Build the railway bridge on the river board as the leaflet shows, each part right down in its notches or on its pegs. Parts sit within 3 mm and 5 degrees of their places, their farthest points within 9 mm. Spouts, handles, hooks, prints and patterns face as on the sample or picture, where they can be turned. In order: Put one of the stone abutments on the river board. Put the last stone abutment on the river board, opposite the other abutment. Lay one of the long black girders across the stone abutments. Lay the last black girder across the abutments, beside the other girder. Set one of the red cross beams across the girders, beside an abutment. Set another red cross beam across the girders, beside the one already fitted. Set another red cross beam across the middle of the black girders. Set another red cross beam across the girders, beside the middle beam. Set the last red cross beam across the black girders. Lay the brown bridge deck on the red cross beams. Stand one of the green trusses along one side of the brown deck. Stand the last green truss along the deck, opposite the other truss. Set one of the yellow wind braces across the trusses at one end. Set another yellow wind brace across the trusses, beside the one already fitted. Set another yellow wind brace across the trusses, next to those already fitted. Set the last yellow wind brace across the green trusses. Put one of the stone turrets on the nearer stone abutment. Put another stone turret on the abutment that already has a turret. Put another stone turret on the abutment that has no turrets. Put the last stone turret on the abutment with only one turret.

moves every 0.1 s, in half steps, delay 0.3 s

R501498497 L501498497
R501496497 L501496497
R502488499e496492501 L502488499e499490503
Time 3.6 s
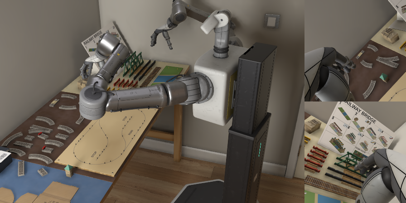C531 R510700747500600500417500555104t509490633i525612635m507613635r489613631e605681766 L430697638500600500583500445104t509510633i525388635m507387635r489387631e443674539

R502476499e498480501 L502476499e497482505
R501466497e496470501 L501466497e499472503
R501460497e496466499 L503460497e499464503
R502450499e494460500 L501452497e499458503
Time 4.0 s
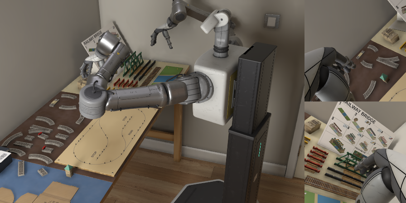C531 R509698747500600500417500555104t509490633i525612635m507613635r489613631e605680766 L430695638500600500583500445104t509510633i525388635m507387635r489387631e443672539

R502448499e494454500 L502448499e497456505
R501452497e496456501 L502452499e497456503
R501452497e496458501 L501454497e499458503
R501454497e496458501 L501454497e499458503
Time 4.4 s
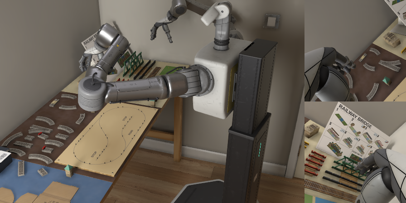C531 R509688748500600500417500555104t509490633i525612635m507613635r489613631e605672766 L430685638500600500583500445104t509510633i525388635m507387635r489387631e443664539

R501454497e496458501 L501454497e499458503
R502454499e498458501 L502454499e499458503
R502460499e498464501 L502460499e499464503
R503468497e496472501 L501468497e499472503
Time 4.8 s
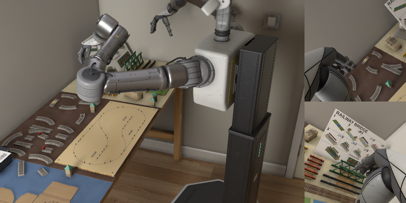C531 R509677747500600500417500555104t509490633i525612635m507613635r489613631e604659766 L430674638500600500583500445104t509510633i525388635m507387635r489387631e443652539

R503466497e496470501 L501466497e499470503
R501464497e496468501 L501462497e499468503
R502466499e496470501 L503466497e499470503
R502464499e496468501 L504464499e497466503
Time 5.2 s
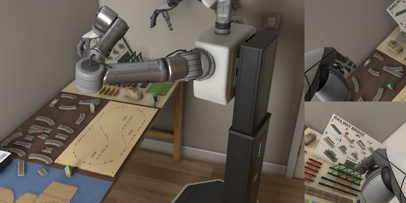C531 R509669747500600500417500555104t509490633i525612635m507613635r489613631e605651766 L429666638500600500583500445104t509510633i525388635m507387635r489387631e443644539

R501458497e496462501 L502458499e497462505
R501454497e496458499 L501454497e499458503
R501456497e496458501 L501456497e499460503
R501456497e496460501 L501456497e499460503
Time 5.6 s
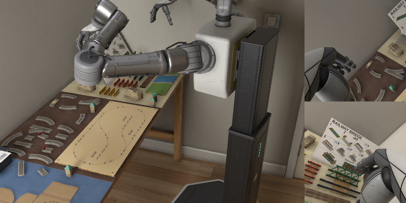C531 R509661747500600500417500555104t509490633i525612635m507613635r489613631e605643766 L430658638500600500583500445104t509510633i525388635m507387635r489387631e443635539

R502456499e496462501 L501458497e499462503
R502458499e496464501 L502460499e497462503
R503466497e498464501 L502464499e497464503
R503476497e500472500 L501474497e499474503
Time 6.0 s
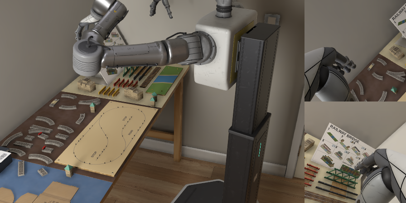C531 R509653747500600500417500555104t509490633i525612635m507613635r489613631e605636766 L429649638500600500583500445104t509510633i525388635m507387635r489387631e443628539

R501484497e498486501 L503486497e499486504
hold
hold
R502498499
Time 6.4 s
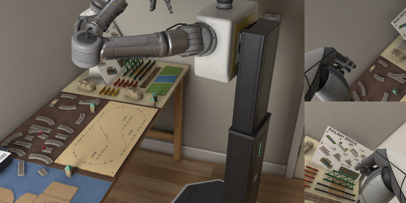C531 R510646747500600500417500555104t509490633i525612635m507613635r489613631e605628766 L430643638500600500583500445104t509510633i525388635m507387635r489387631e443620539

hold
hold
hold
R499504490496500501500
R494516477489498504500
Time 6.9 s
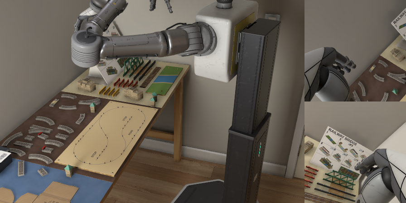C531 R509646747500600500417500555104t509490633i525612635m507613635r489613631e605627766 L430643638500600500583500445104t509510633i525388635m507387635r489387631e443620539

R490528463479496507500e495524497
R487538447469496508500e499532498
R486546431459498509500e501542497
R485550415449500510500e501556496
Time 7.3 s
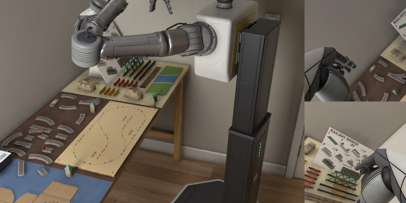C531 R508649744498600494416502554104t509490633i525612635m507613635r489613631e605630766 L430643638500600500583500445104t509510633i525388635m507387635r489387631e443620539

R486548399436502510500e504566492
R489540390423508510500e508574487
R493528387413514510500e522584482
R496512390401520507500e525592475
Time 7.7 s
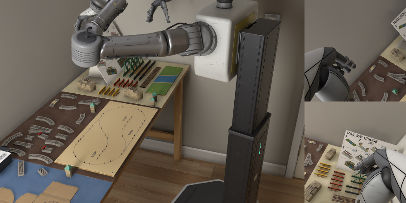C531 R505658729493594467415512551104t509490633i525612635m507613635r489613631e606638765 L430643638500600500583500445104t509510633i525388635m507387635r489387631e443620539

R498496404391526500500e534596468
R499480427380534495500e543600459
R495470459372540489500e550608446
R491470497363546486500e553616430
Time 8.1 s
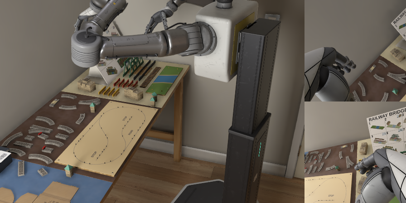C531 R502662701480547414419542541104t509490633i525612635m507613635r489613631e612660760 L430643638500600500583500445104t509510633i525388635m507387635r489387631e443620539

R486478540356554484500e557624410
R491502583348558480500e560628388
R506540616344560479500e565620370
R529590634340564479500
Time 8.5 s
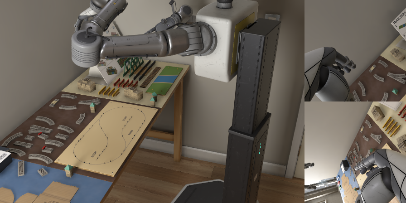C531 R499653695451462421433574505104t509490633i525612635m506613635r489613631e623683745 L430643638500600500583500445104t509510633i525388635m507387635r489387631e443620539

R557640637341568478500
R590684622344572479500
R621718589346576481500
R649738544353578481500
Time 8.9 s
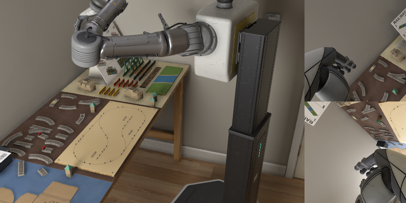C531 R499661721427432508436563456104t509490633i525612635m506613635r489613631e635701724 L430643638500600500583500445104t509510633i525388635m507387635r489387631e443620539

R670738493362582482500e557506328
R682724445370584481500
R685700404381584482500
R679668370393582480500
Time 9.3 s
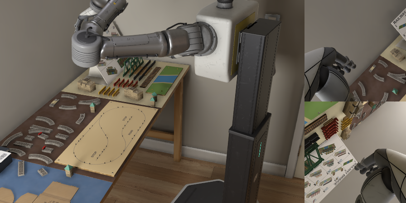C531 R524709744452505588414515452104t509490633i525612635m506613635r489613631e651711687 L430643638500600500583500445104t509510633i525388635m507387635r489387631e443620539

R664632350403578479500e515462365
R645598344415574477500e508460384
R626568343426568478500
R605542352434560479500
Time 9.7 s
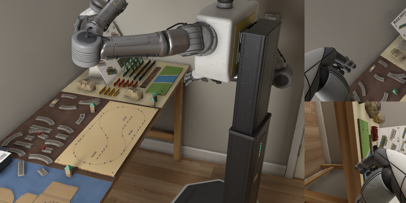C531 R566756725507580559400506505104t509490633i525612635m506613635r489613631e660706651 L430643638500600500583500445104t509510633i525388635m507387635r489387631e443620539

R584524370446550482500
R565512390456542483500
R549502412466532486500
R533498439475522489500
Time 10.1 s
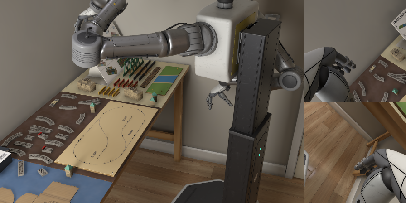C531 R597773685537593490418537544104t509490633i525612635m506613635r489613631e661694623 L429643638500600500583500445104t509510633i525388635m507387635r489387631e443620539

R518498465483514493500
R508498487
hold
hold
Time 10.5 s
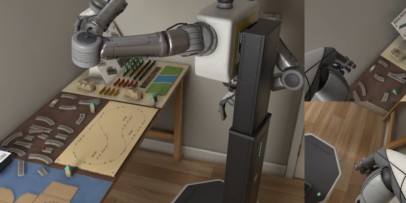C531 R606774668539584463432553550104t509490633i525612635m506613635r489613631e660690616 L429643638500600500583500445104t509510633i525388635m507387635r489387631e443620539

hold
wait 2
R504500501
hold
hold
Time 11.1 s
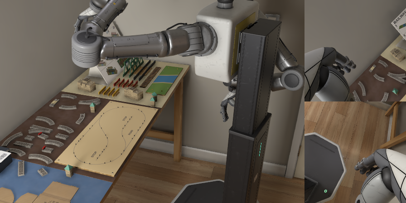C531 R607773666540582459434556550104t509490633i525612635m506613635r489613631e659690615 L429643638500600500583500445104t509510633i525388635m507387635r489387631e443620539

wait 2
Lr499517501
Lr499546491
Li501500500r500565460
Lr501547443
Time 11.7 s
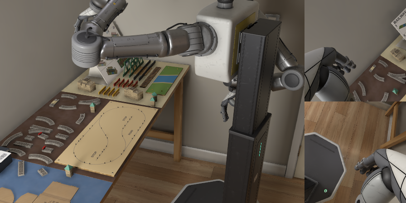C531 R607773666540582460434556550104t509490633i525612635m506613635r489613631e660690615 L429643638500600500583500445104t509510633i525388635m507387635r489388631e443620539

Lr502519455
Lr501502480
Lr500500494
Lt500497501i500502501m500501500
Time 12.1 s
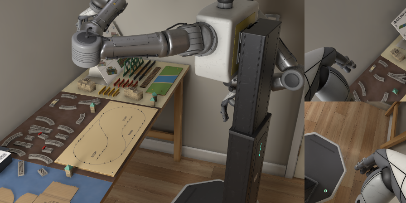C531 R607773666540582460434556550104t509490633i525612635m506613635r489613631e660690615 L429643638500600500583500445104t509510633i526388635m507387635r489457577e443620539

L506504504500502500500t501494501i500505501m500505500
L509510510500506500500t501491501i500508501m500508500
L514524518500514500500t502490500i500508499m500510500
L520538529500522500500t502491499i500503498m500510500
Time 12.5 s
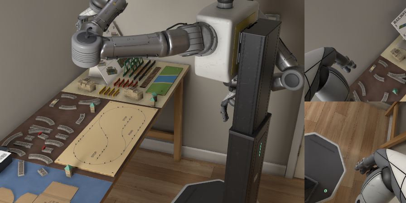C531 R607773666540582460434556550104t509490633i525612635m506613635r489613631e660690615 L430643638500600500583500444100t509507634i526391636m507389635r489457572e442620539

L525552538501528502500t501492500i500502498m500510500
L529564545501534502500t500497500i500503499m500505500
L533570548500536500500t500497500i500504500m500504500
L534570548502536499500i500504500
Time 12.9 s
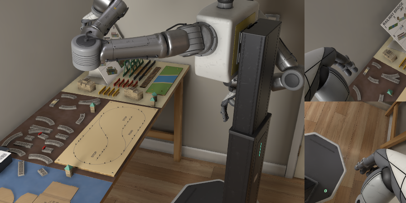C531 R607773666540582460434556550104t509490633i525612635m506613635r489613631e660690615 L433652644500600500574500432077t511495634i525400636m506402635r489457572e441626542

L534568548502536499500t500498500i500501500
L533568548500536500500t500489500i500505500m500506499r500499498
L533568548500536500500t500499500i500501500m501500500r501500500
L533570548502536499500t500502500i500501500m500499500
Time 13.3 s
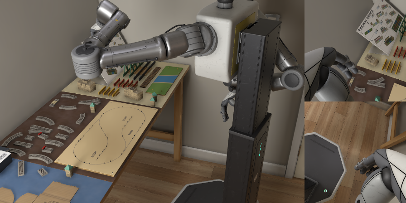C531 R607773666540582460434556550104t509490633i525612635m506613635r489613631e660689615 L440667655500600500552500415070t512492634i525404636m506406635r489457572e440637547

L533568548502536499500r500500501
L533570548502536499500m500499500
L533570548503536501500t500501500
L533570548501536502500t500501500
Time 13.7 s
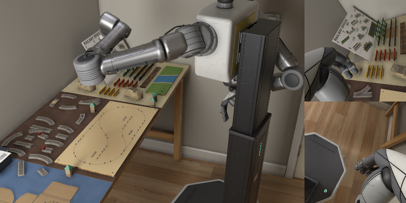C531 R607773666540582460434556550104t509490633i525612635m506613635r489613631e660689615 L446683665500600499526499404068t512490634i525406636m507407635r490457571e440648555

L533568548500536500500
L533568548502536499500
L530568547502536499500
L530568547500536500500
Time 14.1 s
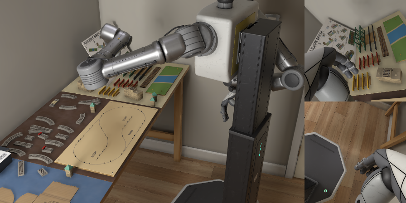C531 R607773666540582460434556550104t509490633i525612635m506613635r489613631e660689615 L453699676500600499499499400069t512491634i525406636m507406635r489456572e441656565

L532568546500536500500
L533568548502536499500
L531566549503536501500
L530566547501536502500
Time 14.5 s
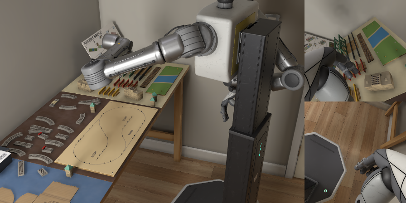C531 R607773666540582460434556550104t509490633i525612635m506613635r489613631e660689615 L459715687500600499471499404069t512492634i525406636m507406635r489456572e443662577

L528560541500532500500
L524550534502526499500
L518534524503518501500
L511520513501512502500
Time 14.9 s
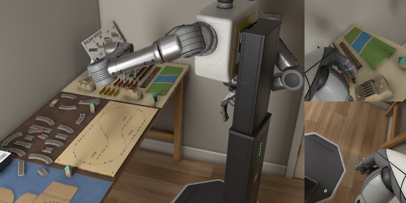C531 R607773666540582460434556549104t509490633i525612635m506613635r489613631e660689615 L466730697501600499447500416069t512492634i525406636m507406635r489456572e447666592

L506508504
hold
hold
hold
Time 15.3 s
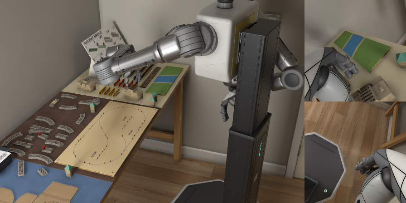C531 R607773666540582459434556549104t509490633i525612635m506613635r489613631e660689615 L468735701500600500438500421069t512492634i525406636m507406635r489456572e450668597

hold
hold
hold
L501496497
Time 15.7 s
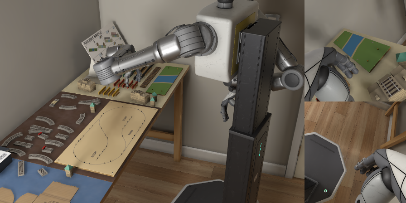C531 R607773666540582459434556549104t509490633i525612635m506613635r489613631e660689615 L468735701500600500438500421069t512492634i525406636m507406635r489456572e450668598

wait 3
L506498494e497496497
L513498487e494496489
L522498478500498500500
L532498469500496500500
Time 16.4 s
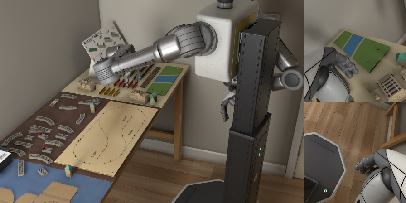C531 R607773666540582459434556549104t509490633i525612635m506613635r489613631e660689615 L468735701500600500438500421069t512492634i525406636m507406635r489456572e450668597

L534498464500496500500
L533500464502496499500
L525500473
L516498484500498500500
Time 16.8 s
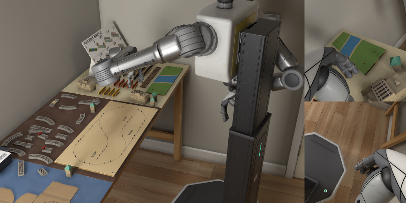C531 R607773666540582459434556549104t509490633i525612635m506613635r489613631e660690615 L473735696500600500440500420069t512492634i525406636m507406635r489456572e448669591

L508500493
hold
hold
hold
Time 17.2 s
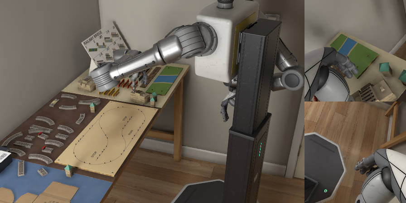C531 R607773666540582459434556550104t509490633i525612635m506613635r489613631e660690615 L478735691500600501442501419069t512492634i525406636m507406635r489456572e448671587

L502506499
L502516499
L500532500
L500544500
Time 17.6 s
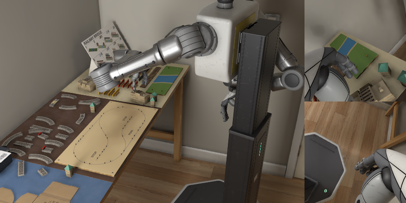C531 R607773666540582459434556549104t509490633i525612635m506613635r489613631e660690615 L478736691500600500442500419069t512492634i525406636m507406635r489456572e449671587

L502548499
L504544499500500500500
L502532499
L502520499
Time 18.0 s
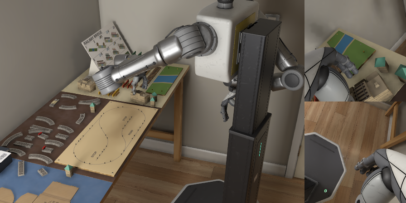C531 R607773666540582459434556549104t509490633i525612635m506613635r489613631e660690615 L478743691500600500442500419069t512492634i525406636m507406635r489456572e450674587

L501510497
L501502497
hold
hold
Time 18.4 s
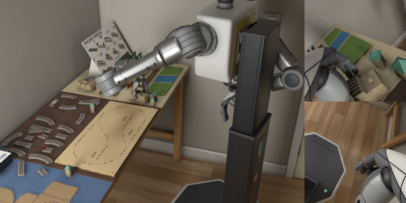C531 R607773666540582459434556549104t509490633i525612635m506613635r489613631e660690615 L478750691500600500442500419069t512492634i525406636m507406635r489456572e453678588

Lt500499500i500501500m500502500
Lt501496500i500504500m500505500
Li500504500
Lt501496500i500504500m500505500
Lt501496500i500505500m500505500
Lt501496500i500505500m500505500
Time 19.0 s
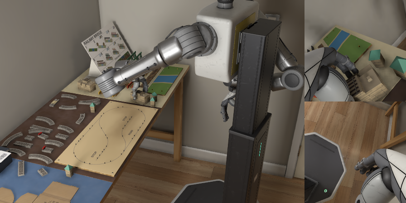C531 R607773666540582459434556549104t509490633i525612635m506613635r489613631e660690615 L478750691500600500442500419064t512489634i525409636m507410635r489456572e453678588

Lt501496500i500505500m500505500
Lt501496500i500505500m500505500
Lt501496500i500505500m500505500
Lt501496500i500505500m500501500
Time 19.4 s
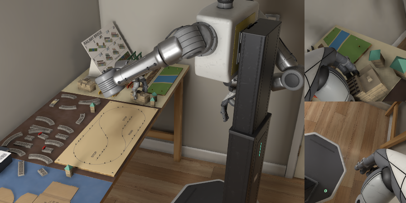C531 R607773666540582459434556549104t509490633i525612635m506613635r489613631e660690615 L478750691500600500442500419053t513485634i525415636m507416635r489456572e453678588

Lt499500500i500501500
Lt501490499i500504499m500505499r500500499
Lt501480496i499509498m500510497r500500497
Lt502473494i499513497m500513496r500500497
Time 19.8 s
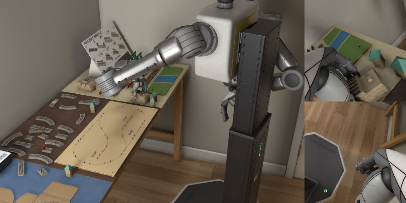C531 R607773666540582459434556549104t509490633i525612635m506613635r489613631e660690615 L478750691500600500442500419047t513483634i525419636m507419635r489456572e453678588

L502496499t502474494r500500497
L502488499t502474494i499514497m499514496r500500497
L502476499t502474494r500500497
L502456499t502474494r500500497
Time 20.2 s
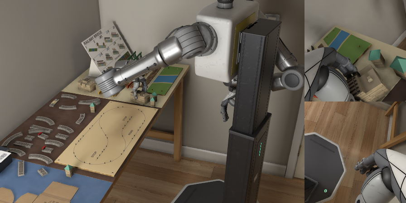C531 R607773666540582459434556549104t509490633i525612635m506613635r489613631e660690615 L478750691500600500442500419044t513481634i526420635m507420635r489456569e453678588

L502438499t502473494r500499497
L502420499t502473494r500499497
L502408499t502473494r500499497e473448500
L502404499t502473494
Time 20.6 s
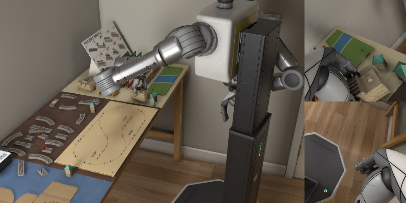C531 R607773666540582459434556549104t509490633i525612635m506613635r489613631e660690615 L478743691500600500442500419044t513481634i526420635m507420635r489456565e451676587

L500404500t502473494r500499498
L502404499t502473494
L502404499t502473494r500499499
L502404499t502473494
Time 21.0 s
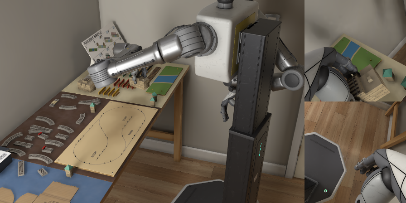C531 R607773666540582459434556549104t509490633i525612635m506613635r489613631e660690615 L478724691500600501442500419044t513481634i526420635m507420635r489455561e446666586

L503404501t502473494
L508406506500498500500t502473494
L514418512500496500500t502473494
L528476527499492498500t502473494
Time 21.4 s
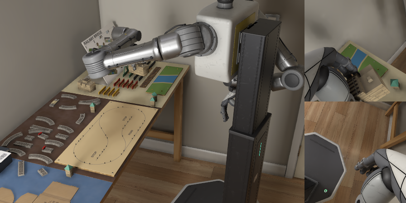C531 R607773666540582459434556549104t509490633i525612635m506613635r489613631e660690615 L478703691500600501442500419044t513481634i526420635m507420635r489454560e442655586

L540538539499488498500t502473494
L541574541500488500500t502473494i498513498
L538586538500488500500t502473494
L538592534502488499500t502473494
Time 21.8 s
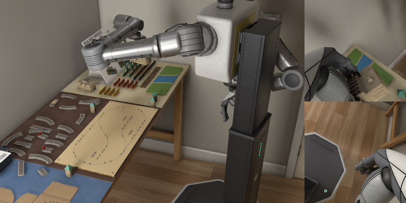C531 R607773666540582460434556550104t509490633i525612635m506613635r489613631e660690615 L483695697501600500447500415044t513481634i526420635m507420635r489454560e442651593

L538590532503488501500t502473493
L536590533503490501500t502473493
L536592534503490501500t502473493
L536590533501488502500t502473494
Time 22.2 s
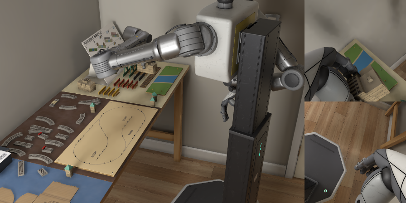C531 R607773666540582459434556549104t509490633i525612635m506613635r489613631e660690615 L491714705501600500455500411044t513481634i525420636m507420635r489454560e449665600

L535586531502490499500t502474494
L531574526502492499500t502473494
L526562521503492501500t502473494
L517542513t502473494
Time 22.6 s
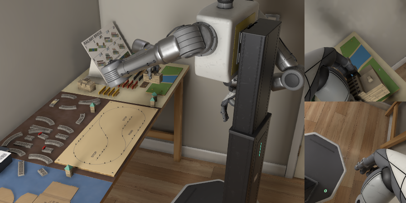C531 R607773666540582459434556549104t509490633i525612635m506613635r489613631e660690615 L498734713501600500462500408044t513481634i525420636m507420635r489454560e459679607

L510526505503498501500t502473494
L504512501t502473494m500513497
Lt502473494
Lt502473494
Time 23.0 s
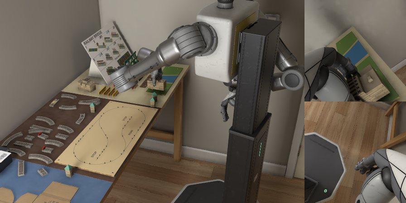C531 R607773666539582459434556549104t509490633i525612635m506613635r489613631e660690615 L502743716501600501465501406044t513481634i525420636m507420635r489454560e465685609

Lt502473494m499513496
Lt502473494
L499504498t502473494
L500510500501498502500t502473494
L502512499t501473494
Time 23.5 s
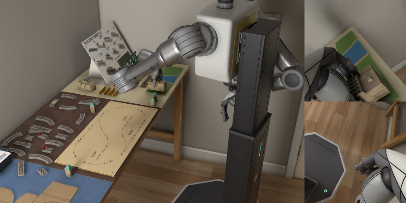C531 R607773666540582459434556549104t509490633i525612635m506613635r489613631e660690615 L502744716501600501465501406044t513481634i525420636m507420636r489454560e466686609

L501510497t501473494
L499508498502500499500t501473494
L501508497t501473494
L501508497t501473494
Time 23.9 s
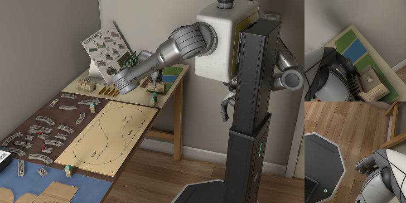C531 R607773666540582459434556549104t509490633i525612635m506613635r489613631e660690615 L502747716500600501466501406044t513481634i525420636m507420635r489454560e468687609

L502508499t501473494
Lt501473494
Lt501473494
Lt501473494
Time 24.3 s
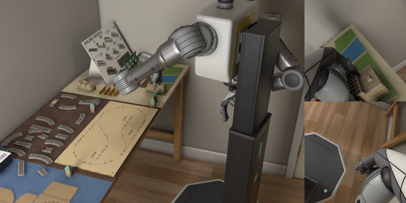C531 R607773666540582459434556549104t509490633i525612635m506613635r489613631e660690615 L502748716500600502466502406044t513481634i525420636m507420635r489454560e468688609

Lt501473494
L501506497t501480496i499510498m500510497
Lt500493499i500503499m500503499
Lt500501500i500499500m500499500
hold
Li500499500m500499500
Lt500501500i500499500m500499500
Lt500502500i500497500m500497500
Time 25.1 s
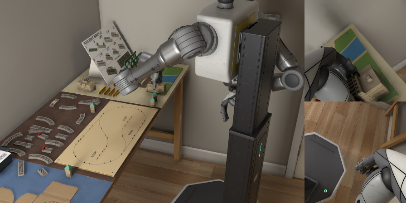C531 R607774666540582459434556549104t509490633i525612635m506613635r489613631e660690615 L502749717500600502466502406047t513483634i525419635m507419635r489454560e468688609

Lt499506500i500493500m500493500r500501503
Lt499507500i500491500m500491500r500502506
Lt499507500i500491500m500491500r500503507
Lr500501506
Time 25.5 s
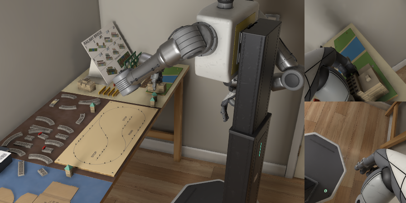C531 R607773666539582459434556549104t509490633i525612635m506613635r489613631e660690615 L502749716500600502466502406054t513486634i525415636m507415635r489454561e468689609

Lt500501500r500500505
hold
Lr500500502
hold
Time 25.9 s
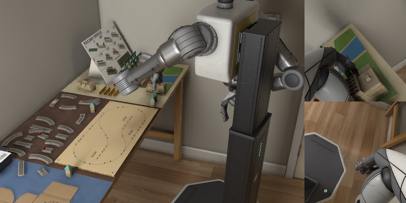C531 R607773666540582459434556549104t509490633i525612635m506613635r489613631e660690615 L502749716500600502466502406069t512492634i525407636m507407635r489456569e468689609

hold
L501490497e493488504
L501480497e489484504
L500462500e486484502
L499448498
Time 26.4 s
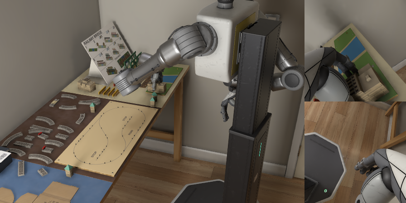C531 R607773666540582459434556549104t509490633i525612635m506613635r489613631e660689615 L502749716500600502466502406069t512492634i525407636m507406635r489456571e468688609

L490436489
L477434476498498501500
L458442461498496501500
L445454448497494499500
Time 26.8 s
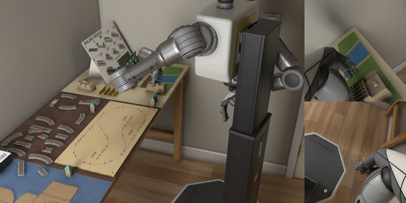C531 R607773666539582459434556549104t509490633i525612635m506613635r489613631e660690615 L501738716500600502466502406069t512492634i525406636m507406635r489456571e464683608

L440458444497494499500
L442464445498494501500
L448470452498494501500
L460476462
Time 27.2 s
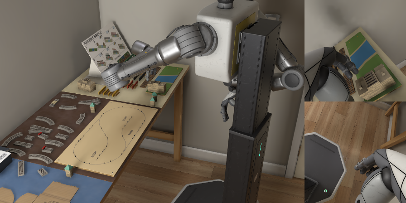C531 R607773666540582459434556549104t509490633i525612635m506613635r489613631e660690615 L490727706500600501470501405069t512492634i525406636m507406635r489456571e455677598

L473482475498498501500
L485488486
L494494494500498500500
hold
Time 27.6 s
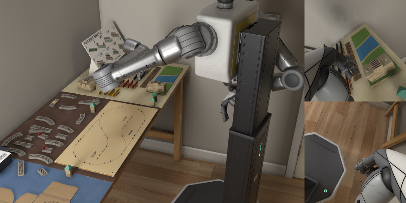C531 R607773666540582459434556549104t509490633i525612635m506613635r489613631e660690615 L481722697500600500473500404069t512492634i525406636m507406635r489456571e450672589

hold
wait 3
B506499495
B518496487
B530493478
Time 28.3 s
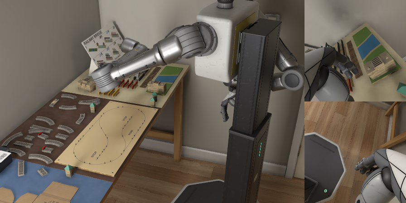C531 R607773666540582459434556549104t509490633i525612635m506613635r489613631e660690615 L480721696500600500474500403069t512492634i525406636m507406635r489456571e449672588

B540490471
B548487465
B553486461
B555485458
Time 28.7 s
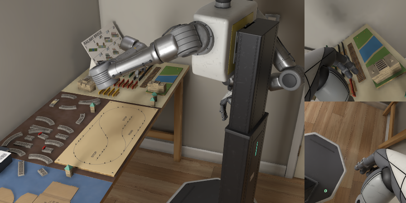C531 R605773669538583458435556552104t509490633i525612635m506613635r489613631e655690617 L479721704499600501470501405069t512492634i525406636m507406635r489456571e444672598

B555485458
B552486461
B547488465
B539490471
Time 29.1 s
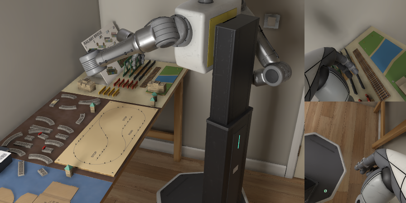C531 R595773687532582453443556560104t509490633i525612635m506613635r489613631e637690630 L475722739500600500458500409069t512492634i525406636m507406635r489456571e425672642

B528493479
B516496488
hold
hold
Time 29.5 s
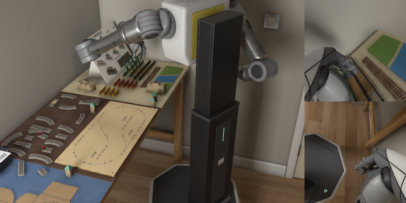C531 R590774701527582450449556565104t509490633i525612635m506613635r489613631e627689638 L475722765500600500449500414069t512492634i525406636m507406635r489456571e417672669

hold
hold
hold
hold
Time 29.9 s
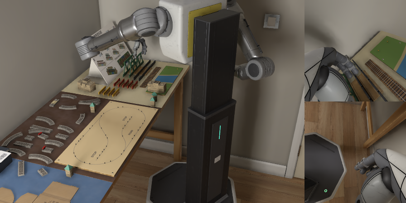C531 R590773702527582450450556566104t509490633i525612635m506613635r489613631e626689639 L476721767500600500448500415069t512492634i525406636m507406635r489456571e416672672

hold
hold
hold
hold
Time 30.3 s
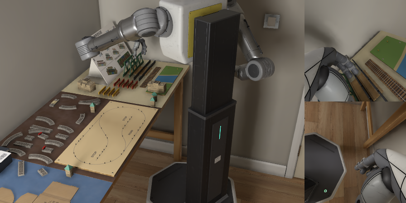C531 R589773703527582450450556566104t509490633i525612635m506613635r489613631e626690639 L476722768500600500448500415069t512492634i525406636m507406635r489456571e416672672

L495498491
L487496481
L475496462
L461494445
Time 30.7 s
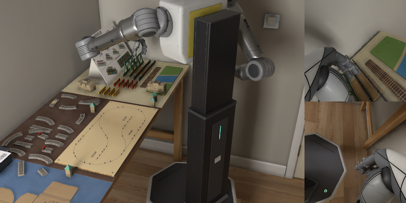C531 R590773703527582450450556566104t509490633i525612635m506613635r489613631e626690639 L476721768500600500448500415069t512492634i525406636m507406635r489456571e416672672

L450492430
L442492418
L439492415
L439492415
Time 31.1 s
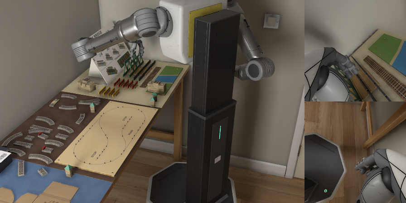C531 R590773703527582450450556566104t509490633i525612635m506613635r489613631e626690639 L470721760500600501448500415069t512492634i525406636m507406635r489456571e412671663

L438492413
L439490415
L439490415
L438492413
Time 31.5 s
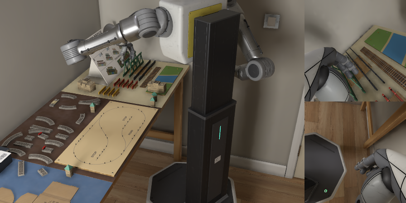C531 R589773703527582450450556566104t509490633i525612635m506613635r489613631e626690639 L455719740500600501448501415069t512492634i525406636m507406635r489456571e403663637

L437492415
L437492417
L434496420
L428500433
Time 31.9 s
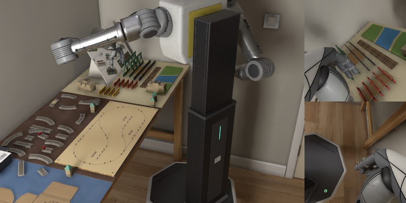C531 R589773703527582450450556566104t509490633i525612635m506613635r489613631e626690639 L441717721500600501448501415069t512492634i525406636m507406635r489456571e400650615

L417514466
L413530503
L420538539
L429542561e488532565
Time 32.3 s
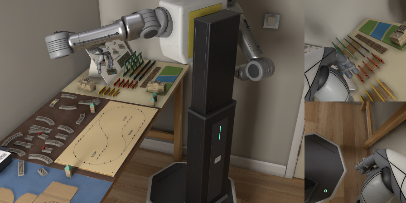C531 R589773702527582450450556566104t509490633i525612635m506613635r489613631e626690639 L428717706500600501448501415069t512492634i525406636m507406635r489456571e401640603

L437542571e489538577
L443540571
L451536564
L460530553
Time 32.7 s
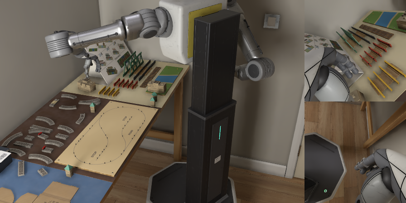C531 R589773703527582450450556566104t509490633i525612635m506613635r489613631e626690639 L410725712501600501448501415069t512492634i525406636m507406635r489456571e399643611

L474518536
L486510521
L494504508
hold
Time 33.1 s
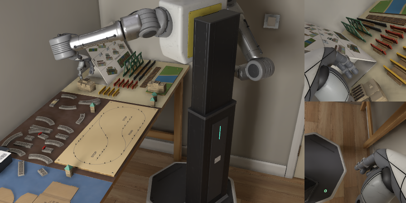C531 R589773703527582450450556566104t509490633i525612635m506613635r489613631e626690639 L398734726501600500448501415069t512492634i525406636m507406635r489456571e399652626

hold
hold
L503498501
hold
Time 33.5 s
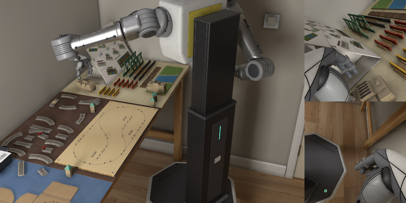C531 R589773702527582450450556566104t509490633i525612635m506613635r489613631e626690639 L396735728500600500448500415069t512492634i525406636m507406635r489456571e399654629

L504506501
L504516501
L504532499
L502544499
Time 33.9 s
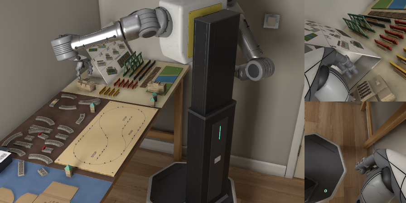C531 R589773703527582450450556566104t509490633i525612635m506613635r489613631e626690639 L396736729500600500448500415069t512492634i525406636m507406635r489456571e399654630

L502546499
L504542501
L504532501
L502518499
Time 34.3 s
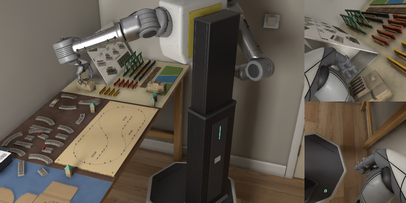C531 R589773703527582450450556566104t509490633i525612635m506613635r489613631e626690639 L396745729500600500448500415069t512492634i525406636m507406635r489456571e401660632

L502506499
hold
hold
hold
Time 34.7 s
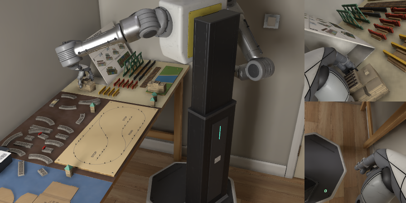C531 R589773703527582450450556566104t509490633i525612635m506613635r489613631e626690639 L396750729500600500448500415069t512492634i525406636m507406635r489456571e402663633

L502498499
hold
L504498501
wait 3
Lt501497500i500503500m500504500
Lt501495500i500504500m500505500
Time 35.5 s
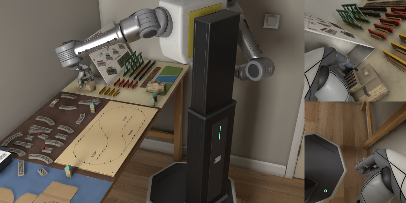C531 R589773703527582450450556566104t509490633i525612635m506613635r489613631e626690639 L396750729500600500448500415069t512492634i525406636m507406635r489456571e402663633

Li500504500m500505500
Lt501495500i500505500m500505500
Lt501496500i500505500m500505500
Lt501496500i500505500m500505500
Lt501496500i500505500m500505500
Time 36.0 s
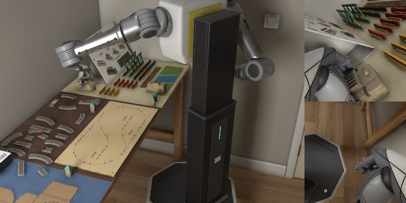C531 R589773703527582450450556566104t509490633i525612635m506613635r489613631e626690639 L396750729500600500448500415058t513486634i525411636m507412635r489456571e402663633

Lt501496500i500505500m500505500
Li500505500m500505500
Lt500501500i500501500m500501500
Lt501490499i500504499m500504499r500500499
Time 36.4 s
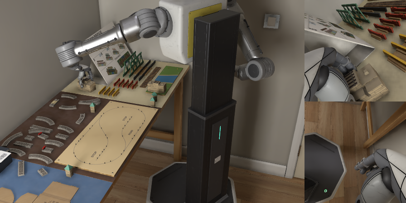C531 R589773703527582450450556566104t509490633i525612635m506613635r489613631e626690639 L396750729500600500448500415049t513482634i525417636m507418635r489456571e402663633

Lt502479496i499508498m500508497r500500497
Lt502472494i499512498m500512496
Lt502474494i499512498r500500497
L502492499t502474494i499514497m499514496r500500497
L502482499t502474494r500500497e494484500
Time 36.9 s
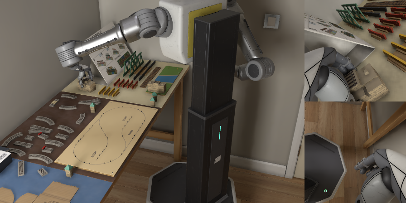C531 R589773703527582450450556566104t509490633i525612635m506613635r489613631e626690639 L396750729500600500448500415045t514480634i525420635m507419635r489456569e402663633

L511468490t502474494r500500497
L527458472t502474494i499513498r500499497
L541454453t502473494r500499497
L554456438t502473494m500513496r500499497
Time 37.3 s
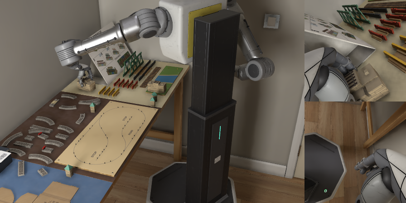C531 R589773703527582450450556566104t509490633i525612635m506613635r489613631e626690639 L397747728500600500448500415044t513481634i526420635m507420635r489456565e401660631

L559458430t502473494r500499498
L563460429t502473494
L568460438t502473494r500498499
L577458446497502499500t502473494r500499499
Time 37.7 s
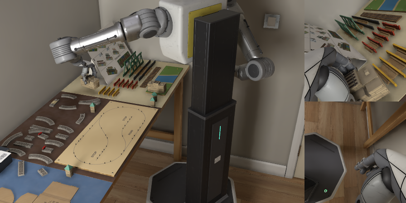C531 R589773702527582450450556566104t509490633i525612635m506613635r489613631e626690639 L405739718499600501448500415044t513481634i526420636m507420635r489455562e400654621

L586462466497504499500t502473494
L593468495499506498500t502473494
L595476526499508498500t502473494
L591484552499508498500t502473494e495542554
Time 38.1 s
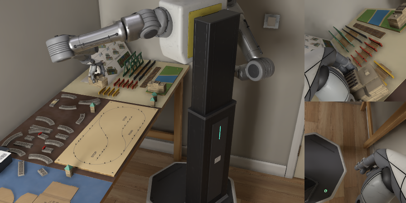C531 R589773702527582450450556566104t509490633i525612635m506613635r489613631e626690639 L423729704499600500447499415044t513481634i526420636m507420635r489453560e402645604

L586490569500508500500t502473494e497554575
L583494574502508499500t502473494e502556583
L583492574502508499500t502473494
L584492571502508499500t503473494
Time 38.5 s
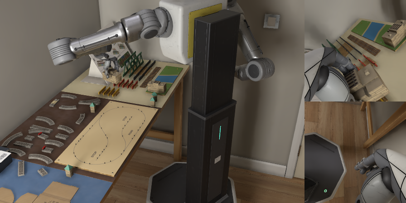C531 R589773702527582450450556566104t509490633i525612635m506613635r489613631e626690639 L440726712500600500443500418044t513481634i526420636m507420635r489453560e401651610

L584492571502508499500t503473494
L582492572500510500500t503473494
L582492572500510500500t503473494i498513497
L582492572502508499500t503473494
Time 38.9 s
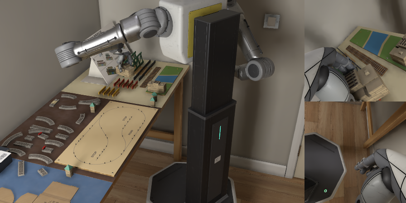C531 R589773703527582450450556566104t509490633i525612635m506613635r489613631e626690639 L460725730500600500437500422044t513481634i526420636m507420635r489453560e403665635

L582492572502508499500t503473494
L582492572502508499500t503473494
L582492572502508499500t503473494
L582492570502508499500t503473494
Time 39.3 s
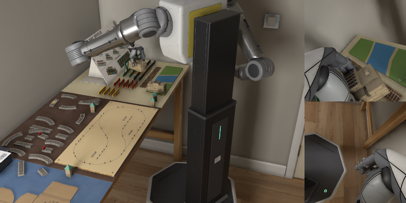C531 R589773703527582450450556566104t509490633i525612635m506613635r489613631e626690639 L476724744500600500433500426044t513481634i526420635m507420635r489453560e408671652

L582492570502508499500t503473494
L582492570502508499500t503473494
L576492566503508501500t503473494
L564492555503506501500t503473494
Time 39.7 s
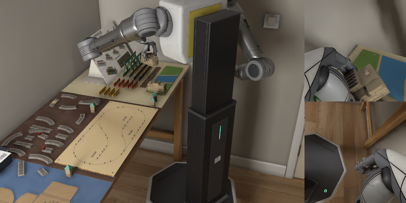C531 R590773703527582450450556566104t509490633i525612635m506613635r489613631e626690639 L496723763501600500427500431044t513481634i526420635m507420635r489453560e422674679

L547494541502504499500t503473494
L530496526t503473494
L514496512502502499500t503473494
Lt503473494
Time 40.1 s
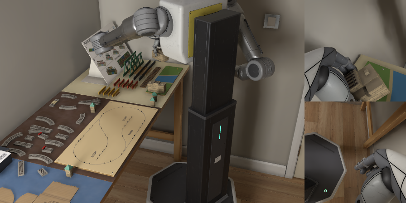C531 R590774703527582450450556566104t509490633i525612635m506613635r489613631e626689639 L510722775500600500424500435044t513481634i526420635m507420635r489453560e433673694

Lt503473494
Lt503473494
Lt503473494
Lt503473494
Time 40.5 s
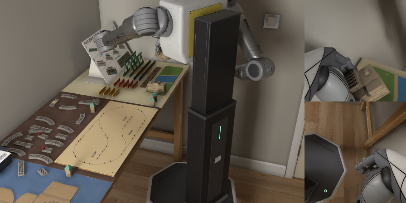C531 R590773703527582450450556566104t509490633i525612635m506613635r489613631e626689639 L512722777500600500423500436044t513481634i526420635m507420635r489453560e435673696

Lt503473494
L499498496t503473494
Lt503473494
Lt503473494
Lt503473494
Lt503473494
Lt503473494 B500499501
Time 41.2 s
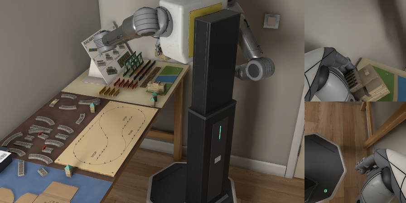C531 R590773703527582450450556566104t509490633i525612635m506613635r489613631e626689639 L512722777500600500424501436044t513481634i526420635m507420635r489453560e435673695

Lt503473494 B498494507
Lt503473494 B494484519
Lt503473494 B489472533
Lt503473494 B486461544
Lt503473494 B483452554
Lt503473494 B481446562
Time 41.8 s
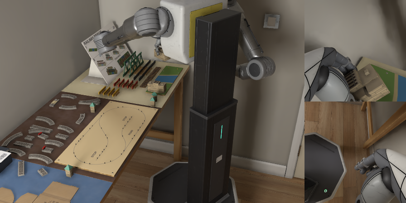C531 R592773706529582451448556564104t509490633i525612635m506613635r489613631e633689646 L511722777501600501426501433044t513481634i526420635m507420635r489453560e439673691

Lt503473494 B480442567
Lt503473494 B480441568
Lt503473494 B481442567
Lt503473494 B482445564
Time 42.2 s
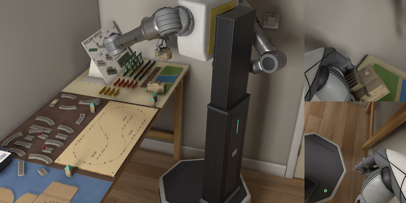C531 R604773721537582457437556554104t509490633i525612635m506613635r489613631e656689671 L513721777500600501439501421044t513481634i526420635m507420635r489453560e457673680

Lt503473494 B483451557
Lt503473494 B485459548
Lt503473494 B489468537
Lt503473494 B493480524
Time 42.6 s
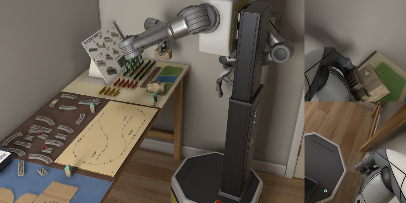C531 R614774741544582465428556540104t509490633i525612635m506613635r489613631e674690701 L513722778500600500456500410044t513481634i526420635m507420635r489453560e477673671

Lt503473494 B497491510
Lt503473494
Lt503473494
Lt503473494
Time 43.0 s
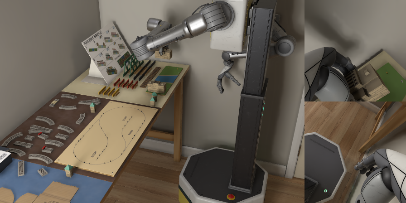C531 R617774752548582469424556533104t509490633i525612635m506613635r489613631e679690714 L513722779500600500465500406044t513481634i526420635m507420635r489453560e485673669

Lt503473494m499512497
Lt503473494
Lt503473494
Lt503473494
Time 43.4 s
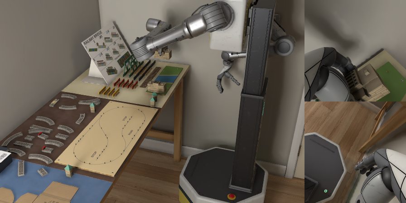C531 R616773751548582469424556533104t509490633i525612635m506613635r489613631e679689714 L512722778500600501465501406044t513481634i526420635m507420635r489453560e485673669

Lt503473494
Lt503473493
Lt503473493
L507504502t503473494
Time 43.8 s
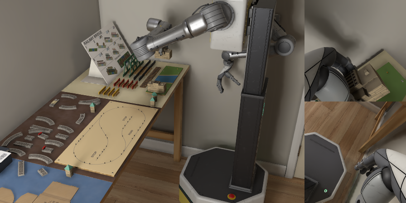C531 R617773752548582469424556533104t509490633i525612635m506613635r489613631e679690714 L513722779500600501465501406044t513481634i525420635m507420635r489453560e485673669

L513512506t503474494m499513496
L524528515t503474494
L536542526500498500500t503473493
L545554534t503473493
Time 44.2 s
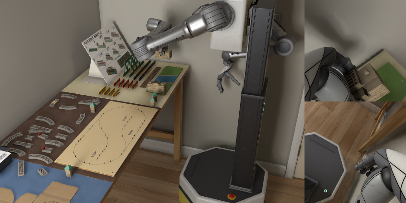C531 R617773752548582469424556533104t509490633i525612635m506613635r489613631e679689714 L513723779500600500465501406044t514480634i525420635m507420636r489453560e486674670

L550564536500498500500t503473494
L547560535t503474494
L541552529t503474494
L529536518502500499500t503474493
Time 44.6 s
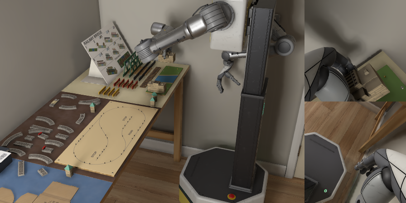C531 R617773752548582469424556533104t509490633i525612635m506613635r489613631e679689714 L521733785501600500466500406044t514480634i525420635m507420635r489453560e494681678

L518522509t503474493
L507508502t503474494
L502500499500498500500t503474494
L501498497t503474494
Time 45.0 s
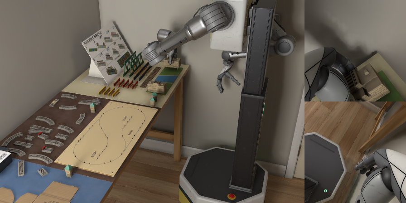C531 R617774752548582469424556533104t509490633i525612635m506613635r489613631e679690714 L529744791501600500466500406044t514480634i525420635m506420635r489453560e501686683

Lt503474494
Lt503474494
L501502497503502501500t503474494
L501508497t503474494
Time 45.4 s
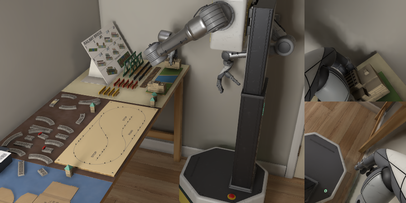C531 R617774752548582469424556533104t509490633i525612635m506613635r489613631e679690714 L529745792501600500467500406044t514480634i525420635m506420635r489453560e501686683

L501510496t503474494
L501510497t503474494
L501510497t503474494
L501510497t502474494
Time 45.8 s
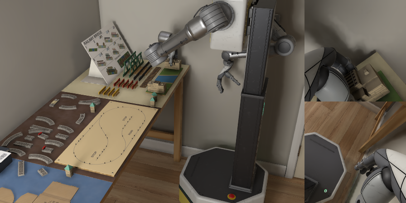C531 R617774752548582469424556533104t509490633i525612635m506613635r489613631e679690714 L529747792501600501466501406044t514480634i525420635m506420635r489453560e502687683

L501508497t502474494
L501506497t502474494
Lt502474494
L501506497t502473494
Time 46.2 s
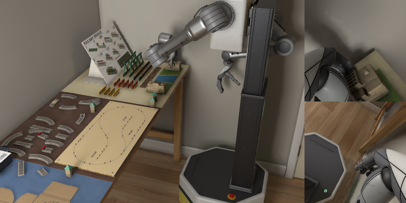C531 R617773752548582469424556533104t509490633i525612635m506613635r489613631e679690714 L529748792501600501466501406044t514481634i525420635m506420635r489453560e503688683

Lt502474494
Lt502473494
Lt502479496i499510499m500510498
Lt500492499i500504499m500504499
Lt500501500i500499500m500499500
hold
Li500499500m500499500
Lt500501500i500499500
Lt500502500i500498500m500498500
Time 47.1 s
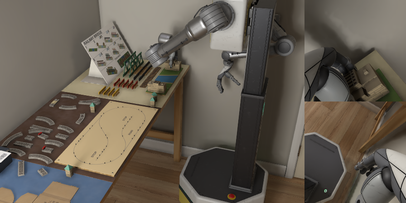C531 R617774752548582469424556533104t509490633i525612635m506613635r489613631e679690714 L529749792501600501466501406048t513483634i525419635m507419635r489453560e503688683

Lt499505500i500494500m500493500r500501503
Lt499507500i500491500m500490500r500502506
Lt499507500i500491500m500491500r500503507
Lr500502507
hold
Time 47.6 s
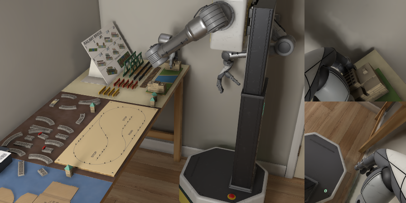C531 R617773752548582469424556533104t509490633i525612635m506613635r489613631e679690714 L529749792501600501466501406056t513486634i525414635m507413635r489454562e503688683

Lr500500503
hold
Lr500500501
L501492497
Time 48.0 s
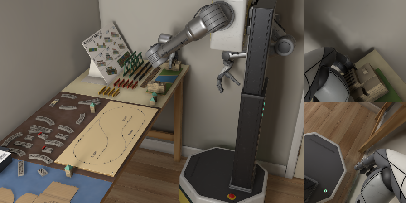C531 R617773752548582469424556533104t509490633i525612635m506613635r489613631e679690714 L529749792501600501466501406068t512492634i525407635m507407635r489457570e503688683

L501484497
L501468497
L499454498
L501442497
L501436497
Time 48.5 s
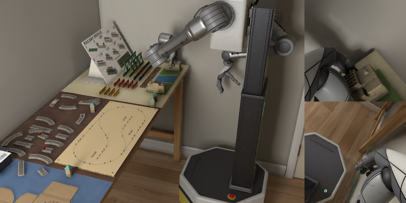C531 R617773752548582469424556533104t509490633i525612635m506613635r489613631e679690714 L529748792501600501466501406069t512492634i525407635m507407635r489457571e503688683

L501438497
L501446497
L499460498
L501476497
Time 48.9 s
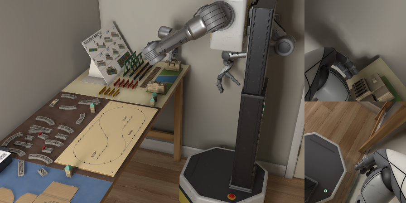C531 R617773752548582469424556533104t509490633i525612635m506613635r489613631e679690714 L529735791500600501466501406069t512492634i525407635m507407635r489457571e498682683

L501488497
hold
hold
L497500499500498500500t500498500i500502500m500501500
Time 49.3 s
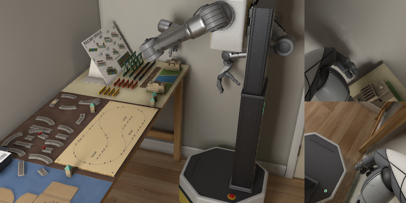C531 R617774752548582469424556533104t509490633i525612635m506613635r489613631e679690714 L529727791501600501466501406069t512492634i525407635m507407635r489457571e496680683

L495502497502494499500t501495500i500505500m500505500
L488504495502486499500t501491500i500508500m500508500
L481506494500478500500t502490500i500510500m500510500
L477510493501472502500t502489500i500510500m500511500
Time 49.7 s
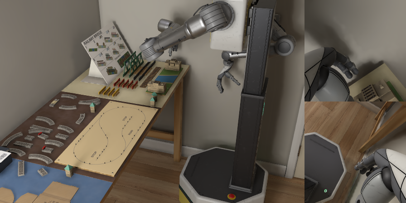C531 R617773752548582469424556533104t509490633i525612635m506613635r489613631e679690714 L528727792501600501467501405067t512491634i525408635m507407635r489457571e496680683

L473512494501468502500t502490500i500511500m500511500
L470512493500466500500t501491500i500511500m500511500
L468512493500466500500t501491500i500511500m500511500
L468512493501466502500t501491501i500505500m500505500
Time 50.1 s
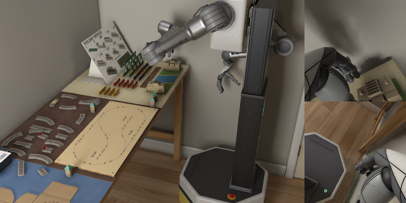C531 R617773752548582469424556533104t509490633i525612635m506613635r489613631e679690714 L523730791500600501488501401039t514477634i525422635m507422635r489457571e499686680

L470514493501464502500t501492501i500505500m500505500
L470514493501464502500t500499499m500503499e519522494
L468512493501466502500t501491497i499509498m500509498r500500498
L470512493501466502500t500498500i500502500m500502500r500500501
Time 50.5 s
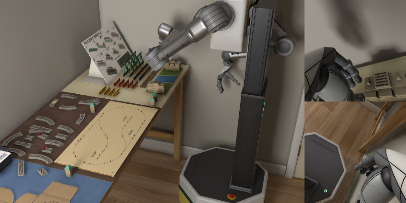C531 R617773752548582469424556533104t509490633i525612635m506613635r489613631e679690714 L516733790500600501515501401018t516466635i525432636m507432636r489457571e503692677

L470512493501466502500t501492498i500503499m500502499r500500499
L468512493501466502500t501485495i499506498m500505497r500499497
L468514493501464502500t500502501i500498501m500499501r500500501
L470514493501464502500m500497502r500500502
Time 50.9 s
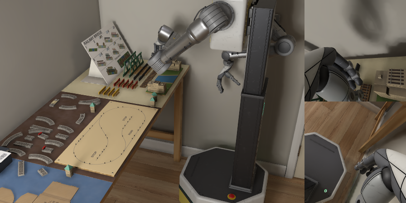C531 R617773752548582469424556533104t509490633i525612635m506613635r489613631e679690714 L510736789500600502537502407008t517462634i525437635m507437635r489457571e506695677

L470512493501466502500
L470512493500466500500t499504501e514506512
L470512493500466500500e502494514
L468512493501464502500e494486515
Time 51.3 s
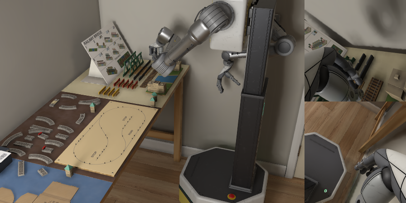C531 R617773752548582469424556533104t509490633i525612635m506613635r489613631e679690714 L502739787499600502561502421009t517461634i525436636m507436635r489457571e512699678

L468512493501464502500e491482518
L468512493501466502500e490482520
L471512495501468502500e490480522
L475510495500472500500e488478521
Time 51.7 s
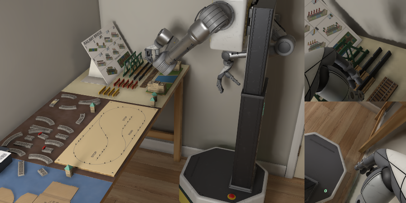C531 R617774752548582469424556533104t509490633i525612635m506613635r489613631e679689714 L494742786498600502582502443012t516464634i525435636m507436635r489456571e513697682

L479506494498476501500e487478519
L485502494499484503500e490482514
L492502496500490500500e492486507
hold
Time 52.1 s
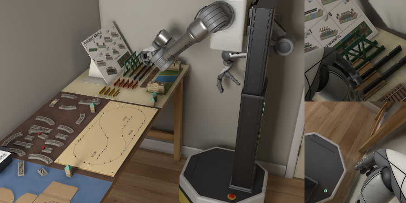C531 R617774752548582469424556533104t509490633i525612635m506613635r489613631e679690714 L488745785498600501592503462012t516464634i525435636m507436635r489456571e510693686

hold
hold
L501506497e496496501
L501516497e494494502
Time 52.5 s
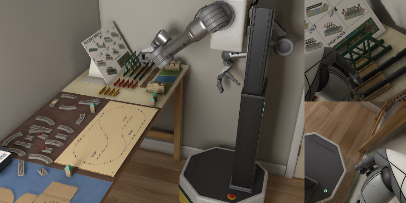C531 R617774752548582469424556533104t509490633i525612635m506613635r489613631e679689714 L487745785498600501594503466012t516464634i525435636m507436635r489456571e509691687

L501526497e492490502
L501532497e491488505
L499528498e493490504
L501518497e495492504
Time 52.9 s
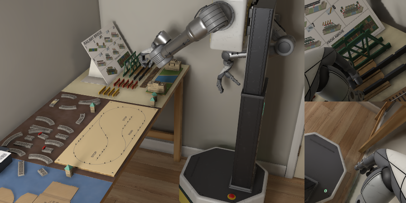C531 R617773752548582469424556533104t509490633i525612635m506613635r489613631e679689714 L487749785497600501594503466012t516464634i525435636m507436635r489456571e508690687

L501508497e496494501
hold
hold
hold
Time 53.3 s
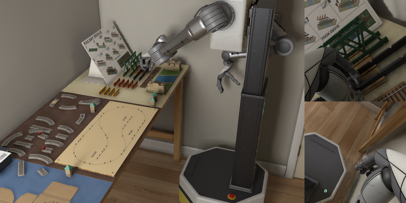C531 R617773752548582469424556533104t509490633i525612635m506613635r489613631e679689714 L487754785497600501594503466012t516464634i525435636m507436635r489456571e507688688

Lt500499500i500502500
Lt501495500i500506500m500504500
Li500507499m500505500
Lt501495500i500502499m500505500
Lt500495499i500504499m500502499
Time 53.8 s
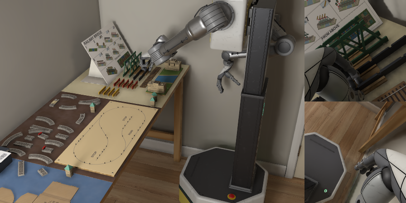C531 R617774752548582469424556533104t509490633i525612635m506613635r489613631e679689714 L487754785498600501594502466011t516463634i525436636m507436635r489456571e507688688

Lt501489496i499506498m500505497r500500497
Lt501484494i498510497m499508496
L503494497t501485494i498510496m499509495r500500497
L503484497t501486495i498511496r500500497
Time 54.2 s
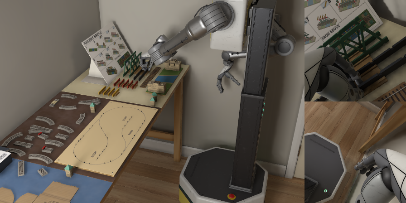C531 R617774752548582469424556533104t509490633i525612635m506613635r489613631e679689714 L487754785497600501594503466003t517459635i526440636m507439636r489456571e507688688

L508468493501500502500t501487495m500510495r500500497
L514452485t501486495i497511496m500507497r500500497
L528448470499502504500t501485494r500499497
L545450452501502508500t501485494i497509496r500499497e480504464
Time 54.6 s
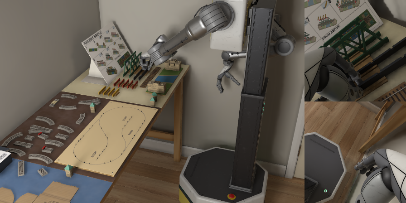C531 R617774752548582469424556533104t509490633i525612635m506613635r489613631e679689714 L487752785497600501594503466000t517457634i526441636m506440634r489456567e506687687

L558456439501502510500t501485494r500499497e483510459
L562460433499502511500t501485494m499506497e490514461
L564464433499502511500t501485495r500499498e497518465
L566466432497502511500t501485495e501518470
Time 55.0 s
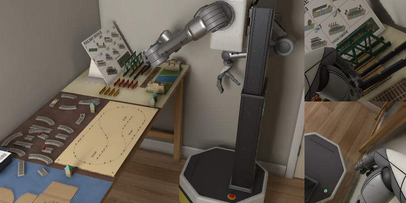C531 R617773752548582469424556533104t509490633i525612635m506613635r489613631e679689714 L495741777492600502593508465000t517458634i525442635m507441634r489455563e501689679

L567470434497502511500t501485495m500506498r500498499e505516475
L565476435499502509500t501485494e508518479
L555494444499502509500t501485494e511518482
L544512454498500507500t500485494e514520485
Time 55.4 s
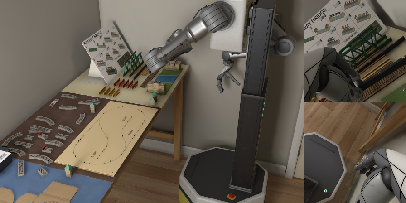C531 R617773752548582469424556533104t509490633i525612635m506613635r489613631e679690714 L506734765485599503592515464000t517458634i525442635m506441634r489454561e501692674

L528522470t500485494
L511522488499500503500t500485494
L503514497t500485494
Lt500485495
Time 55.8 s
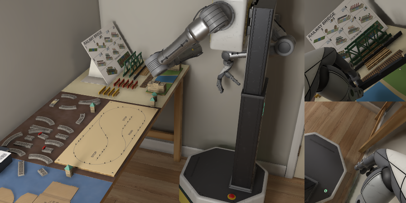C531 R617773752548582469424556533104t509490633i525612635m506613635r489613631e679690714 L519733752478598503590521463000t517458634i525442635m506441635r489453560e504696668

L501500497499500498500t500485495
Lt500485495
Lt500484494m500505497
L502500499501498502500t500484494
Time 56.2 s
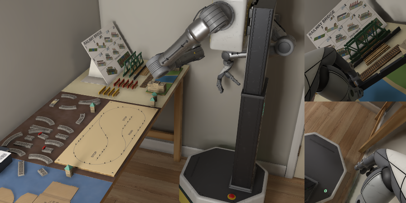C531 R617773752548582469424556533104t509490633i525612635m506613635r489613631e679690714 L519736751477597502590522463000t517458634i525442635m506441635r489453560e504697668

L502502499502496506500t500485494
L504504499504496507500t500485494
L504506499504496507500t500485495
L503506501t499485495
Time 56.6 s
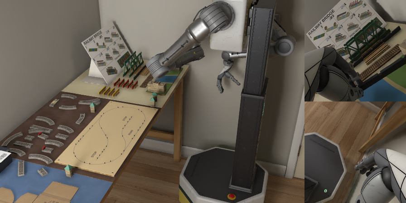C531 R617773752548582469424556533104t509490633i525612635m506613635r489613631e679690714 L519736751477597502590522464000t517458634i525442635m507441635r489453560e505698668

L503506503501498502500t499485495
L503506503504498499500t499485494
L502508499508500498500t499485494
L500510494508500498500t499485494
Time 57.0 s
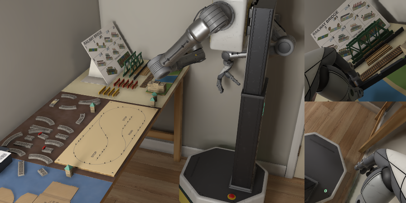C531 R617773752548582469424556533104t509490633i525612635m506613635r489613631e679690714 L519738752473596504590527466000t517458634i525442635m507441635r489453560e507699669

L500512494t499485494
L501512496502500499500t499485495
L499512496t499485495
L501510496t499485495
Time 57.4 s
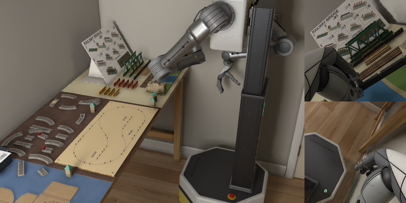C531 R617773752548582469424556533104t509490633i525612635m506613635r489613631e679690714 L520740752474596507591527468000t517457634i525442635m507441635r489453560e507700667

L503508495t499485495e498498501
L504506494t499485495
L506504494499500498500t499486494
L507504496t498486494i498511496
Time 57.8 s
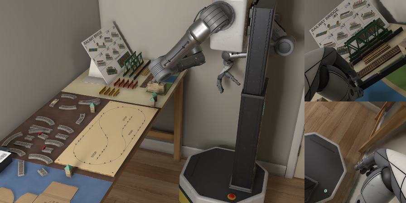C531 R617774752548582469424556533104t509490633i525612635m506613635r489613631e679690714 L520741752474596508591527468000t517457634i525441635m507440635r489453560e507700666

L507502496t498487495m499507497
L509502495t498487495
L509504495497500499500t498487495
L501506497494500489500t498488495
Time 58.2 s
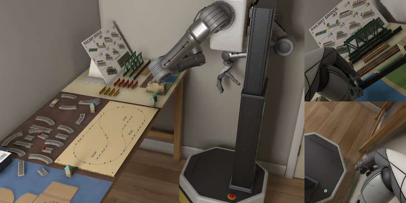C531 R617774752548582469424556533104t509490633i525612635m506613635r489613631e679690714 L521742752475596509591526468000t518456633i526440636m507440635r489453560e507700666

L491508499491500478500t498488496
L491506499493500479500t498488495
Lt498487495
Lt498486495m500505498
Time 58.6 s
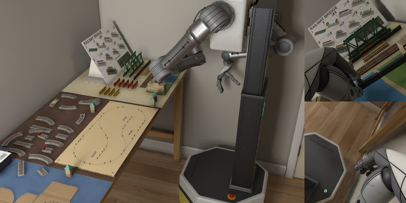C531 R617773752548582469424556533104t509490633i525612635m506613635r489613631e679690714 L521742752478597507592523468000t518456633i526440636m506439635r489453560e508700666

Lt498486494
Lt498486494
L498506494497500490500t498486495
L494508496494500481500t498486495e491494490
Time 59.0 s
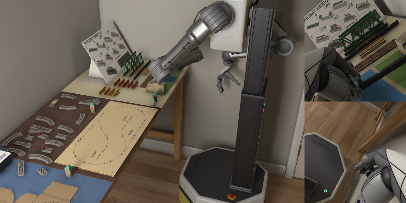C531 R617774752548582469424556533104t509490633i525612635m506613635r489613631e679690714 L520743752487599504594514467000t517457634i526441635m507441634r489453560e507700665

L494510496494500483500t498486495
L496512495t498486495
L498512494t498485495
L501508496t498485495
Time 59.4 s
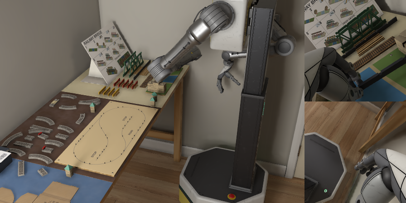C531 R617774752548582469424556533104t509490633i525612635m506613635r489613631e679689714 L520744752496600502594504467000t517457634i526441635m507441634r489453560e506700664

L501506497t498485494
L502506499t498486494
Lt498486494
Lt498486495
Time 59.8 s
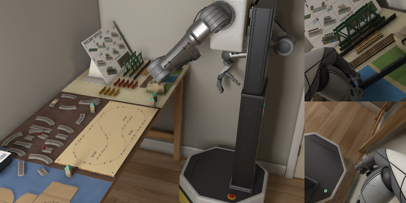C531 R617773752548582469424556533104t509490633i525612635m506613635r489613631e679689714 L520745752497600502594503467000t517457634i526441635m507441634r489453560e506700663

Lt498486495
Lt498486495
Lt498487496i498509497m500504499
Lt499494498i499504498m500502499
Lt500500499i500499500m499500500
Lt500501500m500499500
hold
Lt500501500i500499500m500499500
Lt500502500i500498500m500498500
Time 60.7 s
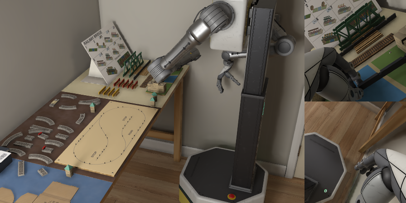C531 R617773752548582469424556533104t509490633i525612635m506613635r489613631e679690714 L520746752497600501594503467002t517459633i526440635m506440635r489453560e506700663

Lt500502500i500497500m500497500
Li500498500m500498500
Lt500501500i500497500r500502504
Lt500501500m500499500r500501505
Lt500502501r500501506
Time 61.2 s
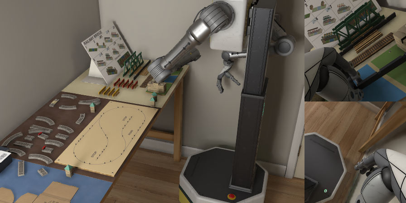C531 R617773752548582469424556533104t509490633i525612635m506613635r489613631e679690714 L520746752497600501594503467007t517461634i526438636m507437635r489453560e506700663

Lr500501506
hold
Lr500502504
hold
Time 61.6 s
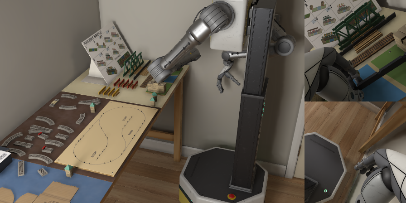C531 R617773752548582469424556533104t509490633i525612635m506613635r489613631e679690714 L520746752497600501594503467011t516463634i526435636m507436635r489455566e506700663

L502492499
L500484500
L495472504
L489462510501500502500
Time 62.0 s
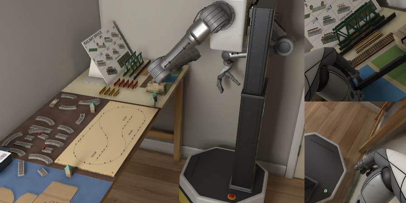C531 R617773752548582469424556533104t509490633i525612635m506613635r489613631e679690714 L520746752497600501594503467012t516463635i526435636m507436635r489457571e506700664

L471470526502502508500e483478525
L448490548504502511500e481472531
L434504562504500513500e486472536
L430510563505500515500e491474537
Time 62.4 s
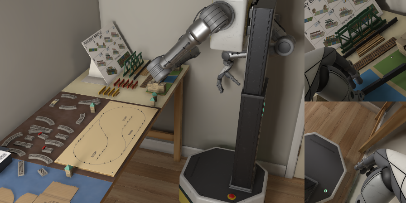C531 R617773752548582469424556533104t509490633i525612635m506613635r489613631e679690714 L518740754496600502594504467012t516463635i526435636m507436635r489457571e504697666

L430512563507500516500e493476538
L432512562507500516500e498478539
L432512562507502515500e502480539
L431512560507502515500e505480542
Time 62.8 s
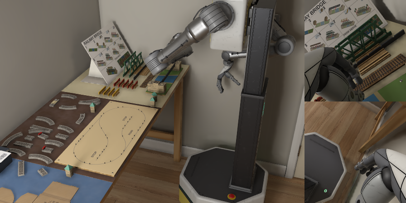C531 R617774752548582469424556533104t509490633i525612635m506613635r489613631e679690714 L502741767486599504593515467012t516463635i526435636m507436635r489457571e502691675

L440510553507500515500e509484539
L449508544506500513500e511488534
L464506531505502509500
L479502519504502505500
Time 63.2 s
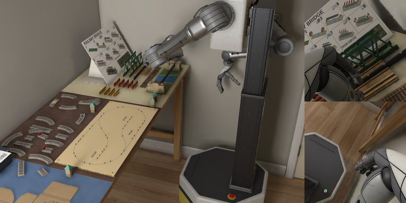C531 R617773752548582470424556533104t509490633i525612635m506613635r489613631e679690714 L489744780476597508591525467012t516463635i526435636m507436635r489457571e502688682

L490500508503500503500
hold
hold
hold
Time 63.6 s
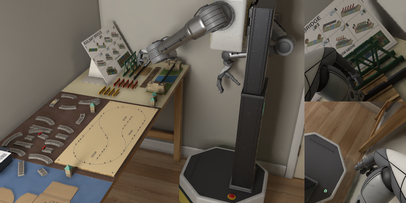C531 R617773752548582469424556533104t509490633i525612635m506613635r489613631e679690714 L480745788470595510589532467012t516463635i526435636m507436635r489457571e505686689

hold
L501508497e499496503
L501518497e499494504
L501526497e501494508
L501532497e507500508
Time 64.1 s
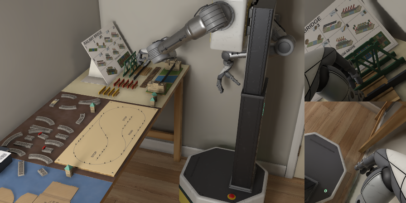C531 R617774752548582469424556533104t509490633i525612635m506613635r489613631e679690714 L479745788470595511589532468012t516463635i526435636m507436635r489457571e505686689

L501528497e510506505
L501520497e509506501
L501508497
Lt500501500
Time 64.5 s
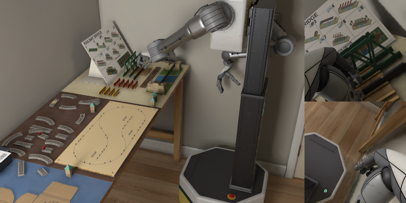C531 R617774752548582469424556533104t509490633i525612635m506613635r489613631e679690714 L479751788469595511589532468012t516463635i526435636m507436635r489457571e505685690

Lt500502500
hold
Lt500500501i500502500m500501501
Lt500497501i500506500m500504501
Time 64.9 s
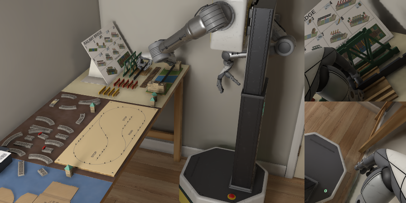C531 R617774752548582469424556533104t509490633i525612635m506613635r489613631e679690714 L480754788470595511589532468010t517462634i526435636m507436635r489457571e506686691

Lm500505500
Lt501495500i500506500m500506500
L499500498t501495500i500506500m500506500
L499492498t500496499i499503499m500501499
L501478496t501489496i498505497m500503497r500499498
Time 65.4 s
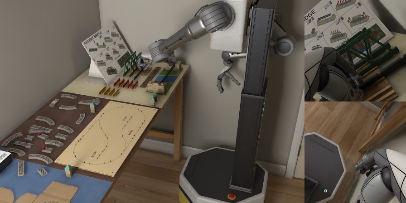C531 R617774752548582469424556533104t509490633i525612635m506613635r489613631e679690714 L480754788470595511589532468004t517460635i526440636m507439636r489457571e506686691

L510458486499500496500t502482493i497507496m499506496r500500497
L525446473495502491500t502482493i498508496m499508496r500500497
L541446453492502482500t502483493i498510496m499509496r500500497e463486464
L557450437488500477500t501484494i498511496r500500497e464488455
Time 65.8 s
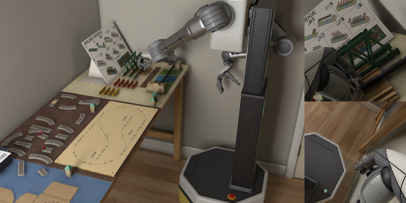C531 R617774752548582469424556533104t509490633i525612635m506613635r489613631e679690714 L480751788470595511589532468001t517458635i526441636m507441635r489456570e504685689

L565458428485500473500t501484494r500500497e471496455
L568466425484502471500t501483494r500499497e478502457
L567468428484502470500t501483493r500499497e484506459
L566470430484500470500t501483493m500507496r500499497e493510465
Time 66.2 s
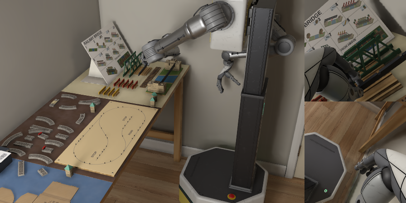C531 R617773752548582469424556533104t509490633i525612635m506613635r489613631e679690714 L490740777484599505592517465000t517457634i526441636m507442635r489456566e496683679

L559478437485500473500t501483493i498509496r500499497e496512470
L550488446487502479500t501483494e491498478
L534504464491502486500t501483494r500499499e488488489
L517514482494500494500t501483494i497509497r500499499e491488497
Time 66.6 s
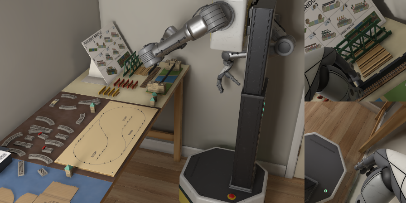C531 R617773752548582469424556533104t509490633i525612635m506613635r489613631e679690714 L505734761505600495593493464000t517458634i526442636m507442635r489455562e494685671

Lt501483494e494494502
Lt501483494
Lt501483494
L501498497t501483494
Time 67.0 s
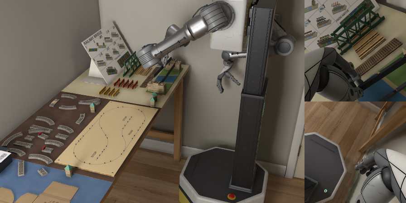C531 R617773752548582469424556533104t509490633i525612635m506613635r489613631e679689714 L511735755513599490592484464000t517458634i526442635m507442635r489454560e492683669

L501500497t501483494
L499504498501500497500t501483494
L500506500503500497500t501483494
L498506501503498497500t501483494
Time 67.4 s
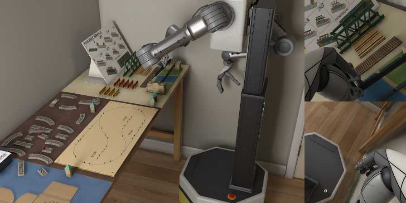C531 R617773752548582469424556533104t509490633i525612635m506613635r489613631e679690714 L511735754513598489592483464000t517457634i525441636m507442635r489454560e492683669

L497508499503498497500t501483494
L501508502t501483494
L503506503502500499500t501483494
L504508501506500498500t501483494m499507497
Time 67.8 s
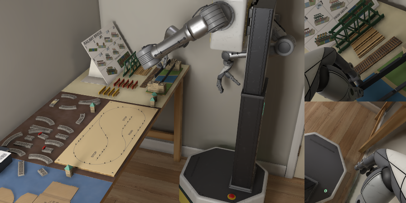C531 R617773752548582469424556533104t509490633i525612635m506613635r489613631e679690714 L511737755516598491592482464000t517457634i525441636m507442635r489454560e492684668

L501510497508500498500t501483494
L501510496506500498500t501483494
L501510496504500499500t501483493
L501512496t500483493
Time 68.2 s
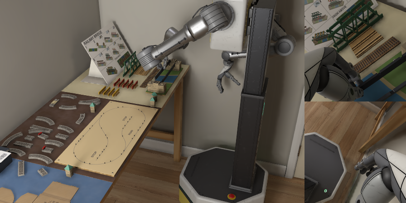C531 R617774752548582469424556533104t509490633i525612635m506613635r489613631e679690714 L511739755517598494591481464000t517457634i525441636m507442635r489454560e493685667

L499514498t500483494
L497510499t500484494
L497504499t500483494
L496506499501500502500t500483493
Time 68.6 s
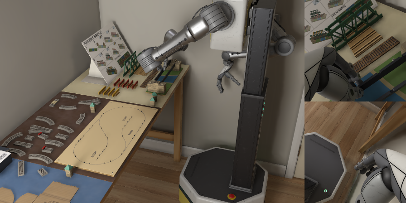C531 R617773752548582469424556533104t509490633i525612635m506613635r489613631e679690714 L511741755518598496591482463000t517457634i525441636m507442635r489454560e493687665

L496506499t500482493
L494506500t500482494
L494506500t500482494i499508497
L494504500501500502500t500482494
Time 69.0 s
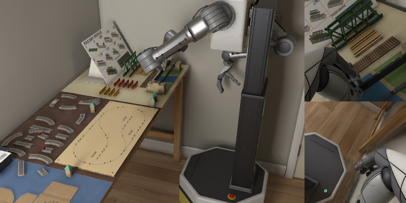C531 R617773752548582469424556533104t509490633i525612635m506613635r489613631e679690714 L511742756518598496591482463000t517458634i525442636m507442635r489454560e493687665

L496504499501500504500t500482494
L503506495505500515500t500482493m499505498e503502501
L510508492507498523500t500481493
L510508492506500517500t500481493
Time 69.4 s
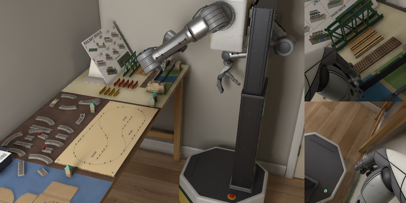C531 R617773752548582469424556533104t509490633i525612635m506613635r489613631e679690714 L510742756517599497591483463000t517459635i526443635m507443635r489454560e493687664

Lt500482494
Lt500483493
Lt500483493
L501506497501500502500t500483493
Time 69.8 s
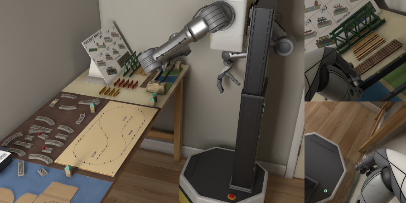C531 R617773752548582469424556533104t509490633i525612635m506613635r489613631e679690714 L511742756505600501593495462000t517458634i526442636m507442635r489454560e494688665

L504508494504500511500t500483494
L507510489506500519500t500483494
L506512492504500513500t500483494
L503514495t499484494i497510496m500507497
L501512496501500502500t499484494
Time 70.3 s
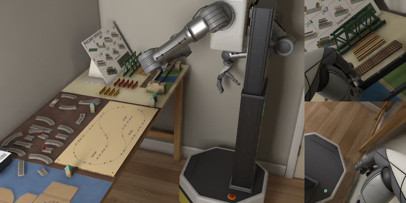C531 R617773752548582469424556533104t509490633i525612635m506613635r489613631e679690714 L511743755500600503593501462000t517457634i526441636m507442635r489454560e495689664

L501508496t499484494
L502506499t499484494
L503506501t499484494
Lt499484494
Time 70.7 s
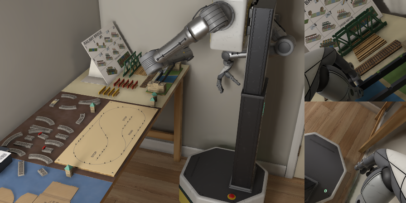C531 R617773752548582469424556533104t509490633i525612635m506613635r489613631e679690714 L511745755495600505593506462000t517457634i526441636m507442635r489454560e496690664

Lt499484494
Lt499484494
Lt499484494
Lt499488496i499507498m499505498
Lt500496499i500502499m500502499
Lt500501500i499500500m500499500
Li499499500
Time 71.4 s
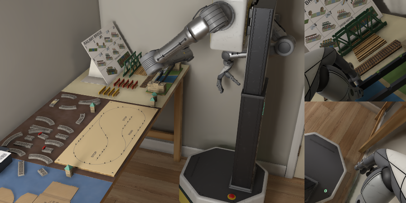C531 R617773752548582469424556533104t509490633i525612635m506613635r489613631e679690714 L511745755495600505593506463000t517458634i526441636m507442635r489454560e497691665

Lm500499500
Lt500501500i500499500m500499500
Lt500503500i500497500m500497500
Lt499504500i500495500m500496500
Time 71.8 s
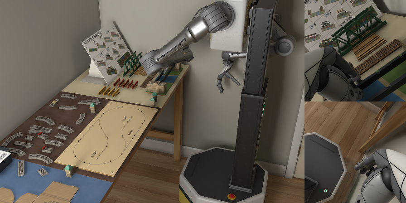C531 R617773752548582469424556533104t509490633i525612635m506613635r489613631e679690714 L511746755496600505593506463003t517460634i525440636m507440635r489454560e497691665

Lm500496500r500501502
Lt500501500r500501505
Lr500502508
L501490497i500501499r500502507e495492504
L501480497r500501505e491488505
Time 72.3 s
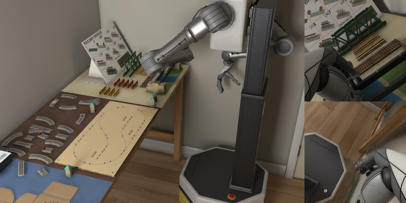C531 R617773752548582469424556533104t509490633i525612635m506613635r489613631e679690714 L511746755496600505593506462011t516463634i525435636m507436635r489454560e497691665

L502466499r500500503
L502456499r500500502
L501462497
L501476497
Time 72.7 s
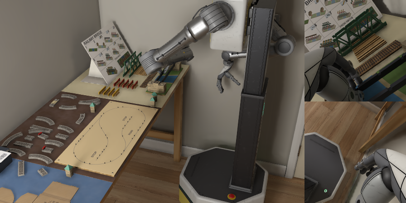C531 R617774752548582469424556533104t509490633i525612635m506613635r489613631e679690714 L511743755496600505593506462011t516463634i525436635m507435635r489456570e495689665

L500488500
hold
hold
hold
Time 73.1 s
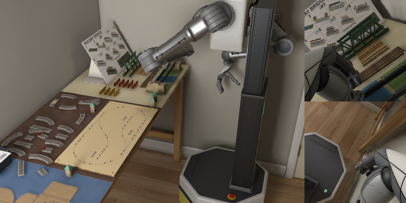C531 R617773752548582469424556533104t509490633i525612635m506613635r489613631e679690714 L511737755496600505592506462011t516463634i525436635m507435635r489456571e494687666

L509500495498498501500
L516502493497498499500
L528506489497498497500e511508507
L537510486497496497500e515512508
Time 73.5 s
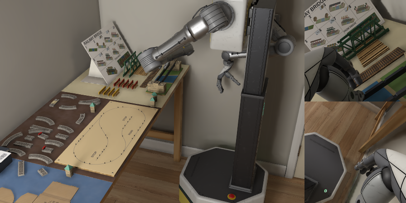C531 R617773752548582469424556533104t509490633i525612635m506613635r489613631e679690714 L512737755495600504593506463011t516463634i525436635m507435635r489456571e495688666

L534512487497496499500e517516507
L522514491497496499500e515514506
L513520494497498499500
L505522496
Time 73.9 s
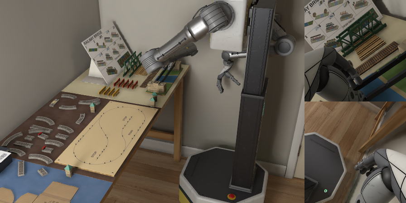C531 R617773752548582469424556533104t509490633i525612635m506613635r489613631e679689714 L518739753497600502594503465011t516463634i525436635m507435635r489456571e498690667

L501520497
L500514500
L502508499
hold
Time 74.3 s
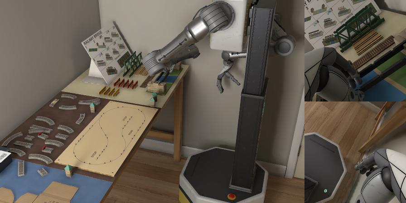C531 R617773752548582469424556533104t509490633i525612635m506613635r489613631e679690714 L520743752498600501594502466011t516463634i525436635m507435635r489456571e499692667

L501500497
hold
Lt500498500m500502500
Lt501495500i500504500m500505500
hold
Lt501495500i500504500m500505500
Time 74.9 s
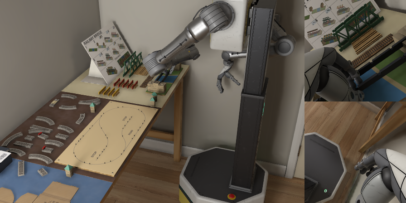C531 R617773752548582469424556533104t509490633i525612635m506613635r489613631e679690714 L520745752498600501594502466011t516463634i525436635m507436635r489456571e500693667

Lt500499500i500504500
Lt500501500i500504500m499500500
Lt500496499i500501500m499503499
Lt501489496i499503498m499506497r500500498
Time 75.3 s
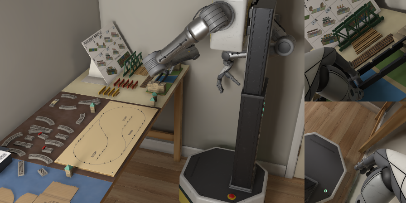C531 R617773752548582469424556533104t509490633i525612635m506613635r489613631e679690714 L520745752498600501594502466003t517459635i525440635m507440636r489456571e500693667

Lt502482494i498506497m500509496r500500497
Lt502482494i498507497r500500497
Lt501483494m499509495r500500497
Lt501484494r500500497
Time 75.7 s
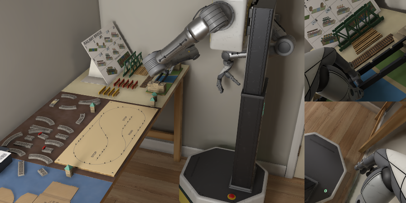C531 R617773752548582469424556533104t509490633i525612635m506613635r489613631e679690714 L520745752498600501594502466001t517458634i525441635m507441636r489456569e500693667

Lt501484494r500500497
Lt501484494r500499497
Lt501484494r500499497
Lt501484494r500499497
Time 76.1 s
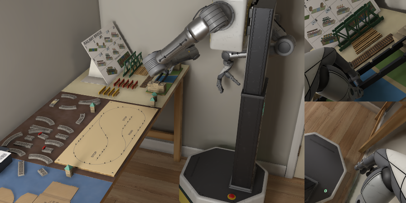C531 R617773752548582469424556533104t509490633i525612635m506613635r489613631e679690714 L520745752498600501594502466000t517457634i525441635m507441635r489456566e500693667

L501498497498504501500t501484494
L501500496498506501500t501484494r500499498
L501502496498504501500t501484494m500509496
Lt500484494r500498499
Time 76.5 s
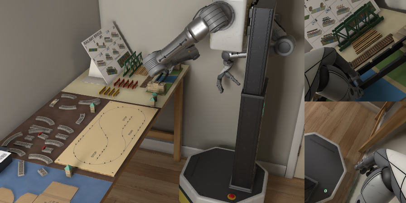C531 R617773752548582469424556533104t509490633i525612635m506613635r489613631e679690714 L520745752498600500593502465000t517457634i525441635m506441635r489455562e499693667

L503504497t500484494
Lt500484494i499508497
L502504499t500484494
L503502501t500484494
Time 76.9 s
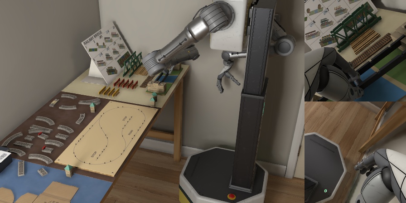C531 R617773752548582469424556533104t509490633i525612635m506613635r489613631e679690714 L520745752497600499593502463000t517457634i525441635m507441635r489453560e499692667

Lt500484494
Lt500484494
Lt500484494
Lt500484494
Lt500488496i499506498m499506497
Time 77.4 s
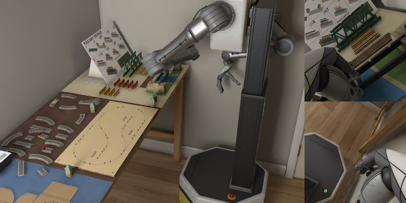C531 R617773752548582469424556533104t509490633i525612635m506613635r489613631e679690714 L520745752497600499593502463001t517458634i526440635m507441636r489453560e499693667

Lt500496499i500502499m500502499
Lt500501500i500499500m500499500
hold
Li500499500m500499500
Lt500501500i500499500
Lt500503500i500497500m500497500
Lt499504500i500496500m500495500
Li500497500
Lt500501500i499500500m500495500
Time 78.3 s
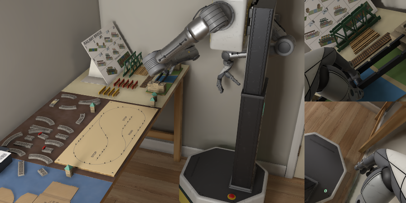C531 R617773752548582469424556533104t509490633i525612635m506613635r489613631e679690714 L520746752497600499593502463005t517460634i526438635m507439636r489453560e500693667

Li500501500
Lm501495501
hold
Lm501495502
Lm501494502
hold
L499494498m500494503
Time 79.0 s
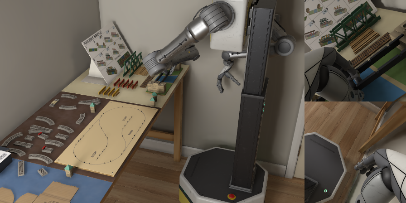C531 R617773752548582469424556533104t509490633i525612635m506613635r489613631e679690714 L520746752497600499593502463010t516462634i526436635m508437634r489453560e500693667

L499486498
L498476501e491488505
L500470500e489486506
L502472499t500501500m500502499r500502505
L501480497m499504498
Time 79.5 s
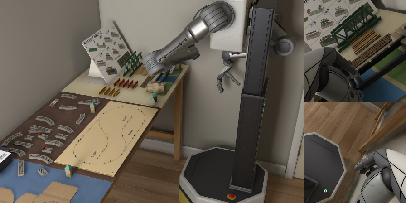C531 R617773752548582469424556533104t509490633i525612635m506613635r489613631e679690714 L520744752497600499593502463012t516462634i526436635m508432637r489453560e499693667

Li500499500r500501506
Lr500501506
L502498499r500501505
Lr500501504
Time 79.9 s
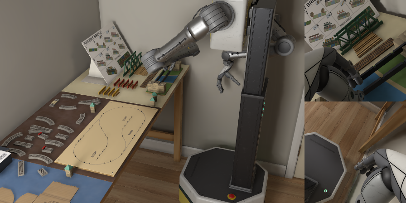C531 R617773752548582469424556533104t509490633i525612635m506613635r489613631e679690714 L520739752497600499593502463012t516463634i526436635m507434636r489455565e498690668

hold
hold
Lt500502500i500498501m500501500
Lt498511502i499486503m499508493
Lt495527502i498469503m499519474
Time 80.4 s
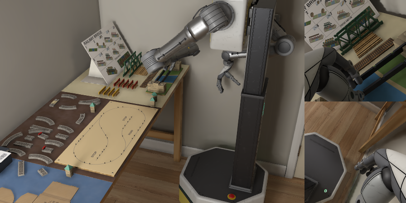C531 R617773752548582469424556533104t509490633i525612635m506613635r489613631e679689714 L520739752497600499593502463012t516463634i526435635m507435635r489456571e498690668

Lt494538499i496462499m500516458
Lt495534497i493469496m501507458
Li493483496m501500476
Lt499509498
Lm500499496
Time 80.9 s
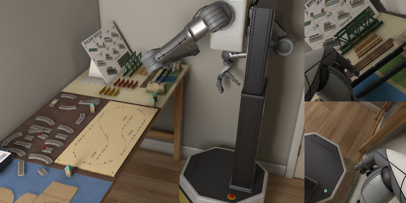C531 R617773752548582469424556533104t509490633i525612635m506613635r489613631e679689714 L520739752497600499593502463053t511496636i523399637m506455598r489456571e498690668

Lm500499497
L499496498t501495501i500503501
L496490495501500502500t501491501i499507501
L482484491t502489501i500509501
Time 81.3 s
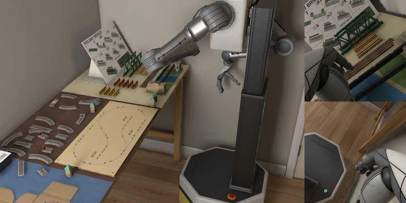C531 R617773752548582469424556533104t509490633i525612635m506613635r489613631e679689714 L520739752497600499593502463073t509510633i517388635m507453582r489456571e498690668

L463484485503500503500t502490500i500510500
L444490476504500505500t502491500i500510500
L425496470504498505500t502491500i500510500e463472451
L415498467502498508500t502491500i500510500
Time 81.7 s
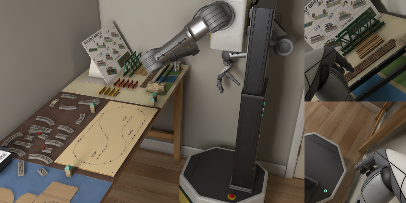C531 R617773752548582469424556533104t509490633i525612635m506613635r489613631e679689714 L517737751497600500593503463058t510499634i516398636m507453580r489456571e495689665

L413502465502498508500t502491500i500510500
L413504465504498507500t502491500i500510500e472472440
L412504463504498507500t502491500i500510500e474470441
L413506465504498507500t501492500i500510500e480474445
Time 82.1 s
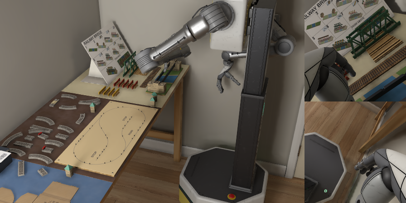C531 R617773752548582469424556533104t509490633i525612635m506613635r489613631e679690714 L502736746493600502593508464042t512489634i517409636m507453580r489456571e489684657

L415512467504498507500t501493500i500511500e486480450
L427520471502498508500t501492500i500511500e493488458
L446528477502500506500t502491500i500507499e499496471
L468530485t502490500i500506499
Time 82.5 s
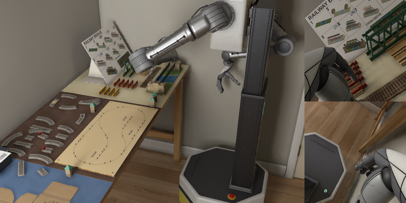C531 R617773752548582469424556533104t509490633i525612635m506613635r489613631e679690714 L480738737487599504593514466023t514477634i517424636m507453580r489456571e483677641

L485524492t500497499i501507499r500500499
L497514499t500501500i500501500r500501500
L503504501t500499500i500500501
Lt500498500i500501500
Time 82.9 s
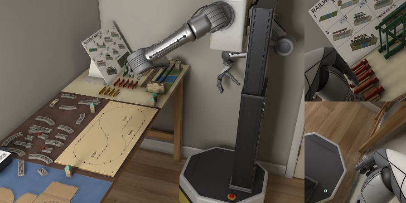C531 R617773751548582470424556533104t509490633i525612635m506613635r489613631e679690714 L469743733484599505592517466008t516468634i517433635m507453580r489456571e483677637

Lt501491498i501510497m500500498r500499498
Lt500498500i499500500m500501500r500499500
Lt500498500i500501500m500501500
Lt499502501i499494501m500500501r500500501
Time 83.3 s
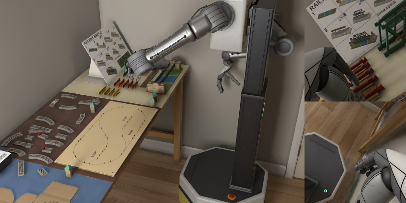C531 R617773752548582469424556533104t509490633i525612635m506613635r489613631e679690714 L469745733484599505592517466004t516465634i517437635m507453580r489457571e484678637

L503498501
hold
hold
hold
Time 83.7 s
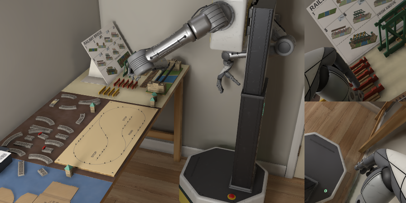C531 R617773751548582469424556533104t509490633i525612635m506613635r489613631e679690714 L469745733484599506592517466001t516463634i517439635m507453580r489456571e484678637

L502506499
L502516499
L501528497
L501536497
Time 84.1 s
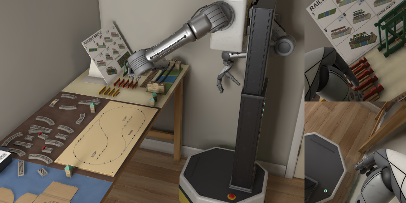C531 R617773751548582469424556533104t509490633i525612635m506613635r489613631e679690714 L469746733484599506592517466003t516464634i517435635m507453580r489456571e484678638

L502530499e508512504
L503518501e504506505
L502508499e503504501
Le502502499
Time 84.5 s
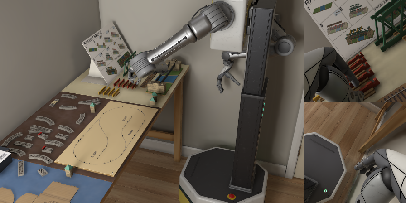C531 R617773751548582470424556533104t509490633i525612635m506613635r489613631e679690714 L469753733484599505592517466003t516464634i517435635m507453580r489456571e486682638

hold
hold
Lt500498500
Lt501495500i500503500
hold
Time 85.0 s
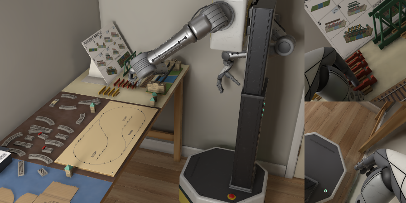C531 R617773751548582469424556533104t509490633i525612635m506613635r489613631e679689714 L469754733484599506592517466003t516464634i517435635m507453580r489456571e487682638

Lt501495500i501504500
Lt500501500i501504500
hold
Li500504501
Li500504500
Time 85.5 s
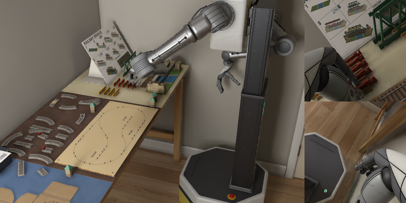C531 R617773751548582469424556533104t509490633i525612635m506613635r489613631e679689714 L469754733484599506592517466000t517460635i518439635m507453580r489456571e487682638

Lt500498499i500502499
Lt501493498i501505497m500500498r500500499
Lt501489497i501507497m500500496r500500497
L502488499t501490497i501508497
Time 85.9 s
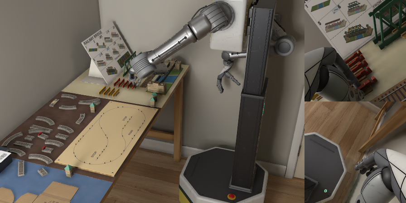C531 R617773752548582469424556533104t509490633i525612635m506613635r489613631e679689714 L469754733484599506592517466000t516462635i518442636m507453580r489456571e487682638

L504476501t501490497i502509497m500500497r500500497
L508456506500504500500t500492497i502510496m500500497r500500497e485478499
L516442511500512500500t500492497m500500497r500500497e479468499
L528446522499522498500t500492497m500500497r500500497e480466502
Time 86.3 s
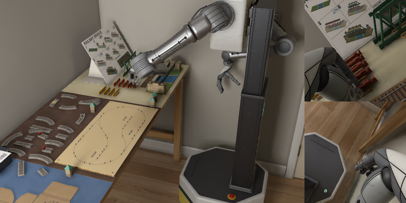C531 R617773751548582469424556533104t509490633i525612635m506613635r489613631e679689714 L469752733484599506592517466000t517459634i518442635m507453577r489456569e486681638

L540460531499532498500t500491498m500500497r500499497e484470507
L546474538499536498500t500491498m500500497r500499497e485474511
L548486537499536496500t500491498m500500497r500499497e488478514
L546490538499536496500t500491497m500500497e489480518
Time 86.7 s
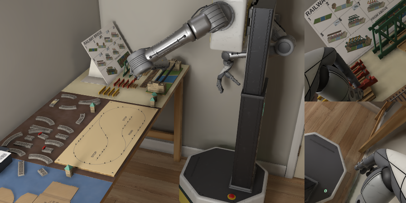C531 R617773751548582469424556533104t509490633i525612635m506613635r489613631e679689714 L473742737485599507588516455000t517459633i518442635m507453573r489456565e482674638

L545492536497536497500t500491497m500499498r500499498
L545494536497538497500t500491497m500499498
L545492536499538496500t500492497r500499499
L547492535499536496500t500492497
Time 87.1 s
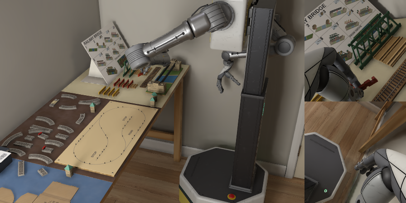C531 R617773752548582470424556533104t509490633i525612635m506613635r489613631e679690714 L484739745490599509572514432000t517459634i518442635m507453569r489455561e480670643

L546492538497536497500t500491497e490472535
L546492538497536499500t500491497e490468539
L546492538497536499500t500491497
L545492536497536497500t500491497
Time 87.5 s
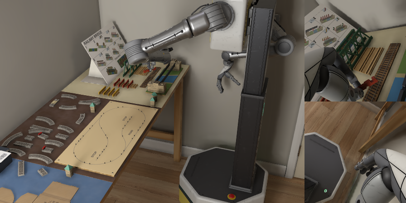C531 R617773751548582470424556533104t509490633i525612635m506613635r489613631e679689714 L494738754494599509551511415000t517459634i518442635m507452568r489454560e478665649

L545492536497536497500t500491497
L546490538497536499500t500491497
L548492537497536499500t500491497
L545492536497536499500t500491497e501454561
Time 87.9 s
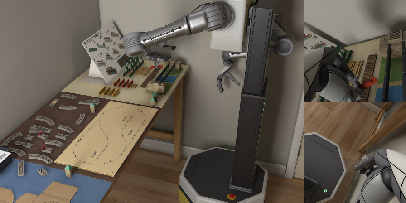C531 R617773752548582469424556533104t509490633i525612635m506613635r489613631e679689714 L504737762498600508525508404000t517459634i518442635m507452568r489454560e476659659

L545492536497536499500t500491497
L546492538496536501500t500491497
L545496536496534501500t500491497
L540502531497530499500t500491497
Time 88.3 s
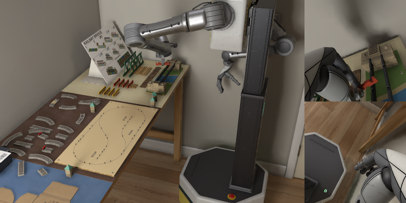C531 R617773752548582470424556533104t509490633i525612635m506613635r489613631e679689714 L514735770500600506498506400000t517459634i518442635m507452568r489454560e477650672

L533506525497526499500t500491497
L521510514500516500500t500491497
L510514505500508500500t500491497
L504510499t500491497
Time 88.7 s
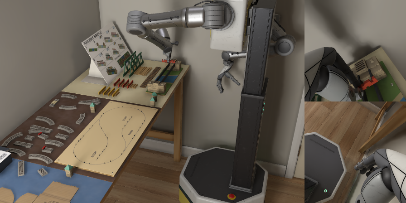C531 R617774752548582469424556533104t509490633i525612635m506613635r489613631e679689714 L523736778501600503473503404000t517459634i518442635m507452568r489454560e481641686

Lt500491497
Lt500491497
Lt500491497
Lt500491497
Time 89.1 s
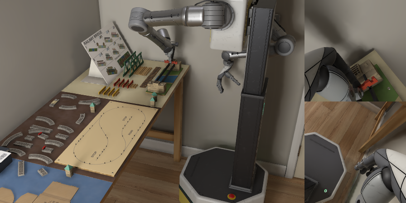C531 R617773752548582469424556533104t509490633i525612635m506613635r489613631e679689714 L525738779501600502468503405000t517459634i518442635m507452568r489454560e482642688

Lt500491497
Lt500491497
L499498496t500491497
Lt500491497
Lt500491497
Lt500491497
Lt500491497
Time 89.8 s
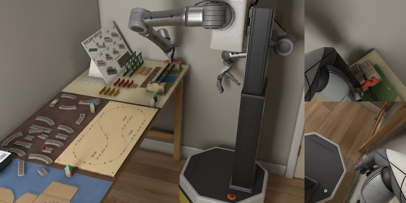C531 R617773752548582469424556533104t509490633i525612635m506613635r489613631e679689714 L525738779501600502468503405000t517459634i518442635m507452568r489454560e482642688

L502500499501498502500t500491497
L502504499499496503500t500491497
L503508501t500491497
L503510501499498503500t500491497
L502510499499498503500t500491497
L501508497t500491497
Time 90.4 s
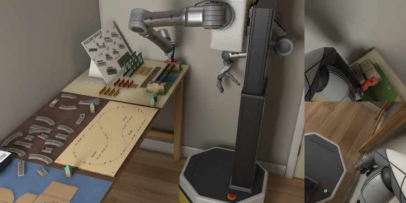C531 R617773752548582469424556533104t509490633i525612635m506613635r489613631e679689714 L525740779500600502470502405000t517459634i518442635m507452568r489454560e482643688

L501508497t500491497
L501508497t500491497
L501508497t500491497
L501508497t500491498
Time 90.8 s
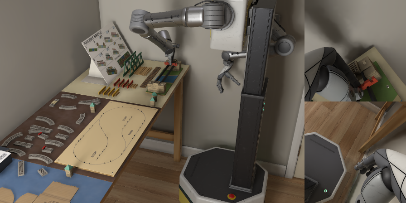C531 R617773752548582469424556533104t509490633i525612635m506613635r489613631e679689714 L525742780499600501470501404000t517459634i518442635m507452568r489454560e483645689

L501508497t500492497i501509497
L501510497t500491497
Lt499491497
Lt500491497
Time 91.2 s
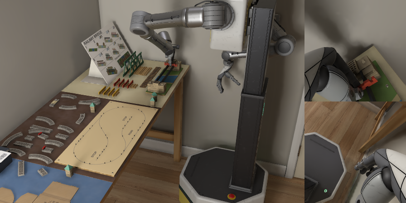C531 R617773752548582469424556533104t509490633i525612635m506613635r489613631e679689714 L525743780499600501470501404000t517459634i518442635m507452568r489454560e483647689

Lt500491497
Lt500491497
Lt500491497
Lt500495499i501505499
Lt500499500i500500501
Lt500501500i500499500
hold
Lt500501500i500499499
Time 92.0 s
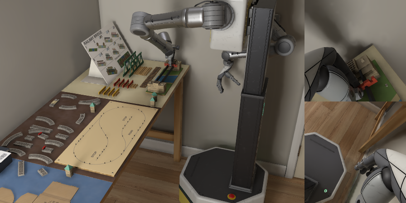C531 R617773752548582469424556533104t509490633i525612635m506613635r489613631e679690714 L525744780499600501470501405000t517459634i518442636m507452568r489454560e483647689

Lt500501500
Lt500503500i500497500
hold
Lt500501500i499497500m500500502r500501502
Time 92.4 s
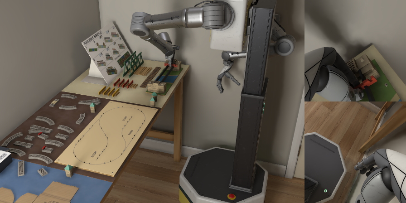C531 R617774752548582469424556533104t509490633i525612635m506613635r489613631e679690714 L525744780499600501470501404000t517460634i518440635m507452568r489454560e483648689

Li499498500r500502505
Lt500501500i499498500m500501507r500503507
Lt500501500m500501505r500502507
Lm500501508r500501506
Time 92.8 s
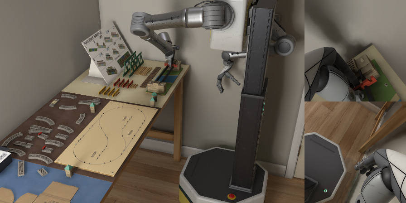C531 R617773752548582469424556533104t509490633i525612635m506613635r489613631e679689714 L525744780499600501470501404002t516463634i517437635m507452569r489454561e483648689

Lm500500506
hold
L501494497m500500502
L501484497
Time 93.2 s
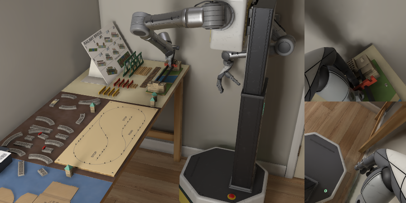C531 R617773752548582469424556533104t509490633i525612635m506613635r489613631e679689714 L525744780499600501470501404003t516463634i517436635m507453575r489457569e483648689

L496474495500496500500
L486466490500490500500
L474470479502482499500
L462484468504472499500e478516444
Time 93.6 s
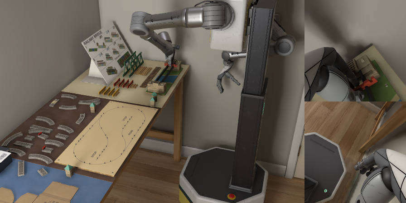C531 R617773752548582469424556533104t509490633i525612635m506613635r489613631e679689714 L525743780499600501470501404003t516463634i517436635m507453580r489457571e483647689

L452496463504466499500e479530435
L450500464504466499500e485540433
L452502463504466501500e489542434
L452504463504464501500
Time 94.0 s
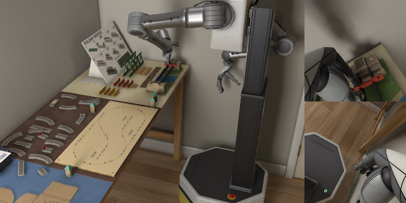C531 R617774752548582469424556533104t509490633i525612635m506613635r489613631e679689714 L519737776499600502484502401003t516463634i517436635m507453580r489457571e479646681

L450504464504464501500
L450504464503466501500
L452504461503466501500
L452504463505464503500
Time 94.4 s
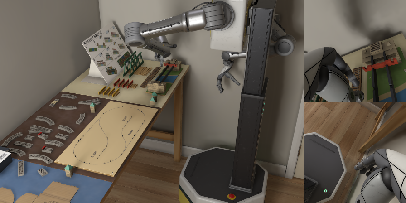C531 R617773752548582469424556533104t509490633i525612635m506613635r489613631e679690714 L506738767499600505514505401003t516463634i517436635m507453580r489457571e476657663

L452504463505464503500e506526460
L452504463503464503500
L451504466503466503500
L451504466503466503500
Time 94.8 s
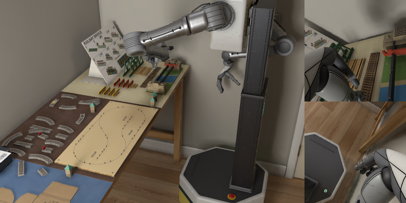C531 R617773752548582469424556533104t509490633i525612635m506613635r489613631e679689714 L495739759497600508540509409003t516463634i517436635m507453580r489457571e477663652

L452502463503464503500
L452502463503464503500e505514477
L453504465501464504500
L452504467501464504500
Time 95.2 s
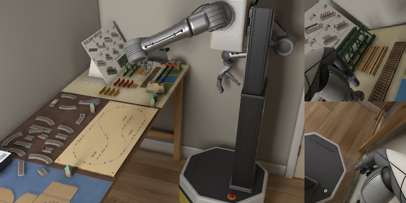C531 R617773752548582469424556533104t509490633i525612635m506613635r489613631e679689714 L484740751493599509563512423003t516463634i517436635m507453580r489457571e479668645

L453504465501466504500
L453504465501466504500
L456508468501468504500e508514493
L464512474501472504500e506512498
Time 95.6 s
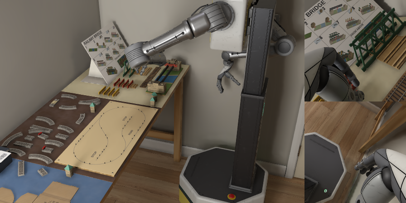C531 R617773752548582469424556533104t509490633i525612635m506613635r489613631e679690714 L473741744489599508581514443003t516463634i517436635m507453580r489457571e480672640

L475514481501480504500
L486516490501488502500
L494512496501494502500
hold
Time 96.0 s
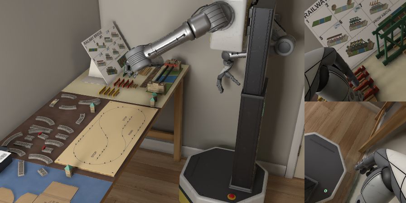C531 R617773751548582470424556533104t509490633i525612635m506613635r489613631e679690714 L463743737485599507591516463003t516463634i517436635m507453580r489457571e482675639

hold
hold
hold
hold
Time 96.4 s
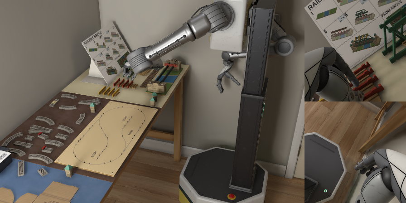C531 R617773752548582470424556533104t509490633i525612635m506613635r489613631e679690714 L462746736484598506593517467003t516463634i517436635m507453580r489457571e483676639

hold
L503498501
hold
L502498499
hold
L502500499
L502506499
L501516497
L501528497
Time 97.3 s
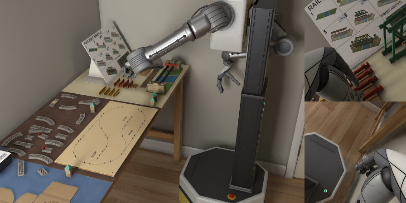C531 R617773752548582469424556533104t509490633i525612635m506613635r489613631e679690714 L462746736484598506593517466003t516463634i517436635m507453580r489457571e483676639

L501534497e509514508
L502528499
L502518499
L502508499
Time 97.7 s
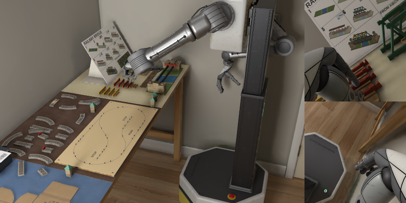C531 R617773751548582470424556533104t509490633i525612635m506613635r489613631e679690714 L462751736484599506593517466003t516463634i517436635m507453580r489457571e485679640

L502502499
hold
Lt500501501
Lt500501501i500501500
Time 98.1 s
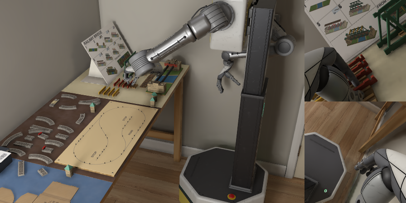C531 R617773751548582469424556533104t509490633i525612635m506613635r489613631e679690714 L462754736484598506593517466002t516463634i517436635m507453580r489457571e485680640

Lt500497500i500504500
Lt501496500i501505500
Li501505500
Lt500501500i501505500
Lt500499500i500503500
Lt500495498i500504498
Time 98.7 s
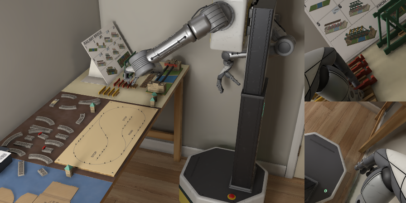C531 R617773751548582469424556533104t509490633i525612635m506613635r489613631e679690714 L462754736484598506593517466000t517460634i517440636m507453580r489457571e485680640

Lt501491497i501506497m500500497r500499498
L502498499t501492498r500500497
L502488499t500491498i501508498m500500496r500500497
L503480501498502501500t500491498i501509497m500500497r500500497
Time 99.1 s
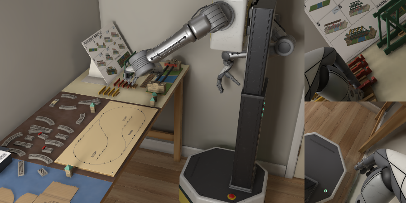C531 R617773752548582469424556533104t509490633i525612635m506613635r489613631e679690714 L462754736484598506593517466000t517461634i518442636m507453580r489457571e485680640

L513472506498510501500t501491497i502511496m500500497r500500497
L525468511499518498500t501490497i502512496m500500497r500500497
L537472517499526498500t501490497i502511496m500500497r500499497e484472495
L543476522499532498500t501490497m500500497r500499497
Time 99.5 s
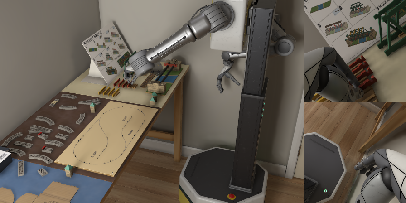C531 R617773751548582469424556533104t509490633i525612635m506613635r489613631e679690714 L462752736484599506592517466000t517458634i518441636m507453575r489457567e485679640

L545480523499536496500t501490497m500500497r500499497
L548482524499536496500t501490497m500500497r500499498
L547484522499536496500t501490496m500499498
L548482524499536496500t501489496m500499498r500498499e484468509
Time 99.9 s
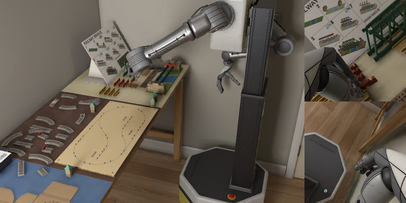C531 R617773751548582469424556533104t509490633i525612635m506613635r489613631e679690714 L469747740486599508585516449000t517458634i518442636m507453572r489456563e482674639

L548484524497536497500t501490497m500499499
L548484524497536497500t501490497m500499499
L548484524497536497500t501490497
L548482524497536497500t501489497
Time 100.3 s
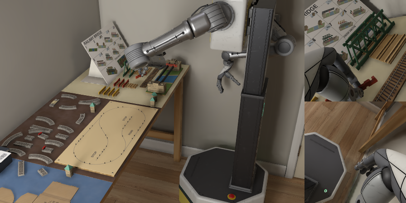C531 R617773751548582470424556533104t509490633i525612635m506613635r489613631e679690714 L481743746491599510565513425000t517458634i518442636m507452568r489454561e478667641

L547482522497536497500t501489497
L547484522497536497500t501490497e487462530
L546482525499536498500t501490496e488460535
L546482525497536499500t501490497
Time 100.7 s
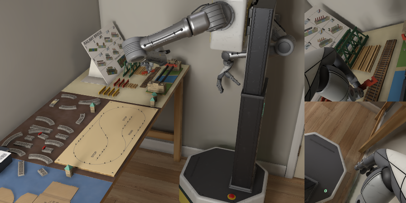C531 R617773752548582470424556533104t509490633i525612635m506613635r489613631e679690714 L491739751495600509543510410000t517458634i518442636m507451568r489453560e476661646

L548482524497536497500t501490497
L548484524497536497500t501490497
L548484524496536499500t501490497
L548484524496534501500t501490497
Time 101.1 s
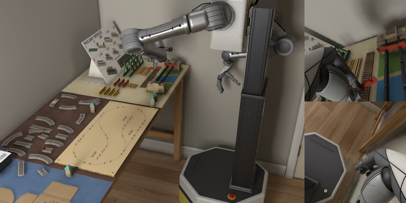C531 R617773752548582469424556533104t509490633i525612635m506613635r489613631e679689714 L502736757499600507516508402000t517458634i518442636m507451568r489453560e474652654

L548488524497534499500t501490497
L545494523497534499500t501490497
L540508519496530501500t501490497
L532520515498524501500t501490496
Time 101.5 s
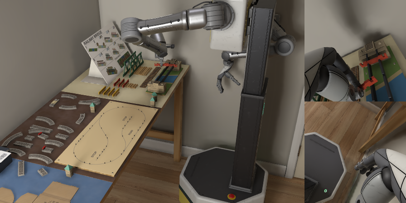C531 R617773752548582469424556533104t509490633i525612635m506613635r489613631e679689714 L512733762500600505489505401000t517458634i518442636m507451568r489453560e474643666

L520524508499514498500t501490496
L507522502t501490497
L502512499500500500500t501490497
L501502497t501490497
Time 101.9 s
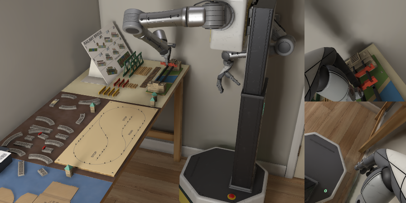C531 R617774752548582469424556533104t509490633i525612635m506613635r489613631e679689714 L520736766501600503469503405000t517458634i518442636m507451568r489453560e476640676

Lt501490497
Lt501490497
Lt501490497
L500502500499502498500t501490497
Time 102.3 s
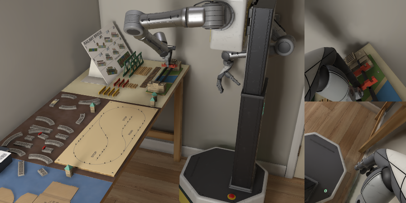C531 R617773752548582469424556533104t509490633i525612635m506613635r489613631e679689714 L520739766501600502468503405000t517458634i518442635m507451568r489453560e476642676

L501508502497504497500t501490497
L503510501497504497500t501490497
L502510499t501490497
L501510497t501490497
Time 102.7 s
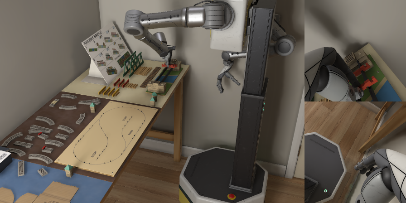C531 R617773752548582469424556533104t509490633i525612635m506613635r489613631e679689714 L520739767502600502467503405000t517458634i518442636m507451568r489453560e476642676

L501510497t501490497
L501510497t501490497
L502510499t501490497
L502508499t500490497
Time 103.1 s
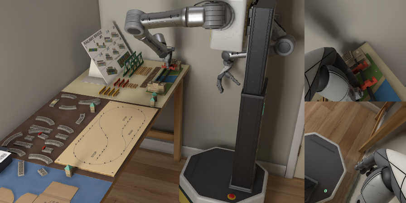C531 R617773752548582469424556533104t509490633i525612635m506613635r489613631e679689714 L520742767504600501466502406000t517458634i518442636m507451568r489453560e477643678

L502504499t501490496
L501504497t500490496
Lt500490496
Lt500490497
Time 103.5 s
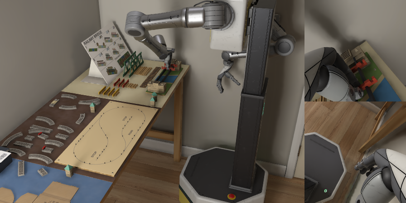C531 R617773752548582469424556533104t509490633i525612635m506613635r489613631e679689714 L520744767504600501466502406000t517458634i518442635m507451568r489453560e478644678

Lt500490497
Lt500492498i501508497
Lt500497499i500503499
Lt500500499i500499500
Lt500501500
Lt500501500i500499500
Lt500501500
Lt500503500i500497500
Li500497500
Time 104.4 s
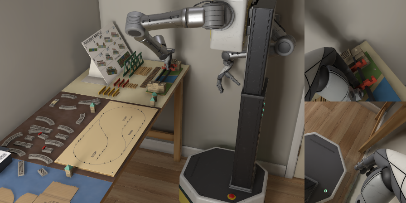C531 R617774752548582469424556533104t509490633i525612635m506613635r489613631e679690714 L520744767504600501466502406000t517460634i518441636m507451568r489453560e478645678

Lm500500501
Li499497500m500499504r500502505
Lm500502507r500503507
Lm500502508r500503507
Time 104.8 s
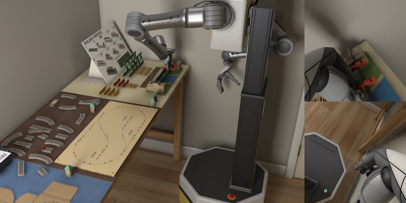C531 R617773752548582469424556533104t509490633i525612635m506613635r489613631e679689714 L520744767504600501466502406001t516462634i518439635m507451568r489453560e478645678

Lr500501505
Lm499499503r500500504
Lm499500502
L502496499m500500502
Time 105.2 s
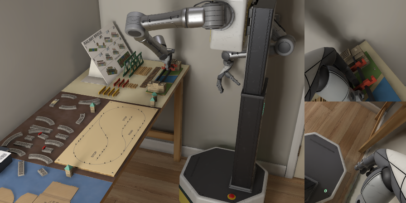C531 R617773752548582469424556533104t509490633i525612635m506613635r489613631e679689714 L520744767504600501466502406002t516463634i517436635m507453576r489457568e478645678

L502488499m500500502
L499478498m500500502
L491470492500494500500
L479466488502484499500
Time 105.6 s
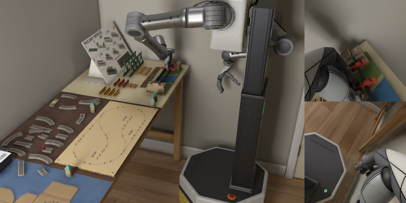C531 R617773752548582469424556533104t509490633i525612635m506613635r489613631e679689714 L520744767504600501466502406003t516463634i517436635m507453578r489456571e478644678

L467478483504476499500e485506454
L455492477504468499500e487528441
L448500475503464501500e490538436
L450502474503464501500e494542437
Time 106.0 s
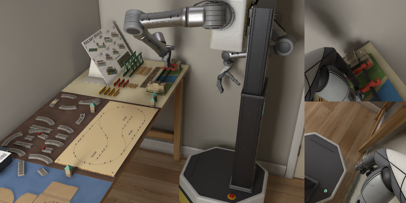C531 R617774752548582469424556533104t509490633i525612635m506613635r489613631e679689714 L517738765504600502474503403003t516463634i517436635m507453580r489456571e475642672

L450502476504464501500e499544437
L450504476505464503500e503544444
L450504476503464503500e505538450
L450504476503464501500e507536456
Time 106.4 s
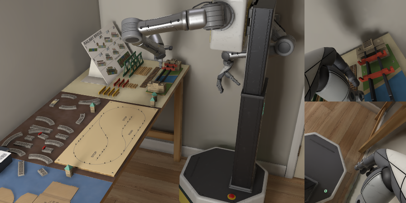C531 R617773752548582469424556533104t509490633i525612635m506613635r489613631e679690714 L507738761503600504497505400003t516463634i517436635m507453580r489456571e474648662

L450502476505464503500e507530462
L450502476503464503500e508530466
L450504476503464503500e509530470
L450504476503464503500e511528475
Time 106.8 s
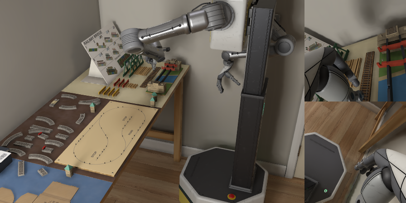C531 R617773752548582469424556533104t509490633i525612635m506613635r489613631e679689714 L494739755500600508528508404003t516463634i517436635m507453580r489456571e475658648

L451504478503464503500e510524480
L451504478501462504500
L451504478502462506500
L451502478502464506500
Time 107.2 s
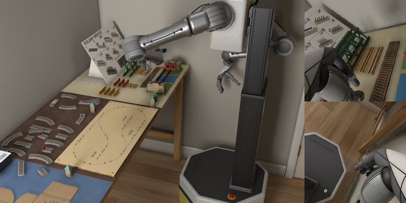C531 R617773751548582469424556533104t509490633i525612635m506613635r489613631e679689714 L482739750496599510553511416003t516463634i517436635m507453580r489456571e477664642

L451502478501464504500
L453504478501464504500e506514500
L451504478502464506500e506512504
L451506480502466506500
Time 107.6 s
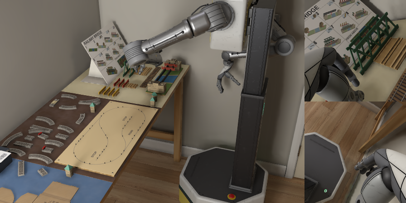C531 R617773752548582469424556533104t509490633i525612635m506613635r489613631e679689714 L471740745491599510574513434003t516463634i517436635m507453580r489456571e479669640

L458510482499470504500
L468512485499474503500
L480514490501482502500
L490514495501492502500
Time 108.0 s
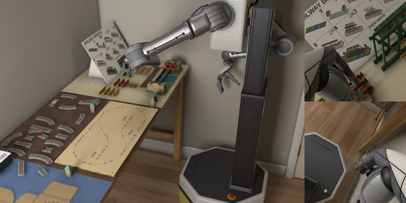C531 R617773752548582470424556533104t509490633i525612635m506613635r489613631e679689714 L459742741486599508588516456003t516463634i517436635m507453580r489456571e481672641

L497508497499496503500
hold
hold
L502506499
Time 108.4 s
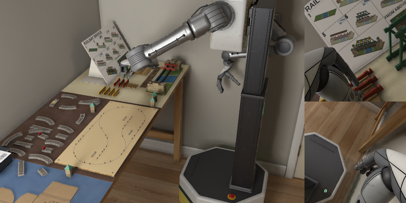C531 R617773752548582469424556533104t509490633i525612635m506613635r489613631e679689714 L455745739484599506593517466003t516463634i517436635m507453580r489456571e482675642

L502516499
L502528499e506510504
L499534498e508512504
L501530497e509514501
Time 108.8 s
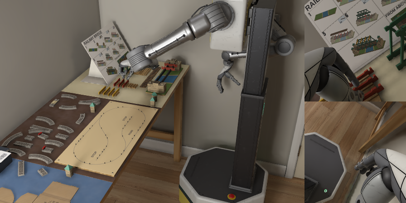C531 R617773752548582469424556533104t509490633i525612635m506613635r489613631e679689714 L455746738484599505593517467003t516463634i517436635m507453580r489456571e482675642

L502520499e507512502
L502508499e503506501
hold
L502500499
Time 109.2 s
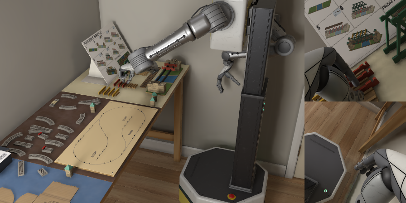C531 R617773752548582470424556533104t509490633i525612635m506613635r489613631e679690714 L455754738484599505593517467003t516463634i517436635m507453580r489456571e484679643

Lt500501501
Lt500500501i500502500
Lt501497500i501505500
Lt501496500
Lt501495500i501505500
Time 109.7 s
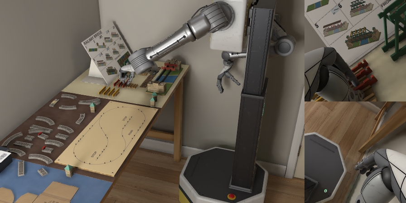C531 R617773751548582470424556533104t509490633i525612635m506613635r489613631e679690714 L455754738484598505593517467001t516462634i517436636m507453580r489456571e484679643

Lt500501500i500505500
Lt500499500
L500500500t501494498i501505498m500500499r500500499
Lt501491497i501506497m500500497r500500497
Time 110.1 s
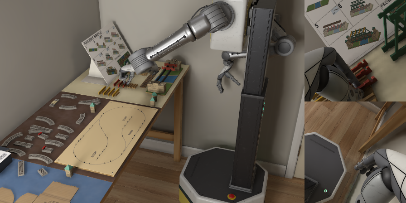C531 R617773751548582470424556533104t509490633i525612635m506613635r489613631e679690714 L455754738484599505593517466000t517460635i518441636m507453580r489456571e484679643

L502498499t501490497m500500496
L502490499t501489497i501509497r500500497
L502480499500502500500t501489497i502511496m500500497r500500497
L513472502500510500500t501490497i502513496m500500497r500500497
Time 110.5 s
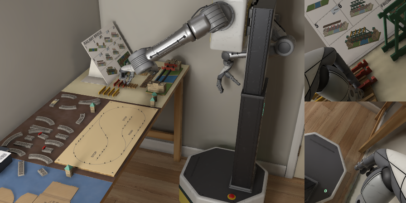C531 R617773752548582469424556533104t509490633i525612635m506613635r489613631e679690714 L455754738484599505593517466000t517459634i518442636m507453578r489456569e484679643

L527468506499520498500t500490497m500500497r500500497
L538472507499528498500t500490497m500500497r500499497e484472484
L545476510499532498500t501489497m500500497r500499497e485470486
L548480512499534496500t501489496m500500497r500499497
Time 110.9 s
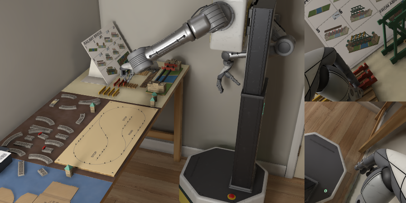C531 R617773752548582469424556533104t509490633i525612635m506613635r489613631e679690714 L458749739485599506590517459000t517458634i518442636m507453574r489456565e483676641

L550484511499536496500t501489496m500500497r500499498
L550484511499536496500t500489496m500499497
L547484510497536497500t500489497r500499499
L548482512497536497500t500489497e484466501
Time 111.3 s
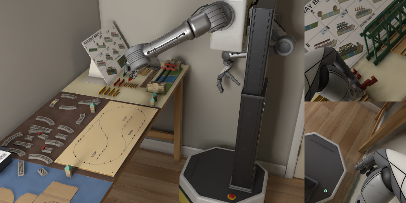C531 R617773751548582469424556533104t509490633i525612635m506613635r489613631e679689714 L466745741488599509579515440000t517458634i518442636m507453570r489455561e480671639

L549482514497536497500t500489496e485466505
L550484511497536497500t500489496e487468506
L550484511497536497500t500489496e486466509
L548484512497536497500t500489496e486464515
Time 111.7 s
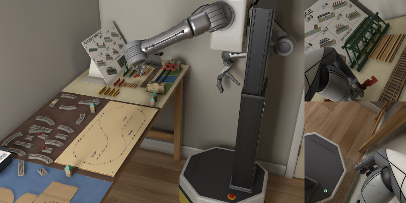C531 R617773751548582470424556533104t509490633i525612635m506613635r489613631e679690714 L478741744492599509557512419000t517458634i518442636m507452568r489454560e477664638

L550484511497536497500t500489496e487464519
L551482513497536497500t500489496e488464523
L551482513497536499500t500489497e488460527
L548482512497534499500t500489497
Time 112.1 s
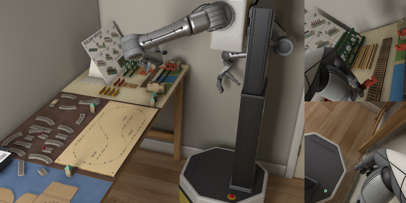C531 R617773751548582470424556533104t509490633i525612635m506613635r489613631e679690714 L488739747496600508536509407000t517458634i518442636m507452568r489454560e475659640

L548484512496534499500t500489497
L551484513496536499500t500489496
L551484513496536499500t500489496
L548488512496536499500t500489496
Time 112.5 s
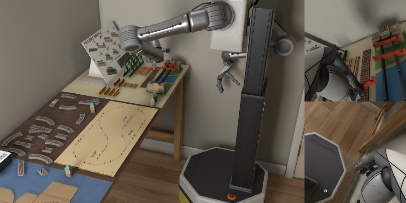C531 R617773751548582470424556533104t509490633i525612635m506613635r489613631e679690714 L500735750499600507507507400000t517458635i518442636m507452568r489454560e472648648

L548496512497534499500t500489496
L541510510497530499500t500489496
L534520508498524501500t500489496
L522522503498514501500t500489497i502512495
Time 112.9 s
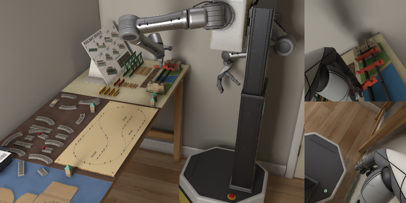C531 R617773752548582469424556533104t509490633i525612635m506613635r489613631e679690714 L509733752500600504483504402000t517458634i518442636m507452568r489454560e471641655

L508522499t500489497
L504512499t500489497
Lt500489497
Lt500489497
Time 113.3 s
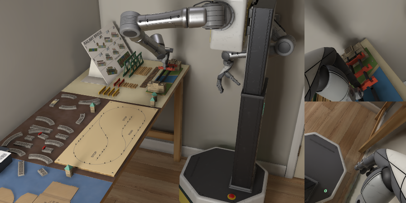C531 R617773752548582469424556533104t509490633i525612635m506613635r489613631e679690714 L515737754500600503468502405000t517459634i518443636m507452568r489454560e472640663

Lt500489496
L500500500t500489496
L500504500497502499500t500489496
L503508501496504499500t499489497
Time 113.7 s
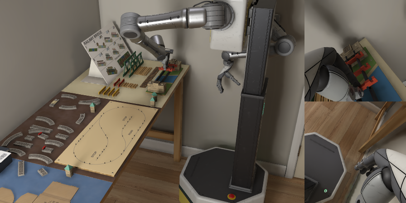C531 R617773752548582469424556533104t509490633i525612635m506613635r489613631e679690714 L515738754500600503468503405000t517458635i518442636m507452568r489454560e473641664

L503510501t499489497
L503510501t499489497
L502510499t499489496
L501510497t499489496
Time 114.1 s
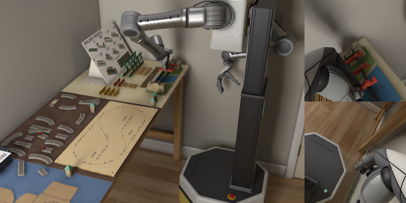C531 R617773752548582469424556533104t509490633i525612635m506613635r489613631e679690714 L515740754501600501467501406000t517458635i518442636m507452568r489454560e473640666

L501510497t499489496
L501510497t499489496
L502508499t499489497
L502506499t499489497
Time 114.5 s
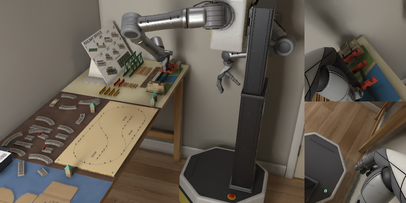C531 R617773752548582469424556533104t509490633i525612635m506613635r489613631e679690714 L515742754501600501467501406000t517458634i518442636m507452568r489454560e473642666

Lt499489497
Lt499489496
Lt499489496i502511496
Lt499489496
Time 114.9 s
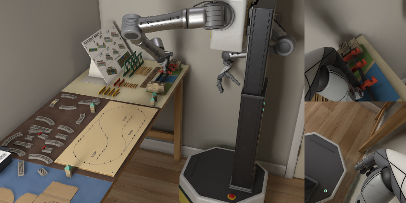C531 R617773752548582469424556533104t509490633i525612635m506613635r489613631e679690714 L515744754501600501467501406000t517459635i518442635m507452568r489454560e474644666

Lt499491497i501508497
Lt500497499i501503499
Lt500501500i500499500
hold
L501502497t500501500i500499500
Li500499500
Lt499503500i499497500
Lt499504500i499495500m500501503r500501503
Lt500503500m500503505r500502506
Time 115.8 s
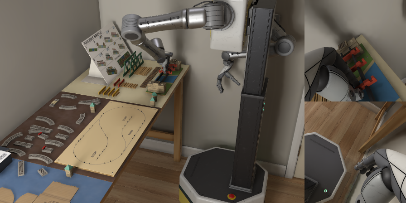C531 R617773752548582469424556533104t509490633i525612635m506613635r489613631e679690714 L515744754501600501467501406000t517461635i518440636m507452568r489454560e474644666

Lt500501500m500501508r500503507
Lm500500505r500501506
Lm500500503r500500505
Lm500500502
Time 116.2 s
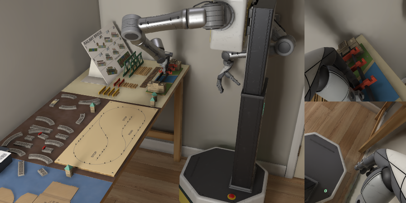C531 R617773752548582469424556533104t509490633i525612635m506613635r489613631e679690714 L515744754501600501467501406003t516464635i517436636m507454574r489456566e474644666

Lm500500502r500500502
Lm500500502
L502498499m500500502
L502488499m500499502
L500476500
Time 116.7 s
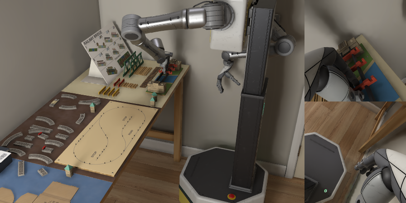C531 R617773752548582469424556533104t509490633i525612635m506613635r489613631e679690714 L515744754501600501467501406003t516464635i517435636m507454578r489456571e474644666

L493462498500494500500
L484452495500488500500e491462484
L468464492502478499500e491480471
L453482490504468499500e493514452
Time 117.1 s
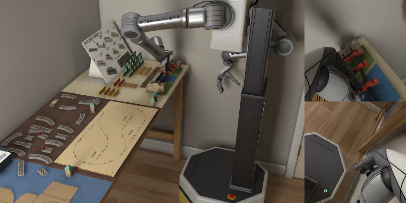C531 R617773752548582469424556533104t509490633i525612635m506613635r489613631e679690714 L515739754501600501469501405004t516464635i517435636m507453580r489456571e473640665

L448498488504464499500e496536442
L448504488504464501500e500540448
L448508488504464501500
L448510488504464501500
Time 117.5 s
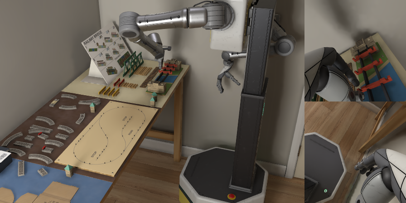C531 R617773752548582469424556533104t509490633i525612635m506613635r489613631e679689714 L505735752501600503489503401004t516464635i517435636m507453580r489456571e471641656

L448510488504464501500
L448510488505464503500
L448510490505464503500
L448510490503464503500
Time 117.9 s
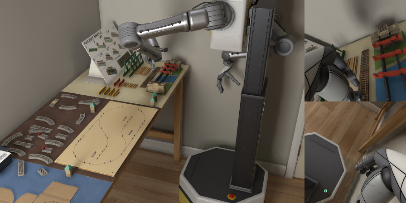C531 R617773752548582469424556533104t509490633i525612635m506613635r489613631e679689714 L493737750500600506517506402004t516464635i517435636m507453580r489456571e472650646

L448510490503464503500e510530484
L448508490503464503500e509528489
L448508490503464503500e510528491
L450510489503462503500e511528494
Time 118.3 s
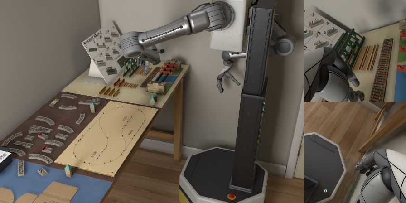C531 R617773751548582470424556533104t509490633i525612635m506613635r489613631e679689714 L483739748497600508540508409004t516464635i517435636m507453580r489456571e474656641

L448508490504464505500
L448510490504464505500
L448508490501464504500
L451508491501464504500
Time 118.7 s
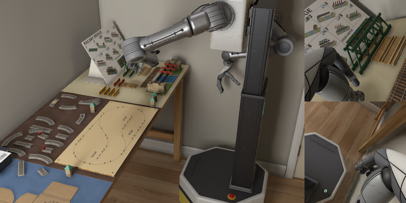C531 R617773751548582470424556533104t509490633i525612635m506613635r489613631e679689714 L469741745493599509566512426004t516464635i517435636m507453580r489456571e477664639

L451508491502464506500e509520516
L451510491502464506500e509518520
L458508493501468504500
L467504494501474504500
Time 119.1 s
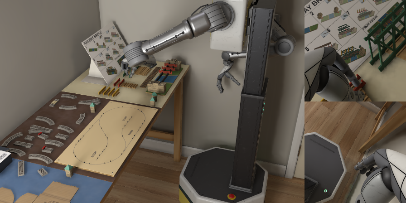C531 R617773751548582470424556533104t509490633i525612635m506613635r489613631e679689714 L457744743488599508584514447004t516464635i517435636m507453580r489456571e479669641

L475502495501482504500
L487502498501490502500
hold
hold
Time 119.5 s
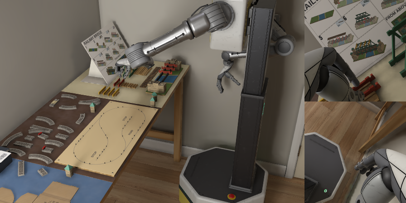C531 R617773752548582470424556533104t509490633i525612635m506613635r489613631e679689714 L449745741485599507592516464004t516464635i517435636m507453580r489456571e480671643

hold
L502506499
L502516499
L502528499
L502534499499500503500e509516510
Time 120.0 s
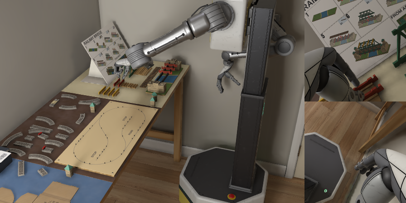C531 R617773751548582469424556533104t509490633i525612635m506613635r489613631e679689714 L448745741484599506593517466004t516464635i517435636m507453580r489456571e481672645

L501530497e507512508
L502520499
L502508499
hold
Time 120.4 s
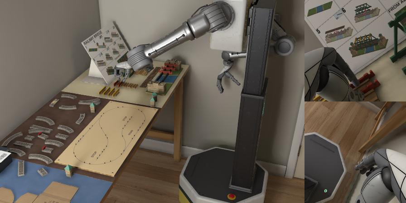C531 R617773752548582470424556533104t509490633i525612635m506613635r489613631e679690714 L448752741484598506593517466004t516464635i517435636m507453580r489456571e483676646

Lt500501500
hold
Lt500499500i500503500
Lt501496500i501506500
Li501506500
Lt501498500i501506500
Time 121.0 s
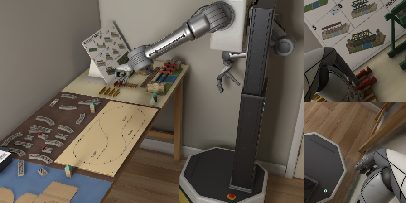C531 R617773752548582469424556533104t509490633i525612635m506613635r489613631e679690714 L448754741483598506593517466002t516463634i517435636m507453580r489456571e483677646

Lt500498499i500503499
Lt501494498i501507497m500500498r500500498
Lt500493498i501507497m500500496r500500497
L502490499t501491497i501506497r500500497
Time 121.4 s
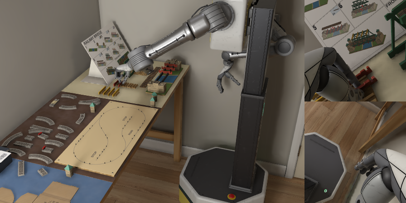C531 R617773751548582469424556533104t509490633i525612635m506613635r489613631e679690714 L448754741483598506593517466000t517461635i518441637m507453580r489456571e483677646

L504478499500502500500t501489497i501506497m500500497r500500497
L515464499500508500500t501488496i501506496m500500497r500500497
L525454498499516498500t501488496m500500497r500500497
L537460498499524496500t501490497i502508496m500500497r500500497e481464473
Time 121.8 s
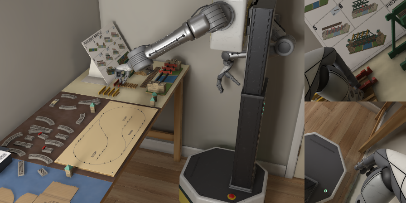C531 R617773752548582469424556533104t509490633i525612635m506613635r489613631e679690714 L448753741483598506592518466000t517461634i518444636m507453576r489456568e483676646

L546472498499532496500t500492498i502510496m500500497r500499497e482464472
L550480498499536496500t500493498m500500497r500499497
L550486498499536496500
L550488498499536496500t500493498m500499497r500499498
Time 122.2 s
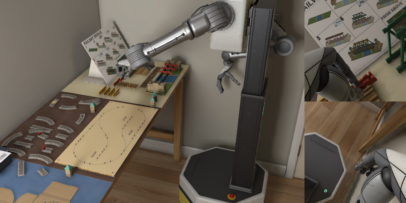C531 R617773751548582469424556533104t509490633i525612635m506613635r489613631e679690714 L454745741486599507587516453000t517458633i518441635m507452572r489456564e479669640

L551490500497536497500
L552490500497536497500e490472489
L552490498497536497500t500493497r500499499e489468491
L550490498497536497500t500492497e489470493
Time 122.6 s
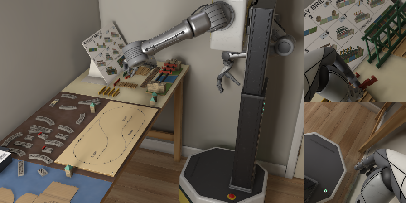C531 R617773751548582469424556533104t509490633i525612635m506613635r489613631e679690714 L465742741490599509571514431000t517458634i518441635m507452569r489455561e477665635

L551490500497536497500t500493497e489470497
L551488500497536499500t500493498e489470499
L552490498497536497500e489466504
L551490500497536497500t500492498
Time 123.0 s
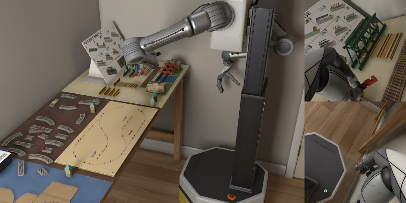C531 R617773751548582469424556533104t509490633i525612635m506613635r489613631e679689714 L475740741494599509553511416000t517458633i518442635m507451568r489454560e476660634

L551490500497536497500
L552490500497536499500
L553488502497536499500
L553488502496536499500
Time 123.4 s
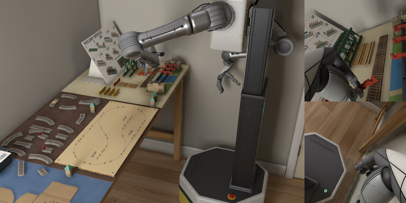C531 R617773751548582470424556533104t509490633i525612635m506613635r489613631e679690714 L486738740497600508528509404000t517458634i518442635m507451568r489454560e473653635

L551490500496536499500
L551492500496536499500
L550494498496534499500
L544500498496530499500
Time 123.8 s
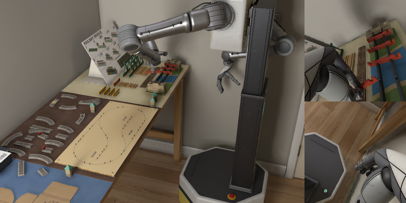C531 R617773751548582470424556533104t509490633i525612635m506613635r489613631e679690714 L497736741499600506501506400000t517458634i518442635m507451568r489454560e471646639

L535506499497526499500
L523512501498516501500
L513514500500506500500
L506508500500502500500
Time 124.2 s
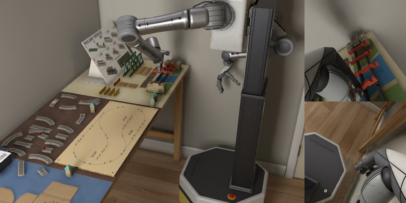C531 R617773752548582470424556533104t509490633i525612635m506613635r489613631e679690714 L507736740500600503476503403000t517458634i518442635m507451568r489454560e470639647

L502502499
hold
hold
L502504499498500501500
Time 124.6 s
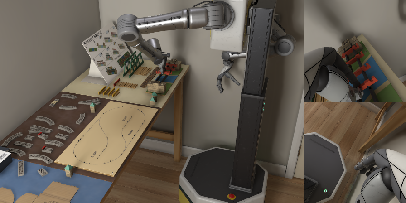C531 R617773752548582469424556533104t509490633i525612635m506613635r489613631e679690714 L511738740501600503468503405000t517458634i518442635m507451568r489454560e470640651

L503508501494502502500
L501510502
L501512502
L502512499498500501500
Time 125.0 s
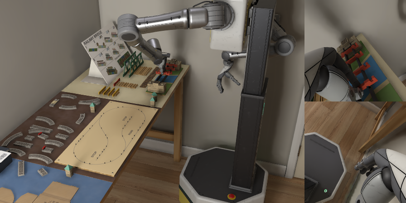C531 R617773751548582470424556533104t509490633i525612635m506613635r489613631e679689714 L511739740500600501468501405000t517458634i518442635m507451568r489454560e471639653

L502510499
L502508499
L502510499
L501510497
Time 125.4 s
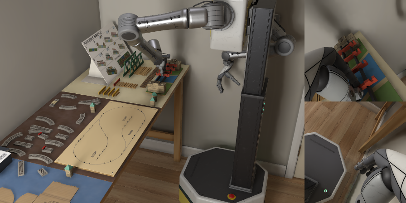C531 R617773752548582469424556533104t509490633i525612635m506613635r489613631e679690714 L511742741500600499467499406000t517458634i518442635m507451568r489454560e471640654

L501508497
L501508497t500492497i501509497
hold
hold
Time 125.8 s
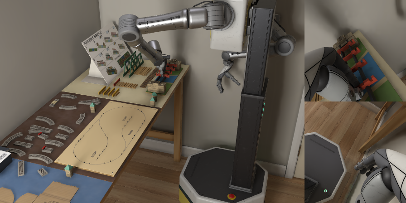C531 R617773752548582469424556533104t509490633i525612635m506613635r489613631e679689714 L511743741500600499467499405000t517458634i518442635m507451568r489454560e471641655

Lt500494498i501507498
Lt500498499i500502499
Lt500501500i500499500
hold
Lt500501500
Lt500501500i500499500
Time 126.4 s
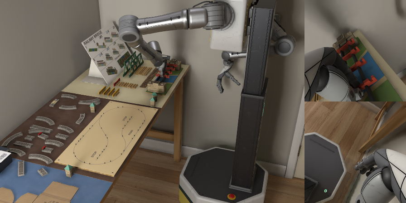C531 R617773752548582469424556533104t509490633i525612635m506613635r489613631e679690714 L511744741500600499467499405000t517459633i518441635m507451568r489454560e471642654

Lt500503500i500498499
Lt500502500i500498499
Lt500501500
Li499498500m500500502r500501502
Lt500501501i499498501m500502504r500501506
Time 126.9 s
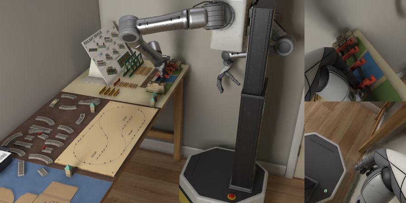C531 R617773752548582469424556533104t509490633i525612635m506613635r489613631e679690714 L511744741500600499467499405000t517461633i518439635m507451568r489454560e471642654

Lm500501508r500501506
Li500499500m500500505r500501506
Lm500500503r500501505
Li500499500m500500502r500501504
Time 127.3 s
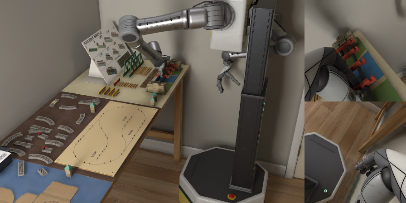C531 R617773752548582469424556533104t509490633i525612635m506613635r489613631e679689714 L511744741500600499467499405001t516462634i517437635m507452570r489455562e471642654

L502496499m499500502r500501503
L502488499m499500502
L500478500m500500502e497476503
L492462501501494502500m500500502e495466497
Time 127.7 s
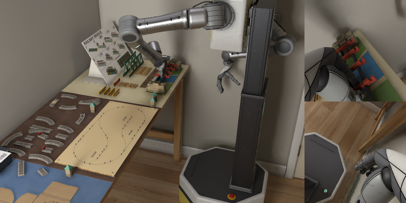C531 R617773752548582469424556533104t509490633i525612635m506613635r489613631e679689714 L511744741500600499467499405003t516463634i517436635m507453576r489456570e471642654

L481454500501488502500m500500502e494462487
L466466500500478500500m500500502e495478478
L454484500501468497500e497500472
L446496501502464499500t500501500e500518466
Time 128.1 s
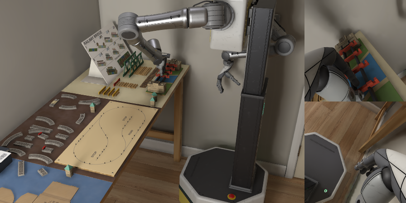C531 R617774752548582469424556533104t509490633i525612635m506613635r489613631e679689714 L509738741499600500470499404003t516463634i517435635m507453579r489457571e470635653

L444504502500464500500
L444508502500464500500
L446510503501464502500
L446508503503464501500
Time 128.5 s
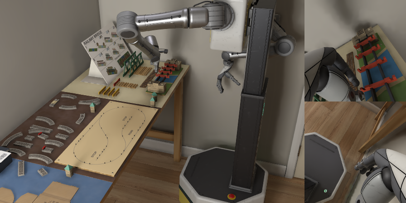C531 R617773751548582469424556533104t509490633i525612635m506613635r489613631e679689714 L498735741500600500494500400003t516463634i517435635m507453580r489457571e470637647

L446510501503464501500
L445510499501464502500
L444508502501464502500e504522494
L446508503501464502500e504520501
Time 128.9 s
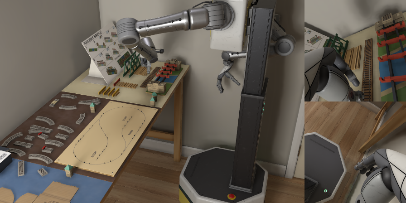C531 R617773752548582469424556533104t509490633i525612635m506613635r489613631e679689714 L487737742500600500518500402004t516464634i517435635m507453580r489457571e471642644

L446508503501464502500e505522503
L446508503501464502500e506524504
L446508503501464502500e505522509
L446508503501464502500e505520515
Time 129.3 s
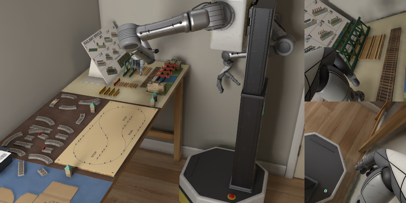C531 R617773751548582470424556533104t509490633i525612635m506613635r489613631e679689714 L475739742500600501544500410004t516464634i517435635m507453580r489457571e472647642

L448508502501464502500e506520517
L446508503501464504500e507520515
L446508503501464504500e507520521
L446508503501464502500
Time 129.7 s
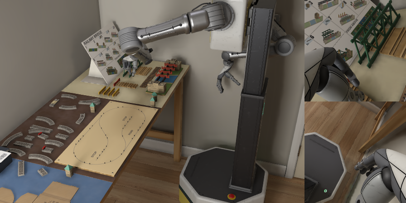C531 R617773751548582470424556533104t509490633i525612635m506613635r489613631e679689714 L461742743500600501570501428004t516464634i517435635m507453580r489457571e473653645

L448508502501466502500
L454506502501470502500
L463504502501476502500
L475502502501482502500
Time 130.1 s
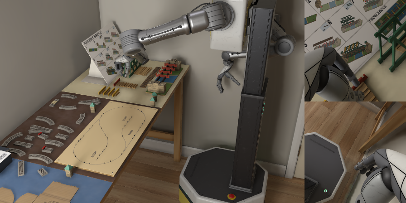C531 R617773752548582470424556533104t509490633i525612635m506613635r489613631e679689714 L448744743499600501586502450004t516464634i517435635m507453580r489457571e474657649

L485500501499490503500
L496498499499496503500
hold
L502498499
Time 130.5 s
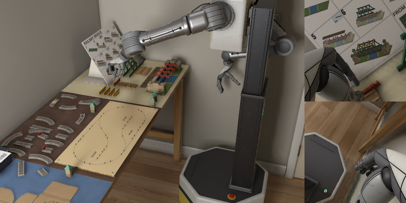C531 R617773752548582470424556533104t509490633i525612635m506613635r489613631e679689714 L441745744498600502593502464004t516464634i517435635m507453580r489457571e475659652

L502500499500500500500
hold
L502506499e500498506
L502516499
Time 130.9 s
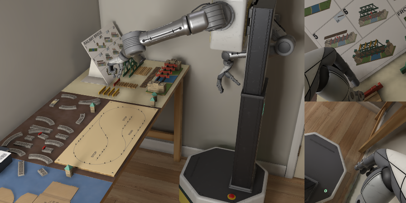C531 R617773751548582469424556533104t509490633i525612635m506613635r489613631e679689714 L440745744497600501594503466004t516464634i517435635m507453580r489457571e476659653

L500526500
L499534498500502500500
L501530497
L504518499
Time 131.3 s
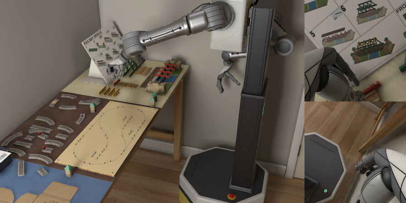C531 R617773752548582469424556533104t509490633i525612635m506613635r489613631e679689714 L440749744498600501594503466004t516464634i517435635m507453580r489457571e476661654

L502508499
L502502499
hold
hold
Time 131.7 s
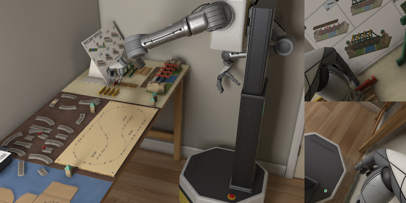C531 R617773752548582470424556533104t509490633i525612635m506613635r489613631e679689714 L440754744498600501594502465004t516464634i517435635m507453580r489457571e478664655

Lt501496500i500503500
Lt501495500i500504500
Lt501495500i501505500
Lt500499500i500502500
Lt501494498i501505498m500500499r500500499
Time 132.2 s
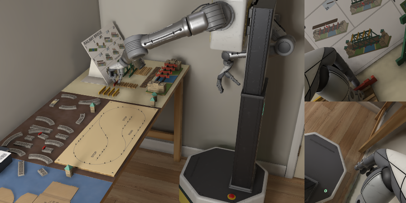C531 R617773752548582469424556533104t509490633i525612635m506613635r489613631e679689714 L440754744498600501594503465000t517462635i517437636m507453580r489457571e478665655

Lt501490497i501509497m500500497r500500497
L502494499t501489497i502510497m500500496
L502484499t501490497r500500497
L508472498500504500500t501490497m500500497r500500497
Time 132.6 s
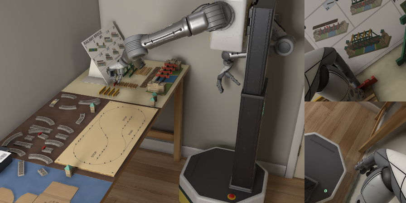C531 R617773752548582469424556533104t509490633i525612635m506613635r489613631e679689714 L440754744498600501594503465000t517459634i518441635m507453580r489457571e478665655

L517458494500510500500t500491497m500500497r500500497e485466480
L531456492500520500500t501491497m500500497r500500497e482462472
L545468490500528500500t501491497m500500497r500499497e486470464
L553480487500534500500e490478463
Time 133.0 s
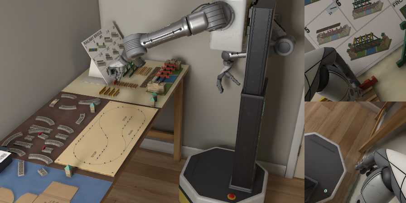C531 R617773752548582469424556533104t509490633i525612635m506613635r489613631e679689714 L442749743497600501592503462000t517458634i518441635m507453575r489457566e476661652

L553486487500536500500t501491497i501510496m500500497r500499497e493480465
L554492486499536498500e495484466
L554494486499536498500t501491497m500500497r500499498e496484468
L554492486500536500500e495482472
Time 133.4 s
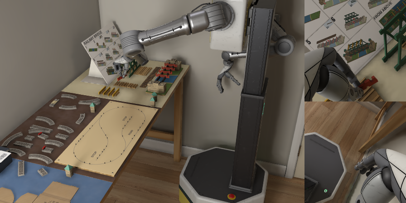C531 R617773751548582469424556533104t509490633i525612635m506613635r489613631e679690714 L451744741497600502583503444000t517458634i518441635m507453572r489456563e474656646

L554492486500536500500t501490497i502509497m500499498r499498499
L554494486499536498500
L554494486499536498500
L554494486501536497500
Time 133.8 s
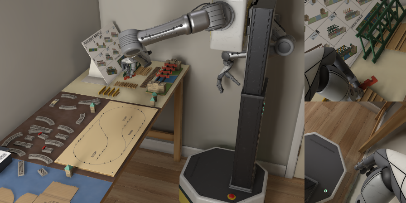C531 R617773751548582469424556533104t509490633i525612635m506613635r489613631e679690714 L464742738497600502562503421000t517458634i518442635m507452568r489454560e473652638

L554494486501536497500
L554494486499536498500e494474496
L553492487500536500500
L554492486500536500500
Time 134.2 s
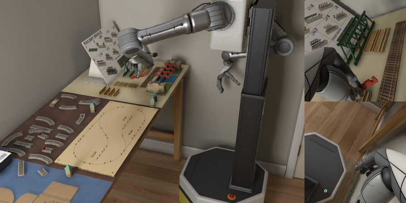C531 R617773751548582469424556533104t509490633i525612635m506613635r489613631e679690714 L476741735499600503538503408000t517458634i518441635m507452568r488453560e472649634

L554492486499536498500
L553492489499536498500
L553494487499534498500
L554494486500534500500
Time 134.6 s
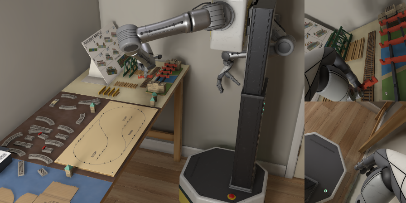C531 R617773751548582469424556533104t509490633i525612635m506613635r489613631e679690714 L486740732499600503515503401000t517458634i518441635m507452568r488453560e472646633

L553494487500536500500
L549494488499534498500
L541494491497528499500
L532496494498520501500
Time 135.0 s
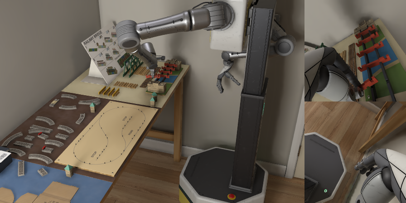C531 R617773751548582470424556533104t509490633i525612635m506613635r489613631e679690714 L498739730500600503488503401000t517458634i518441635m507452568r488453560e471641634

L520500498500512500500
L510502499
L504502499499502498500
hold
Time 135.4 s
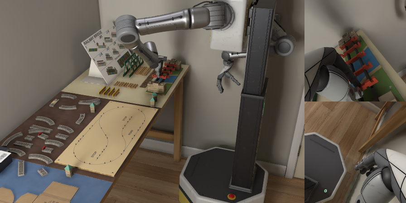C531 R617773752548582469424556533104t509490633i525612635m506613635r489613631e679690714 L506738728500600503469503405000t517458634i518441635m507452568r488453560e470637638

L502498499
hold
L502500499500498500500
L500506500504496499500
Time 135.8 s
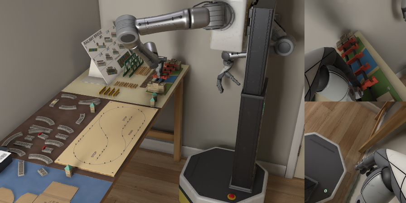C531 R617773751548582470424556533104t509490633i525612635m506613635r489613631e679690714 L506739728501600503468503405000t517458634i518441635m507452568r488453560e470637639

L499510498503496497500
L499510498
L500510500502498499500
L503512501
L504510501
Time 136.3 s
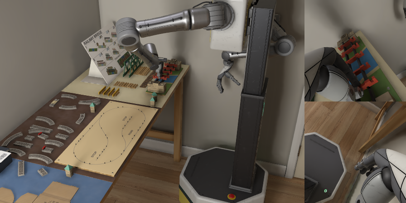C531 R617773751548582469424556533104t509490633i525612635m506613635r489613631e679690714 L506740728502600504470505405000t517458634i518441635m507452568r488453560e470640637

L503508501
L502510499
L502508499
L502506499
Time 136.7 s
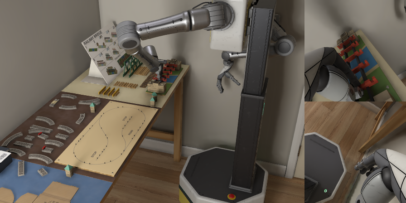C531 R617773751548582470424556533104t509490633i525612635m506613635r489613631e679690714 L506742728503600505471505405000t517457634i518441635m507452568r488453560e471643636

hold
L502504499
hold
hold
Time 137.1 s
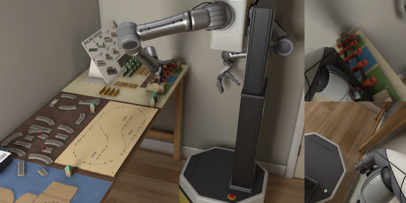C531 R617773751548582470424556533104t509490633i525612635m506613635r489613631e679690714 L506744728503600505471506405000t517457634i518441635m507452568r488453560e471644636

Lt501495498i500505498
Lt500501500i500501500
Li500499500
hold
Lt500501500i500499500
Li500499500
Lt500504500i500496500
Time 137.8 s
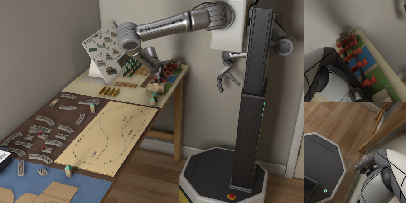C531 R617773751548582469424556533104t509490633i525612635m506613635r489613631e679690714 L506744728503600505471505405000t517459634i518440636m507452568r488453560e471645636

Lt500503500
Lm500500502r500501503
Lt500501500i499499500m500500505r500501505
L502494499t500501500m500501504r500501506
L502484499m500501507r501501506
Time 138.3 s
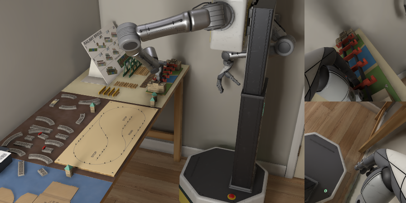C531 R617773751548582469424556533104t509490633i525612635m506613635r489613631e679690714 L506744728503600505471505405002t516463634i518436635m507452568r488453561e471645636

L502470499m500500505r501501505
L502454499m500499504r500502504
L503452501m500500502
L502464499m500500502
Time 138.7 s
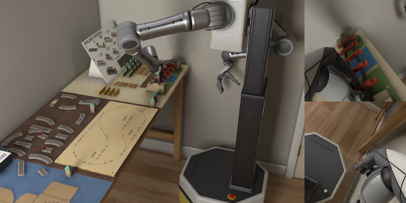C531 R617773751548582470424556533104t509490633i525612635m506613635r489613631e679690714 L506742728503600505471506405003t516463634i517436635m507453575r489455568e471643636

L502480499r500500501
Lm500500502
L502498499
hold
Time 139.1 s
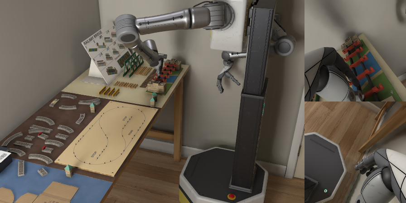C531 R617773751548582469424556533104t509490633i525612635m506613635r489613631e679690714 L506733728503600505471506405003t516463634i517436635m507452579r489457571e470634635

hold
Lt500502501i499497501
Lt498511502i498486502
Lt495527502i498469502
Lt494538499i499461498
Lt495534496i501468496
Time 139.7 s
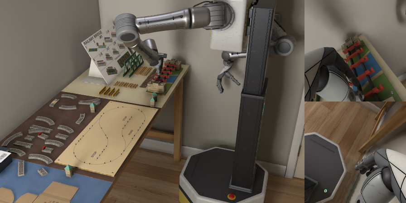C531 R617773751548582470424556533104t509490633i525612635m506613635r489613631e679690714 L506733728503600505471506405009t516467635i516431637m507452580r489457571e470634636

hold
Lt499509498
hold
hold
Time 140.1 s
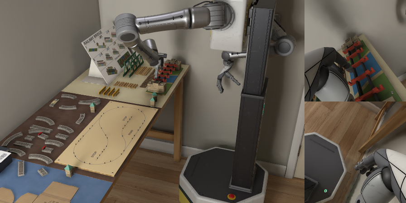C531 R617773751548582470424556533104t509490633i525612635m506613635r489613631e679690714 L506733728503600505471506405067t510505634i516391635m507452580r489457571e470634636

hold
L501498504500498500500t501494501i500507501
L500498506500494500500t502491501i500511501
L498500513500486500500t502489501i500512501e501512502
L496500520500478500500t502490500i500511500e501518504
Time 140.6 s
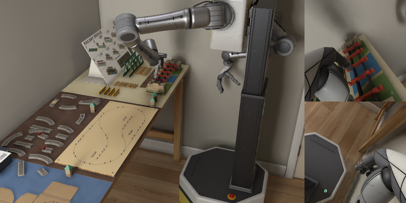C531 R617773751548582470424556533104t509490633i525612635m506613635r489613631e679690714 L506733728503600505471506405074t509510633i516388634m507452580r489457571e470634636

L494500525501472502500t502490498i500510497
L493500530501468502500t502490495i500510493
L493500530500466500500t503490492i500510490
L493500532500464500500t503491490i500504495
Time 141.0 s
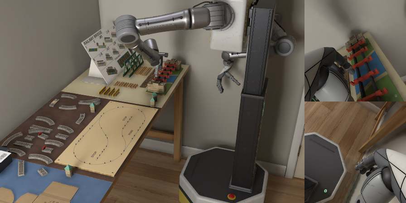C531 R617773751548582470424556533104t509490633i525612635m506613635r489613631e679690714 L505733731502600505484505402051t511496634i516404635m507452580r489457571e470638637

L493500532499464503500t501497495i500504495
L493500532499464503500t501498497e505528528
L493500532501464502500t500499499i500503498
L493500532501466502500t501498499
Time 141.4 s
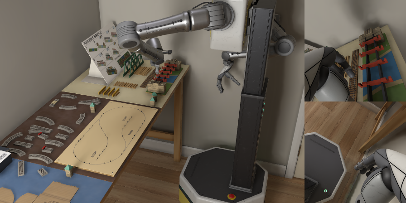C531 R617773751548582470424556533104t509490633i525612635m506613635r489613631e679690714 L503734737502600505506505400033t514484626i517415626m507452580r489457571e471644638

L493500532501466502500t499499502i500503499r500500499
L493500532501464502500t500501501i499500500r501500500
L493502532500464500500t500500501i500501500e510524545
L492500534498464501500t501499498i500499500e512522549
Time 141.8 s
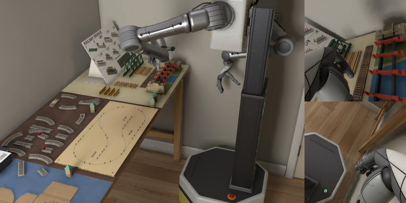C531 R617773752548582470424556533104t509490633i525612635m506613635r489613631e679689714 L500734745499600504536504407030t514481623i517419623m507452580r489457571e473653646

L492500534499466503500i500499500e515528548
L493500532501466502500r499500500e517528547
L493500530501464502500e517522547
L493500532501464502500
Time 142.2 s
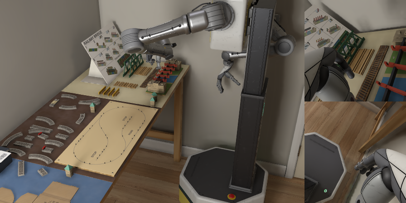C531 R617773752548582470424556533104t509490633i525612635m506613635r489613631e679689714 L498734751499600503557504418029t514481623i517419623m507452580r490457571e475657654

L493504532498466501500
L492510532498466501500
L492522532501464502500
L493536530501466502500e534536548
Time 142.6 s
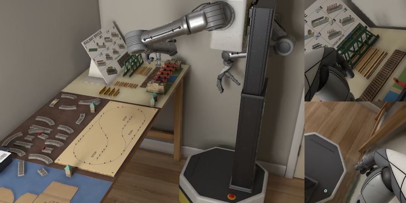C531 R617773752548582470424556533104t509490633i525612635m506613635r489613631e679689714 L496735759498600503579504439029t515481622i517418623m507452580r489457571e480664666

L496550520501476502500e532534540
L498556513500484500500
L499544504500492500500
L500526500501498502500
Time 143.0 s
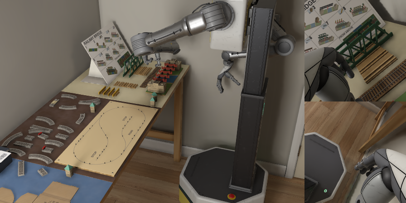C531 R617773752548582470424556533104t509490633i525612635m506613635r489613631e679689714 L494740766497600502591503459029t515481622i517418623m507452580r489457571e485670674

L501512497
hold
hold
L502506499
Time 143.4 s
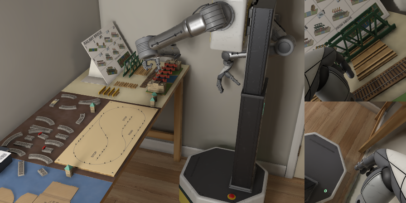C531 R617773752548582469424556533104t509490633i525612635m506613635r489613631e679690714 L494750768497600501594503466029t515481622i517418623m507452580r489457571e490676678

L499516498
L499526498
L499534498e512512505
L501530497
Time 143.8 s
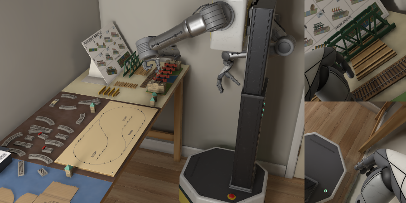C531 R617773752548582469424556533104t509490633i525612635m506613635r489613631e679690714 L494752768497600501594504466029t515481622i517418623m507452580r489457571e491677678

L501518497
L501508497
hold
Lt500500501
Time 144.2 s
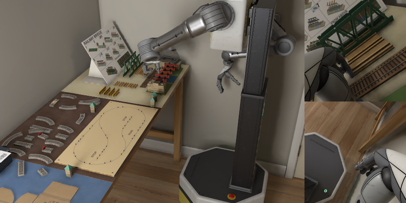C531 R617773752548582469424556533104t509490633i525612635m506613635r489613631e679689714 L493758768496600501594504466029t515480622i517418623m507452580r489457571e493679678

hold
Li500502500
Lt501496501i501505500
hold
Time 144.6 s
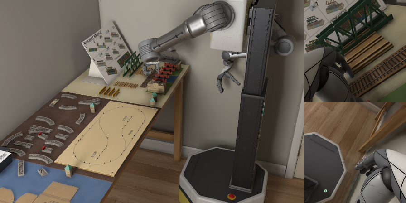C531 R617774752548582469424556533104t509490633i525612635m506613635r489613631e679690714 L493758768497600501594503466028t515480622i517418623m507452580r489457571e493679678

Lt501496500i501505500
Lt501496500i500505500
Lt501496500i500504500
Lt500496500i500504500
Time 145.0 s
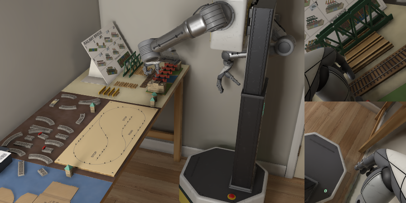C531 R617774752548582469424556533104t509490633i525612635m506613635r489613631e679690714 L493758768497600501594503466022t515476622i518424623m507452580r489457571e493679678

Lt500501500i500501500
Lt500497500i501504499m500501499r500500499
Lt500496499m500501497r500500497
Lt500495499i500505498m500500496
L502494499t500495499m500500497r500500497
L502486499m500500497r500499497
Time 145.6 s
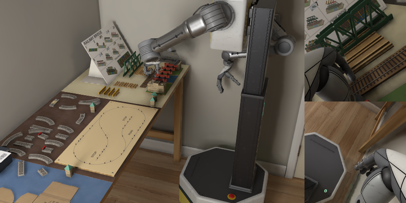C531 R617773752548582469424556533104t509490633i525612635m506613635r489613631e679689714 L493759768497600501594503466017t516474622i518428623m507453579r489457571e493680678

L501478497t500495499
L501478497t500494499i501505499m500500498r500499498
L501486497
Lt500492499i501507498m500499498r500499498
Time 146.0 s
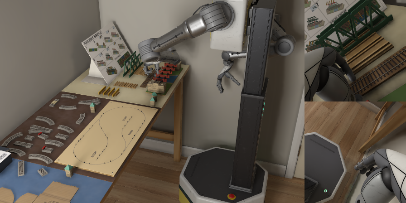C531 R617774752548582469424556533104t509490633i525612635m506613635r489613631e679689714 L494757768497600501594504466017t516473622i518428623m507453575r489456567e493679678

Lt500492498i501509497m500499497r500499498
Lt501491498i502510497r500499498
L502496499t501489497i502511496m500500498r500500498
L502488499t501488497i502512496m500500498r500500498
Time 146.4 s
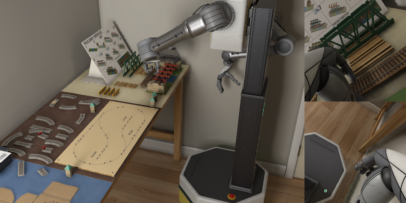C531 R617773752548582469424556533104t509490633i525612635m506613635r489613631e679689714 L494755768497600501594504466016t516473622i518428624m507452573r489455564e492678678

L501478497
L499462498e485478501
L501446497t501488497m500499499r500499499e482470502
L507428496e479466499
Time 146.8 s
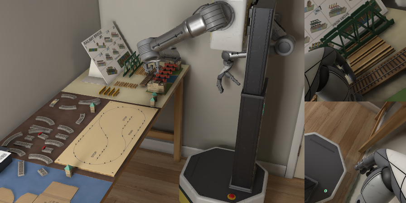C531 R617773752548582469424556533104t509490633i525612635m506613635r489613631e679689714 L494754768497600501594504466016t516473622i518428624m507452570r489454562e492678678

L514418491e479464499
L534426481498498501500e483472499
L553444470496498501500
L566480464496500501500
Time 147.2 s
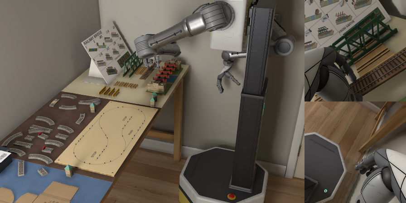C531 R617773752548582469424556533104t509490633i525612635m506613635r489613631e679689714 L494743767496600502594504466017t516472623i518428624m507451569r489453561e488672677

L571514460496500499500e515526501
L564526464496500499500e518528503
L551524471496500501500e518526503
L534518481e514518504
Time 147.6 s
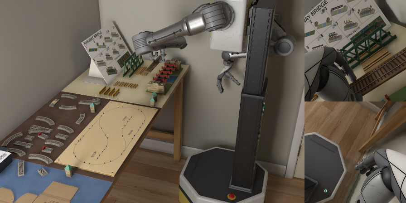C531 R617773752548582469424556533104t509490633i525612635m506613635r489613631e679690714 L506732761496600500594504466017t516472623i518428624m507451568r489453561e487672677

L520514489
L509506495
L503500497
hold
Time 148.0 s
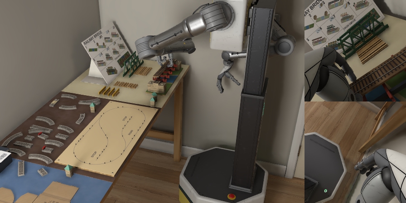C531 R617773752548582469424556533104t509490633i525612635m506613635r489613631e679689714 L515737756495600498594504466017t516472623i518428624m507451568r489453561e490676677

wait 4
L501498496
hold
hold
hold
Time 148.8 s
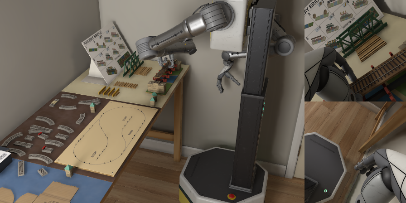C531 R617773752548582469424556533104t509490633i525612635m506613635r489613631e679689714 L516738755495600498594504466017t516472623i518428624m507451568r489453561e490676677

L502502499
L502506499
L502506499
L502506499503500501500
L502506499503498501500
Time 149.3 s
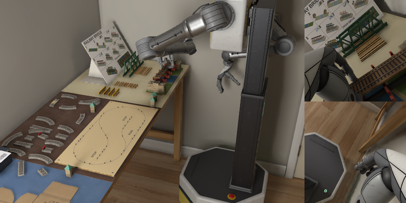C531 R617773752548582469424556533104t509490633i525612635m506613635r489613631e679689714 L516739755495600498594504466017t516472623i518428624m507451568r489453561e491676677

L501506497
L502502499
L503502501
hold
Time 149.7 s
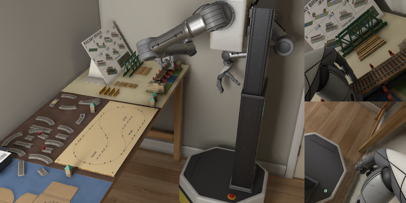C531 R617773752548582469424556533104t509490633i525612635m506613635r489613631e679689714 L516740755495600499594504467017t516472623i518428624m507451568r489453561e491678677

L503500501502500499500
L503500501504500499500
hold
L501500497504500499500
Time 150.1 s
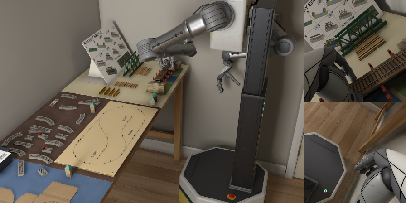C531 R617773752548582469424556533104t509490633i525612635m506613635r489613631e679689714 L516741756495600499594504467017t516472623i518428624m507451568r489453561e492678677

hold
L501500497503500501500
L501502497503500501500
L501502497502500499500
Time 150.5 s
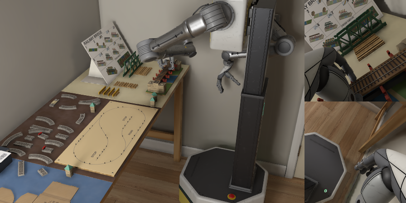C531 R617773752548582469424556533104t509490633i525612635m506613635r489613631e679690714 L516741756496600502594504467017t516472623i518428624m507451568r489453561e492679676

L499502498
L501502497
L501504497
hold
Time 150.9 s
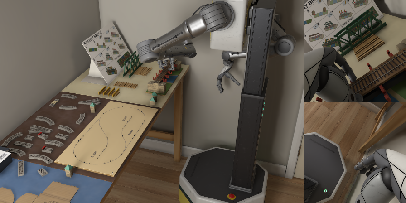C531 R617773752548582469424556533104t509490633i525612635m506613635r489613631e679689714 L516742756496600503594505467017t516472623i518428624m507451568r489453561e492679675

hold
Lt501494499i500506498
Lt500500501i500501500
Lt500501500i500499500
Lt500501500
Lt500502500i500498500
Lt500502500i500498500
Lt499506500i499494500m500500501r500500501
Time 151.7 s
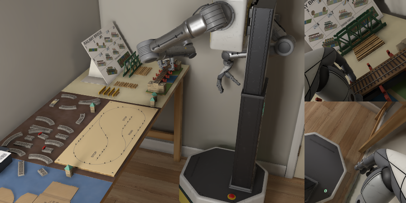C531 R617774752548582469424556533104t509490633i525612635m506613635r489613631e679690714 L516742756496600503594505467017t516473623i518428624m507451568r489453561e492679675

Lt499508500i499489500m500501505r500502505
Lt499505500i499492500m500502508r500503507
Li499497499m500501508r500502507
Li499501499m500500506r500501505
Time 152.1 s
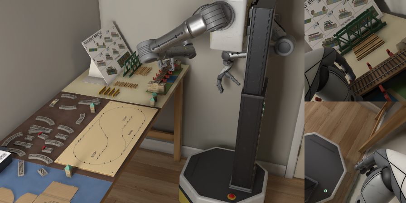C531 R617773752548582469424556533104t509490633i525612635m506613635r489613631e679690714 L516743756496600503594505467027t515479623i517420624m507451570r489454562e492679675

Lt500499500
L501494497i500501500r500500502
L501488497m499500501
L501476497e490486503
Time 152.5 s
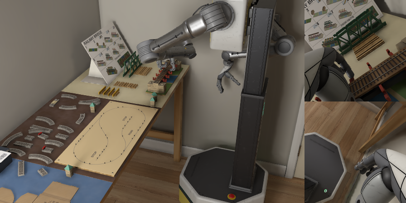C531 R617773752548582469424556533104t509490633i525612635m506613635r489613631e679689714 L516743756496600503594505467029t515481623i516418623m507453579r489456570e492679675

L502464499
L500462500
L502470499
L501482497
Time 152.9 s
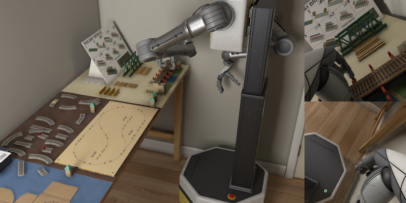C531 R617774752548582469424556533104t509490633i525612635m506613635r489613631e679690714 L516739756496600503594505467028t515480623i516418623m506453580r489456571e491678675

hold
hold
hold
Lt500501500i500499502m500500501
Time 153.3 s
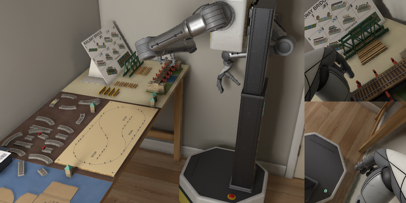C531 R617773752548582469424556533104t509490633i525612635m506613635r489613631e679690714 L516734756496600503594505467028t515480623i516418623m506453580r489456571e490676676

Lt499505506i501492508m500500513
Lt496516511i503481512m499488535
Lt495525509i506475508m499457549
Lt496522504i507484503m501443538
Li506494501m502451517
Lt499506499i503496500m501473503
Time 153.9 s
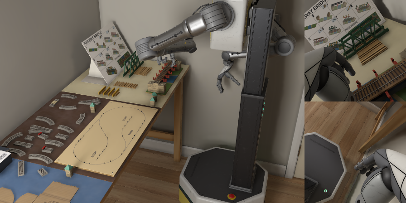C531 R617773752548582469424556533104t509490633i525612635m506613635r489613631e679690714 L516734756496600503594505467062t511496633i519397635m505439618r489456571e490676676

hold
hold
L495498504t501496501i501502500m500505500
L485496511t501492501i501505500m500509500
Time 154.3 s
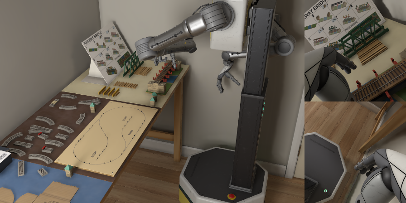C531 R617773752548582469424556533104t509490633i525612635m506613635r489613631e679690714 L516734756496600503594505467104t509510633i525389635m507388636r489456571e490676676

L471494520t502490501i500507500m500511500e492480507
L457492531t502490500i500504499m500511500
L443488544t502491500i500503498m500510500
L433486551500502500500t502491500i500504499m500510500e491470518
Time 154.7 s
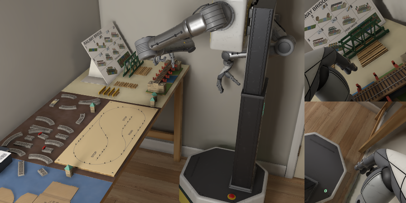C531 R617773752548582469424556533104t509490633i525612635m506613635r489613631e679690714 L514734758496600503594505467092t510504634i526397637m506395636r489456571e489675676

L427486553t502490500i500507499m500510500e490464522
L424486556501500502500t502490500i500509500m500511500
L424486556t502491500i500510500m500511500
L424484556t502491500i500510500m500511500e503474528
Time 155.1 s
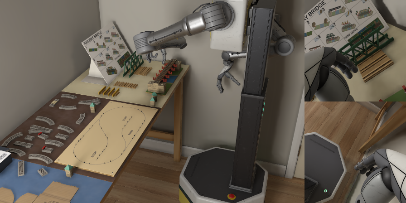C531 R617773752548582469424556533104t509490633i525612635m506613635r489613631e679689714 L500732768496600502594504467070t512492634i525402636m506408636r489456571e487670679

L426484556t501491500i500511500m500511500e504472532
L427484553t501491500i500511500m500511500e509476535
L439488545501502502500t502491500i500511500m500506500
L450490535t502490500i500510500m500506500
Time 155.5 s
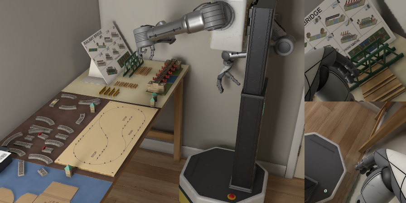C531 R617774752548582469424556533104t509490633i525612635m506613635r489613631e679690714 L481729782496600501594504467041t514478634i525417636m506424636r489456571e488662687

L468492523t501492500i500506500
L481492513t501497500i500506500
L493496504i500502499m500502499
Lt500495499i500504499m500504499r500500499
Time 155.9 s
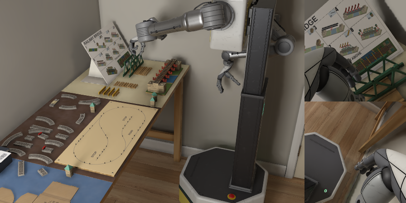C531 R617774752548582469424556533104t509490633i525612635m506613635r489613631e679689714 L470727791496600501594504466019t516467634i525430636m506433636r489456571e490659694

Lt500499500i500502500m501500500r501500500
L501498497t500498499i500501500m500501499
Lt500501500m500498500r500500501
L501506497
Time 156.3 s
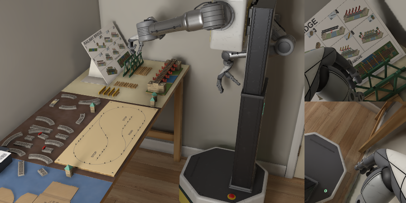C531 R617773752548582469424556533104t509490633i525612635m506613635r489613631e679689714 L469727792496600502594505466012t516464634i525434635m507436635r489456571e491659694

L501516497
L501526497
L501532496
L501528497e508510506
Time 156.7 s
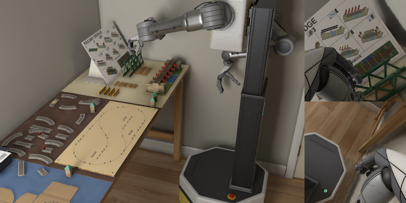C531 R617774752548582469424556533104t509490633i525612635m506613635r489613631e679689714 L469729792496600502594505466014t516464634i525434635m507434635r489456572e492660695

L501520497
L501508497
hold
hold
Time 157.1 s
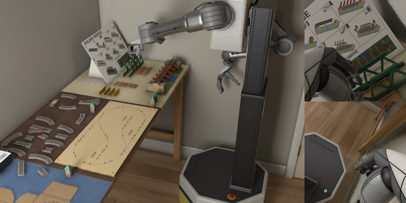C531 R617774752548582469424556533104t509490633i525612635m506613635r489613631e679689714 L469735792495600502594505466014t516464634i525434635m507434635r489456572e493663695

Lt500498500i500502500m500503500
Lt500497500i500503500m500504500
Lt500497500i500504500m500505500
L501498497t500497500i500504500m500505500
Lt500497500i500504500m500505500
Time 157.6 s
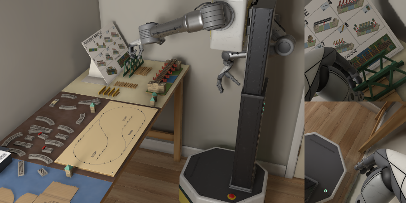C531 R617773752548582469424556533104t509490633i525612635m506613635r489613631e679689714 L469735792495600502594505466012t516464634i525435635m507436635r489456572e493663695

Li500504500m500505500
Lt500502500i500504500m501500500
Li500504500
Lt500498500i500500499m500502499
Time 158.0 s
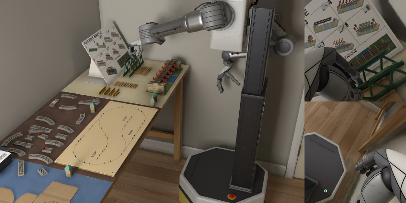C531 R617774752548582469424556533104t509490633i525612635m506613635r489613631e679689714 L469735792495600502594505466003t517461634i525441635m507442636r489456572e494663695

Lt501492498i499500499m499505498r500500498
Lt501487497i499502499m499506498r500500497
Lt501488497i499504499r500500497
L501494497t501490497m499506498r500500497
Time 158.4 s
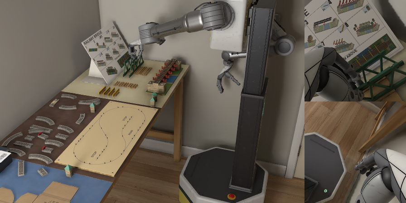C531 R617774752548582469424556533104t509490633i525612635m506613635r489613631e679689714 L469735792495600502594505466003t517462634i526442635m507442635r489456572e493663695

L501486497t501490497i499505498m499507497r500500497
L508474493t501490496r500500497
L525464486t500490496r500500497
L543458478t500490496r500499497
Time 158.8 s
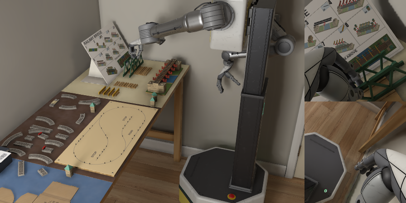C531 R617774752548582469424556533104t509490633i525612635m506613635r489613631e679689714 L469735792495600502594505466001t517459634i525442635m506443636r489456567e493663695

L561460468t500490496m500505497r500499497
L572462464t500489497r500499497e483490480
L576462463t500489497r500499498e487490485
L577464460t500489497e490494489
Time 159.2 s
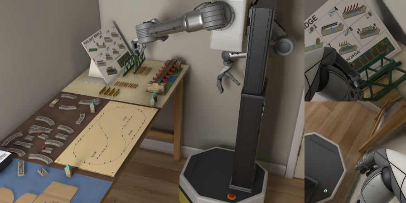C531 R617774752548582469424556533104t509490633i525612635m506613635r489613631e679689714 L475727789495600502594505466001t517460634i525442635m506444635r489456563e490661692

L577466458t500490497r500499499e492498490
L578466456t500490497e495500491
L576468450t500490497e498504492
L574474444t500489497e499508490
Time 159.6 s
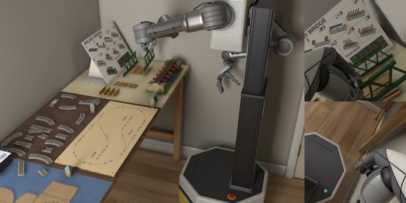C531 R617774752548582469424556533104t509490633i525612635m506613635r489613631e679690714 L494719779495600503594506466001t517460634i525442635m506443635r489454561e487659687

L573480439498502501500t500489497e493494492
L568488432t500490497e485464499
L564496426497502499500t499490496e482438508
L555504430497502499500t499490496e483432512
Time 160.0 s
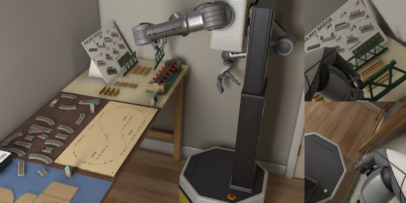C531 R617773752548582469424556533104t509490633i525612635m506613635r489613631e679689714 L510713768495600503594506465001t517460634i525442635m506443635r489454560e485660685

L543514440497502499500t499490496e492450513
L529518459t499490497e498480507
L516518478t499490497i499504499e503502503
L508514491t499490497
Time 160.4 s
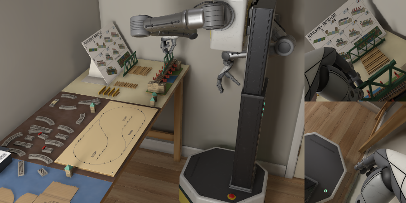C531 R617774752548582469424556533104t509490633i525612635m506613635r489613631e679690714 L521714755494600503593506464001t517460634i525442635m506444635r489454560e483650686

Lt499490497
Lt499490497
Lt499490497
Lt499490497
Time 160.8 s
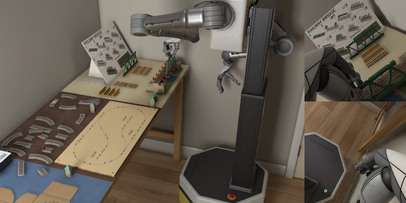C531 R617773752548582469424556533104t509490633i525612635m506613635r489613631e679690714 L524717751495600502593505464001t517460634i525442635m506444635r489454560e483648687

L499500498502502499500t499490497
L499504498502506499500t498490497
L499508496504506499500t498490497
L499508496506508498500t498490497
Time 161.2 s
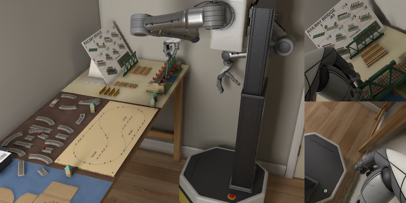C531 R617773752548582469424556533104t509490633i525612635m506613635r489613631e679690714 L524717751495600502593505463001t517460634i525442635m506444635r489454560e483648687

L499508498t498490497
L499510498t498490497
L501510497t498490496
L501506497t498490496
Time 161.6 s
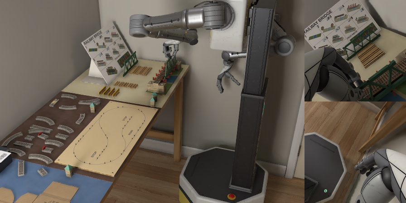C531 R617773752548582469424556533104t509490633i525612635m506613635r489613631e679690714 L523720751496600505591505459001t517460634i525442635m506444635r489454560e481649684

L499504498t498490497
Lt498490497
Lt498490497
L502498499t497490497
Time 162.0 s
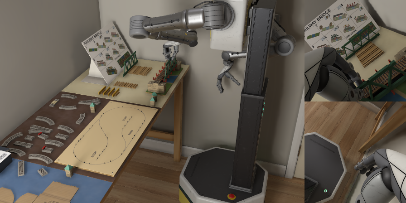C531 R617773752548582469424556533104t509490633i525612635m506613635r489613631e679690714 L523722751497600505591505459001t517460634i525442635m506444635r489454560e482650684

Lt497490497
Lt497490496m500505498
Lt497490496
L501500497t497490497
L501502496t497490497
L501502497t497490497
L502502499t497490496
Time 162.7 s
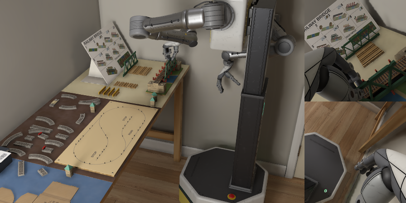C531 R617773752548582469424556533104t509490633i525612635m506613635r489613631e679690714 L523722751497600505591505459001t517460634i525442635m507444635r489454560e482650684

L503502501t497490496
L503502501t497490497
L502502499t497490497
L501504497t497490497
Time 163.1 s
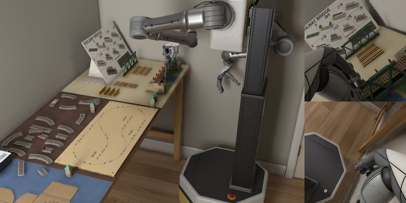C531 R617773752548582469424556533104t509490633i525612635m506613635r489613631e679690714 L523723751496600505591505459001t517460634i525442635m507444635r489454560e482651684

Lt497490497
L501502497t497490497
Lt496490497
Lt496490497
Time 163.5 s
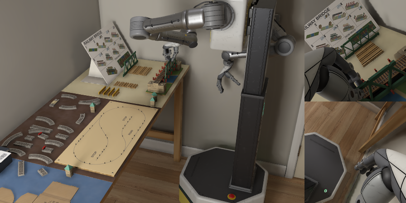C531 R617773752548582469424556533104t509490633i525612635m506613635r489613631e679690714 L523723751496600505591505459001t517460634i525442635m507444635r489454560e482651684

Lt497492498i500503499m500503499
Lt499497499i500501499m500501499
Lt500501500i500499500m500499500
hold
Lt500501500i500499500m500499500
Li500499500m500499500
Lt500503500i500497500m500497500
Lt499504500i500494500m500494500r500501503
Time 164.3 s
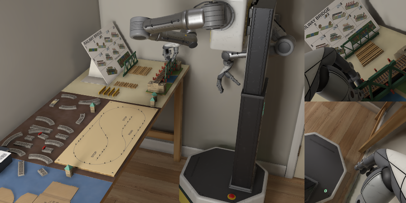C531 R617773752548582469424556533104t509490633i525612635m506613635r489613631e679690714 L523723751497600505591505459004t516462634i525441635m507442635r489454560e482652684

Lm500493500r500502506
Lt500501500r500503507
Lt500499500r500501506
Lr500500505
Lr500500503
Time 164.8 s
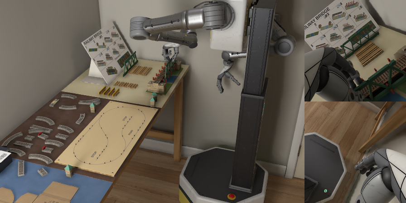C531 R617773752548582469424556533104t509490633i525612635m506613635r489613631e679690714 L523723751497600505591505459013t516465634i525436635m507437635r489455563e482652684

hold
Lr500500501
hold
L501488497
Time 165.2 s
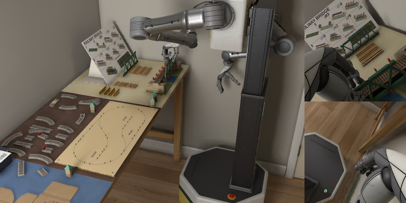C531 R617773752548582469424556533104t509490633i525612635m506613635r489613631e679690714 L523723751497600505591505459014t516465634i525435635m507434635r489457571e482652684

L501476497e497480505
L495456504
L485440511
L459450528
L433468545498498501500e489462493
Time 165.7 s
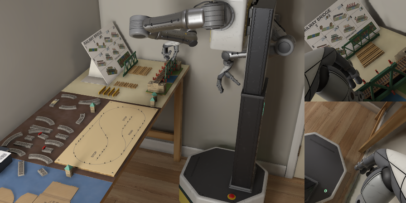C531 R617773752548582469424556533104t509490633i525612635m506613635r489613631e679690714 L522718751496600505591505459014t516465634i525435635m507434635r489456571e481648684

L419488556498496501500e493468498
L414504559501496502500e496478499
L414512559501496502500
L414512559
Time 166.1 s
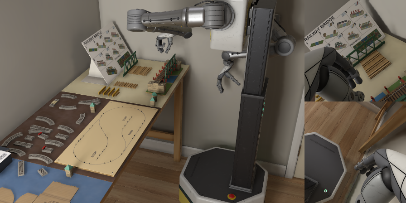C531 R617773752548582469424556533104t509490633i525612635m506613635r489613631e679690714 L512711759496600504591505460014t516465634i525435635m507434635r489456571e479641683

L414512558501498502500e506500513
L414512558501496502500e511500522
L414512559e515506527
L414514559501498502500e519510534
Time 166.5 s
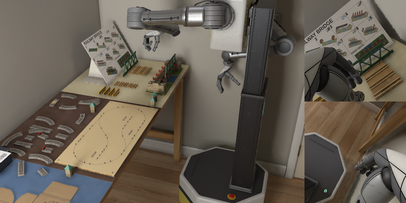C531 R617773752548582469424556533104t509490633i525612635m506613635r489613631e679690714 L490714774496600503592505462014t516465634i525435635m507434635r489456571e480639685

L415518557501496502500e525518538
L419522554e530524541
L433532545503498501500e533530544
L452538533
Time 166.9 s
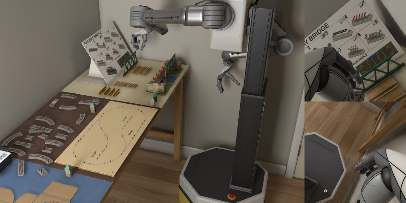C531 R617774752548582469424556533104t509490633i525612635m506613635r489613631e679689714 L473717786496600501593504464014t516465634i525435635m507434635r489456571e483639690

L474534517
L491524505
L499514498
L501504497501498502500
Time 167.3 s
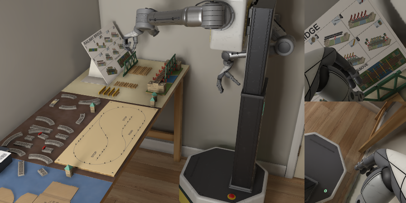C531 R617774752548582469424556533104t509490633i525612635m506613635r489613631e679689714 L460724795496600501594504466014t516465634i525435635m507434635r489456571e489645699

hold
hold
L501506497
L501516497
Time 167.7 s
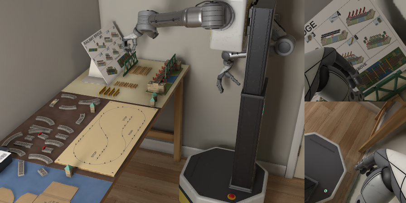C531 R617773752548582469424556533104t509490633i525612635m506613635r489613631e679689714 L459727795495600502594505466014t516465634i525435635m507434635r489456571e491648701

L501528497
L501534497
L504530499
L501518497
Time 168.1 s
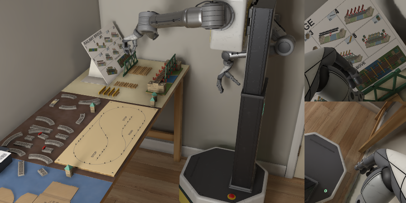C531 R617773752548582469424556533104t509490633i525612635m506613635r489613631e679689714 L459729795495600502594505466014t516465634i525435635m507434635r489456571e492650701

L501508496
hold
hold
Lt500498500i500501500m500502500
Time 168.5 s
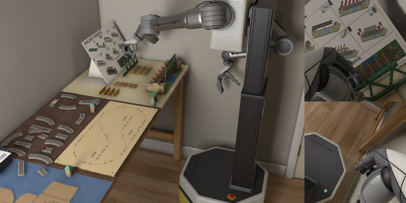C531 R617774752548582469424556533104t509490633i525612635m506613635r489613631e679689714 L459735795495600502594505466014t516465634i525435635m507434635r489456571e495654702

Lt501495500i500504500m500505500
Lt501495500
Lt501495500i500504500m500505500
Lt501495500i500504500m500505500
Lt501495500i500504500m500505500
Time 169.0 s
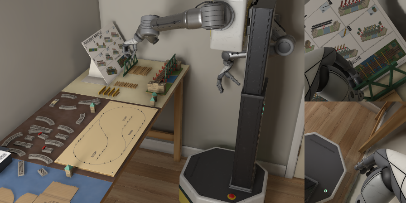C531 R617774752548582469424556533104t509490633i525612635m506613635r489613631e679689714 L459736795495600502594505466008t517461634i525437635m507438635r489456571e495655702

Lt500500499i500505500m500500499
Lt501495498i500501499m499503498
Lt501490497i499502499m499505498r500500498
Lt502485496i499503498m499506498r500500497
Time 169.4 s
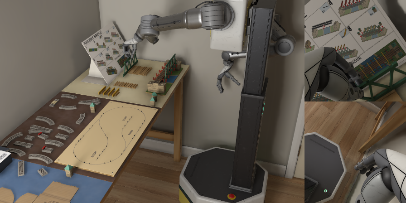C531 R617773752548582469424556533104t509490633i525612635m506613635r489613631e679689714 L459735795495600502594505466002t517459635i526441636m507441636r489456571e495655702

L501496497t501487496i499505498r500500497
L501490497t501488496i499506498m500507497r500500497
L501478497t501488496r500500497
L508460491t501488496r500500497e480468492
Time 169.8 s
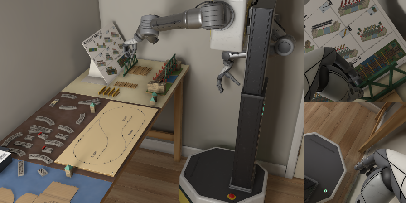C531 R617774752548582469424556533104t509490633i525612635m506613635r489613631e679690714 L459735795495600502594505466001t517457635i526441635m507441636r489456569e495655702

L518446484t501488496r500499497e470456480
L536438469500502500500t501488496r500499497e462452466
L552434458t501488496r500499497e459452459
L559436449t501488496r500499497e463456457
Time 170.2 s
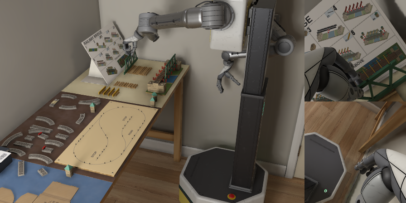C531 R617774752548582469424556533104t509490633i525612635m506613635r489613631e679690714 L461728794495600502594505466000t517458635i526441636m508441636r489456565e491649699

L565442447t501488496e469456464
L567444447t501488496r500499498
L568444444497502499500t501488496r500499499
L568444444t501488496
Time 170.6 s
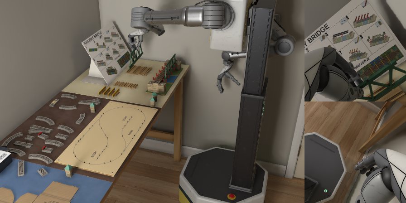C531 R617773752548582469424556533104t509490633i525612635m506613635r489613631e679690714 L473715784494600503594506466000t517458635i526441636m508441636r489455561e482639690

L568446444t501488496e486464475
L568444444t501488496e490464482
Re498500501 L570446444497502499500t501488496e490466482
L570462444t501488496e493476485
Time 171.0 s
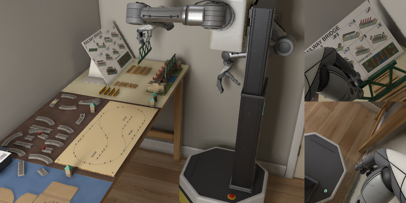C531 R617773752548582469424556533104t509490633i525612635m506613635r489613631e679690714 L487703773494600503593506465000t517458635i526441636m508441636r489454560e478631683

L569480446t501488496e494490496
Re500500500 L553510457t501488496e500512500
L538548469t501488496e504536505
L522564482t501488496e506544506
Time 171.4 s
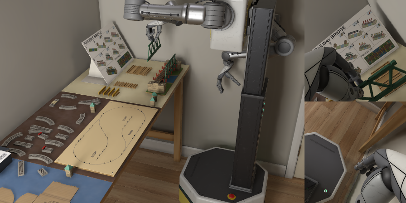C531 R617773752548582469424556533104t509490633i525612635m506613635r489613631e679690714 L500695762495600503593506464000t517458635i526441636m508441636r489454560e477627681

L511570490499502498500t501488496e504546501
L504564494t501488496e504540499
L503558495500500500500t501488496
L503540497t501488496
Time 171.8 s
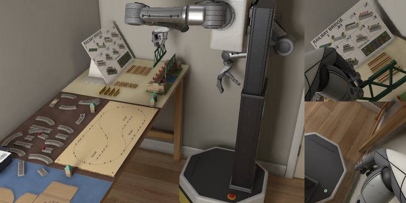C531 R617774752548582469424556533104t509490633i525612635m506613635r489613631e679689714 L507707757495600502593505463000t517458635i526441636m508441636r489454560e478635681

L504524499
L501510497
hold
L501498497
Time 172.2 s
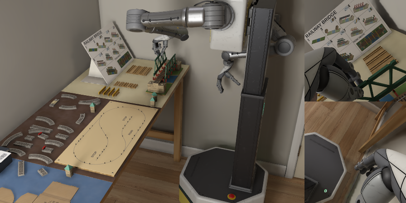C531 R617773752548582469424556533104t509490633i525612635m506613635r489613631e679690714 L508716756495600502593505463000t517458635i526441636m508441636r489454560e478641682

hold
hold
L500504500
L500508500499500503500
L501510497
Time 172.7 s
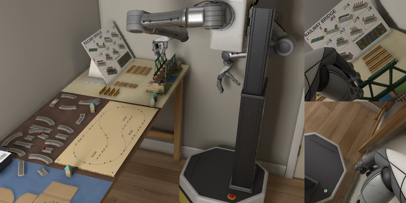C531 R617773752548582469424556533104t509490633i525612635m506613635r489613631e679690714 L508717756495600502593505463000t517458635i526441636m508441636r489454560e479642682

L501510497
L501508497
L501508497
L502506499
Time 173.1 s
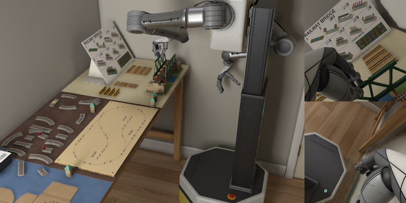C531 R617773752548582469424556533104t509490633i525612635m506613635r489613631e679690714 L507720756494600501593506463000t517458635i526441636m508441636r489454560e479644682

L502506499
hold
hold
hold
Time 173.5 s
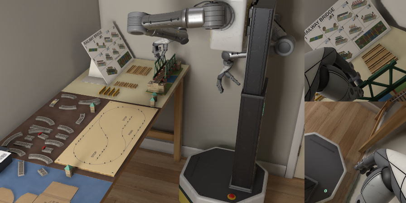C531 R617773752548582469424556533104t509490633i525612635m506613635r489613631e679690714 L507721757494600501593506463000t517458635i526441636m508441636r489454560e480645682

L501502497
L501502496
L501504497
L502504499e501496504
L502502499
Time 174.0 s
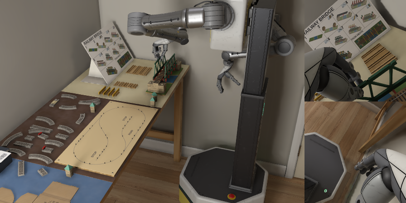C531 R617773752548582469424556533104t509490633i525612635m506613635r489613631e679690714 L507722757494600501593506463000t517458635i526441636m508441636r489454560e479645682

L502502499
L501504497
L501504497
hold
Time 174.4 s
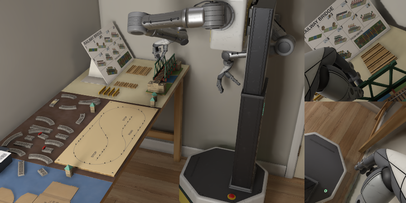C531 R617774752548582469424556533104t509490633i525612635m506613635r489613631e679689714 L507723757494600501593506463000t517458635i526441636m508441636r489454560e480645683

L501502497
hold
hold
Lt501494498i499503499m499503499
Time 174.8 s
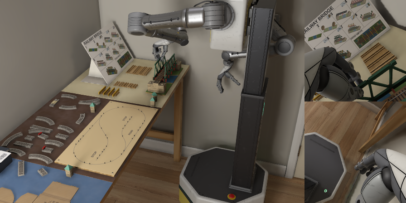C531 R617773752548582469424556533104t509490633i525612635m506613635r489613631e679689714 L507723757494600501593506463000t517458635i526441636m508441636r489454560e480645683

Lt500501500i500501500m500501500
Li500499500m500499500
hold
Lt500500499i500499500m500499500
Lt500501500i500498500m500499500
Lt499505500i500495500m500494500
L499498498t499506500i500495500r500502505
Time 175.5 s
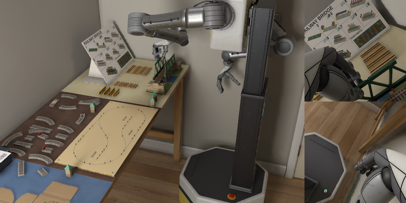C531 R617773752548582469424556533104t509490633i525612635m506613635r489613631e679689714 L507724757494600501593506463004t517460634i526439636m507440636r489454560e480646683

Lt499504500i500497500r500503507
Lr500502508
Lr500501506
Lm499500499
Lr500500502
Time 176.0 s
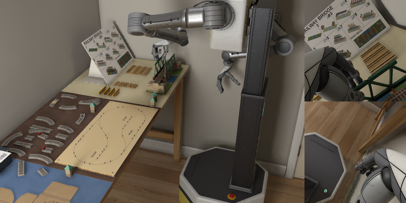C531 R617773752548582469424556533104t509490633i525612635m506613635r489613631e679689714 L507724757494600501593506463014t516465635i526434636m507434636r489456565e480646682

hold
hold
L501488497t500498500i500501500m500501500
L499476496
L490464489
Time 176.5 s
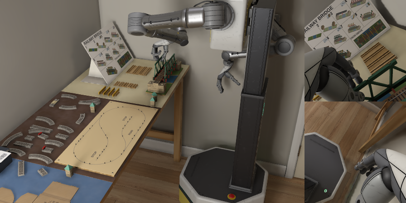C531 R617773752548582469424556533104t509490633i525612635m506613635r489613631e679689714 L507724757494600501593506463015t516465635i526434636m506434635r489457571e480646682

L474460479
L448480462503500501500e474472447
L426508446e472482427
L417526439501498502500e475496418
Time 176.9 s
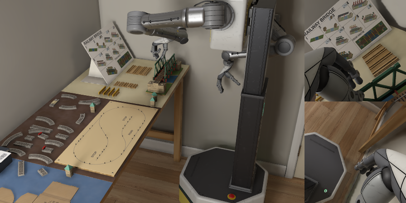C531 R617774752548582469424556533104t509490633i525612635m506613635r489613631e679689714 L506719756494600501593506463012t516463635i526435636m506435635r489457571e479643681

L417534439501498504500e480500418
L419536440e484502419
L419536440501498502500e489506420
L418536441e493504427
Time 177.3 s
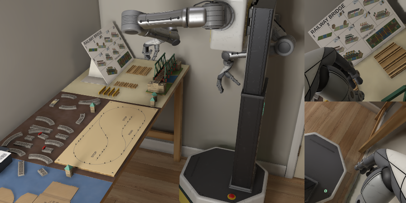C531 R617773752548582469424556533104t509490633i525612635m506613635r489613631e679689714 L491719746493600502593507464012t516463635i526435636m506435635r489457571e473639666

L418536441503498503500e497508427
L420534442e500508429
L420536442e502508436
L420536442501500504500e504506446
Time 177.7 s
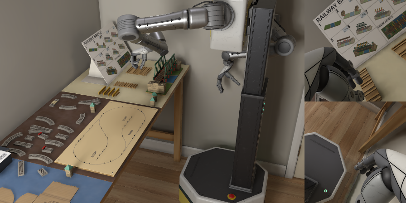C531 R617773752548582469424556533104t509490633i525612635m506613635r489613631e679690714 L473728733492600502593508465012t516463635i526435636m506435635r489457571e470640649

L423536443
L434536452501498502500
L448534462503498501500
L467528477
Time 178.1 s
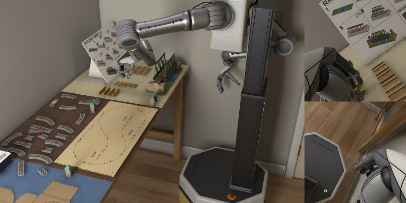C531 R617773751548582469424556533104t509490633i525612635m506613635r489613631e679689714 L452737718490599504593511465012t516463635i526435636m506435635r489457571e471642633

L486520488501500502500e502510499
L497508497e500506506
hold
L503498501
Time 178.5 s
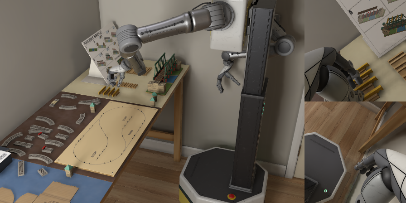C531 R617773751548582470424556533104t509490633i525612635m506613635r489613631e679689714 L442745711489599504593512466012t516463635i526435636m506435635r489457571e472645629

hold
hold
hold
L503498503
hold
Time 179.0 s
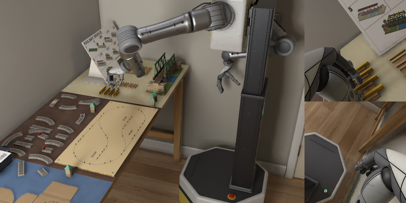C531 R617773751548582470424556533104t509490633i525612635m506613635r489613631e679689714 L442745711489599504593512466012t516463635i526435636m506435635r489457571e472646629

hold
hold
L503506501
L503516501
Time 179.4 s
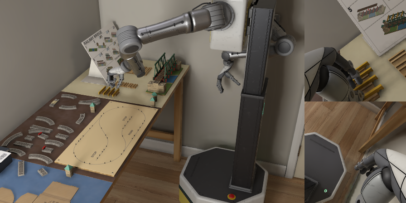C531 R617773751548582470424556533104t509490633i525612635m506613635r489613631e679689714 L442745711489599504593512466012t516463635i526435636m506435635r489457571e472646629

L502528499
L501534497
L504528499e504522511
L504518501
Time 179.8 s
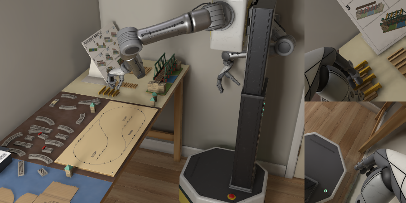C531 R617773751548582470424556533104t509490633i525612635m506613635r489613631e679689714 L442749711489599504593512466012t516463635i526435636m506435635r489457571e473649629

L501508502
hold
L502498499
hold
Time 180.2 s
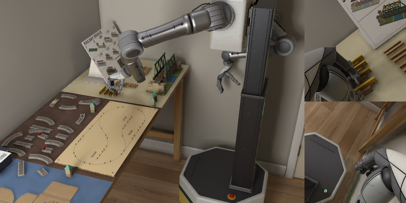C531 R617773751548582470424556533104t509490633i525612635m506613635r489613631e679689714 L442754711489599504593512466012t516463635i526435636m506435635r489457571e474652631

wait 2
Lt501496500i500504500m500503500
Lt501494500i500506500m500505500
Lt501494500i500506500
Lt500500499i500507499m500505500
L502492499t501495498i499502499m500502499
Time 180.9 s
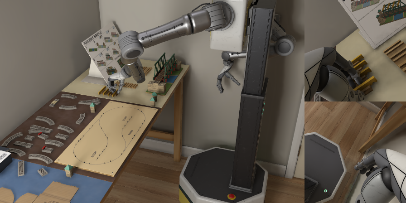C531 R617773751548582470424556533104t509490633i525612635m506613635r489613631e679689714 L442754711489599504593512466010t516463635i526436636m506436635r489457571e474653631

L502484499t501489497i499504498m500504498r500500498
L503466501t501488497i498504498m500503498r500500497
L506442504500502500500t501489497i498506498m500504498r500500497e491458492
L516426511500508500500t501488496i498508497m500506497r500500497e489440491
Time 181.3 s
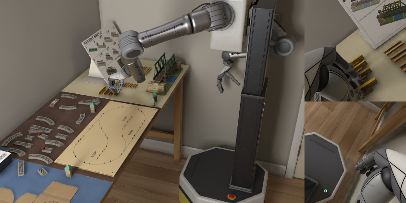C531 R617773751548582470424556533104t509490633i525612635m506613635r489613631e679690714 L442753711489599504593512466003t517460634i526441636m507440635r489457571e473651630

L528416520500514500500t501488496r500500497e489434493
L544422532499524498500t501488496r500500497e491438499
L556438543497532499500t500488496r500499497
L564458549497536499500t500488496r500499497
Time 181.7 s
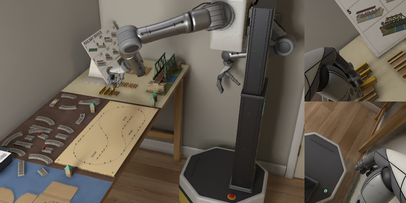C531 R617773751548582470424556533104t509490633i525612635m506613635r489613631e679689714 L443742712489599505592512463001t517457634i525441636m507440635r489457567e472644628

L567470552499536496500t500488496r500499497
L567474550499536496500t500488496e495474529
L567474550499536498500t500488496r500499498e495472531
L567474550499538498500t500488496m499506497e496478533
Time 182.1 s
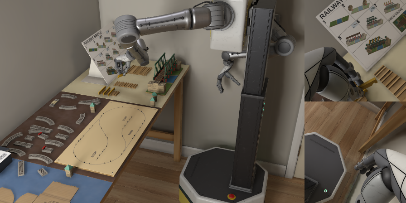C531 R617773751548582470424556533104t509490633i525612635m506613635r489613631e679690714 L455729721490599506582511444001t517458634i526441636m507440635r489456563e470633630

L567474550499538498500t500488496r500498499e497480535
L567476550499536498500t500488496e497476541
L567474550499536498500t500488496
L567476550497536499500t500488496
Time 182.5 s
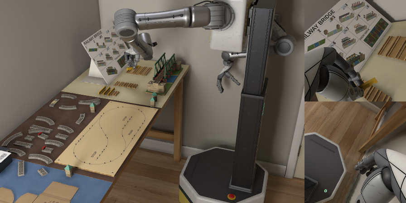C531 R617773751548582470424556533104t509490633i525612635m506613635r489613631e679690714 L469724732494600507563510423001t517458634i526441636m507440635r489455561e469628637

L567474550497536499500t500488496
L567474550499538498500t500488496
L567476550499538498500t500488496e509468560
L567474550497536499500t499488496
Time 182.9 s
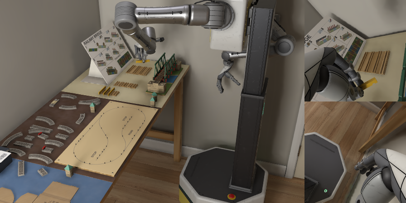C531 R617773751548582470424556533104t509490633i525612635m506613635r489613631e679689714 L483718743496600507540508409001t517458634i526441636m507440635r489453560e469623646

L567474550497536499500t499488496
L564474549497536499500t499488496
L566474548499536498500t499488496
L567478550500536500500t499488496
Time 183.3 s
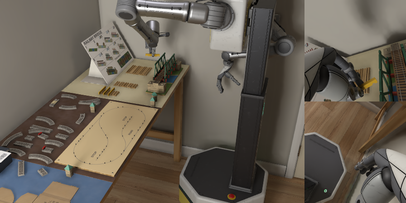C531 R617773752548582470424556533104t509490633i525612635m506613635r489613631e679690714 L500713756499600506509506401001t517458634i526441636m507440635r489453560e472613663

L567488550498536501500t499488496
L558506542498532501500t499488496
L544530532500524500500t499488496
L527540519500514500500t499488496
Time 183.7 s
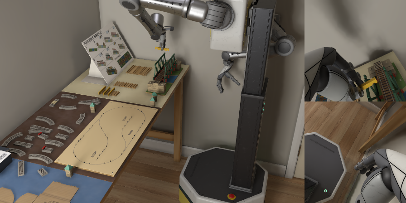C531 R617773752548582470424556533104t509490633i525612635m506613635r489613631e679690714 L514708767501600504481504402001t517458634i526441636m507440635r489453560e478607679

L510534505502506499500t499488496
L501518497t499488496
L501506496t498488496
L501500497500500500500t498488496i499507498
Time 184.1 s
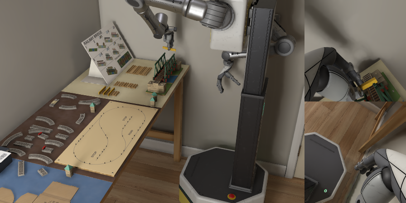C531 R617774752548582469424556533104t509490633i525612635m506613635r489613631e679690714 L522714773501600503466503406001t517458634i526441636m507440635r489453560e481611687

Lt498488496
Lt498488496
Lt498488496
Lt498488496
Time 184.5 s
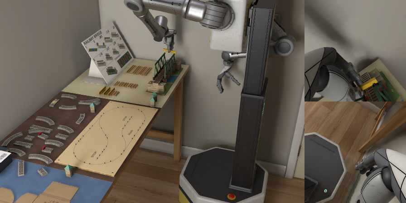C531 R617773752548582469424556533104t509490633i525612635m506613635r489613631e679690714 L522716773501600503466504406001t517458634i526441636m507440635r489453560e480614687

L500498494t498488496
Lt498488496
Lt498488496
Lt498488496
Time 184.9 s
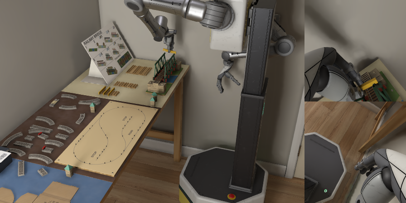C531 R617773752548582469424556533104t509490633i525612635m506613635r489613631e679690714 L522716773501600503466504406001t517458634i526441636m507440635r489453560e480614686

Lt498488496
Lt498488496
L498500501497498497500t498488496m499505498
L495504504492494496500t498488496
L493506504491494497500t498488496
L495504504492496496500t497488495
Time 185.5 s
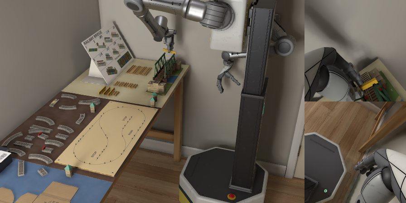C531 R617773752548582469424556533104t509490633i525612635m506613635r489613631e679690714 L522717773502600502466503406001t517458634i526441636m507440635r489453560e480614687

L498504501496498499500t497488495
L499504498499498503500t497488496
L503504497501500504500t497488496
L503504497503500503500t497488496
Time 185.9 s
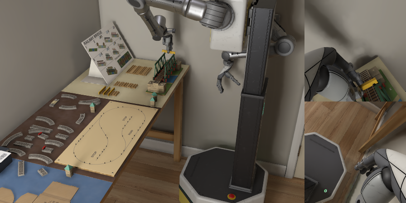C531 R617774752548582469424556533104t509490633i525612635m506613635r489613631e679690714 L521718774505600497469498405001t517458634i526442636m506440635r489453560e482611691

L501504497501500504500t497488496
L501504497501500504500t497488496
L505502496t497488496
L507500496t497488496
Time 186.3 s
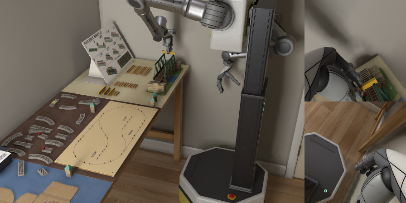C531 R617773752548582469424556533104t509490633i525612635m506613635r489613631e679690714 L521719774503600498470499405001t517458634i526442636m506440635r489453560e482613690

L507500496t497488496
L509500495499500498500t496488496
L505500496498500494500t496488496
L501502497498500492500t496488496
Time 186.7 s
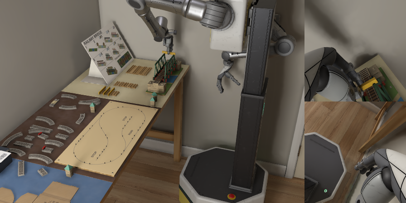C531 R617774752548582469424556533104t509490633i525612635m506613635r489613631e679690714 L521720774501600498470499405001t517458634i526442636m506440635r489453560e482613691

L499502498498500492500t496488496
L499502498497500490500t496488496
L499504498497500490500t496488496
L499504498498500492500t496489496
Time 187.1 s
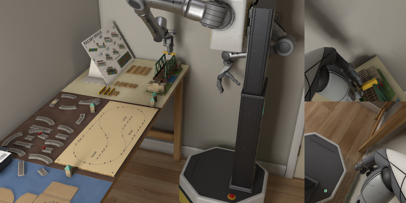C531 R617773752548582469424556533104t509490633i525612635m506613635r489613631e679690714 L522720773506600497470498405001t517458634i526442636m506440635r489453560e482614691

L499506498t496489496m500505498
Lt496489496
L501506496t496489496
L501508496t496489496
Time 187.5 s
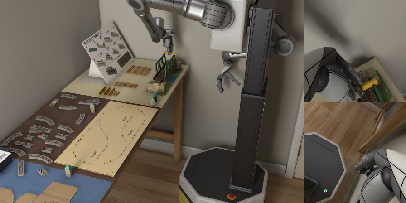C531 R617773752548582469424556533104t509490633i525612635m506613635r489613631e679690714 L522721773512599495469498405000t517458634i526442636m506441635r489453560e482614691

Lt496489496
Lt496489496i498507497
L501506497t496489496
Lt496489496
L501504497501500502500t496489497
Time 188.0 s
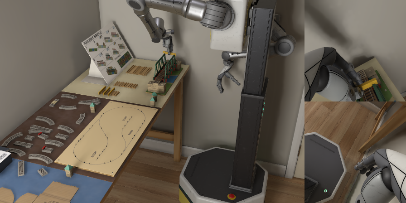C531 R617774752548582469424556533104t509490633i525612635m506613635r489613631e679690714 L522721773512599495470498405000t517458634i526442636m506441635r489453560e482614691

L501502496502500508500t496489497
L503500495504500513500t496488496
L503498497505500515500t496489496
L503496497504500513500t496489496
L505496496t496489496
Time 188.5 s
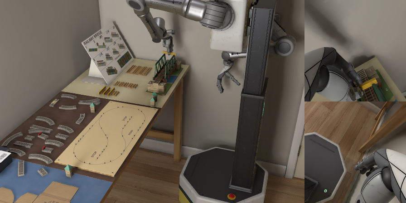C531 R617774752548582469424556533104t509490633i525612635m506613635r489613631e679690714 L522721773507600496470498405000t517458634i526442635m506440635r489453560e482614691

L505498496t496488496
L505498496499500498500t496488496
L505498496499500496500t496488496
L503500497498500494500t496488496
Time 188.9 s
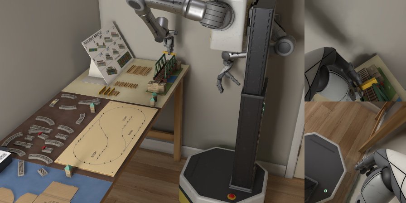C531 R617773752548582469424556533104t509490633i525612635m506613635r489613631e679690714 L522721773501600498470498405001t517458634i526442635m506440635r489453560e482614691

L501502497498500492500t496488496
L499504498498500492500t496488496
L499502498498500492500t496488496
L499502498498500492500t496488496
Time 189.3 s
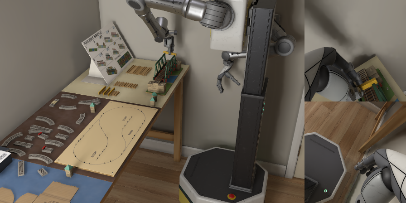C531 R617773752548582469424556533104t509490633i525612635m506613635r489613631e679690714 L523721773506600496470498405001t517458634i526442635m506441635r489453560e482614691

L499504498498500492500t496488496
L499504498t496488496
L499504498t496488496
L497504499t496488496i499506498
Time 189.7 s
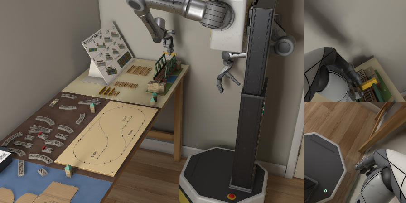C531 R617773752548582469424556533104t509490633i525612635m506613635r489613631e679690714 L523721773512599494470498405001t517458634i526442635m506441635r489453560e482615691

L497506499501500502500t496488496
L497506499t496488496
Lt496488496
Lt496488496
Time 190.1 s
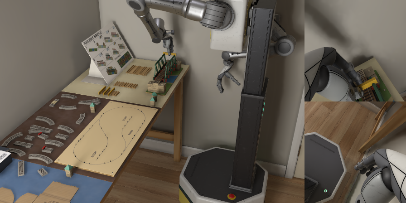C531 R617773752548582469424556533104t509490633i525612635m506613635r489613631e679690714 L523722773512599494470498405000t517458634i526442636m506441635r489453560e482615691

Lt496488496
Lt496488496
L499502496506500498500t496488496
L499502496511500496500t496488496
L499504496t496488496
L499504496t496488496
Lt496489496
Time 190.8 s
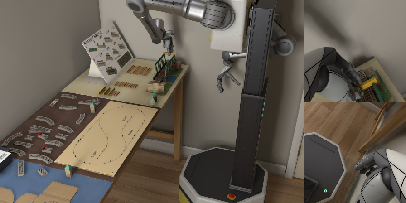C531 R617774752548582469424556533104t509490633i525612635m506613635r489613631e679690714 L522722773513599497469501405000t517458634i527442636m506441635r489453560e481617690

Lt496489496
Lt496489496
Lt496489496
L499504498t497492497i498505498m500504498
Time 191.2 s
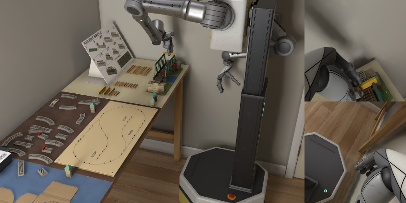C531 R617773752548582469424556533104t509490633i525612635m506613635r489613631e679690714 L522722773514599499469503405000t517458634i527442636m506441635r489453560e479620686

Lt499497499i499502499m500501499
Lt500501500i500499500m500499500
hold
Lt500501500i500499500m500499500
Lt500501500i500499500m500499500
Lt500503500i500497500m500497500
Lt499503500i500497500m500497500
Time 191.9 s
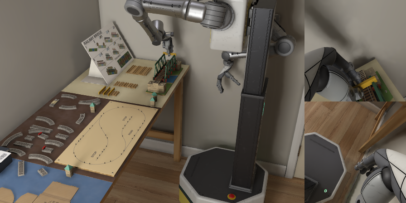C531 R617774752548582469424556533104t509490633i525612635m506613635r489613631e679690714 L522722773514599499469503405003t517459634i526440636m506439635r489453560e479620686

Li500496500r500501503
Lr500503506
Lt500501500i499499500r500503507
Lr500502507
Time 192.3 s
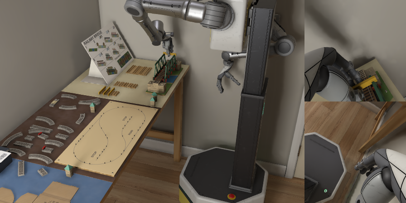C531 R617773752548582469424556533104t509490633i525612635m506613635r489613631e679690714 L522723773513599499470503405010t516463634i526436636m506436635r489453561e479620686

hold
Lr500500503
hold
L501496497
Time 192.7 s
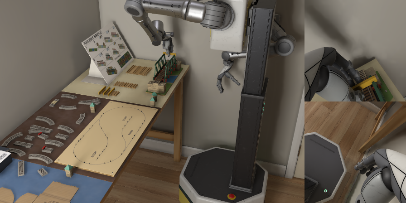C531 R617773752548582469424556533104t509490633i525612635m506613635r489613631e679690714 L522723773513599499470503405011t516463634i525435636m506436635r489457570e479620686

L501488497
L501476497
L496458495501498502500
L486446488503492501500
L463458470503480501500
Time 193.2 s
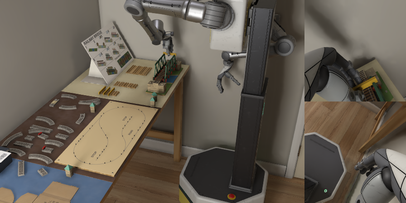C531 R617773752548582469424556533104t509490633i525612635m506613635r489613631e679690714 L522720773513599499470503405011t516463634i525435636m506436635r489457571e479618686

L441484456503470501500e471496430
L431506449503466501500
L430522447503464501500
L431530449501464504500
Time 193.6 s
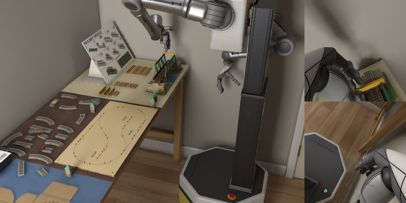C531 R617774752548582469424556533104t509490633i525612635m506613635r489613631e679690714 L516712769512599502480504402011t516463634i525435636m506436635r489457571e477612680

L431530449501464504500
L431530451501464504500
L431530451501464504500
L431530449501464504500e496538442
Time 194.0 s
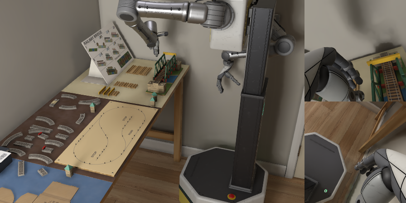C531 R617773752548582469424556533104t509490633i525612635m506613635r489613631e679689714 L498718757509599507511506401011t516463634i525435636m506436635r489457571e470622659

L431530451501464504500
L434530452499464504500
L434530452499462504500
L431530451500462506500
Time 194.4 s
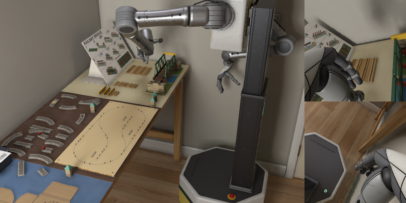C531 R617773751548582469424556533104t509490633i525612635m506613635r489613631e679689714 L484724747505599510534507406011t516463634i525435636m506436635r489457571e469629648

L431528451500464506500e505528465
L434530452499464504500e505524471
L432530453499464504500e506528475
L432530453499464504500e507526477
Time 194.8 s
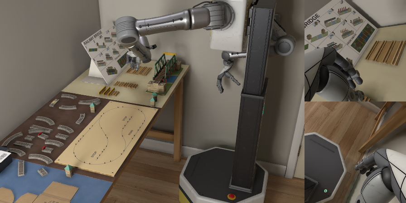C531 R617773751548582469424556533104t509490633i525612635m506613635r489613631e679689714 L469731737499599510559509420011t516463634i525435636m506436635r489457571e470637637

L432528453499464504500e507526483
L432528453497464505500e506524487
L435528454497464505500e506526494
L441524460499468504500e504522501
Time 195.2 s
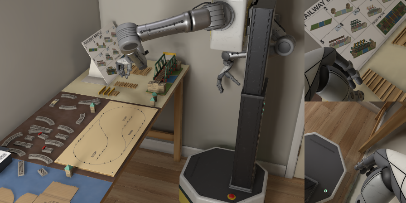C531 R617773751548582470424556533104t509490633i525612635m506613635r489613631e679689714 L453738726494599509578510439011t516463634i525435636m506436635r489457571e471643631

L452520469499474504500
L470512478499484503500
L483506487499490503500
L492502494
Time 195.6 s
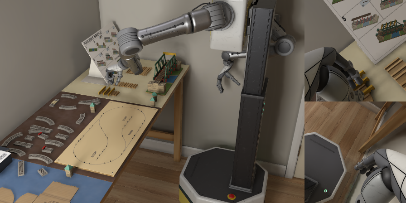C531 R617773751548582470424556533104t509490633i525612635m506613635r489613631e679689714 L437744715489599506592512462011t516463634i525435636m506436635r489457571e473649629

hold
hold
hold
hold
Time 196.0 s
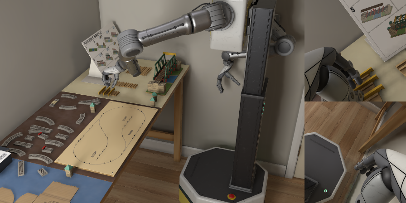C531 R617773751548582470424556533104t509490633i525612635m506613635r489613631e679689714 L435746714488599505593513466011t516463634i525435636m506436635r489457571e473650629

L504498501
L505498503
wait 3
L503506501
L502516499
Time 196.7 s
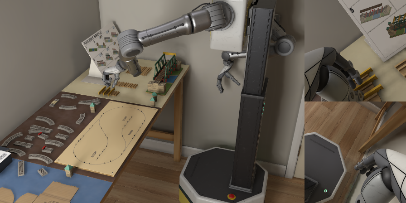C531 R617773751548582470424556533104t509490633i525612635m506613635r489613631e679689714 L435746714488599505593513466011t516463634i525435636m506436635r489457571e473650629

L502526499
L502534499
L502530499
L502518499e502512508
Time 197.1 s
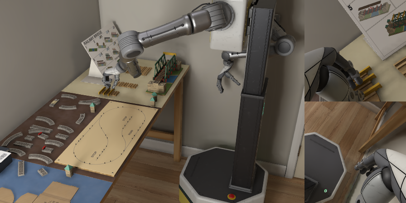C531 R617773751548582470424556533104t509490633i525612635m506613635r489613631e679689714 L435749714488599505593512466011t516463634i525435636m506436635r489457571e474653630

L502508499
hold
hold
hold
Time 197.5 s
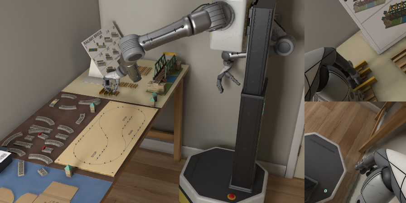C531 R617773751548582470424556533104t509490633i525612635m506613635r489613631e679689714 L435754714488599505593513466011t516463634i525435636m506436635r489457571e475656631

Lt501497500i500504499m500503500
Lt501495500i500506499m500504500
Li500505500m500504500
Lt500501500i500504500m500502500
Li500504500m500499500
Lt500496499i500501499m500502499
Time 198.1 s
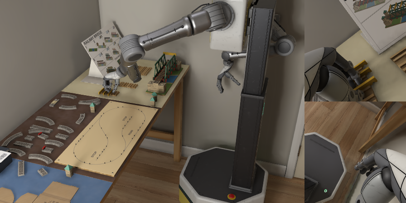C531 R617773751548582470424556533104t509490633i525612635m506613635r489613631e679689714 L435754714488599505593513466007t517462634i526439635m506438635r489457571e475656631

Lt501490498i499502499m500504499r500500499
Lt501486496i498504498m500506498r500500497
L503494501t501487496i498506498m500507497
L503486501t501489496i499508497m499508496r500500497
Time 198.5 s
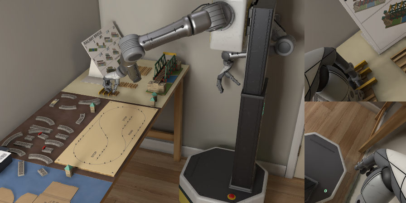C531 R617773751548582470424556533104t509490633i525612635m506613635r489613631e679690714 L435754714488599505593513466005t516462634i526442636m507439635r489457571e475656631

L508468504500502500500t500490497m499506497r500500497
L517450507500508500500t500490496r500500497
L533444517497518499500t500489496r500499497e488452495
L551446528497528499500t500489496r500499497e489450497
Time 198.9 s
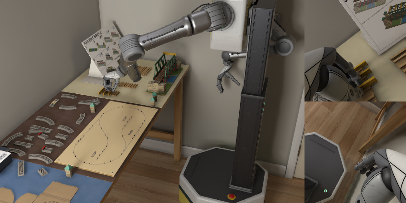C531 R617773751548582470424556533104t509490633i525612635m506613635r489613631e679690714 L435752714488599505593512466000t517458634i526441635m506441635r489456567e474654630

L562450535499532498500t500489497r500499497e491458499
L566458535499534498500t500489497r500499497e494468500
L567464537499536496500t500489497e494468506
L564464536499536496500t500489496r500499499e493466511
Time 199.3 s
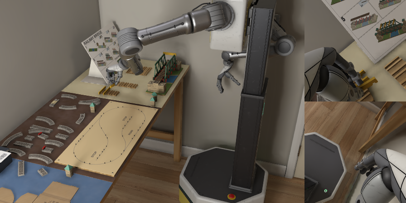C531 R617773751548582470424556533104t509490633i525612635m506613635r489613631e679689714 L444741718490599505587512451001t517458634i526442635m506441635r489455563e472645629

L566462535499536498500t500489496r500499499e494466513
L567464537499536498500t500489496
L567464537499536498500t500489496
L567464537497536499500t500489496
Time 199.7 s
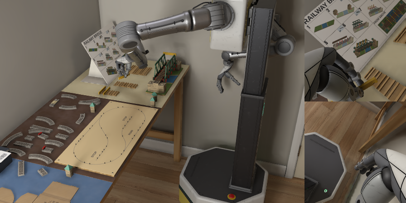C531 R617773751548582470424556533104t509490633i525612635m506613635r489613631e679689714 L458733726493599507571510430001t517458634i526442635m506441635r489454561e471638630

L567464537497536497500t500489496
L565462538497536497500t500489496e495454537
L564462536499534498500t500489496e496454539
L566464535499534498500t500489497m500505498
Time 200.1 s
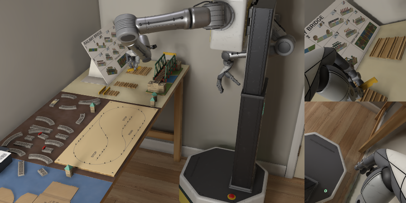C531 R617773751548582470424556533104t509490633i525612635m506613635r489613631e679689714 L470726733495600507552509415001t517458634i526442635m506441635r489454560e470633634

L566464535497536499500t500489497
L567464537497536499500t500489496
L567464537497536499500t500489496
L566464535497536499500t499489496
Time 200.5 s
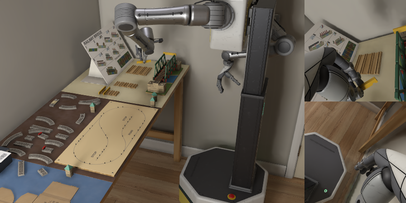C531 R617773751548582469424556533104t509490633i525612635m506613635r489613631e679689714 L485718742498600507528507404001t517458634i526442635m506441635r489454560e469623643

L564464536499534498500t499489496
L564464536499534498500t499489496
L566476535498534501500t499489496
L564496534498534501500t499489496
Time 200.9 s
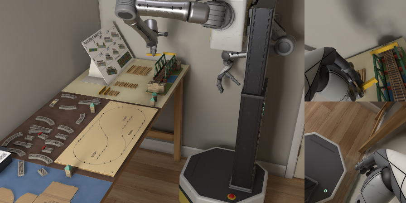C531 R617773752548582470424556533104t509490633i525612635m506613635r489613631e679689714 L501710751500600505497505400001t517458634i526442635m507441635r489454560e471611657

L551520528498528501500t499489496
L533544517500518500500t499489496
L517548507t499489496
L506534500502502499500t499489496
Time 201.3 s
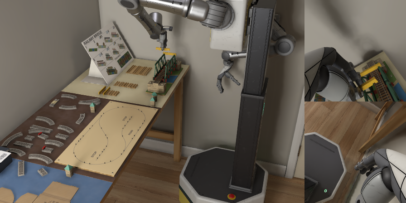C531 R617773752548582469424556533104t509490633i525612635m506613635r489613631e679689714 L515707759501600503472504404001t517458634i526442635m507441635r489454560e475606671

L503518497t499489496
L501508497500500500500t499489497
Lt499489497
L502498499t499489496
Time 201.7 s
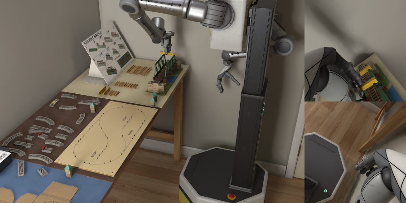C531 R617773752548582469424556533104t509490633i525612635m506613635r489613631e679689714 L518715760501600503466504406001t517458634i526442635m507441635r489454560e475614673

Lt499488496
Lt499489496
Lt499489496
L499498496t499489496
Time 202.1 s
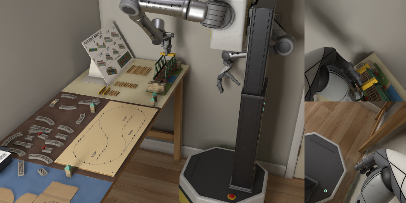C531 R617773752548582469424556533104t509490633i525612635m506613635r489613631e679689714 L518716760501600503466504406001t517458634i526442635m507441635r489454560e474615674

Lt499489496
Lt499489496
Lt499489496
Lt499489496
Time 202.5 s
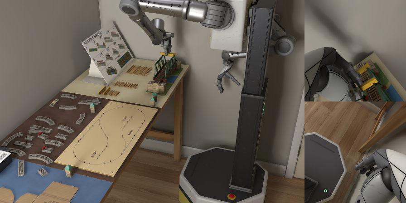C531 R617773752548582469424556533104t509490633i525612635m506613635r489613631e679689714 L518716760501600503466504406001t517458634i526442635m507441635r489454560e474615673

Lt499489497
L501502497500498500500t499489497
L504504499499498498500t499489496
L504504499499496498500t499489496
L502504499499496498500t498489496
L501506497t498489496
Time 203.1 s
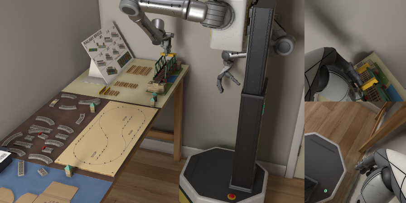C531 R617773752548582469424556533104t509490633i525612635m506613635r489613631e679689714 L518717760502600503467504406001t517458634i526442635m507441635r489454560e474616673

L501506497t498489496
L502506499t498489496
L502506499t498489496
L501506497t498489496
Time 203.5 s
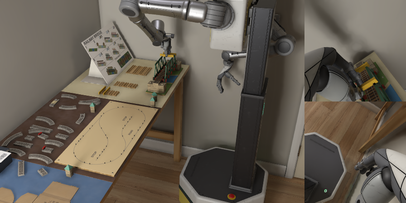C531 R617773752548582469424556533104t509490633i525612635m506613635r489613631e679689714 L518719760503600503469504405001t517458634i526442635m507441635r489454560e474618673

L501506497t498489497
L501508497t498489497
L501508497t498489497
L499506498t498489496
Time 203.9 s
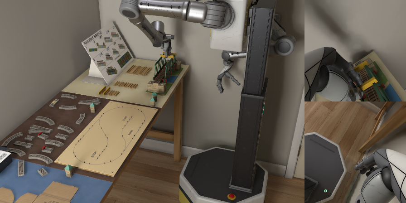C531 R617773752548582469424556533104t509490633i525612635m506613635r489613631e679689714 L518720760503600503469504405001t517458634i526442635m507441635r489454560e474619673

Lt498489496
Lt498489496
Lt498489496
Lt498492497i498505498m500503498
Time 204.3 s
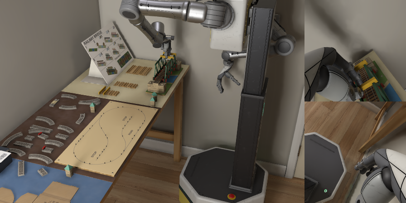C531 R617773752548582469424556533104t509490633i525612635m506613635r489613631e679689714 L518721760503600503469504405001t517458634i526442635m507441635r489454560e474620673

Lt499497499i499502499m500501499
Lt500501500i500499500m500499500
hold
Lt500501500i500499500m500499500
Lt500501500i500499500m500499500
Lt500503500i500497500m500497500
Lm500497500
L502498499i500497500r500501502
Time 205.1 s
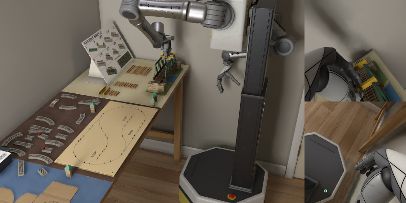C531 R617773752548582469424556533104t509490633i525612635m506613635r489613631e679689714 L518721760503600503469504405004t517460634i526440635m507439635r489454560e474621673

Lt500501500r500501506
Lt500501500r500502508
Li500499500r500502507
Lr500501505
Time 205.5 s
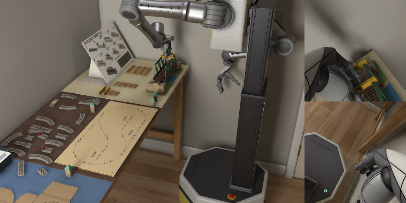C531 R617773752548582469424556533104t509490633i525612635m506613635r489613631e679689714 L518721760503600503469504405010t516463634i526437635m507436635r489454561e474621673

hold
Lm500499500
Lr500500501
L501488497
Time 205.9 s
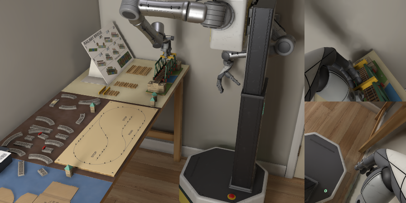C531 R617773752548582469424556533104t509490633i525612635m506613635r489613631e679689714 L518721760503600503469504405011t516463634i526435635m507436635r489456571e474621673

L501478497e503476503
L491464492500494500500e503462495
L477458487500488500500
L457476476502478499500
L439500467502468499500
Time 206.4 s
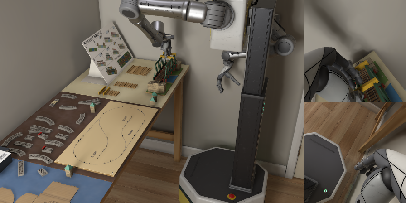C531 R617774752548582469424556533104t509490633i525612635m506613635r489613631e679690714 L517718760503600503469504405012t516463634i526435635m507435635r489456571e474616672

L429518462503464501500
L428526460503464501500
L431528463503466501500
L429526464503464501500
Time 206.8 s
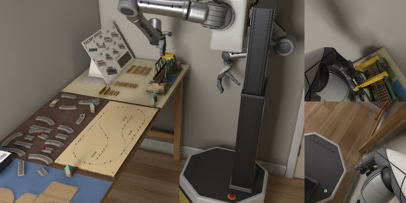C531 R617773752548582469424556533104t509490633i525612635m506613635r489613631e679690714 L506715755502600504488505401012t516463634i526435635m507435635r489456571e471617660

L429526464501464502500e496538449
L429526464501464502500e499534452
L429528464503464501500e501534458
L431528463503464501500e503536457
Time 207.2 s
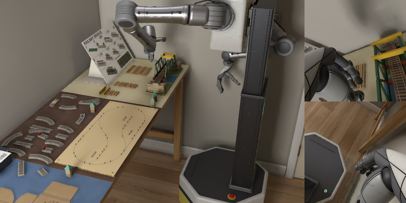C531 R617773752548582469424556533104t509490633i525612635m506613635r489613631e679690714 L490721747501600506515506401012t516463634i526435635m507435635r489456571e469627647

L429526464501464504500e504536461
L432526465501464504500e505534469
L430526466501464504500e505530471
L430526466501464502500e506530479
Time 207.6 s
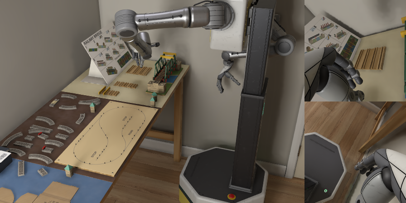C531 R617773751548582469424556533104t509490633i525612635m506613635r489613631e679690714 L474727739498600507542507409012t516463634i526435635m507435635r489456571e470634637

L432526465501464502500e506530481
L431526463501464504500e506532487
L429528464501464504500e506528487
L430526466501464504500e505526496
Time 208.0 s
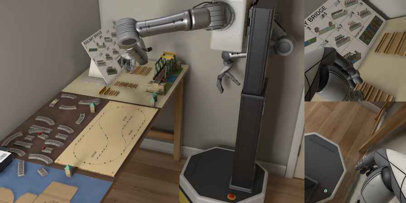C531 R617773751548582470424556533104t509490633i525612635m506613635r489613631e679689714 L458733731495600507565509424012t516463634i526435635m507435635r489456571e471641632

L433526467501466504500e506526498
L433524467501466504500e505526503
L442522471499470503500
L455516477499476503500
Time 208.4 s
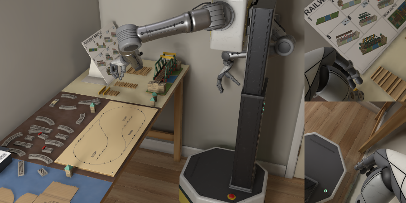C531 R617773751548582470424556533104t509490633i525612635m506613635r489613631e679690714 L444739724492599506581510442012t516463634i526435635m507435635r489456571e472645630

L470510487501482502500
L482506491501490502500
L492502496499496503500
hold
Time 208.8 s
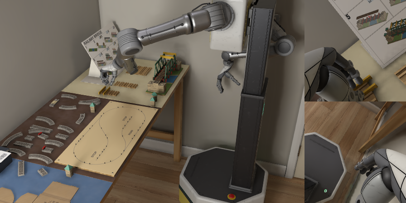C531 R617773751548582470424556533104t509490633i525612635m506613635r489613631e679690714 L430744717490599504592511461012t516463634i526435635m507435635r489456571e473650631

hold
hold
hold
hold
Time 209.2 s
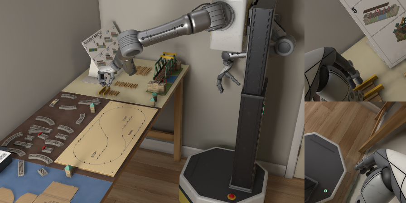C531 R617773751548582470424556533104t509490633i525612635m506613635r489613631e679690714 L428745716489599504593512466012t516463634i526435635m507435635r489456571e473651632

L503496501
hold
L503498501
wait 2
L502506499
L504516499
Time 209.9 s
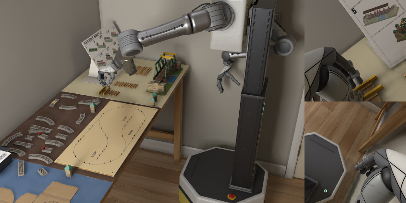C531 R617773751548582470424556533104t509490633i525612635m506613635r489613631e679690714 L428745716488599504593512466012t516463634i526435635m507435635r489456571e473651632

L504528501
L503534501e508526510
L502530499e506522511
L502518499e504514505
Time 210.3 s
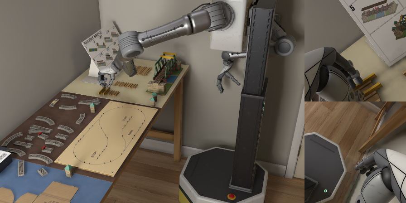C531 R617773751548582470424556533104t509490633i525612635m506613635r489613631e679690714 L428749716488599504593512466012t516463634i526435635m507435635r489456571e474654632

L502508499e503510503
L502502499e501506504
Le501500502
hold
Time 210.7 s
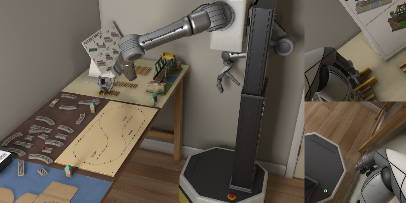C531 R617773751548582470424556533104t509490633i525612635m506613635r489613631e679689714 L428754716488599504593512466012t516463634i526435635m507435635r489456571e475658634

Lt500499500i500501500m500501500
Lt501496500i500504500m500504500
Li500504500m500504500
Lt501496500i500505500m500505500
Lt500502500i500505500m500499500
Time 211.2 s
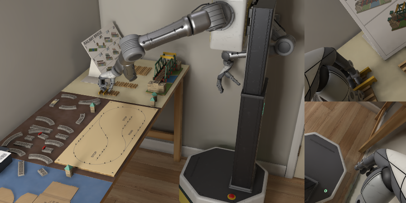C531 R617773751548582470424556533104t509490633i525612635m506613635r489613631e679689714 L428754716488599504593512466010t516463634i526436635m507436635r489456571e475658634

Li500505500m500499500
Lt500497499i499501499m500503499
Lt501491498i498503498m500506498r500500498
Lt501486496i498505497m500507497r500500497
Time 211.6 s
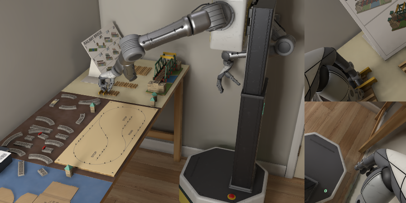C531 R617773751548582470424556533104t509490633i525612635m506613635r489613631e679689714 L428754716488599504593512466005t517460634i526441636m507438636r489456571e475657634

Lt501488496m499507497r500500497
L504496501t500490497i499507498r500500497
L504490501t500491497r500500497
L504478501t500491497r500500497
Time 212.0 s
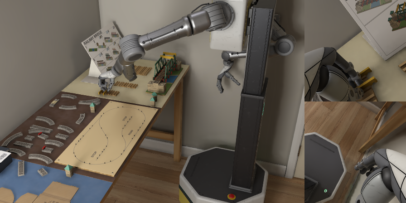C531 R617773751548582470424556533104t509490633i525612635m506613635r489613631e679689714 L428754716488599504593512466001t517457633i526440635m507438636r489456569e475657634

L516466505500508500500t500490497i498507497r500499497
L531458511500516500500t500490497r500499497
L547456516499524498500t500490496r500499497e491460484
L559456521499532498500t500490496m500504498r500499497e490458489
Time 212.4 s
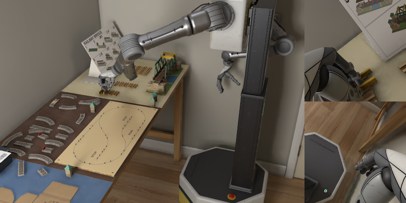C531 R617773751548582469424556533104t509490633i525612635m506613635r489613631e679689714 L429751716488599504593512465001t517458634i526441636m506440635r489456565e474655632

L564458523499534498500t500490496
L569460524499536496500t500490497r500499499
L569462524499536496500t500490497r500499499
L567462524499536498500t500490497
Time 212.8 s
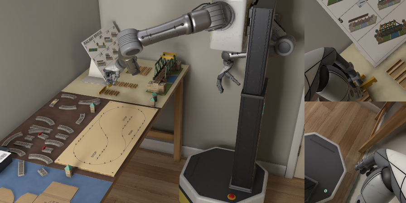C531 R617773751548582470424556533104t509490633i525612635m506613635r489613631e679689714 L440742720490599506584512447001t517458633i525441635m506441635r489455561e472646629

L564460523499536498500t500490496e493458504
L566462523497536497500t500490496
L569462526497536499500t500490496
L569462526499534498500t500490497
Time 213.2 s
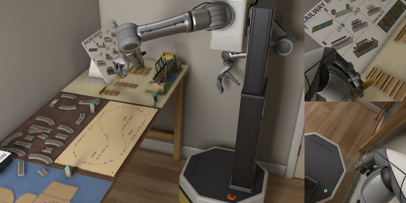C531 R617773751548582470424556533104t509490633i525612635m506613635r489613631e679690714 L454734726493599507567510427001t517458634i525441635m506441635r489454560e471639628

L567460524499534498500t499490497
L567460524497536497500t499490497
L567462524497536497500t499489497
L567462524497536499500t499489497e497448535
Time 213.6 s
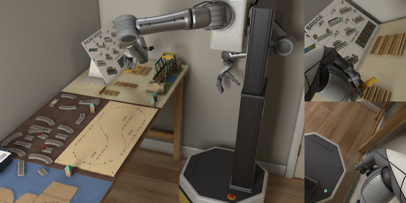C531 R617773751548582470424556533104t509490633i525612635m506613635r489613631e679690714 L469726731495600507546509412001t517458633i525441635m506441635r489454560e470631631

L567462524497536499500t499490496e498446540
L567462524497534499500t499490496e501450542
L569462524497534499500t499490496e503452543
L567460524497536499500t499490497e507450546
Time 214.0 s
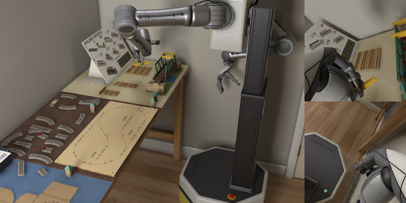C531 R617773751548582469424556533104t509490633i525612635m506613635r489613631e679689714 L483717736498600506520507402001t517458634i525441635m506441635r489454560e469620638

L567462524497536499500t499490497e508446550
L566466523497534499500t499490497e511452553
L566484523498534501500t499489496e509472554
L562508522500532500500t499490496e507496554
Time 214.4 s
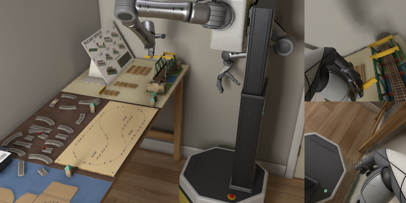C531 R617773751548582470424556533104t509490633i525612635m506613635r489613631e679690714 L498709742500600505494505400001t517458634i525441635m506441635r489454560e471609648

L543530515500522500500t499490496e500522540
L523548507499512498500t498490497
L511542503t498490497
L504526499500502500500t498490497
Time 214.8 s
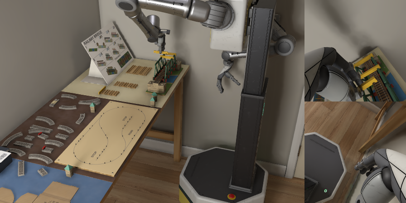C531 R617773752548582470424556533104t509490633i525612635m506613635r489613631e679689714 L510707746500600504471504404001t517458634i525441635m506441635r489454560e472605657

L502512499t498489496
Lt498489496m500503499
L504498499t498489496
Lt498490496
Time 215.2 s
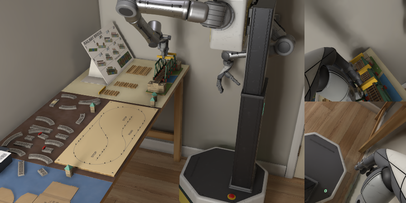C531 R617773752548582469424556533104t509490633i525612635m506613635r489613631e679689714 L513716747501600503466503406001t517458634i525441635m506441635r489454560e471614661

Lt498490496m500504498
Lt498490497
L499498498t498490497
Lt498490497i499506498
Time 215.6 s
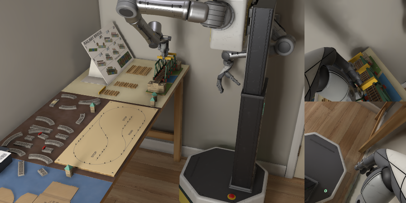C531 R617773752548582469424556533104t509490633i525612635m506613635r489613631e679689714 L513716747501600503466503406001t517458633i525441635m507440635r489454560e471614661

Lt498490496
Lt498490496
Lt498490496
Lt497490496
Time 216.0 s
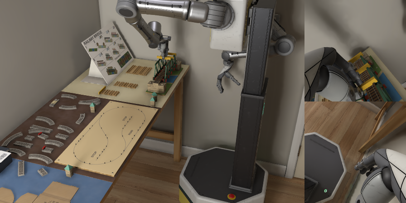C531 R617773752548582469424556533104t509490633i525612635m506613635r489613631e679689714 L513716747501600503466503406001t517458634i526441635m507440635r489454560e471614661

L503500497t497490497
L503504497502498499500t497490497
L504506499t497490497
L502506499501498497500t497489496
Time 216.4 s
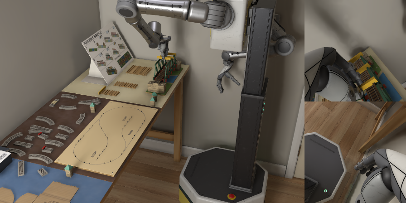C531 R617773752548582469424556533104t509490633i525612635m506613635r489613631e679689714 L513716747501600503466503406001t517458633i526441635m507440635r489454560e471614661

L502506499501498497500t497489496
L501506497t497489496
L501506497t497489496
L502506499t497489496
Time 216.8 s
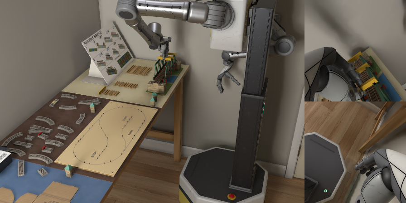C531 R617773752548582469424556533104t509490633i525612635m506613635r489613631e679689714 L513718747502600504467505406001t517458634i526441635m507440635r489454560e471618659

L502506499t497489496
L502506499t497490496
L502506499t497490496i498507497
L500508500t497490497
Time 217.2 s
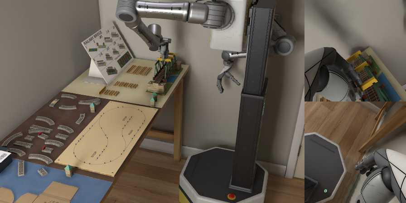C531 R617773752548582469424556533104t509490633i525612635m506613635r489613631e679689714 L513719747502600505467505406001t517458634i526441635m507440635r489454560e471619659

L499508498t497489497
Lt497489497i499506498
Lt497489496
Lt497490496
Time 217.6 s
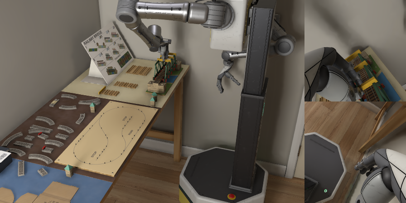C531 R617773752548582469424556533104t509490633i525612635m506613635r489613631e679689714 L513721747502600505467505406001t517458634i525442635m507441635r489454560e470621659

Lt497490496
Lt498495499i499504499m500502500
Lt500500501i499500500m500501500
Li500499500m500499500
Lt500500499
Lt500501499i500499500m500499500
L502500499i500499500m500499500
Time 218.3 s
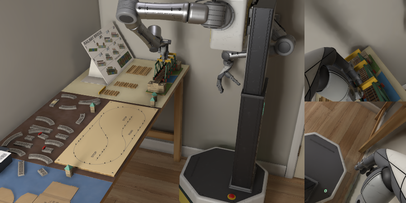C531 R617773752548582469424556533104t509490633i525612635m506613635r489613631e679689714 L513721747502600505467505406003t517459635i525440636m507439635r489454560e470621659

Lt500503500i500497500m500497500
hold
Lr500502504
Lt500502500i500499500r500501506
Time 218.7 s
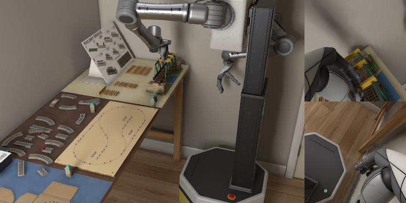C531 R617773752548582469424556533104t509490633i525612635m506613635r489613631e679689714 L513721747502600505467505406006t517460634i526438636m507437635r489454560e470621659

Li500499500r500501506
Lr500501506
Lr500501505
Lr500501504
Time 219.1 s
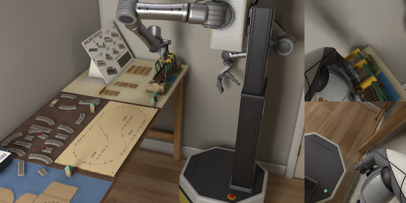C531 R617773752548582469424556533104t509490633i525612635m506613635r489613631e679689714 L513721747502600505467505406010t516462634i526436636m507436635r489455565e470621659

hold
L502492499
L502484499
L495472497500498500500
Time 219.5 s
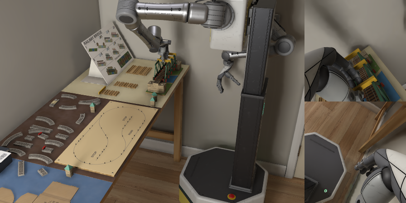C531 R617773752548582469424556533104t509490633i525612635m506613635r489613631e679689714 L513721747502600505467505406011t516463634i526435636m507436635r489456571e470621659

L483458493500492500500
L467466488500482500500
L446488482500472500500
L431510476500466500500
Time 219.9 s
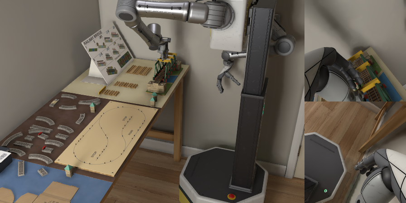C531 R617773752548582469424556533104t509490633i525612635m506613635r489613631e679689714 L511716746502600505470505405011t516463634i526435636m507436635r489457571e471615657

L427522475501464502500
L427526477501464502500
L427526477500464500500e498528463
L427526477500464500500
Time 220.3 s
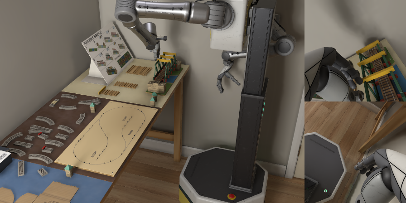C531 R617773752548582469424556533104t509490633i525612635m506613635r489613631e679689714 L499716743501600505490505401011t516463634i526435636m507436635r489457571e470616649

L429526477499464503500
L429526477499464503500
L427526477501464502500
L427526477501464502500
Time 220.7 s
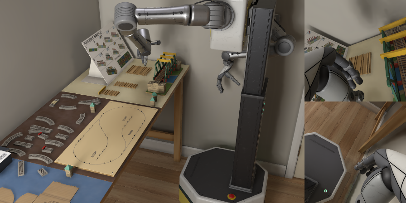C531 R617773752548582470424556533104t509490633i525612635m506613635r489613631e679689714 L481723737500600505521505402011t516463634i526435636m507436635r489457571e469625639

L427528477498464501500
L430526479498464501500e502522493
L430526479501464502500e503526495
L428526479501464502500e502524499
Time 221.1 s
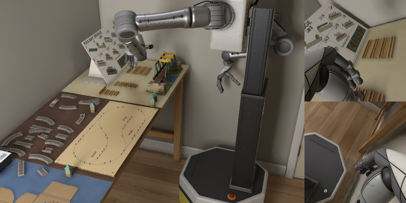C531 R617773751548582470424556533104t509490633i525612635m506613635r489613631e679689714 L464729732499600504547504412011t516463634i526435636m507436635r489457571e470632634

L428526479499464503500e502526506
L428526479499464503500e502528508
L427524477501464502500
L427524477500464500500
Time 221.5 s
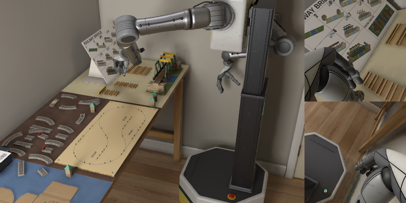C531 R617773751548582470424556533104t509490633i525612635m506613635r489613631e679690714 L450734728498600503567504426011t516463634i526435636m507436635r489457571e470635633

L430526479498464501500
L435522481499466503500
L446520484499472503500e502520525
L460514488501478502500
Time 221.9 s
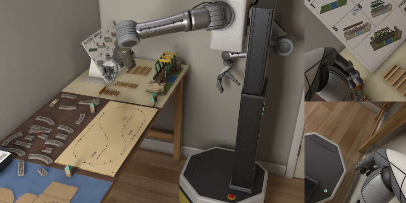C531 R617773751548582470424556533104t509490633i525612635m506613635r489613631e679689714 L431741722498600502586503450011t516463634i526435636m507436635r489457571e471642636

L473506494501486502500
L488504495498494501500
L497500499498498501500
hold
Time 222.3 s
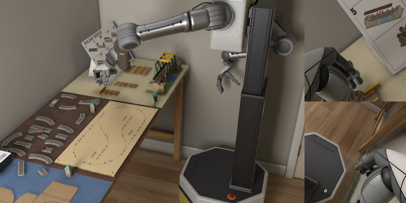C531 R617773751548582470424556533104t509490633i525612635m506613635r489613631e679689714 L422745719497600502593503465011t516463634i526435636m507436635r489457571e471645639

hold
hold
hold
hold
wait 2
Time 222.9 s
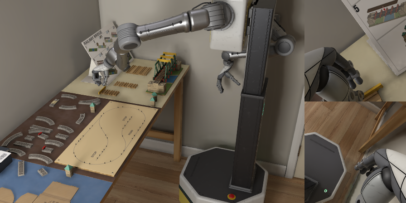C531 R617773751548582470424556533104t509490633i525612635m506613635r489613631e679689714 L421745719497600501594503466011t516463634i526435636m507436635r489457571e471646640

L503506501
L503516501
L502528499
L502534499
L502528499
L502520499
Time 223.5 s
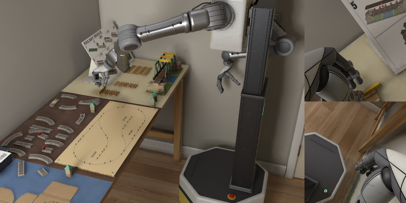C531 R617773751548582470424556533104t509490633i525612635m506613635r489613631e679689714 L421748719497600501594503466011t516463634i526435636m507436635r489457571e472648640

hold
hold
hold
hold
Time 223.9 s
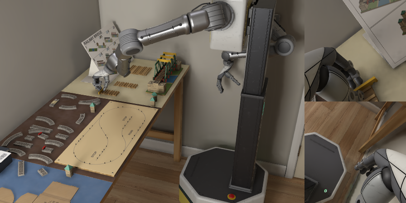C531 R617773751548582470424556533104t509490633i525612635m506613635r489613631e679689714 L421754719497600501594503466011t516463634i526435636m507436635r489457571e473654642

Lt500498501i500504500m500504500
Lt500497501i500506500m500505500
Lt501496501i500506500m500505500
Lt501495500i500506500m500500499
Lt501494499
Lt500496499i499503499m499504499
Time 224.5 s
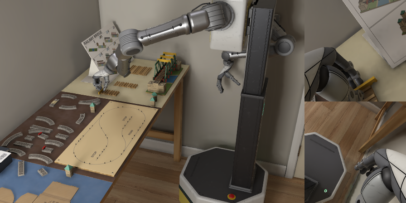C531 R617773751548582470424556533104t509490633i525612635m506613635r489613631e679689714 L421754719497600501594503466006t517461635i526440636m507438636r489457571e473654642

Lt501492497i498505497m499506499r500500498
Lt501487495i497508496m499507497r500500497
L504494499t501486495r500500497e498492501
L504484499t501487496m500505498r500500497e496484499
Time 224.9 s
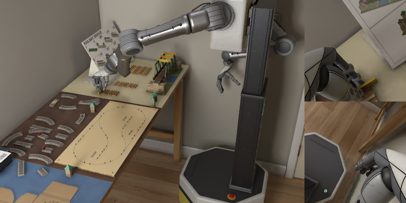C531 R617773751548582470424556533104t509490633i525612635m506613635r489613631e679689714 L421754719497600501594503466002t517459635i526441636m507440635r489457571e473654641

L509466501500504500500t501488496i498509497r500500497e493472492
L522448503500510500500t501488496r500500497e491458480
L542442505500520500500t501487496r500499497e491452471
L560446510500530500500t501487496i499508497r500499497e493454471
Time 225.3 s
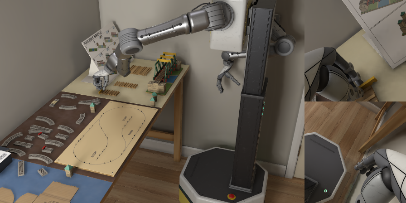C531 R616773751548582469424556533104t509490633i525612635m506613635r489613631e679689714 L421752719497600501594503466000t517458634i525441636m507441635r489456567e472650641

L571454511500536500500t500487496r500499497e496458468
L573460512500538500500t500487495r500499497e496462476
L574464514499538498500t500487495
L574466514499538498500t500487495r500499499
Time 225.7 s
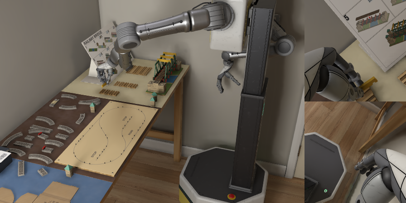C531 R617773751548582469424556533104t509490633i525612635m506613635r489613631e679689714 L429741720496600501588504453000t517458635i526442636m507441635r489456564e471643636

L576466513501538497500t500487495i498507497r500499499
L573466512501538497500t500487495
L576464513499538498500t500487495e499462496
L574464514499538498500t500487496e497458505
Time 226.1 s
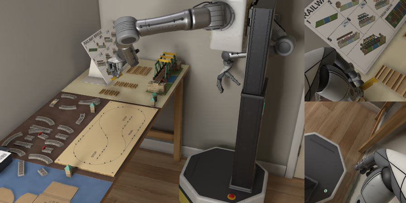C531 R617773751548582469424556533104t509490633i525612635m506613635r489613631e679690714 L447733723497600502569504427000t517458634i526442636m507441635r489454561e471634629

L574466514500538500500t500487496m500506497e497462505
L576466513500538500500t500487496
L576464513499538498500t500487495
L574466514499538498500t500487496
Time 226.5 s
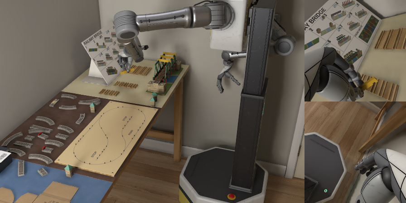C531 R617773751548582469424556533104t509490633i525612635m506613635r489613631e679689714 L463725726498600503546504411000t517458634i526442635m507441635r489454560e470626629

L574466514499538498500t500487496
L574464514499538498500t500487496
L576466513499538498500t500487496
L576466513499538498500t500487495
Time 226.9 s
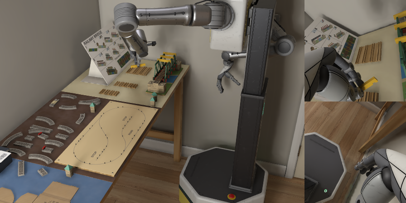C531 R617773751548582470424556533104t509490633i525612635m506613635r489613631e679689714 L479718729498600504519504402000t517458634i526442635m507441635r489454560e470618632

L573470512500538500500t500487495
L573476512500538500500t500487495
L565496512499532498500t500487496
L552524510499526498500t500487496
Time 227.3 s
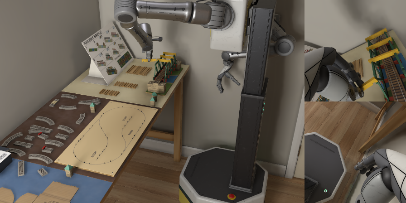C531 R617773751548582470424556533104t509490633i525612635m506613635r489613631e679689714 L495711732500600504490504401000t517458634i526442635m508441635r489454560e471609638

L533536506500518500500t500487496
L515532501t500487496
L506520498t500487496
Lt500487495m499506497
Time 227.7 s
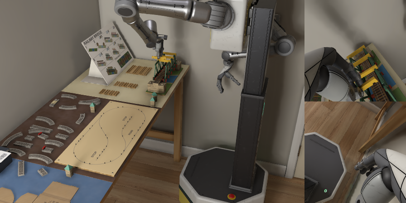C531 R617773752548582470424556533104t509490633i525612635m506613635r489613631e679690714 L507711734501600504469504405000t517458634i526442635m507441635r489454560e470609645

L502500499t500487495
Lt500487496
Lt500487496
L502500499t500487496i498506498
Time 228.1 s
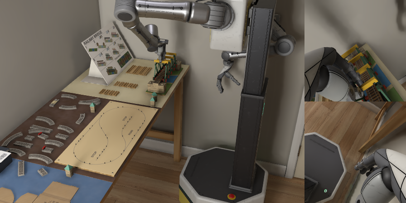C531 R617773751548582470424556533104t509490633i525612635m506613635r489613631e679689714 L509716734501600504466504406000t517458634i526442635m507441635r489454560e470614646

L502502499t500487496
L502504499501500502500t500487495
L504506499t499488495i499507497
L504506499499500503500t499488496
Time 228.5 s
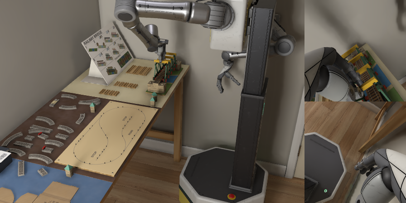C531 R617773752548582469424556533104t509490633i525612635m506613635r489613631e679689714 L509716734501600504466504406000t517458635i526442636m507442635r489454560e470615646

L502506499t499488496
L502506499t499487496
L502506499t499487496i498506498
L502506499t499487496
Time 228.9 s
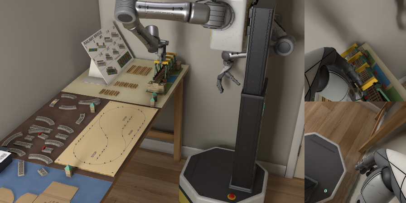C531 R617773751548582470424556533104t509490633i525612635m506613635r489613631e679689714 L509718734499600504466503406000t517458634i526442635m507442635r489454560e470616647

L502506499t499487496
L502506499t499488496
L500508500t499487496
L500508500t499487496
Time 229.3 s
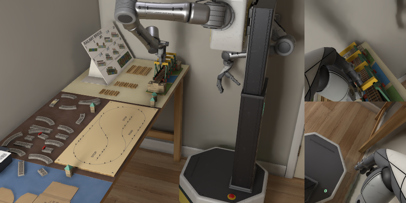C531 R617773751548582469424556533104t509490633i525612635m506613635r489613631e679689714 L509719734499600503466503406000t517458634i526442636m507442635r489454560e470617647

Lt499487496
Lt499488496
Lt499488496
Lt499488496
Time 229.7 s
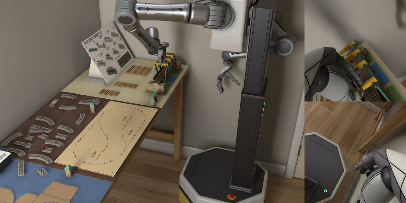C531 R617773751548582470424556533104t509490633i525612635m506613635r489613631e679689714 L509721734499600503466503406000t517458635i526442636m507442634r489454560e469619647

Lt499494498i499503499m500503499
Lt500499500i500500501m500501500
Lt500501500i500499500m500499500
hold
Lt500501499i500499499m500499499
L502500499t500501500i500498500m500499500
Lt499505500i500495500m500495500r500500501
Lt499503500r500502505
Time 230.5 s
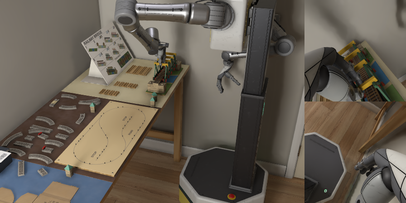C531 R617773752548582469424556533104t509490633i525612635m506613635r489613631e679690714 L508721734499600503466503406003t517460635i526441636m507440635r489454560e469619647

Lr500501506
Lm500499501r500501506
L502494499r500501506
L502488499
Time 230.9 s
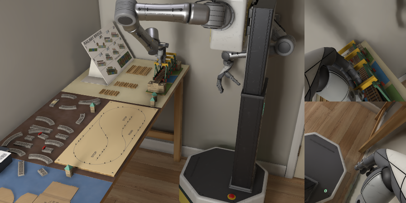C531 R617773751548582469424556533104t509490633i525612635m506613635r489613631e679689714 L508721734499600503466503406011t516464635i526436636m507436634r489454562e469619647

L502480499r500501503e501476502
L502468499e503466501
L502468499e504470499
L502476499e504478499
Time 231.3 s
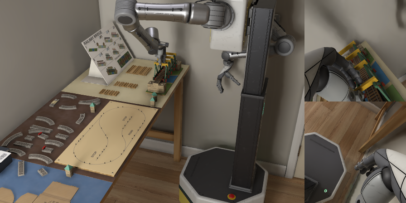C531 R617773751548582469424556533104t509490633i525612635m506613635r489613631e679689714 L508720734499600503466503406012t516464634i526435636m507435635r489456570e469618647

L502484499e503484501
Le501492502
hold
hold
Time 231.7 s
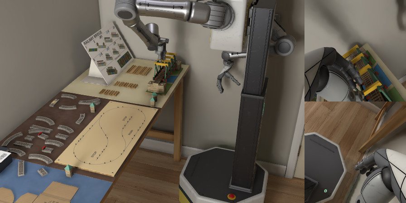C531 R617774752548582469424556533104t509490633i525612635m506613635r489613631e679690714 L509714734499600503466503406012t516464634i526435636m507435635r489457571e470612647

hold
Lt500501500i500498500
Lt498511502i499486503m499507494
Lt495527502i497470503m498519473
Lt494538499i495461499m499516457
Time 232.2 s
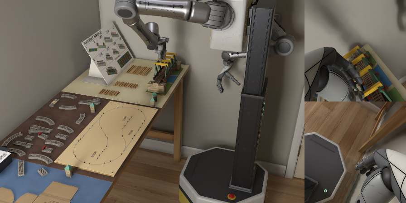C531 R617773752548582469424556533104t509490633i525612635m506613635r489613631e679689714 L508714734499600503466503406012t516464634i526435636m507435635r489457571e470611647

Lt495534496i492469495m500507457
Lm501500477
Lt499509498i496494498m501500492
Lm501500496
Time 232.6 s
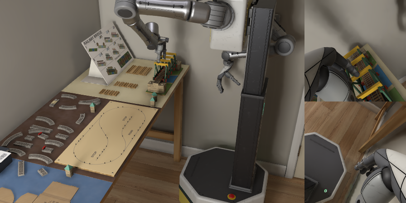C531 R617773752548582469424556533104t509490633i525612635m506613635r489613631e679689714 L509714734499600503466503406044t512489637i523405639m505454607r489457571e470611647

hold
hold
hold
L503498501500498500500t500499501i500502501
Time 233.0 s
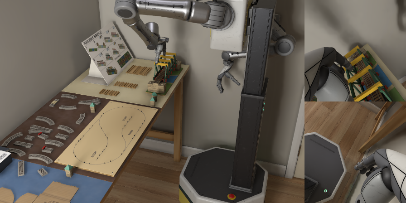C531 R617773751548582469424556533104t509490633i525612635m506613635r489613631e679689714 L508714734499600503466503406073t509510633i517388634m507454582r489457571e470611647

L503496503500496500500t501493501i500507501
L504496505500494500500t502490501i500511501
L504494511500490500500t502490501i500509500
L506492517500484500500t501494500i500506498
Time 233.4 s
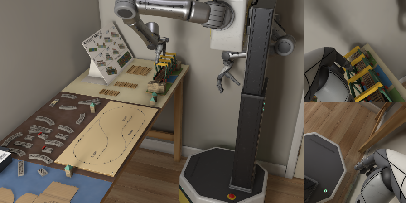C531 R617773751548582469424556533104t509490633i525612635m506613635r489613631e679689714 L509713735499600503468503405070t509509633i517392636m507453580r489457571e470611647

L509490522498476501500i500505499
L511488528497472499500t500498498i499507500e504500532
L512486530497472499500t501494499i500509500
L511488528498472501500t502491500i500511500
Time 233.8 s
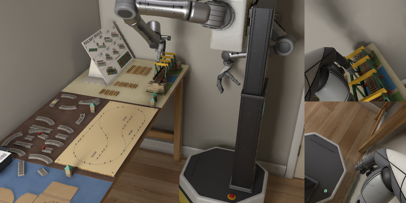C531 R617773751548582470424556533104t509490633i525612635m506613635r489613631e679689714 L509712738499600503477502403054t511498635i517402635m507453580r489457571e470612648

L510488524500476500500t502490500i500511500
L509490520500480500500t502490500i500511500
L506494513500486500500t502490500i500505500
L504496507500492500500t501491501i500504500
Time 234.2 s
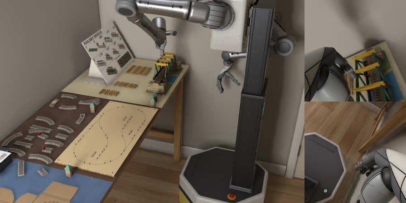C531 R617773752548582469424556533104t509490633i525612635m506613635r489613631e679690714 L511710744500600501498501400041t512491634i516414635m507453580r489457571e471611655

Lt501496501i499500500
Lt499500500i500506499m500500499
Lt500501500i500501500m500499500
Lt500497500
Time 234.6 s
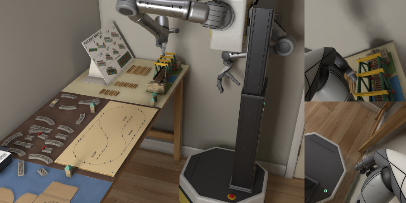C531 R617773752548582469424556533104t509490633i525612635m506613635r489613631e679690714 L512709747500600500507500400025t514479634i516422635m507453580r489457571e471612659

Lt500495499i500502500
Lt501490498i501508498m500500498r500500498
Lt500499500i500501500m499500500r500500501 B499503503
Lt500501501i500496501m500500501r500500501 B494513513
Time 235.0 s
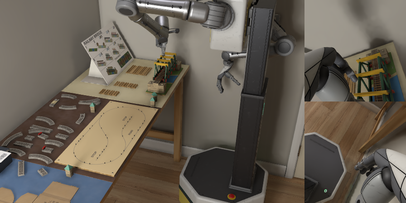C531 R617773752548582469424556533104t509490633i525612635m506613635r489613631e679690714 L512709747500600500507500400023t514478634i516423635m507453580r489457571e471612659

Li499495501 B488527527
B483539539
B479547547
B477551551
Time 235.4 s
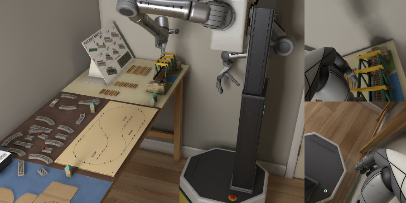C531 R615774749549582470423556531104t509490633i525612635m506613635r489613631e679690713 L511709742500600499510499400020t514475634i517424635m507453580r489457571e472612654

B477551551
B480545545
B484536537
L501500508 B489524525
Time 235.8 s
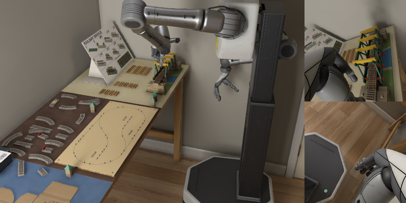C531 R608773722553582479419556518104t509490633i525612635m506613635r489613631e677689697 L507709697500600501526501403021t514475634i516424635m507453580r489457571e483612604

B495511511
hold
hold
hold
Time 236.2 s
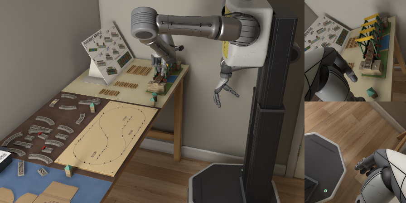C531 R607773709554583484418556512104t509490633i525612635m506613635r489613631e677690691 L508709676500600501534501406021t514475634i516424635m507453580r489457571e491612582

hold
hold
hold
hold
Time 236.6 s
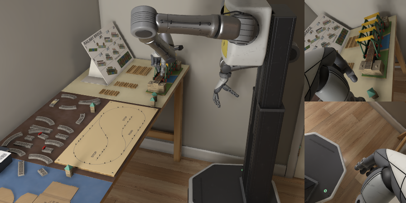C531 R607774711554582483418556512104t509490633i525612635m506613635r489613631e677690691 L507709678500600500534500406021t514475634i516424635m507453580r489457571e491612582

hold
L499508504
L496520508
L490538516
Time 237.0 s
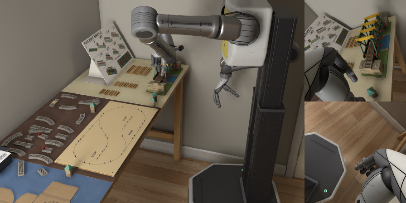C531 R607773710554582483418556512104t509490633i525612635m506613635r489613631e677690691 L507709678500600500534500406021t514475634i516424635m507453580r489457571e491612582

L484556522
L478574530
L474582536e498572539
L475576533e501564535
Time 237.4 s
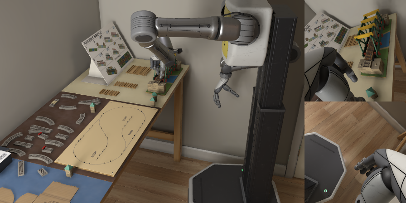C531 R607773710554582483418556512104t509490633i525612635m506613635r489613631e677690691 L505717681500600500533500406021t514475634i516424635m507453580r489457571e490620586

L481564527e504560526
L489544518501500502500e504544520
L495526510e503528510
L499510503e502516499
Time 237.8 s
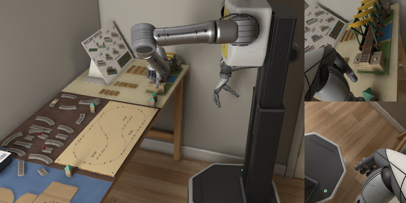C531 R607773710554582483418556512104t509490633i525612635m506613635r489613631e677690691 L500732688501600500533500406021t514475634i516424635m507453580r489457571e490631592

L500500500e501506496
hold
hold
hold
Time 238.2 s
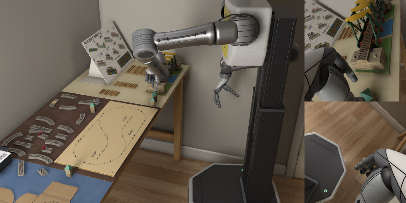C531 R607773710554582483418556512104t509490633i525612635m506613635r489613631e677690691 L498738690500600500533500406021t514475634i516424635m507453580r489457571e491638594

hold
L501500497
hold
L501498497
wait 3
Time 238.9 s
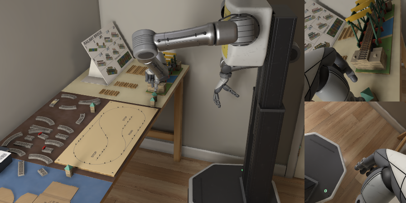C531 R607773710554582483418556512104t509490633i525612635m506613635r489613631e677690691 L498738690500600500533500406021t514475634i516424635m507453580r489457571e491639594

L501506497
L501516497
L502530499
L502542499
L502544499
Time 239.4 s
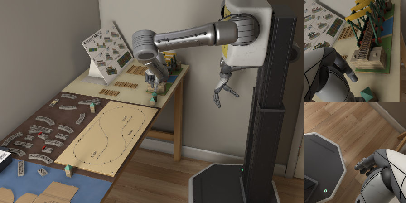C531 R607773710554582483418556512104t509490633i525612635m506613635r489613631e677690691 L498739689500600500533500406021t514475634i516424635m507453580r489457571e491639594

L502538499
L502528499
L502518499
L501508497
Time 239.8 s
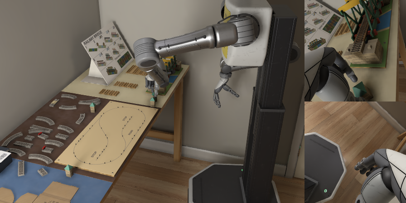C531 R607773710554582483418556512104t509490633i525612635m506613635r489613631e677690691 L498749689500600500533500406021t514475634i516424635m507453580r489457571e493649594

hold
hold
hold
Lt501495500i500503500
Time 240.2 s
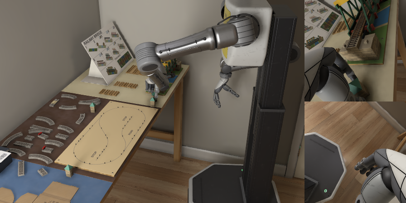C531 R607773710554582483418556512104t509490633i525612635m506613635r489613631e677690691 L498752689500600500533500406021t514475634i516424635m507453580r489457571e494652593

Lt501493500i500505500
Li500505500
Lt501495500i500505500
Lt501496500i500505500
Lt501496500i501505500
Lt500499500i500501500
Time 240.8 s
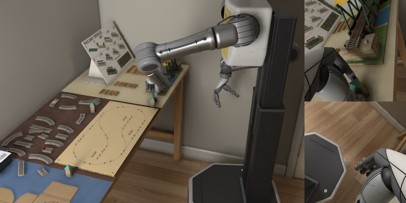C531 R607773710554582483418556512104t509490633i525612635m506613635r489613631e677690691 L498752689500600500533500406013t515469634i516428635m507453580r489457571e494652593

Lt501494498i501506498m500500499r500500499
L502500499t501488496i501512496m500500496r500500497
Lt501484495i502515495
L502494499t501485495m500500497r500500497
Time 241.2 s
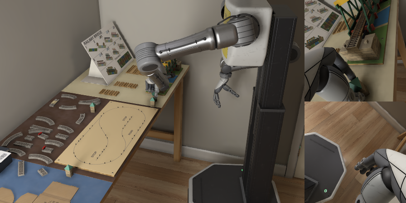C531 R607773710554582483418556512104t509490633i525612635m506613635r489613631e677690691 L498752689500600500533500406009t516467635i517431636m507453580r489457571e494652593

L502484499t501485495i502515495m500500497r500500497
L503468503498504501500t501485495m500500497r500500497e491462511
L508452510498510501500t501485496m500500497r500500497e488444521
L513446521500518500500t501485496m500500497r500499497e488436529
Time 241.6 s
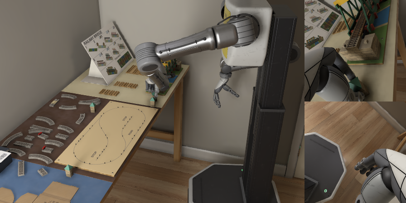C531 R607773710554582483418556512104t509490633i525612635m506613635r489613631e677690691 L498751689500600500533500406006t516465634i516432635m507452576r489457568e493651593

L519448532500528500500t501485495m500500497r500499497e492436539
L521454537500534500500t501485495m500500497r500499497e496440546
L523460539500536500500t501485495m500500497r500499498
L521466539500536500500t501485495m500500497
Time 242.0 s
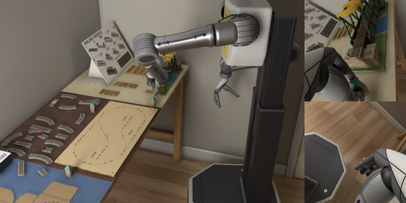C531 R607773710554582483418556512104t509490633i525612635m506613635r489613631e677690691 L500741693500600500524500403007t516465634i516432635m507452572r489456564e491638599

L521468539500536500500t501485495m500499498r500498499
L523470537502534499500t501485495
L523474537502534499500t501485495
L519488534500532500500t501485495
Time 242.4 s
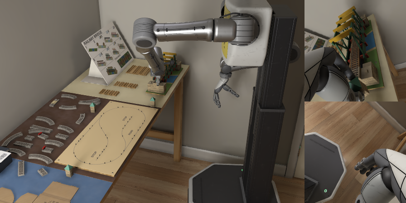C531 R607773710554582483418556512104t509490633i525612635m506613635r489613631e677690691 L504734700499600500500500400006t516465634i516432635m507452569r489455561e491629608

L518504528500526500500t501485495
L513516519500518500500t501485495
L507520508t501485496
L502514499502502499500t501485496
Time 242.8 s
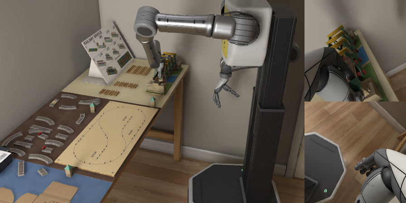C531 R607773711554582483418556512104t509490633i525612635m506613635r489613631e677690691 L508730710499600500472500404007t516465634i516432635m507451568r489453560e494622622

L501506497t501485495
L501500497500500500500t501485495
Lt501485495
Lt501485495
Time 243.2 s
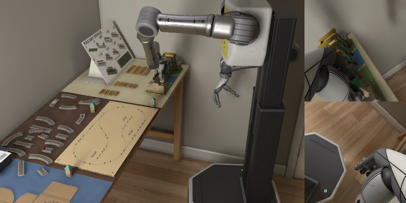C531 R607774711554582483418556512104t509490633i525612635m506613635r489613631e677690691 L509733712500600501466501406007t516465634i516432635m507451568r489453560e495626624

L501502497t501485495
L501506496502500499500t501485495
L501510496t501485495
L501510496t501485495
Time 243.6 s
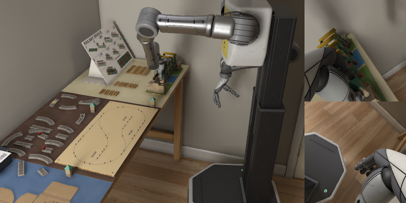C531 R607774711554582483418556512104t509490633i525612635m506613635r489613631e677690691 L509733712500600500466500406007t516465634i516432635m507451568r489453560e495625624

L501510497t501485495
L502508499t501485495
L502508499t501485496
L501510497t501485496
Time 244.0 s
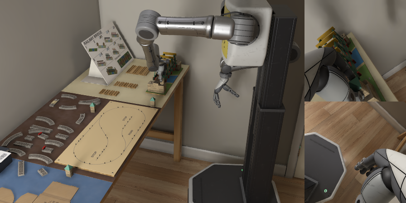C531 R607773710554582483418556512104t509490633i525612635m506613635r489613631e677690691 L509736711500600501466501406007t516465634i516432635m507451568r489453560e495628623

Lt501485496
Lt501485496
Lt501485496
Lt501485495
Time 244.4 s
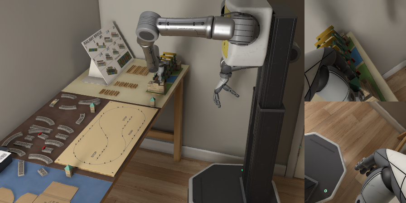C531 R607773710554582483418556512104t509490633i525612635m506613635r489613631e677690691 L509737711500600501466501406007t516465634i517433635m507451568r489453560e495630623

Lt501485495
Lt500492498i501507498
Lt500500501i500501500
Lt500501500i500499500
hold
Lt500500499i500499500
Lt500501500i500499500
Lt499505500i500495500m500500501
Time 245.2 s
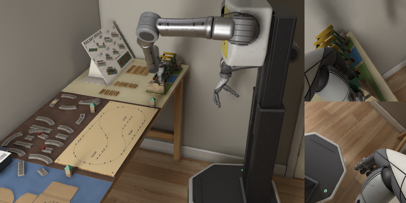C531 R607774711554582483418556512104t509490633i525612635m506613635r489613631e677690691 L509738711500600501466501406010t516467634i516431635m507451568r489453560e495630623

Lt499509500i500493500m500499504r500502505
Lt499507500m499501506r500503507
Li500498500m499500506r500503507
Lm499501506r500501505
Lm500500503r500500504
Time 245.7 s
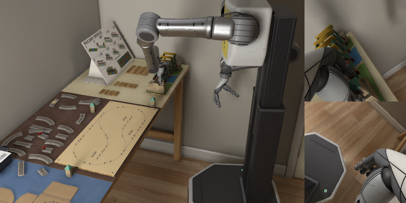C531 R607773711554582483418556512104t509490633i525612635m506613635r489613631e677690691 L509738711500600501466501406017t515472634i516426635m507451569r489454562e495630623

Lm500500502
Lm500500502
hold
Lm500500502
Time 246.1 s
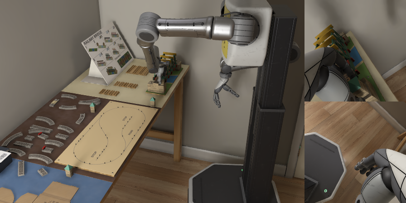C531 R607773711554582483418556512104t509490633i525612635m506613635r489613631e677690691 L509738711500600501466501406022t514476634i516423635m507452577r489457570e495630623

Lm500500502
L502494499
L502486499m500501501
L501472497
L503454497
L501438497
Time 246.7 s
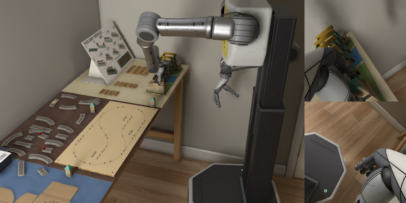C531 R607773711554582483418556512104t509490633i525612635m506613635r489613631e677690691 L509737711500600501466501406021t514476634i516423635m507453580r489456571e495630623

L501430497
L502428499
L502426499
L501426497
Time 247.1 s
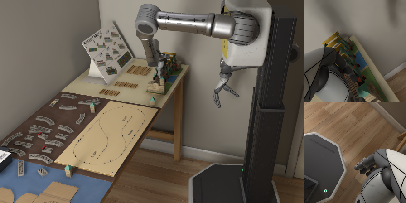C531 R607774711554582483418556512104t509490633i525612635m506613635r489613631e677690691 L509727711500600501466501406021t514476634i516424635m507453580r489456571e495621623

L503426497
L501428497
L502436499
L502448499
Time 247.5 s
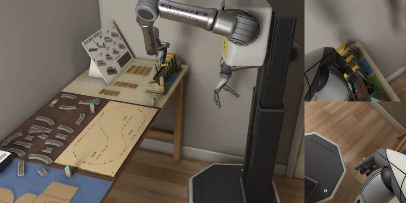C531 R607774711554582483418556512104t509490633i525612635m506613635r489613631e677690691 L509709711500600501466501406021t514476634i516424635m507453580r489456571e497602621

L502466499
L501480497
L501492497
hold
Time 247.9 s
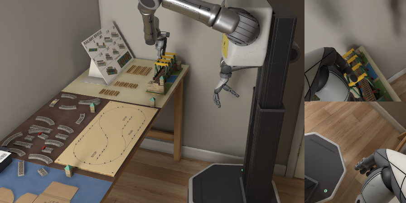C531 R607773711554582483418556512104t509490633i525612635m506613635r489613631e677690691 L509698711500600501466501406021t514476634i516424635m507453580r489456571e499593621

hold
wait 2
L504500505503498501500
L507502515506494500500
L507504523511488501500
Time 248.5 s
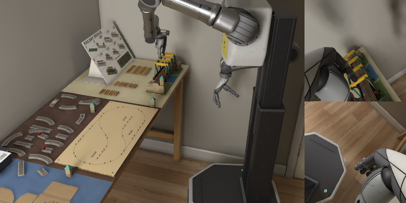C531 R607773711554582483418556512104t509490633i525612635m506613635r489613631e677690691 L509697711500600501466501406021t514476634i516424635m507453580r489456571e500591621

L508504531513480502500
L506500538517474501500
L502494539519468500500
L495490535520462502500e474590466
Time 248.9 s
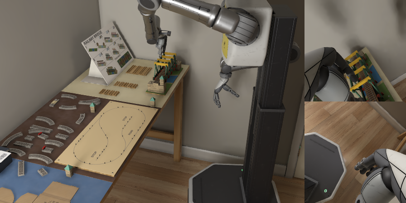C531 R607774711554582483418556512104t509490633i525612635m506613635r489613631e677690691 L510698716499600507472506404021t514476634i516424635m507453580r489456571e497598619

L485484530519456500500e476600459
L474480517516448499500e483608459
L461478498514444498500e490616455
L453478478509440495500e497618451
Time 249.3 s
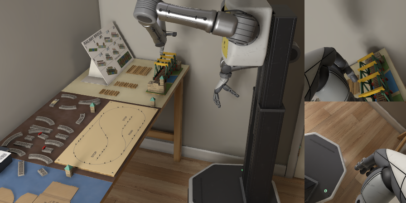C531 R607773711554582483418556512104t509490633i525612635m506613635r489613631e677689691 L509696725496598519498519402021t514476634i516424635m507453580r489456571e492615613

L444484457504438492500e504612454
L439492436499438492500e512612454
L442498418495438491500e519608456
L448504405490440489500e524600458
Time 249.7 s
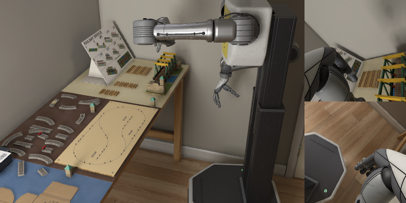C531 R607774711554582483418556512104t509490633i525612635m506613635r489613631e677690691 L500692724490597523539525412021t514476634i516424635m507453580r489456571e491639603

L456510399487446487500e526586464
L465514398486452488500e529578465
L473516404486458488500e529564472
L483514415486466488500e524550477
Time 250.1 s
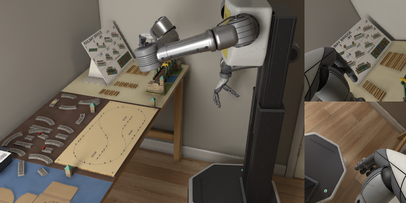C531 R607773710554582483418556512104t509490633i525612635m506613635r489613631e677690691 L487692705491599515576516437021t514476634i516424635m507453580r489456571e496661593

L490512432487474492500e518538486
L495508453490482495500e514526491
L500504475495490497500
hold
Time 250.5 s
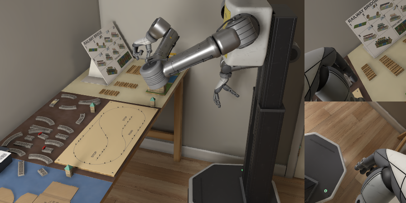C531 R607774710554582483418556512104t509490633i525612635m506613635r489613631e677690691 L482696685498600504592503460021t514476634i516424635m507453580r489456571e502673588

hold
hold
L504508499
L510520497500498500500
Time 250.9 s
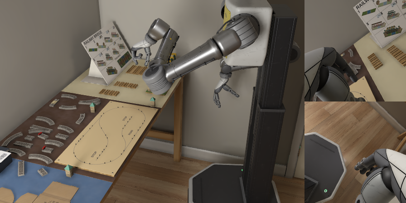C531 R607773710554582483418556512104t509490633i525612635m506613635r489613631e677690691 L482697680500600501594500466021t514476634i516424635m507453580r489456571e503674587

L516540493500496500500
L522558491500494500500
L528576489500494500500
L534590487498492501500e533548485
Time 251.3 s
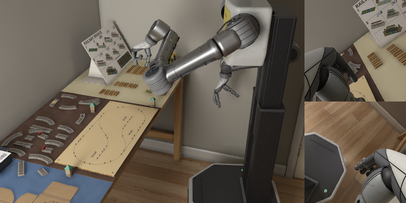C531 R607773710554582483418556512104t509490633i525612635m506613635r489613631e677690691 L483700680500600500594500467021t514476634i517424635m507453580r489456571e505677586

L536596486498492501500e536548486
L534594487500492500500e539548485
L530582488500492500500e536540488
L523568488500494500500e530532490
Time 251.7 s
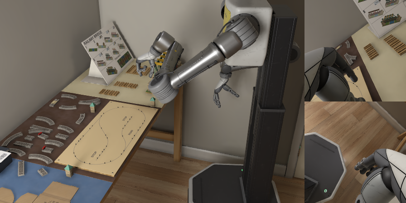C531 R607773710554582483418556512104t509490633i525612635m506613635r489613631e677690691 L489718678500600500596500472021t514476634i517424635m507453580r489456571e512688583

L516546493500496500500e521522493
L511528494e513512496
L506512498
hold
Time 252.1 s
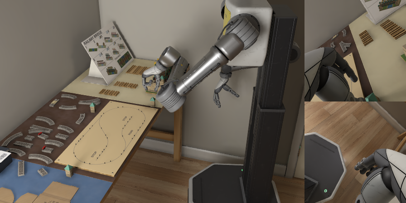C531 R607773710554582483418556512104t509490633i525612635m506613635r489613631e677690691 L494734675500600499597500477021t514476634i517424635m507453580r489456571e518694582

hold
hold
L504504499500496500500
L503514497
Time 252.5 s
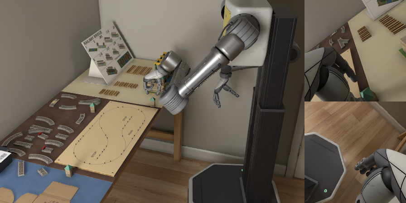C531 R607773710554582483418556512104t509490633i525612635m506613635r489613631e677690691 L495738675500600499597500478021t514476634i517424635m507453580r489456571e520696581

L501530497502498499500
L502540499502498499500
L502544499
L502540499e508508499
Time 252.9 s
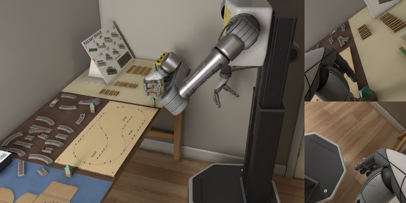C531 R607773710554582483418556512104t509490633i525612635m506613635r489613631e677690691 L496742675501600500598499479021t514476634i517424635m507453580r489456571e521697581

L502528499e504504499
L502516499e504504499
L504508499
hold
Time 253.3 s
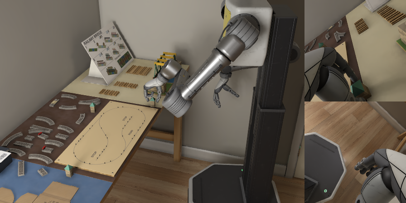C531 R607773710554582483418556512104t509490633i525612635m506613635r489613631e677690691 L495750675501600500598499480021t514476634i517424635m507453580r489456571e524700581

L502498499
hold
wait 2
Lt501496500i500503500
Lt501495500i500504500
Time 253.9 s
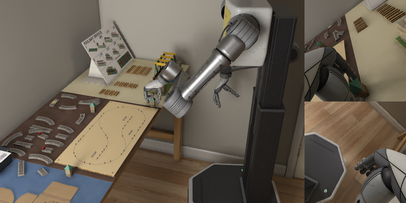C531 R607773710554582483418556512104t509490633i525612635m506613635r489613631e677690691 L496751675501600500598499480021t514476634i517424635m507453580r489456571e524700581

Lt501495500i500504500
Lt501496500i500504500
Lt501496500i500504500
Li500504500
Lt501497500i500504500
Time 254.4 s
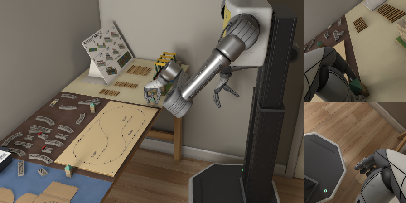C531 R607773710554582483418556512104t509490633i525612635m506613635r489613631e677690691 L496751675501600500598499480014t515471634i517427635m507453580r489456571e524700581

Lt501496500i500505500
Lt500499500i500501500
Lt500494498i500506498m500500499r500500499
Lt501488496i502512496m500500497r500500497
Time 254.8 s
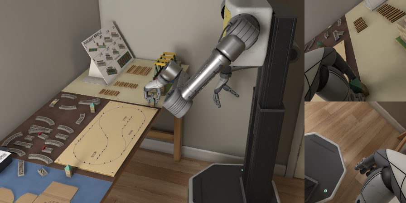C531 R607773710554582483418556512104t509490633i525612635m506613635r489613631e677690691 L496751675501600500598499480009t516467634i517431636m507453580r489456571e524700581

Lt501485495i502515495m500500496
L502494499t501486495r500500497
L502484499t501486496i502515495m500500497r500500497
L501470510t501486496m500500497r500500497
L499460530500502500500t501486496m500500497r500500497
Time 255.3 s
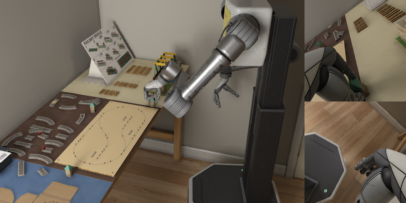C531 R607773710554582483418556512104t509490633i525612635m506613635r489613631e677690691 L496751675501600500598499480007t516466634i517433635m507453577r489456569e524700581

L499452555500506500500t501485496m500500497r500499497e477482552
L498450577498508501500t501485496m500500497r500499497e472476570
L495450588498508501500t501485496m500500497r500499497e475474584
L496452592500510500500t501486496m500500497r500499498e479472585
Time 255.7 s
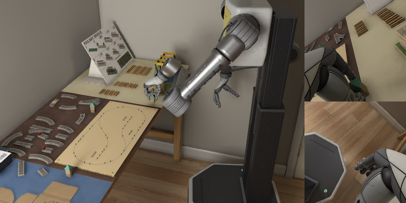C531 R607773710554582483418556512104t509490633i525612635m506613635r489613631e677690691 L495745679501600500598499479007t516466634i517433635m507453573r489456564e521698587

L496452592502510499500t501486496m500499498e485470583
L496456590501508502500t501486495m500499498r500498499e489468583
L498470583501508502500t500486495m500499499e495472575
L498492572503508501500t500486496m500499499e499476561
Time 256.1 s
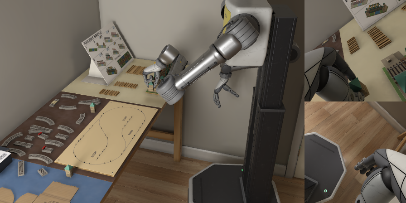C531 R607774711554582483418556512104t509490633i525612635m506613635r489613631e677690691 L494736696501600499596499473006t516466634i517433635m507453570r489455561e517693601

L499510549502506499500t500486496e494476540
L500518519t500486496e490480516
L500514500t500485496e494490500
L501506496t500485496e497498497
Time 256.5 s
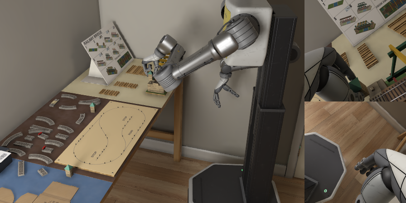C531 R607773711554582483418556512104t509490633i525612635m506613635r489613631e677690691 L493730716501600499594499467007t516466634i517433635m507451568r489453560e515685620

Lt500486496
Lt500486495
Lt500486495
L501500497501500502500t500486496
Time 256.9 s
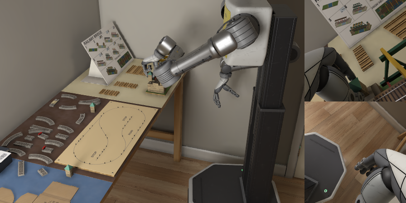C531 R607774710554582483418556512104t509490633i525612635m506613635r489613631e677690691 L493733718501600499594499466007t516466634i517433635m507451568r489453560e514684620

L503506497501500504500t500486496
L503510497t500486496
L501510497t500485496
L501510497t500485496
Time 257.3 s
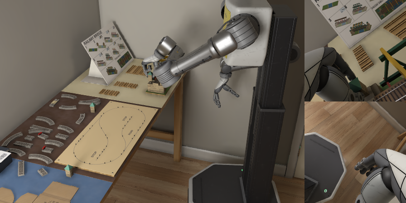C531 R607774711554582483418556512104t509490633i525612635m506613635r489613631e677690691 L493734718500600499594500466007t516466634i517433635m507451568r489453560e514685620

L501510497t500486496
L501510497t500486496
L501508497t500486496
L501506497t500486495
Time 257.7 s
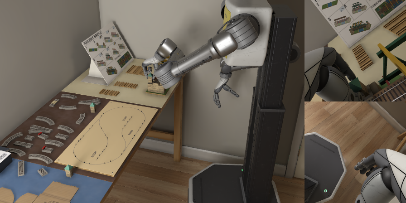C531 R607773711554582483418556512104t509490633i525612635m506613635r489613631e677690691 L493736718499600500594500466007t516466634i517433635m507451568r489453560e515685620

Lt500486495
Lt500486496
Lt500486496
Lt499486496
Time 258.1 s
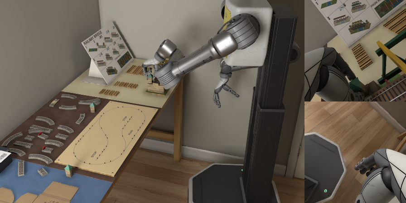C531 R607774710554582483418556512104t509490633i525612635m506613635r489613631e677690691 L493737717499600500594500466007t516466634i517433635m507451568r489453560e515686619

Lt499493498i501508498
Lt500499500i500500501
Lt500501500i500499500
hold
Lt500501500i500500499
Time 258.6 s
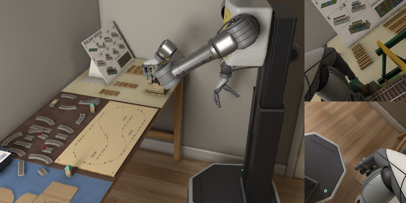C531 R607774711554582483418556512104t509490633i525612635m506613635r489613631e677690691 L493737717499600500594500466008t516466634i517433635m507451568r489453560e515686619

Li500499500
Lt499505500i500495500m500500501
Lt499507500i500492500m500500502r500502505
Li500494500m500502507
Lm500502508r500501506
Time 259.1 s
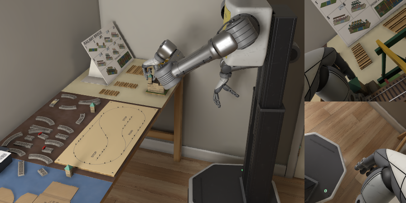C531 R607773711554582483418556512104t509490633i525612635m506613635r489613631e677690691 L493738717499600500594500466011t515468634i516430635m507451568r489453560e516686619

Lm500501508r500501506
Lm500500505
Lr500501504
Lm500500502r500501502
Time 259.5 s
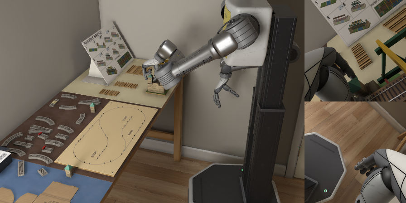C531 R607773711554582483418556512104t509490633i525612635m506613635r489613631e677690691 L493738717499600500594500466020t514475634i517424635m507453574r489455565e516686619

hold
hold
L502490499
L502480499
L503462497
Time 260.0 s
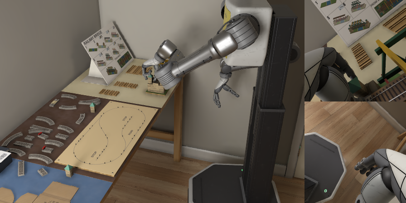C531 R607773711554582483418556512104t509490633i525612635m506613635r489613631e677690691 L493738717499600500594500466020t514475634i517424635m507453580r489457571e516686619

L500446494
L497438478500498500500e478478484
L492440456500494500500e475480468
L485450435500492500500e478490451
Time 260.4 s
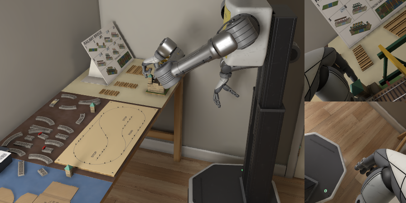C531 R607774711554582483418556512104t509490633i525612635m506613635r489613631e677690691 L493732717499600500594501466020t514475634i517424635m507453580r489457571e514684619

L483462421500490500500e483498440
L484474425500490500500e488500443
L487480439497492499500
L493486458497494499500
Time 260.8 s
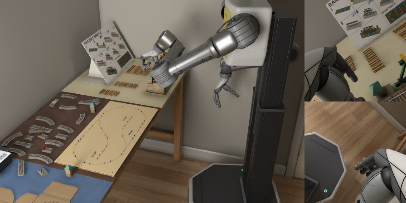C531 R607774711554582483418556512104t509490633i525612635m506613635r489613631e677690691 L490720707499600500595501470020t514475634i517424635m507453580r489457571e509682609

L496492476
L498496488
hold
hold
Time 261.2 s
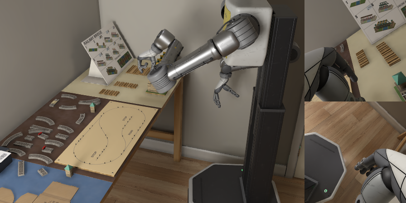C531 R607773710554582483418556512104t509490633i525612635m506613635r489613631e677690691 L488716696499600500597501475020t514475634i517424635m507453580r489457571e508682601

hold
B503498497
B512493488
B524485477
B535477466
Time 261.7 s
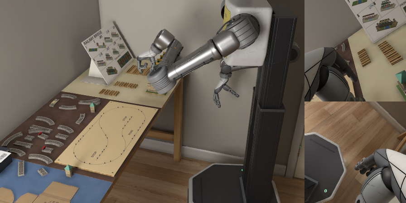C531 R607773710554582483418556512104t509490633i525612635m506613635r489613631e677690691 L487716695500600500597500476020t514475634i517424635m507453580r489457571e508682601

B543471458
B548468453
B548468453
B544470456
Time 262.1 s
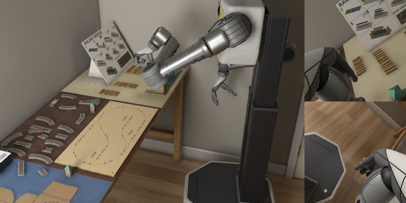C531 R601773719552583479419556519104t509490633i525612635m506613635r489613631e668690695 L481716713499600500595501468020t514475634i517424635m507453580r489457571e490682623

B537475463
B528482472
B516490484
hold
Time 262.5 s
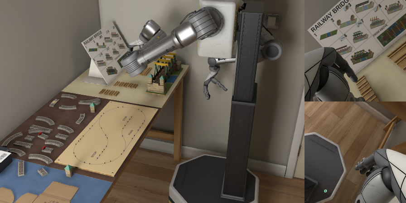C531 R592774735550582472422556528104t509490633i525612635m506613635r489613631e658690701 L472717744500600500590500456020t514475634i517424635m507453580r489457571e474682648

hold
hold
hold
hold
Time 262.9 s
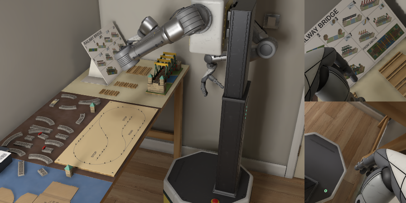C531 R590774742548582470424556532104t509490633i525612635m506613635r489613631e653689704 L471716758500600499587500451020t514475634i517424635m507453580r489457571e466682661

hold
hold
hold
hold
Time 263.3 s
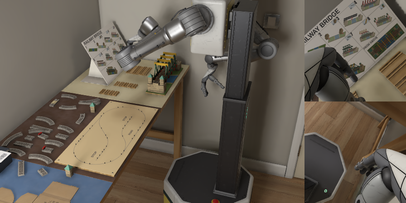C531 R590774742548582470424556532104t509490633i525612635m506613635r489613631e653690704 L471716757500600500587500451020t514475634i517424635m507453580r489457571e467682661

hold
L495500491
L489502480500498500500
L481506462500496500500
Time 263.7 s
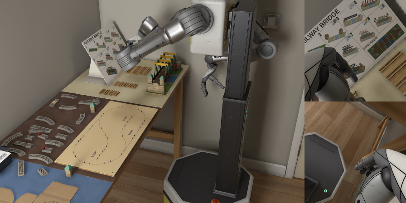C531 R590773741548582470424556532104t509490633i525612635m506613635r489613631e653690704 L471716757499600500587500451020t514475634i517424635m507453580r489457571e466682661

L471510444500496500500
L459514427500494500500e485506427
L452518417500492500500e485504415
L448520412500492500500e487502408
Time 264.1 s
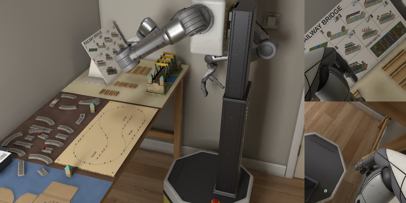C531 R590774742548582470424556532104t509490633i525612635m506613635r489613631e653690704 L467717751499600500588500453020t514475634i517424635m507453580r489457571e465683653

L450520411500492500500e492500406
L450518411500492500500e497498408
L450518411500492500500e500494410
L450520411500492500500e503490411
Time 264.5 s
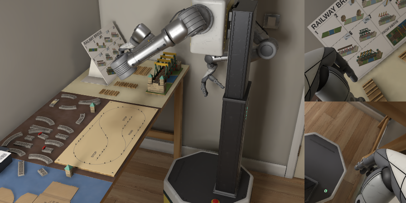C531 R590773741548582470424556532104t509490633i525612635m506613635r489613631e653690704 L457722733500600500591500458020t514475634i517424635m507453580r489457571e462684633

L449518414498492501500
L449518414500492500500
L451518413500492500500
L450518411500492500500e514478422
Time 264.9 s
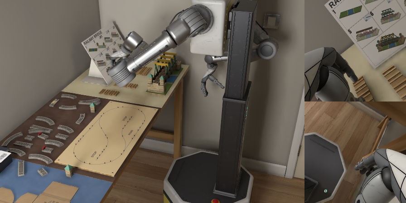C531 R590773741548582470424556532104t509490633i525612635m506613635r489613631e653690704 L447726716500600500593500463020t514475634i517424635m507453580r489457571e463683618

L451518413500492500500e514474426
L451520413500492500500e518476431
L449518414501492502500e521476434
L451518413501492502500e521474441
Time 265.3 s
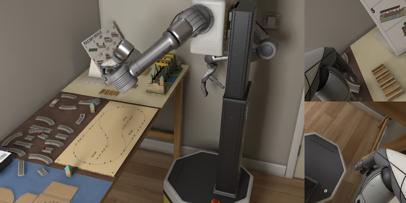C531 R590773741548582470424556532104t509490633i525612635m506613635r489613631e653690704 L435730697500600500595500469020t514475634i517424635m507453580r489457571e466679600

L454518416498492501500
L457514428498492501500
L466512442500494500500
L478508459500496500500
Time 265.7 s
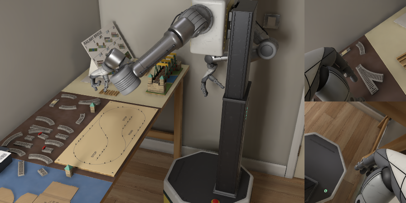C531 R590773741548582470424556532104t509490633i525612635m506613635r489613631e653690704 L422735675500600500597500475020t514475634i517424635m507453580r489457571e471672582

L488502477
L494500489
hold
hold
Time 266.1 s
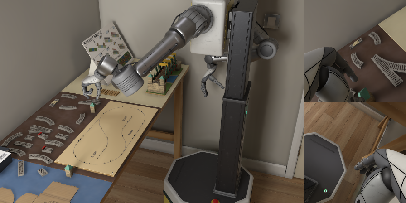C531 R590773741548582470424556532104t509490633i525612635m506613635r489613631e653690704 L415738663500600500598500479020t514475634i517424635m507453580r489457571e474670577

hold
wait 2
L506496504
hold
hold
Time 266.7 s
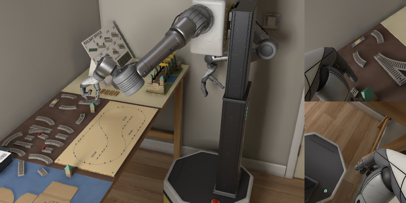C531 R590773741548582470424556532104t509490633i525612635m506613635r489613631e653690704 L415738662500600500598500479020t514475634i517424635m507453580r489457571e474670577

hold
L503504503501496502500
L503512503501494502500
L503526501500494500500e502514508
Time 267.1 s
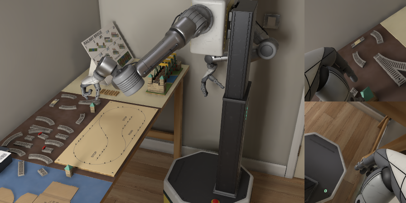C531 R590773741548582470424556532104t509490633i525612635m506613635r489613631e653690704 L415738663500600500598500479020t514475634i517424635m507453580r489457571e474670577

L503538501500496500500e504520511
L503544501e508526512
L503540501e509524510
L504530501e507518508
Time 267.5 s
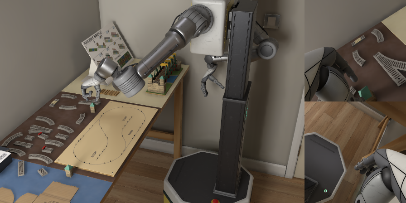C531 R590773741548582470424556532104t509490633i525612635m506613635r489613631e653690704 L415742663500600500598500483020t514475634i517424635m507453580r489457571e474674579

L503520501e504512505
L502508499
hold
hold
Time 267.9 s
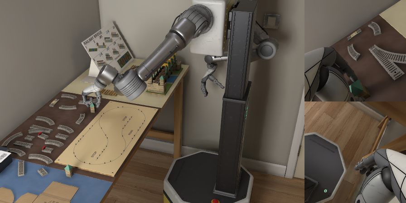C531 R590773741548582470424556532104t509490633i525612635m506613635r489613631e653690704 L415751663500600500599500483020t514475634i517424635m507453580r489457571e476678580

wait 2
Lt500499500i500501500
Lt501496500i500504500
hold
Li500504500
Lt500497500i499504500
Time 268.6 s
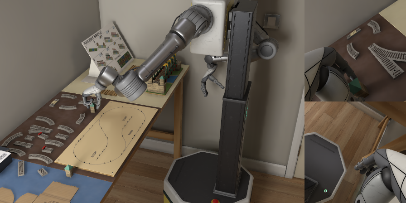C531 R590773741548582470424556532104t509490633i525612635m506613635r489613631e653690704 L415751663500600500599500483020t514475634i517424635m507453580r489457571e476678580

Li499504500
Lt500497500i500505500
Lt501497500i501505500
Li501505500
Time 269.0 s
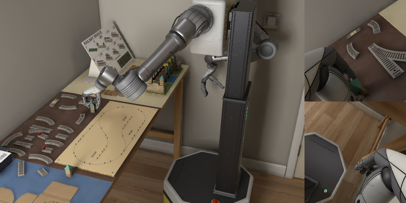C531 R590773741548582470424556532104t509490633i525612635m506613635r489613631e653690704 L415751663500600500599500483014t515471634i516428635m507453580r489457571e476678580

Lt500499500i500502499
Lt500493498i501508497m500500498r500500498
Lt501487496i502513495m500500496r500500497
L503496501t501485496i502514496r500500497
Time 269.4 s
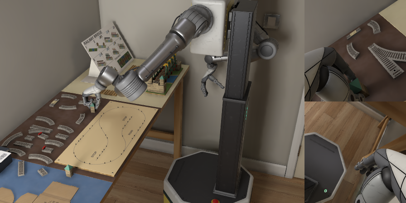C531 R590773741548582470424556532104t509490633i525612635m506613635r489613631e653690704 L415751663500600500599500483009t515469634i517433636m507453580r489457571e476678580

L503488501t501485496m500500497r500500497
L503474501t501486496m500500497r500500497
L506454504t501486496i502514495m500500497r500500497
L512438511498502501500t501486496m500500497r500500497
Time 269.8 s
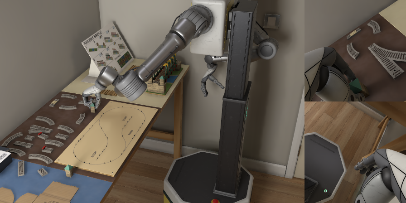C531 R590773741548582470424556532104t509490633i525612635m506613635r489613631e653690704 L415751663500600500599500483007t516468634i517435635m507453577r489457569e476678580

L528430529500510500500t501486496m500500497r500499497
L545432546500518500500t501486496m500500497r500499497e482472502
L560444560500524500500t501485496m500500497e479480513
L569462570499528498500t501485496m500499497r500499498e482496523
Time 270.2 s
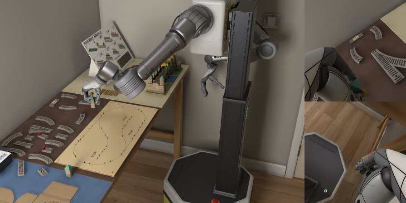C531 R590773741548582470424556532104t509490633i525612635m506613635r489613631e653690704 L416743664499600500598501482007t516468634i517435635m507453573r489457565e475674579

L573472575499530498500t501485496e483506531
L575476575500530500500t501485496r500499499e482510535
L575478575500530500500t501485496r499498499e481512540
L575476575499530498500t501485496e479512547
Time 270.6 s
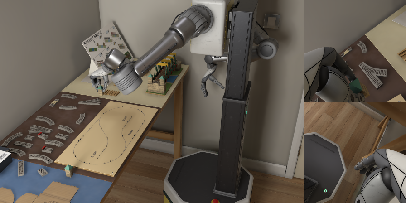C531 R590773741548582470424556532104t509490633i525612635m506613635r489613631e653690704 L430730678500600500593500463008t516468634i517435635m508452569r489455561e470671583

L575476575499530498500t501485496e479510551
L575478576502530499500t501485496e478510556
L575476576502528499500t501485496
L575476575502528499500t501485496
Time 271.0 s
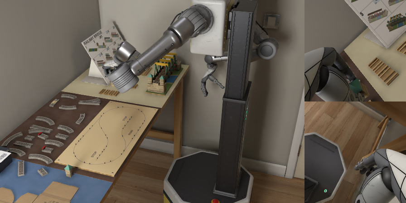C531 R590773741548582470424556532104t509490633i525612635m506613635r489613631e653690704 L446725695499600500582500443008t516468634i517435635m507452568r489453560e466674593

L574476573500530500500t501485496
L574476573499530498500t501485496e478500574
L573476575499530498500t501485496i502513496e479496578
L573476575502530499500t501485496e484496581
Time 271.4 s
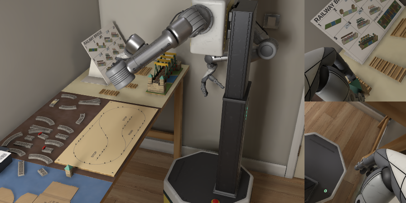C531 R590773741548582470424556532104t509490633i525612635m506613635r489613631e653690704 L462721711499600500568501427008t516468634i517435635m507452568r488453560e461677607

L575476575502530499500t501486496
L574476573500530500500t501486495i502514495
L574476573499528498500t501486496
L574476573501528497500t501486496
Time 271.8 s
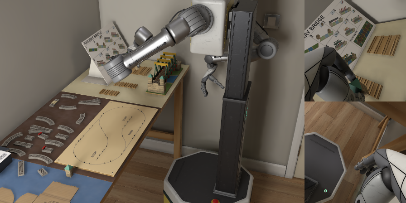C531 R590773741548582470424556532104t509490633i525612635m506613635r489613631e653690704 L478716728500600500549501413008t516467634i517434635m507452568r488453560e458676626

L574476573502530499500t501486496e501482588
L572476573502530499500t501486496e504478589
L572476573502530499500t501486496e510478589
L574476573502530499500t501486496e514478588
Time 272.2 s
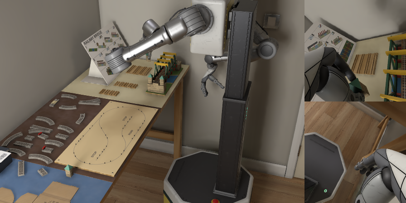C531 R590773741548582470424556532104t509490633i525612635m506613635r489613631e653690704 L494711744500600500529500404008t516467634i517435635m507452568r488453560e457673646

L574476571502530499500t501486496
L572476571502528499500t501486496
L572476573502528499500t501486496
L572476573502530499500t501486496
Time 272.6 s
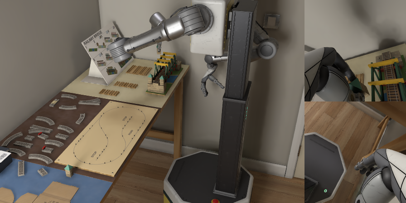C531 R590774741548582470424556532104t509490633i525612635m506613635r489613631e653690704 L510706761500600500506500400008t516467634i517435635m507452568r488453560e460668666

L572482571501530497500t501486496
L568492566501528497500t501486496e534456573
L558518557502522499500t501486496e526448561
L544544545502518499500t501486496e524456549
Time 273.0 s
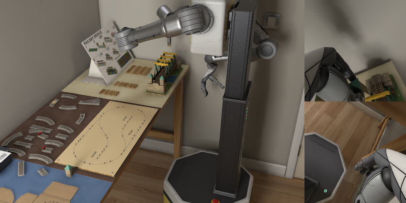C531 R590773742548582470424556532104t509490633i525612635m506613635r489613631e653690704 L526702777500600500483500401008t516467634i517435635m507452568r488453560e468662685

L528562527504512499500t501486496e517470532
L513570513504506499500t501486496e513484521
L503572503t501485496e513514508
L500570500t501485496
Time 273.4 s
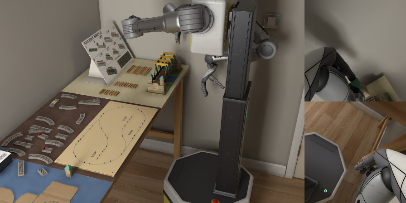C531 R590774742548582470424556532104t509490633i525612635m506613635r489613631e653690704 L538708789500600499467499406008t516467634i517435635m507452568r488453560e474651697

L501566497t501486496
L501560497t501485496i502513496
L499546496t501485496
L499528496t501485496
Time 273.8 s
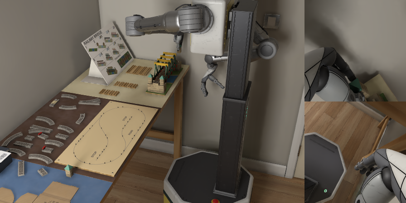C531 R590773742548582470424556532104t509490633i525612635m506613635r489613631e653690704 L539724791501600500466500406008t516467634i517435635m507452568r488453560e477657698

L501512497t501486495i502514495
Lt501486496
Lt501486496
Lt501486496
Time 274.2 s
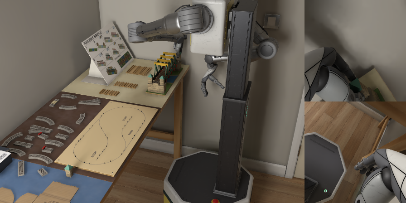C531 R590774742548582470424556532104t509490633i525612635m506613635r489613631e653690704 L539733790501600500466501406008t516467634i517434635m507452568r488453560e479663697

Lt501486496
Lt501486496
L499498496t501486496i502513496
L498498494t501485496
Lt501486496
L501498496t501486496
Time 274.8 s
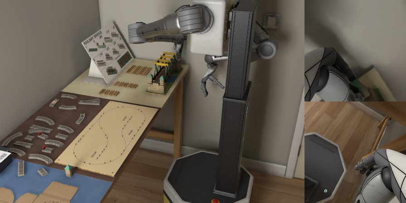C531 R590774742548582470424556532104t509490633i525612635m506613635r489613631e653690704 L539733790501600501466501406008t516467634i517435635m507452568r488453560e478663697

Lt501486496
hold
L501500497
L500506500501498502500
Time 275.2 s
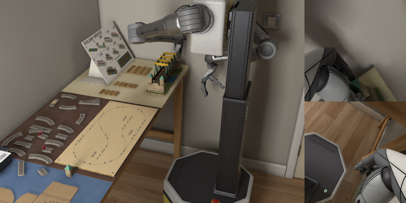C531 R590774742548582470424556532104t509490633i525612635m506613635r489613631e653690704 L538733790501600501466501406008t516467634i517434635m507452568r488453560e478663696

L500510500t501486496
L500510500502498499500t501486496
L502510499t501486496
L501510497t501486496
L501508497t501486496
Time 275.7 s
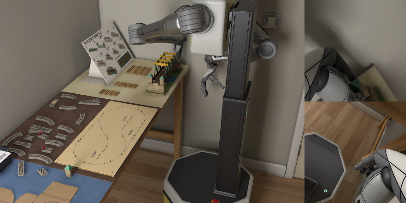C531 R590774742548582470424556532104t509490633i525612635m506613635r489613631e653690704 L538735790501600501467501406008t516467634i517434635m507452568r488453560e479665696

L501508497t501486496
L501508497t501486496
Lt501486496
Lt501486496
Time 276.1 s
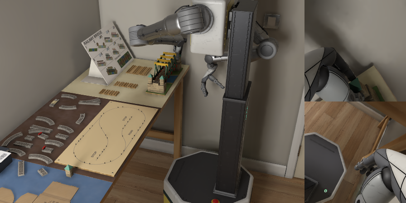C531 R590773741548582470424556532104t509490633i525612635m506613635r489613631e653690704 L538737790501600501467502406008t516467634i517434635m507452568r488453560e480666696

Lt501486496
Lt501486496
Lt501492498i502508498
Lt500499500i500501500
Lt500501500i500499500
hold
Lt500501500i500499500
hold
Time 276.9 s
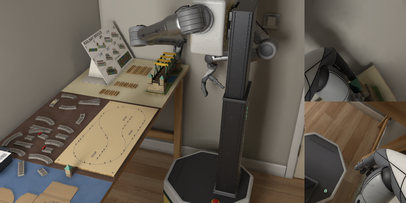C531 R590774742548582470424556532104t509490633i525612635m506613635r489613631e653690704 L538737790501600501467501406009t516468634i517433636m507452568r488453560e480667696

Lt499504500i499496500
Lt499507500i500492500m500501505r500502504
Lr501503507
Lt500503500i500495500m500503506r501503507
Lm499500507r500501506
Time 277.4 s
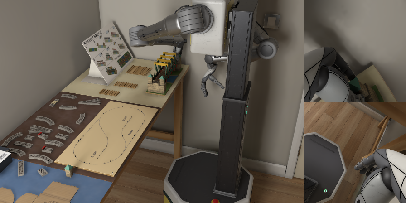C531 R590773742548582470424556532104t509490633i525612635m506613635r489613631e653690704 L538738790501600501467501406014t515471634i516430636m507452568r488453560e480667696

Lr500500504
Lm499499504r500500503
hold
hold
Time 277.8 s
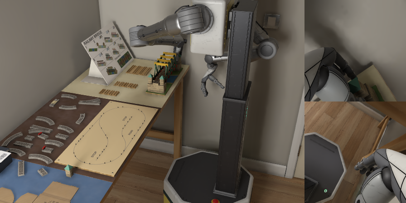C531 R590773742548582470424556532104t509490633i525612635m506613635r489613631e653690704 L538738790501600501467501406021t514476634i516423636m507454577r489456569e480667696

L501488497
L501474497
L501454497e488466508
L501436496
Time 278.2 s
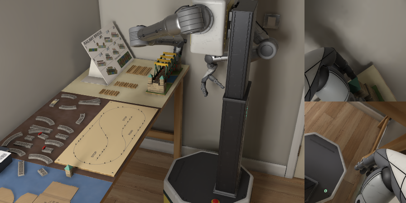C531 R590774742548582470424556532104t509490633i525612635m506613635r489613631e653690704 L538737790501600501467502406021t514476634i516423636m506454580r489456571e480666696

L496418493
L486410488498498501500e468434500
L467420471498494501500e455428483
L449438453500490500500e445446459
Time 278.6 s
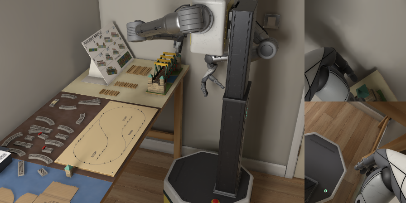C531 R590774742548582470424556532104t509490633i525612635m506613635r489613631e653689704 L538726790501600502467502406021t514476634i516423636m506454580r489456571e477660696

L432466440500488500500
L422490435500488500500
L419504432498486501500
L419510432498486501500
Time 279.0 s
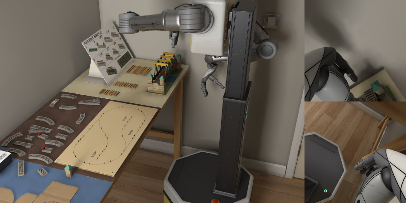C531 R590773742548582470424556532104t509490633i525612635m506613635r489613631e653690704 L527711781500600502474502404021t514476634i516423636m506454580r489456571e464647688

L419510432498486501500
L418510430498486501500e463500413
L420510429500486500500e467494412
L421510431500486500500
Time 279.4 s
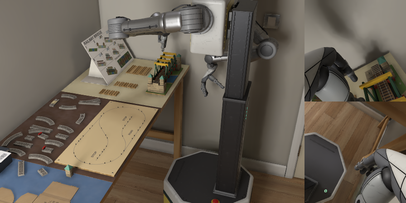C531 R590774742548582470424556532104t509490633i525612635m506613635r489613631e653690704 L509712767500600502484501401021t514476634i516423636m506454580r489456571e454649669

L419510432498486501500
L420510434498486501500
L421508433500486500500
L423508431500486500500
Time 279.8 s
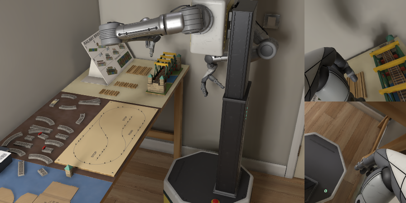C531 R590773741548582470424556532104t509490633i525612635m506613635r489613631e653690704 L493714754500600502493502400021t514476634i516423636m506454580r489456571e449648654

L424510428498486501500
L426510427498486501500e499480418
L429508424498486501500
L431508424500486500500
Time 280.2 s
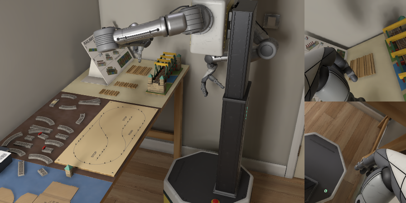C531 R590773741548582470424556532104t509490633i525612635m506613635r489613631e653690704 L473716736500600501506501400021t514476634i516423636m506454580r489456571e446647629

L434510420500486500500
L437510417498484501500
L441510416498484501500
L444508413500484500500e523478427
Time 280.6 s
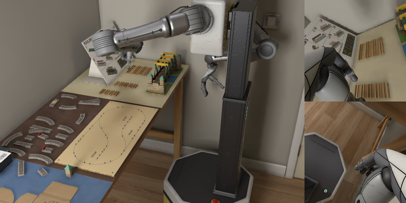C531 R590773741548582470424556532104t509490633i525612635m506613635r489613631e653690704 L460718722500600501515501401021t514476634i516423636m506454580r489456571e447644615

L448510412500484500500
L449510409498486501500
L455510407498486501500
L459508406500484500500
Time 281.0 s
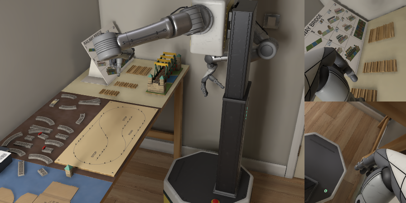C531 R590773741548582470424556532104t509490633i525612635m506613635r489613631e653690704 L446721703500600501527501404021t514476634i516423636m506454580r489456571e452641597

L463508405500484500500
L465510404498484501500
L468510403498484501500
L472510402500484500500
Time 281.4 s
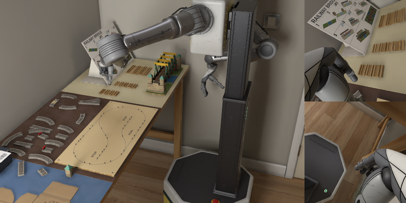C531 R590773741548582470424556532104t509490633i525612635m506613635r489613631e653690704 L435723679500600501539501408021t514476634i516423636m506454580r489456571e462636577

L476508401500486500500
L478508400498486501500e539472458
L482508399498484501500
L484510398500484500500
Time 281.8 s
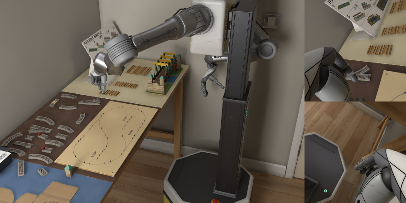C531 R590773741548582470424556532104t509490633i525612635m506613635r489613631e653690704 L429726660500600501549501413021t514476634i516423636m506454580r489456571e469633568

L486510397500486500500
L486508397498486501500
L484508400498486501500
L484508400500486500500
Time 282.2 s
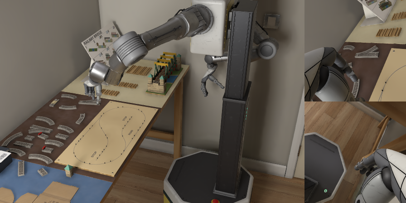C531 R590773741548582470424556532104t509490633i525612635m506613635r489613631e653690705 L424728634500600501559501419021t514476634i516423636m506454580r489456571e481627556

L484508398500484500500
L484508398498484501500
L486508397498486501500
L484508398500486500500
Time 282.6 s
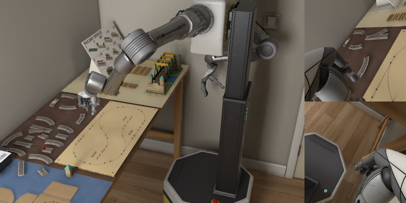C531 R590773741548582470424556532104t509490633i525612635m506613635r489613631e653690705 L421730614500600501567501425021t514476634i516423636m506454580r489456571e487624552

L484508398500484500500
L484508398498484501500
L486508397498484501500
L484508400498486501500
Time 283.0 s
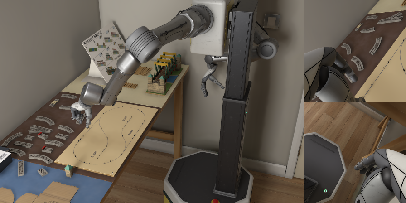C531 R590773741548582470424556532104t509490633i525612635m506613635r489613631e653690705 L417732591500600501575501433021t514476634i516423636m506454580r489456571e491621550

L484508398500486500500
L484508398500484500500
L484508398498484501500
L485508402498486501500
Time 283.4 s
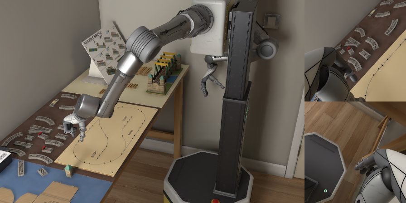C531 R590773741548582470424556532104t509490633i525612635m506613635r489613631e653690705 L413735565500600501582501443021t514476634i516423636m506454580r489456571e491621549

L487506414498488501500
L490504430498488501500
L493502454498492501500
L498500473498496501500
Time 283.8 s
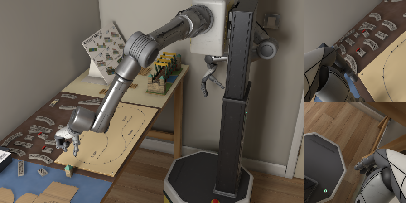C531 R590773741548582470424556532104t509490633i525612635m506613635r489613631e653690705 L409737544500600501588500453021t514476634i516423636m506454580r489456571e489627551

L500498487
hold
L501498502
hold
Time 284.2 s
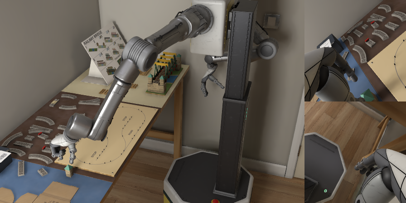C531 R590773741548582470424556532104t509490633i525612635m506613635r489613631e653690705 L408738536500600500590500456021t514476634i516423636m506454580r489456571e488630551

hold
L504500501500496500500
L506508500500494500500
L506524498500492500500
L506538498500492500500
L504544501
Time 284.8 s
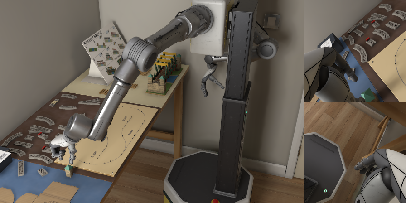C531 R590773741548582470424556532104t509490633i525612635m506613635r489613631e653690705 L408739536500600500591500458021t514476634i516423636m506454580r489456571e488631551

L504544501
L503534501
L501520502
L503508501
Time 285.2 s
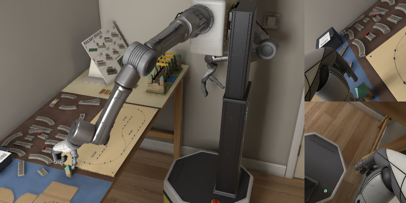C531 R590773741548582470424556532104t509490633i525612635m506613635r489613631e653690705 L409746536500600501592500462021t514476634i516423636m506454580r489456571e488636552

hold
hold
hold
hold
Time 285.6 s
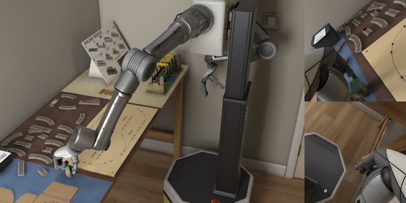C531 R590773741548582470424556532104t509490633i525612635m506613635r489613631e653690705 L409752536500600500592500462021t514476634i516423636m506454580r489456571e487642553

L501496502
L501496504
L502496506
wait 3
Lt501497500i500505499
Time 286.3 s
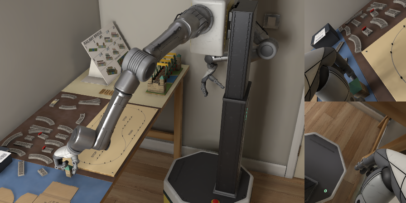C531 R590773741548582470424556532104t509490633i525612635m506613635r489613631e653690705 L409752536500600500592500462021t514476634i516423636m506454580r489456571e487641553

Lt501496500i500506499
Lt501496500i500505500
Lt501497500i500503500
Lt501497500i500504500
Lt501497500i500504500
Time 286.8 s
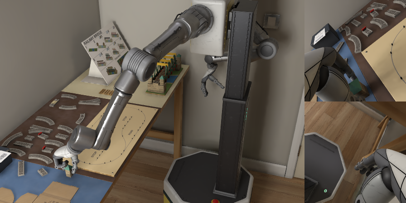C531 R590773741548582470424556532104t509490633i525612635m506613635r489613631e653690705 L409752536500600500592500462016t515473634i517427635m506454580r489456571e487641553

Lt501497500i500504500
Lt501497500i500504500
Lt501497500i500505500
Lt500498500i500503499
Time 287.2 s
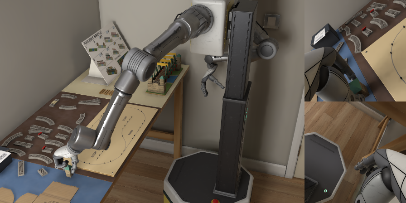C531 R590773741548582470424556532104t509490633i525612635m506613635r489613631e653690705 L409752536500600500592500462011t515469634i517431635m506454580r489456571e487641553

Lt500492498i501508497m500499498r500500498
Lt501486496i502513495m500500496r500500497
L503492501t501485495i502513495r500500497
L503480501t501484496i502514496m500500497r500500497
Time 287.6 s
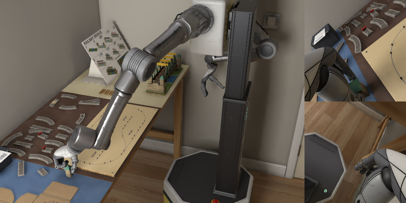C531 R590773741548582470424556532104t509490633i525612635m506613635r489613631e653690705 L409752536500600500592500462009t515468634i517433635m506453580r489456571e487641553

L504466511t501485496m500500497r500500497
L507454529500504500500t501485496m500500497r500500497
L512452555500508500500t501485495m500500497r500499497
L515460584500514500500t501485495m500500497r500499497
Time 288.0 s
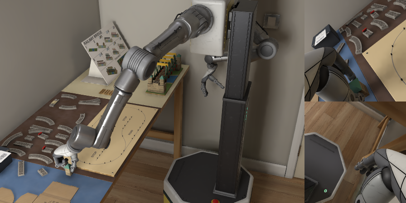C531 R590773741548582470424556532104t509490633i525612635m506613635r489613631e653690705 L409749537500600500592500461007t516467634i517434635m506453575r489456567e487640553

L518472599500516500500t501485496m500500497r500499497
L518480606500518500500t501486496m500500497
L518484608502518499500t501486496m500499497r500499498
L518486608502518499500t501486496
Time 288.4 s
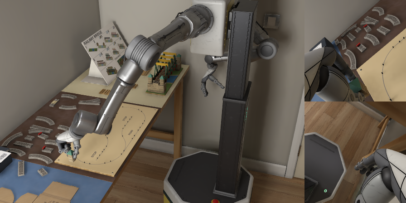C531 R590773741548582470424556532104t509490633i525612635m506613635r489613631e653690705 L411741550500600500589500455007t516467634i517434635m507453572r489455563e491628549

L520486607502518499500t501486496r500498499
L521484609502518499500t501486496
L519484610500518500500t501486496
L518484608500516500500t501486496
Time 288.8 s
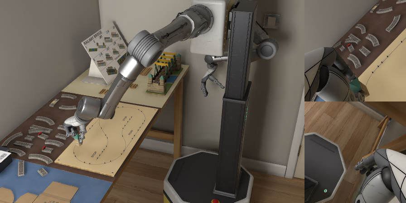C531 R590773741548582470424556532104t509490633i525612635m506613635r489613631e653690705 L415737577500600500581500442008t516467634i517434635m507452568r489454560e493624548

L518484608502516499500t501486496
L518486608502518499500t501486496
L520486607502518499500t501486496
L520484607500518500500t501486496
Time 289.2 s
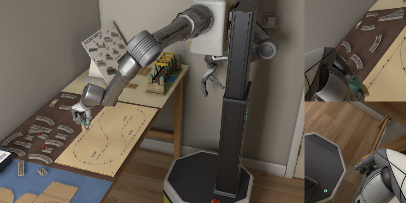C531 R590773741548582470424556532104t509490633i525612635m506613635r489613631e653690705 L418734600500600500573500432008t516467634i517434635m507452568r489453560e491625549

L523484608500518500500t500486496
L525484608500518500500t500486496
L526484605502518499500t500486496
L530484604502516499500t500486496
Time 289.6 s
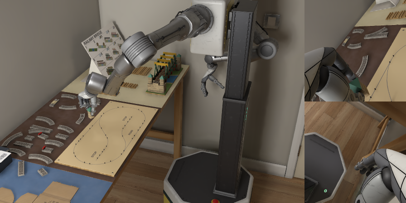C531 R590773741548582470424556532104t509490633i525612635m506613635r489613631e653690705 L422731621500600500564500423008t516467634i517434635m507452568r489453560e487627552

L532484603500516500500t500486496
L534484605501518502500t500486496
L538484603502518499500t500486496
L539484601502516499500t500486496
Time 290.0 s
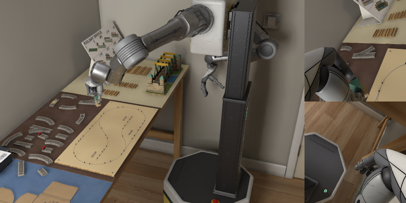C531 R590773741548582470424556532104t509490633i525612635m506613635r489613631e653690705 L428728647500600500553500415008t516467634i517434635m507452568r489453560e477632560

L541484600500516500500t500486496
L545484599500518500500t500486496
L547484598500518500500t500486496
L551486597500516500500t500486496
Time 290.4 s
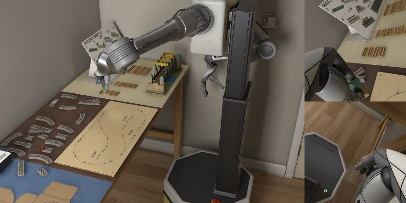C531 R590773741548582470424556532104t509490633i525612635m506613635r489613631e653690704 L436725669500600500541500409008t516467634i517434635m507452568r489453560e468638569

L552484596502516499500t500486496
L554484596503516501500t500486496e462522571
L556486593501516502500t500486496
L558486593500516500500t500486496
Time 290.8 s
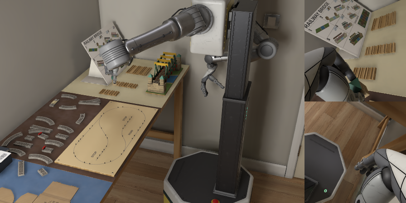C531 R590773741548582470424556532104t509490633i525612635m506613635r489613631e653690704 L445723688500600500530500405008t516467634i517434635m507452568r489453560e461642579

L561484592500516500500t500486496
L563484589500516500500t500486496
L564486586502514499500t500486496
L565486588502514499500t500486496e482512594
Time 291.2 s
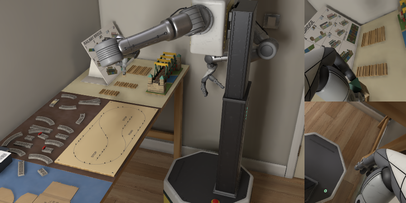C531 R590773741548582470424556532104t509490633i525612635m506613635r489613631e653690704 L459719711500600500517500401008t516467634i517434635m507452568r489453560e452648601

L564486586500516500500t500486496
L566486586500516500500t500486496
L566486586502514499500t500486496
L566484586503514501500t500486496
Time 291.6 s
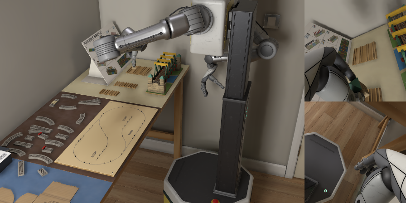C531 R590773741548582470424556532104t509490633i525612635m506613635r489613631e653690704 L473717730500600500505500400008t516467634i517434635m507452568r489453560e448651622

L566486586503516501500t500486496
L566486586502516499500t500486496e513490605
L566486586500516500500t500486496
L566486586500516500500t500486496
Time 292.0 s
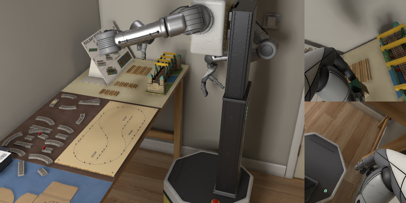C531 R590773741548582470424556532104t509490633i525612635m506613635r489613631e653690704 L485714747500600501495500400008t516467634i517434635m507452568r489453560e448653639

L565486584502514499500t500486496
L565484582503514501500t500486496
L565486582503514501500t500486496
L563488585502514499500t500486496
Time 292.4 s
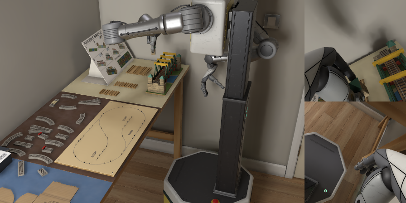C531 R590774742548582470424556532104t509490633i525612635m506613635r489613631e653690704 L499712767500600500483500401008t516467634i517434635m507452568r489453560e452650662

L560502579502514499500t500486496
L552524569502512499500t500486496e551496572
L540548552502510499500t500486496e545502555
L525562532503506501500t500486496
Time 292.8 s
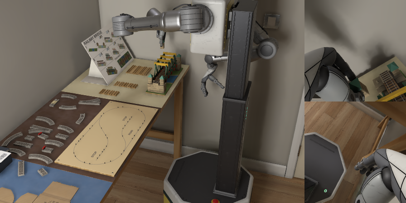C531 R590774742548582470424556532104t509490633i525612635m506613635r489613631e653689704 L515710788500600500471500404008t516467634i517434635m507452568r489453560e464647687

L514570517t500486496
L506570506502502499500t500486496
L502558499t500486496
L499540498t500486496
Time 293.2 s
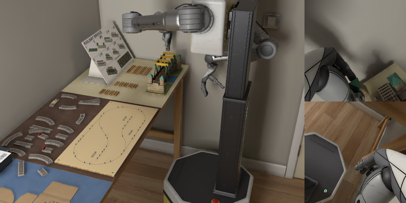C531 R590774742548582470424556532104t509490633i525612635m506613635r489613631e653690704 L521723797500600500466500406008t516467634i517434635m507452568r489453560e473651697

L499522496t500486496
Lt500486496
Lt500486496i502515495
Lt499486496
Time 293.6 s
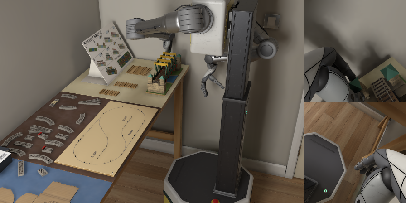C531 R590774742548582470424556532104t509490633i525612635m506613635r489613631e653690704 L521733797500600500465500406008t516467634i517434635m507452568r489453560e476658697

Lt500486496
Lt500486496
Lt500486496
L503498495t500486496
Lt500486496
L501498496t500486496
Lt499486496
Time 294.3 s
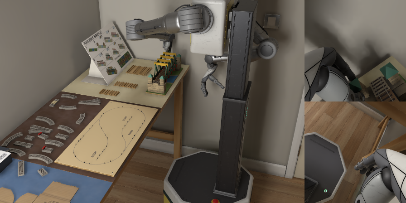C531 R590774742548582470424556532104t509490633i525612635m506613635r489613631e653690704 L521733797500600500465500406008t516467634i517434635m507452568r489453560e476658696

Lt499486496
L501500497t499486496
L501504497503498501500t499486496
L501508496t499486496
L501510496502500499500t499486496
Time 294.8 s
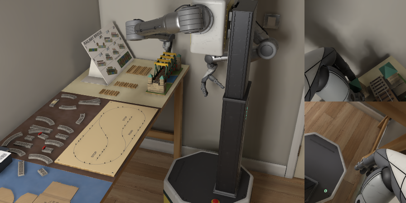C531 R590774742548582470424556532104t509490633i525612635m506613635r489613631e653690704 L521733797500600500465500406008t516467634i517434635m507452568r489453560e476659696

L501510497t499486496
L501510497t499485496
L501508497t499485496
L501508497t499485496
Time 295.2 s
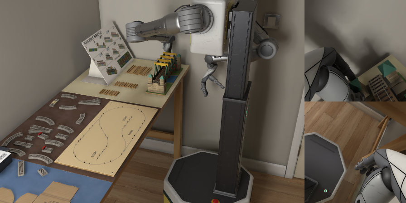C531 R590773742548582470424556532104t509490633i525612635m506613635r489613631e653690704 L521736796500600502466502406008t516467634i517434635m507452568r489453560e476661695

L499508498t499485496
L499506498t499485496
Lt499485495
Lt499485495
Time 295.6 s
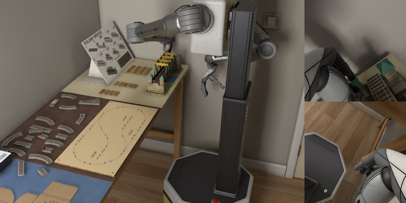C531 R590773741548582470424556532104t509490633i525612635m506613635r489613631e653690704 L521737796500600502466502406008t516467634i517434635m507452568r489453560e477662695

Lt499486496
Lt499489497i502511496
Lt500496499i501504499
Lt500501500i500499500
hold
Li500499500
Lt500501500i500499500
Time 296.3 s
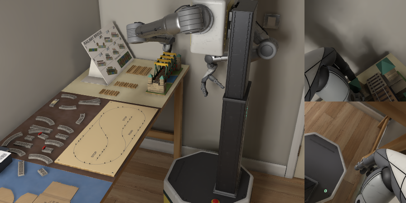C531 R590774742548582470424556532104t509490633i525612635m506613635r489613631e653690704 L521737797500600502466502406009t516468634i517433635m507452568r489453560e477662695

Lt499503500i499497500
Lt499507500i499492500m500500502r500502503
Lm500503505r500503507
Lt499503500i500495500m500501507r500503507
Lm500500504r500501506
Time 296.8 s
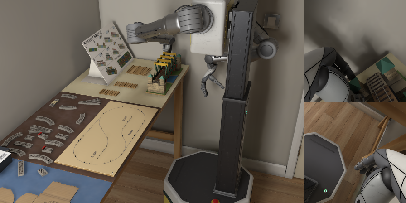C531 R590773742548582470424556532104t509490633i525612635m506613635r489613631e653690704 L521738797500600502466502406012t515470634i517431635m507452568r489453560e477662695

Lm500500502r500500504
Lm500500502r500500503
hold
Lm500500502
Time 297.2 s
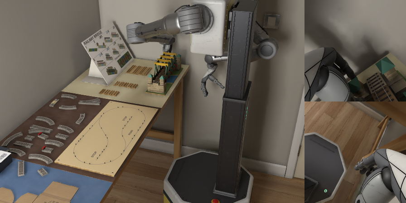C531 R590773742548582470424556532104t509490633i525612635m506613635r489613631e653690704 L521738797500600502466502406021t514475634i516423635m507453575r489456569e477662695

Lm500500502
Lm500500502
L501496497t500502500i500498500m500500503
L501488497t499505500i500495500
L501474497t499508500i500492500m500499502
L501452497t498510500i500490500
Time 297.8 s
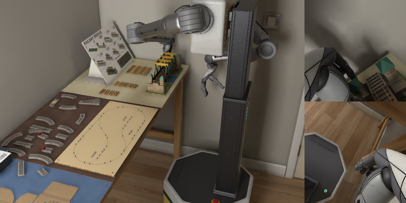C531 R590774742548582470424556532104t509490633i525612635m506613635r489613631e653690704 L521738797500600502466502406021t514475634i516422636m507454578r489456571e477662695

L501432496t498511500i500490500e480454502
L501416485t499509500i500492500e471444495
L503408470e463442485
L503412451e457448470
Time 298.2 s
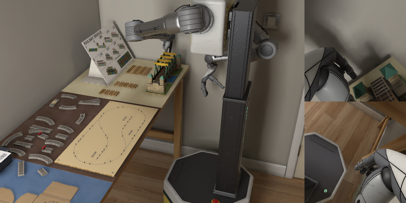C531 R590774742548582470424556532104t509490633i525612635m506613635r489613631e653690704 L521728796500600502466502406038t512487634i516411636m507453580r489456571e474656695

L506418433500500500500e453454459
L505426418
L504432415
L504442423
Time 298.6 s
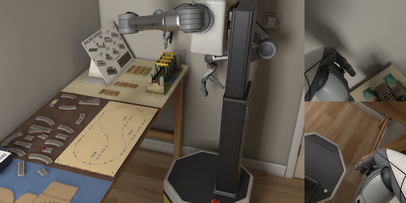C531 R590774742548582470424556532104t509490633i525612635m506613635r489613631e653690704 L522709787500600503466502406046t512492634i516407636m507453580r489456571e464646689

L505452437
L505468456
L503480472
L503490484
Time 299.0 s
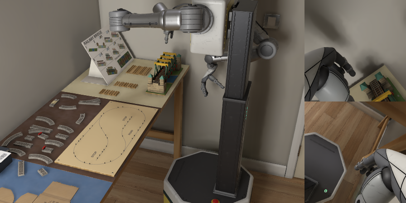C531 R590773741548582470424556532104t509490633i525612635m506613635r489613631e653690704 L522698772500600503466503406046t512492634i516407636m507453580r489456571e458640680

hold
hold
hold
hold
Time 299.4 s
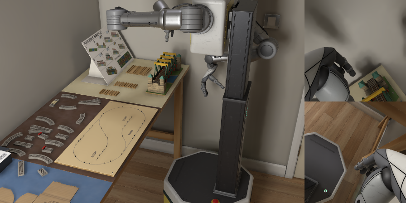C531 R590773742548582470424556532104t509490633i525612635m506613635r489613631e653690704 L523694767500600502466502406046t512492634i516407636m507453580r489456571e455637676

hold
hold
hold
hold
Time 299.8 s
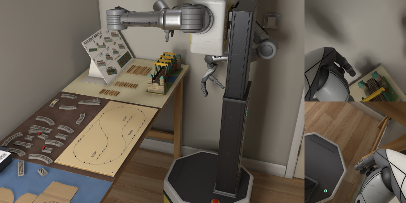C531 R590773742548582470424556532104t509490633i525612635m506613635r489613631e653690704 L523694767500600502466502406046t512492634i516407636m507453580r489456571e455637676

hold
hold
hold
hold
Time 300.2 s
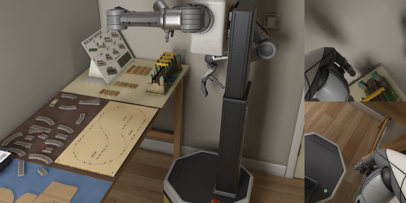C531 R590773742548582470424556532104t509490633i525612635m506613635r489613631e653690704 L523694767500600502466502406046t512492634i516407636m507453580r489456571e455637676

done
